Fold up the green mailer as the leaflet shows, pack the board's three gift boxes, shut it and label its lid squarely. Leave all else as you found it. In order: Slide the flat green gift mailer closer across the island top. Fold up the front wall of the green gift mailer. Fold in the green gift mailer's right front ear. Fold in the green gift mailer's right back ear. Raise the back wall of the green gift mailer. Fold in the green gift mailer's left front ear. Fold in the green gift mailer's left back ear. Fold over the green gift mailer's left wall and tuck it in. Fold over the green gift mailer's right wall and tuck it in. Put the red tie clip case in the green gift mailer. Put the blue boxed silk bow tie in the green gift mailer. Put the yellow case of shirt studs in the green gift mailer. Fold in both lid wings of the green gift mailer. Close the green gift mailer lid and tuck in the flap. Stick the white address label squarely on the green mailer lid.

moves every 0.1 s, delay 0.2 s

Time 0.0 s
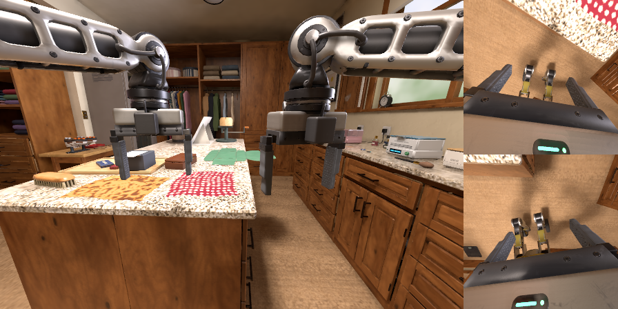C513 R528531313500600500598500520110e589491278 L461529326500600500598500520110e426488265 E488513

hold
R500498500 L500498500
R500493500e500493500 L500493500e500493500
R500487500e500486500 L500487500e500486500
R500481500e500481500 L500481500e500480500
R500476500e499479500 L500476500e501479500
R500474500e499478500 L500474500e502478500
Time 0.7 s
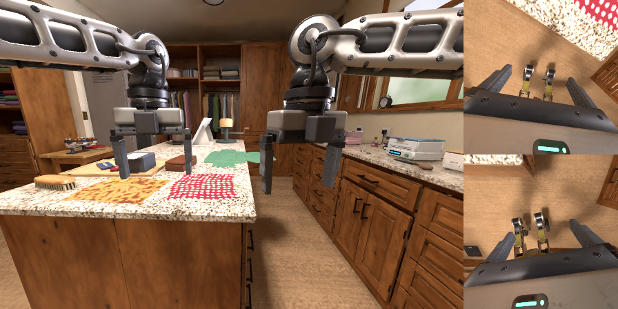C513 R528530313500600500598500520110e589492278 L461529326500600500598500520110e426489265 E488513

R500476500e499478500 L500476500e501479500
R500478500e500479500 L500478500e500479500
R500479500e500479500 L500479500e500479500
R500480500e500479500 L500479500e500479500
R500480500e500479500 L500480500e500479500
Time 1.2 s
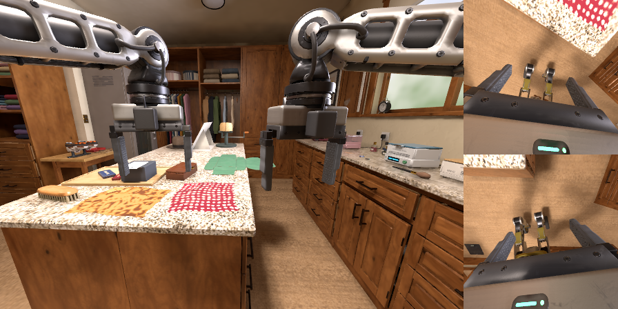C513 R528529313500600500598500520110e589492277 L461527326500600500598500520110e427489265 E488513

R500480500e500479500 L500480500e500479500
R500480500e500479500 L500480500e499479500
R500480500e500479500 L500480500e499479500
R500479500e500479500 L500479500e500479500
R500480500e500480500 L500480500e500479500
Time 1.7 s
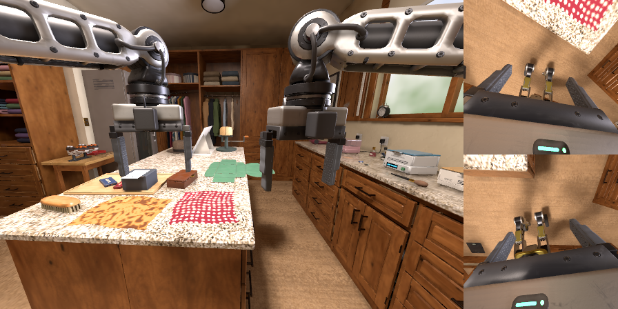C513 R528529313500600500598500520110e589492277 L461527326500600500598500520110e426489265 E488513

R500481500e501480500 L500481500e500480500
R500484500e501481500 L500484500e498480500
R500490500e502485501 L500490500e498485500
R500496500
hold
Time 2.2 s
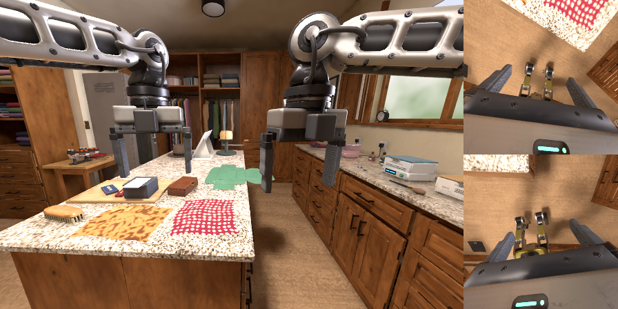C513 R528530313500600500598500520110e589492277 L461528326500600500598500520110e426489265 E488513

hold
hold
hold
B500500497
B500500491
B500500483
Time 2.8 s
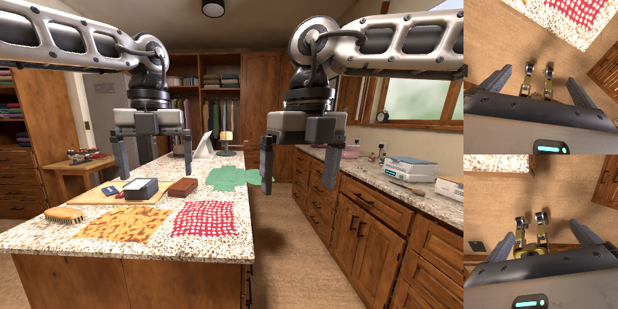C513 R528531313500600500598500520110e589491278 L461529326500600500598500520110e426488265 E488513

B500500475
L501499500 B500500467
R501500500 B500500460
B500500453
L501500500 B500500446
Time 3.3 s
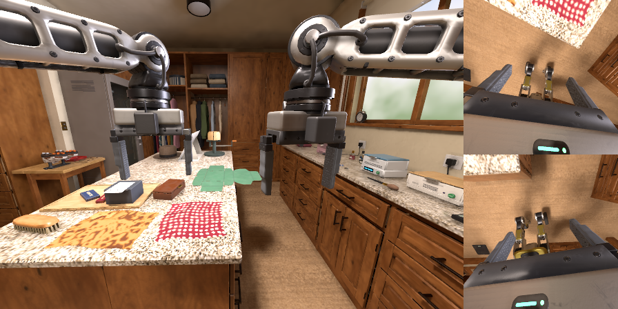C513 R528531313500600500598500520110e588491279 L462529326500600500598500520110e425488264 E488513

B500500439
B500500434
B500500430
B500500425
R501500499 B500500422
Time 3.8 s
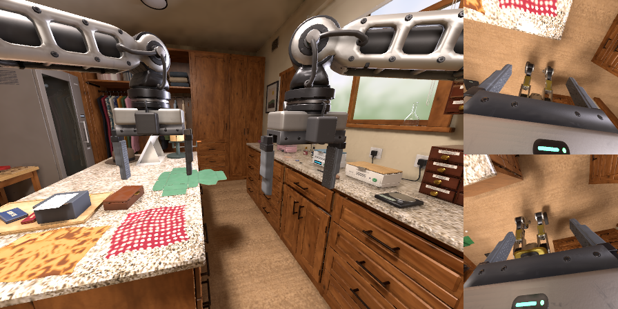C513 R529531313500600500598500520110e588491280 L462529326500600500598500520110e425488263 E488513

L501500501 B500500419
B500500417
B500500416
B500500416
B500500416
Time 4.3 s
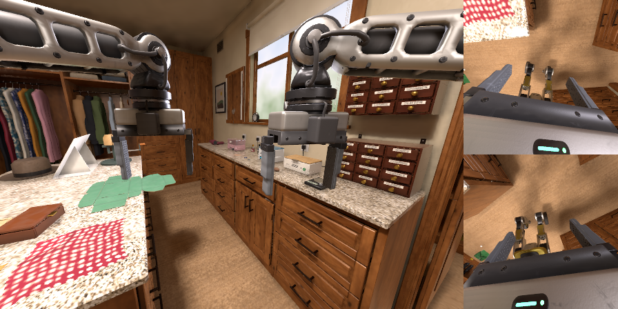C513 R529531313500600500598500520110e588491280 L462529326500600500598500520110e425488263 E488513

B500500417
B500500419
B500500422
B500500426
B500500430
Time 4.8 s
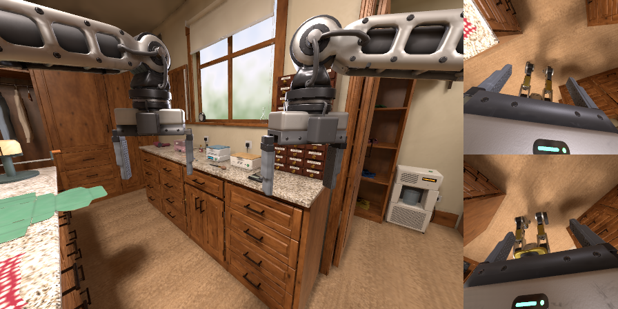C513 R529531313500600500598500520110e588491280 L462529326500600500598500520110e425488263 E488513

B500500435
R499500500 L499500499 B500500441
B500500447
B500500454
B500500461
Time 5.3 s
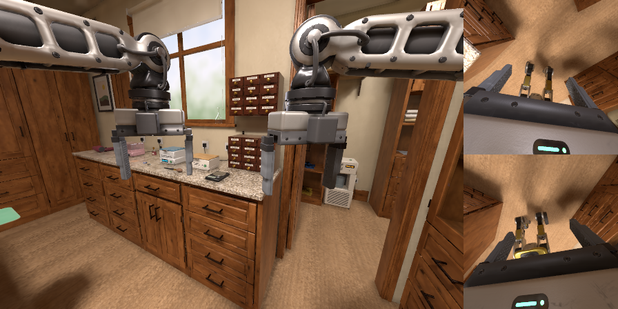C513 R529531313500600500598500520110e588491279 L462529326500600500598500520110e425488264 E488513

B500500468
B500500476
L499500500 B500500484
R499500501
B502500500
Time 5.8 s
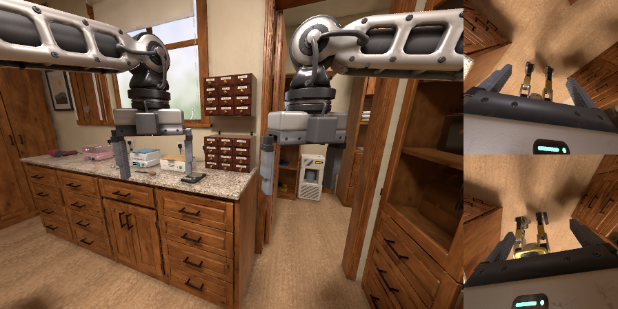C513 R529531313500600500598500520110e589491278 L462529326500600500598500520110e426488265 E488513

R499500500 L499500500 B506500504
B513500507
B519500511
B525500515
B531501518
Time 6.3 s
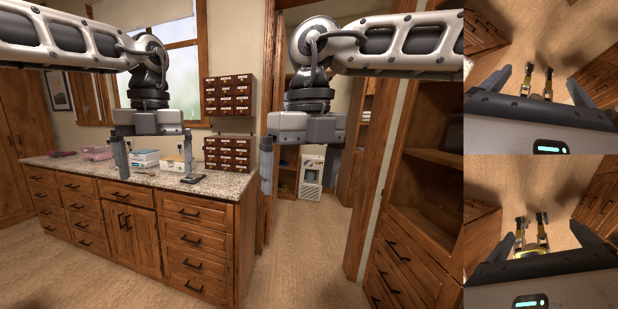C513 R528531313500600500598500520110e590491277 L461529326500600500598500520110e426488264 E488513

B536501521
R499500501 B541501525
R499500501 L499500500 B546501528
B551501531
B556502533
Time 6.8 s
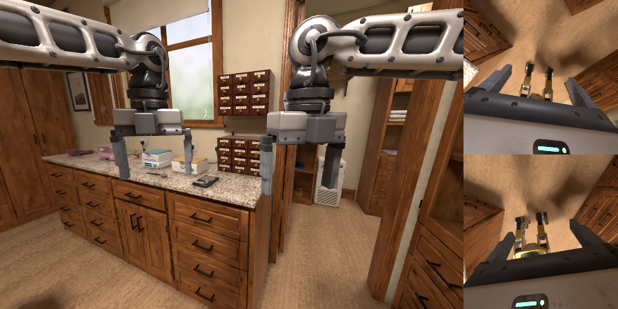C513 R528531313500600500598500520110e590491274 L461529326500600500598500520110e427488263 E488513

B560502535
B563502537
B566502540
B568503542
B571503543
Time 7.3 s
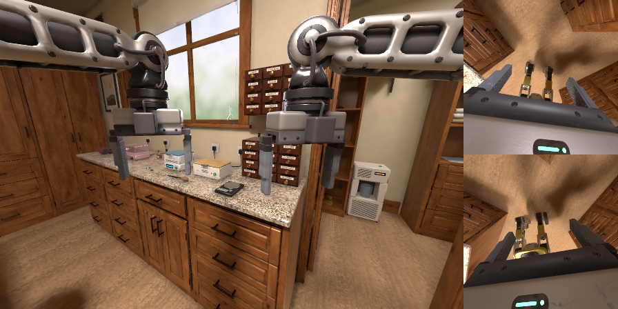C513 R528531313500600500598500520110e591491273 L461529326500600500598500520110e427488262 E488513

B573503543
B574503544
B574503545
B575503545
B575503545
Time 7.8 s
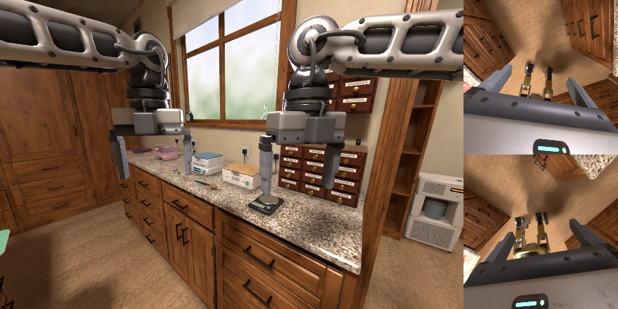C513 R528531313500600500598500520110e591491272 L461529326500600500598500520110e427488262 E488513

B574503544
B573503543
B571503542
B569503542
B566502540
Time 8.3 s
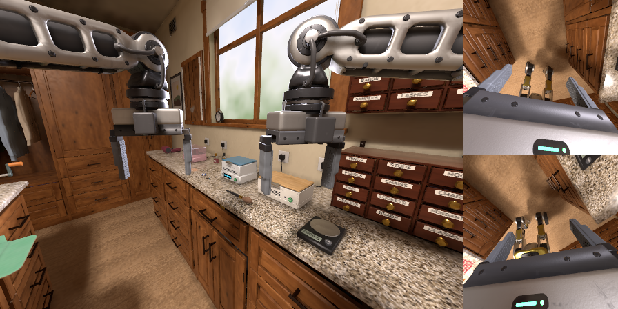C513 R528531313500600500598500520110e591491273 L461529326500600500598500520110e427488262 E488513

B563502538
B559502535
B555502533
B551501531
B546501528
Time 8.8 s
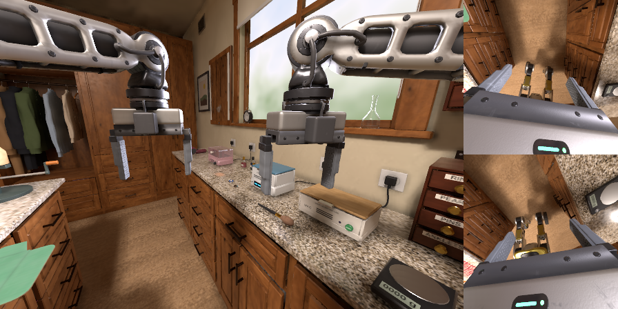C513 R528531313500600500598500520110e590491274 L461529326500600500598500520110e427488263 E488513

B541501525
B536501521
B531501518
R501500499 L501500500 B525500515
B519500512
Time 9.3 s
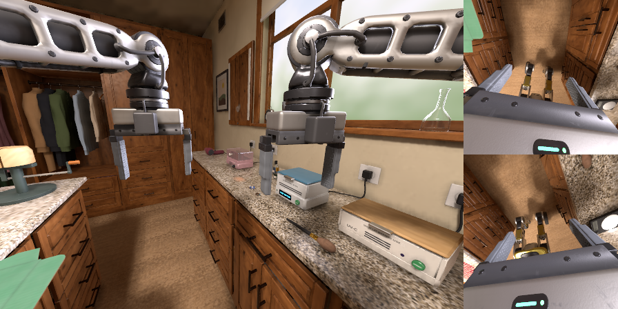C513 R528531313500600500598500520110e590491275 L461529326500600500598500520110e426488263 E488513

B513500508
B507500504
B503500501
B506500502
B512500504
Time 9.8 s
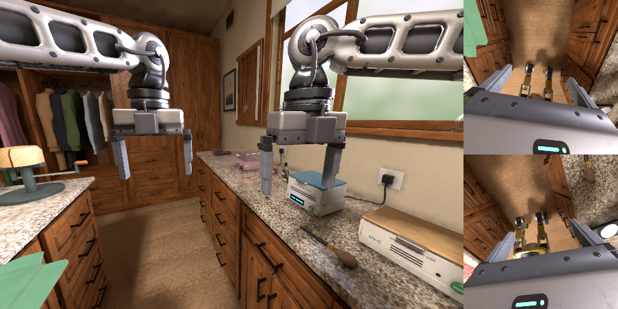C513 R528531313500600500598500520110e590491277 L461529326500600500598500520110e426488265 E488513

B520500506
B527500508
R500500501 B533500510
B539501512
B545501513
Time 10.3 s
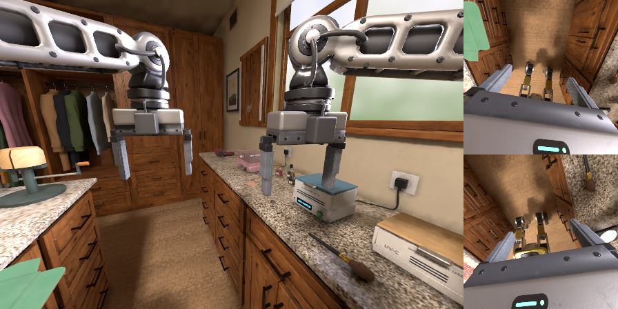C513 R528531313500600500598500520110e590491276 L461529326500600500598500520110e426488264 E488513

B550501515
B554500517
B558501518
B563501519
B566501520
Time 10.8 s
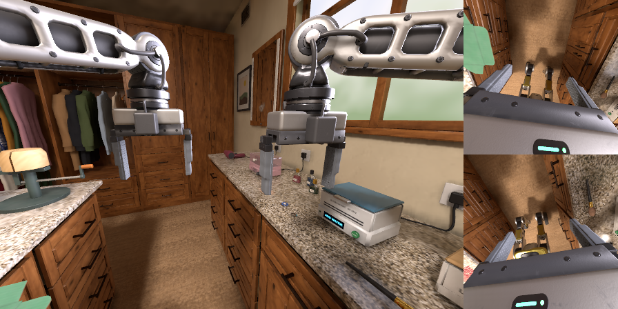C513 R528531313500600500598500520110e590491274 L461529326500600500598500520110e427488262 E488513

B569501521
L500500500 B571502522
R499500500 B573502522
B574502522
B574501523
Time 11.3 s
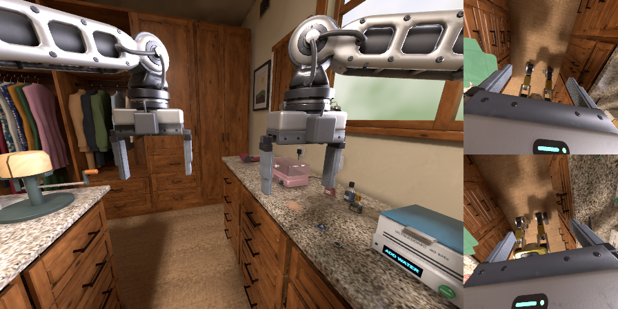C513 R528531313500600500598500520110e591491273 L461529326500600500598500520110e427488262 E488513

B574501523
B573501522
B571502522
B569502521
B566501520
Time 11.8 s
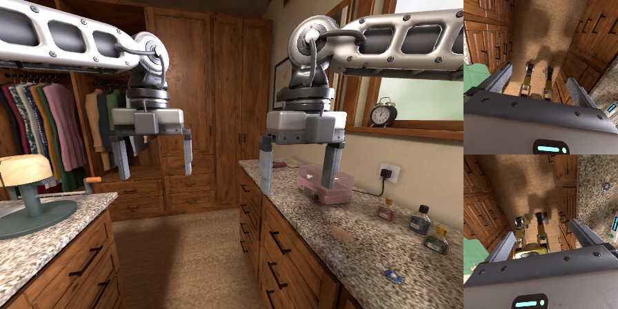C513 R528531313500600500598500520110e590491273 L461529326500600500598500520110e427488262 E488513

B563501519
B559501518
B555501517
B550501516
R501500499 B545501514
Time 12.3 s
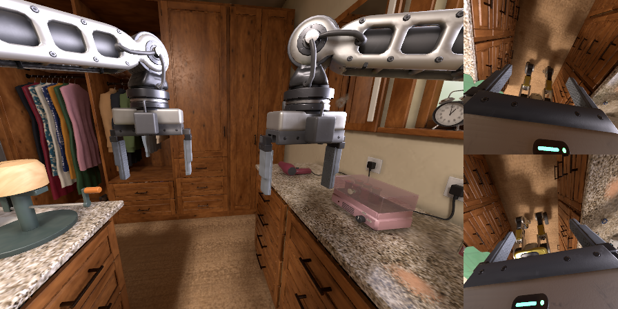C513 R528531313500600500598500520110e590491274 L461529326500600500598500520110e427488262 E488513

B539500512
B533500510
B527500508
B521500506
B514500504
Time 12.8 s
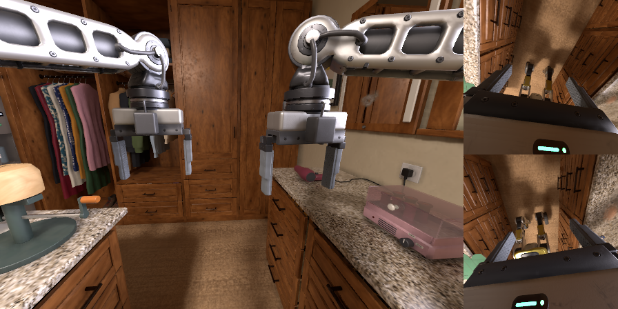C513 R528531313500600500598500520110e590491276 L461529326500600500598500520110e426488263 E488513

B507500502
B502500503
B500500508
B499500515
B500500523
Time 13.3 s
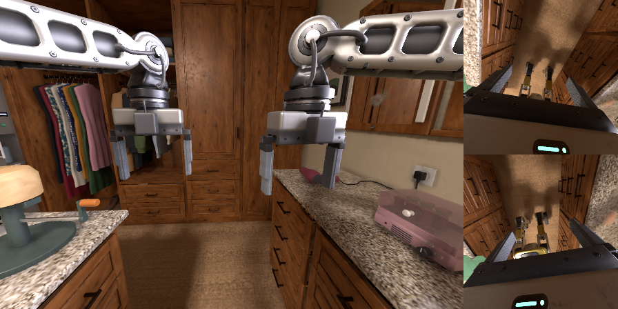C513 R528531313500600500598500520110e589491277 L461529326500600500598500520110e426488265 E488513

B500500531
R499500501 B500500538
B500500544
B501500551
L499500500 B501500557
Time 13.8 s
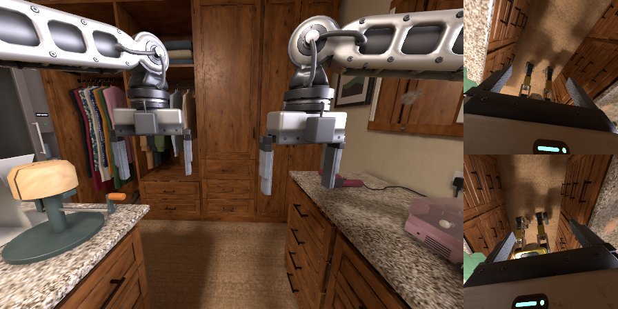C513 R528531313500600500598500520110e590491276 L461529326500600500598500520110e427488266 E488513

R499500500 B500500563
B500500568
B500500572
B500500576
B500500579
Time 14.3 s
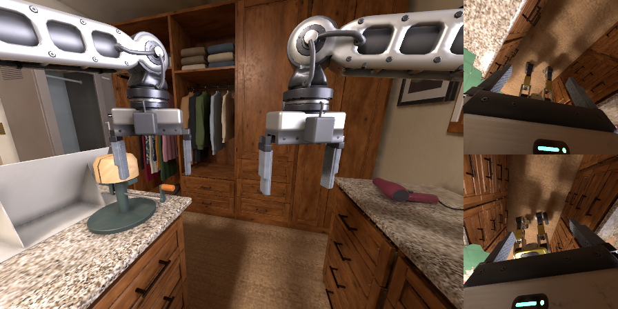C513 R528531313500600500598500520110e591491275 L461529326500600500598500520110e427488267 E488513

L499500499 B500500582
B500500584
B500500585
B500500585
B500500585
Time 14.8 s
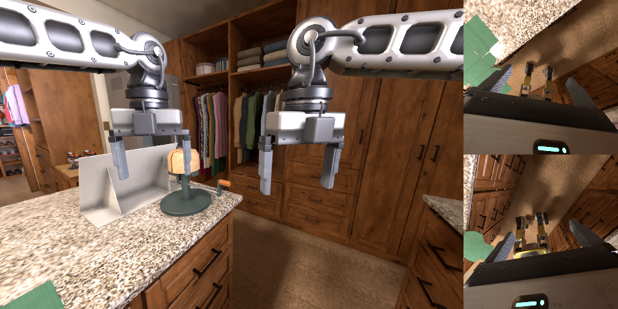C513 R528531313500600500598500520110e591491275 L461529326500600500598500520110e427488267 E488513

B500500584
B500500582
B500500579
B500500576
B500500573
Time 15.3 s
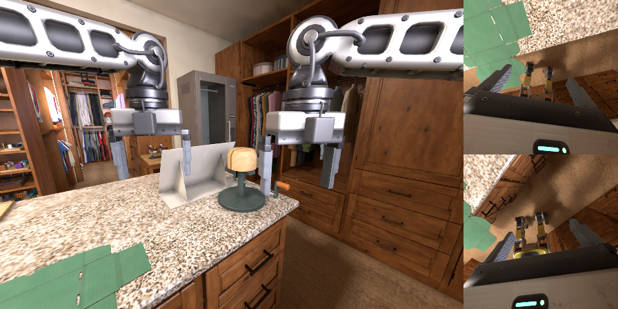C513 R528531313500600500598500520110e591491275 L461529326500600500598500520110e427488267 E488513

B500500569
L501500500 B500500563
B500500558
B500500552
B500500546
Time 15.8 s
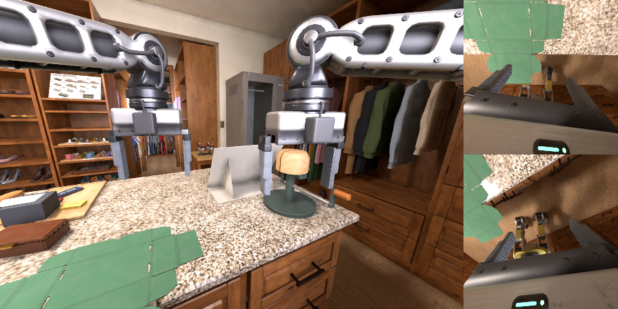C513 R528531313500600500598500520110e590491276 L461529326500600500598500520110e426488266 E488513

B500500538
R501500500 B500500531
L501500500 B500500524
B500500517
R501500499 L501500501 B500500509
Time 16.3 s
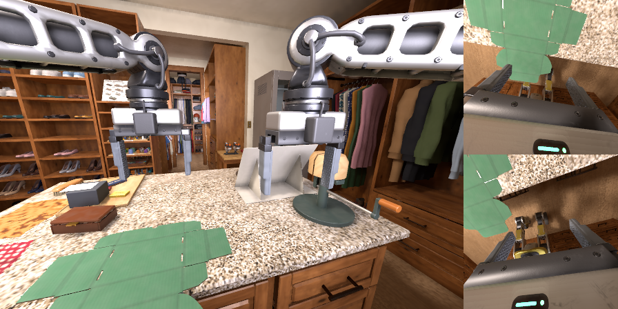C513 R528531313500600500598500520110e590491277 L461529326500600500598500520110e426488265 E488513

hold
L501500500
hold
hold
E501502
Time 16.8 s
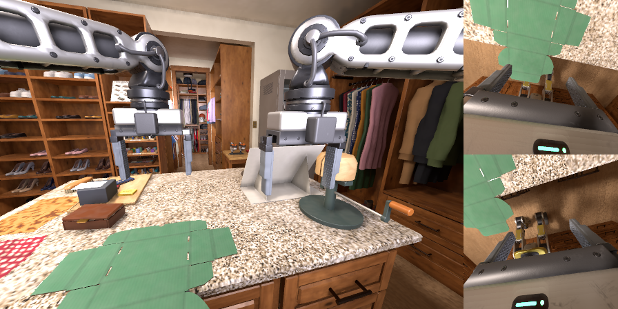C513 R528531313500600500598500520110e589491278 L461529326500600500598500520110e426488265 E488513

E506519
E515548
E525579
E530596
E529592
E521566
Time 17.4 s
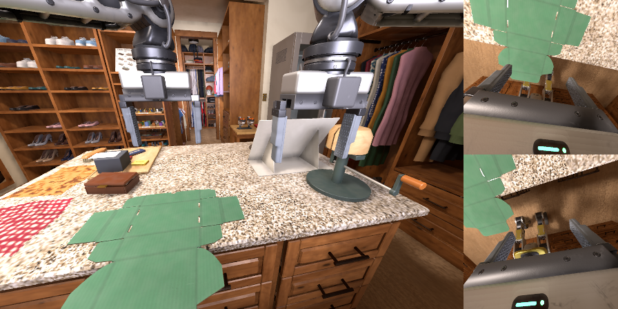C525 R534526311500600500599500513110e593486272 L468524329500600500599500513110e429483270 E492525

hold
hold
hold
hold
hold
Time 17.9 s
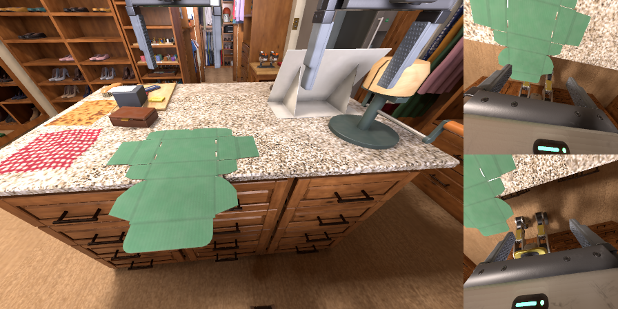C541 R542519310500600500600500504110e596480265 L477517333500600500600500504110e433477278 E497541

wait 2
B506500500
B520500500
B536500500
B547500500
B549500500
B543500500
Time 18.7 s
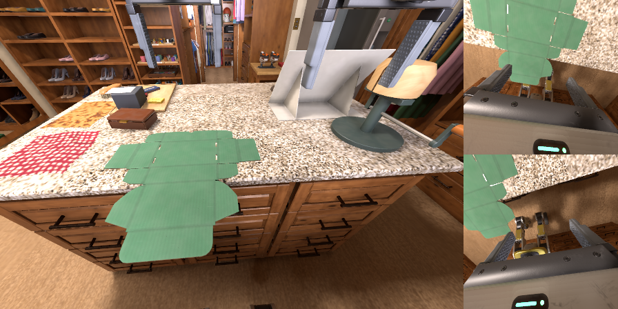C541 R542519310500600501600500504110e596480266 L478517333500600501600500504110e433477279 E497541

B530500500
B513500500
hold
hold
hold
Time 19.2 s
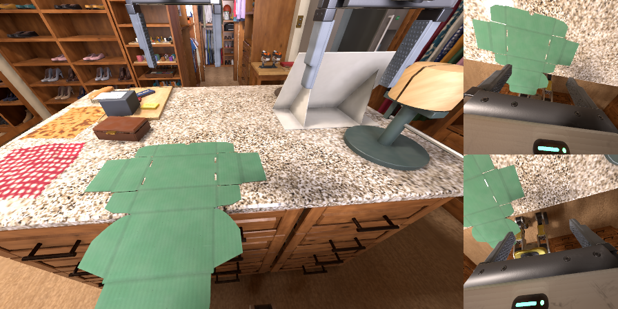C541 R542519310500600500600500504110e596479264 L477518333500600500600500504110e433477277 E497541

hold
hold
hold
R496508500 L492508497
R491517502500500500480 L483518493500500500480
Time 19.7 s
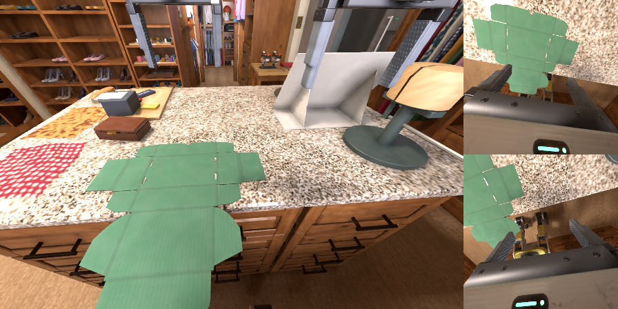C541 R542519310500600500600500504110e596480265 L478517333500600500600500504110e433477278 E497541

R485527503 L472528489
R481534503500500500466e493502512 L466535486500500500470
R480538503e491502513 L463538485
R480538503500500500479e489503514 L462539484500500500478
R481537503e488504516 L462539484e458519489
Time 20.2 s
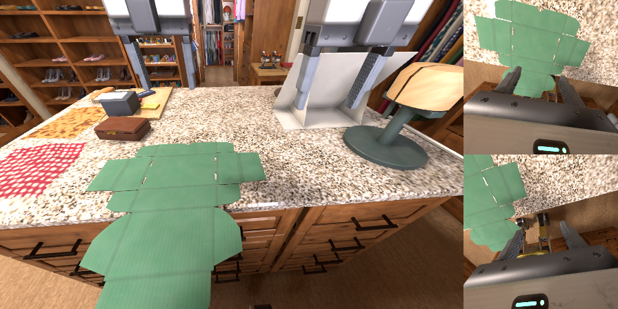C541 R536530311500600500600500504068e595481269 L467528329500600500600500504068e419478275 E497541

R480537503500500500478e486504517 L462539484499500500478e458524490
R480538504e485505518 L462539485e459529490
R480538504500500500484e483506519 L462539485500500500484e461531487
R480537503e482507519 L463538484e462535486
R480537503500500501493e480508519 L463538484500500501493e465538484
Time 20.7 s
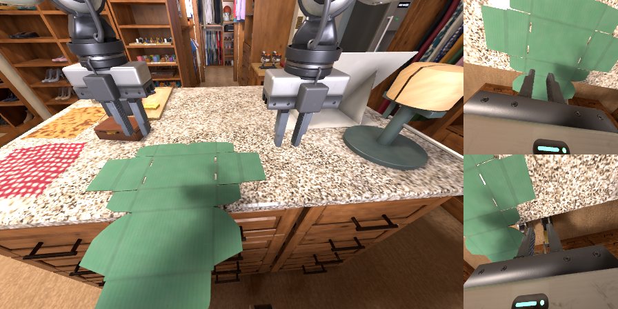C541 R525550312500600500600500504025e587483278 L447549320500600500600500504024e397489268 E497541

R480537503 L462539484e468540481
R481537504 L463538485e472538478
R482535503501500500500 L465535486e478533477
R484530503 L470531487e482531477
R489520502 L479522491
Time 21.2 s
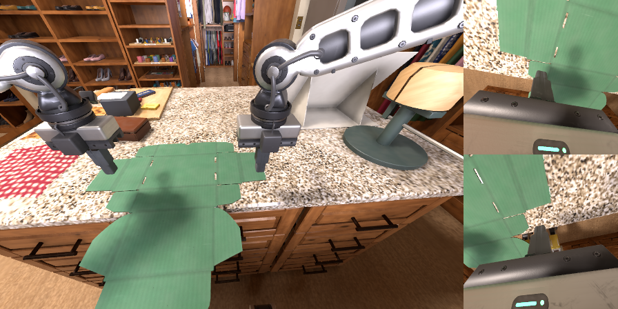C541 R515571314500600499600500504000e576487289 L427570312500600500600500504000e378509259 E497541

R494511501 L488512495
R498505500 L496504498
hold
hold
hold
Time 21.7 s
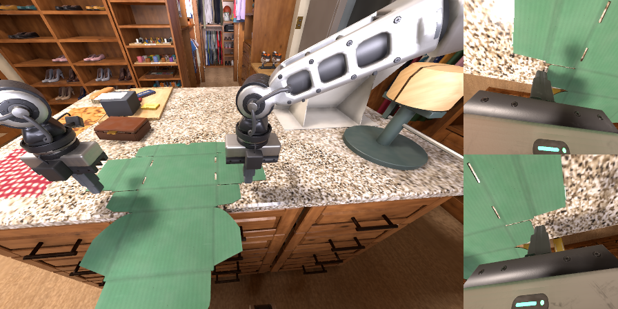C541 R510580315500600500600500504000e569491294 L417580308500600500600500504000e373519251 E497541

R500506500 L500507500
R500513500 L499514500
R500518500 L499519500
R499518499 L500518499
R500515499 L500514499
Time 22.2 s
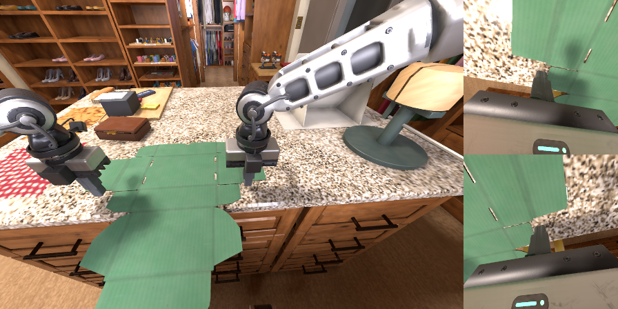C541 R510584315500600500600500504000e569492294 L417584308500600500600500504000e373519251 E497541

R500510500 L500509500
R500505500 L500506501
L500506501499500499500
hold
hold
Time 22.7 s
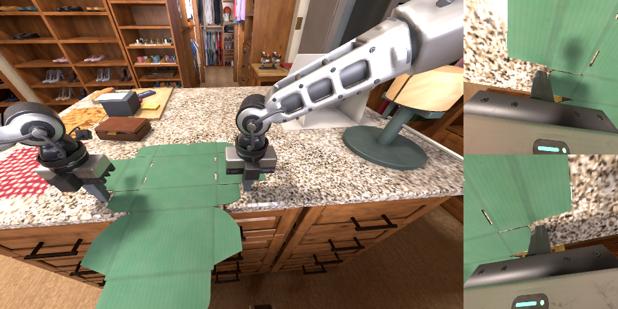C541 R509589315500600501600500504000e567495297 L416588308500600500600500504000e373521253 E497541

R498504502 L501505502
R497504504 L503504504
R497503507 L508503508500500500500
R498502510 L513503511
R508502513 L520502513
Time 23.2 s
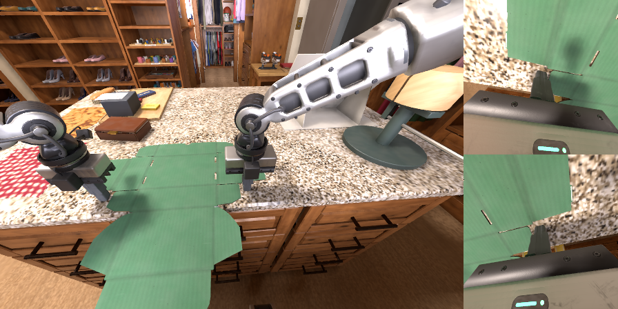C541 R509588316501600500600499504000e567495297 L417588309500600500600500504000e373521253 E497541

R520501515 L526502515
R530501518e529511498 L532502518
R534501520e534519499 L535502521
R533501523e532520498 L535502524
R531501526 L533502527
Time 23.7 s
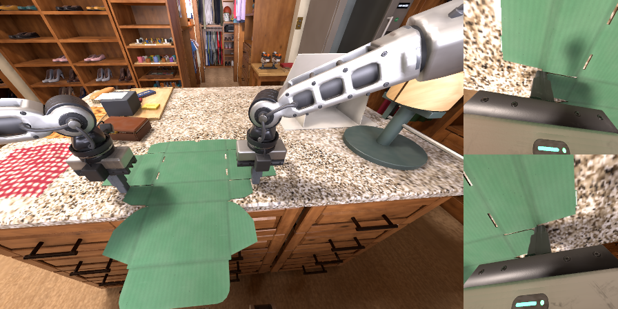C541 R518588322500600500600500504000e574498297 L429588315499600500600501504000e379517264 E497541

R527501530 L529502530
R524501533 L525502534
R518501535 L519502537
R512501537 L513502538
R507501538 L508502539
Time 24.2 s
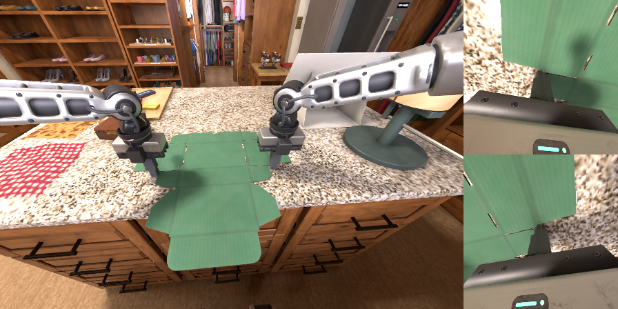C541 R532588337500600500600500504000e585506296 L443588330500600499600500504000e392515281 E497541

R504501539 L504502540
R501502540e477510512 L501503541
R499502539e473512513 L499503541
R498502539 L497503541
R498502538 L496503539
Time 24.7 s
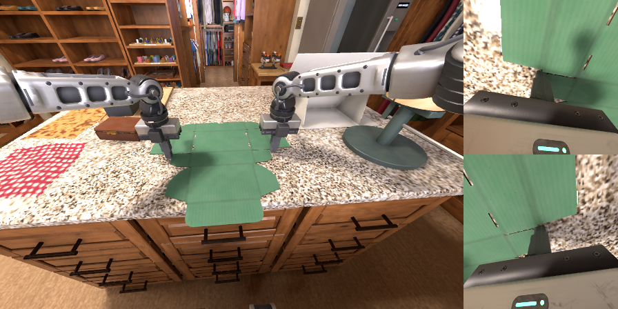C541 R535588357500600500600500504000e578512301 L447588350500600500600500504000e405518292 E497541

R498502533 L497503533
R499501524 L497502524
R501496513 L496497513
R503490502 L496491503
R500485489505500500500 L501486489505500500500
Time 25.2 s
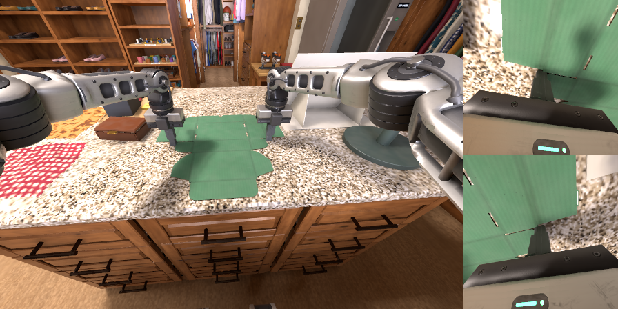C541 R535588372500600499600500504000e563521307 L446588366500600499600500504000e420524299 E497541

R496486479509500500500 L507486480509500501500e469477484
R493491472511500501500 L511491472511499501500e467476480
R491496467512500501500 L513496468512499501500
R490499462514499501500e531478481 L515498465514500501500
R488498458516499501500e528482481 L518498461516500500500
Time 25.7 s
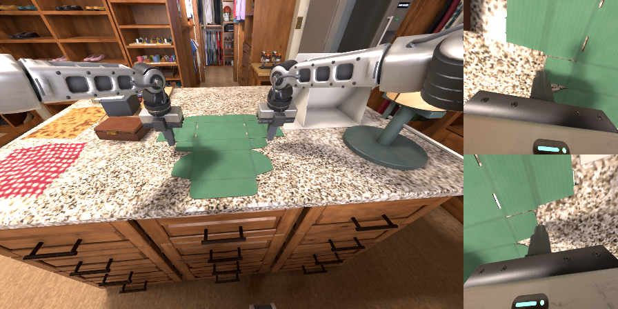C541 R533583363500599513600500504000e574511302 L448583357499599513600501505000e410516294 E497541

R487498455516499501500e526490483 L520498457516500500500
R486498454516499501500e519493487 L520498456516499501500
R486498455517499502500 L520497457517499501500
R487497456517500501500 L519497458517499500500
R489497461514500501500 L516497463514500500500
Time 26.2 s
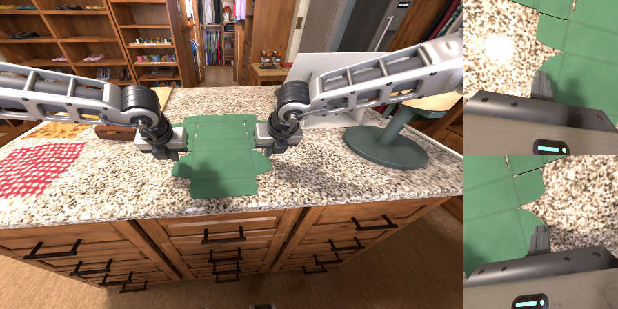C541 R527581341498591542600500506000e588503293 L457581336497591542600501506000e398508283 E497541

R492499473509500501500 L511498475509500501500
R496500485505500501500 L507499486505500501500
R498500494502500500500 L503501494502500500500
hold
hold
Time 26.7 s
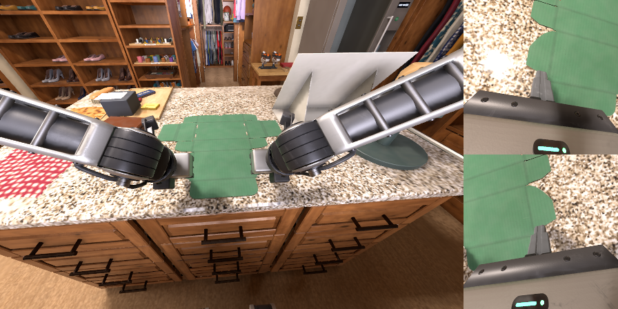C541 R522580326496581559600500506000e587500292 L464580322496581558600500506000e400505284 E497541

hold
R501507499 L501506499
R502514497 L501513498500499500500
R501518497 L501517498
R500516500 L501516500
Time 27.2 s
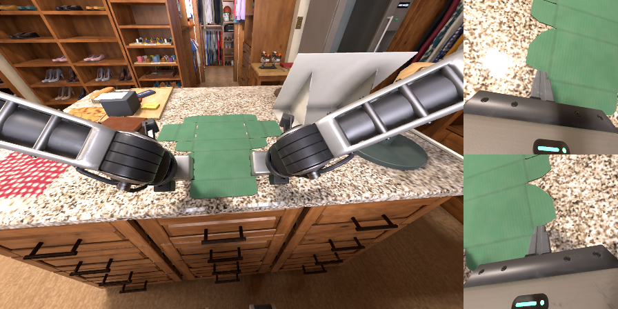C541 R522582325496581559600500506000e587501292 L464582321496581558600500506000e400506284 E497541

R497510504 L503510504
R494504508 L505503509
R493502516 L505502517
R494502524501500500500e493500503 L502502524501500500500
R496502531e494501503 L499502531502500500500
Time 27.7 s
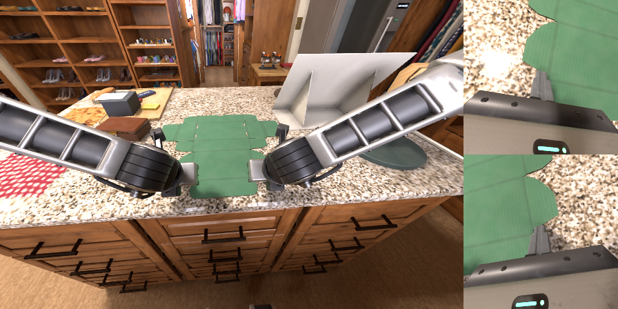C541 R521587327496581559600500506000e585505296 L465587324496581558600500507000e403510288 E497541

R497503536502500500500e495503504 L497503536
R498503540 L496504540501500500500
R498503542502500500500e497512506 L496504543502500500500
R498504544e499518507 L496505544
R498504544501500500500 L496505544502500501500
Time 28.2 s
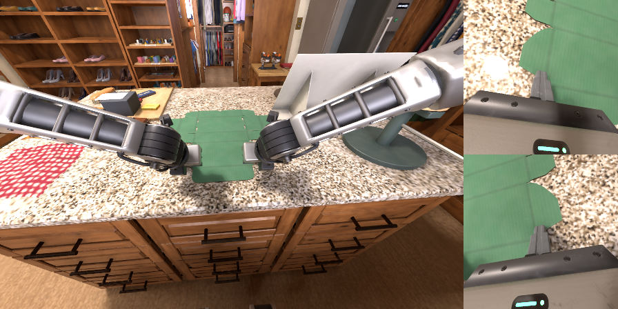C541 R519586344496579561600500506000e582505298 L465586340496579561600500507000e404511290 E497541

R499504544502500500500 L497505544e513505509
R499505543502500500500 L497506544501500500500e515505510
R499505543502500500500 L498506544502500500500
R499505543502500500500 L498506544
R500505544502500500500 L499506543501500500500
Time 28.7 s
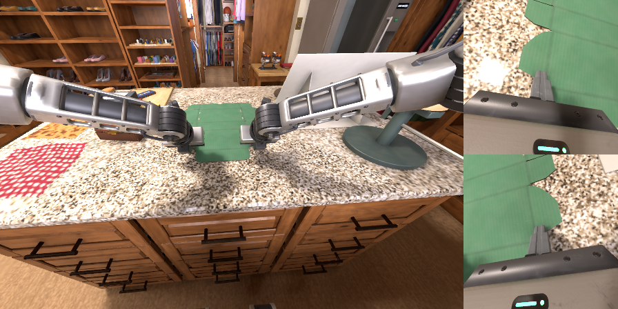C541 R518586366496577564600500506000e578511301 L464586363496577564600500507000e410513293 E497541

R501505544 L500506543502500500500
R502505543501500500500 L501506543
R503505544502500500500 L502506542502500501500
R504505544502500500500 L504506543
R505505542502500500500 L505506543502501500500
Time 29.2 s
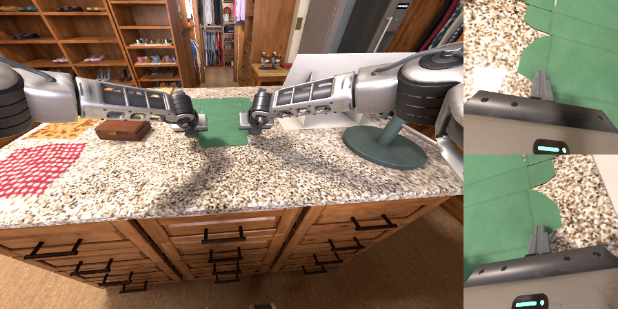C541 R519586388496575566600500506000e570518305 L464586384495575566600500507000e419519299 E497541

R506505541502500500500 L506506542
R506505537502500500500 L506506537501500500500
R506505529 L505506529501500500500
R506504519 L503505519501500500500
R507500508500500500500 L499501507
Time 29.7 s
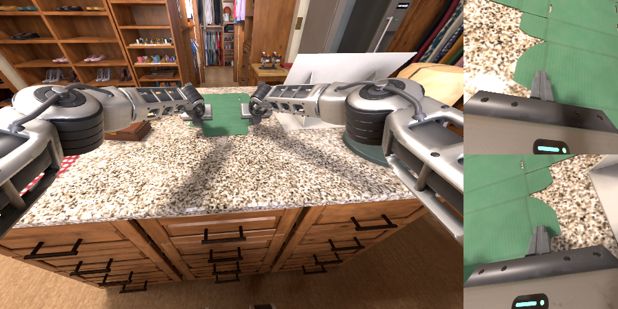C541 R521586408496572569600500506000e558529308 L466586404495573569600500507000e436530303 E497541

R508495496500501500500 L495496496
R509486484498505502500 L493487486498500500500
R505479471496510504500 L495479479495500499513
R502478456493517506500 L497478473491499499500
R499482445490523508500 L499480468488498498517
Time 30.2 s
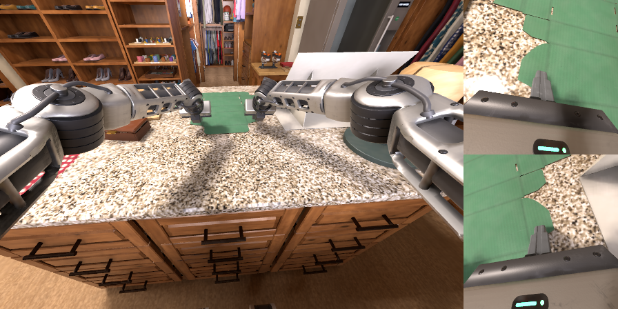C541 R525582406497573568600502502000e560528307 L465582403495574568600500507000e437529303 E497541

R498482440489526510500e515464489 L501481465487499498500
R497482439488527510500 L501481464486499498516
R497482439488527510500 L500481464486499499500
R496482438488527510500 L500481465486499499515
R496481438488527510500 L501481465486499498500
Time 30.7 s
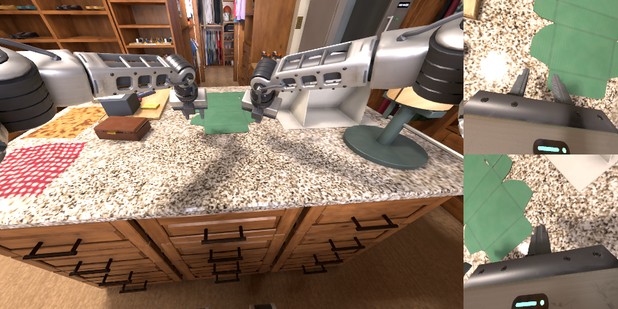C541 R524572377511585552590514458000e570509302 L464571386496587550600499509044e426517300 E497541

R495481438487527510500e510480488 L501480464486498498513e493483493
R494481438487527510500e510481487 L501480464486498499500e494483493
R494481437488526510500e512483487 L500480464486499499507e494486493
R494481437488526510500e514485486 L501481464486499498500
R493481438488527510500e514487486 L500480465486499498500
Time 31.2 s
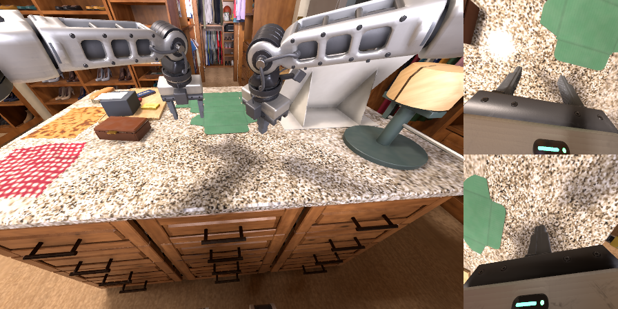C541 R522562344513595527556515419000e576498296 L464561367497596527599500512079e421508296 E497541

R493481439487527510500e515488485 L500480465486499498500
R493481443488525510500 L501481467487498499500
R494485456491518508500 L500486476490499499500
R496491472494512505500 L500492485494500499500
R497496487 L500497493497500500500
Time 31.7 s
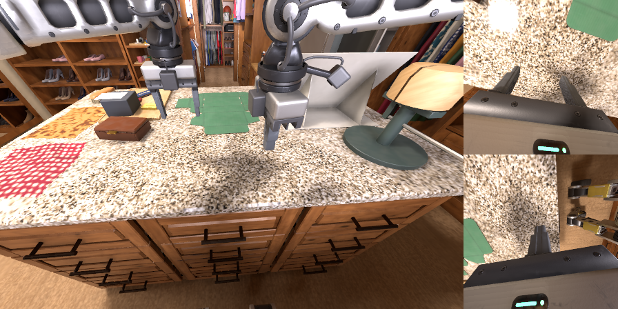C541 R519552313503600504512504401000e584491288 L464551349499600504599500515079e418503292 E497541

hold
R500500499499500500500
hold
hold
hold
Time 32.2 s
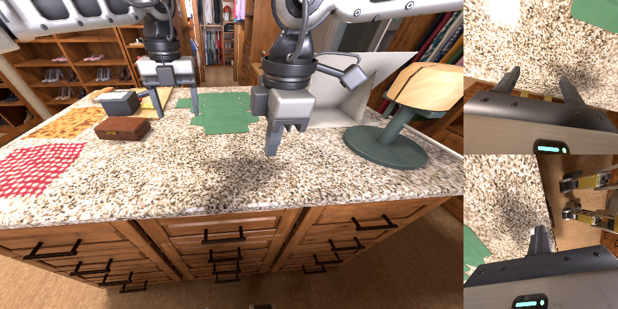C541 R518551308500600500504500400000e586490286 L464549346500600500599500514079e417502292 E497541

B499500502
B499500506
B499500512
B498500520
R499500500 L499500500 B497500527
B497500534
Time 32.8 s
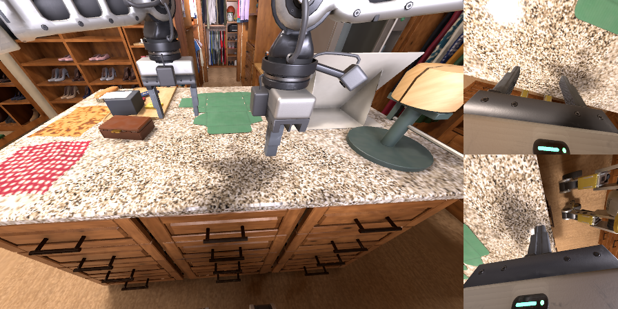C541 R518551308500600500504500400000e587490285 L464549346500600500599500514079e418502292 E497541

L499500500 B497500540
B496500546
L499500500500499500500 B495500551
R499499500 B494500557
B494499562
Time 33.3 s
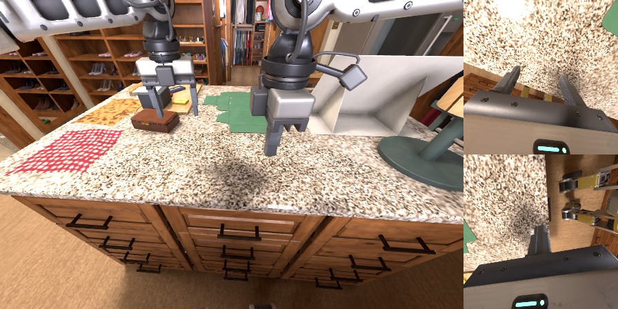C541 R518551308500600500504500400000e587490284 L464550346500600500599500514079e418502293 E497541

B494499567
B494499571
B493500574
B493500577
L499500499 B492500580
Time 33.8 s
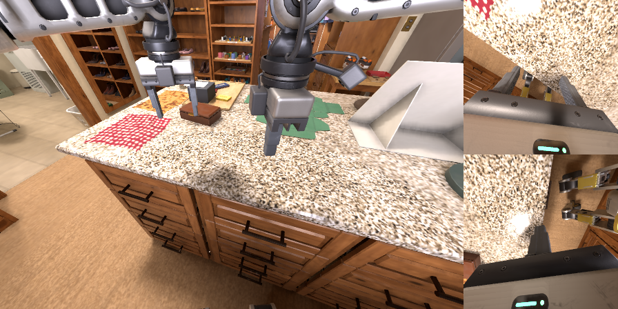C541 R517551308500600500504500400000e588490284 L464549346500600500599500515079e419502294 E497541

B492499583
B492499585
B492499586
B492500586
L500500500 B492500586
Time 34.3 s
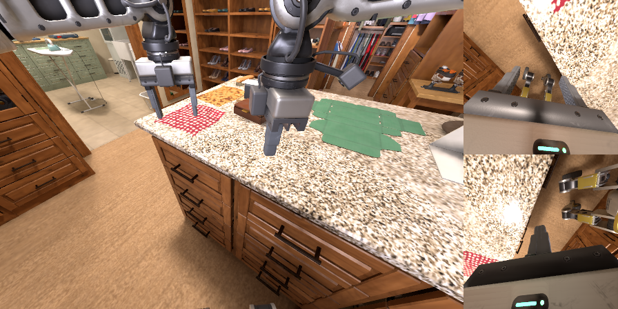C541 R517551308500600500504500400000e588490284 L464549346500600500599500515079e419502295 E497541

B492499585
B492499584
B492499582
B493500580
B493500578
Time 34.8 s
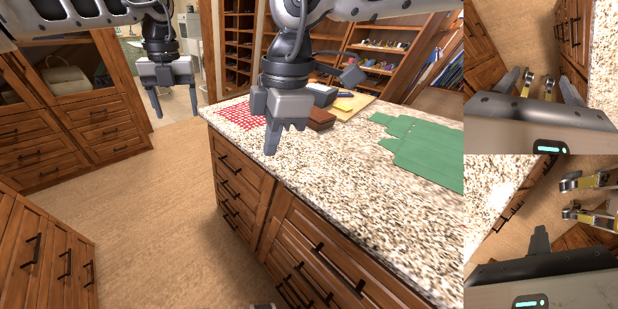C541 R517551308500600500504500400000e588490284 L464549346500600500599500515079e419502294 E497541

B493499574
B493499570
B494499566
B495500561
B495500556
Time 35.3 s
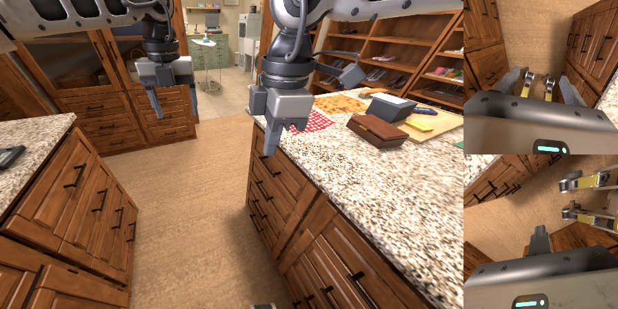C541 R517551308500600500504500400000e587490284 L464549346500600500599500515079e418502294 E497541

L501500500 B495500551
B496500545
B496500538
L501500501 B497500532
B498500526
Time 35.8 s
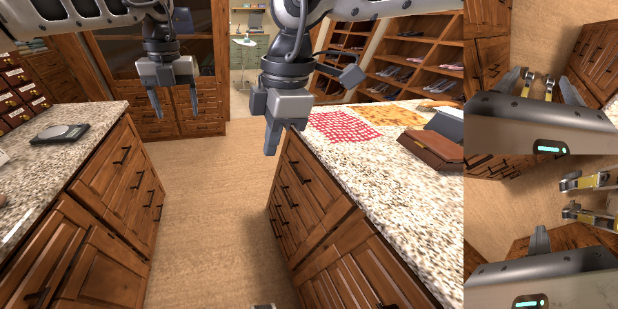C541 R517551308500600500504500400000e587490285 L464549346500600500599500515079e418502293 E497541

R501500500 B498500519
B499500512
L501500500
B502500501
B507500500
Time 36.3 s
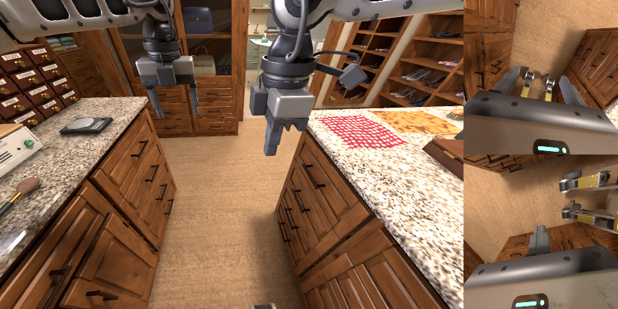C541 R518551308500600500504500400000e586490286 L464549346500600500599500515079e417502292 E497541

B514500500
R500501501 B520500500
B525500500
B530500500
R500500500 B536500500
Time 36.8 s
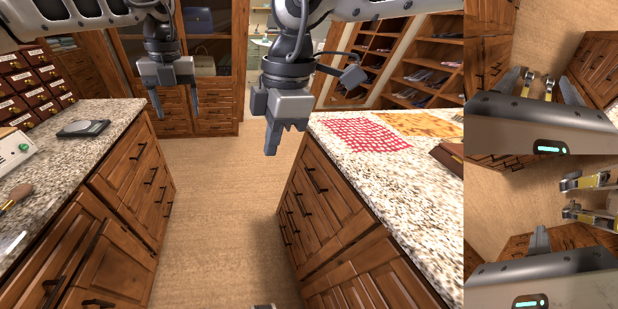C541 R518551308500600500504500400000e586490285 L464549346500600500599500515079e417502291 E497541

B542500500
B546500499
B550500499
B555500500
B559500500
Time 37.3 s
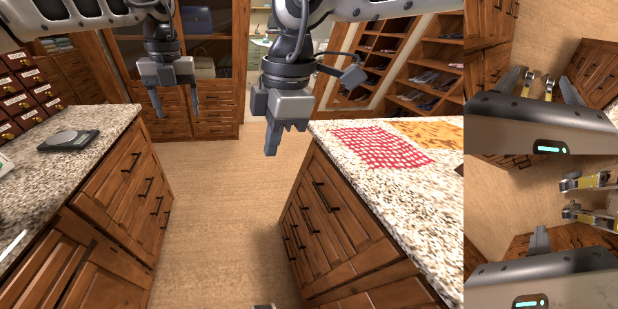C541 R518551308500600500504500400000e586490283 L464549346500600500599500515079e417502289 E497541

L500501501 B562500500
B565500499
B568500499
B570500500
B572500500
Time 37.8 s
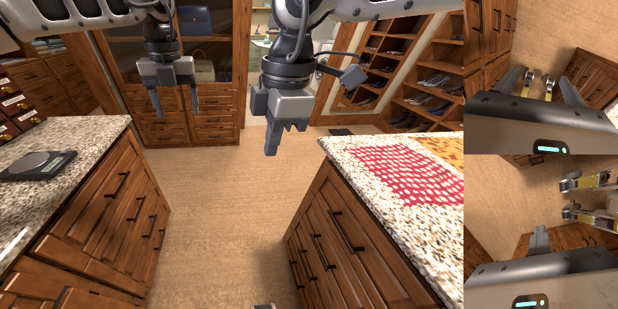C541 R518551308500600500504500400000e586490283 L464549346500600500599500515079e417502288 E497541

B574500500
B575500499
B575500499
B575500500
B575500500
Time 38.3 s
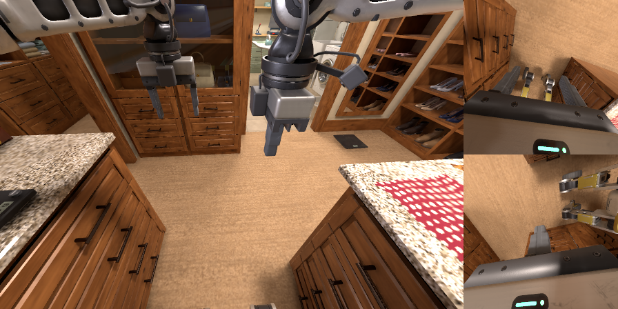C541 R518551308500600500504500400000e586490282 L464550346500600500599500515079e417502288 E497541

B574500500
B572500499
B570500499
B568500499
B566500500
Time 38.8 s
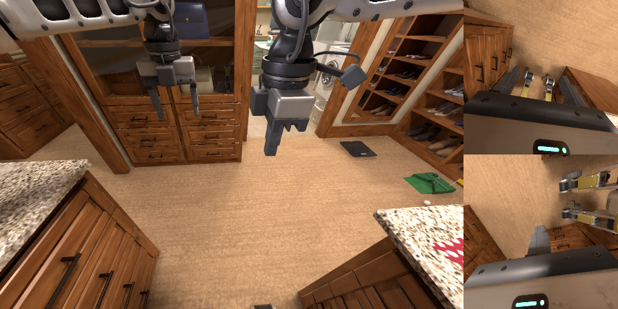C541 R518551308500600500504500400000e586490282 L464550346500600500599500515079e417502288 E497541

B563500500
B559500500
B555500500
B551500500
B547500499
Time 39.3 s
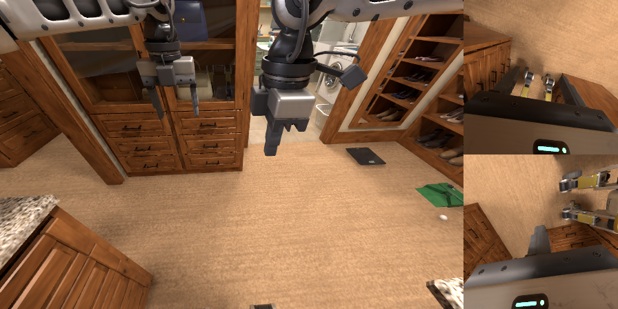C541 R518551308500600500504500400000e586490283 L464550346500600500599500515079e417502289 E497541

B542500499
B536500500
B531500500
B526500500
B520500500
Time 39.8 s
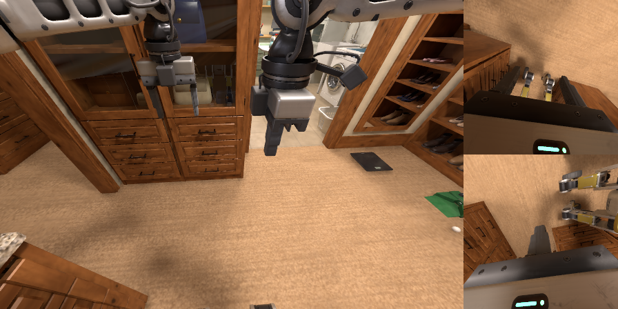C541 R518551308500600500504500400000e586490284 L464550346500600500599500515079e417502290 E497541

B514500500
B508500500
B503500499
B503500496
B507499489
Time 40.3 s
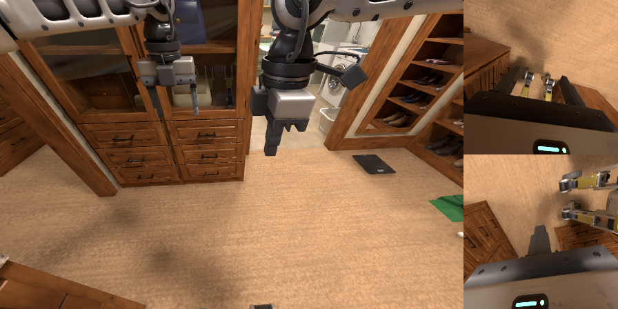C541 R518551308500600500504500400000e586490286 L464550346500600500599500515079e417502292 E497541

B513499482
B517500475
L501500501500501500500 B522500468
R500500500 B526499462
B530499456
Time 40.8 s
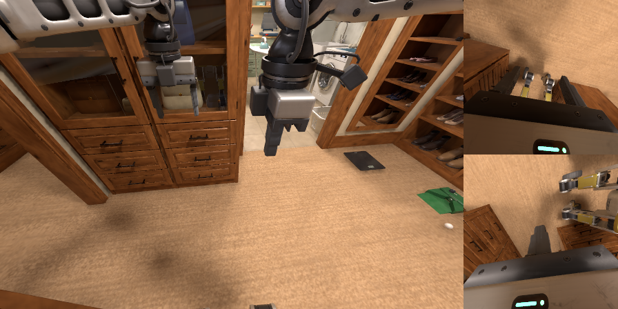C541 R518551308500600500504500400000e585490286 L464549346500600500599500515079e416502290 E497541

B534498450
B538498444
R501500500 L501501500 B541498439
B544498434
B547497430
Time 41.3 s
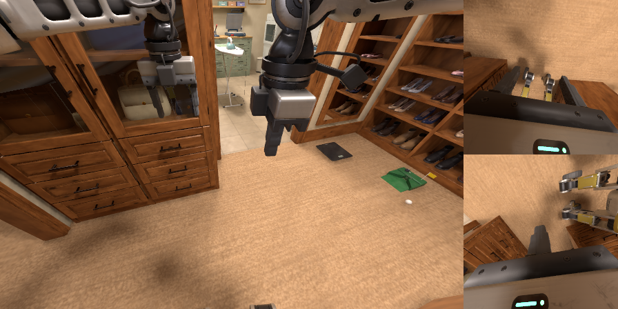C541 R518551308500600500504500400000e585490286 L464549346500600500599500514079e416502288 E497541

B549496426
L501500501 B552496423
R501500500 B554496420
B555496417
B556495416
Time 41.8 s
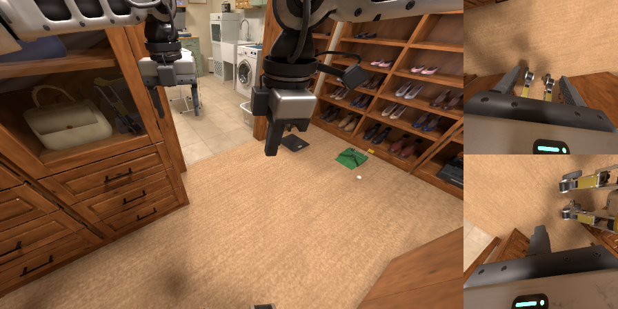C541 R518551308500600500504500400000e585490286 L465549346500600500599500514079e416502287 E497541

B557495415
B558496414
B558496413
B557495414
B556495416
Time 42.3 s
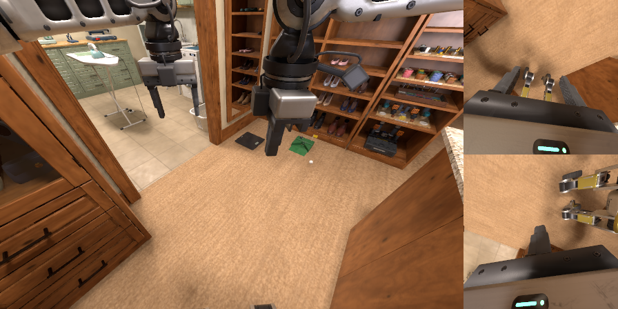C541 R518551308500600500504500400000e585490285 L465550346500600500599500514079e416502286 E497541

B555496418
B554496420
B552496422
B550497425
B547497429
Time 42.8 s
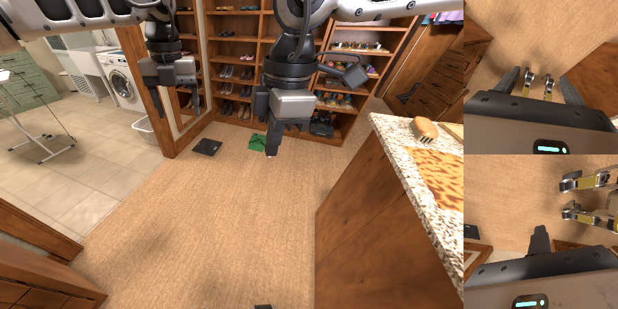C541 R518551308500600500504500400000e585490285 L465550346500600500599500514079e416502287 E497541

B544497434
B541498439
B538498443
B535498449
B530499455
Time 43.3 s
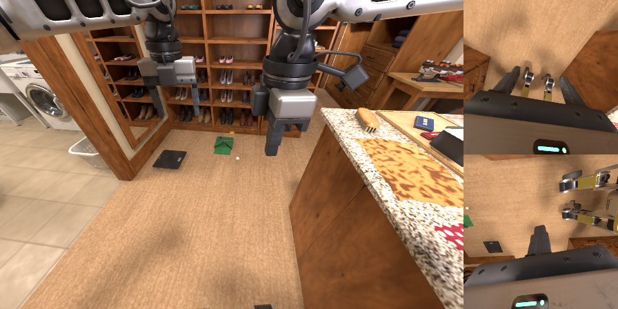C541 R518551308500600500504500400000e585490286 L465550346500600500599500514079e416502288 E497541

R500500500 B526500461
L499499499 B522500467
L499500499 B518499474
B513499481
R499500499 B508500488
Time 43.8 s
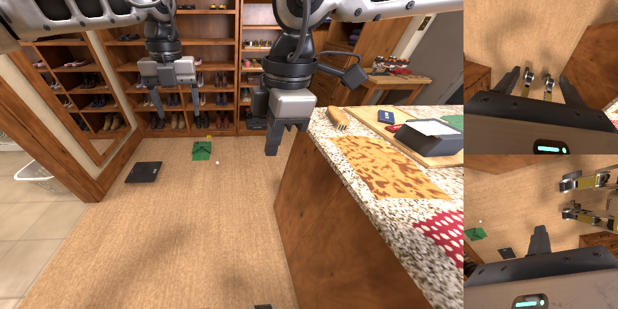C541 R518551308500600500504500400000e586490286 L465549346500600500599500514079e417502290 E497541

L498499499
B503500499
B507500500
B513500500
B519500500
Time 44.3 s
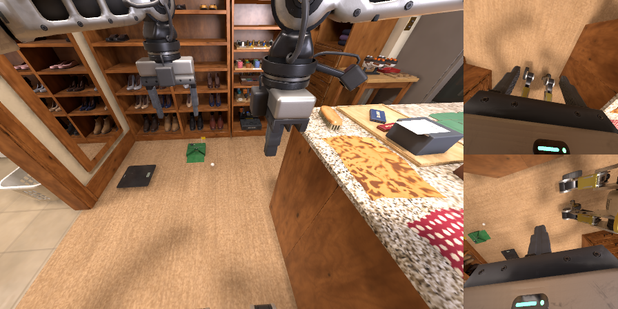C541 R518551308500600500504500400000e586490286 L464549346500600500599500514079e417502292 E497541

B525500500
B531500500
B536500500
B541500500
B545500500
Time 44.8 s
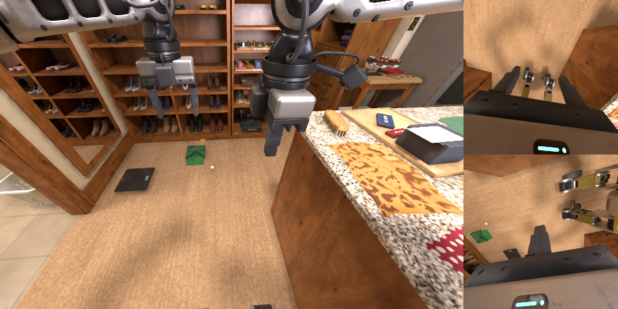C541 R518551308500600500504500400000e586490284 L464549346500600500599500514079e417502290 E497541

B550500500
B554500500
B558500500
B561500500
B565500501
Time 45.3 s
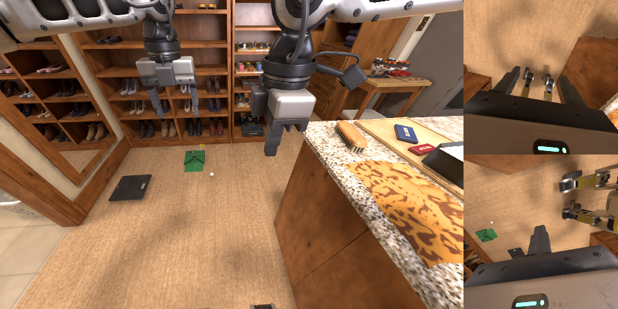C541 R518551308500600500504500400000e586490283 L464549346500600500599500514079e417502289 E497541

B568500501
B570500500
B572500500
B573500500
B574500500
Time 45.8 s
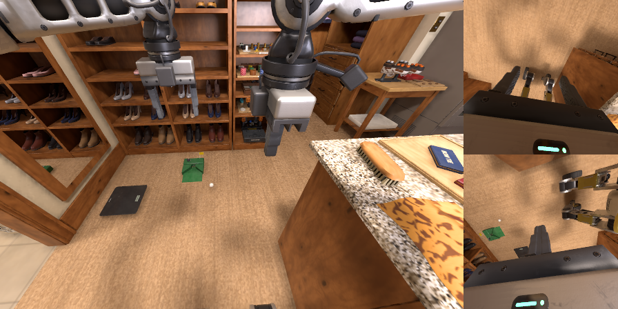C541 R518551308500600500504500400000e586490282 L464549346500600500599500514079e417502288 E497541

B575500500
B576500500
B575500500
B574500500
B573500500
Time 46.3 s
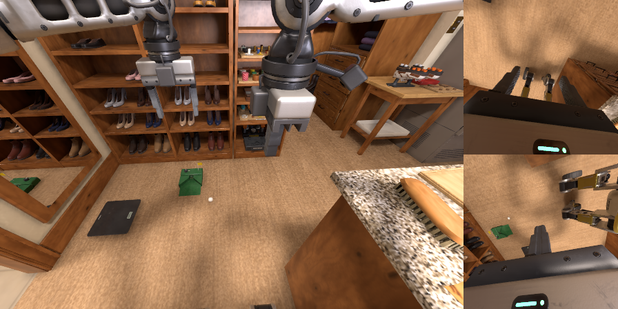C541 R518551308500600500504500400000e586490282 L464549346500600500599500514079e417502288 E497541

B572500500
B570500500
B567500500
B564500500
B561500500
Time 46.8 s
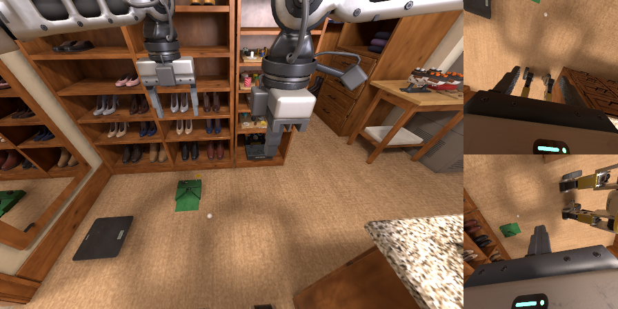C541 R518551308500600500504500400000e586490282 L464549346500600500599500514079e417502288 E497541

B557500501
B553500501
B549500500
B545500500
B540500500
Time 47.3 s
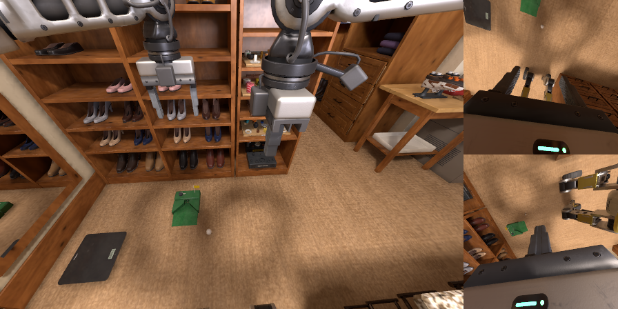C541 R518551308500600500504500400000e586490283 L464549346500600500599500514079e417502289 E497541

B534500500
B529500500
B524500500
B518500500
B512500500
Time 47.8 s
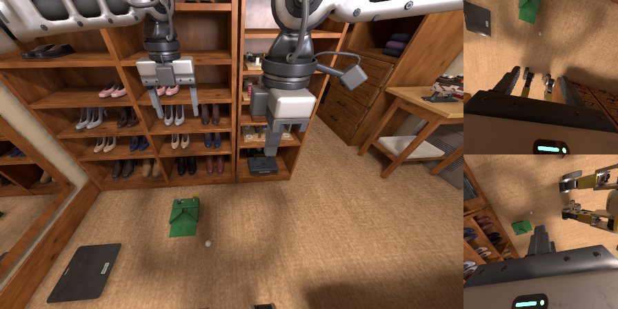C541 R518551308500600500504500400000e586490285 L464549346500600500599500514079e417502290 E497541

B506500500
B503500498
B505500494
B510500487
B516500479
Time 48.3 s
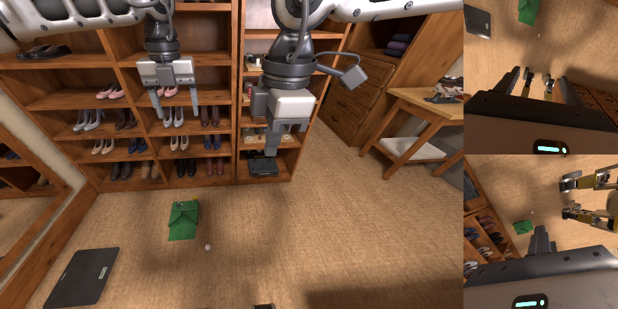C541 R518551308500600500504500400000e586490286 L464549346500600500599500514079e417502292 E497541

L501501501 B521500471
B526499465
B531499458
R501500501 L501500501 B535498452
B539498446
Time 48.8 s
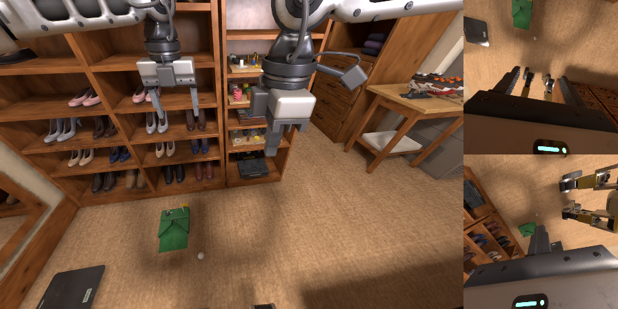C541 R518551308500600500504500400000e585490286 L464549346500600500599500514079e416502289 E497541

R501500500 B544498441
B548498436
L501501501 B551497431
B553496427
B556495423
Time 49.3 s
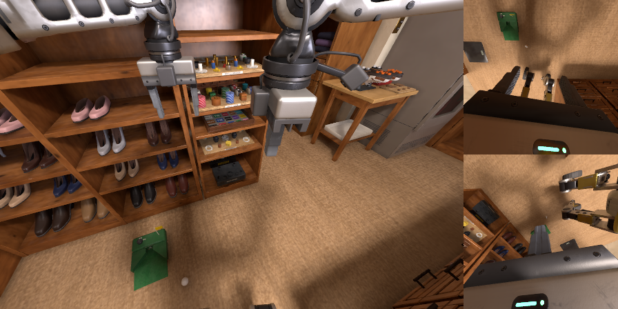C541 R518551308500600500504500400000e585490285 L465549346500600500599500514079e416502287 E497541

B558495420
B560496418
B561496416
B562495415
R501500500 B562495415
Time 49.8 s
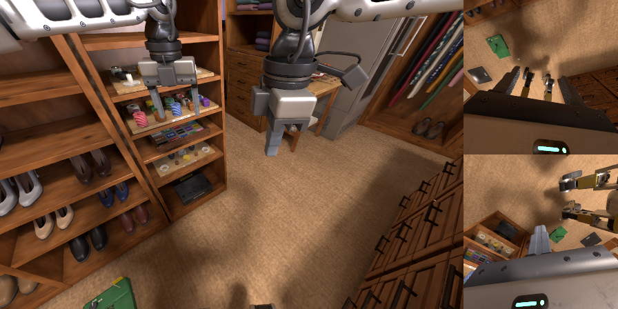C541 R518551308500600500504500400000e585490285 L465550346500600500599500514079e416502286 E497541

B562495415
B562495415
B561495416
B560495418
B558496421
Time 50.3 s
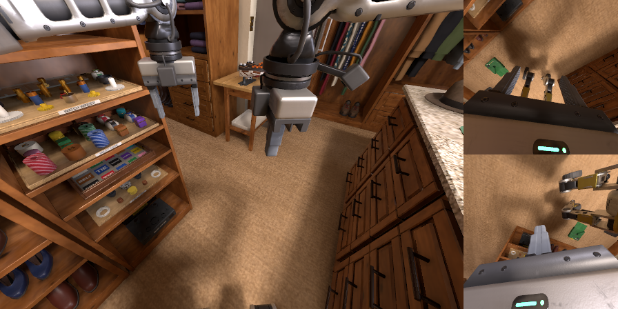C541 R518551308500600500504500400000e585490285 L465550346500600500599500514079e416502286 E497541

B555496425
B552497428
B550497432
B546497437
B542498442
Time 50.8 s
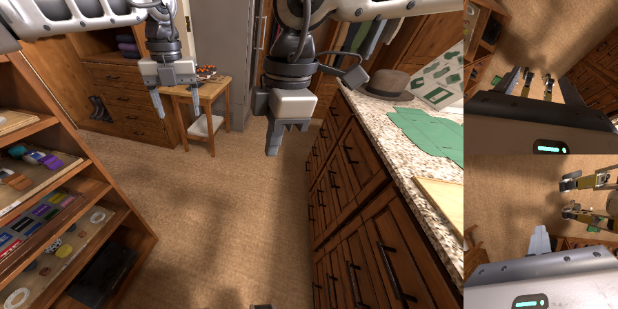C541 R518551308500600500504500400000e585490285 L465550346500600500599500514079e416502287 E497541

B538498448
B534499454
L499500500 B529499460
R499500500 B524499467
B519499474
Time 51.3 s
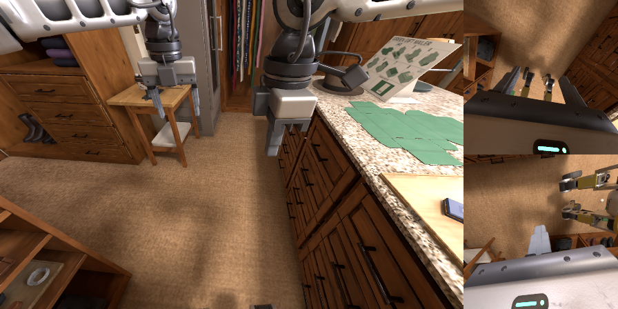C541 R518551308500600500504500400000e586490285 L465550346500600500599500514079e417502289 E497541

B514500481
L499500499 B509500488
hold
B504500499
B509501500
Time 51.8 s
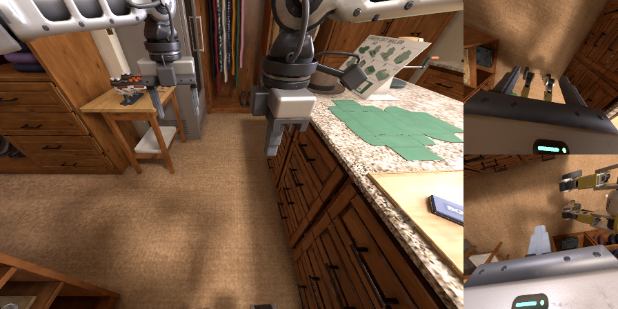C541 R518551308500600500504500400000e586490286 L464550346500600500599500514079e417502291 E497541

B516500499
B522500499
B529500499
B535500499
B541500499
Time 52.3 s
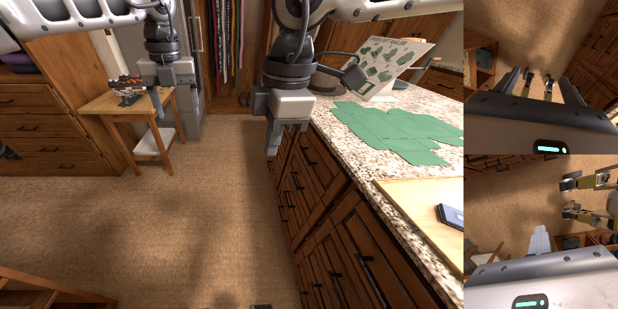C541 R518551308500600500504500400000e586490285 L464549346500600500599500514079e417502290 E497541

B546500499
B551500498
B556500498
B560500498
B563500498
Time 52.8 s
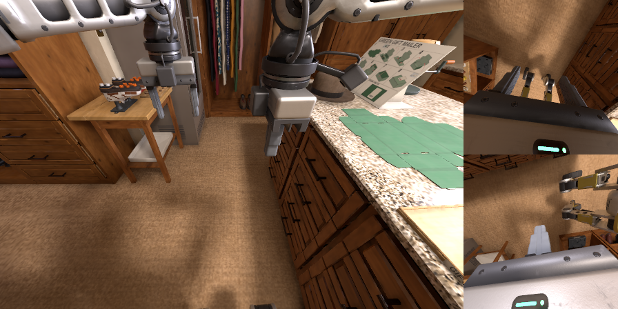C541 R518551308500600500504500400000e586490283 L464549346500600500599500514079e417502289 E497541

B566500498
B569500498
B572500498
B574499498
B574499497
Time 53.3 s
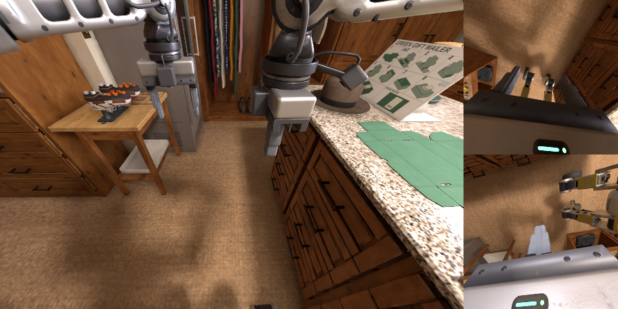C541 R518551308500600500504500400000e586490282 L464550346500600500599500514079e417502288 E497541

L500500500 B574500497
B574500498
R499500500 B574500498
B572500498
B570500498
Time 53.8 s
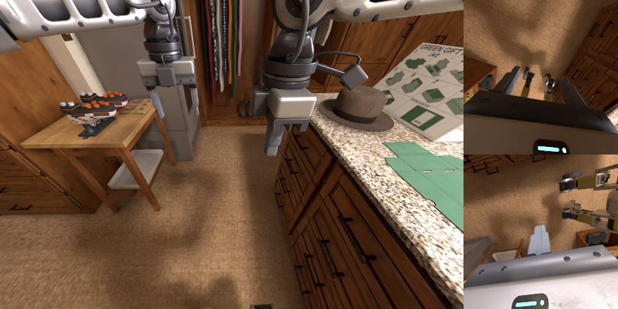C541 R518551308500600500504500400000e586490282 L464550346500600500599500514079e417502288 E497541

B567500498
B565500498
B561500498
B557500498
B552500498
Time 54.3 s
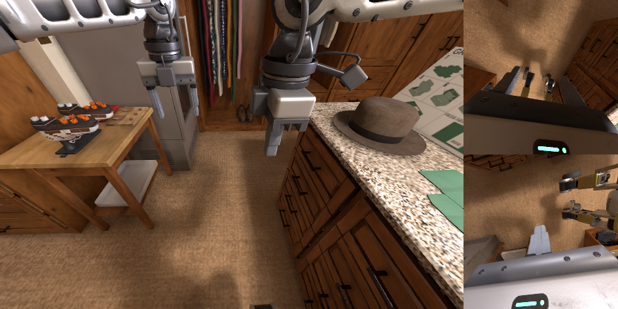C541 R518551308500600500504500400000e586490283 L464550346500600500599500514079e417502288 E497541

B547500498
B542500499
B537500499
B531500499
B524500499
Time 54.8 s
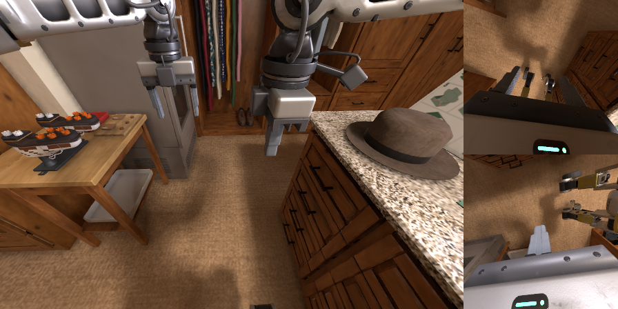C541 R518551308500600500504500400000e586490284 L464550346500600500599500514079e417502290 E497541

B518500499
B511500500
B505500500
hold
hold
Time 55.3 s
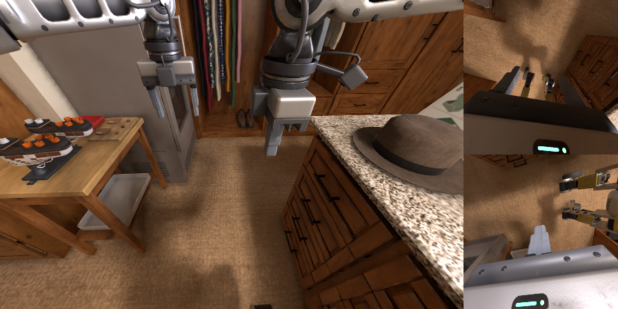C541 R518551308500600500504500400000e586490285 L464550346500600500599500514079e417502291 E497541

hold
hold
B500500499
B501500495
B502500488
B502500480
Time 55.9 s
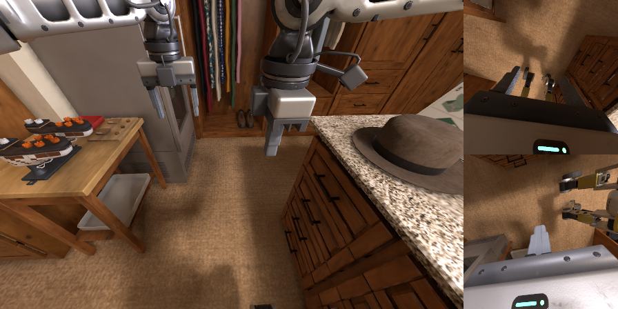C541 R518551308500600500504500400000e586490286 L464550346500600500599500514079e417502292 E497541

L501500500 B503500473
B504500467
R501500500 B504500461
L501500501 B505500454
L501500500 B506500448
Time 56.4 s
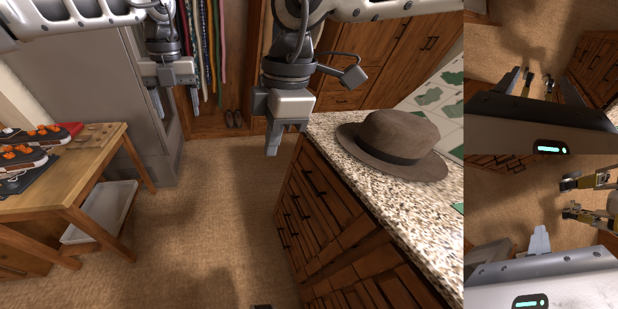C541 R518551308500600500504500400000e585490287 L464550346500600500599500514079e416502290 E497541

B507499443
B507499438
L501500500 B507499434
B507500429
B508500425
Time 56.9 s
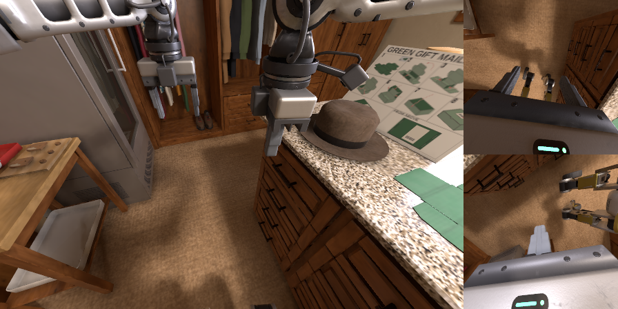C541 R518551308500600500504500400000e585490288 L465550346500600500599500514079e416502289 E497541

B509500422
B509499420
R501500500 B509499417
B509499415
B510499415
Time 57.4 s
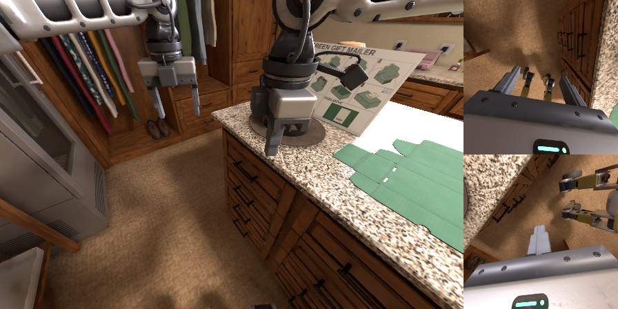C541 R518551308500600500504500400000e584490288 L465550346500600500599500514079e415502289 E497541

B510499415
B510499414
B509500414
B509500416
B509499418
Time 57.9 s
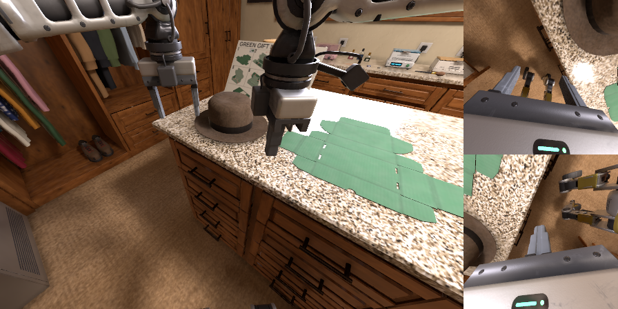C541 R518551308500600500504500400000e584490288 L465550346500600500599500514079e415502289 E497541

B509499421
B508499423
B508500427
B508500430
B508500435
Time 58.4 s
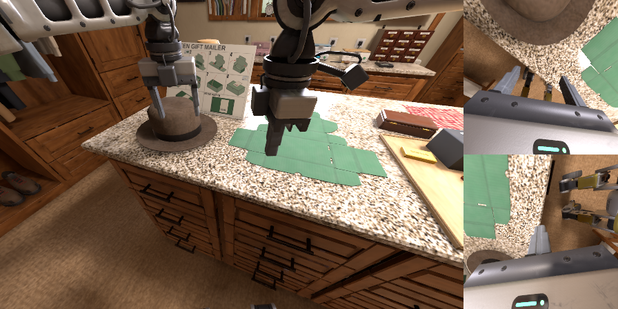C541 R518551308500600500504500400000e585490288 L465550346500600500599500514079e416502289 E497541

B507499440
B506499445
R499500500 B505500451
L499500500 B505500457
B504500463
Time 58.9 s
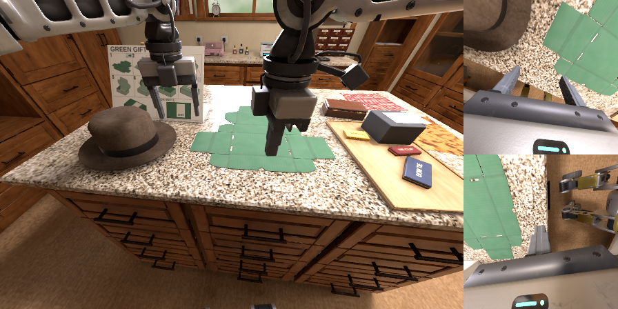C541 R518551308500600500504500400000e585490287 L465550346500600500599500514079e416502290 E497541

B503500469
B502500476
B502500483
R499500500 L499500499 B501500490
hold
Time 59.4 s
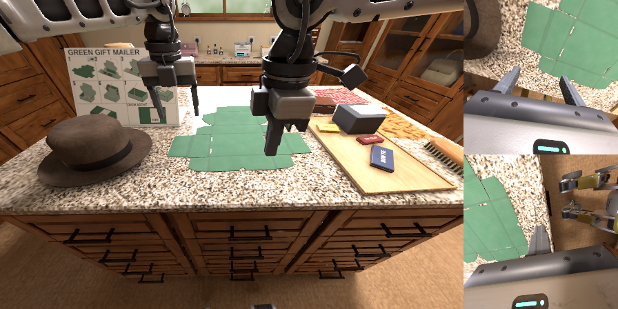C541 R518551308500600500504500400000e586490286 L465550346500600500599500514079e417502291 E497541

hold
hold
L500500501
hold
hold
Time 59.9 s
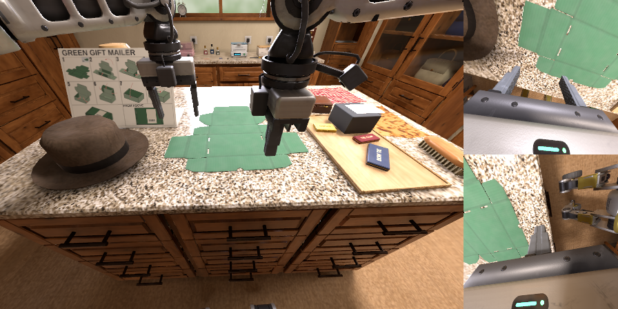C541 R518551308500600500504500400000e586490286 L464550346500600500599500514079e417502292 E497541

R504504510501494499500 L499504499
R509508523502488498500 L499509499500501500486
R515513536502481498500 L497514498
R519517545503475497500 L497518497500502500472
R520519550504472497500e501517510 L496519497500502500500
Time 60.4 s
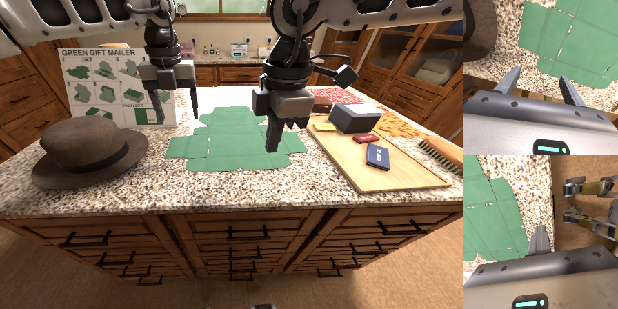C541 R520553315502600502516501401000e586492287 L464552346500600500599500513066e416503292 E497541

R520519551505471496500 L496520497500502500484
R520518551505471496500 L496520497
R519518551504472496500 L497519497500502500484
R519518551504472497500 L497519497
R519518551505471497500 L497519497500502500489
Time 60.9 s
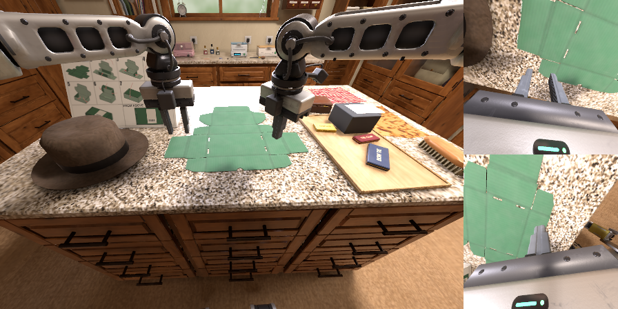C541 R531563341505599510562505422000e587502293 L462562344500600500599500511020e412507292 E497541

R519518551505471496500 L496519497500502500500
R519518551505472496500 L497520497500502500495
R518518551505472497500 L496520497
R518518550505472497500 L497519497500502500500
R516516547505473497500 L497517497
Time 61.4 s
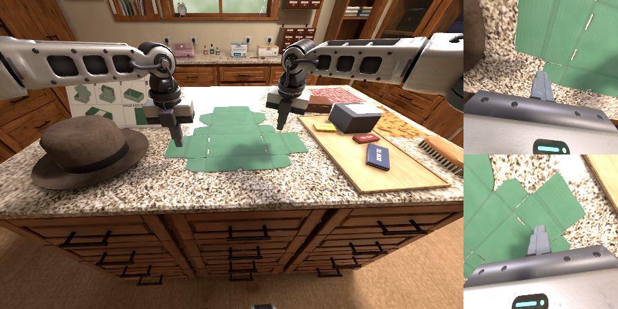C541 R542573368504598519593503463000e584513299 L460573342500600500600500507000e409511292 E497541

R514514542504476497500 L497515498500502500500e497503499
R509509529503484498500 L498511498
R504505516502491499500 L499506499
R500500507
R499500503
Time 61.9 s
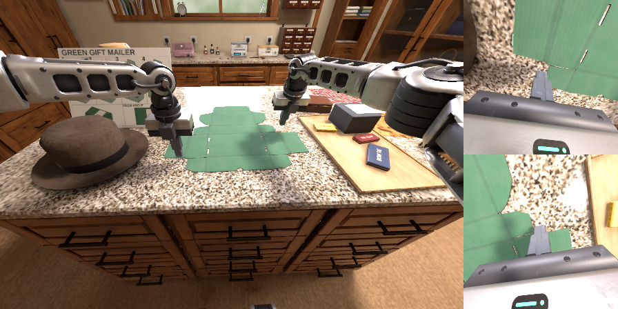C541 R549580387499597525600500502000e573524305 L459581341500600500600500504000e407514292 E497541

hold
R500500500
hold
hold
R500506500 L500506500
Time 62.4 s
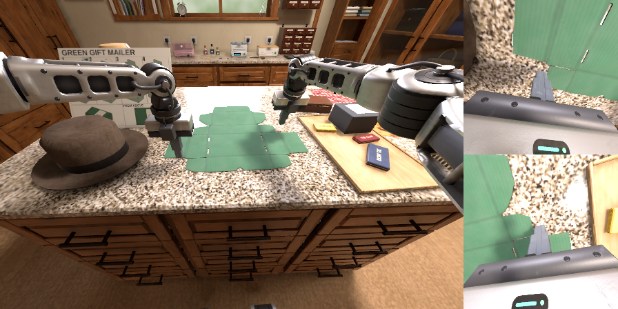C541 R549580389499597526600500504000e571525306 L459581341500600500600500504000e407515292 E497541

R499513500 L499513500
R499518499 L499518499
R499518499 L499518499
R500514500 L500514500
R500509500 L500509500
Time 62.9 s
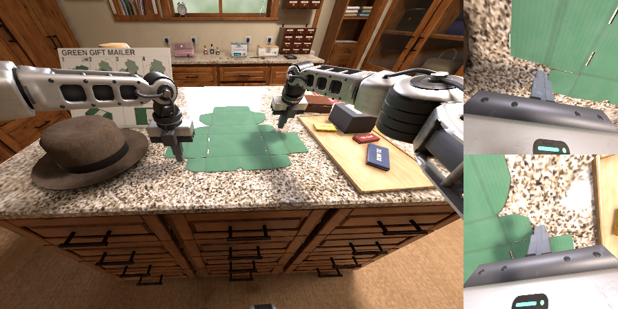C541 R549586388499597526600500504000e571527306 L459586341500600500600500504000e407517292 E497541

R500505500
hold
hold
R498505499 L502506502
R497504496 L504505504
R494503492 L505504504
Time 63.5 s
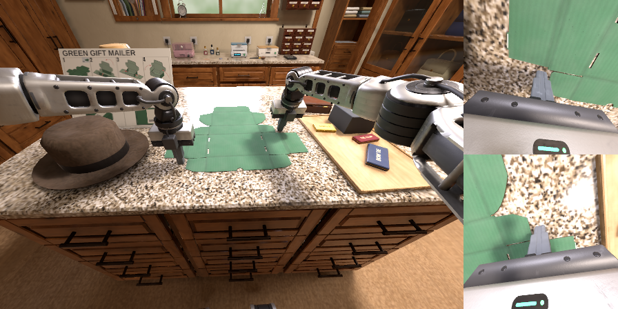C541 R549588389499596526600500504000e571528306 L458588341500600500600500504000e407518293 E497541

R493502487 L507503502
R494502478495500500500e515489494 L504503492
R496503468491500500500 L501502478
R496503459484500500500 L497502465
R495503456480499499500 L495502461
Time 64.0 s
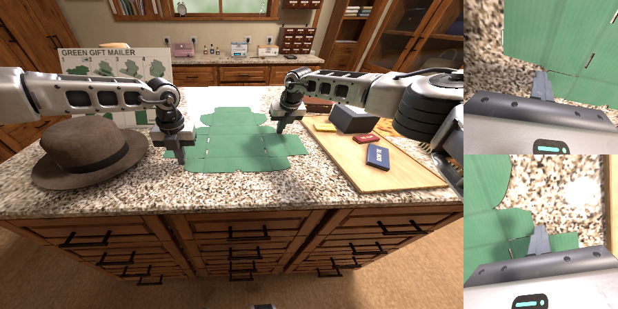C541 R547588382500597523600500504000e576526304 L459588339500600501600500504000e407518292 E497541

R495503464484499499500 L494502467
R497501475 L495501476
R500495488497500501500 L496495485
R502488495499502500500 L497488493
R497485489499510500500 L502485504e502492499
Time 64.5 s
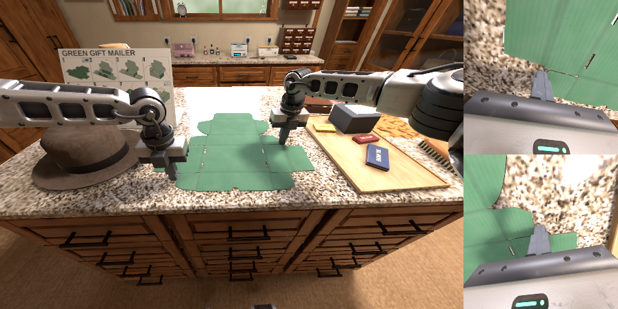C541 R546589365500600501600500505000e581523302 L457588324500600501600500504000e398517286 E497541

R491488476499518500500 L508487511500499500519e510492505
R487492465500525500500 L513491516e516494510
R486495458500529500500e519483487 L515494519500498500537
R486497455500531501500e518485487 L514496521
R486497454499531501500 L513496522500498500540
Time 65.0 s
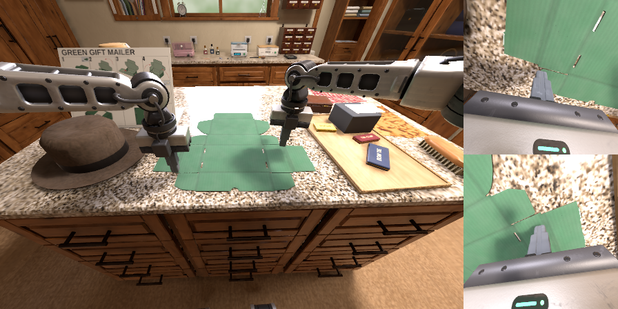C541 R542582353500600501597500476000e586518299 L460582328500600500600500505000e401513287 E497541

R486497454499531500500 L513496521500498500540
R485497455499531500500 L514496520500499500540
R480497457500531500500 L517496519500499500529
R475497460500532501500 L521496517501499500519
R471497462499532501500e487486503 L523496516501498500500
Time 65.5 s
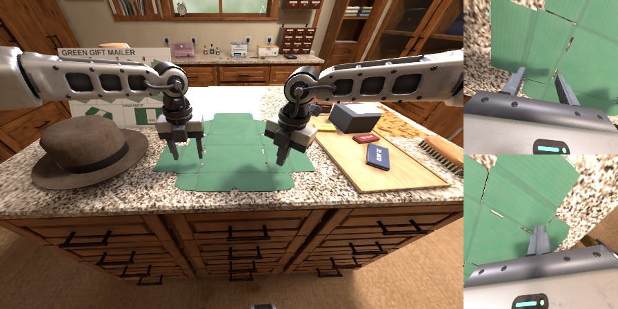C541 R534581329500600501569500428000e594512293 L468580339500600499600500509069e411513294 E497541

R469496464499531500500 L525496515
R468497466499530500500 L526496514500498499500
R469498469500529501500 L525497512
R477498476500522500500 L518497509500499500500
R486498485500513500500 L511498505
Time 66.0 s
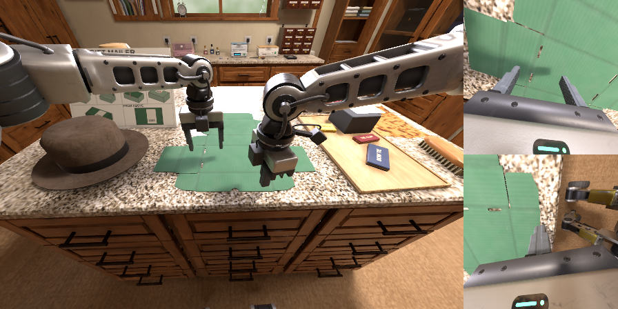C541 R518579310500600500520500402000e587505294 L481578347500600500599500512080e425515299 E497541

R494499493499506500500 L505499503
hold
hold
hold
R500504502 L500511503500501500500
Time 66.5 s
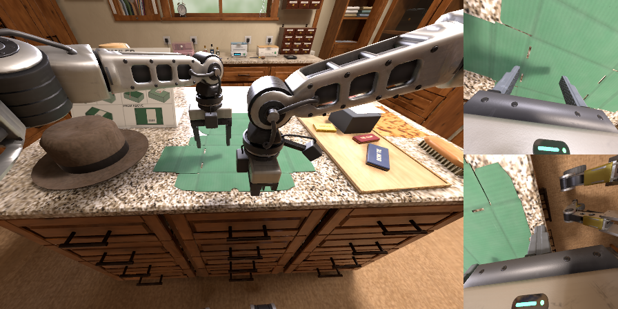C541 R513578304501600500502500400000e581502296 L485577349500600500599500512080e432515300 E497541

R499509504 L501523507501502500500
R499513506 L502529507
R499514507 L501527504500501500500
R499513506 L500521501
R499511504 L500515501
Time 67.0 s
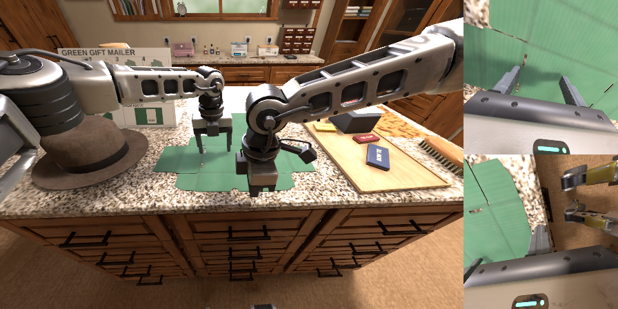C541 R512582306501600500502500400000e580504297 L486586351500600500599500510080e433520301 E497541

L500516501
R500503503
hold
hold
hold
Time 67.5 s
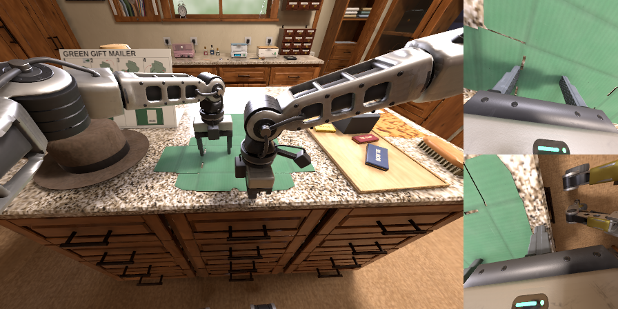C541 R512586308501600500502500400000e579507299 L486588352500600500599500510080e434522303 E497541

hold
R500500503
R500500504
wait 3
R500504502
R500507504e499498500
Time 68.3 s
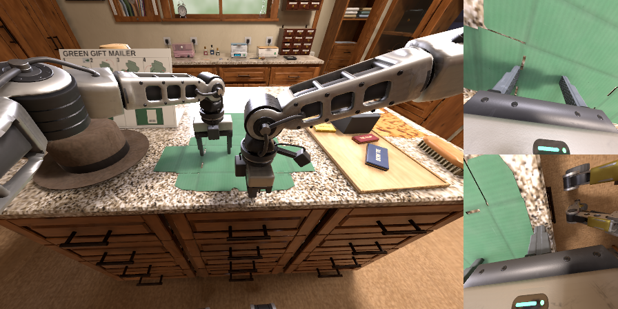C541 R512586308500600500502500400000e579507299 L486588352500600500599500510080e434522303 E497541

R500508507e498500501
R500506510500500500500
R500504511
R500502512
R500501512
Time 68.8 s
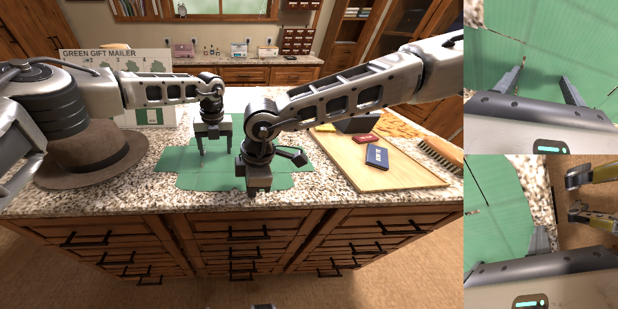C541 R512588311500600500502500400000e578507300 L486588352500600500599500510080e434522303 E497541

hold
R499496510502502501500
R499490510502503501500
R498484511502502502500
R498481512502501503500
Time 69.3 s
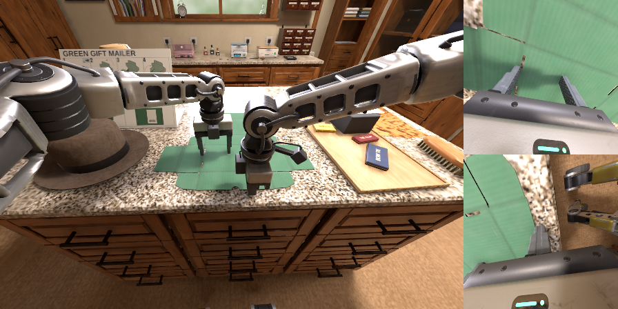C541 R513587312501600499501499400000e578508300 L485588352500600501599500511080e434522303 E497541

R498481515502501506500
R498482518502501510500
R498484521502501516500
R498488522502500519500
R498493526502500520500
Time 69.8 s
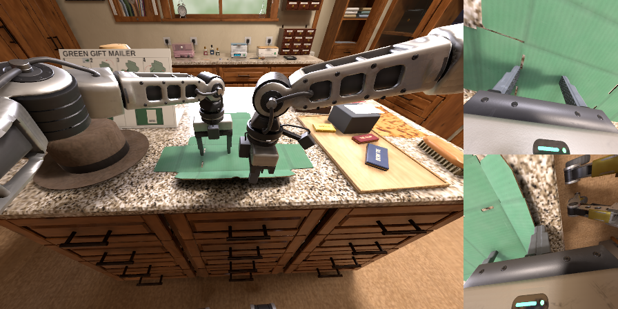C541 R512578316491600499500499400000e583506298 L485588352500600501599500511080e434522303 E497541

R498498530502501520500
R499504535502501516500
R500511537501501510500
R500513535e494511507
R500515530501500501500e491509508
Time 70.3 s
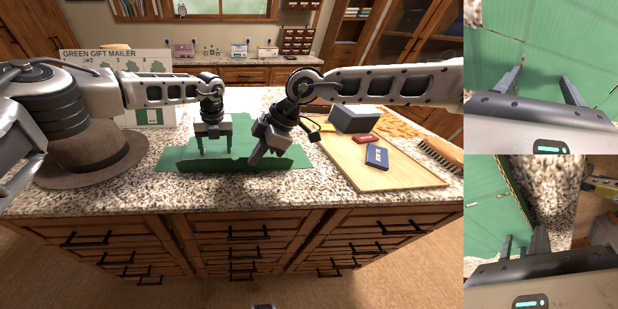C541 R512575328460592500500500400000e596515293 L486588352500600501599500511080e434522303 E497541

R502514517502496499500e494505505
R504509502503491497500
R506503486507483493500
R509499476510475489500
R510497473511471488500
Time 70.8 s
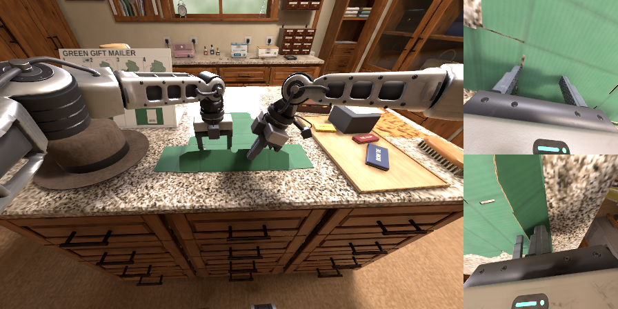C541 R513579335460592500509504400000e594519295 L486588352500600501599500511080e434522303 E497541

R511497475511471488500
R513499480511471488500
R516501486511471488500e504489494
R518505492511470488500
R520507497511470489500
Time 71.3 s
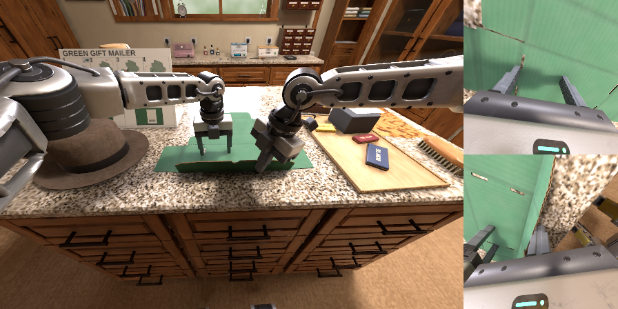C541 R519578322480598505559516421000e596514293 L486588352500600501599500511080e434522303 E497541

R521509501511471489500
R522509503512471488500
R522509504512471488500
R521508504511472489500e511498490
R519506508509476490500
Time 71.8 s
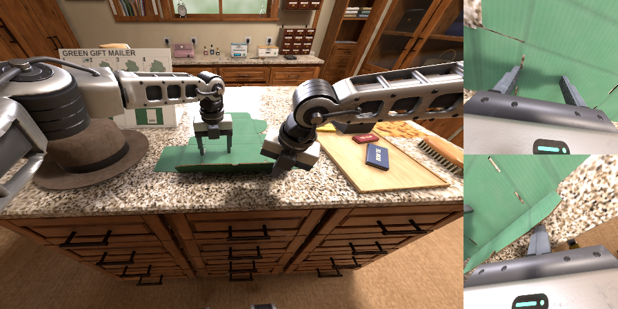C541 R530581321495598520594511468000e599512289 L486587352500600501599500511080e434522303 E497541

R517502513507481493500
R513497521504489498500
R508493529501496503500
R498491532500500506500
R488491530500501509500
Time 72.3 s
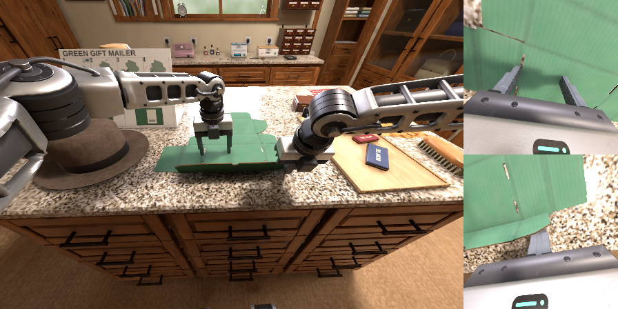C541 R539581327497595531600503502000e605513284 L485588352500600501599500511080e434522303 E497541

R477491523500500510500
R470493514500500509500
R466497502500500507500e485496512
R467501492500500505500
R473506484
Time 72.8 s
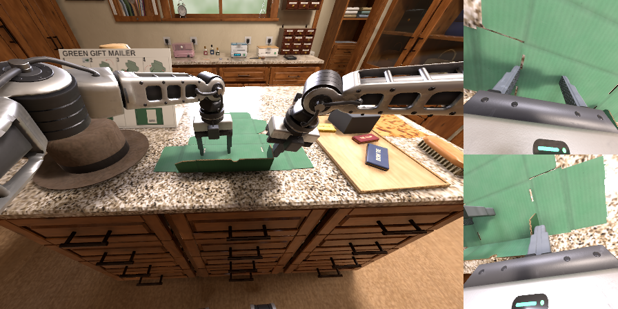C541 R529577338483594531598517502000e602514288 L485588352500600501599500511080e434522303 E497541

R480510480
R489509486
hold
hold
hold
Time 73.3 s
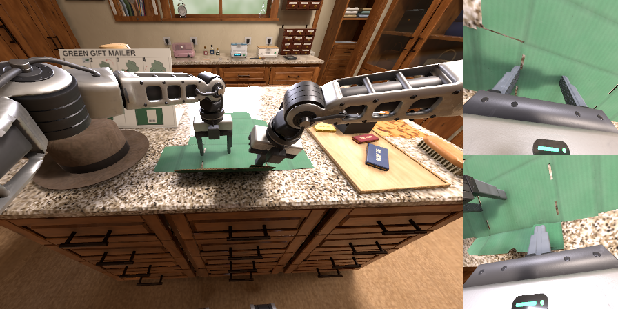C541 R518580330480593531598521502000e596513292 L486588352500600501599500511080e434522303 E497541

R500501501
R500501502
R500502504499500500500
R501502509498500499500
R504500521497500498500
R509498533497499497500
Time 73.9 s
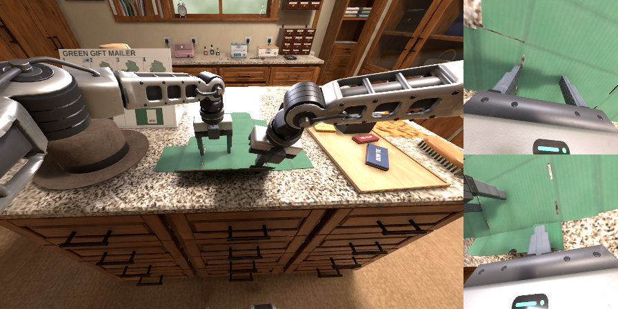C541 R518580331480593531598521502000e596513292 L486588352500600501599500511080e434522303 E497541

R514498540496499496500
R518499541496500495500
R523502541497500495500
R528504540497499494500e491503506
R535506540497500494500e490504507
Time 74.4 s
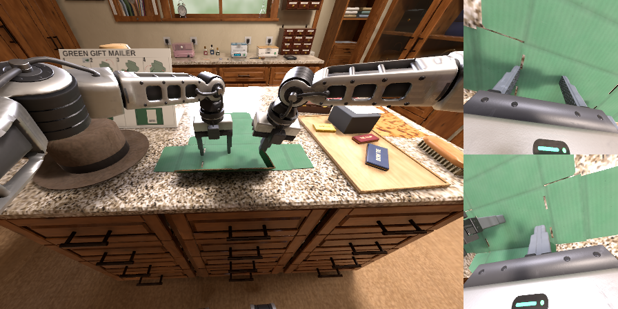C541 R524579347485596525599515501000e592514295 L486588352500600501599500511080e434522303 E497541

R537507540497500494500
R537508537497500494500
R532507533498500494500
R522505523499500495500
R512503513
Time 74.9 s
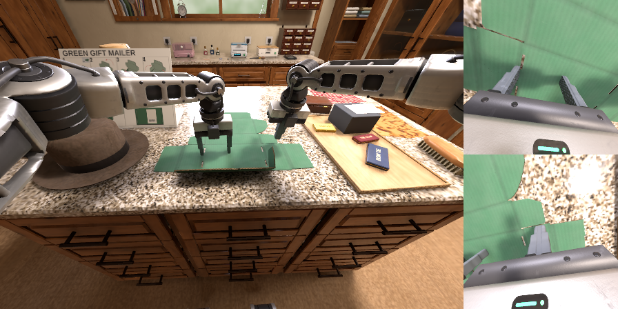C541 R542581367495598519600505502000e587518299 L485587352500600501599500511080e434522302 E497541

R505502506500500499500
hold
hold
hold
hold
R500502502
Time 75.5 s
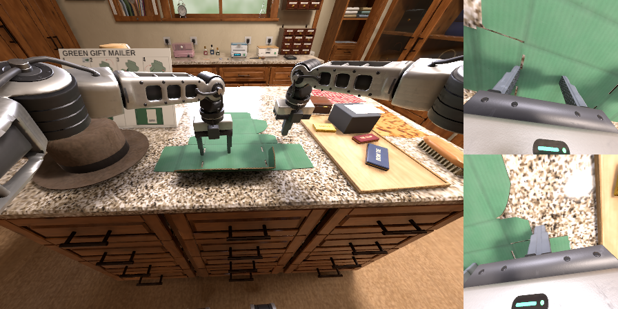C541 R548582373499598518600500502000e584520301 L486587352500600501599500511080e434522303 E497541

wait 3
R498509504
R496515506
R494516505
R492513503
R491508501
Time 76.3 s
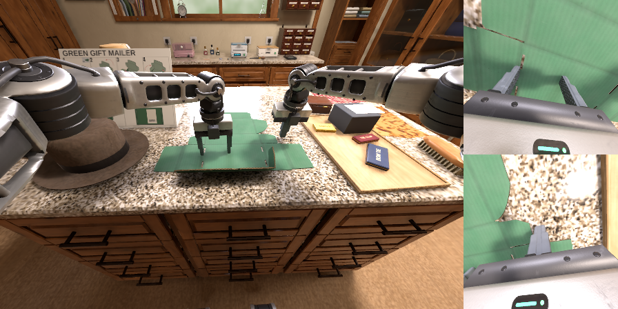C541 R547586374499598518600500501000e583521302 L486587352500600501599500511080e434522303 E497541

R492503501
R493499501
R496495501500499500500
R494489501
R492485501
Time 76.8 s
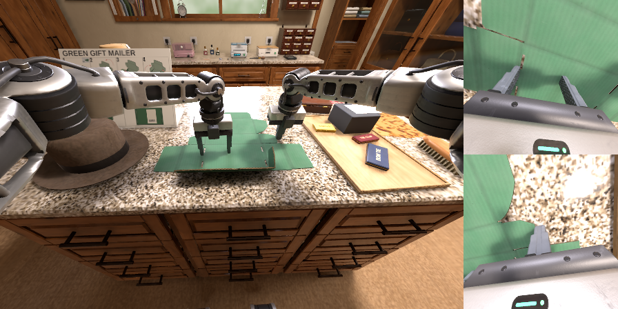C541 R544587374500598518600500501000e580523303 L485587352500600501599500511080e434522303 E497541

R488482501499499501500
R484481501
R476485501500499502500
R468490500500500503500
R461500500499500508500
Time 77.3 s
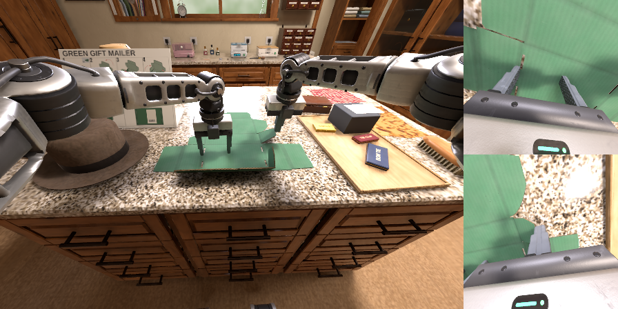C541 R541578374500598518600499502000e578519303 L485587352500600501599500511080e434522303 E497541

R461509501499500512500
R468513501500500513500
R472519500500500512500e499511502
R480524501499500508500
R489523501499500504500
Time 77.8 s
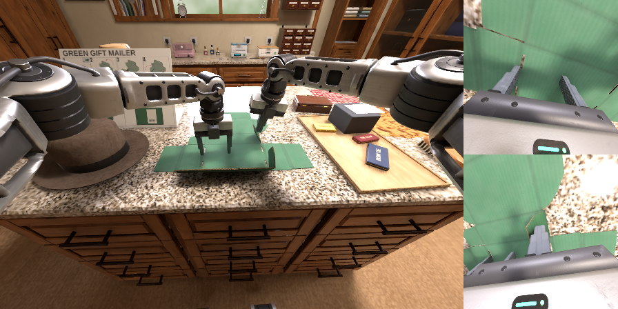C541 R523579373484597518599516502000e573521305 L486587352500600501599500511080e434522303 E497541

R499507499 L499515498
R507491497 L499512498
R510482492501500499500 L496498497500501500500
R508483487501500497500 L492482494501502500480
R501488479502500493500 L484466488506503500500e471472489
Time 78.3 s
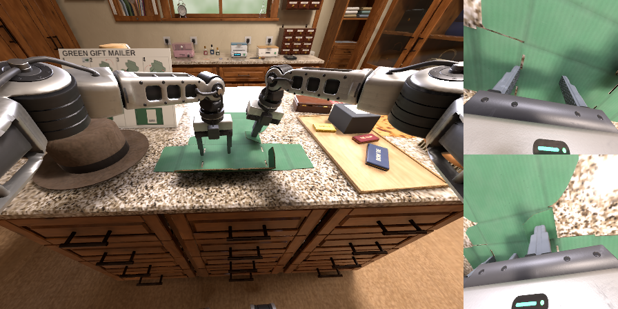C541 R521583372479596517598521502000e574523305 L485587352500600501599500511080e434522302 E497541

R495495473502500491510 L478460480510504500460e461465483
R490502473502500492509 L476465473511504500460
R488505476501500493530 L477472468510504501469
R486506479500500494500 L481482461509503501500
R485506481500500495540 L485492454508502501500
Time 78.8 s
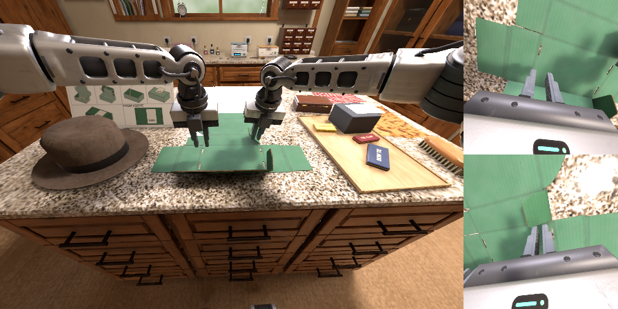C541 R519579360491597521600509503010e579516302 L476571342500599515600499505006e418509295 E497541

R485507483500500496533 L487499450507500500500
R486510484500500497525 L489504452506500500500
R490515489500500498500 L492512462504500501500e486497488
R494520494 L495521475503500501500e494501496
R499521498 L499530492e501509505
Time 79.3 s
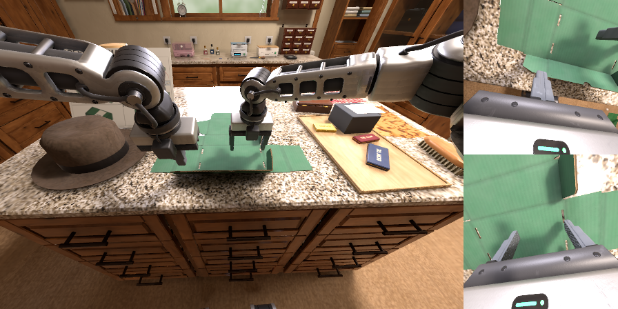C541 R512583350499598521600501503090e574514303 L468569318500596529600499503000e401503283 E497541

R500518500 L500535505
R500517500e497505502 L498528517
L495516525
L494502529500500497500
L495493531500500495500
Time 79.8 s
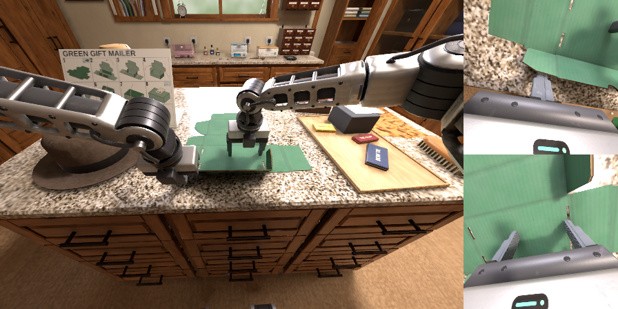C541 R511587350499597522600500503091e572515304 L467583319499595531600500503000e400508286 E497541

L500491532500499493500
L510489529500499491500
L524486522501500490500
L533489513501500491500
L534497502500500493500e516497510
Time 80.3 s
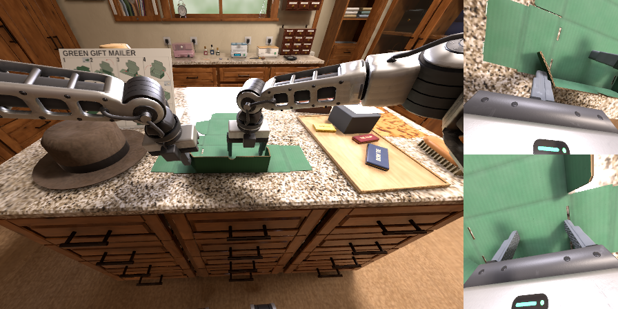C541 R511587350500597522600500502090e572515304 L469578333511594531599488503000e399510285 E497541

L535503493500501495500
L527512485
L520516483500500499500
L511512489
L504506496
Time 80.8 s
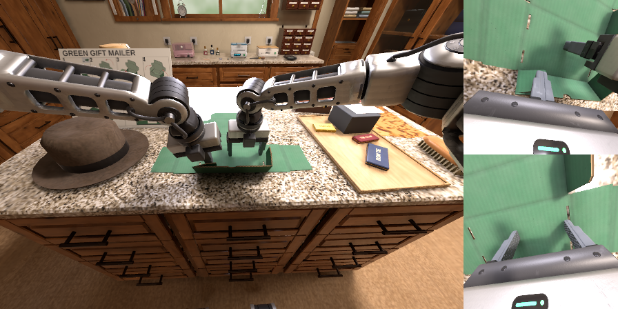C541 R511587350500597522600500503090e571515304 L485578329519593532598479502000e407510291 E497541

L500503500
hold
hold
R500517500 L498501509499500501500
L495500517498500501500
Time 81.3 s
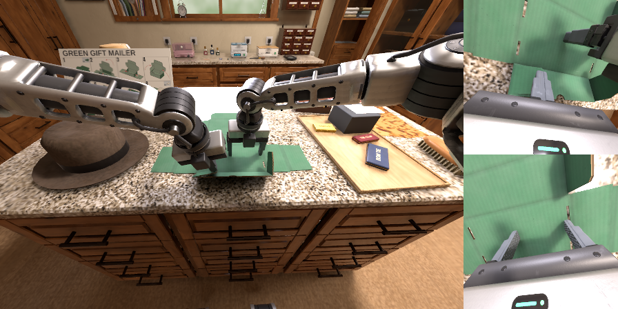C541 R511587350500597522600500503090e572515304 L487580327519593532598479502000e409510292 E497541

L492498527497501502500
L488497536496501503500
L485497540496500504500
L481498541496500504500
L475501540497501505500
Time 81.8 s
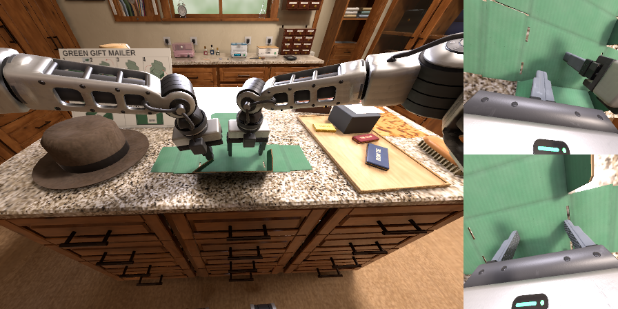C541 R511587350500597522600500503090e572515304 L482579339516595528599483503000e410512293 E497541

L469503540497501505500
L464506539496500506500
L461507538496500506500
L461508535497500506500
L465507532498500506500
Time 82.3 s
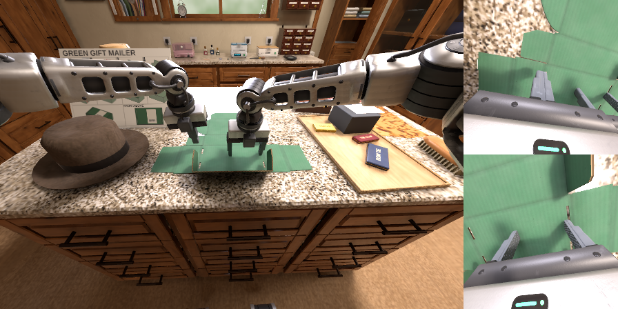C541 R511587350500597522600500503090e572515304 L467580360507598521600493503000e414516296 E497541

L476506523
L487504513499500502500
L494502506
L499501503500500501500
hold
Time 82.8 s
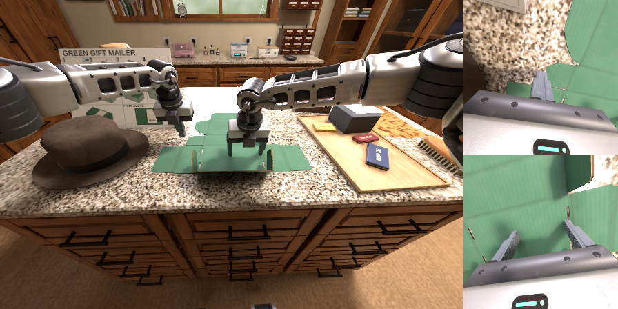C541 R511587350500597522600500503090e572515304 L454582371500598517600499503000e419521299 E497541

hold
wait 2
L499502503
L499503504
L500504504
hold
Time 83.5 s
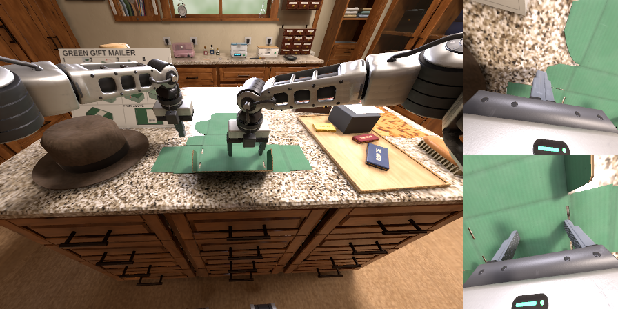C541 R511587350500597522600500503090e572515304 L454582371499598518600500503000e419521299 E497541

hold
L499503501
L498508500
L496514499
L500516500e499501499
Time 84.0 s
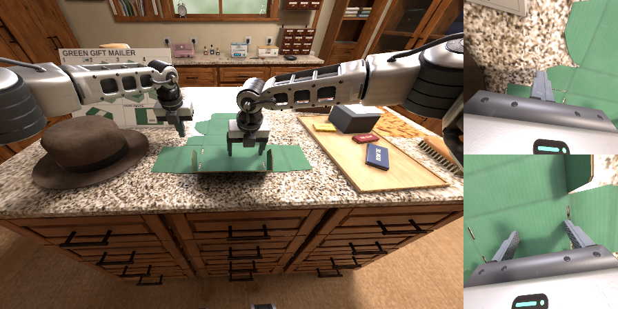C541 R511587350500597522600500503090e572515304 L454583371500598518600500503000e420521299 E497541

L505513501e503502501
L509507502e506501502
L508504502e505501501
L506500502
L507496502500501499500
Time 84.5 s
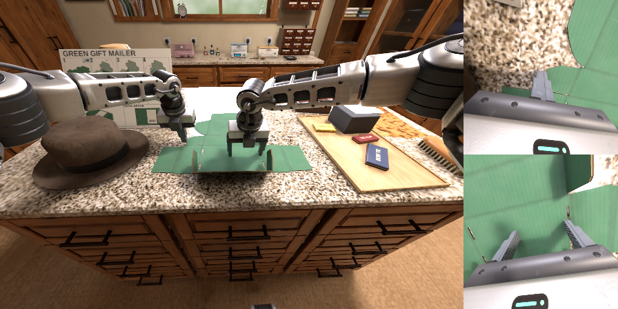C541 R511587350500597522600500503090e572515304 L455588371499598518600500503000e420523300 E497541

L508490502500502499500
L510484502
L513482502
L518482502
L525486502
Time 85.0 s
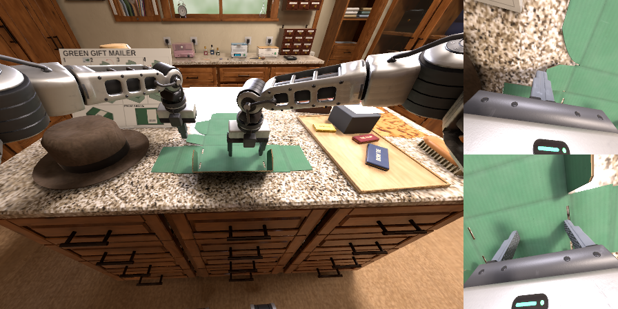C541 R511587350500597522600500502090e572515304 L456583371498598518600501502000e421521300 E497541

L533491502500501497500
L540500502500501492500
L538509503499500489500
L532512503500500486500
L528519503500500487500
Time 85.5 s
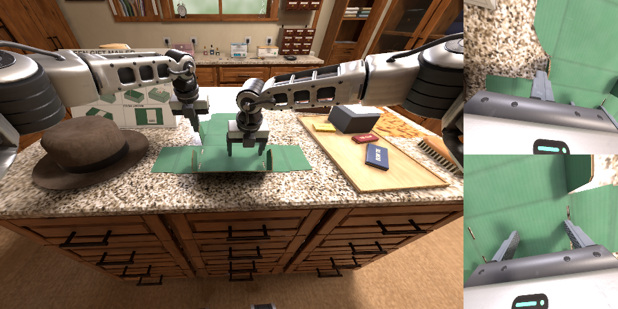C541 R510587350499597522600500503090e571515304 L470577371505598518600495501000e427518301 E497541

L520524503500500491500
L512524503
L501510503501500501500
L492494504502499504500
L485484506504499506500
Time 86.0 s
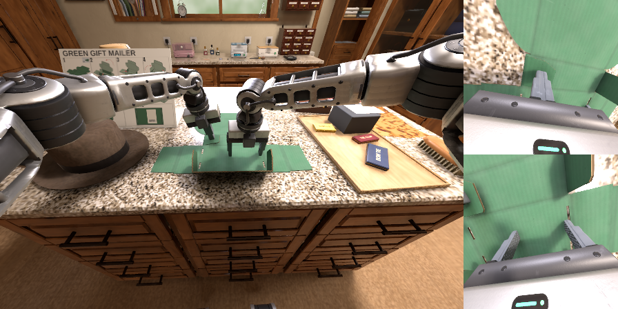C541 R511587350500597522600500503090e572515304 L481586371520596518598480501000e430526302 E497541

L483481510504499508500
L486486517503500509500
L491493524502500508500
L494501527502500508500
L496507525501500507500
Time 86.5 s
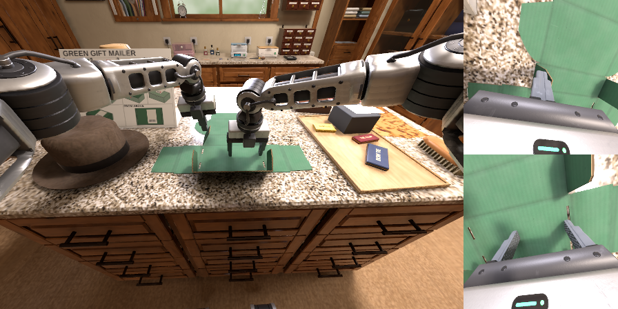C541 R511587350500597522600500502090e572515304 L474578376507597525600492501000e431521302 E497541

L498511512
L498512499
L497505492502499501500
L499497489503500501500
L501491487504500500500
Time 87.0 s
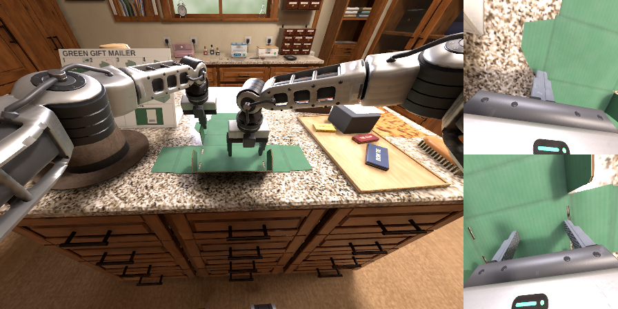C541 R511587350500597522600500502090e572515304 L473581382500597526600500501000e442525303 E497541

L501491485503500500500
L501492482503500500500e478480492
L502493481504500500500e478482491
L502494480504500500500e479485491
L502498478503500499500e480488491
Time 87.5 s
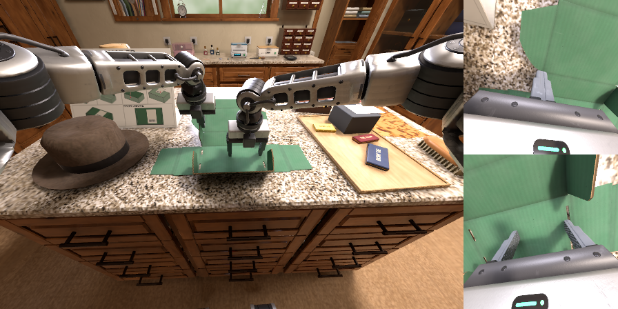C541 R510587350499598522600500503090e572515304 L472574375499593536600500502000e429516301 E497541

L501501478502500500500
L501503478503500500500
L501507478503500500500
R501515501 L501509479503500500500
R501502500 L500512482502500500500
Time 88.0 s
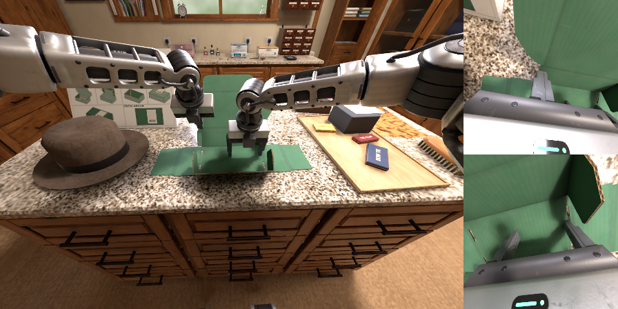C541 R510587350499598522600500503090e571515304 L473570365500588547600500501000e419508296 E497541

R501487498498503500500 L500513486501500500500
R502470493499511501500 L499513491
R502459490499518501492
R504461487498525501500
R505466486497530501494
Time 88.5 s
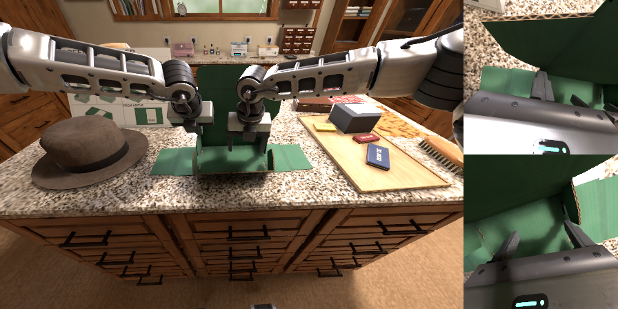C541 R511579347501598521600500493090e572512303 L473571358500585552600500501000e414506292 E497541

R508476486497532502500e502482492
R510486488497532503500e505487493
R512495490497532504500e509493494
R513501491497532504500e511497495
R514504491497532505500e513499495
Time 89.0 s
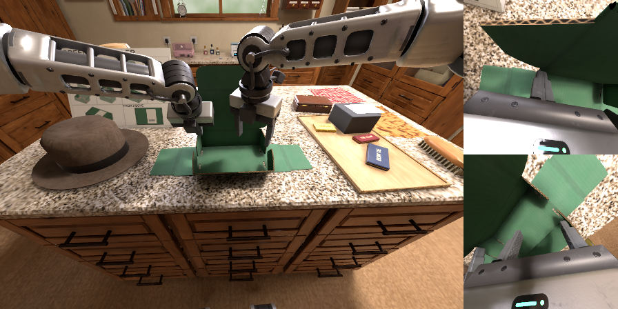C541 R515565340507599514581503442076e574502299 L473571358500586552600499501000e414506292 E497541

R514504492497531505500e514498494
R513504492497531505500
R512504491497531504500
R512504492497529504500
R511504494498526504500
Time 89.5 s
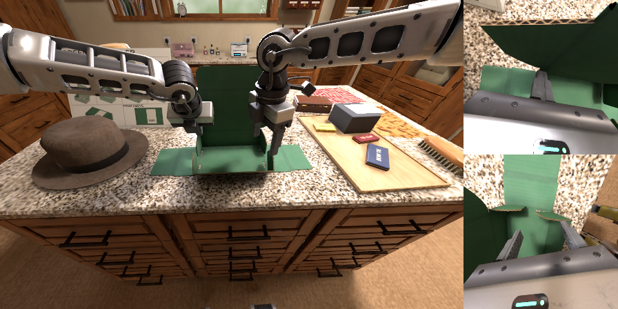C541 R522566335503600505535504406076e580500296 L473571358500586552600499501000e414506292 E497541

R507503496499518502500
R504501498499509501500
R501501500499504501500
hold
R500501501500500500500
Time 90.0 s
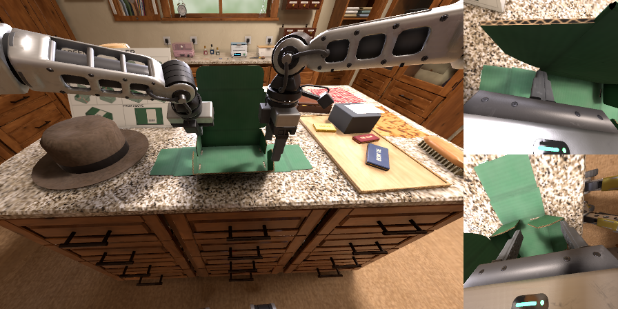C541 R526567332500600502502502400076e586501293 L473571358500586552600499501000e414506292 E497541

hold
hold
hold
R499500500
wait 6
R501504503500499500500
R501508505500498500500
R501511509500498500500
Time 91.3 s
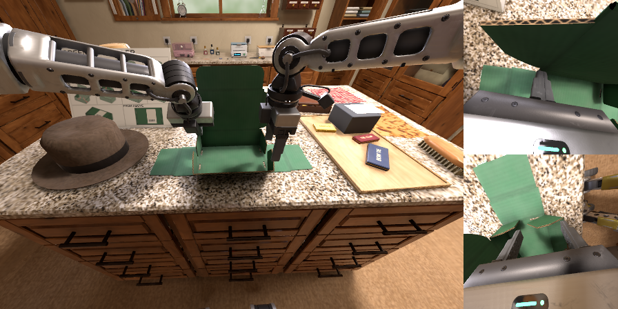C541 R526567332499600502501502400076e586501293 L473571358500586552600499501000e414506292 E497541

R500511513500498500500
R499507517
R499504519
R499506520
R499508520
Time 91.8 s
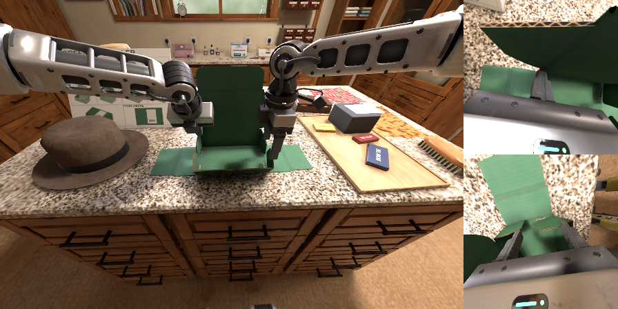C541 R526570338499600502504502400077e585503295 L473571358500586552600499501000e414506293 E497541

R499510518 L500507501
R500511514 L500505501
R500510508 L500498500
L497492498496500500500
L480493492490499500500
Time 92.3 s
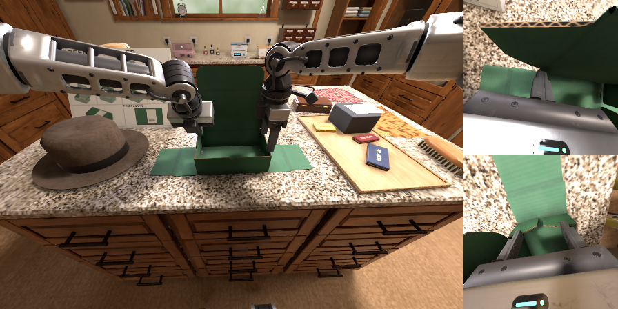C541 R526572347499600501504501400076e580506298 L473571358500586551600500501000e414506293 E497541

L461499487484499500500
L451504483481498499500
L450507482480498499500e474506486
L451512484481499499500e479508489
L454517488483499500500
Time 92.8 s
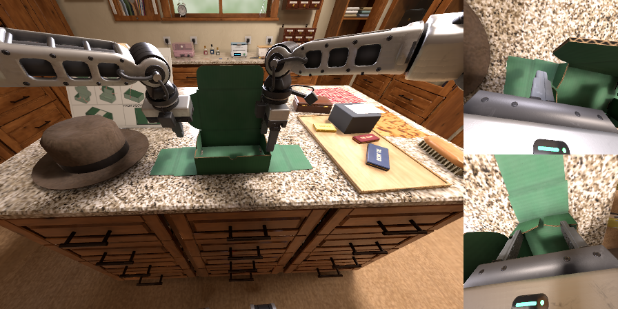C541 R526572347499600503504503400076e580506299 L457570351499596530600499504000e406506288 E497541

L458525492485499500500
L464528496488500500500
L475523499492500500500
L486513500496500500500
L495505501498500500500
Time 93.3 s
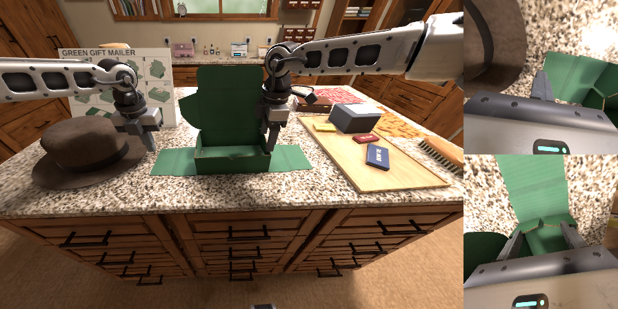C541 R526572347499600503504503400076e580506298 L435581346500600503600500504000e397513285 E497541

L499502501
hold
hold
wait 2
L501500500
L501499499
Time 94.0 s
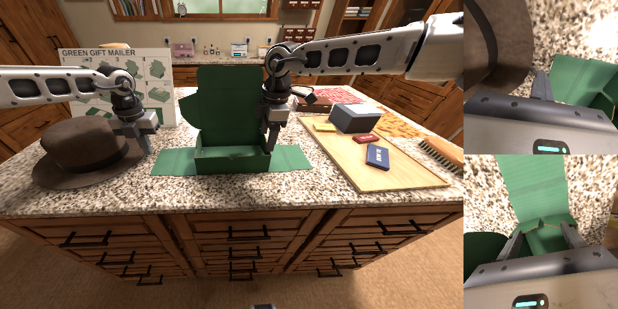C541 R526572347499600503504503400076e580506298 L432583346500600500600500505000e397515285 E497541

hold
hold
hold
L501508501
L502515501
L504517501
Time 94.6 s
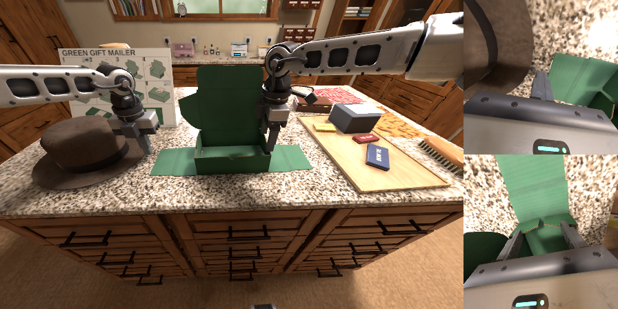C541 R526572347499600503504503400076e580506298 L433582346500600500600500505000e396515285 E497541

L506513501
L508507501
L509502501
L508502501
L508501501
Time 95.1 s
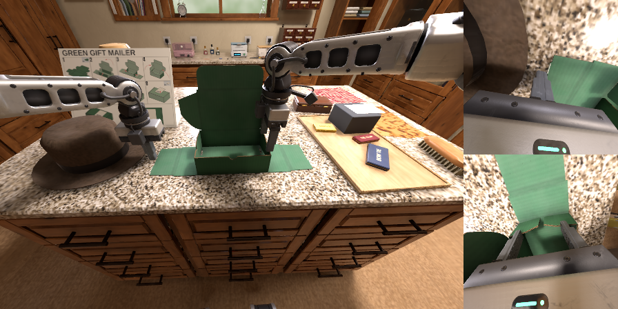C541 R526572347499600503504503400076e580506299 L435588346500600500600500505000e398518287 E497541

L509496501
L510490501500501497500
R499508499499500500500 L510483501501501492500
L512480501501501487500
L514480501501501482500e489500491
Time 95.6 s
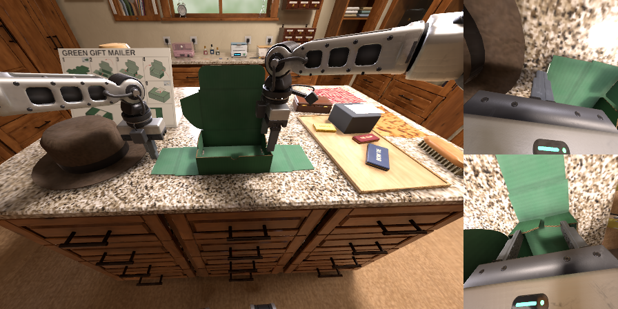C541 R526572347499600503505503400076e580506298 L436586346500600500600500505000e398517287 E497541

L515484501501500478500
L515489501501500476500
L515495502501501477500
L516503503501501481500
L515509504501500485500
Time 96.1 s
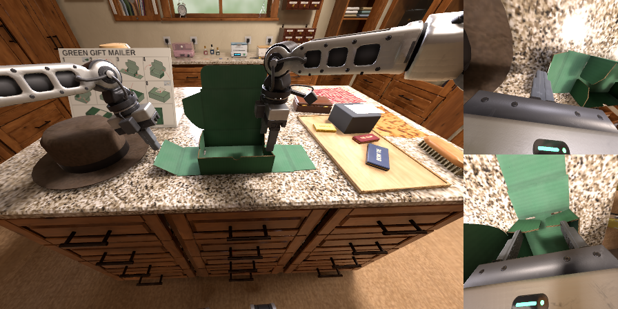C541 R526572347500600503505503400076e580506299 L441577347531595502595469505000e392519282 E497541

L516514506501500489500
L515514506501500494500
L515504505503499501500
L514493503504498506500
L516486502506497510500
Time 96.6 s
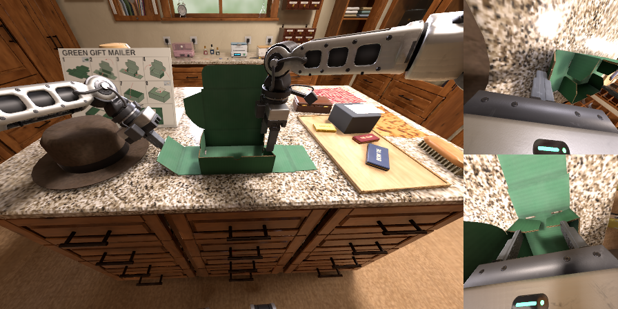C541 R526572347500600503505503400076e580506299 L448581349552585504585447504000e390527281 E497541

L517482501508496511500e505475500
L521480501510495511500
L522482502511495511500
L524484502513495510500
L525487502515495510512
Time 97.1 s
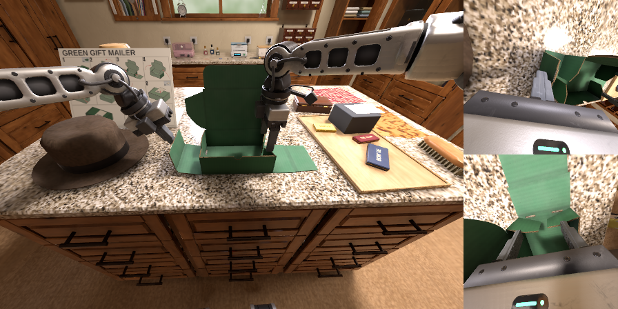C541 R526572347500600504505504400076e580506299 L456574349537591518592461504000e393517282 E497541

L526493502517494509500
L526499502519495508534
L525506502515497509500
L522511502510498511525
L517514502504499511500
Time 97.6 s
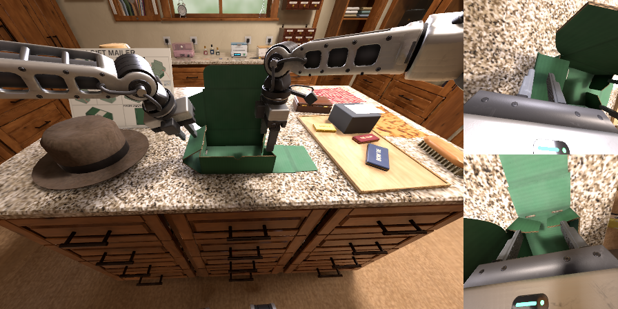C541 R526572347500600504505504400076e580506299 L468569350519586547597477504041e400506284 E497541

L511516501501500510495
L506518501499500509500e523499511
L503519501499500508492
L501520501499500506500
L499520501499500503494
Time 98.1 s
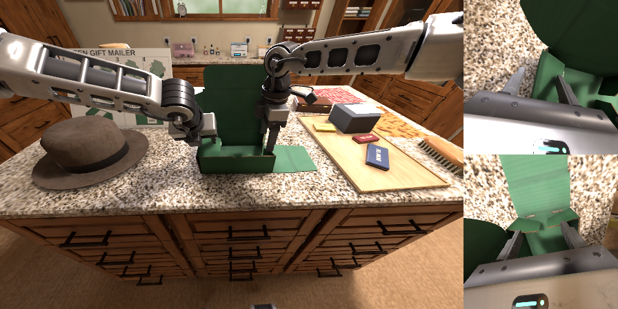C541 R526572347500600503505503400076e580506299 L477575350503583555600494504062e414504292 E497541

L497516501
L495511501499500501493
L494507501
L493504501500500500487
L493502501
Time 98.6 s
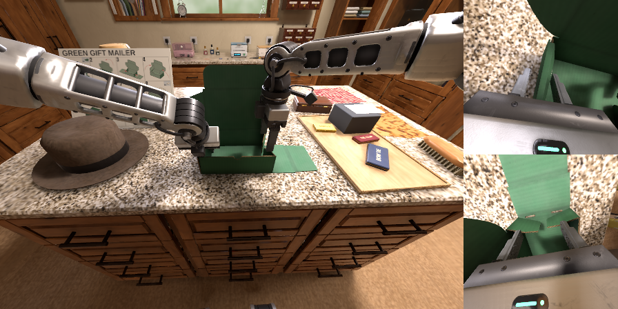C541 R526572347500600503505503400076e580506299 L476584350498584555600500504041e418507294 E497541

L491502501500499501470
hold
L497501501
hold
hold
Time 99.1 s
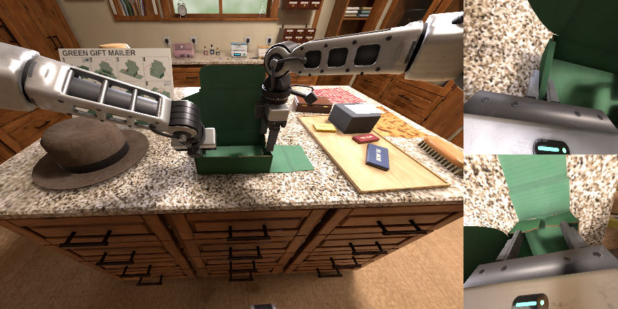C541 R526572347499600503505503400076e580506299 L474584350498584555600500504009e416507294 E497541

hold
L497506501500499500507
L497512501
L497520501
L497526501
L497527501499499501507
L497527502
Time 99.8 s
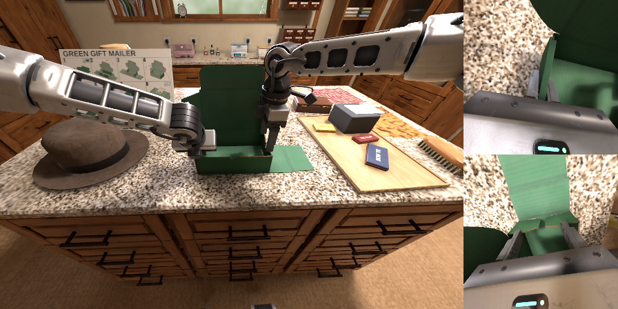C541 R526572348499600503504503400076e580507299 L474586350499584555600499504010e416508295 E497541

hold
L496525503502499501500
hold
hold
R498505500 L497522503
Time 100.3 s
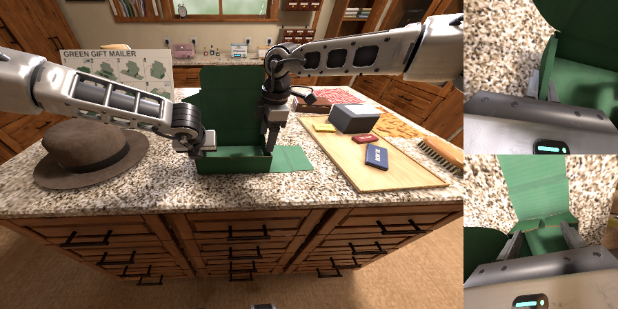C541 R526572348499600503504503400076e580507300 L474586350499585553600499504010e416509295 E497541

R497501500 L497517503
R499492500499499500500 L497510503
R504484500500497500496e503489494 L497504503
R514485502501489499500 L497502503
R523494504501479498485 L498501503
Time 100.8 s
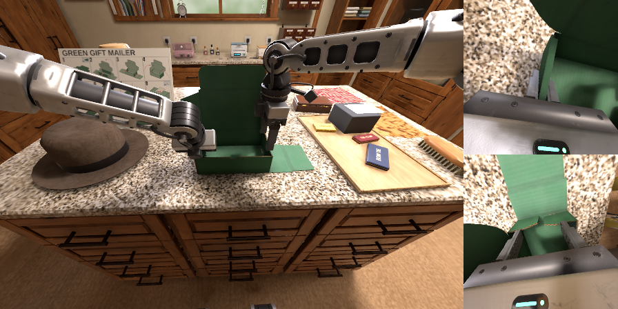C541 R526569346500600502506502400076e579506299 L474586350498585553600499504010e416508294 E497541

R529501505501472497500
R531504505501470497484
R531505505502469497500
R531505506502469497484
R531505506501469497500
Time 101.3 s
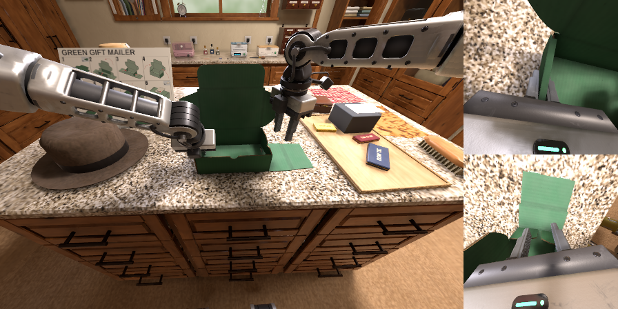C541 R539567348502600505547503412041e587505295 L474585350498584554600500505009e416508294 E497541

R531506506501469497485e517505491
R530508505501469497500
R528510505500468498490
R525516505497469499500
R522521504496470500500
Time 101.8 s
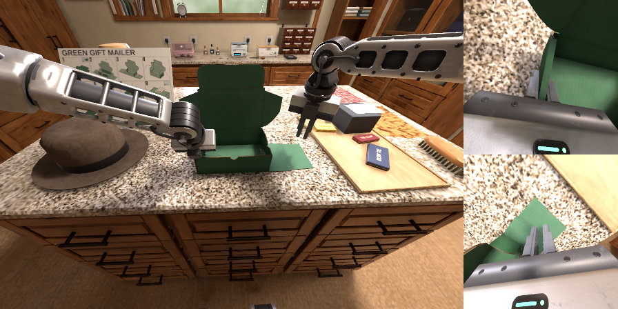C541 R555571351503600509588501452000e597509290 L474586350498584554600500505009e416508294 E497541

R519524503495472501500
R516522502495476501500
R510515501496483500500
R505508501498491500500
R501503501
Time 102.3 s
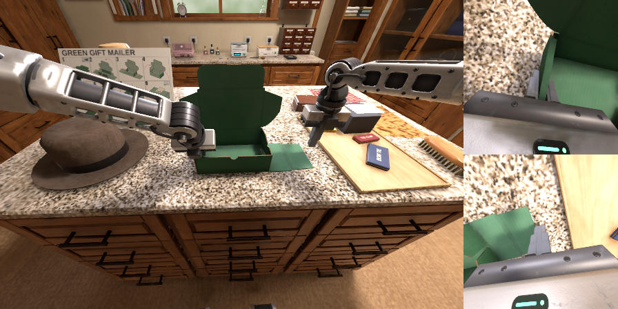C541 R566581352500600501600500499000e601517289 L474586350498585553600500505009e415508294 E497541

R500502501500499500500
hold
hold
hold
R499508500
R498515500
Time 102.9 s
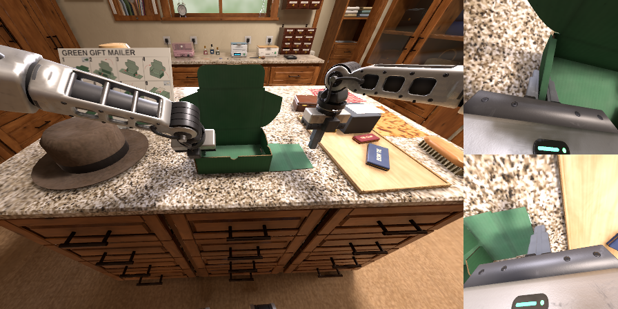C541 R567582352499600500600501505000e601518289 L474586350498585553600500505009e416508294 E497541

R497516500
R494512500
R492507499
R491503500e495496503
R492502500e496498503
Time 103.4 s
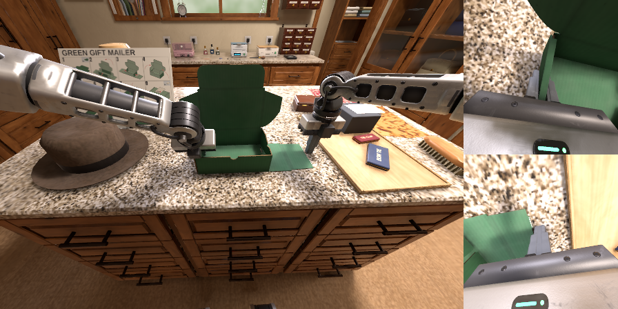C541 R565588352500600500600500505000e600521290 L474586350498585553600500505009e416508294 E497541

R494501500e498498501
R495496500e499497500
R493490500500500503500
R491483500500500507500
R489480499500500512500
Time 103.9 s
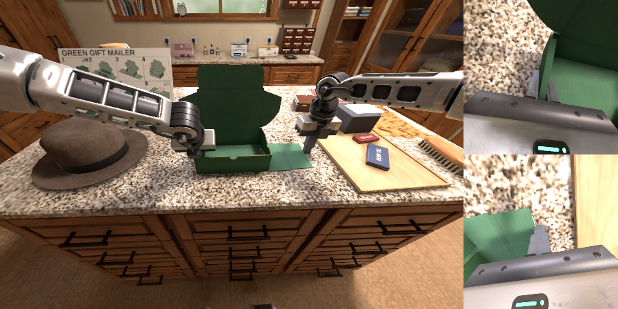C541 R563588352500600500600500504000e599519291 L473586350497585553600500505009e415508294 E497541

R487480499499500518500
R485483499499499522500
R485490500499499524500
R485496500499500523500 L502502501
R485503501499500519500
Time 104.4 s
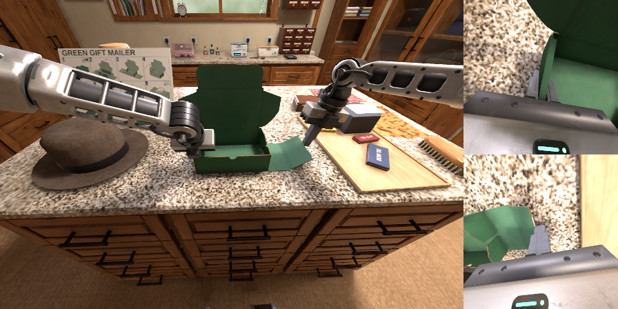C541 R559579352478597500597522504000e603520288 L473586350497585553600501505009e415508294 E497541

R485508502499500515500
R484515504499500511500
R485515504500500506500
R486504503503502500500
R484497501505503494500
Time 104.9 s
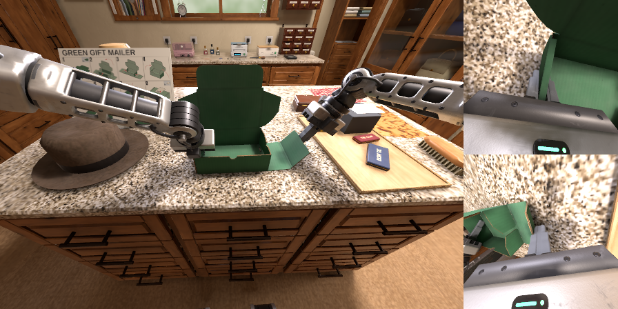C541 R552580353449586498586551504000e606527287 L473586350497585553600500505009e415508294 E497541

R481489500507503491500
R478483500509504491500e498480499
R480480500511505490500
R480481500513505491500
R477484500515505492500
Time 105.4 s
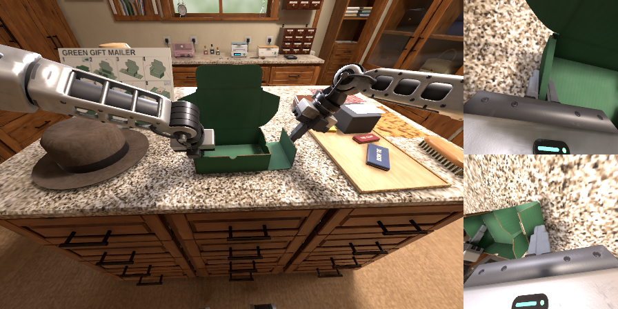C541 R545576353457590509590542505000e606522286 L473586350496585553600501506009e416508294 E497541

R476487500516506492512
R475493500518506493500
R474499500519505494534
R476506499516503493500
R478511499511502491524
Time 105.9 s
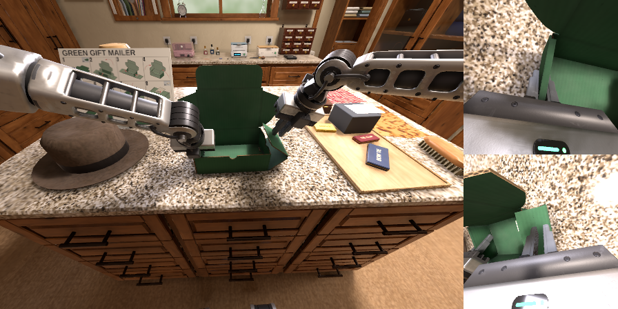C541 R533569353475589538597526504012e603513286 L473586350497584553600501506009e416508294 E497541

R484515499505502489500e475492516
R490516500502501489496e476493514
R494517501501500491500
R497518501500500492492
R499518500500500495500
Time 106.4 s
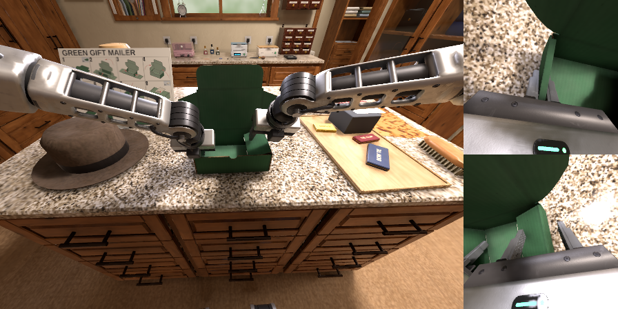C541 R523574352490583555600509504062e592509293 L473586350497584553600500505009e416508294 E497541

R502521500499500497494
R503517501
R504511501500500499493
R506506501
R508503501500500500486
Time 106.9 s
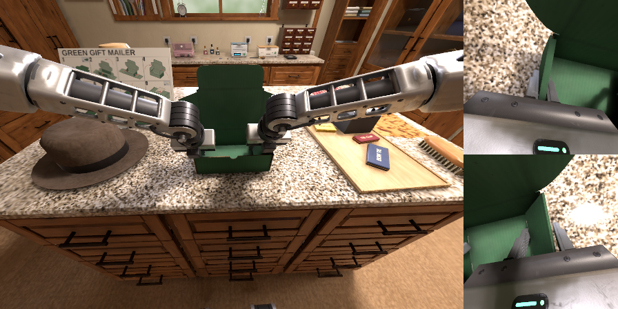C541 R522583352497584555600501505048e587512297 L473586350497584553600500505009e415508294 E497541

R509503501
R509503501500501500490
R507502501500501499490
R505502501500500500490
R504502501500500500490
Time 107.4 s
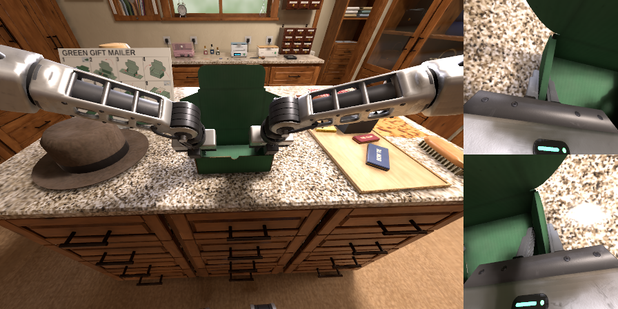C541 R525584352497584554600500504024e588512297 L474586350498584554600500504009e416508294 E497541

R502501501501500500491
R501501501501500500492
R499501501501500500494
R499501501500500500495
R499501501500500500495
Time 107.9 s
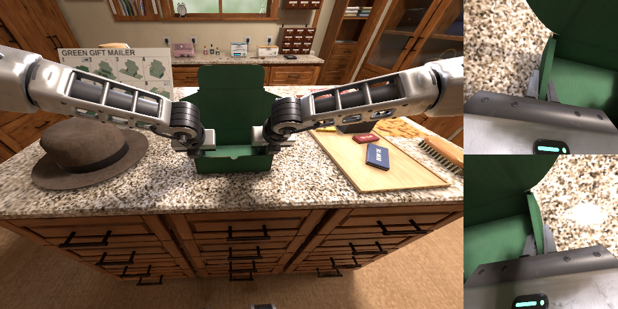C541 R526584352497584554600500504011e589512296 L474586350498584554600500504009e415508294 E497541

hold
hold
hold
hold
hold
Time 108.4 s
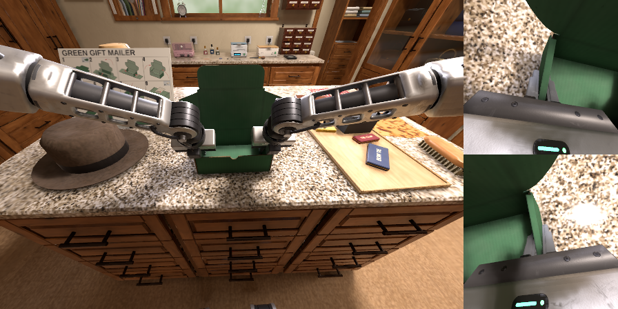C541 R526584352498584554600500505008e589513296 L474586350498584554600500505009e415508294 E497541

hold
R498505500500500501507
R498511500
R499519500
R499526500500500500500
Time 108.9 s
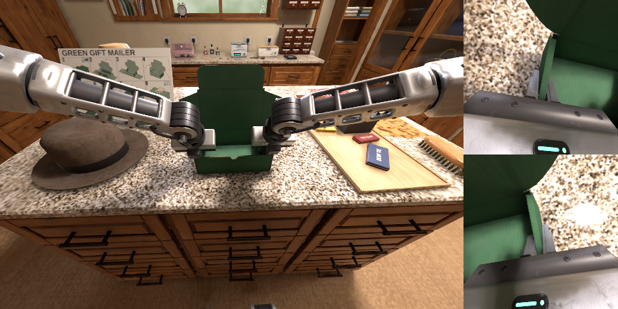C541 R526585353497584554600500505009e589513296 L473586350498584554600500505009e415508294 E497541

R499528500500500500507
R499527500
hold
R500526501
hold
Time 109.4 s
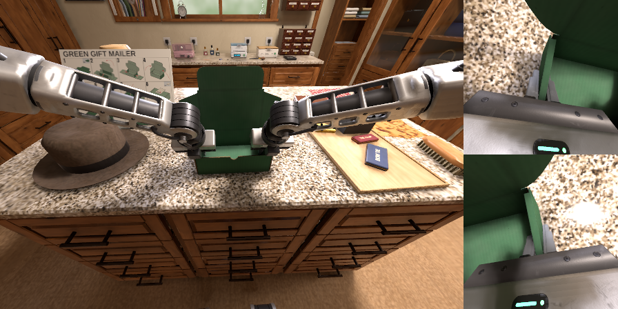C541 R526586353498585553600500504010e589514298 L473586350497584554600500505009e416508295 E497541

hold
R500526501502500500520 L500503502501501500521
hold
hold
hold
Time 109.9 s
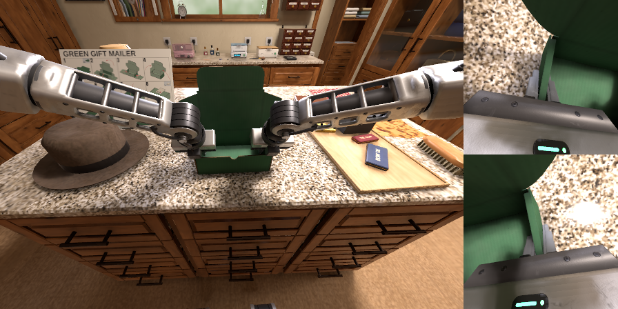C541 R526586353497585553600500504018e589514298 L473586350497584554600500505024e416508295 E497541

R500521501 L500499502
R500512501 L500490502
R500498501502500499500e499494499 L500476500497500499500
R500479500500500499500 L500461496492500499500
R502460498498501499500 L498454490488500499500
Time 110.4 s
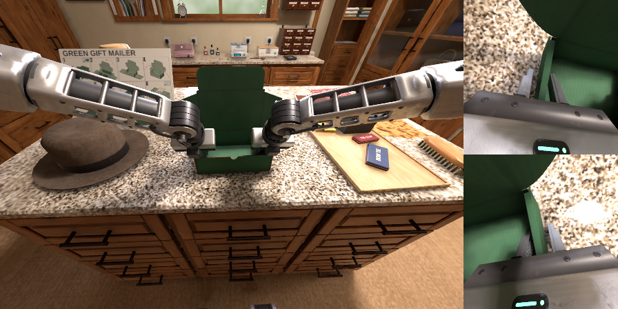C541 R526586352496585552600501505030e589514297 L473584350497584554600500505030e415507294 E497541

R504452493493502499500 L494455483485500499500
R513456488491506500500 L485463478483500500500
R526464483492511501500 L474470474484501500500e480489482
R539472478494517502503 L463473473486500499497e472493477
R548477475495522502500 L454475474489500499500e467497473
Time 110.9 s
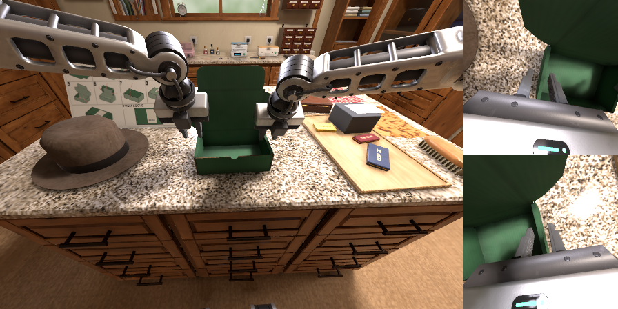C541 R528568349499590544600501501030e591504292 L470563343498594534600500505030e411498287 E497541

R553480475496524502500 L455479479491500500507
R555482477496525502500 L464484485493500500500
R557486483496525502505e528505470 L477491491
R559492491496526502500e523506473 L489497496
R560497500497526502512
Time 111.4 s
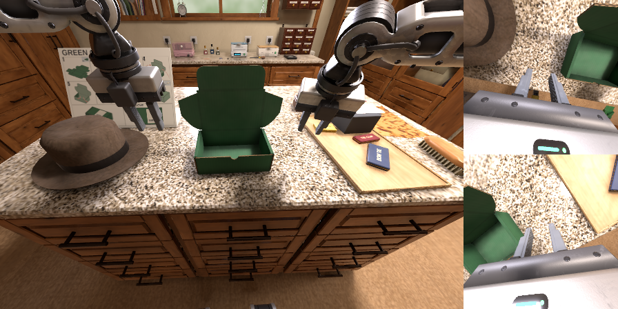C541 R553555336510594534593504463033e607502277 L449550331500599515600499504034e396497275 E497541

R561501508496526502500
R562503512496526502507
R561504512497525502500
R558506515497524502500
R552510521497521502500e495501510
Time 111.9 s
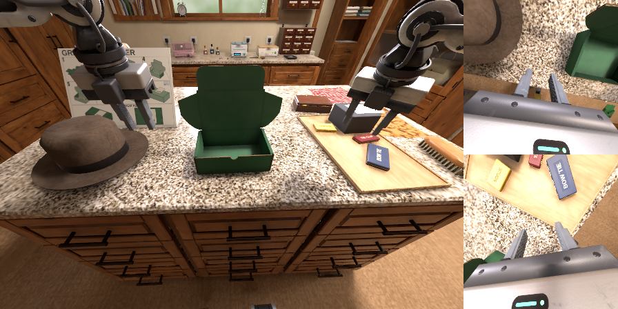C541 R585553337518596520566504425057e616508267 L447549330500599515600500504034e394497273 E497541

R544515530498517501500e488498520
R535521539499513500500
R528524541499509500500
R521523539499507500500 L500501501499500500500
R518520536500506500500 L500500500
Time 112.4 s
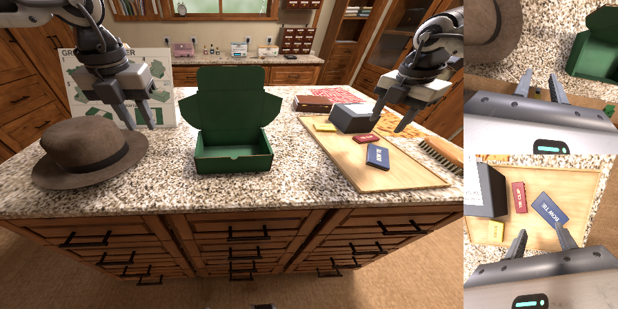C541 R611560349520598509535501406057e612510274 L447549330500599515600500504034e394497273 E497541

R514516530501504500500
R509512523501502500500
R504507514500501499500
R501503506
hold
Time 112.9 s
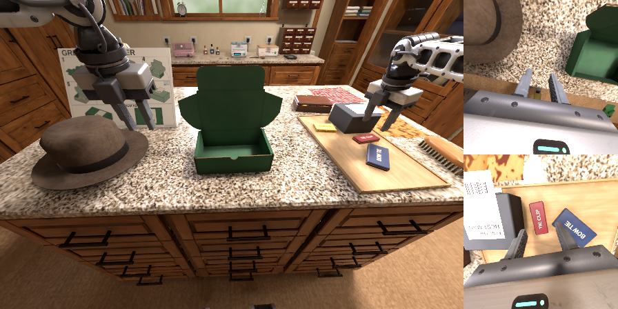C541 R620569366519598505525500403057e598517292 L447549330500599514600500504034e394497273 E497541

R500500501501500500500
hold
hold
hold
hold
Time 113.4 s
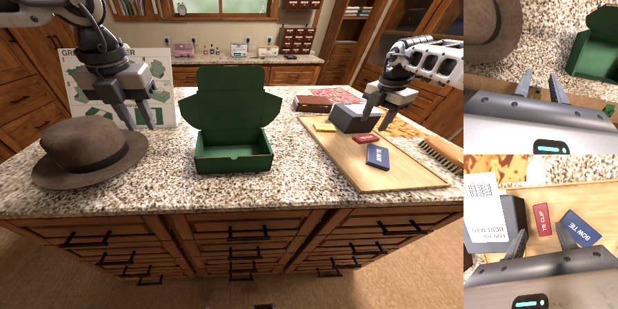C541 R621570367520598505524500403057e595518294 L447549330500599514600500504034e394497273 E497541

R500500499
hold
L500500499
hold
hold
R502508499500501500500
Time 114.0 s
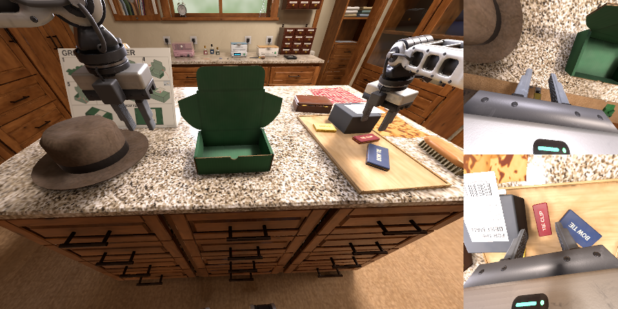C541 R621570367520598505524500403057e596518293 L447549330500599514600500504034e394497273 E497541

R503518499500503500497
R504528499
R503532500500502500497
R502526500
R501516501500500500497
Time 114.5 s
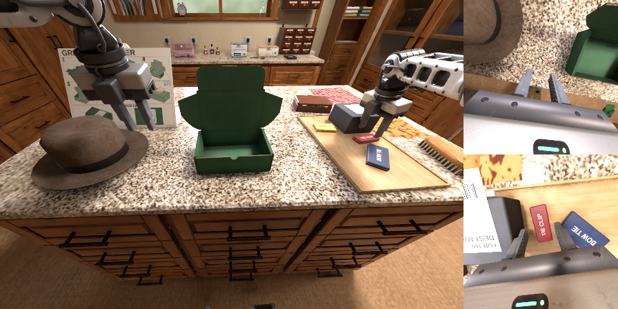C541 R622579367520598505521500402051e597521293 L447549330500599514600500504034e394497273 E497541

R501507500
hold
hold
R500500500500500500497
hold
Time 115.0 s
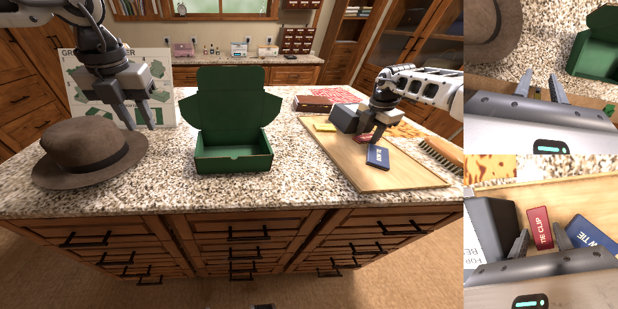C541 R622585367520598505521500402048e597525294 L447549330500599514600500504034e394497273 E497541

R500500500500500500497
hold
R500500500500500500497
hold
R500500500500500500497
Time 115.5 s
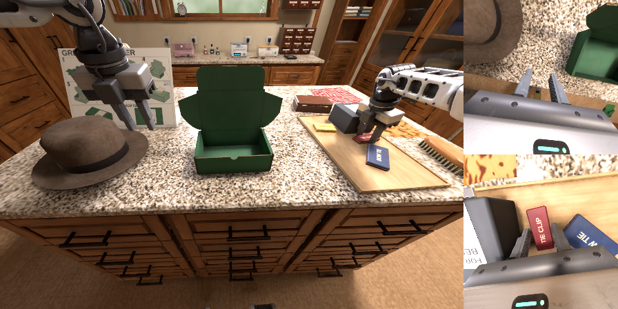C541 R622585367520598505521500402039e597525294 L447549330500599514600500504034e394497273 E497541

hold
R500500500500500500497
hold
hold
R500500500500500500497
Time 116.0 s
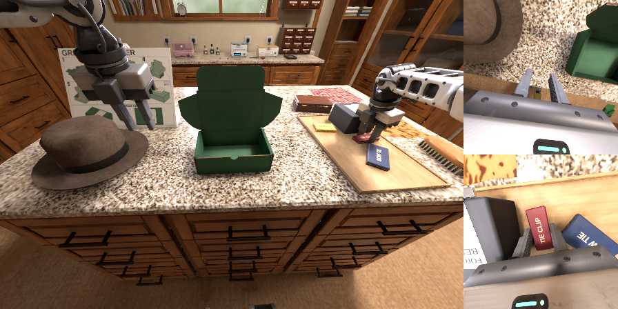C541 R622585367520598505521500402035e597525294 L447549330500599514600500504034e394497273 E497541

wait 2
R499493500
R497485499
R487478495500497500500
R475477488500493500500
R463480482500489500500
R455484478500486500500e519479476
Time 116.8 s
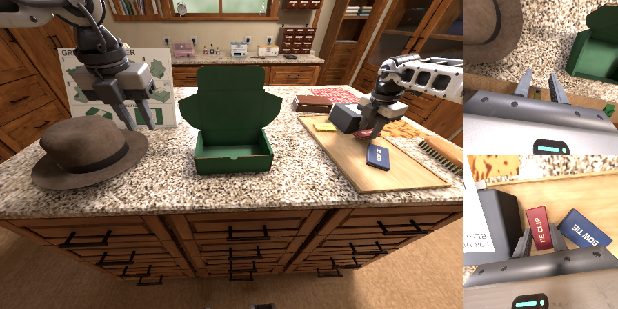C541 R619578365520598505524500403035e598521292 L447549330500599514600500504034e394497273 E497541

R450486475499485500500
R447486474499484501500
R446487476500484501500
R446488478500484500500
R444489481499483500500
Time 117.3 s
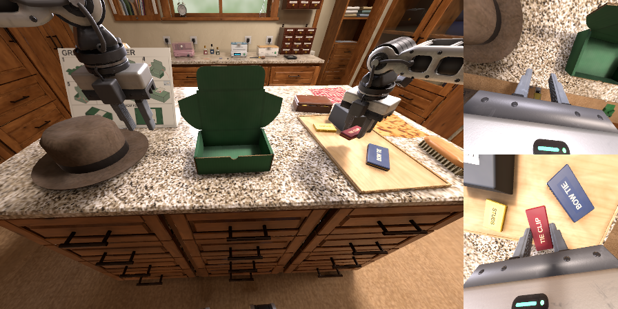C541 R594569353518598510549500413035e608511280 L447549330500599514600500504034e394497273 E497541

R443491484499482500500e489488506
R441494487499482501500e485488510
R441495488499483501500e481489514
R441495489500483500500e478490516
R440495490500482500500e475491517
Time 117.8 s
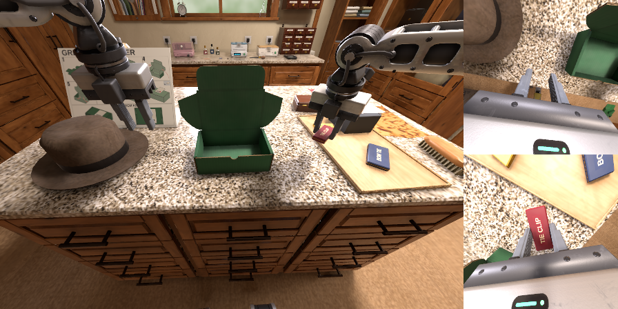C541 R564565345514598515573500432035e604506281 L447549330500599514600500504034e394497273 E497541

R440496491500482501500e472492517
R441496492500482501500e468492517
R441498495500482500500
R441500499500482500500
R440503503500482501500
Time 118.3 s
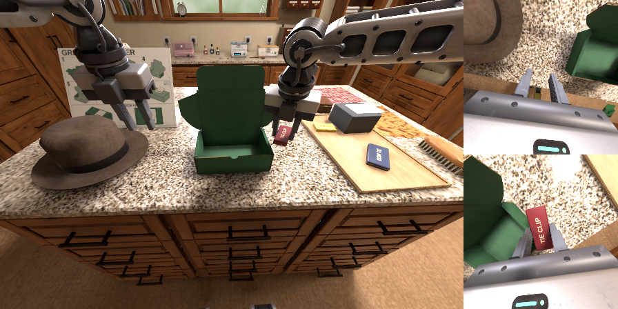C541 R532562340509598519591500460035e590501290 L447549330500599514600500504034e394497273 E497541

R440505505500482501500
R440506507500482500500e452505515
R442506507500483500500e451507512
R452504506500486500500e460509508
R466503505501490501500e472507504
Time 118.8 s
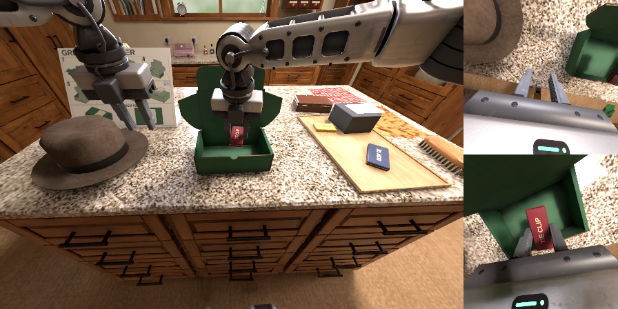C541 R500564342502598520600500492035e567502300 L447549330500599514600500504034e394497273 E497541

R483502503501494501500
hold
hold
hold
hold
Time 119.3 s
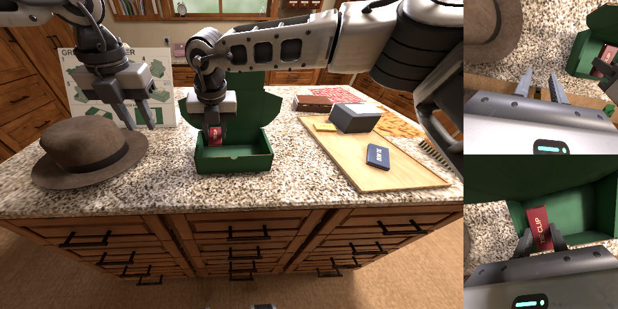C541 R487566344499598521600500505035e554505303 L447549330500599514600500504034e394497273 E497541

R501506501
R502515502500499500500
R502527502
R501536501
R501537500
R500531500
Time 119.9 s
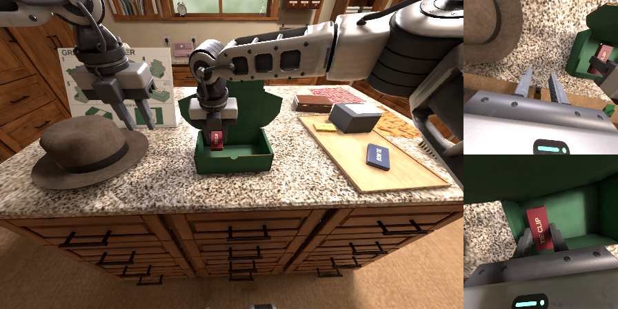C541 R488572344498598521600500506035e554508304 L447549330500599514600500504034e394497273 E497541

R500521500
R500512500
R500505500
hold
hold
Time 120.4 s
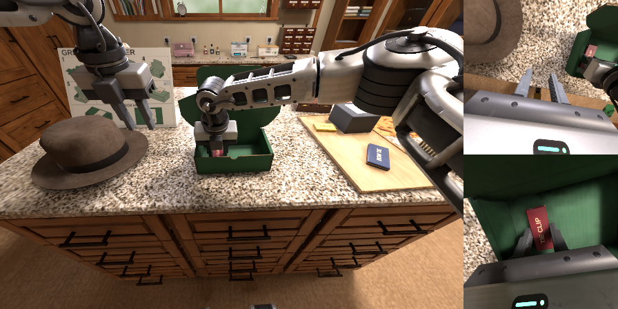C541 R488586344498598521600500506035e554515306 L447549330500599514600500504034e394497273 E497541

R500500500500500499509
hold
hold
hold
R500494500
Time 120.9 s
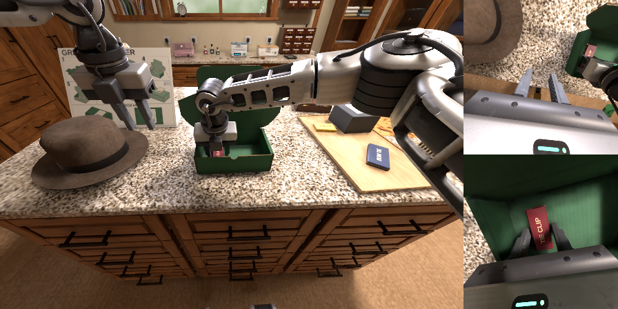C541 R488586344499598521600499506044e553515306 L447549330500599514600500504034e394497273 E497541

R500484500
R501472500
R504461500
R513460500499502501500
R526467500498504501500e524481492
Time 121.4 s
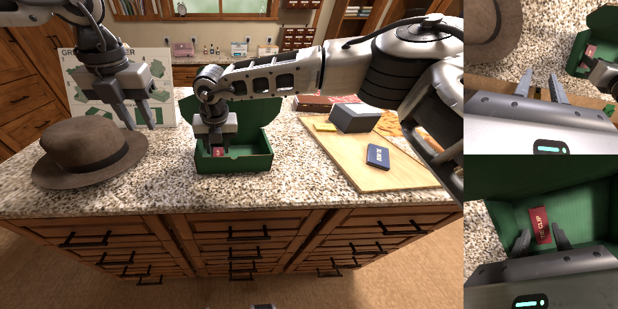C541 R488578344499598521600500506044e554512305 L447549330500599514600500504034e394497273 E497541

R540476500498506501506
R552484500498508500500
R559489500497509500506
R560491500497509500500
R560492500497509501505
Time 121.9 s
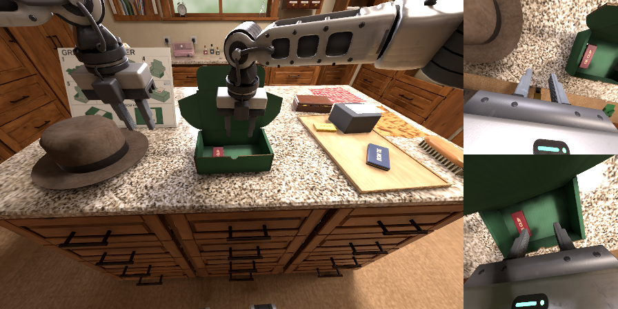C541 R508564344500598518600501496056e569504301 L447549330500599514600500504034e394497273 E497541

R560495500497509501500e542501481
R560498500497509500506e538502479
R560500500497509500500e535505479
R560501500497509500505
R561501500497509501500
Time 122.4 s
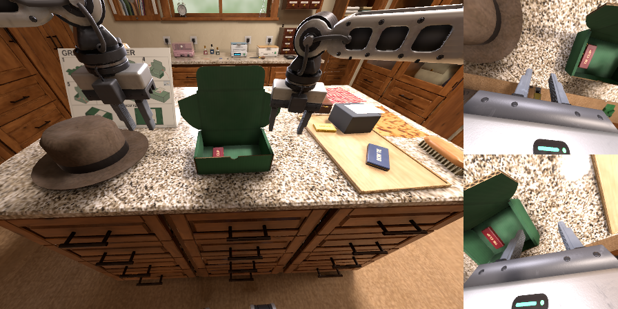C541 R540561344501599513598502479067e592504291 L447549330500599514600500504034e394497273 E497541

R561502500497509500505
R560503500497509500500
R559504500497509500504e520508480
R560507500497510500500e517508482
R560509500497510501500e514509485
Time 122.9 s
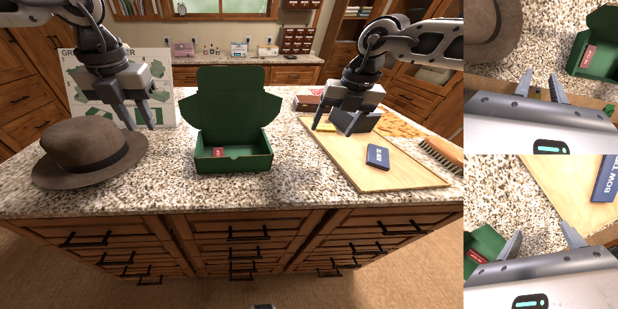C541 R572562344501600507593502463081e608510279 L447549330500599514600500504034e394497273 E497541

R559512500497509501500
R558512500497508500500
R557512500497508500500
R547510500498507500500
R532507500499505500500
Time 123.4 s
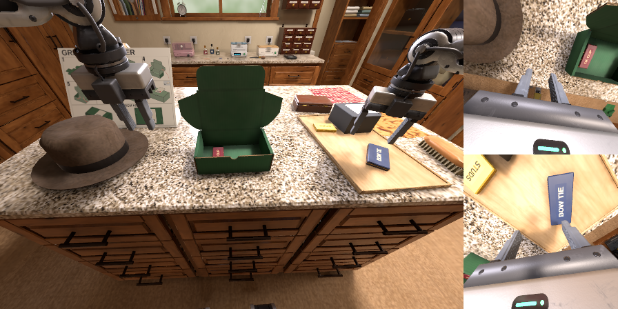C541 R604567343500600501585501448081e615515272 L447549330500599514600500504034e394497273 E497541

R516503500500503499500
R506501500
hold
R500500500500500500500
hold
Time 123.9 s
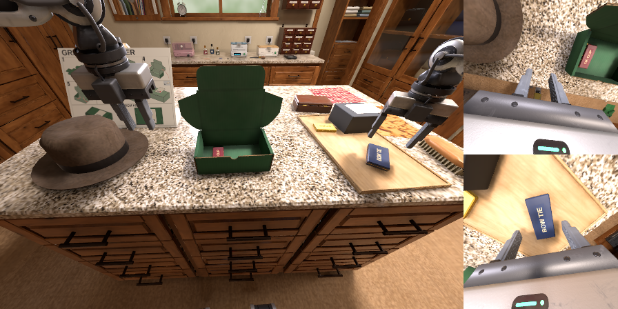C541 R616570343500600500582500442081e617518271 L447549330500599514600500504034e394497273 E497541

hold
R499509500
R499518500500501500497
R500528500
R500532500500500500497
R500527499
R499516499500500500497e500501501
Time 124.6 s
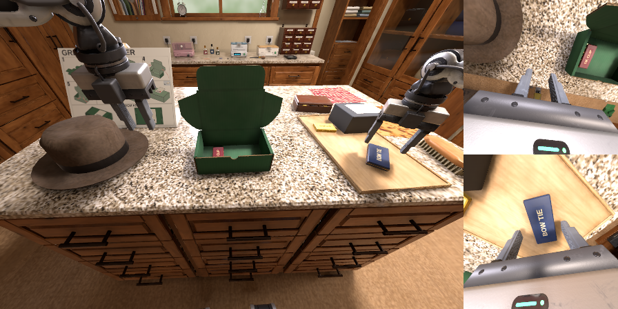C541 R616577343500600500581500442078e617520271 L447549330500599514600500504034e394497273 E497541

R500507500
R500501501500500500497
hold
R500500500500500500497
hold
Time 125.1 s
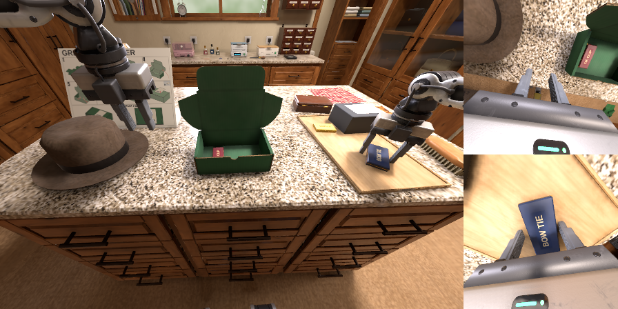C541 R616585343500600500581500442069e617522271 L447549330500599514600500504034e394497273 E497541

R500500500500500500497
hold
R500500500500500500497
hold
R500500500500500500497
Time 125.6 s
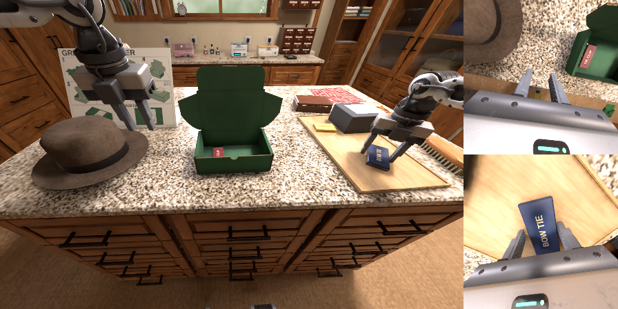C541 R616585343500600500581500442063e617522271 L447549330500599514600500504034e394497273 E497541

hold
R500500500500500500497
hold
R500500500500500500497
hold
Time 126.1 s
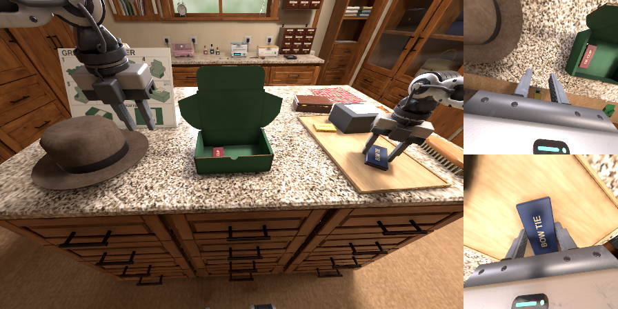C541 R616585343500600500581500442055e617522271 L447549330500599514600500504034e394497273 E497541

hold
R500500500500500500497
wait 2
R500492500
R497483500500501500500
R484476500500504500500
R469474500500507500500
R454475501500510500500
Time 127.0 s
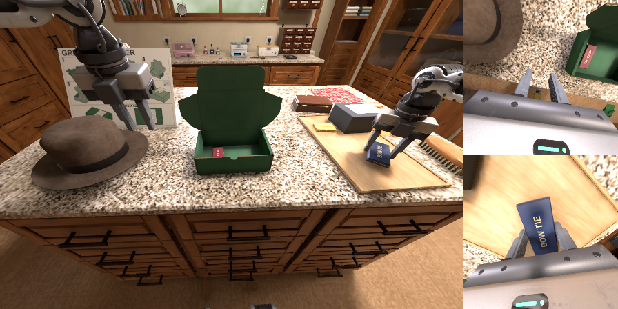C541 R615580343500600500580500441054e617521271 L447549330500599514600500504034e394497273 E497541

R444478501500513500500
R439481501500514500500e487485513
R439483501500514501500e484485516
R439487501500515501500e481485518
R438490501500515500500e477486521
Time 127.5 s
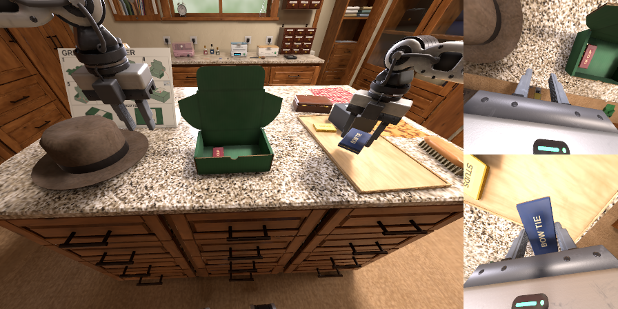C541 R588568344501600500566500425054e613515275 L447549330500599514600500504034e394497273 E497541

R437492501500515500500e473486522
R437493501500515501500
R437494501500515501500
R437496501500515500500
R437499501500515500500
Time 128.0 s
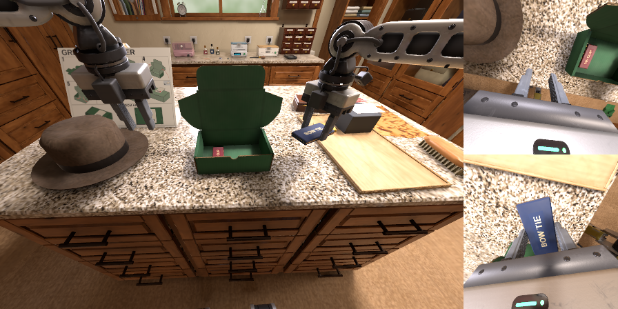C541 R555563344500600500543500410054e600507286 L447549330500599514600500504034e394497273 E497541

R437502501500515501500e457492520
R437505501500515501500e454494518
R439507501500514500500e453498516
R449507501500512500500
R462505501500509501500
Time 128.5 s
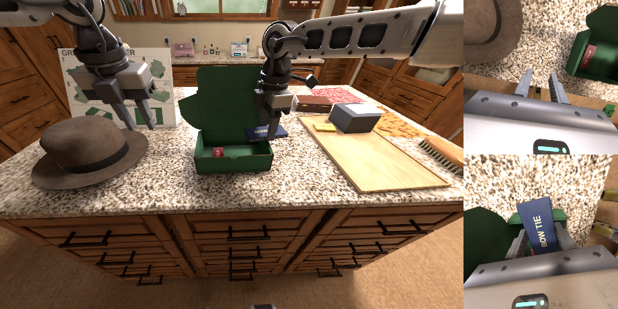C541 R521564345500600500517499402054e578503298 L447549330500599514600500504034e394497273 E497541

R480502500501505501500
L500500500
R500500500500500500500
hold
hold
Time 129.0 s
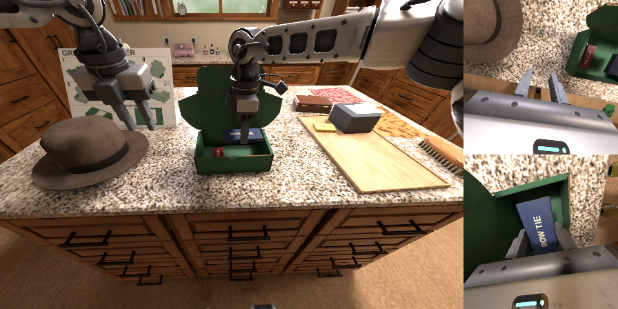C541 R507566345500600500506500400054e564504302 L447549330500599514600500504034e394497273 E497541

hold
R501507501
R501515501500501500500
R501527500
R500535500
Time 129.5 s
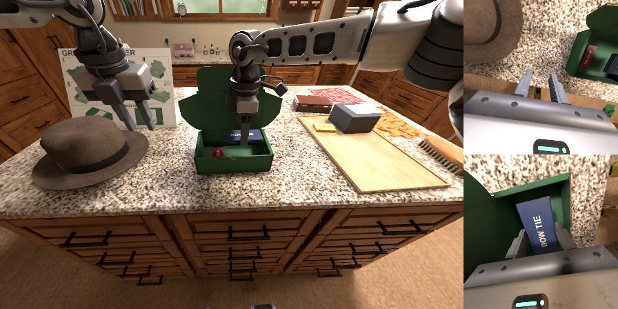C541 R507568345500600500506500400054e564505302 L447549330500599514600500504034e394497273 E497541

R500537500
R500532500
R500521500
R500511500
R500505500
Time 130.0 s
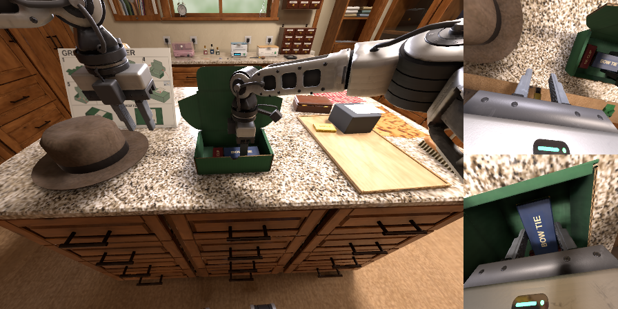C541 R508585345500600499505499400054e564512304 L447549330500599514600500504034e394497273 E497541

hold
R500501500
hold
R500501500500500500509
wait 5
R500498500
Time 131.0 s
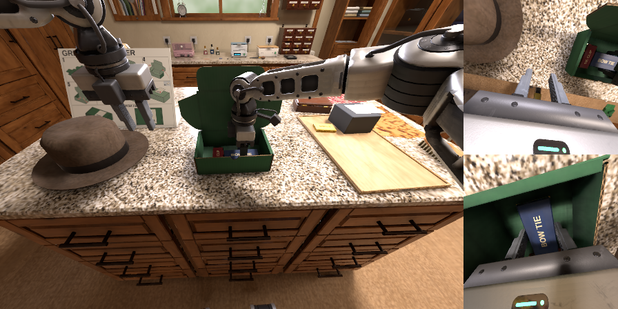C541 R507587346500600500505500400054e564514305 L447549330500599514600500504034e394497273 E497541

R500488500
R500476500e501485495
R503465500
R509459499501501500500
R522464498501503500500
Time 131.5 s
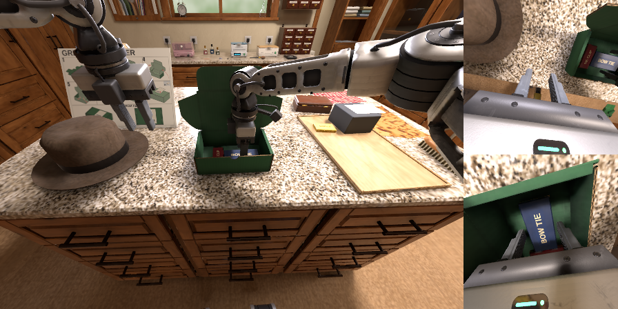C541 R507582345500600500505500400063e564511304 L447549330500599514600500504034e394497273 E497541

R537474496501504499503
R550484495501505499500
R558490494501507499500
R562493494501507499500e546495476
R562493494501507499500
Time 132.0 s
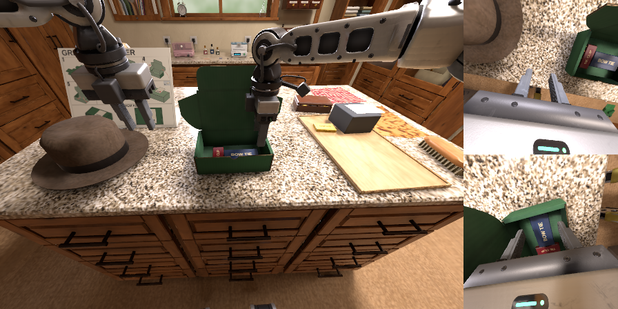C541 R522566344501600502500502400066e578503298 L447549330500599514600500504034e394497273 E497541

R562492494501507499500
R562493494501507498504
R562493494502507498500
R562493494502507498500e532506469
R562493493501507499500e528507470
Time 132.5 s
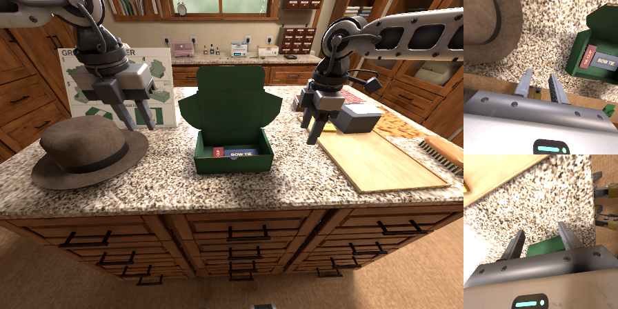C541 R555562340502600504487504401070e601503283 L447549330500599514600500504034e394497273 E497541

R562492493501507499503
R562493494501507499500
R562493494502507498500
R562493494502507498500
R561493494501507499500
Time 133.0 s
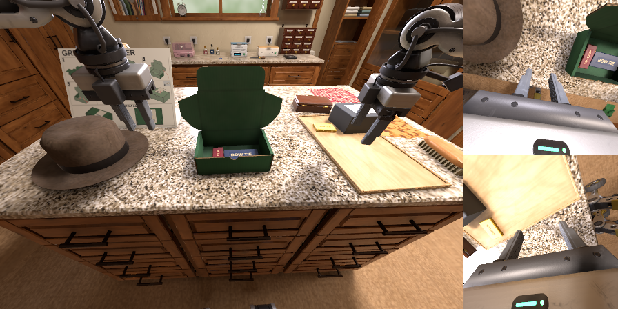C541 R588558337505600507474508404073e616509268 L447549330500599514600500504034e394497273 E497541

R561493494501507499500e508506485
R562492494502507498503
R562492494502508498500
R562493494502508498500
R562493494501507498500
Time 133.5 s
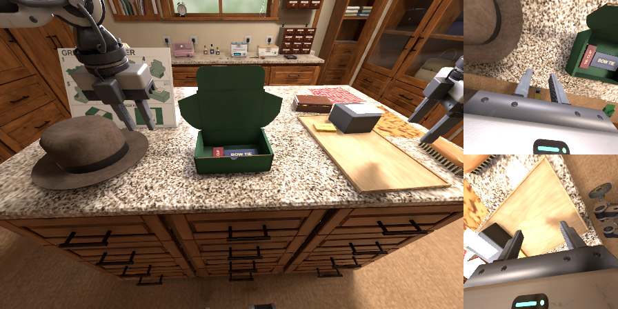C541 R622554333508599509462511408076e622514257 L447549330500599514600500504034e394497273 E497541

R560492494501506498500
R549493496502505499500
R536496497501504499500
R519498499501503499500
hold
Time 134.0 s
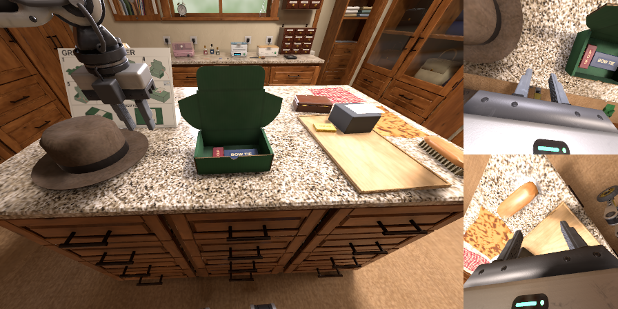C541 R653551329510599511451514414076e622514258 L447549330500599514600500504034e394497273 E497541

R500499501500500499500
hold
hold
B500500501
B500500508
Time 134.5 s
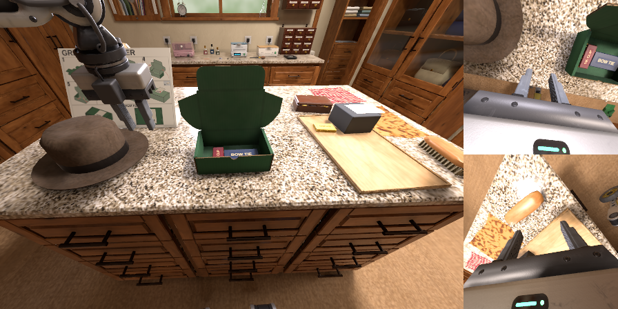C541 R658550329511599511450515415076e621514260 L447549330500599514600500504034e394497273 E497541

B500500522
R499500501 L499500500 B500500538
R498499502 B500500552
B500500563
R499500501 L499500500 B500500569
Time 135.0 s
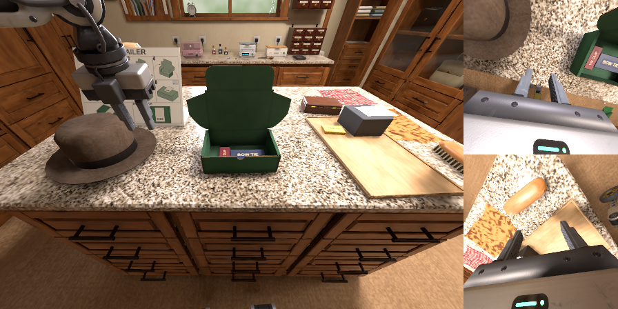C541 R657550329511599511450515415076e621514260 L446549330499599514600500504034e394497273 E497541

B500500572
B500500570
B500500565
B500500556
B500500543
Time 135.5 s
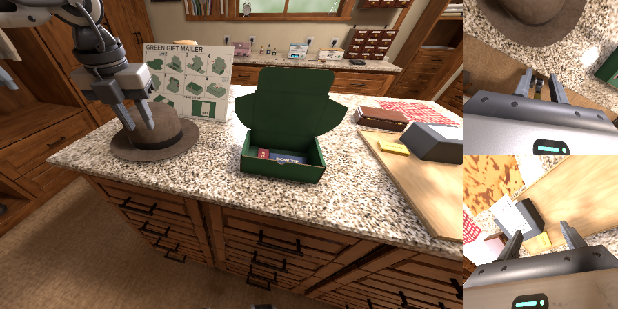C541 R657550330511599511450515415076e621513261 L446549330500599514600500504034e394497273 E497541

R501500499 B500500528
L501500500 B500500513
R502500498 L502500500
hold
hold
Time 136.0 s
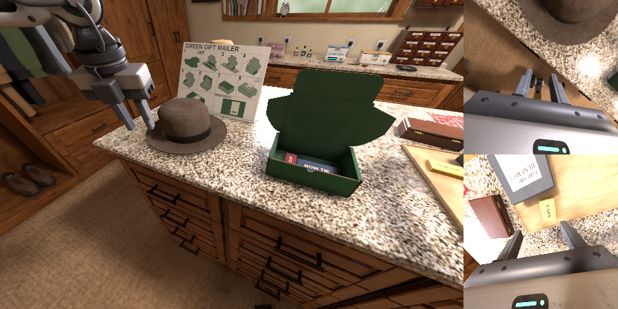C541 R657550329512599510450515415076e621514260 L446549330500599514600500504034e394497273 E497541

hold
R499511500498500502500
R499525499496500504500
R500541499494500506500
R499548498493500508500
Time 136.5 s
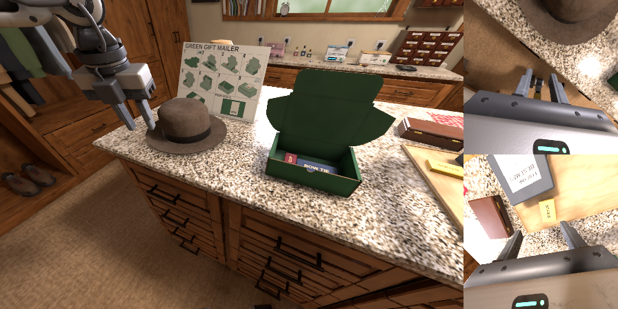C541 R657551329510599510449514415076e621514261 L447549330500599514600500504034e394497273 E497541

R499536499495500506500
R499518500497500503500
R499505500
hold
R500500500
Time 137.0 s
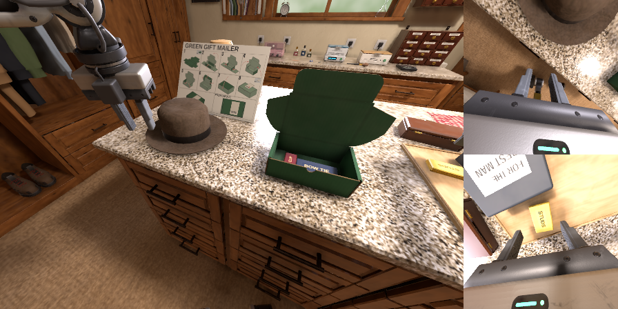C541 R657570328500600500449500414076e619519267 L447549330500599514600500504034e394497273 E497541

hold
hold
R500509500
R499518501500501500497
R499528501
R500532500500501500497
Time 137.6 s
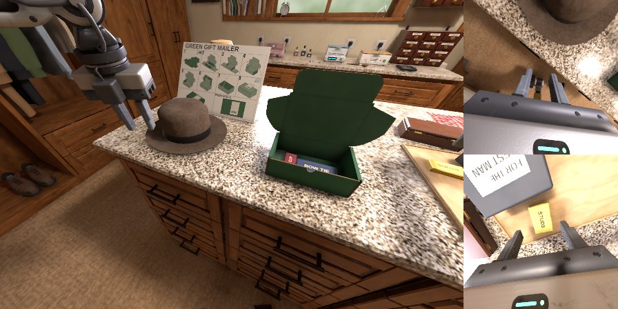C541 R657571328500600500449500414076e619520267 L447549330500599514600500504034e394497273 E497541

R501527500
R500516500500500500497
R499507500
R500502500501500500497
hold
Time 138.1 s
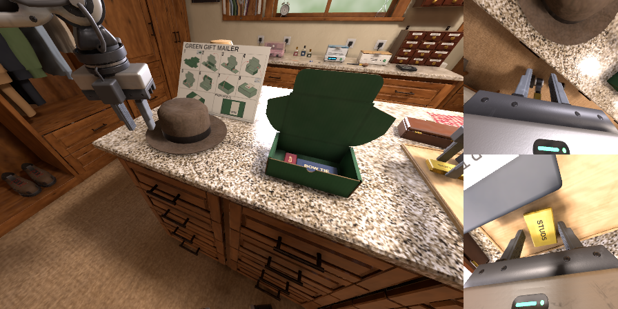C541 R657584329500600500447500415067e620525267 L447549330500599514600500504034e394497273 E497541

R500499500500500500497
hold
R500500500500500500497
hold
R500500500500500500497
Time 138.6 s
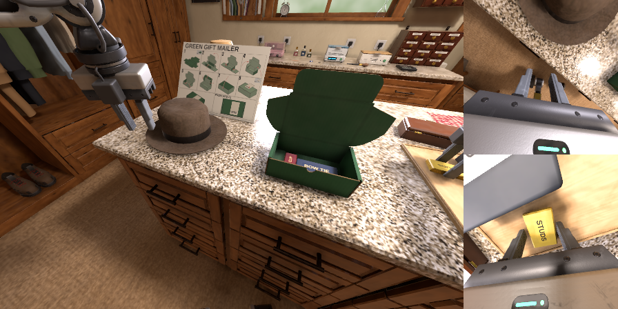C541 R657585329500600500448500415061e620525266 L447549330500599514600500504034e394497273 E497541

hold
R500500500500500500497
hold
R500500500500500500497
hold
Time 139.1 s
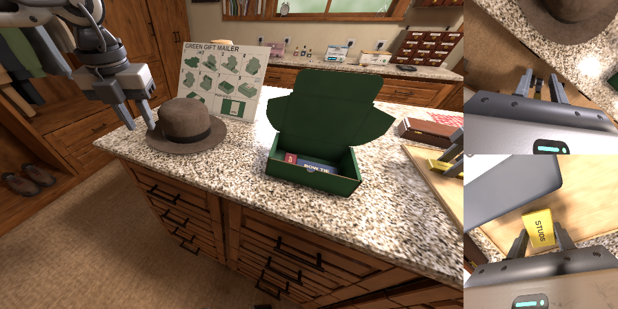C541 R657585329500600500447500415052e620525266 L447549330500599514600500504034e394497273 E497541

R500500500500500500497
hold
hold
R500500500500500500497
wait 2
R500493500
R498485499
R488479494500499500500
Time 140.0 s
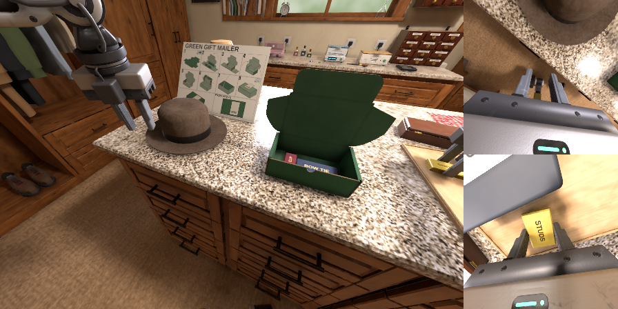C541 R657585329500600500448500415049e620525266 L447549330500599514600500504034e394497273 E497541

R476477487
R464480481500499501500
R455484476500499501500
R449487474499498500500
R447487473
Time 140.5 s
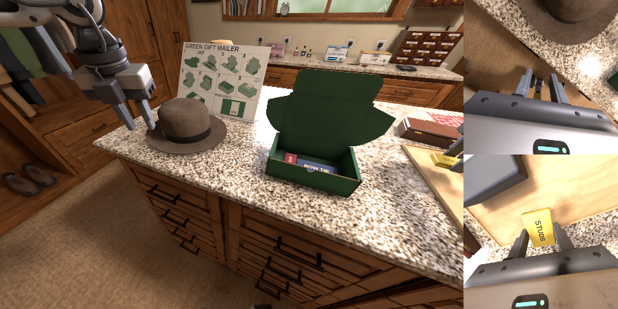C541 R645574323500600501449500414049e625524255 L447549330500599514600500504034e394497273 E497541

R447487474500498501500
R447487476500498501500
R445488482499498501500
R442490489499498501500
R440493495499497501500
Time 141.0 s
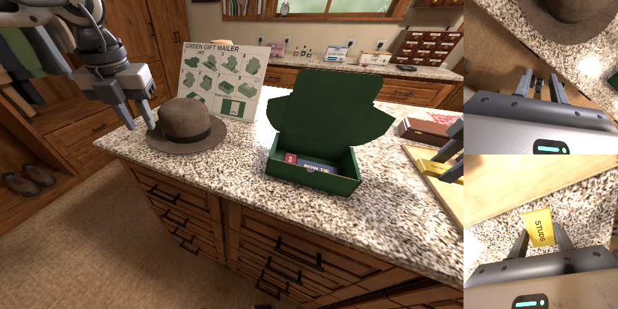C541 R617567310501600501452501412049e628531241 L447549330500599514600500504034e394497273 E497541

R439493499499497501500
R440494502499497501500e493477527
R441495505499497501500
R445498514
R450502525499497501500
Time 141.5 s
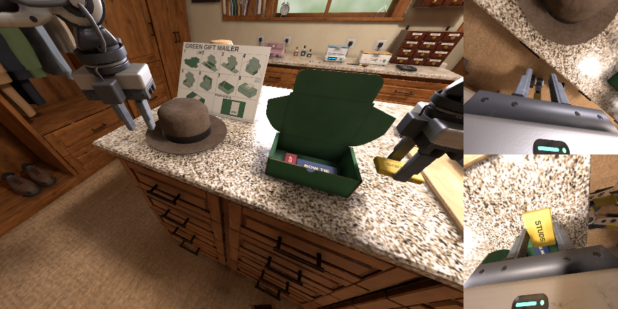C541 R586563308501600501456501410049e626525249 L447549330500599514600500504034e394497273 E497541

R456506537500497501500
R461508543500497501500e469479546
R469507539
R477506529500498501500
R486504516
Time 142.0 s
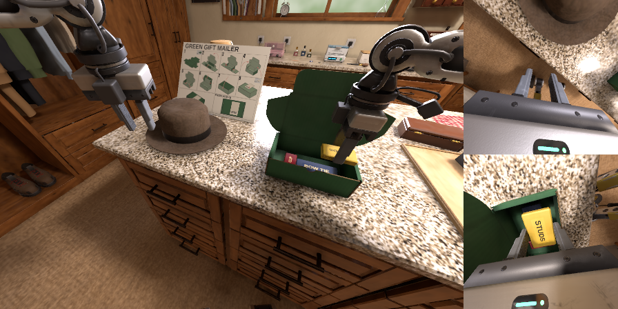C541 R563565325501600500461500408049e615512271 L447549330499599514600500504034e394497273 E497541

hold
R499500502
hold
hold
hold
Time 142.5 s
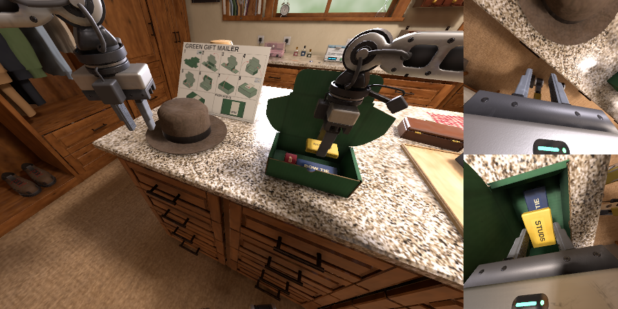C541 R558566331500600500462500408049e609510279 L447549330500599514600500504034e394497273 E497541

R499510500
R498522500500501500500
R499534500
R500538500
R500530500
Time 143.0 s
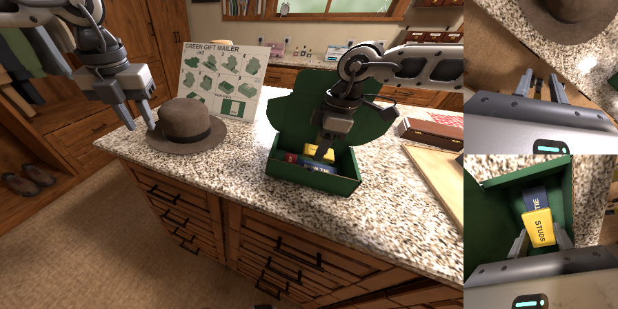C541 R558572331500600500461500408049e609511279 L447549330500599514600500504034e394497273 E497541

R500518500
R500507500
hold
hold
R500501500500500500509
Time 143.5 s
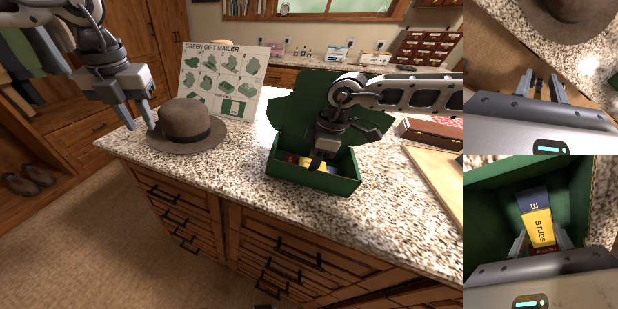C541 R558583331500600500461500408049e609516281 L447549330500599514600500504034e394497273 E497541

hold
hold
hold
R500494500e499494499 L500499501500499499500
R500484500 L501498503499497498500
R499470499 L501495507497490496500
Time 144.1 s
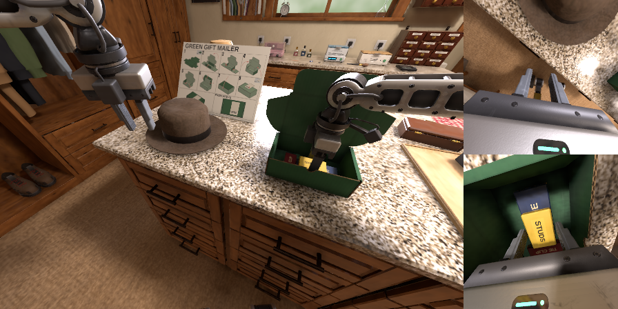C541 R558584331500600500461500408058e609516281 L447549330500599514600500504034e394497273 E497541

R499458497501499500500 L502492514495481493500
R498450492504497501500 L503489519494475490500
R495448486507495503500 L503487521493474489500
R492448492511492505497e509487481 L503487521493474488500
R489450508515488506500e505488486 L503487521493473488500
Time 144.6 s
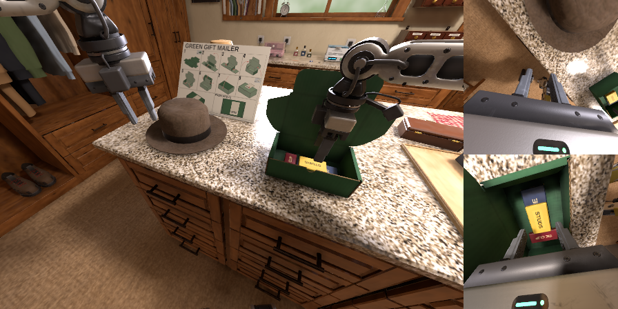C541 R557566329499600503463502407058e610510277 L447546335507599508595491529034e397497276 E497541

R485451525519486508497e500491494 L503487521493473489500
R484451535520485509497e497493499 L504487522494474489500
R483450539521484509497 L504487522494474489500
R482450539522484509497 L503487522493474489500
R482453540522485508497 L503487523493474489500
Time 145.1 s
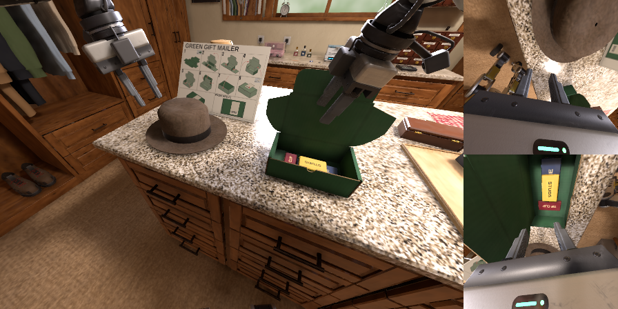C541 R551539336484594530481527405052e612505272 L449538347526597503567480572034e403498282 E497541

R484457542521486508497 L503487523494473489500e512499508
R486467546518487507497 L503487523494473489500e511499507
R488482550514490506497 L503486523494474489500e512501508
R491494546510493504497 L502490520494479490500e511502507
R494500533507496503497 L501493513496486494500e507502504
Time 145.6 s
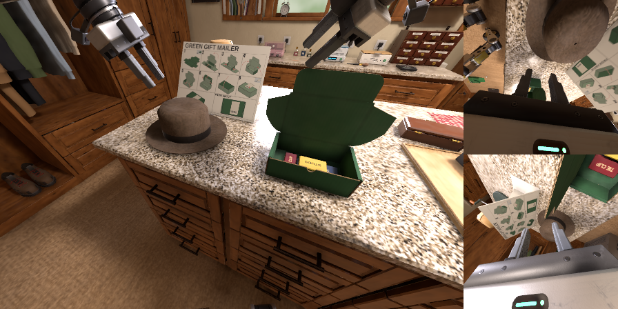C541 R542516358459574554500559419045e607504277 L451531359543590508520482596034e409499287 E497541

R497501518504498502497 L501496506499492497500
R499500506502499501497 L501498502500497499500
R500500501500500500497
R500500500500500500497
hold
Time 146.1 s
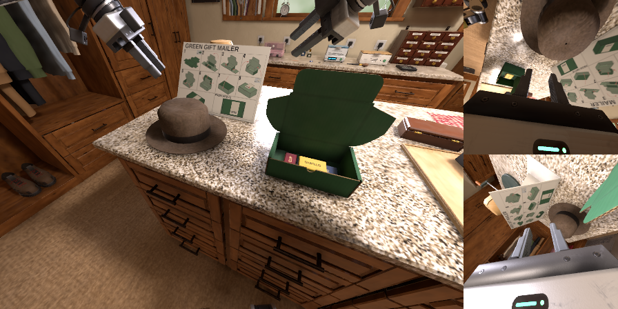C541 R539514373452566558503568426037e601506284 L452528365549586514494487599034e413500289 E497541

hold
B500500499
B500500492
B499500478
R502500500 L502500500 B497500462
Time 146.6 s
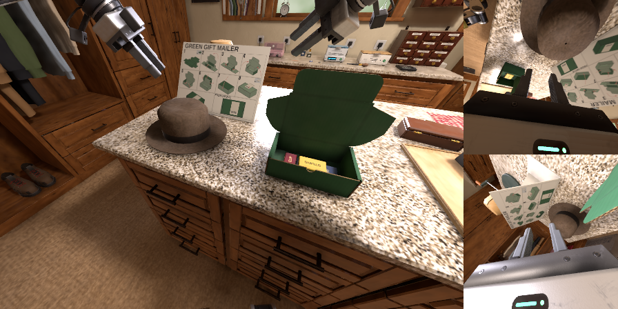C541 R539514373452566558503568426034e601506284 L452528365549586514495487599034e413500289 E497541

R503500499 B496500448
B496500437
R501500499500501500500 L501500500 B496500431
B496500429
B496501430
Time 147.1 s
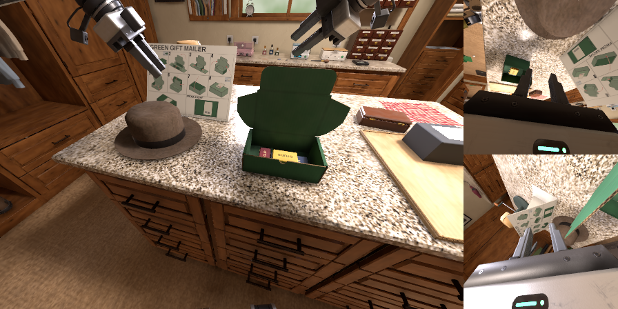C541 R540514373452566558503568426034e600506287 L452528365549586514495487599034e411500287 E497541

R500500500 B497501435
B497500444
B498500457
R499500500 L499500500 B498500472
R497500500 B499500487
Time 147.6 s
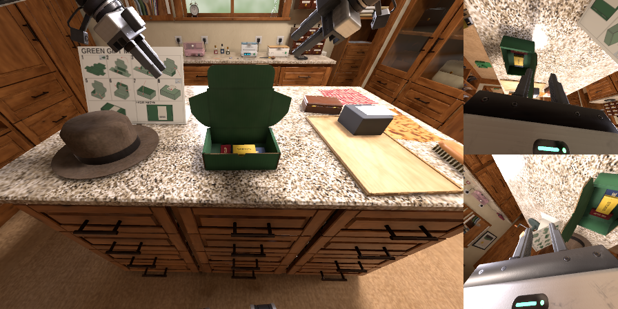C541 R540514373452565559502568426034e601506286 L452528365549586513495487599034e412500288 E497541

R496500501500499500500 L497500500
hold
hold
hold
R500500500
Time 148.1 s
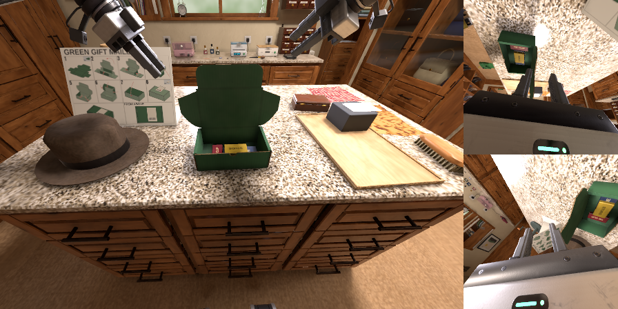C541 R539514373452565558503568426034e602506284 L452528365549586514495487599034e413500289 E497541

R500505500e500505500 L500505500e500505500
R500513500e500512500 L500513500e500512500
R500519500e500519500 L500519500e500519500
R500519500e500520500 L500520500e501521500
R500515500e500517500 L500516500e501517500
R500508500 L500507500
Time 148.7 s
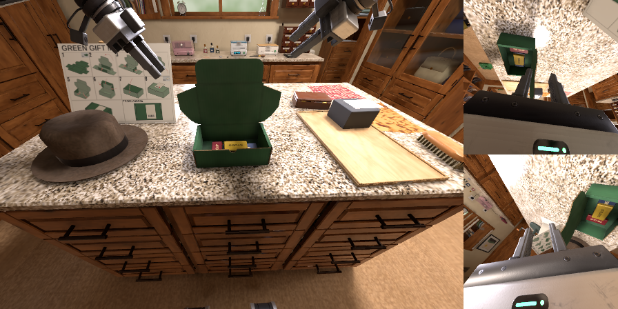C541 R539515373452565558503568426034e602506284 L452528365549586514495487599034e413500289 E497541

R500502500
hold
hold
hold
R500505499494500499500
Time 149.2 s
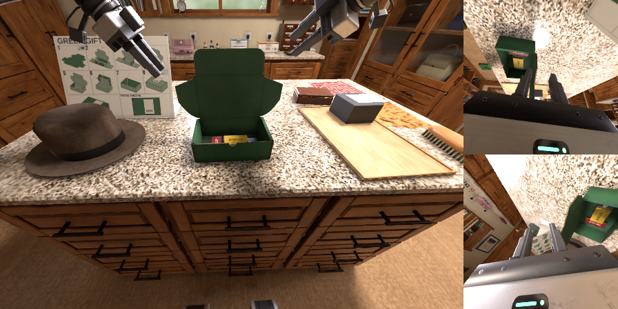C541 R539514373452565558503568426034e601506284 L452528365549586514495487599034e413500289 E497541

R500510498487500499500
R500516497479500498500
R501519495473500497500 L499501500
R500520493470500497500
R500518494472500497500
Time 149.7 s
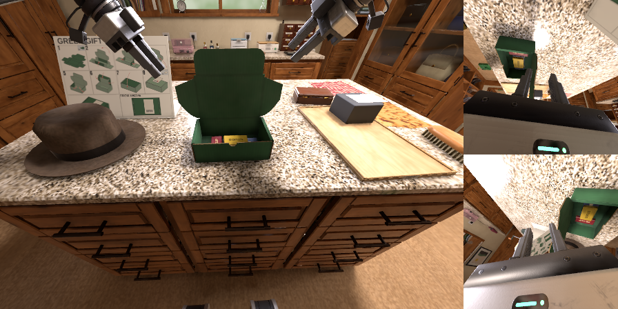C541 R540519372453578542504549413034e596505288 L452528365549586514495487599034e413500289 E497541

R500513496480500498500
R500508497488500499500
hold
R501501499498500500500
hold
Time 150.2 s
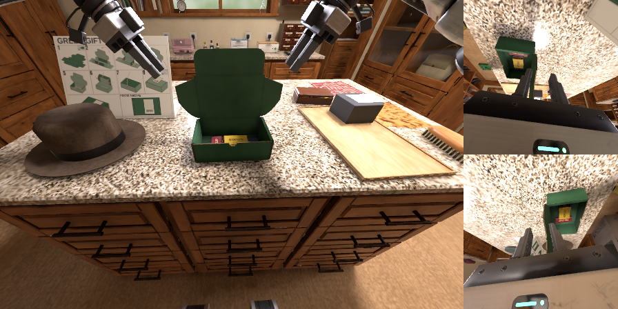C541 R540526369456589510505513401034e578504298 L451528365549586514495487599034e412500289 E497541

hold
hold
R498505500499500500500 L504506499498500500500
R496511499497500499496 L509513498496499500496
R493517499495500499500 L514521498494499500500
R491520499494500500500 L515524499494500500500
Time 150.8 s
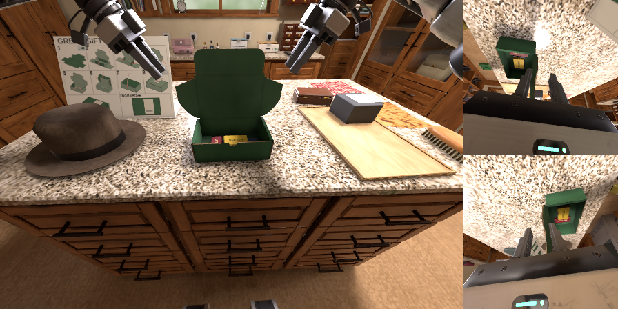C541 R539528369456589508505511401033e577504299 L453530365549586512495489599034e413500289 E497541

R490520499494500500500 L515526500494500499500
R491519499494500499500 L514525501495500499500
R493515499495500499500 L512521500496500500500
R495511499497500500500 L509514500497500500500
R498505500 L504507500498500500500
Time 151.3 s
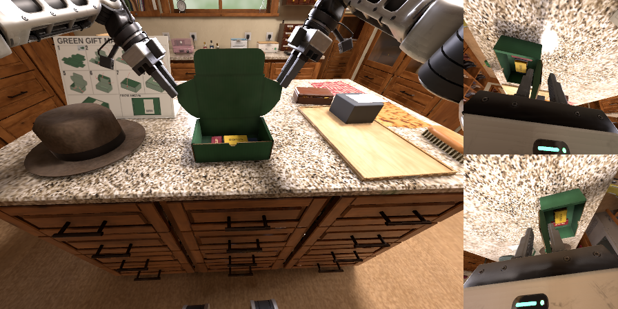C541 R535538368457590498506501400030e573508301 L460543364550587503494499600030e416505293 E497541

R499502500499500500500
L500500500
R499500500500500500470 L500500500500500500470
R500500500
L500500500
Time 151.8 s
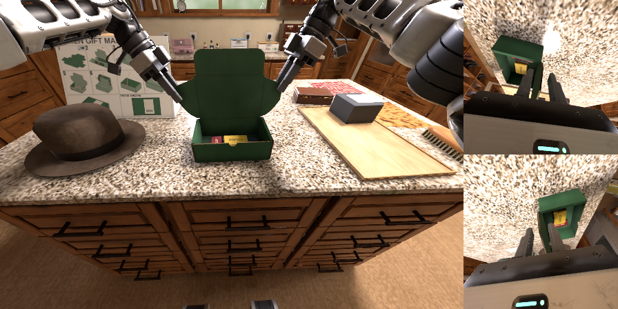C541 R534540368457590496505498400030e571510302 L462545364550587501494502600030e417507294 E497541

hold
hold
hold
R500500499500505500500 L500500498500495500500
R499500497500511500500 L501500495500489500500
R499499494500517500500 L502500492500483500500
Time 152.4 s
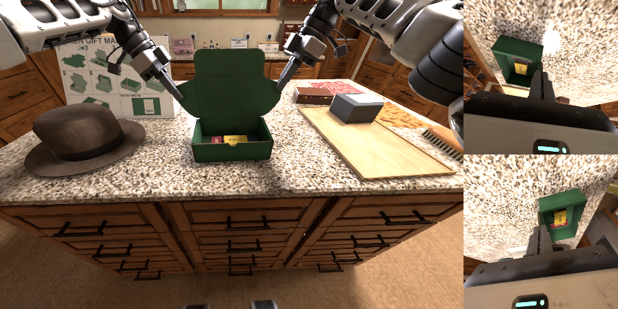C541 R534540368457590496505498400002e571510302 L462545364550587502493502600002e417507294 E497541

R498499492500521500500 L503500491500479500500
R497500491500524500500e530491483 L505500490499476500500e483482480
R497500490500525500500 L505500490499476500500
R496500491500524500500 L506500491499476500500
R495500492500524500500 L507500491499476501500
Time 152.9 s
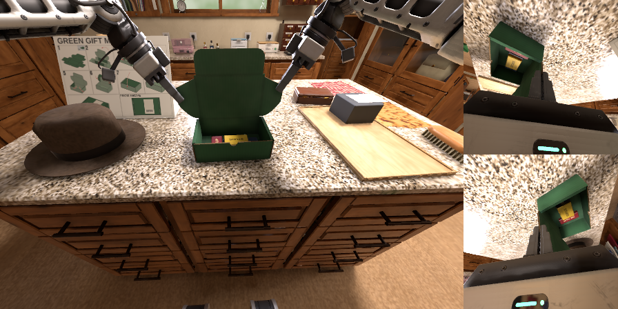C541 R533540365459590512469499405002e586508296 L463545360546587520458501591002e406501286 E497541

R494500492500524500500 L507500492500476501500
R494500492501524500500 L508501492500476501500e504483489
R493500492501524500500 L509501492501476500500e505487493
R493500492502524501500 L509501492502476500500e506489495
R493501492503524501500 L510502493503476500500e508490498
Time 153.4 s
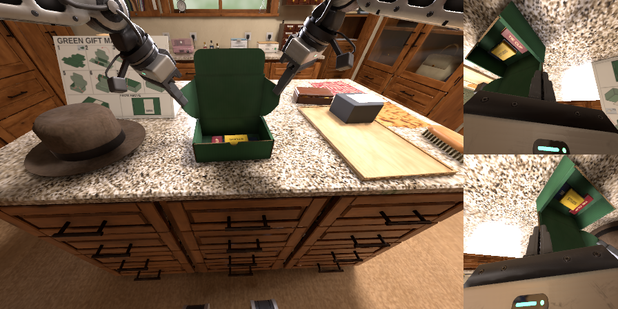C541 R531540360469590530431500428002e593503289 L466545355532587538423500564002e405490278 E497541

R493502492504523501500 L510503493504477500500e510492500
R492503492506523502500 L510504493506478499500e511493501
R492504490508522503500 L510505493508478498500e514491501
R493505489510521504500 L510506492510479498500e516493504
R494506489512520504500 L510508492512480498500e518494505
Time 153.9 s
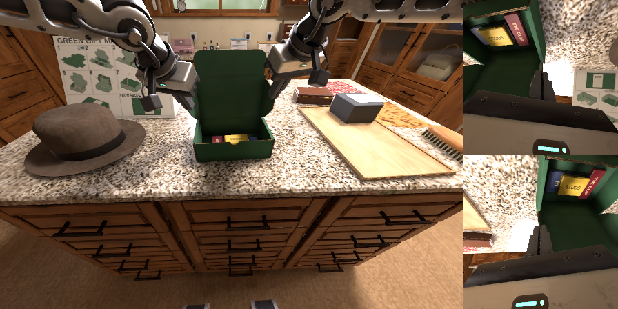C541 R527541356484586549407503464002e593496285 L471546351513582556403497526002e409485276 E497541

R495509489515517504500 L508510492515483497500
R496511488517513504500 L506512492517487498500
R498514488520509504500 L504515492519491499500
R499516488522506503500 L502517493522494499500e514516521
R500518489523503502500 L501518494523496500500e514524527
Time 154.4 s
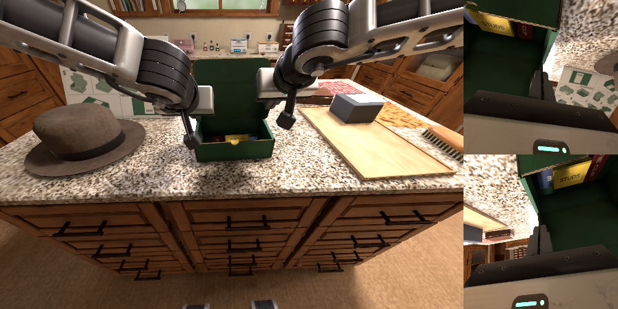C541 R524545350496568574400501494002e591490283 L475550347496562578400499495002e419481278 E497541

R500518491522501502500 L500518495522498500500e520524526
R500514493518500502500 L501515496518499501500
R500510496513500501500 L500511498513500500500
R499505499507500500500 L500507499506500500500
hold
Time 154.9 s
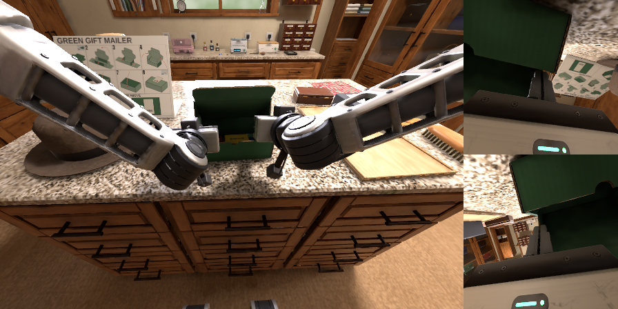C541 R524553344496535594400497497002e588496289 L476558344492528596400502492002e429490289 E497541

hold
L499502500499500500500
hold
R500500501500500499520
hold
hold
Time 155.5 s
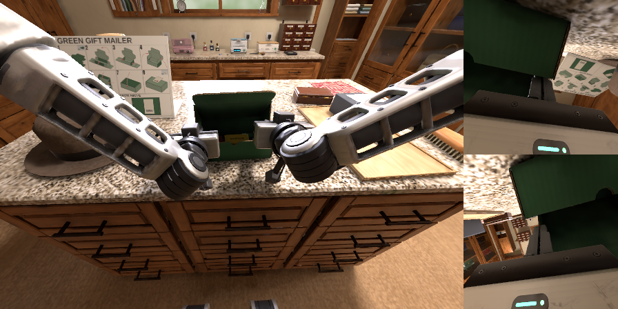C541 R524554344496530595400497497004e587498291 L476559344493523597400502492002e431493291 E497541

hold
R500499499
R500497494
R501495489
R506488488497496496500e515486483
R512481491493490491500e535487467
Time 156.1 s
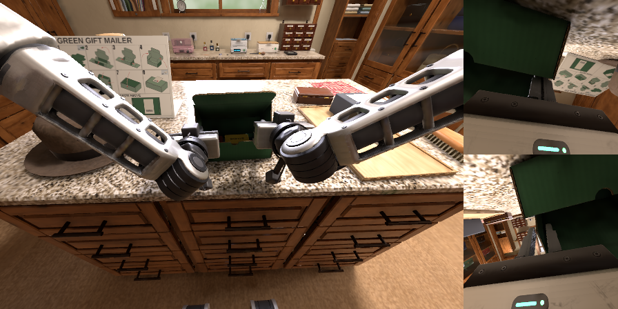C541 R524554343496531595400498497022e587498291 L476559344493523597400502492002e431493291 E497541

R519475499489484486500e551494452
R521472506487481483500
R517471509487479482500
R510473509488479483504
R504476510488480484500e502489483
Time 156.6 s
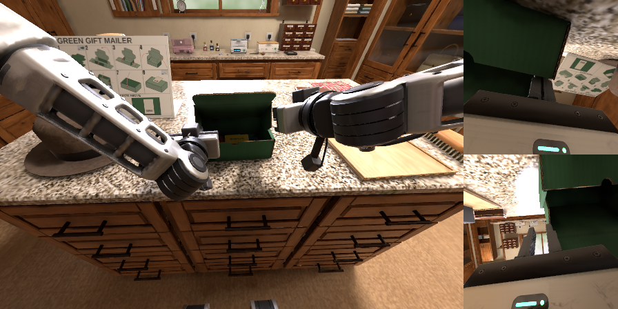C541 R531544340485546588404514476022e604493273 L476559344493523597400502492002e431493291 E497541

R500478512488481484500e496496502
R495479512488480482506e490499515
R492481512487479481500e481495522
R486483510486478481507
R480487506486477481500
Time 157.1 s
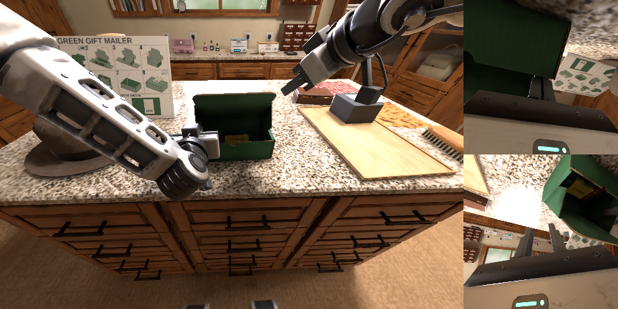C541 R534530346474570567427531440032e605490266 L476559343493523597400502492002e431493291 E497541

R473494501486477481508
R467500497487478481500
R461505493487478481509 L499501501
R457509490487478481500
R461512490488481483507
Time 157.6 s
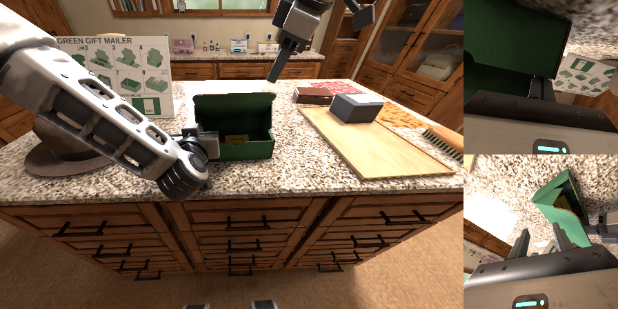C541 R522525349481591536469529409047e585484281 L476559343493523597400502492002e431493291 E497541

R473516492491486488500
R486519492495491493500
R495523491498496497500e498501501
R499525490
R500527492
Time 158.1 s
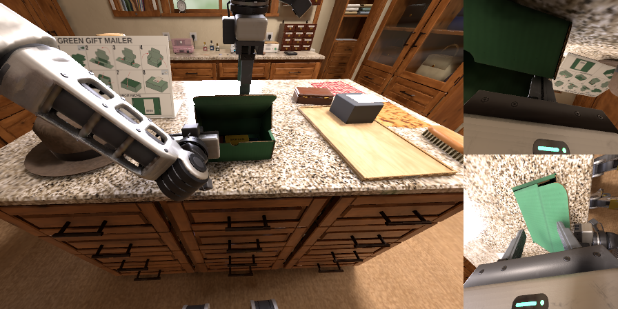C541 R505532344499599514504514401063e562486291 L476559343493524597400502492002e431493291 E497541

R501526495501500500500
R500522499503500500500
R501519504505501501496 L499500501
R501516507507501501500
R501512510508501501495
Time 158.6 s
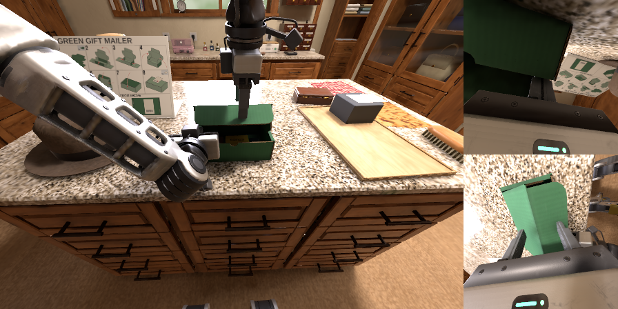C541 R505543341500599516506516401062e565487292 L476560344493523597400502492002e431493292 E497541

R500510510509500501500
R500508511508500501494
R500506510507501501500
R500506509506501501493
R501504507505500500500
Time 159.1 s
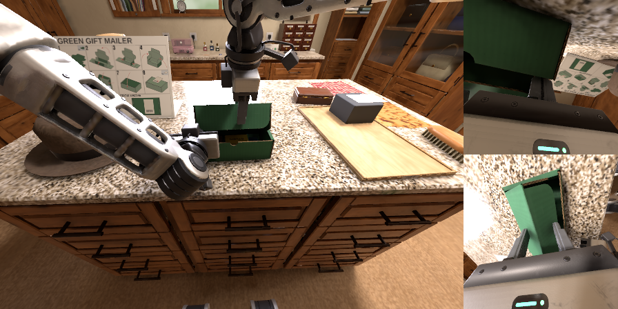C541 R505548344499596528506528404048e566487292 L476559344492524597400502492002e431493291 E497541

R501503503
R501501499498501500500
R502499495495501500508
R501496492494500500500
R501495491494500500511
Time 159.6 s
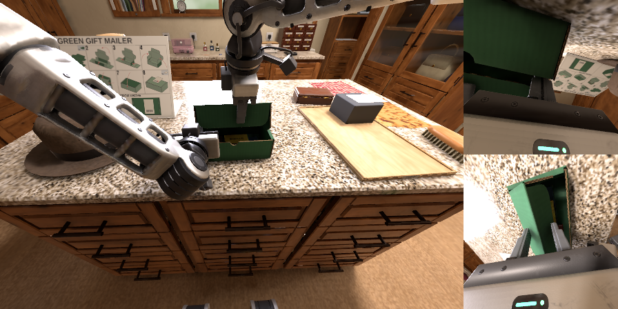C541 R505549346499595532506532405042e566487291 L476559344492524597400502491002e431493291 E497541

R501496494495501500500
R501498496497501500500
hold
hold
hold
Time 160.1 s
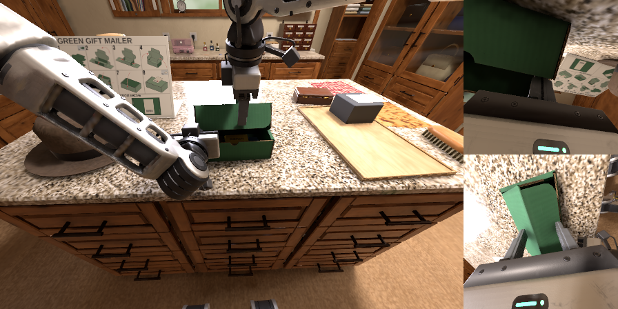C541 R505547342499597523505523403058e566487292 L476559344492524597400502492002e431493291 E497541

L500500500500500499515
hold
hold
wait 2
L499501500500500500500
L499500497
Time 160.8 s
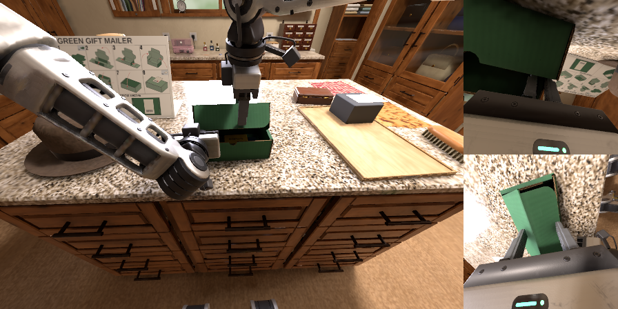C541 R505547342499597523505523403058e566487292 L476559344493524597400502492017e431493291 E497541

L500498491
L499496485499500500500
L498494479498501499500e497491493
L493493480494502498500
L483492488487504495500
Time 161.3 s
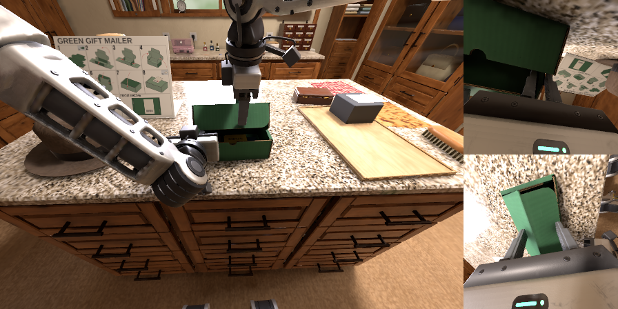C541 R505547342499597523505523403058e567487292 L476558339493525597400503492017e431492291 E497541

L476492500481506493500e427496465
L474491512479507492500e420511461
L478490524480507492508e435521468
L484488534483507492500e461519480
L492490540485506493510e487509494
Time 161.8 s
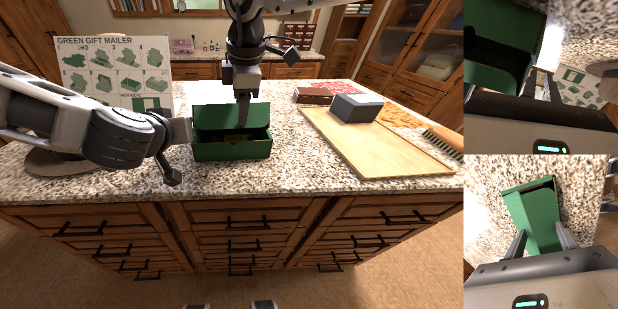C541 R505547342499597523505523403058e567487292 L466554338505551586401512499017e405490277 E497541

L499493542485506494500
L508499541484506494511
L516504538482506493500
L524509535481507492513
L531513533480508492500
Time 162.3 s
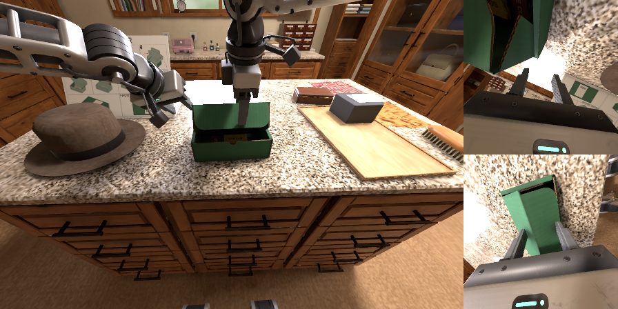C541 R505547342499597523505523403058e567487292 L465550359522573565403525504046e398495276 E497541

L533517529480508492513
L534519523481507492500
L531522515484505493503
L530526507488504494500
L525525499491503496500
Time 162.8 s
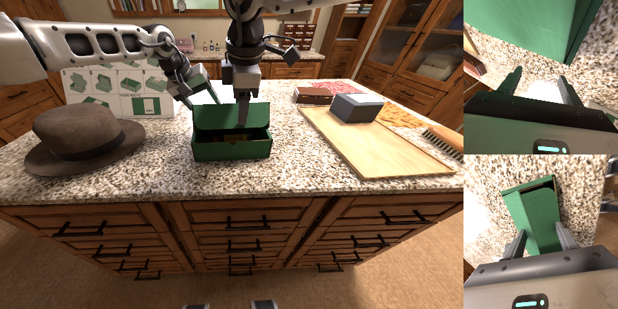C541 R505547342499597523505523403058e566487291 L482558374540586532409540505075e418509295 E497541

L518519492494502497500
L510511489496501498500
L504505489
L501501492500500500500
hold
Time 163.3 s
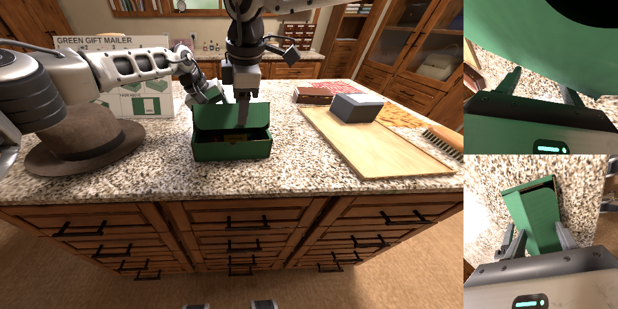C541 R505547342499597523505523403058e566487292 L492568371546587518412547503075e428518300 E497541

L500500499
hold
hold
R500502502502499501500
R499503503505499501494
R499505504508498500500
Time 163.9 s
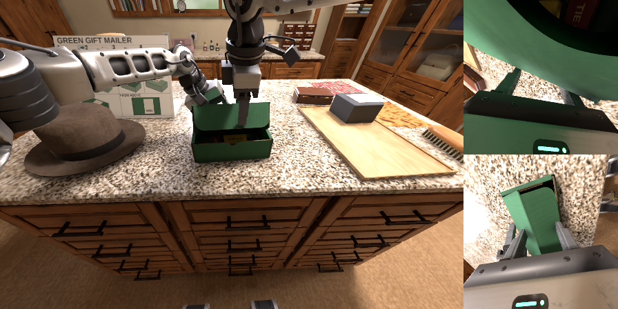C541 R505547342499597523505523403058e566487292 L492568370546587518411546503075e426517300 E497541

R499506504510498500490e503493495
R499507503510498501490e504493494
R500508502509499501492
R500509501508500501500
R500508500508500501500
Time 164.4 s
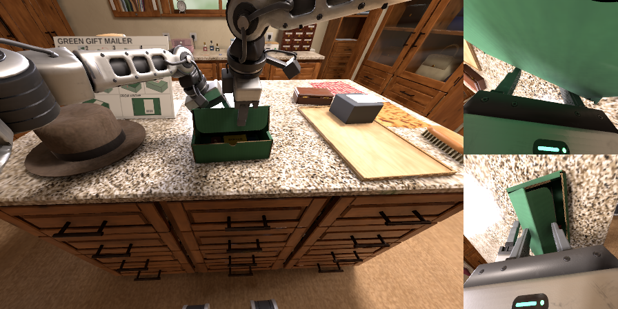C541 R505549344497593538508538408038e568485290 L492569370546587518411546503075e426517300 E497541

R500508499506500501500
R500508498505500500500
R500508497504500500500
R500509497504500500500
R501509497504500501500
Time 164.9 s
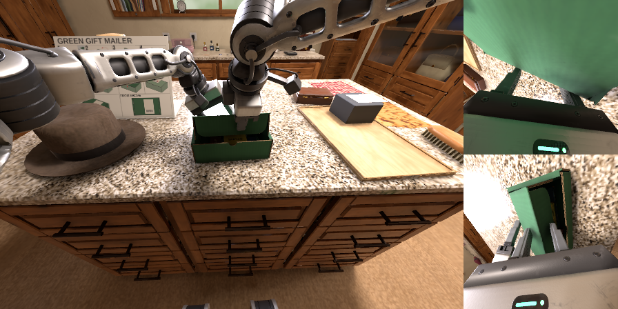C541 R505552343496587549508549413037e570483288 L492569370546587518411546503075e426517300 E497541

R501509496504500500500
R501507497503500500500
R500505498502500500500
R500503499
R500502499500500500500
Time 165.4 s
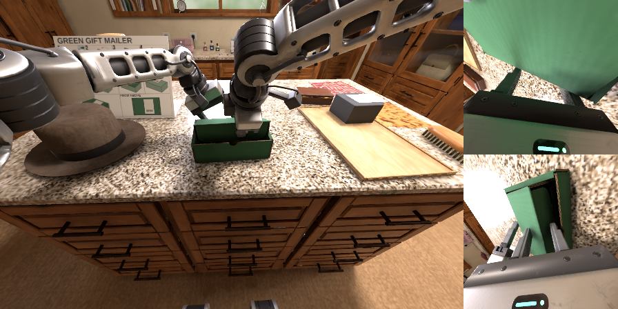C541 R505556341495583555508556417037e569482286 L492569370546587518411546503075e426517300 E497541

hold
hold
R500501498497500500500
R499501496494500499507
R499501495491500499500
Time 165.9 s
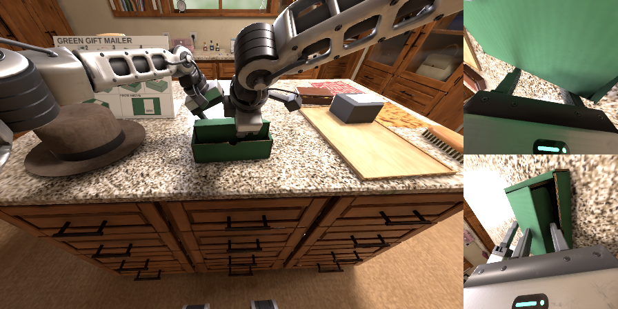C541 R505556341495583556507556418038e569482286 L492569370546587518411546503075e426517300 E497541

R498500494490500499507
R498502493489500499500
R498503492489500499505
R499509493491500499500
R500514493494500499500e497504504
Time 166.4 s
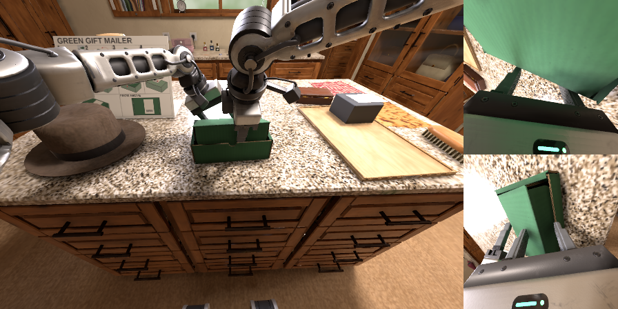C541 R504556338496591542508542410058e569484288 L492569370546587518411546503075e426517300 E497541

R500516494e497503503
R500516496498500500500e498504503 L498498501
R500515497e498504504 L492491505
R501511498499500500503 L484482509
R501504499 L475476505
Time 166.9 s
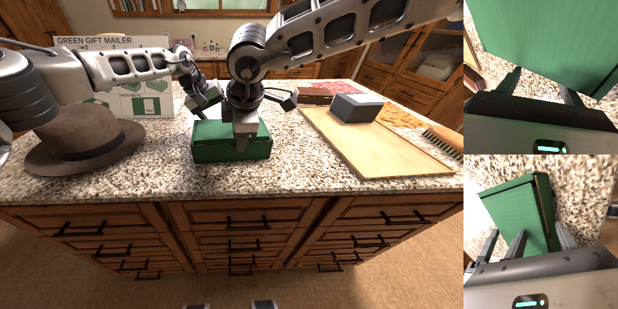C541 R504563336497594535508535407058e568486290 L491568370546587518411546503075e426517300 E497541

R504496499 L469475497500500501500
R515483500497500499500 L468474487499500503500
R527471501495500500483 L471473477497499507484
R538465504493500500500 L480474463493498515500
R545464507492500499479 L488474450490497522477
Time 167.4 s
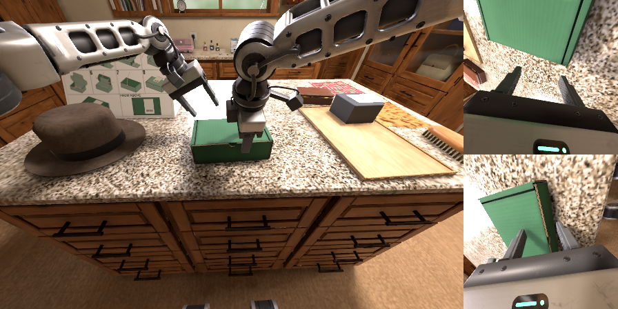C541 R509560335498595532508532406061e571486290 L477555368543588517410544502074e420512296 E497541

R549464509491500499500 L492474444488496526500e511459484
R548466508491500499500 L492475446488496525500e516463485
R539472507493500499500 L494483462492497518500
R528480505495500499500 L496491480495498510500
R514490503497500499500 L498497493
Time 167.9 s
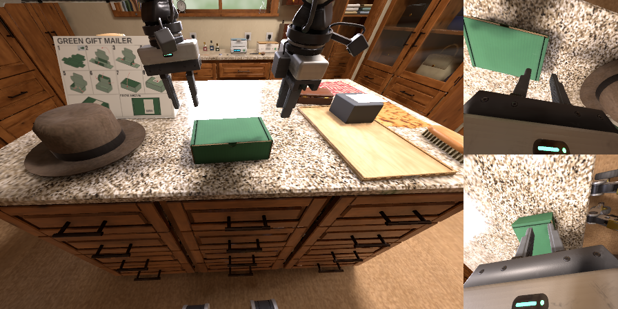C541 R532541338498598518509518402028e587487283 L470541343506600503401506492038e419493288 E497541

R505497501499500499497 L500500498499500501500
hold
hold
hold
hold
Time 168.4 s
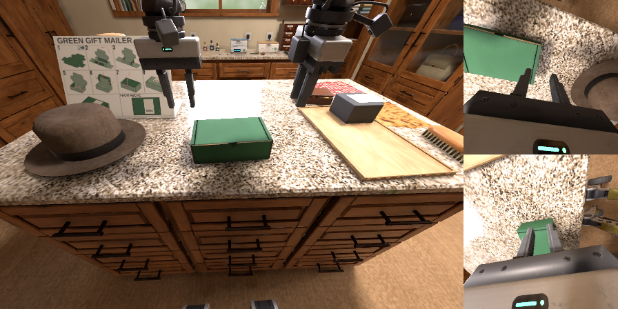C541 R538538339499599514509514401025e590488281 L470540340500600500400500491038e421490287 E497541

hold
B500500502
B500500506
B499500513
B499500520
R499499500 B498500527
B498500534
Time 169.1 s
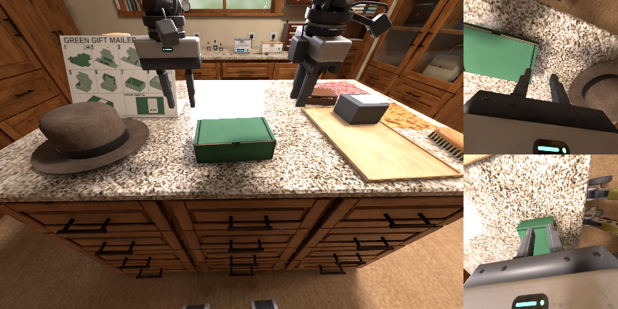C541 R538538339499599514509514401025e590488281 L470540340500600500400500491038e421490287 E497541

L499500500 B497500540
R499500500 B497500546
B497500552
B497500558
B496500562
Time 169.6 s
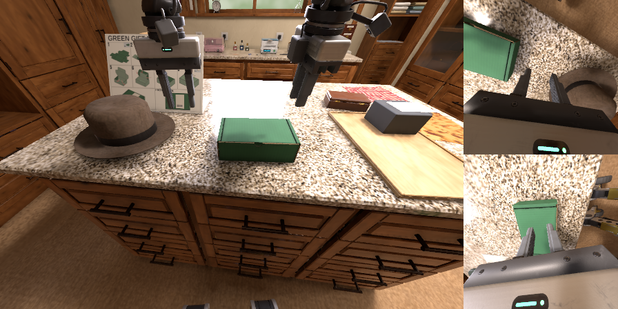C541 R537537339499599514509514401025e591488280 L470540340500600500400500491038e422490288 E497541

B495500567
R500500500 L499499499 B495499571
B495499575
B495500578
R499500500 B495500581
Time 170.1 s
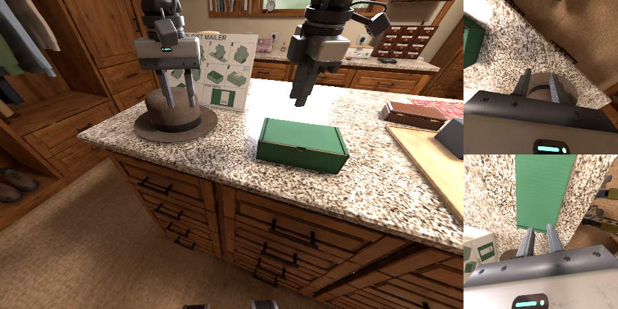C541 R537537339499599514509514401025e591488279 L469540340500600500400500491038e423490289 E497541

B495499583
B495499585
B495500585
B495500586
B494500586
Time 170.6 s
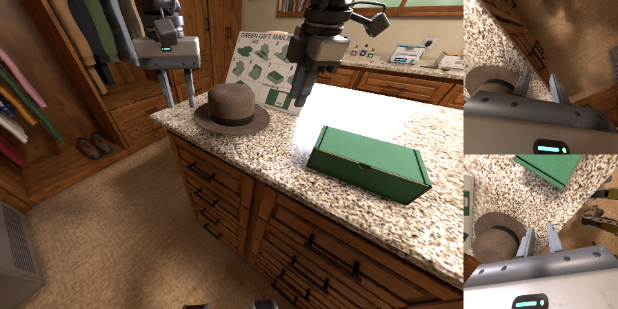C541 R537538339499599514509514401025e591487279 L469540339500600500400500491038e423490289 E497541

L500500500 B494499585
B495499583
B495499582
B495500580
B495500577
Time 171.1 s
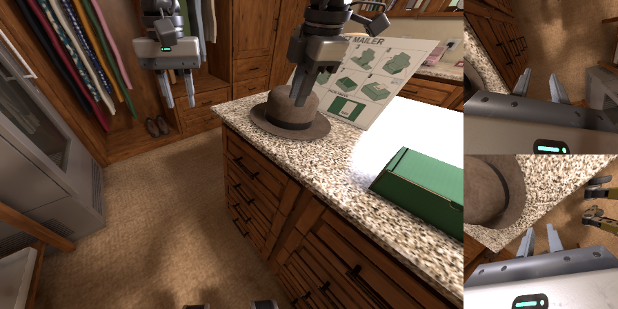C541 R537537339499599514509514401025e591487279 L469540340500600500400500491038e423490289 E497541

B496500573
R501500500 L501500500 B496500569
B496500564
B496500559
B496500554
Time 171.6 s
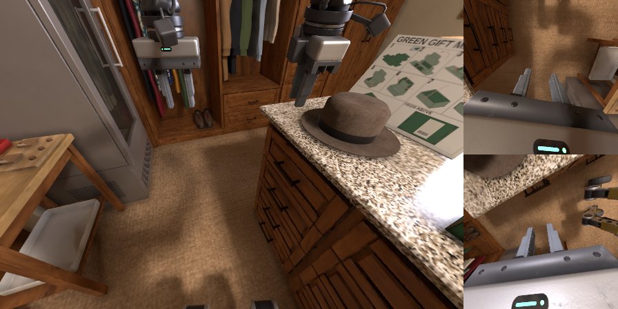C541 R537538339499599514509514401025e591487280 L469540340500600500400500491038e422490288 E497541

B497500549
B498499543
R501500500 L501500501 B498499536
Re500497498 B498500530
B498500523
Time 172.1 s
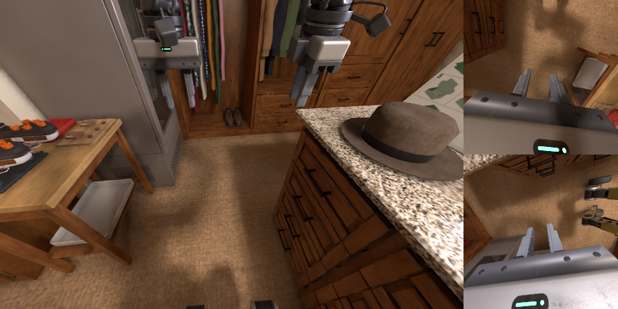C541 R537537339499599514509514401025e590487280 L469540340500600500400500491038e422490288 E497541

B499500516
R502501500 L501501500 B499500509
B499500503
B494500500
B486500500
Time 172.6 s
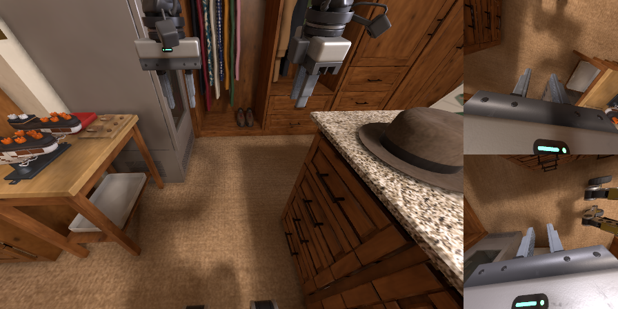C541 R538538339499599514509514401025e590487281 L470541340500600500400500491038e421491287 E497541

B476500500
B468500500
R500499499 B460500500
B453500500
L500499499 B446500500
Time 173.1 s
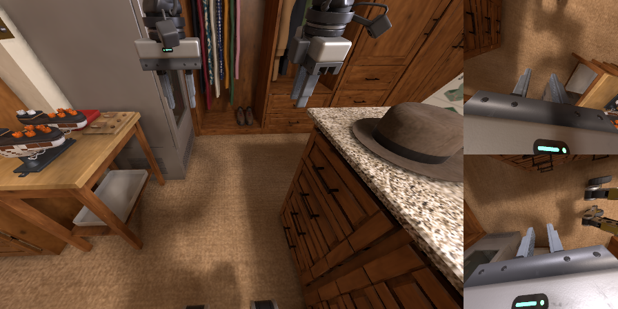C541 R538538339499599514509514401025e589487283 L470541340500600500400500491038e421491289 E497541

B441500500
B437500500
B433500500
B430500500
B429500500
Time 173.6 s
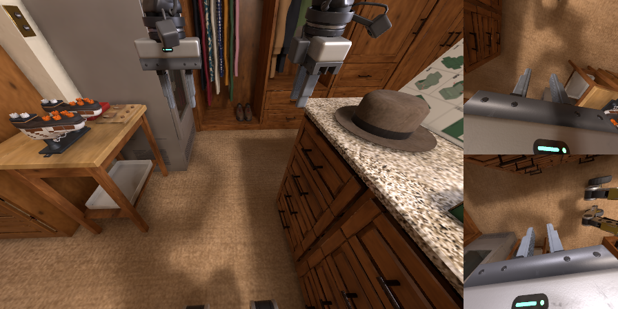C541 R538538339499599514509514401025e589487284 L470540340500600500400500491038e421491290 E497541

B429500500
B429500500
B431500500
B434500500
B438500500
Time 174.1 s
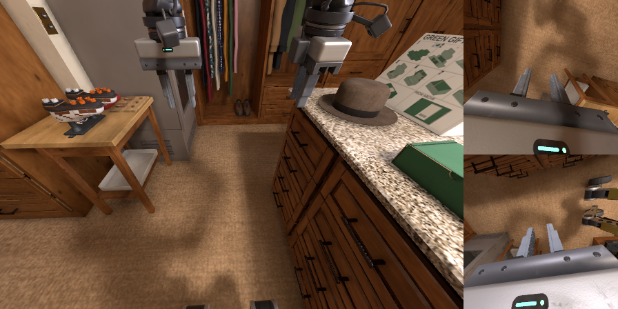C541 R538538339499599514509514401025e589487285 L470540340500600500400500491038e421491290 E497541

B443500500
B449500500
B456500500
B463500500
B470500500
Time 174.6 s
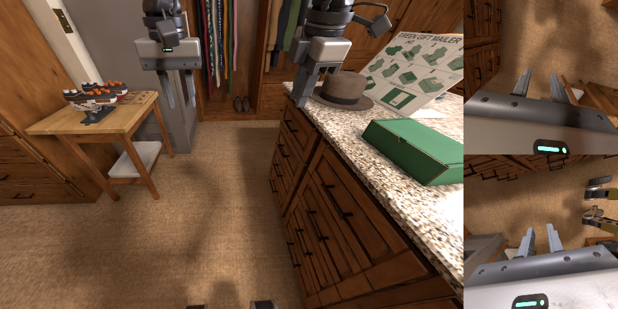C541 R538538339499599514509514401025e589487284 L470540340500600500400500491038e421491289 E497541

B478500500
B488500500
B496500499
B500500492
B500500479
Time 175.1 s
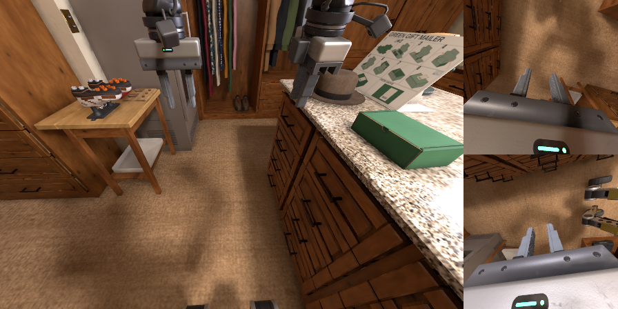C541 R538538339499599514509514401025e590487281 L470540340500600500400500491038e421491287 E497541

B500500466
L502500500 B500500454
R501500500 B500500444
B499500435
L501499499 B499500429
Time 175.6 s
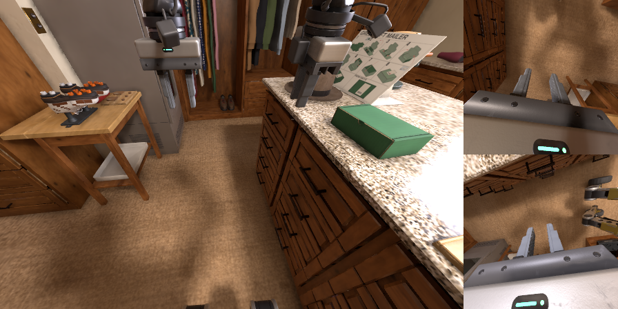C541 R538538339499599514509514401025e588487283 L470540340500600500400500491038e420491285 E497541

B500500425
R500500500 L501500500 B500500423
B500500423
R501500499500501500500 B500500426
B500500431
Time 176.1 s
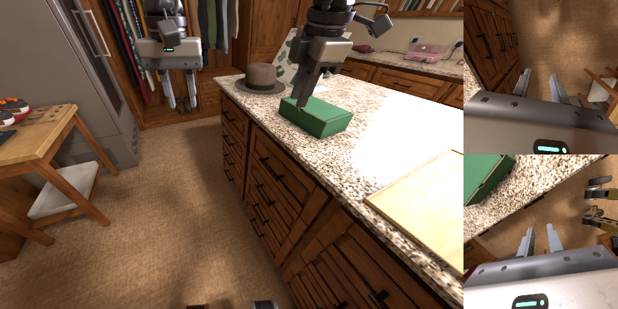C541 R538538339499599514509514401025e588487283 L470540340500600500400500491038e420490284 E497541

R499500500500500500500 B500500438
L499500500 B500500448
B500500459
B500500471
L499500500 B500500483
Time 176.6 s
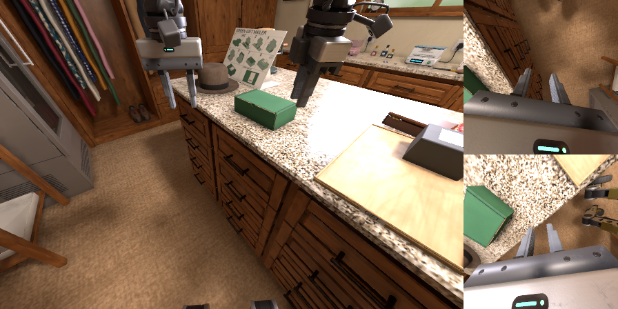C541 R538538339499599514508514401025e589487282 L470540340500600500400500491038e420491286 E497541

R498500501 L498500500
hold
R499500500
hold
hold
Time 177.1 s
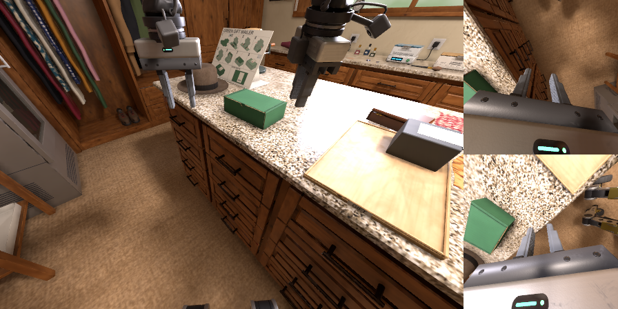C541 R538538339499599514508514401025e590487281 L470540340500600500400500491038e421491287 E497541

hold
R506500501498505504500
R512499502496510510500
R520499503494515515500
R525498504493519519500
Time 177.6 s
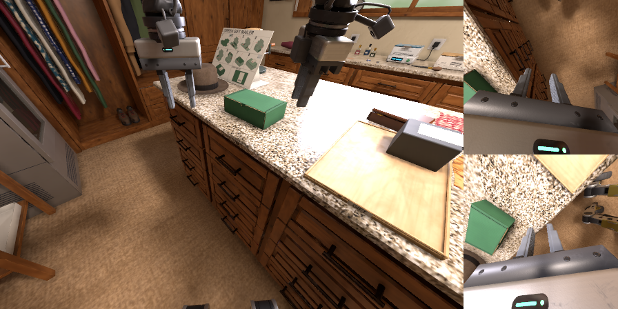C541 R539538339496599512503513401025e591488281 L470540340500600500400500491038e421491287 E497541

R528498504492522521500
R529497504492522521500
R531497503492521521500
R532498503492521521500
R534499502491522521500e523519481
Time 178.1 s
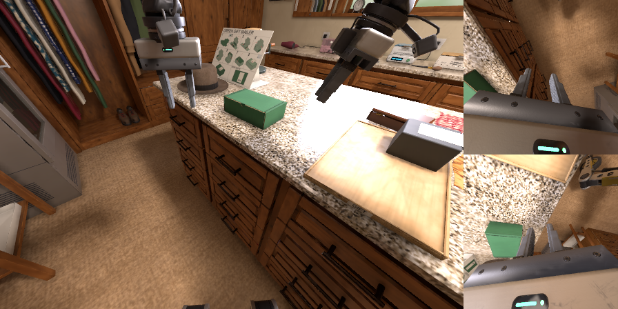C541 R553536341464593507466494406025e605497275 L470540340500600500400500491038e421491287 E497541

R536498502491522521500
R538498500492521521500
R540500499492521521500
R542501498492521521500
R543501496492521521500
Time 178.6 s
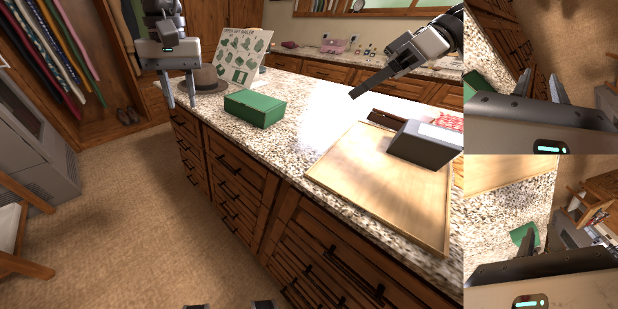C541 R572536342434574515441462429025e617509265 L470540340500600500400500491038e421491287 E497541

R546502494492521522500
R548503492492521522500
R549505489492520522500
R551506486493520522500
R553507483493521522500
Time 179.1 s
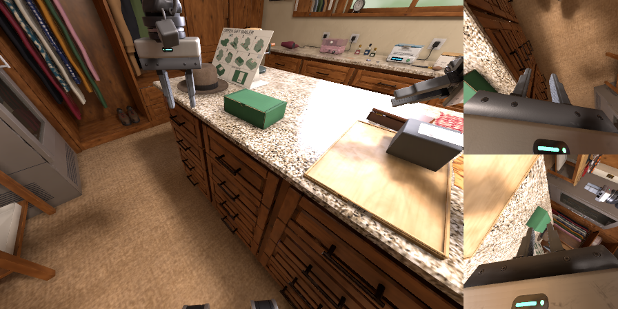C541 R597537339419547535442429461025e625523251 L470540340500600500400500491038e421491287 E497541

R554508480494521522500
R554508477494521522500e500528467
R554510474495520521500e498529469
R552511471496519520500
R550512468496518519500
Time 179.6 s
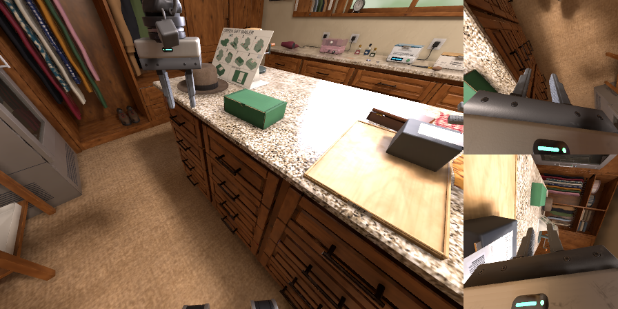C541 R625541328424519563467406489025e628537235 L470540340500600500400500491038e421491287 E497541

R543510469497516517500
R535509472498514514500
R524507480499510510500
R515504488500506506500
R507501495
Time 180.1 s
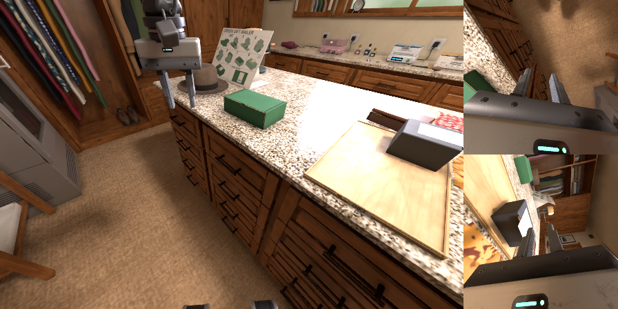C541 R648546312443502582496400500025e625548220 L470540340500600500400500491038e421491287 E497541

hold
R500500500500500500500
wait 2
R498505503e499504501
R496511507e499506503
R493518510
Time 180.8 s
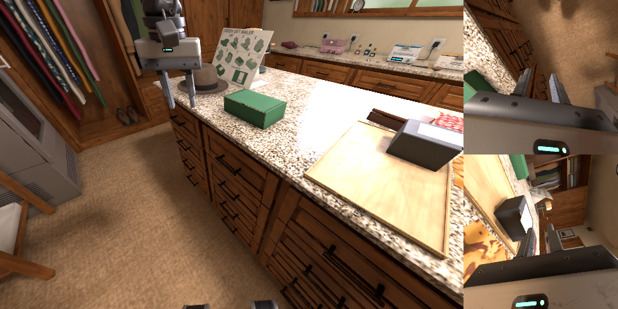C541 R651547310446500584500400500025e625549218 L470540340500600500400500491038e421491287 E497541

R491521513
R491521514499500500500
R491517515
R490510516
R490504515
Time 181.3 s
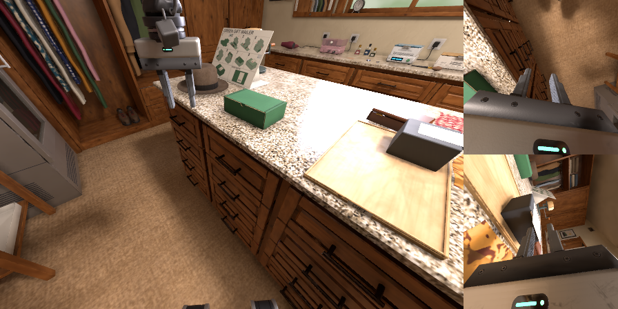C541 R647556315446500584500400500025e624552220 L470540340500600500400500491038e421491287 E497541

R492501512
R494501509500500500500
hold
hold
hold
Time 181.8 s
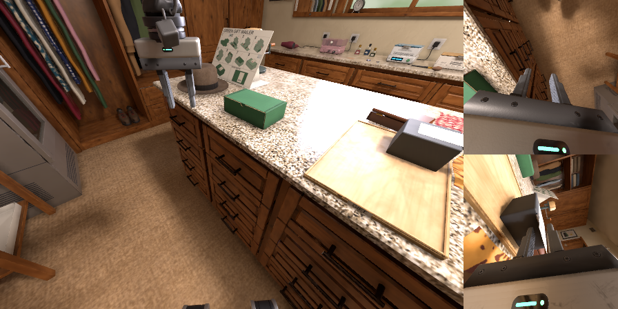C541 R643558322446500584500400500025e625552222 L470540340500600500400500491038e421491287 E497541

R500500500500500500475
hold
hold
hold
hold
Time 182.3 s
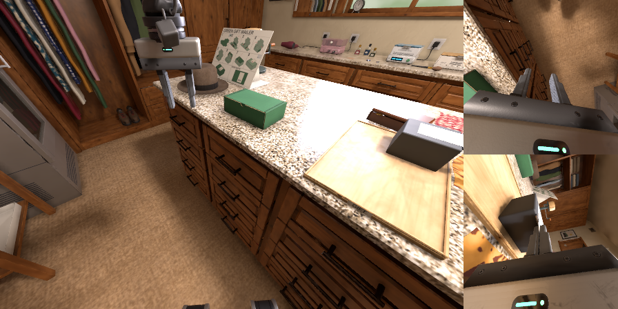C541 R643558323446500584500400500000e625552223 L470540340500600500400500491038e421491287 E497541

hold
R503499497
R506496494
R510491489
R510488488
R502486493
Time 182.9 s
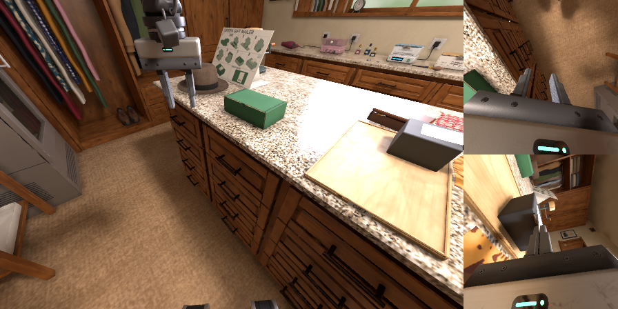C541 R644557321446500584500400500000e625552222 L470540340500600500400500491038e421491287 E497541

R491485500500501500500e498503491
R476483510500502500500e496506488
R463483518499503500500e496505487
R454482523499503499500e497501489
R451482524499503499500
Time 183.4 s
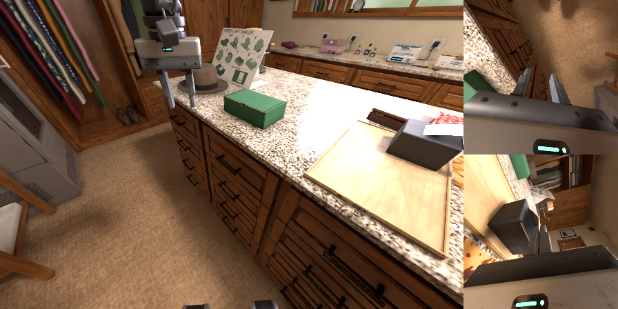C541 R639549322447501585500400501000e624552218 L470540340500600500400500491038e421491287 E497541

R450481524500503500500
R450481525500503500500
R450481525499503499500
R450482525499504499500
R451482524499504500500
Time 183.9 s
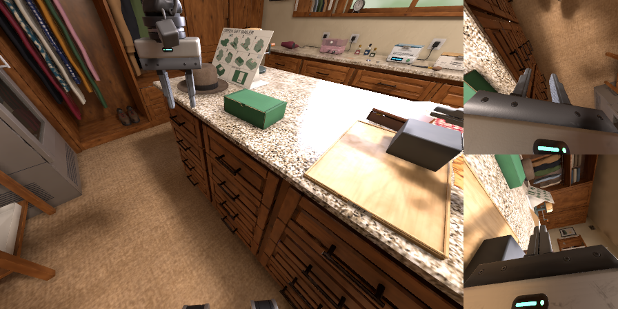C541 R613539335452502588499400502000e624549216 L470540340500600500400500491038e421491287 E497541

R454483523499503500500
R464486518500502500500
R474490513500502500500e503486516
R480492510e502490514
R480492509500501500500e501488515 Le501499500
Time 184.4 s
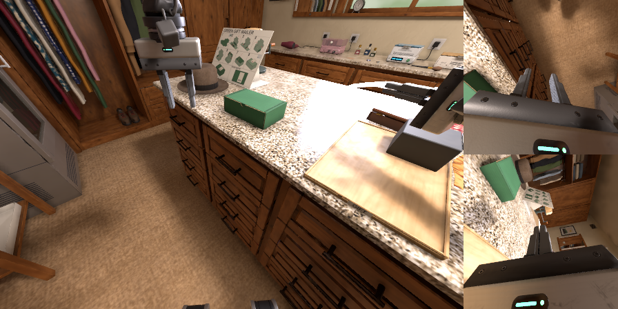C541 R590531346457504590498400504000e628536225 L470540340500600500400500491038e421491287 E497541

R481493509
R483495508499501500500
R485494507
R485494507500502500500
R487494507
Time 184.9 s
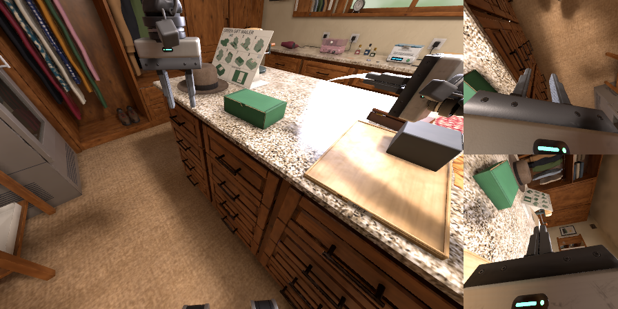C541 R580527351459505591498400504000e628531233 L470540340500600500400500491038e421490287 E497541

R490496506
R493498504
hold
hold
hold
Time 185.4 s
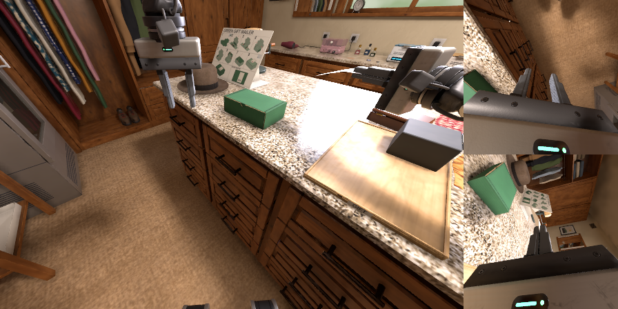C541 R574525354460505592498400504000e628531239 L470540340500600500400500491038e421490287 E497541

B500500502
B500500509
B500500521
R499500501 L499500500 B500500534
B500500546
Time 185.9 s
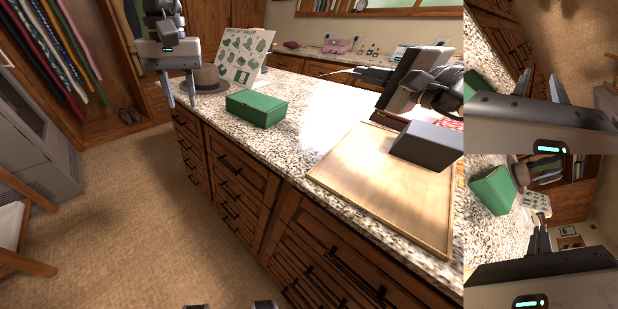C541 R574525354460505592498400504000e628531238 L470540340500600500400500491038e422490287 E497541

L499500500 B500500557
R499499500 L499500500 B500500565
B500500571
R499500500 B500500575
B500500577
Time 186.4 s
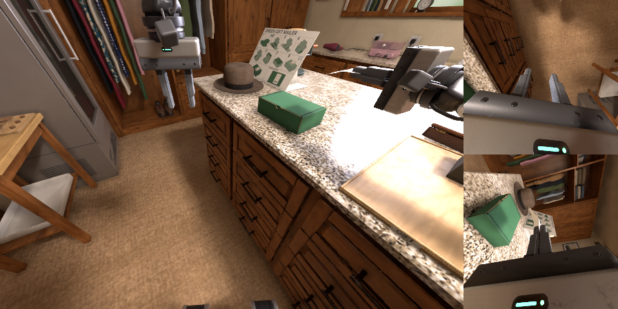C541 R574525354460505592498400504000e629531236 L469540340500600500400500491038e423490289 E497541

B500500576
B500500573
B500500567
B500500559
B500500548
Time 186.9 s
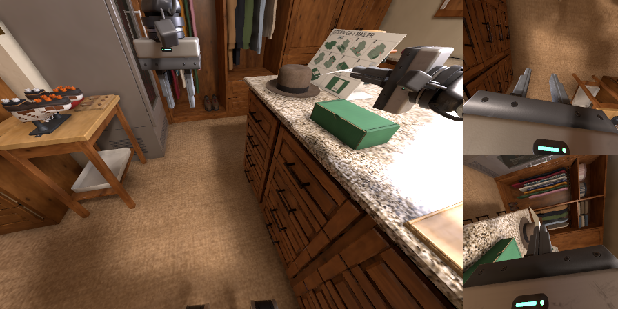C541 R574525354460505592498400504000e629531237 L469540340500600500400500491038e423490288 E497541

B500500537
R501500499 B500500525
L501500500 B500500512
R502500499 L502500500 B503500502
B509500499
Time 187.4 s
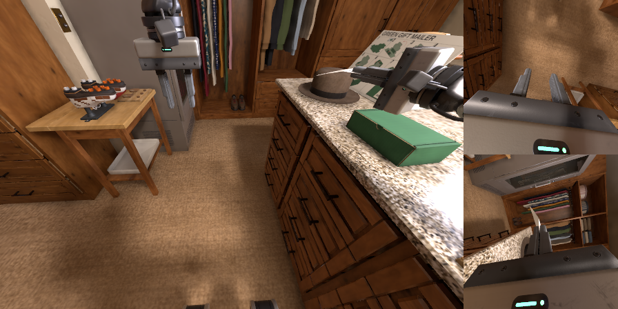C541 R574525354460505592498400504000e628531239 L470540340500600500400500491038e421490287 E497541

B516500499
B523500500
B531500500
R500500501 B538500500
B544500500
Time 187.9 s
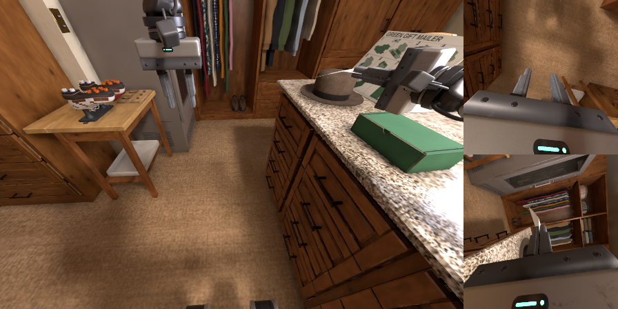C541 R574525354460505592498400504000e628531238 L470540340500600500400500491038e421490285 E497541

B549500500
B555500500
B560500500
B564500500
B567500500
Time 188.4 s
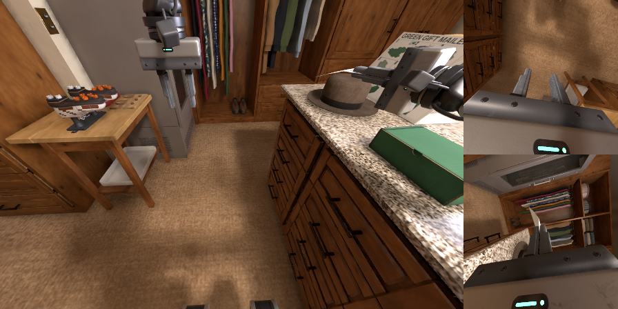C541 R574525354460505592498400504000e628531236 L470540340500600500400500491038e421490284 E497541

B569500499
B571500499
B573500500
B574500500
B573500500
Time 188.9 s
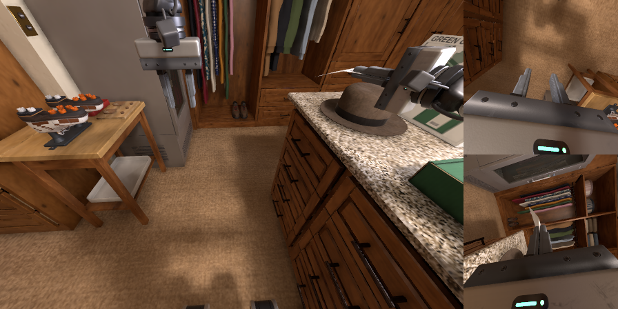C541 R574525354460505592498400504000e628531236 L470540340500600500400500491038e421490283 E497541

B572500499
B570500500
B568500500
B565500500
B561500499
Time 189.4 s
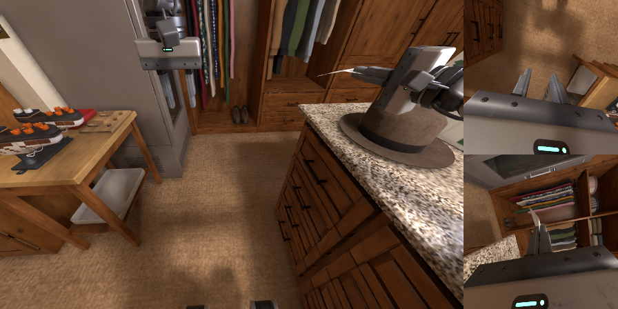C541 R574525354460505592498400504000e628531236 L470540340500600500400500491038e421490283 E497541

B556500499
B551500500
B545500500
B539500500
B533500500
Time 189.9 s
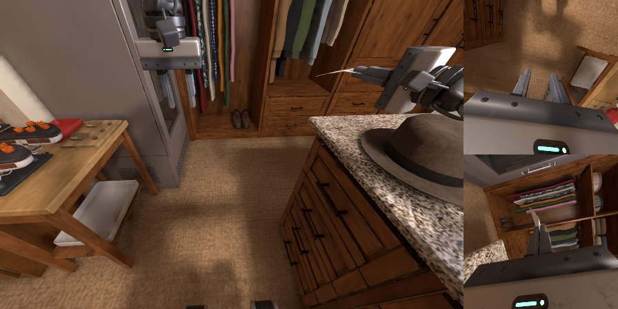C541 R574525354460505592498400504000e628531237 L470540340500600500400500491038e421490284 E497541

B526500500
B518500500
B511500500
hold
B501500496
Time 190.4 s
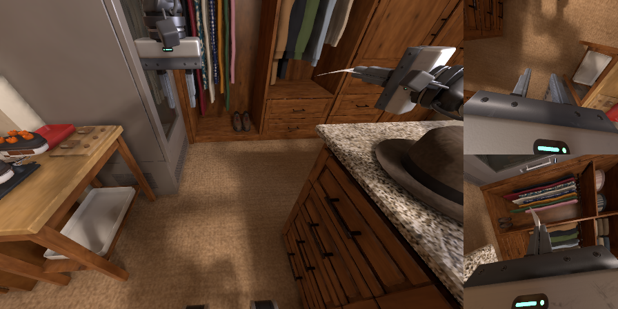C541 R574525354460505592498400504000e628531239 L470540340500600500400500491038e421490286 E497541

B500500491
B501500485
B501500479
R500500500500501500500 B502500473
R501500499 B502500468
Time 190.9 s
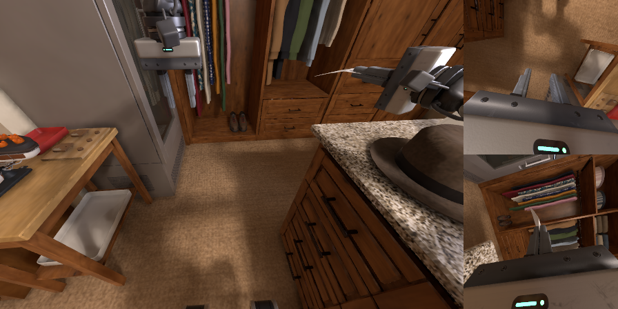C541 R574525354460505592498400504000e628531240 L470540340500600500400500491038e421490286 E497541

B502500462
L501500500 B502500456
B503500451
B503500447
B503500442
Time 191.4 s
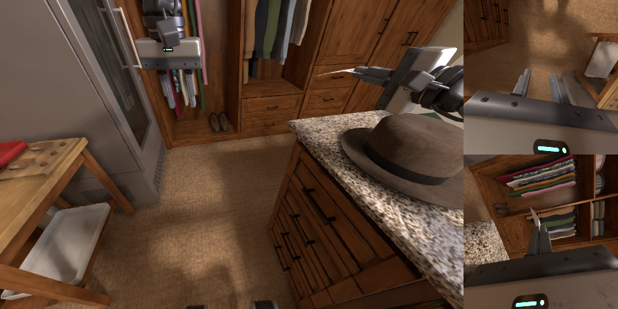C541 R575525354461505592498400504000e628531241 L470540340500600500400500491038e420490285 E497541

B503499437
R501500500 B504499433
R501500500 B504500430
B504500426
L500500500 B504500423
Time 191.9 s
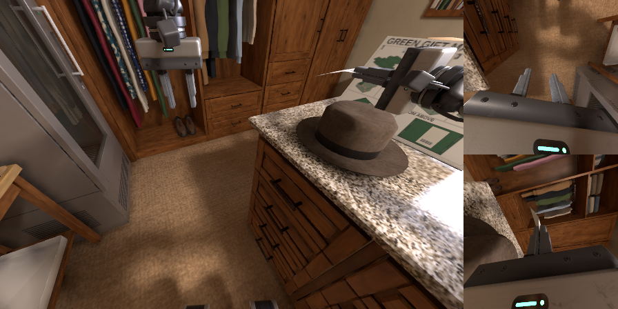C541 R575525354461505592498400504000e627531242 L470540340500600500400500491038e420490284 E497541

B504500421
B504500418
R500500499 B504499416
B505499415
R501500500 L501500500 B505500414
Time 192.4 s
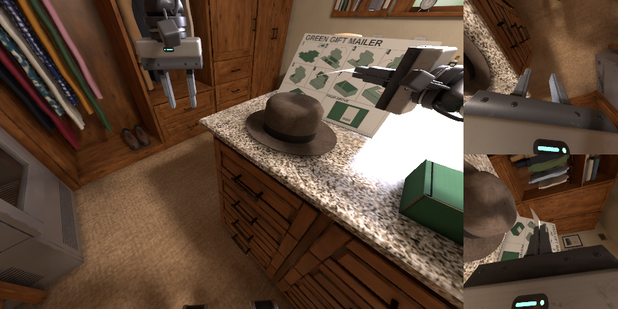C541 R575525354461505592498400504000e628531243 L470540340500600500400500491038e420490284 E497541

B504500413
B504500413
B505499413
B505500413
B504500414
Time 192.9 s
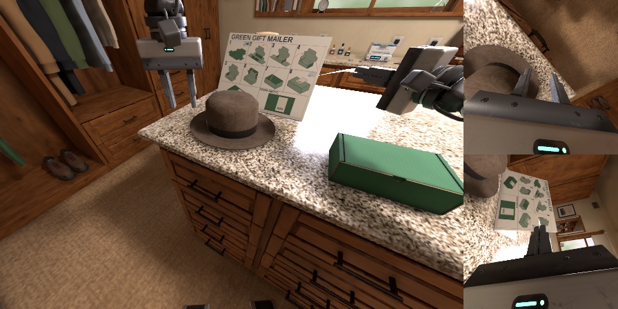C541 R575525354461505592498400504000e627531243 L470540340500600500400500491038e420490284 E497541

B504500416
B504499418
B505499420
B504500423
B504500426
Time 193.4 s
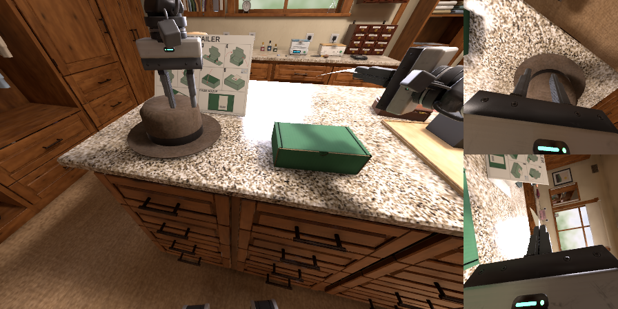C541 R575525354461505592498400504000e627531242 L470540340500600500400500491038e420490284 E497541

R499500500 B504500429
B504500433
B503500437
B503500441
B503500446
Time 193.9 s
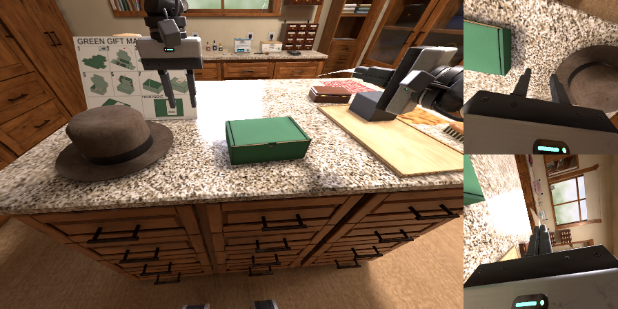C541 R575525354461505592498400504000e628531242 L470540340500600500400500491038e420490285 E497541

L499500500 B503500451
R499500501 B502499456
B502499461
B502500467
L499500500 B501500472
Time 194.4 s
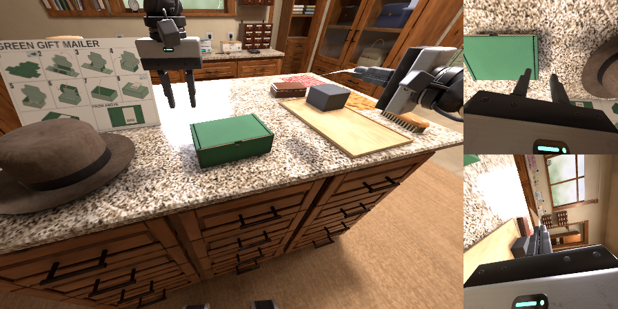C541 R575525354461505592498400504000e628531241 L470540340500600500400500491038e421490286 E497541

R499499500 B501500478
B501500484
R499500501 B501500491
L499500500 B500500496
hold
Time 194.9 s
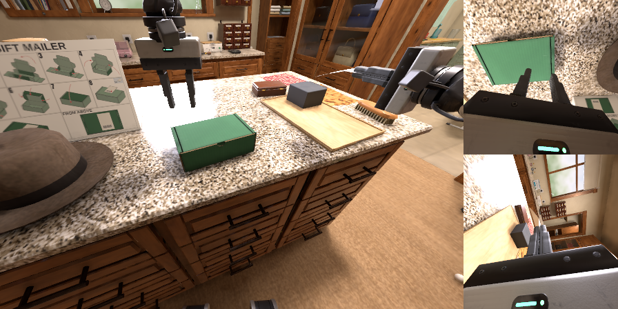C541 R575525354461505592498400504000e628531240 L470540340500600500400500491038e421490286 E497541

hold
hold
R500500500
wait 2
R494503497499497499500
R488506493497493498500
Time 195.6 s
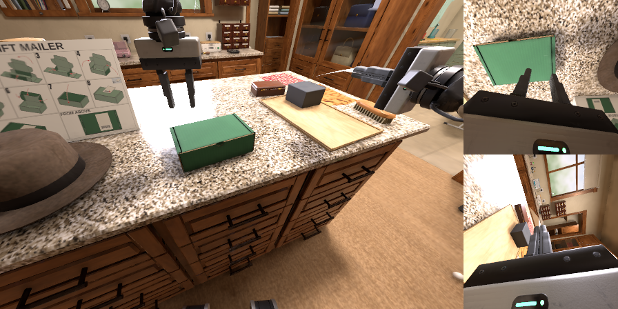C541 R574525354461505592498400504000e628531240 L470540340500600500400500491038e421490287 E497541

R484507490497490498500
R482506489497489498500
R481504488498488499500
R480499487501487500500
R480494486503487502500
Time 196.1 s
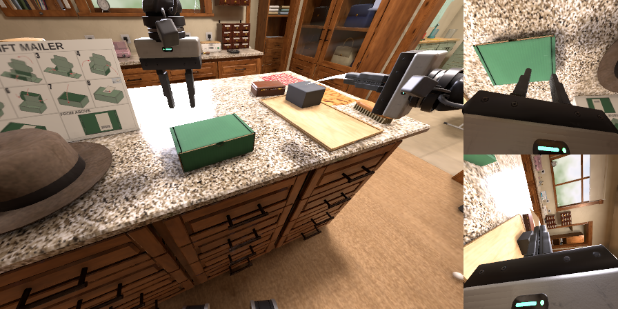C541 R567528350448510585494401508000e628531239 L470540340500600500400500491038e421490287 E497541

R478489487505487503500
R475485490507488505500
R470486498506493506500 L499501501500499500500
R467490508504498507500 L498502503500498500500
R463494515503501507500 L495504507500496500500
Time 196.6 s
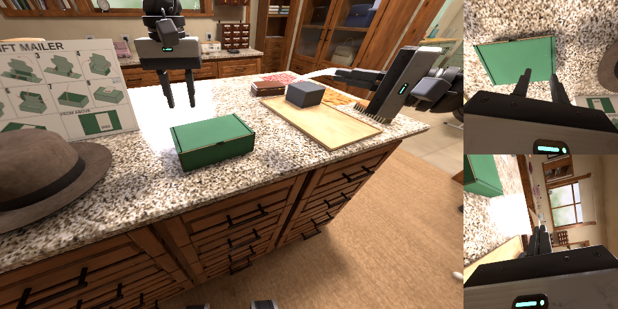C541 R555523344431501572499400499000e628531241 L470540340500600500400500491038e421490287 E497541

R461497519502504507500 L494507510500495500500
R459498519501506507500 L493508511500494500500
R459500517500507507500 L493507511500493500500
R459504513499508506500 L493507510500493500500
R458507510499508505500 L493507510500494500500
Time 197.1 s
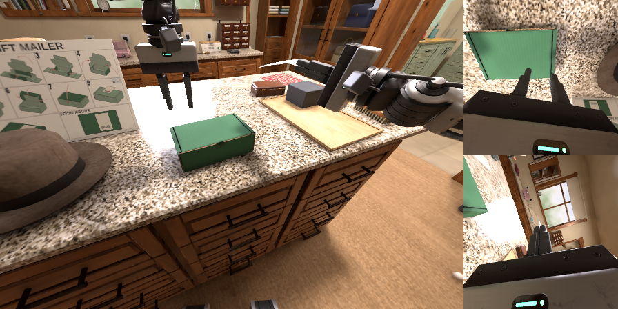C541 R535520352435489575511401495000e624529259 L467543344500600500402500482038e421492288 E497541

R458510506498509503500 L493507511500494500500
R459513502496509502500 L493507511500494500500
R461517497495510500500 L493508511500494500500
R462520493495510498500 L493507511501493500500
R465522488495510496500 L493507511501493500500
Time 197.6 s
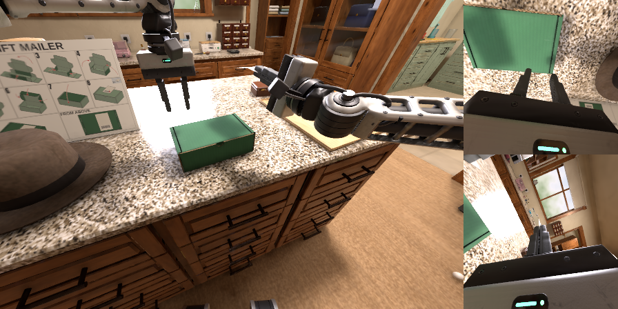C541 R513525356449489585517402497000e610527282 L463547350500600500404500471038e423495290 E497541

R468522484495510495500 L493507510500494500500
R473522481495509493500 L493507509500495500500
R477521479496509492500 L494505508500495500500
R481520478497508492500 L497503505
R483518478497507492500e462500514 L499502502
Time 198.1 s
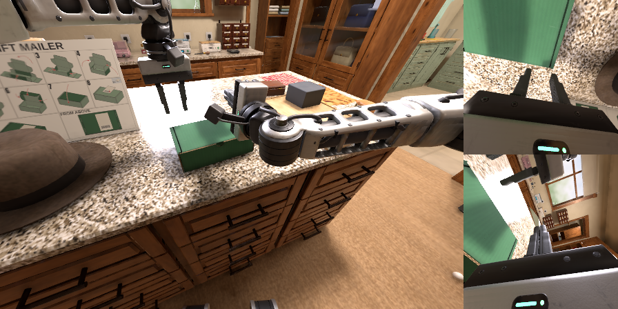C541 R495537348464501593508400504000e589527299 L460551355500600500408500460038e424498292 E497541

R488514482498506493500 L500500501500499501500
R492508488499504495500
R497505495 L500500500500500500500
R500501499499501499500
R500500500
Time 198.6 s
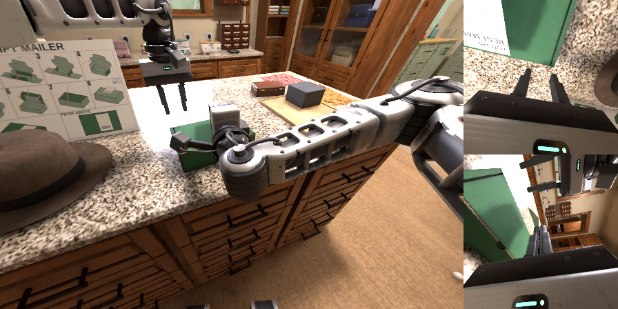C541 R488545339474508596496400507000e572528306 L459552356500600500409499458038e425499293 E497541

hold
hold
R500506501498500500500
R500512501496500499500 L501500500
R500517500494500497500 L507501501
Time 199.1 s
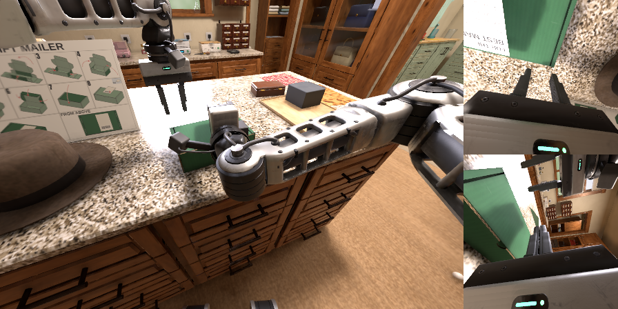C541 R488545339474509596496400508000e571528306 L459552356500600500409500458038e424499293 E497541

R500520500493500496500 L516502503
R500519500494500497500 L528504504
R500516500495500498500 L537506506
R500514500496500498500e500502501 L541508506
R500513500496500499500 L539509505
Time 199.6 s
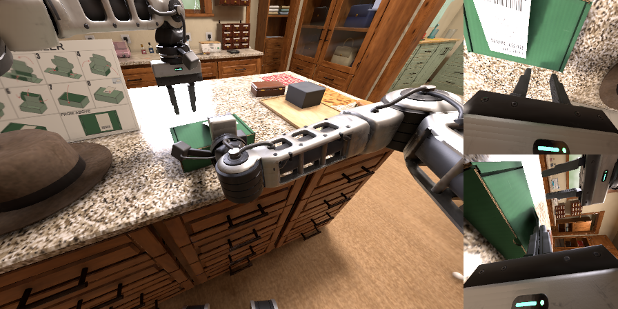C541 R488554339475520595491402519000e571531306 L468553357500600500409500458038e430500295 E497541

R500509500498500499500 L532514504
R500505500499500499500 L523518503
R500502500 L513519501
L505517500
L501510500
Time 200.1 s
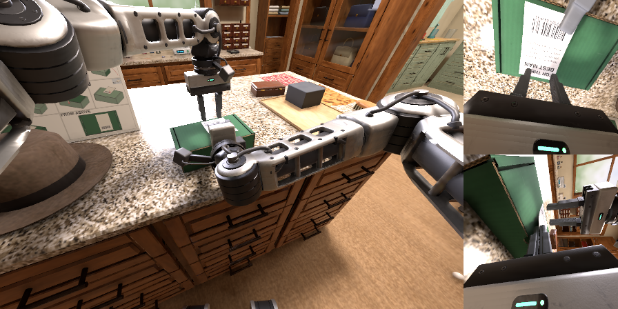C541 R488559339476525594489403523000e570533306 L484560360500600500409500458038e445506299 E497541

L500506501
L500506501500500500500
hold
hold
R500500500499499500513
hold
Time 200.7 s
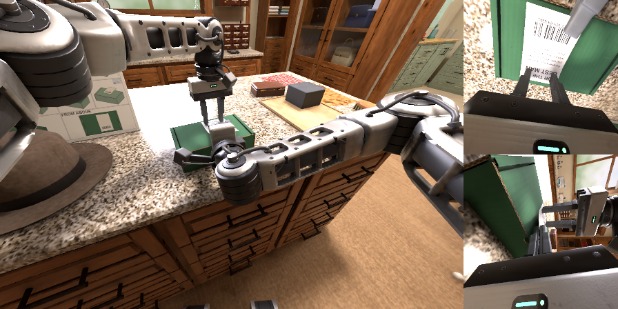C541 R488560339476525594489403523000e570533306 L485562360500600500409500458038e446508299 E497541

R500500500500500500500
hold
hold
R500501500
R500499500
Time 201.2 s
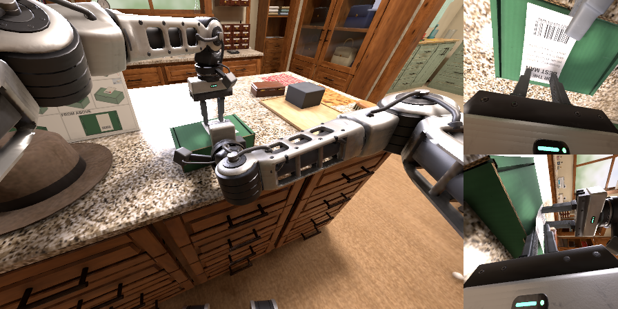C541 R488559339476525594489403523013e570533306 L485562360500600501409500458038e446508299 E497541

R500498500
R501496499
R503497493
R505498485
R506498481
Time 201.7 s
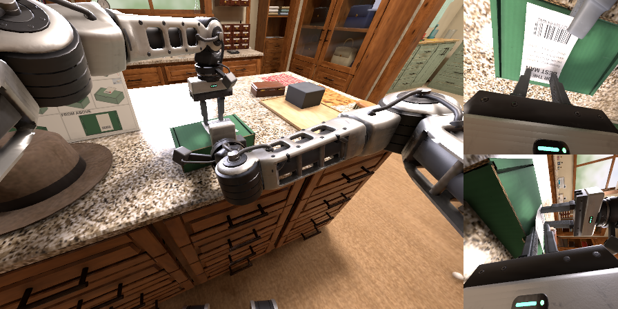C541 R489558338476525594489403523013e570532306 L485562360500600501409500458038e446508299 E497541

R505496481501500501500e497496500 L500504500
R505490481503500501500 L502498496
R506482480506500502513 L504492491
R506472479510500503500 L508491482
R505468479512500503519 L510497477
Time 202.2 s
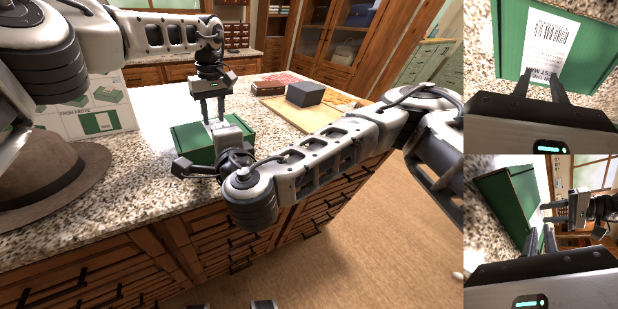C541 R491554328475522594490403520013e570530306 L486561358500600500409500458038e445507299 E497541

R504472483510500502500 L508506482e492489496
R503480489507501502500 L505510490
R502489495504501501500
L501501498
R500500500 L502494493
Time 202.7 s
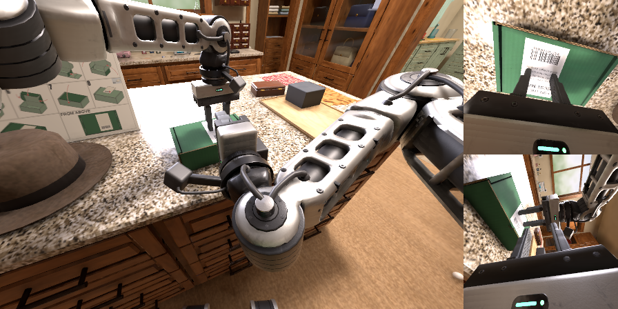C541 R494541319475505597495400504040e566526307 L490562350500600500409500458038e441502297 E497541

L506491487
L509494481
L510501478
L508508484
L504511492
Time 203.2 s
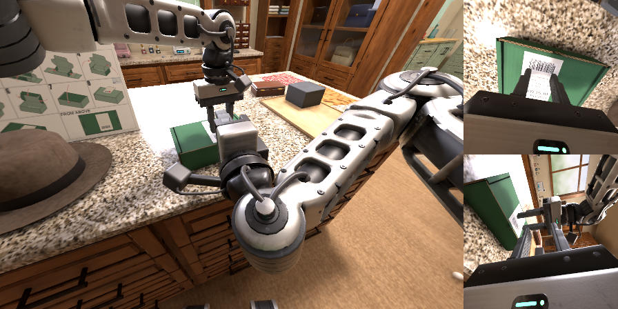C541 R494541319475505597494400504040e566525307 L492560344500600500409500458038e440499295 E497541

L499504497
L495492500
L487481502
L478474505500500500504
L465474510
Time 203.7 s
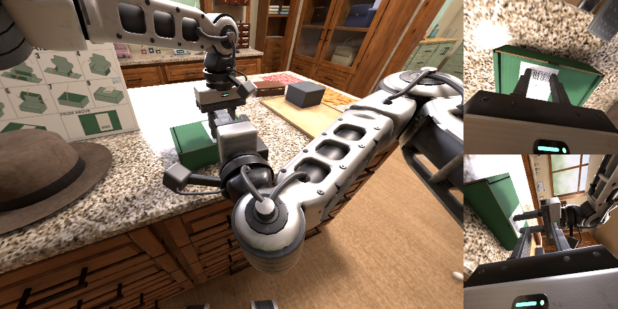C541 R494541319475505597494400504040e566525307 L492560341500600500409500458038e438497294 E497541

L455479514500500500506
L450481517
L449481517500500500506
L450481517
L451483516500500500506
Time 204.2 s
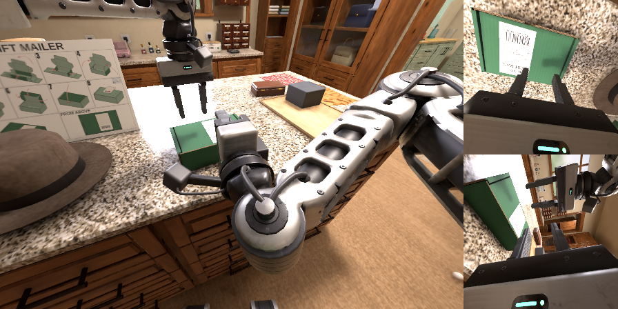C541 R494541319475505597494400504040e566525307 L471548347500600501409501458054e427494291 E497541

L460486513
L471490510
L485494506
hold
hold
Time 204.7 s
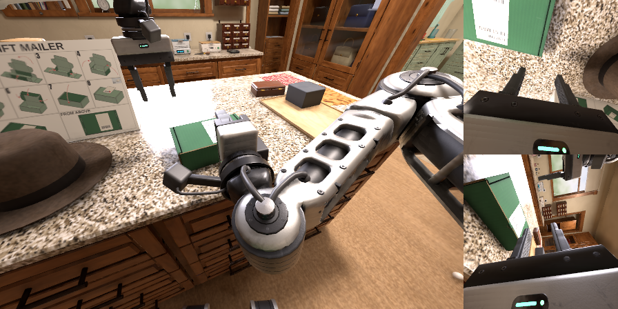C541 R494541319475505597494400504040e566525307 L450540354501600500409501458060e420495289 E497541

hold
hold
hold
hold
hold
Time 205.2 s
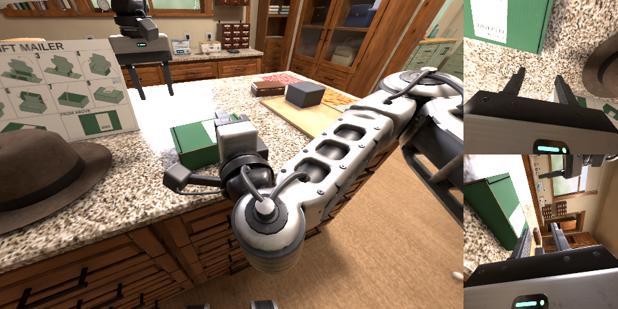C541 R494541319475505597494400504040e566525307 L450540354500600500409501458060e420496289 E497541

hold
hold
hold
hold
hold
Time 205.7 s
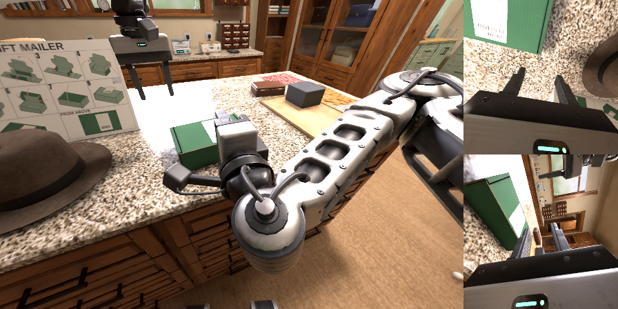C541 R494541319475505597494400504040e566525307 L450540354500600500409501458060e420495289 E497541

done
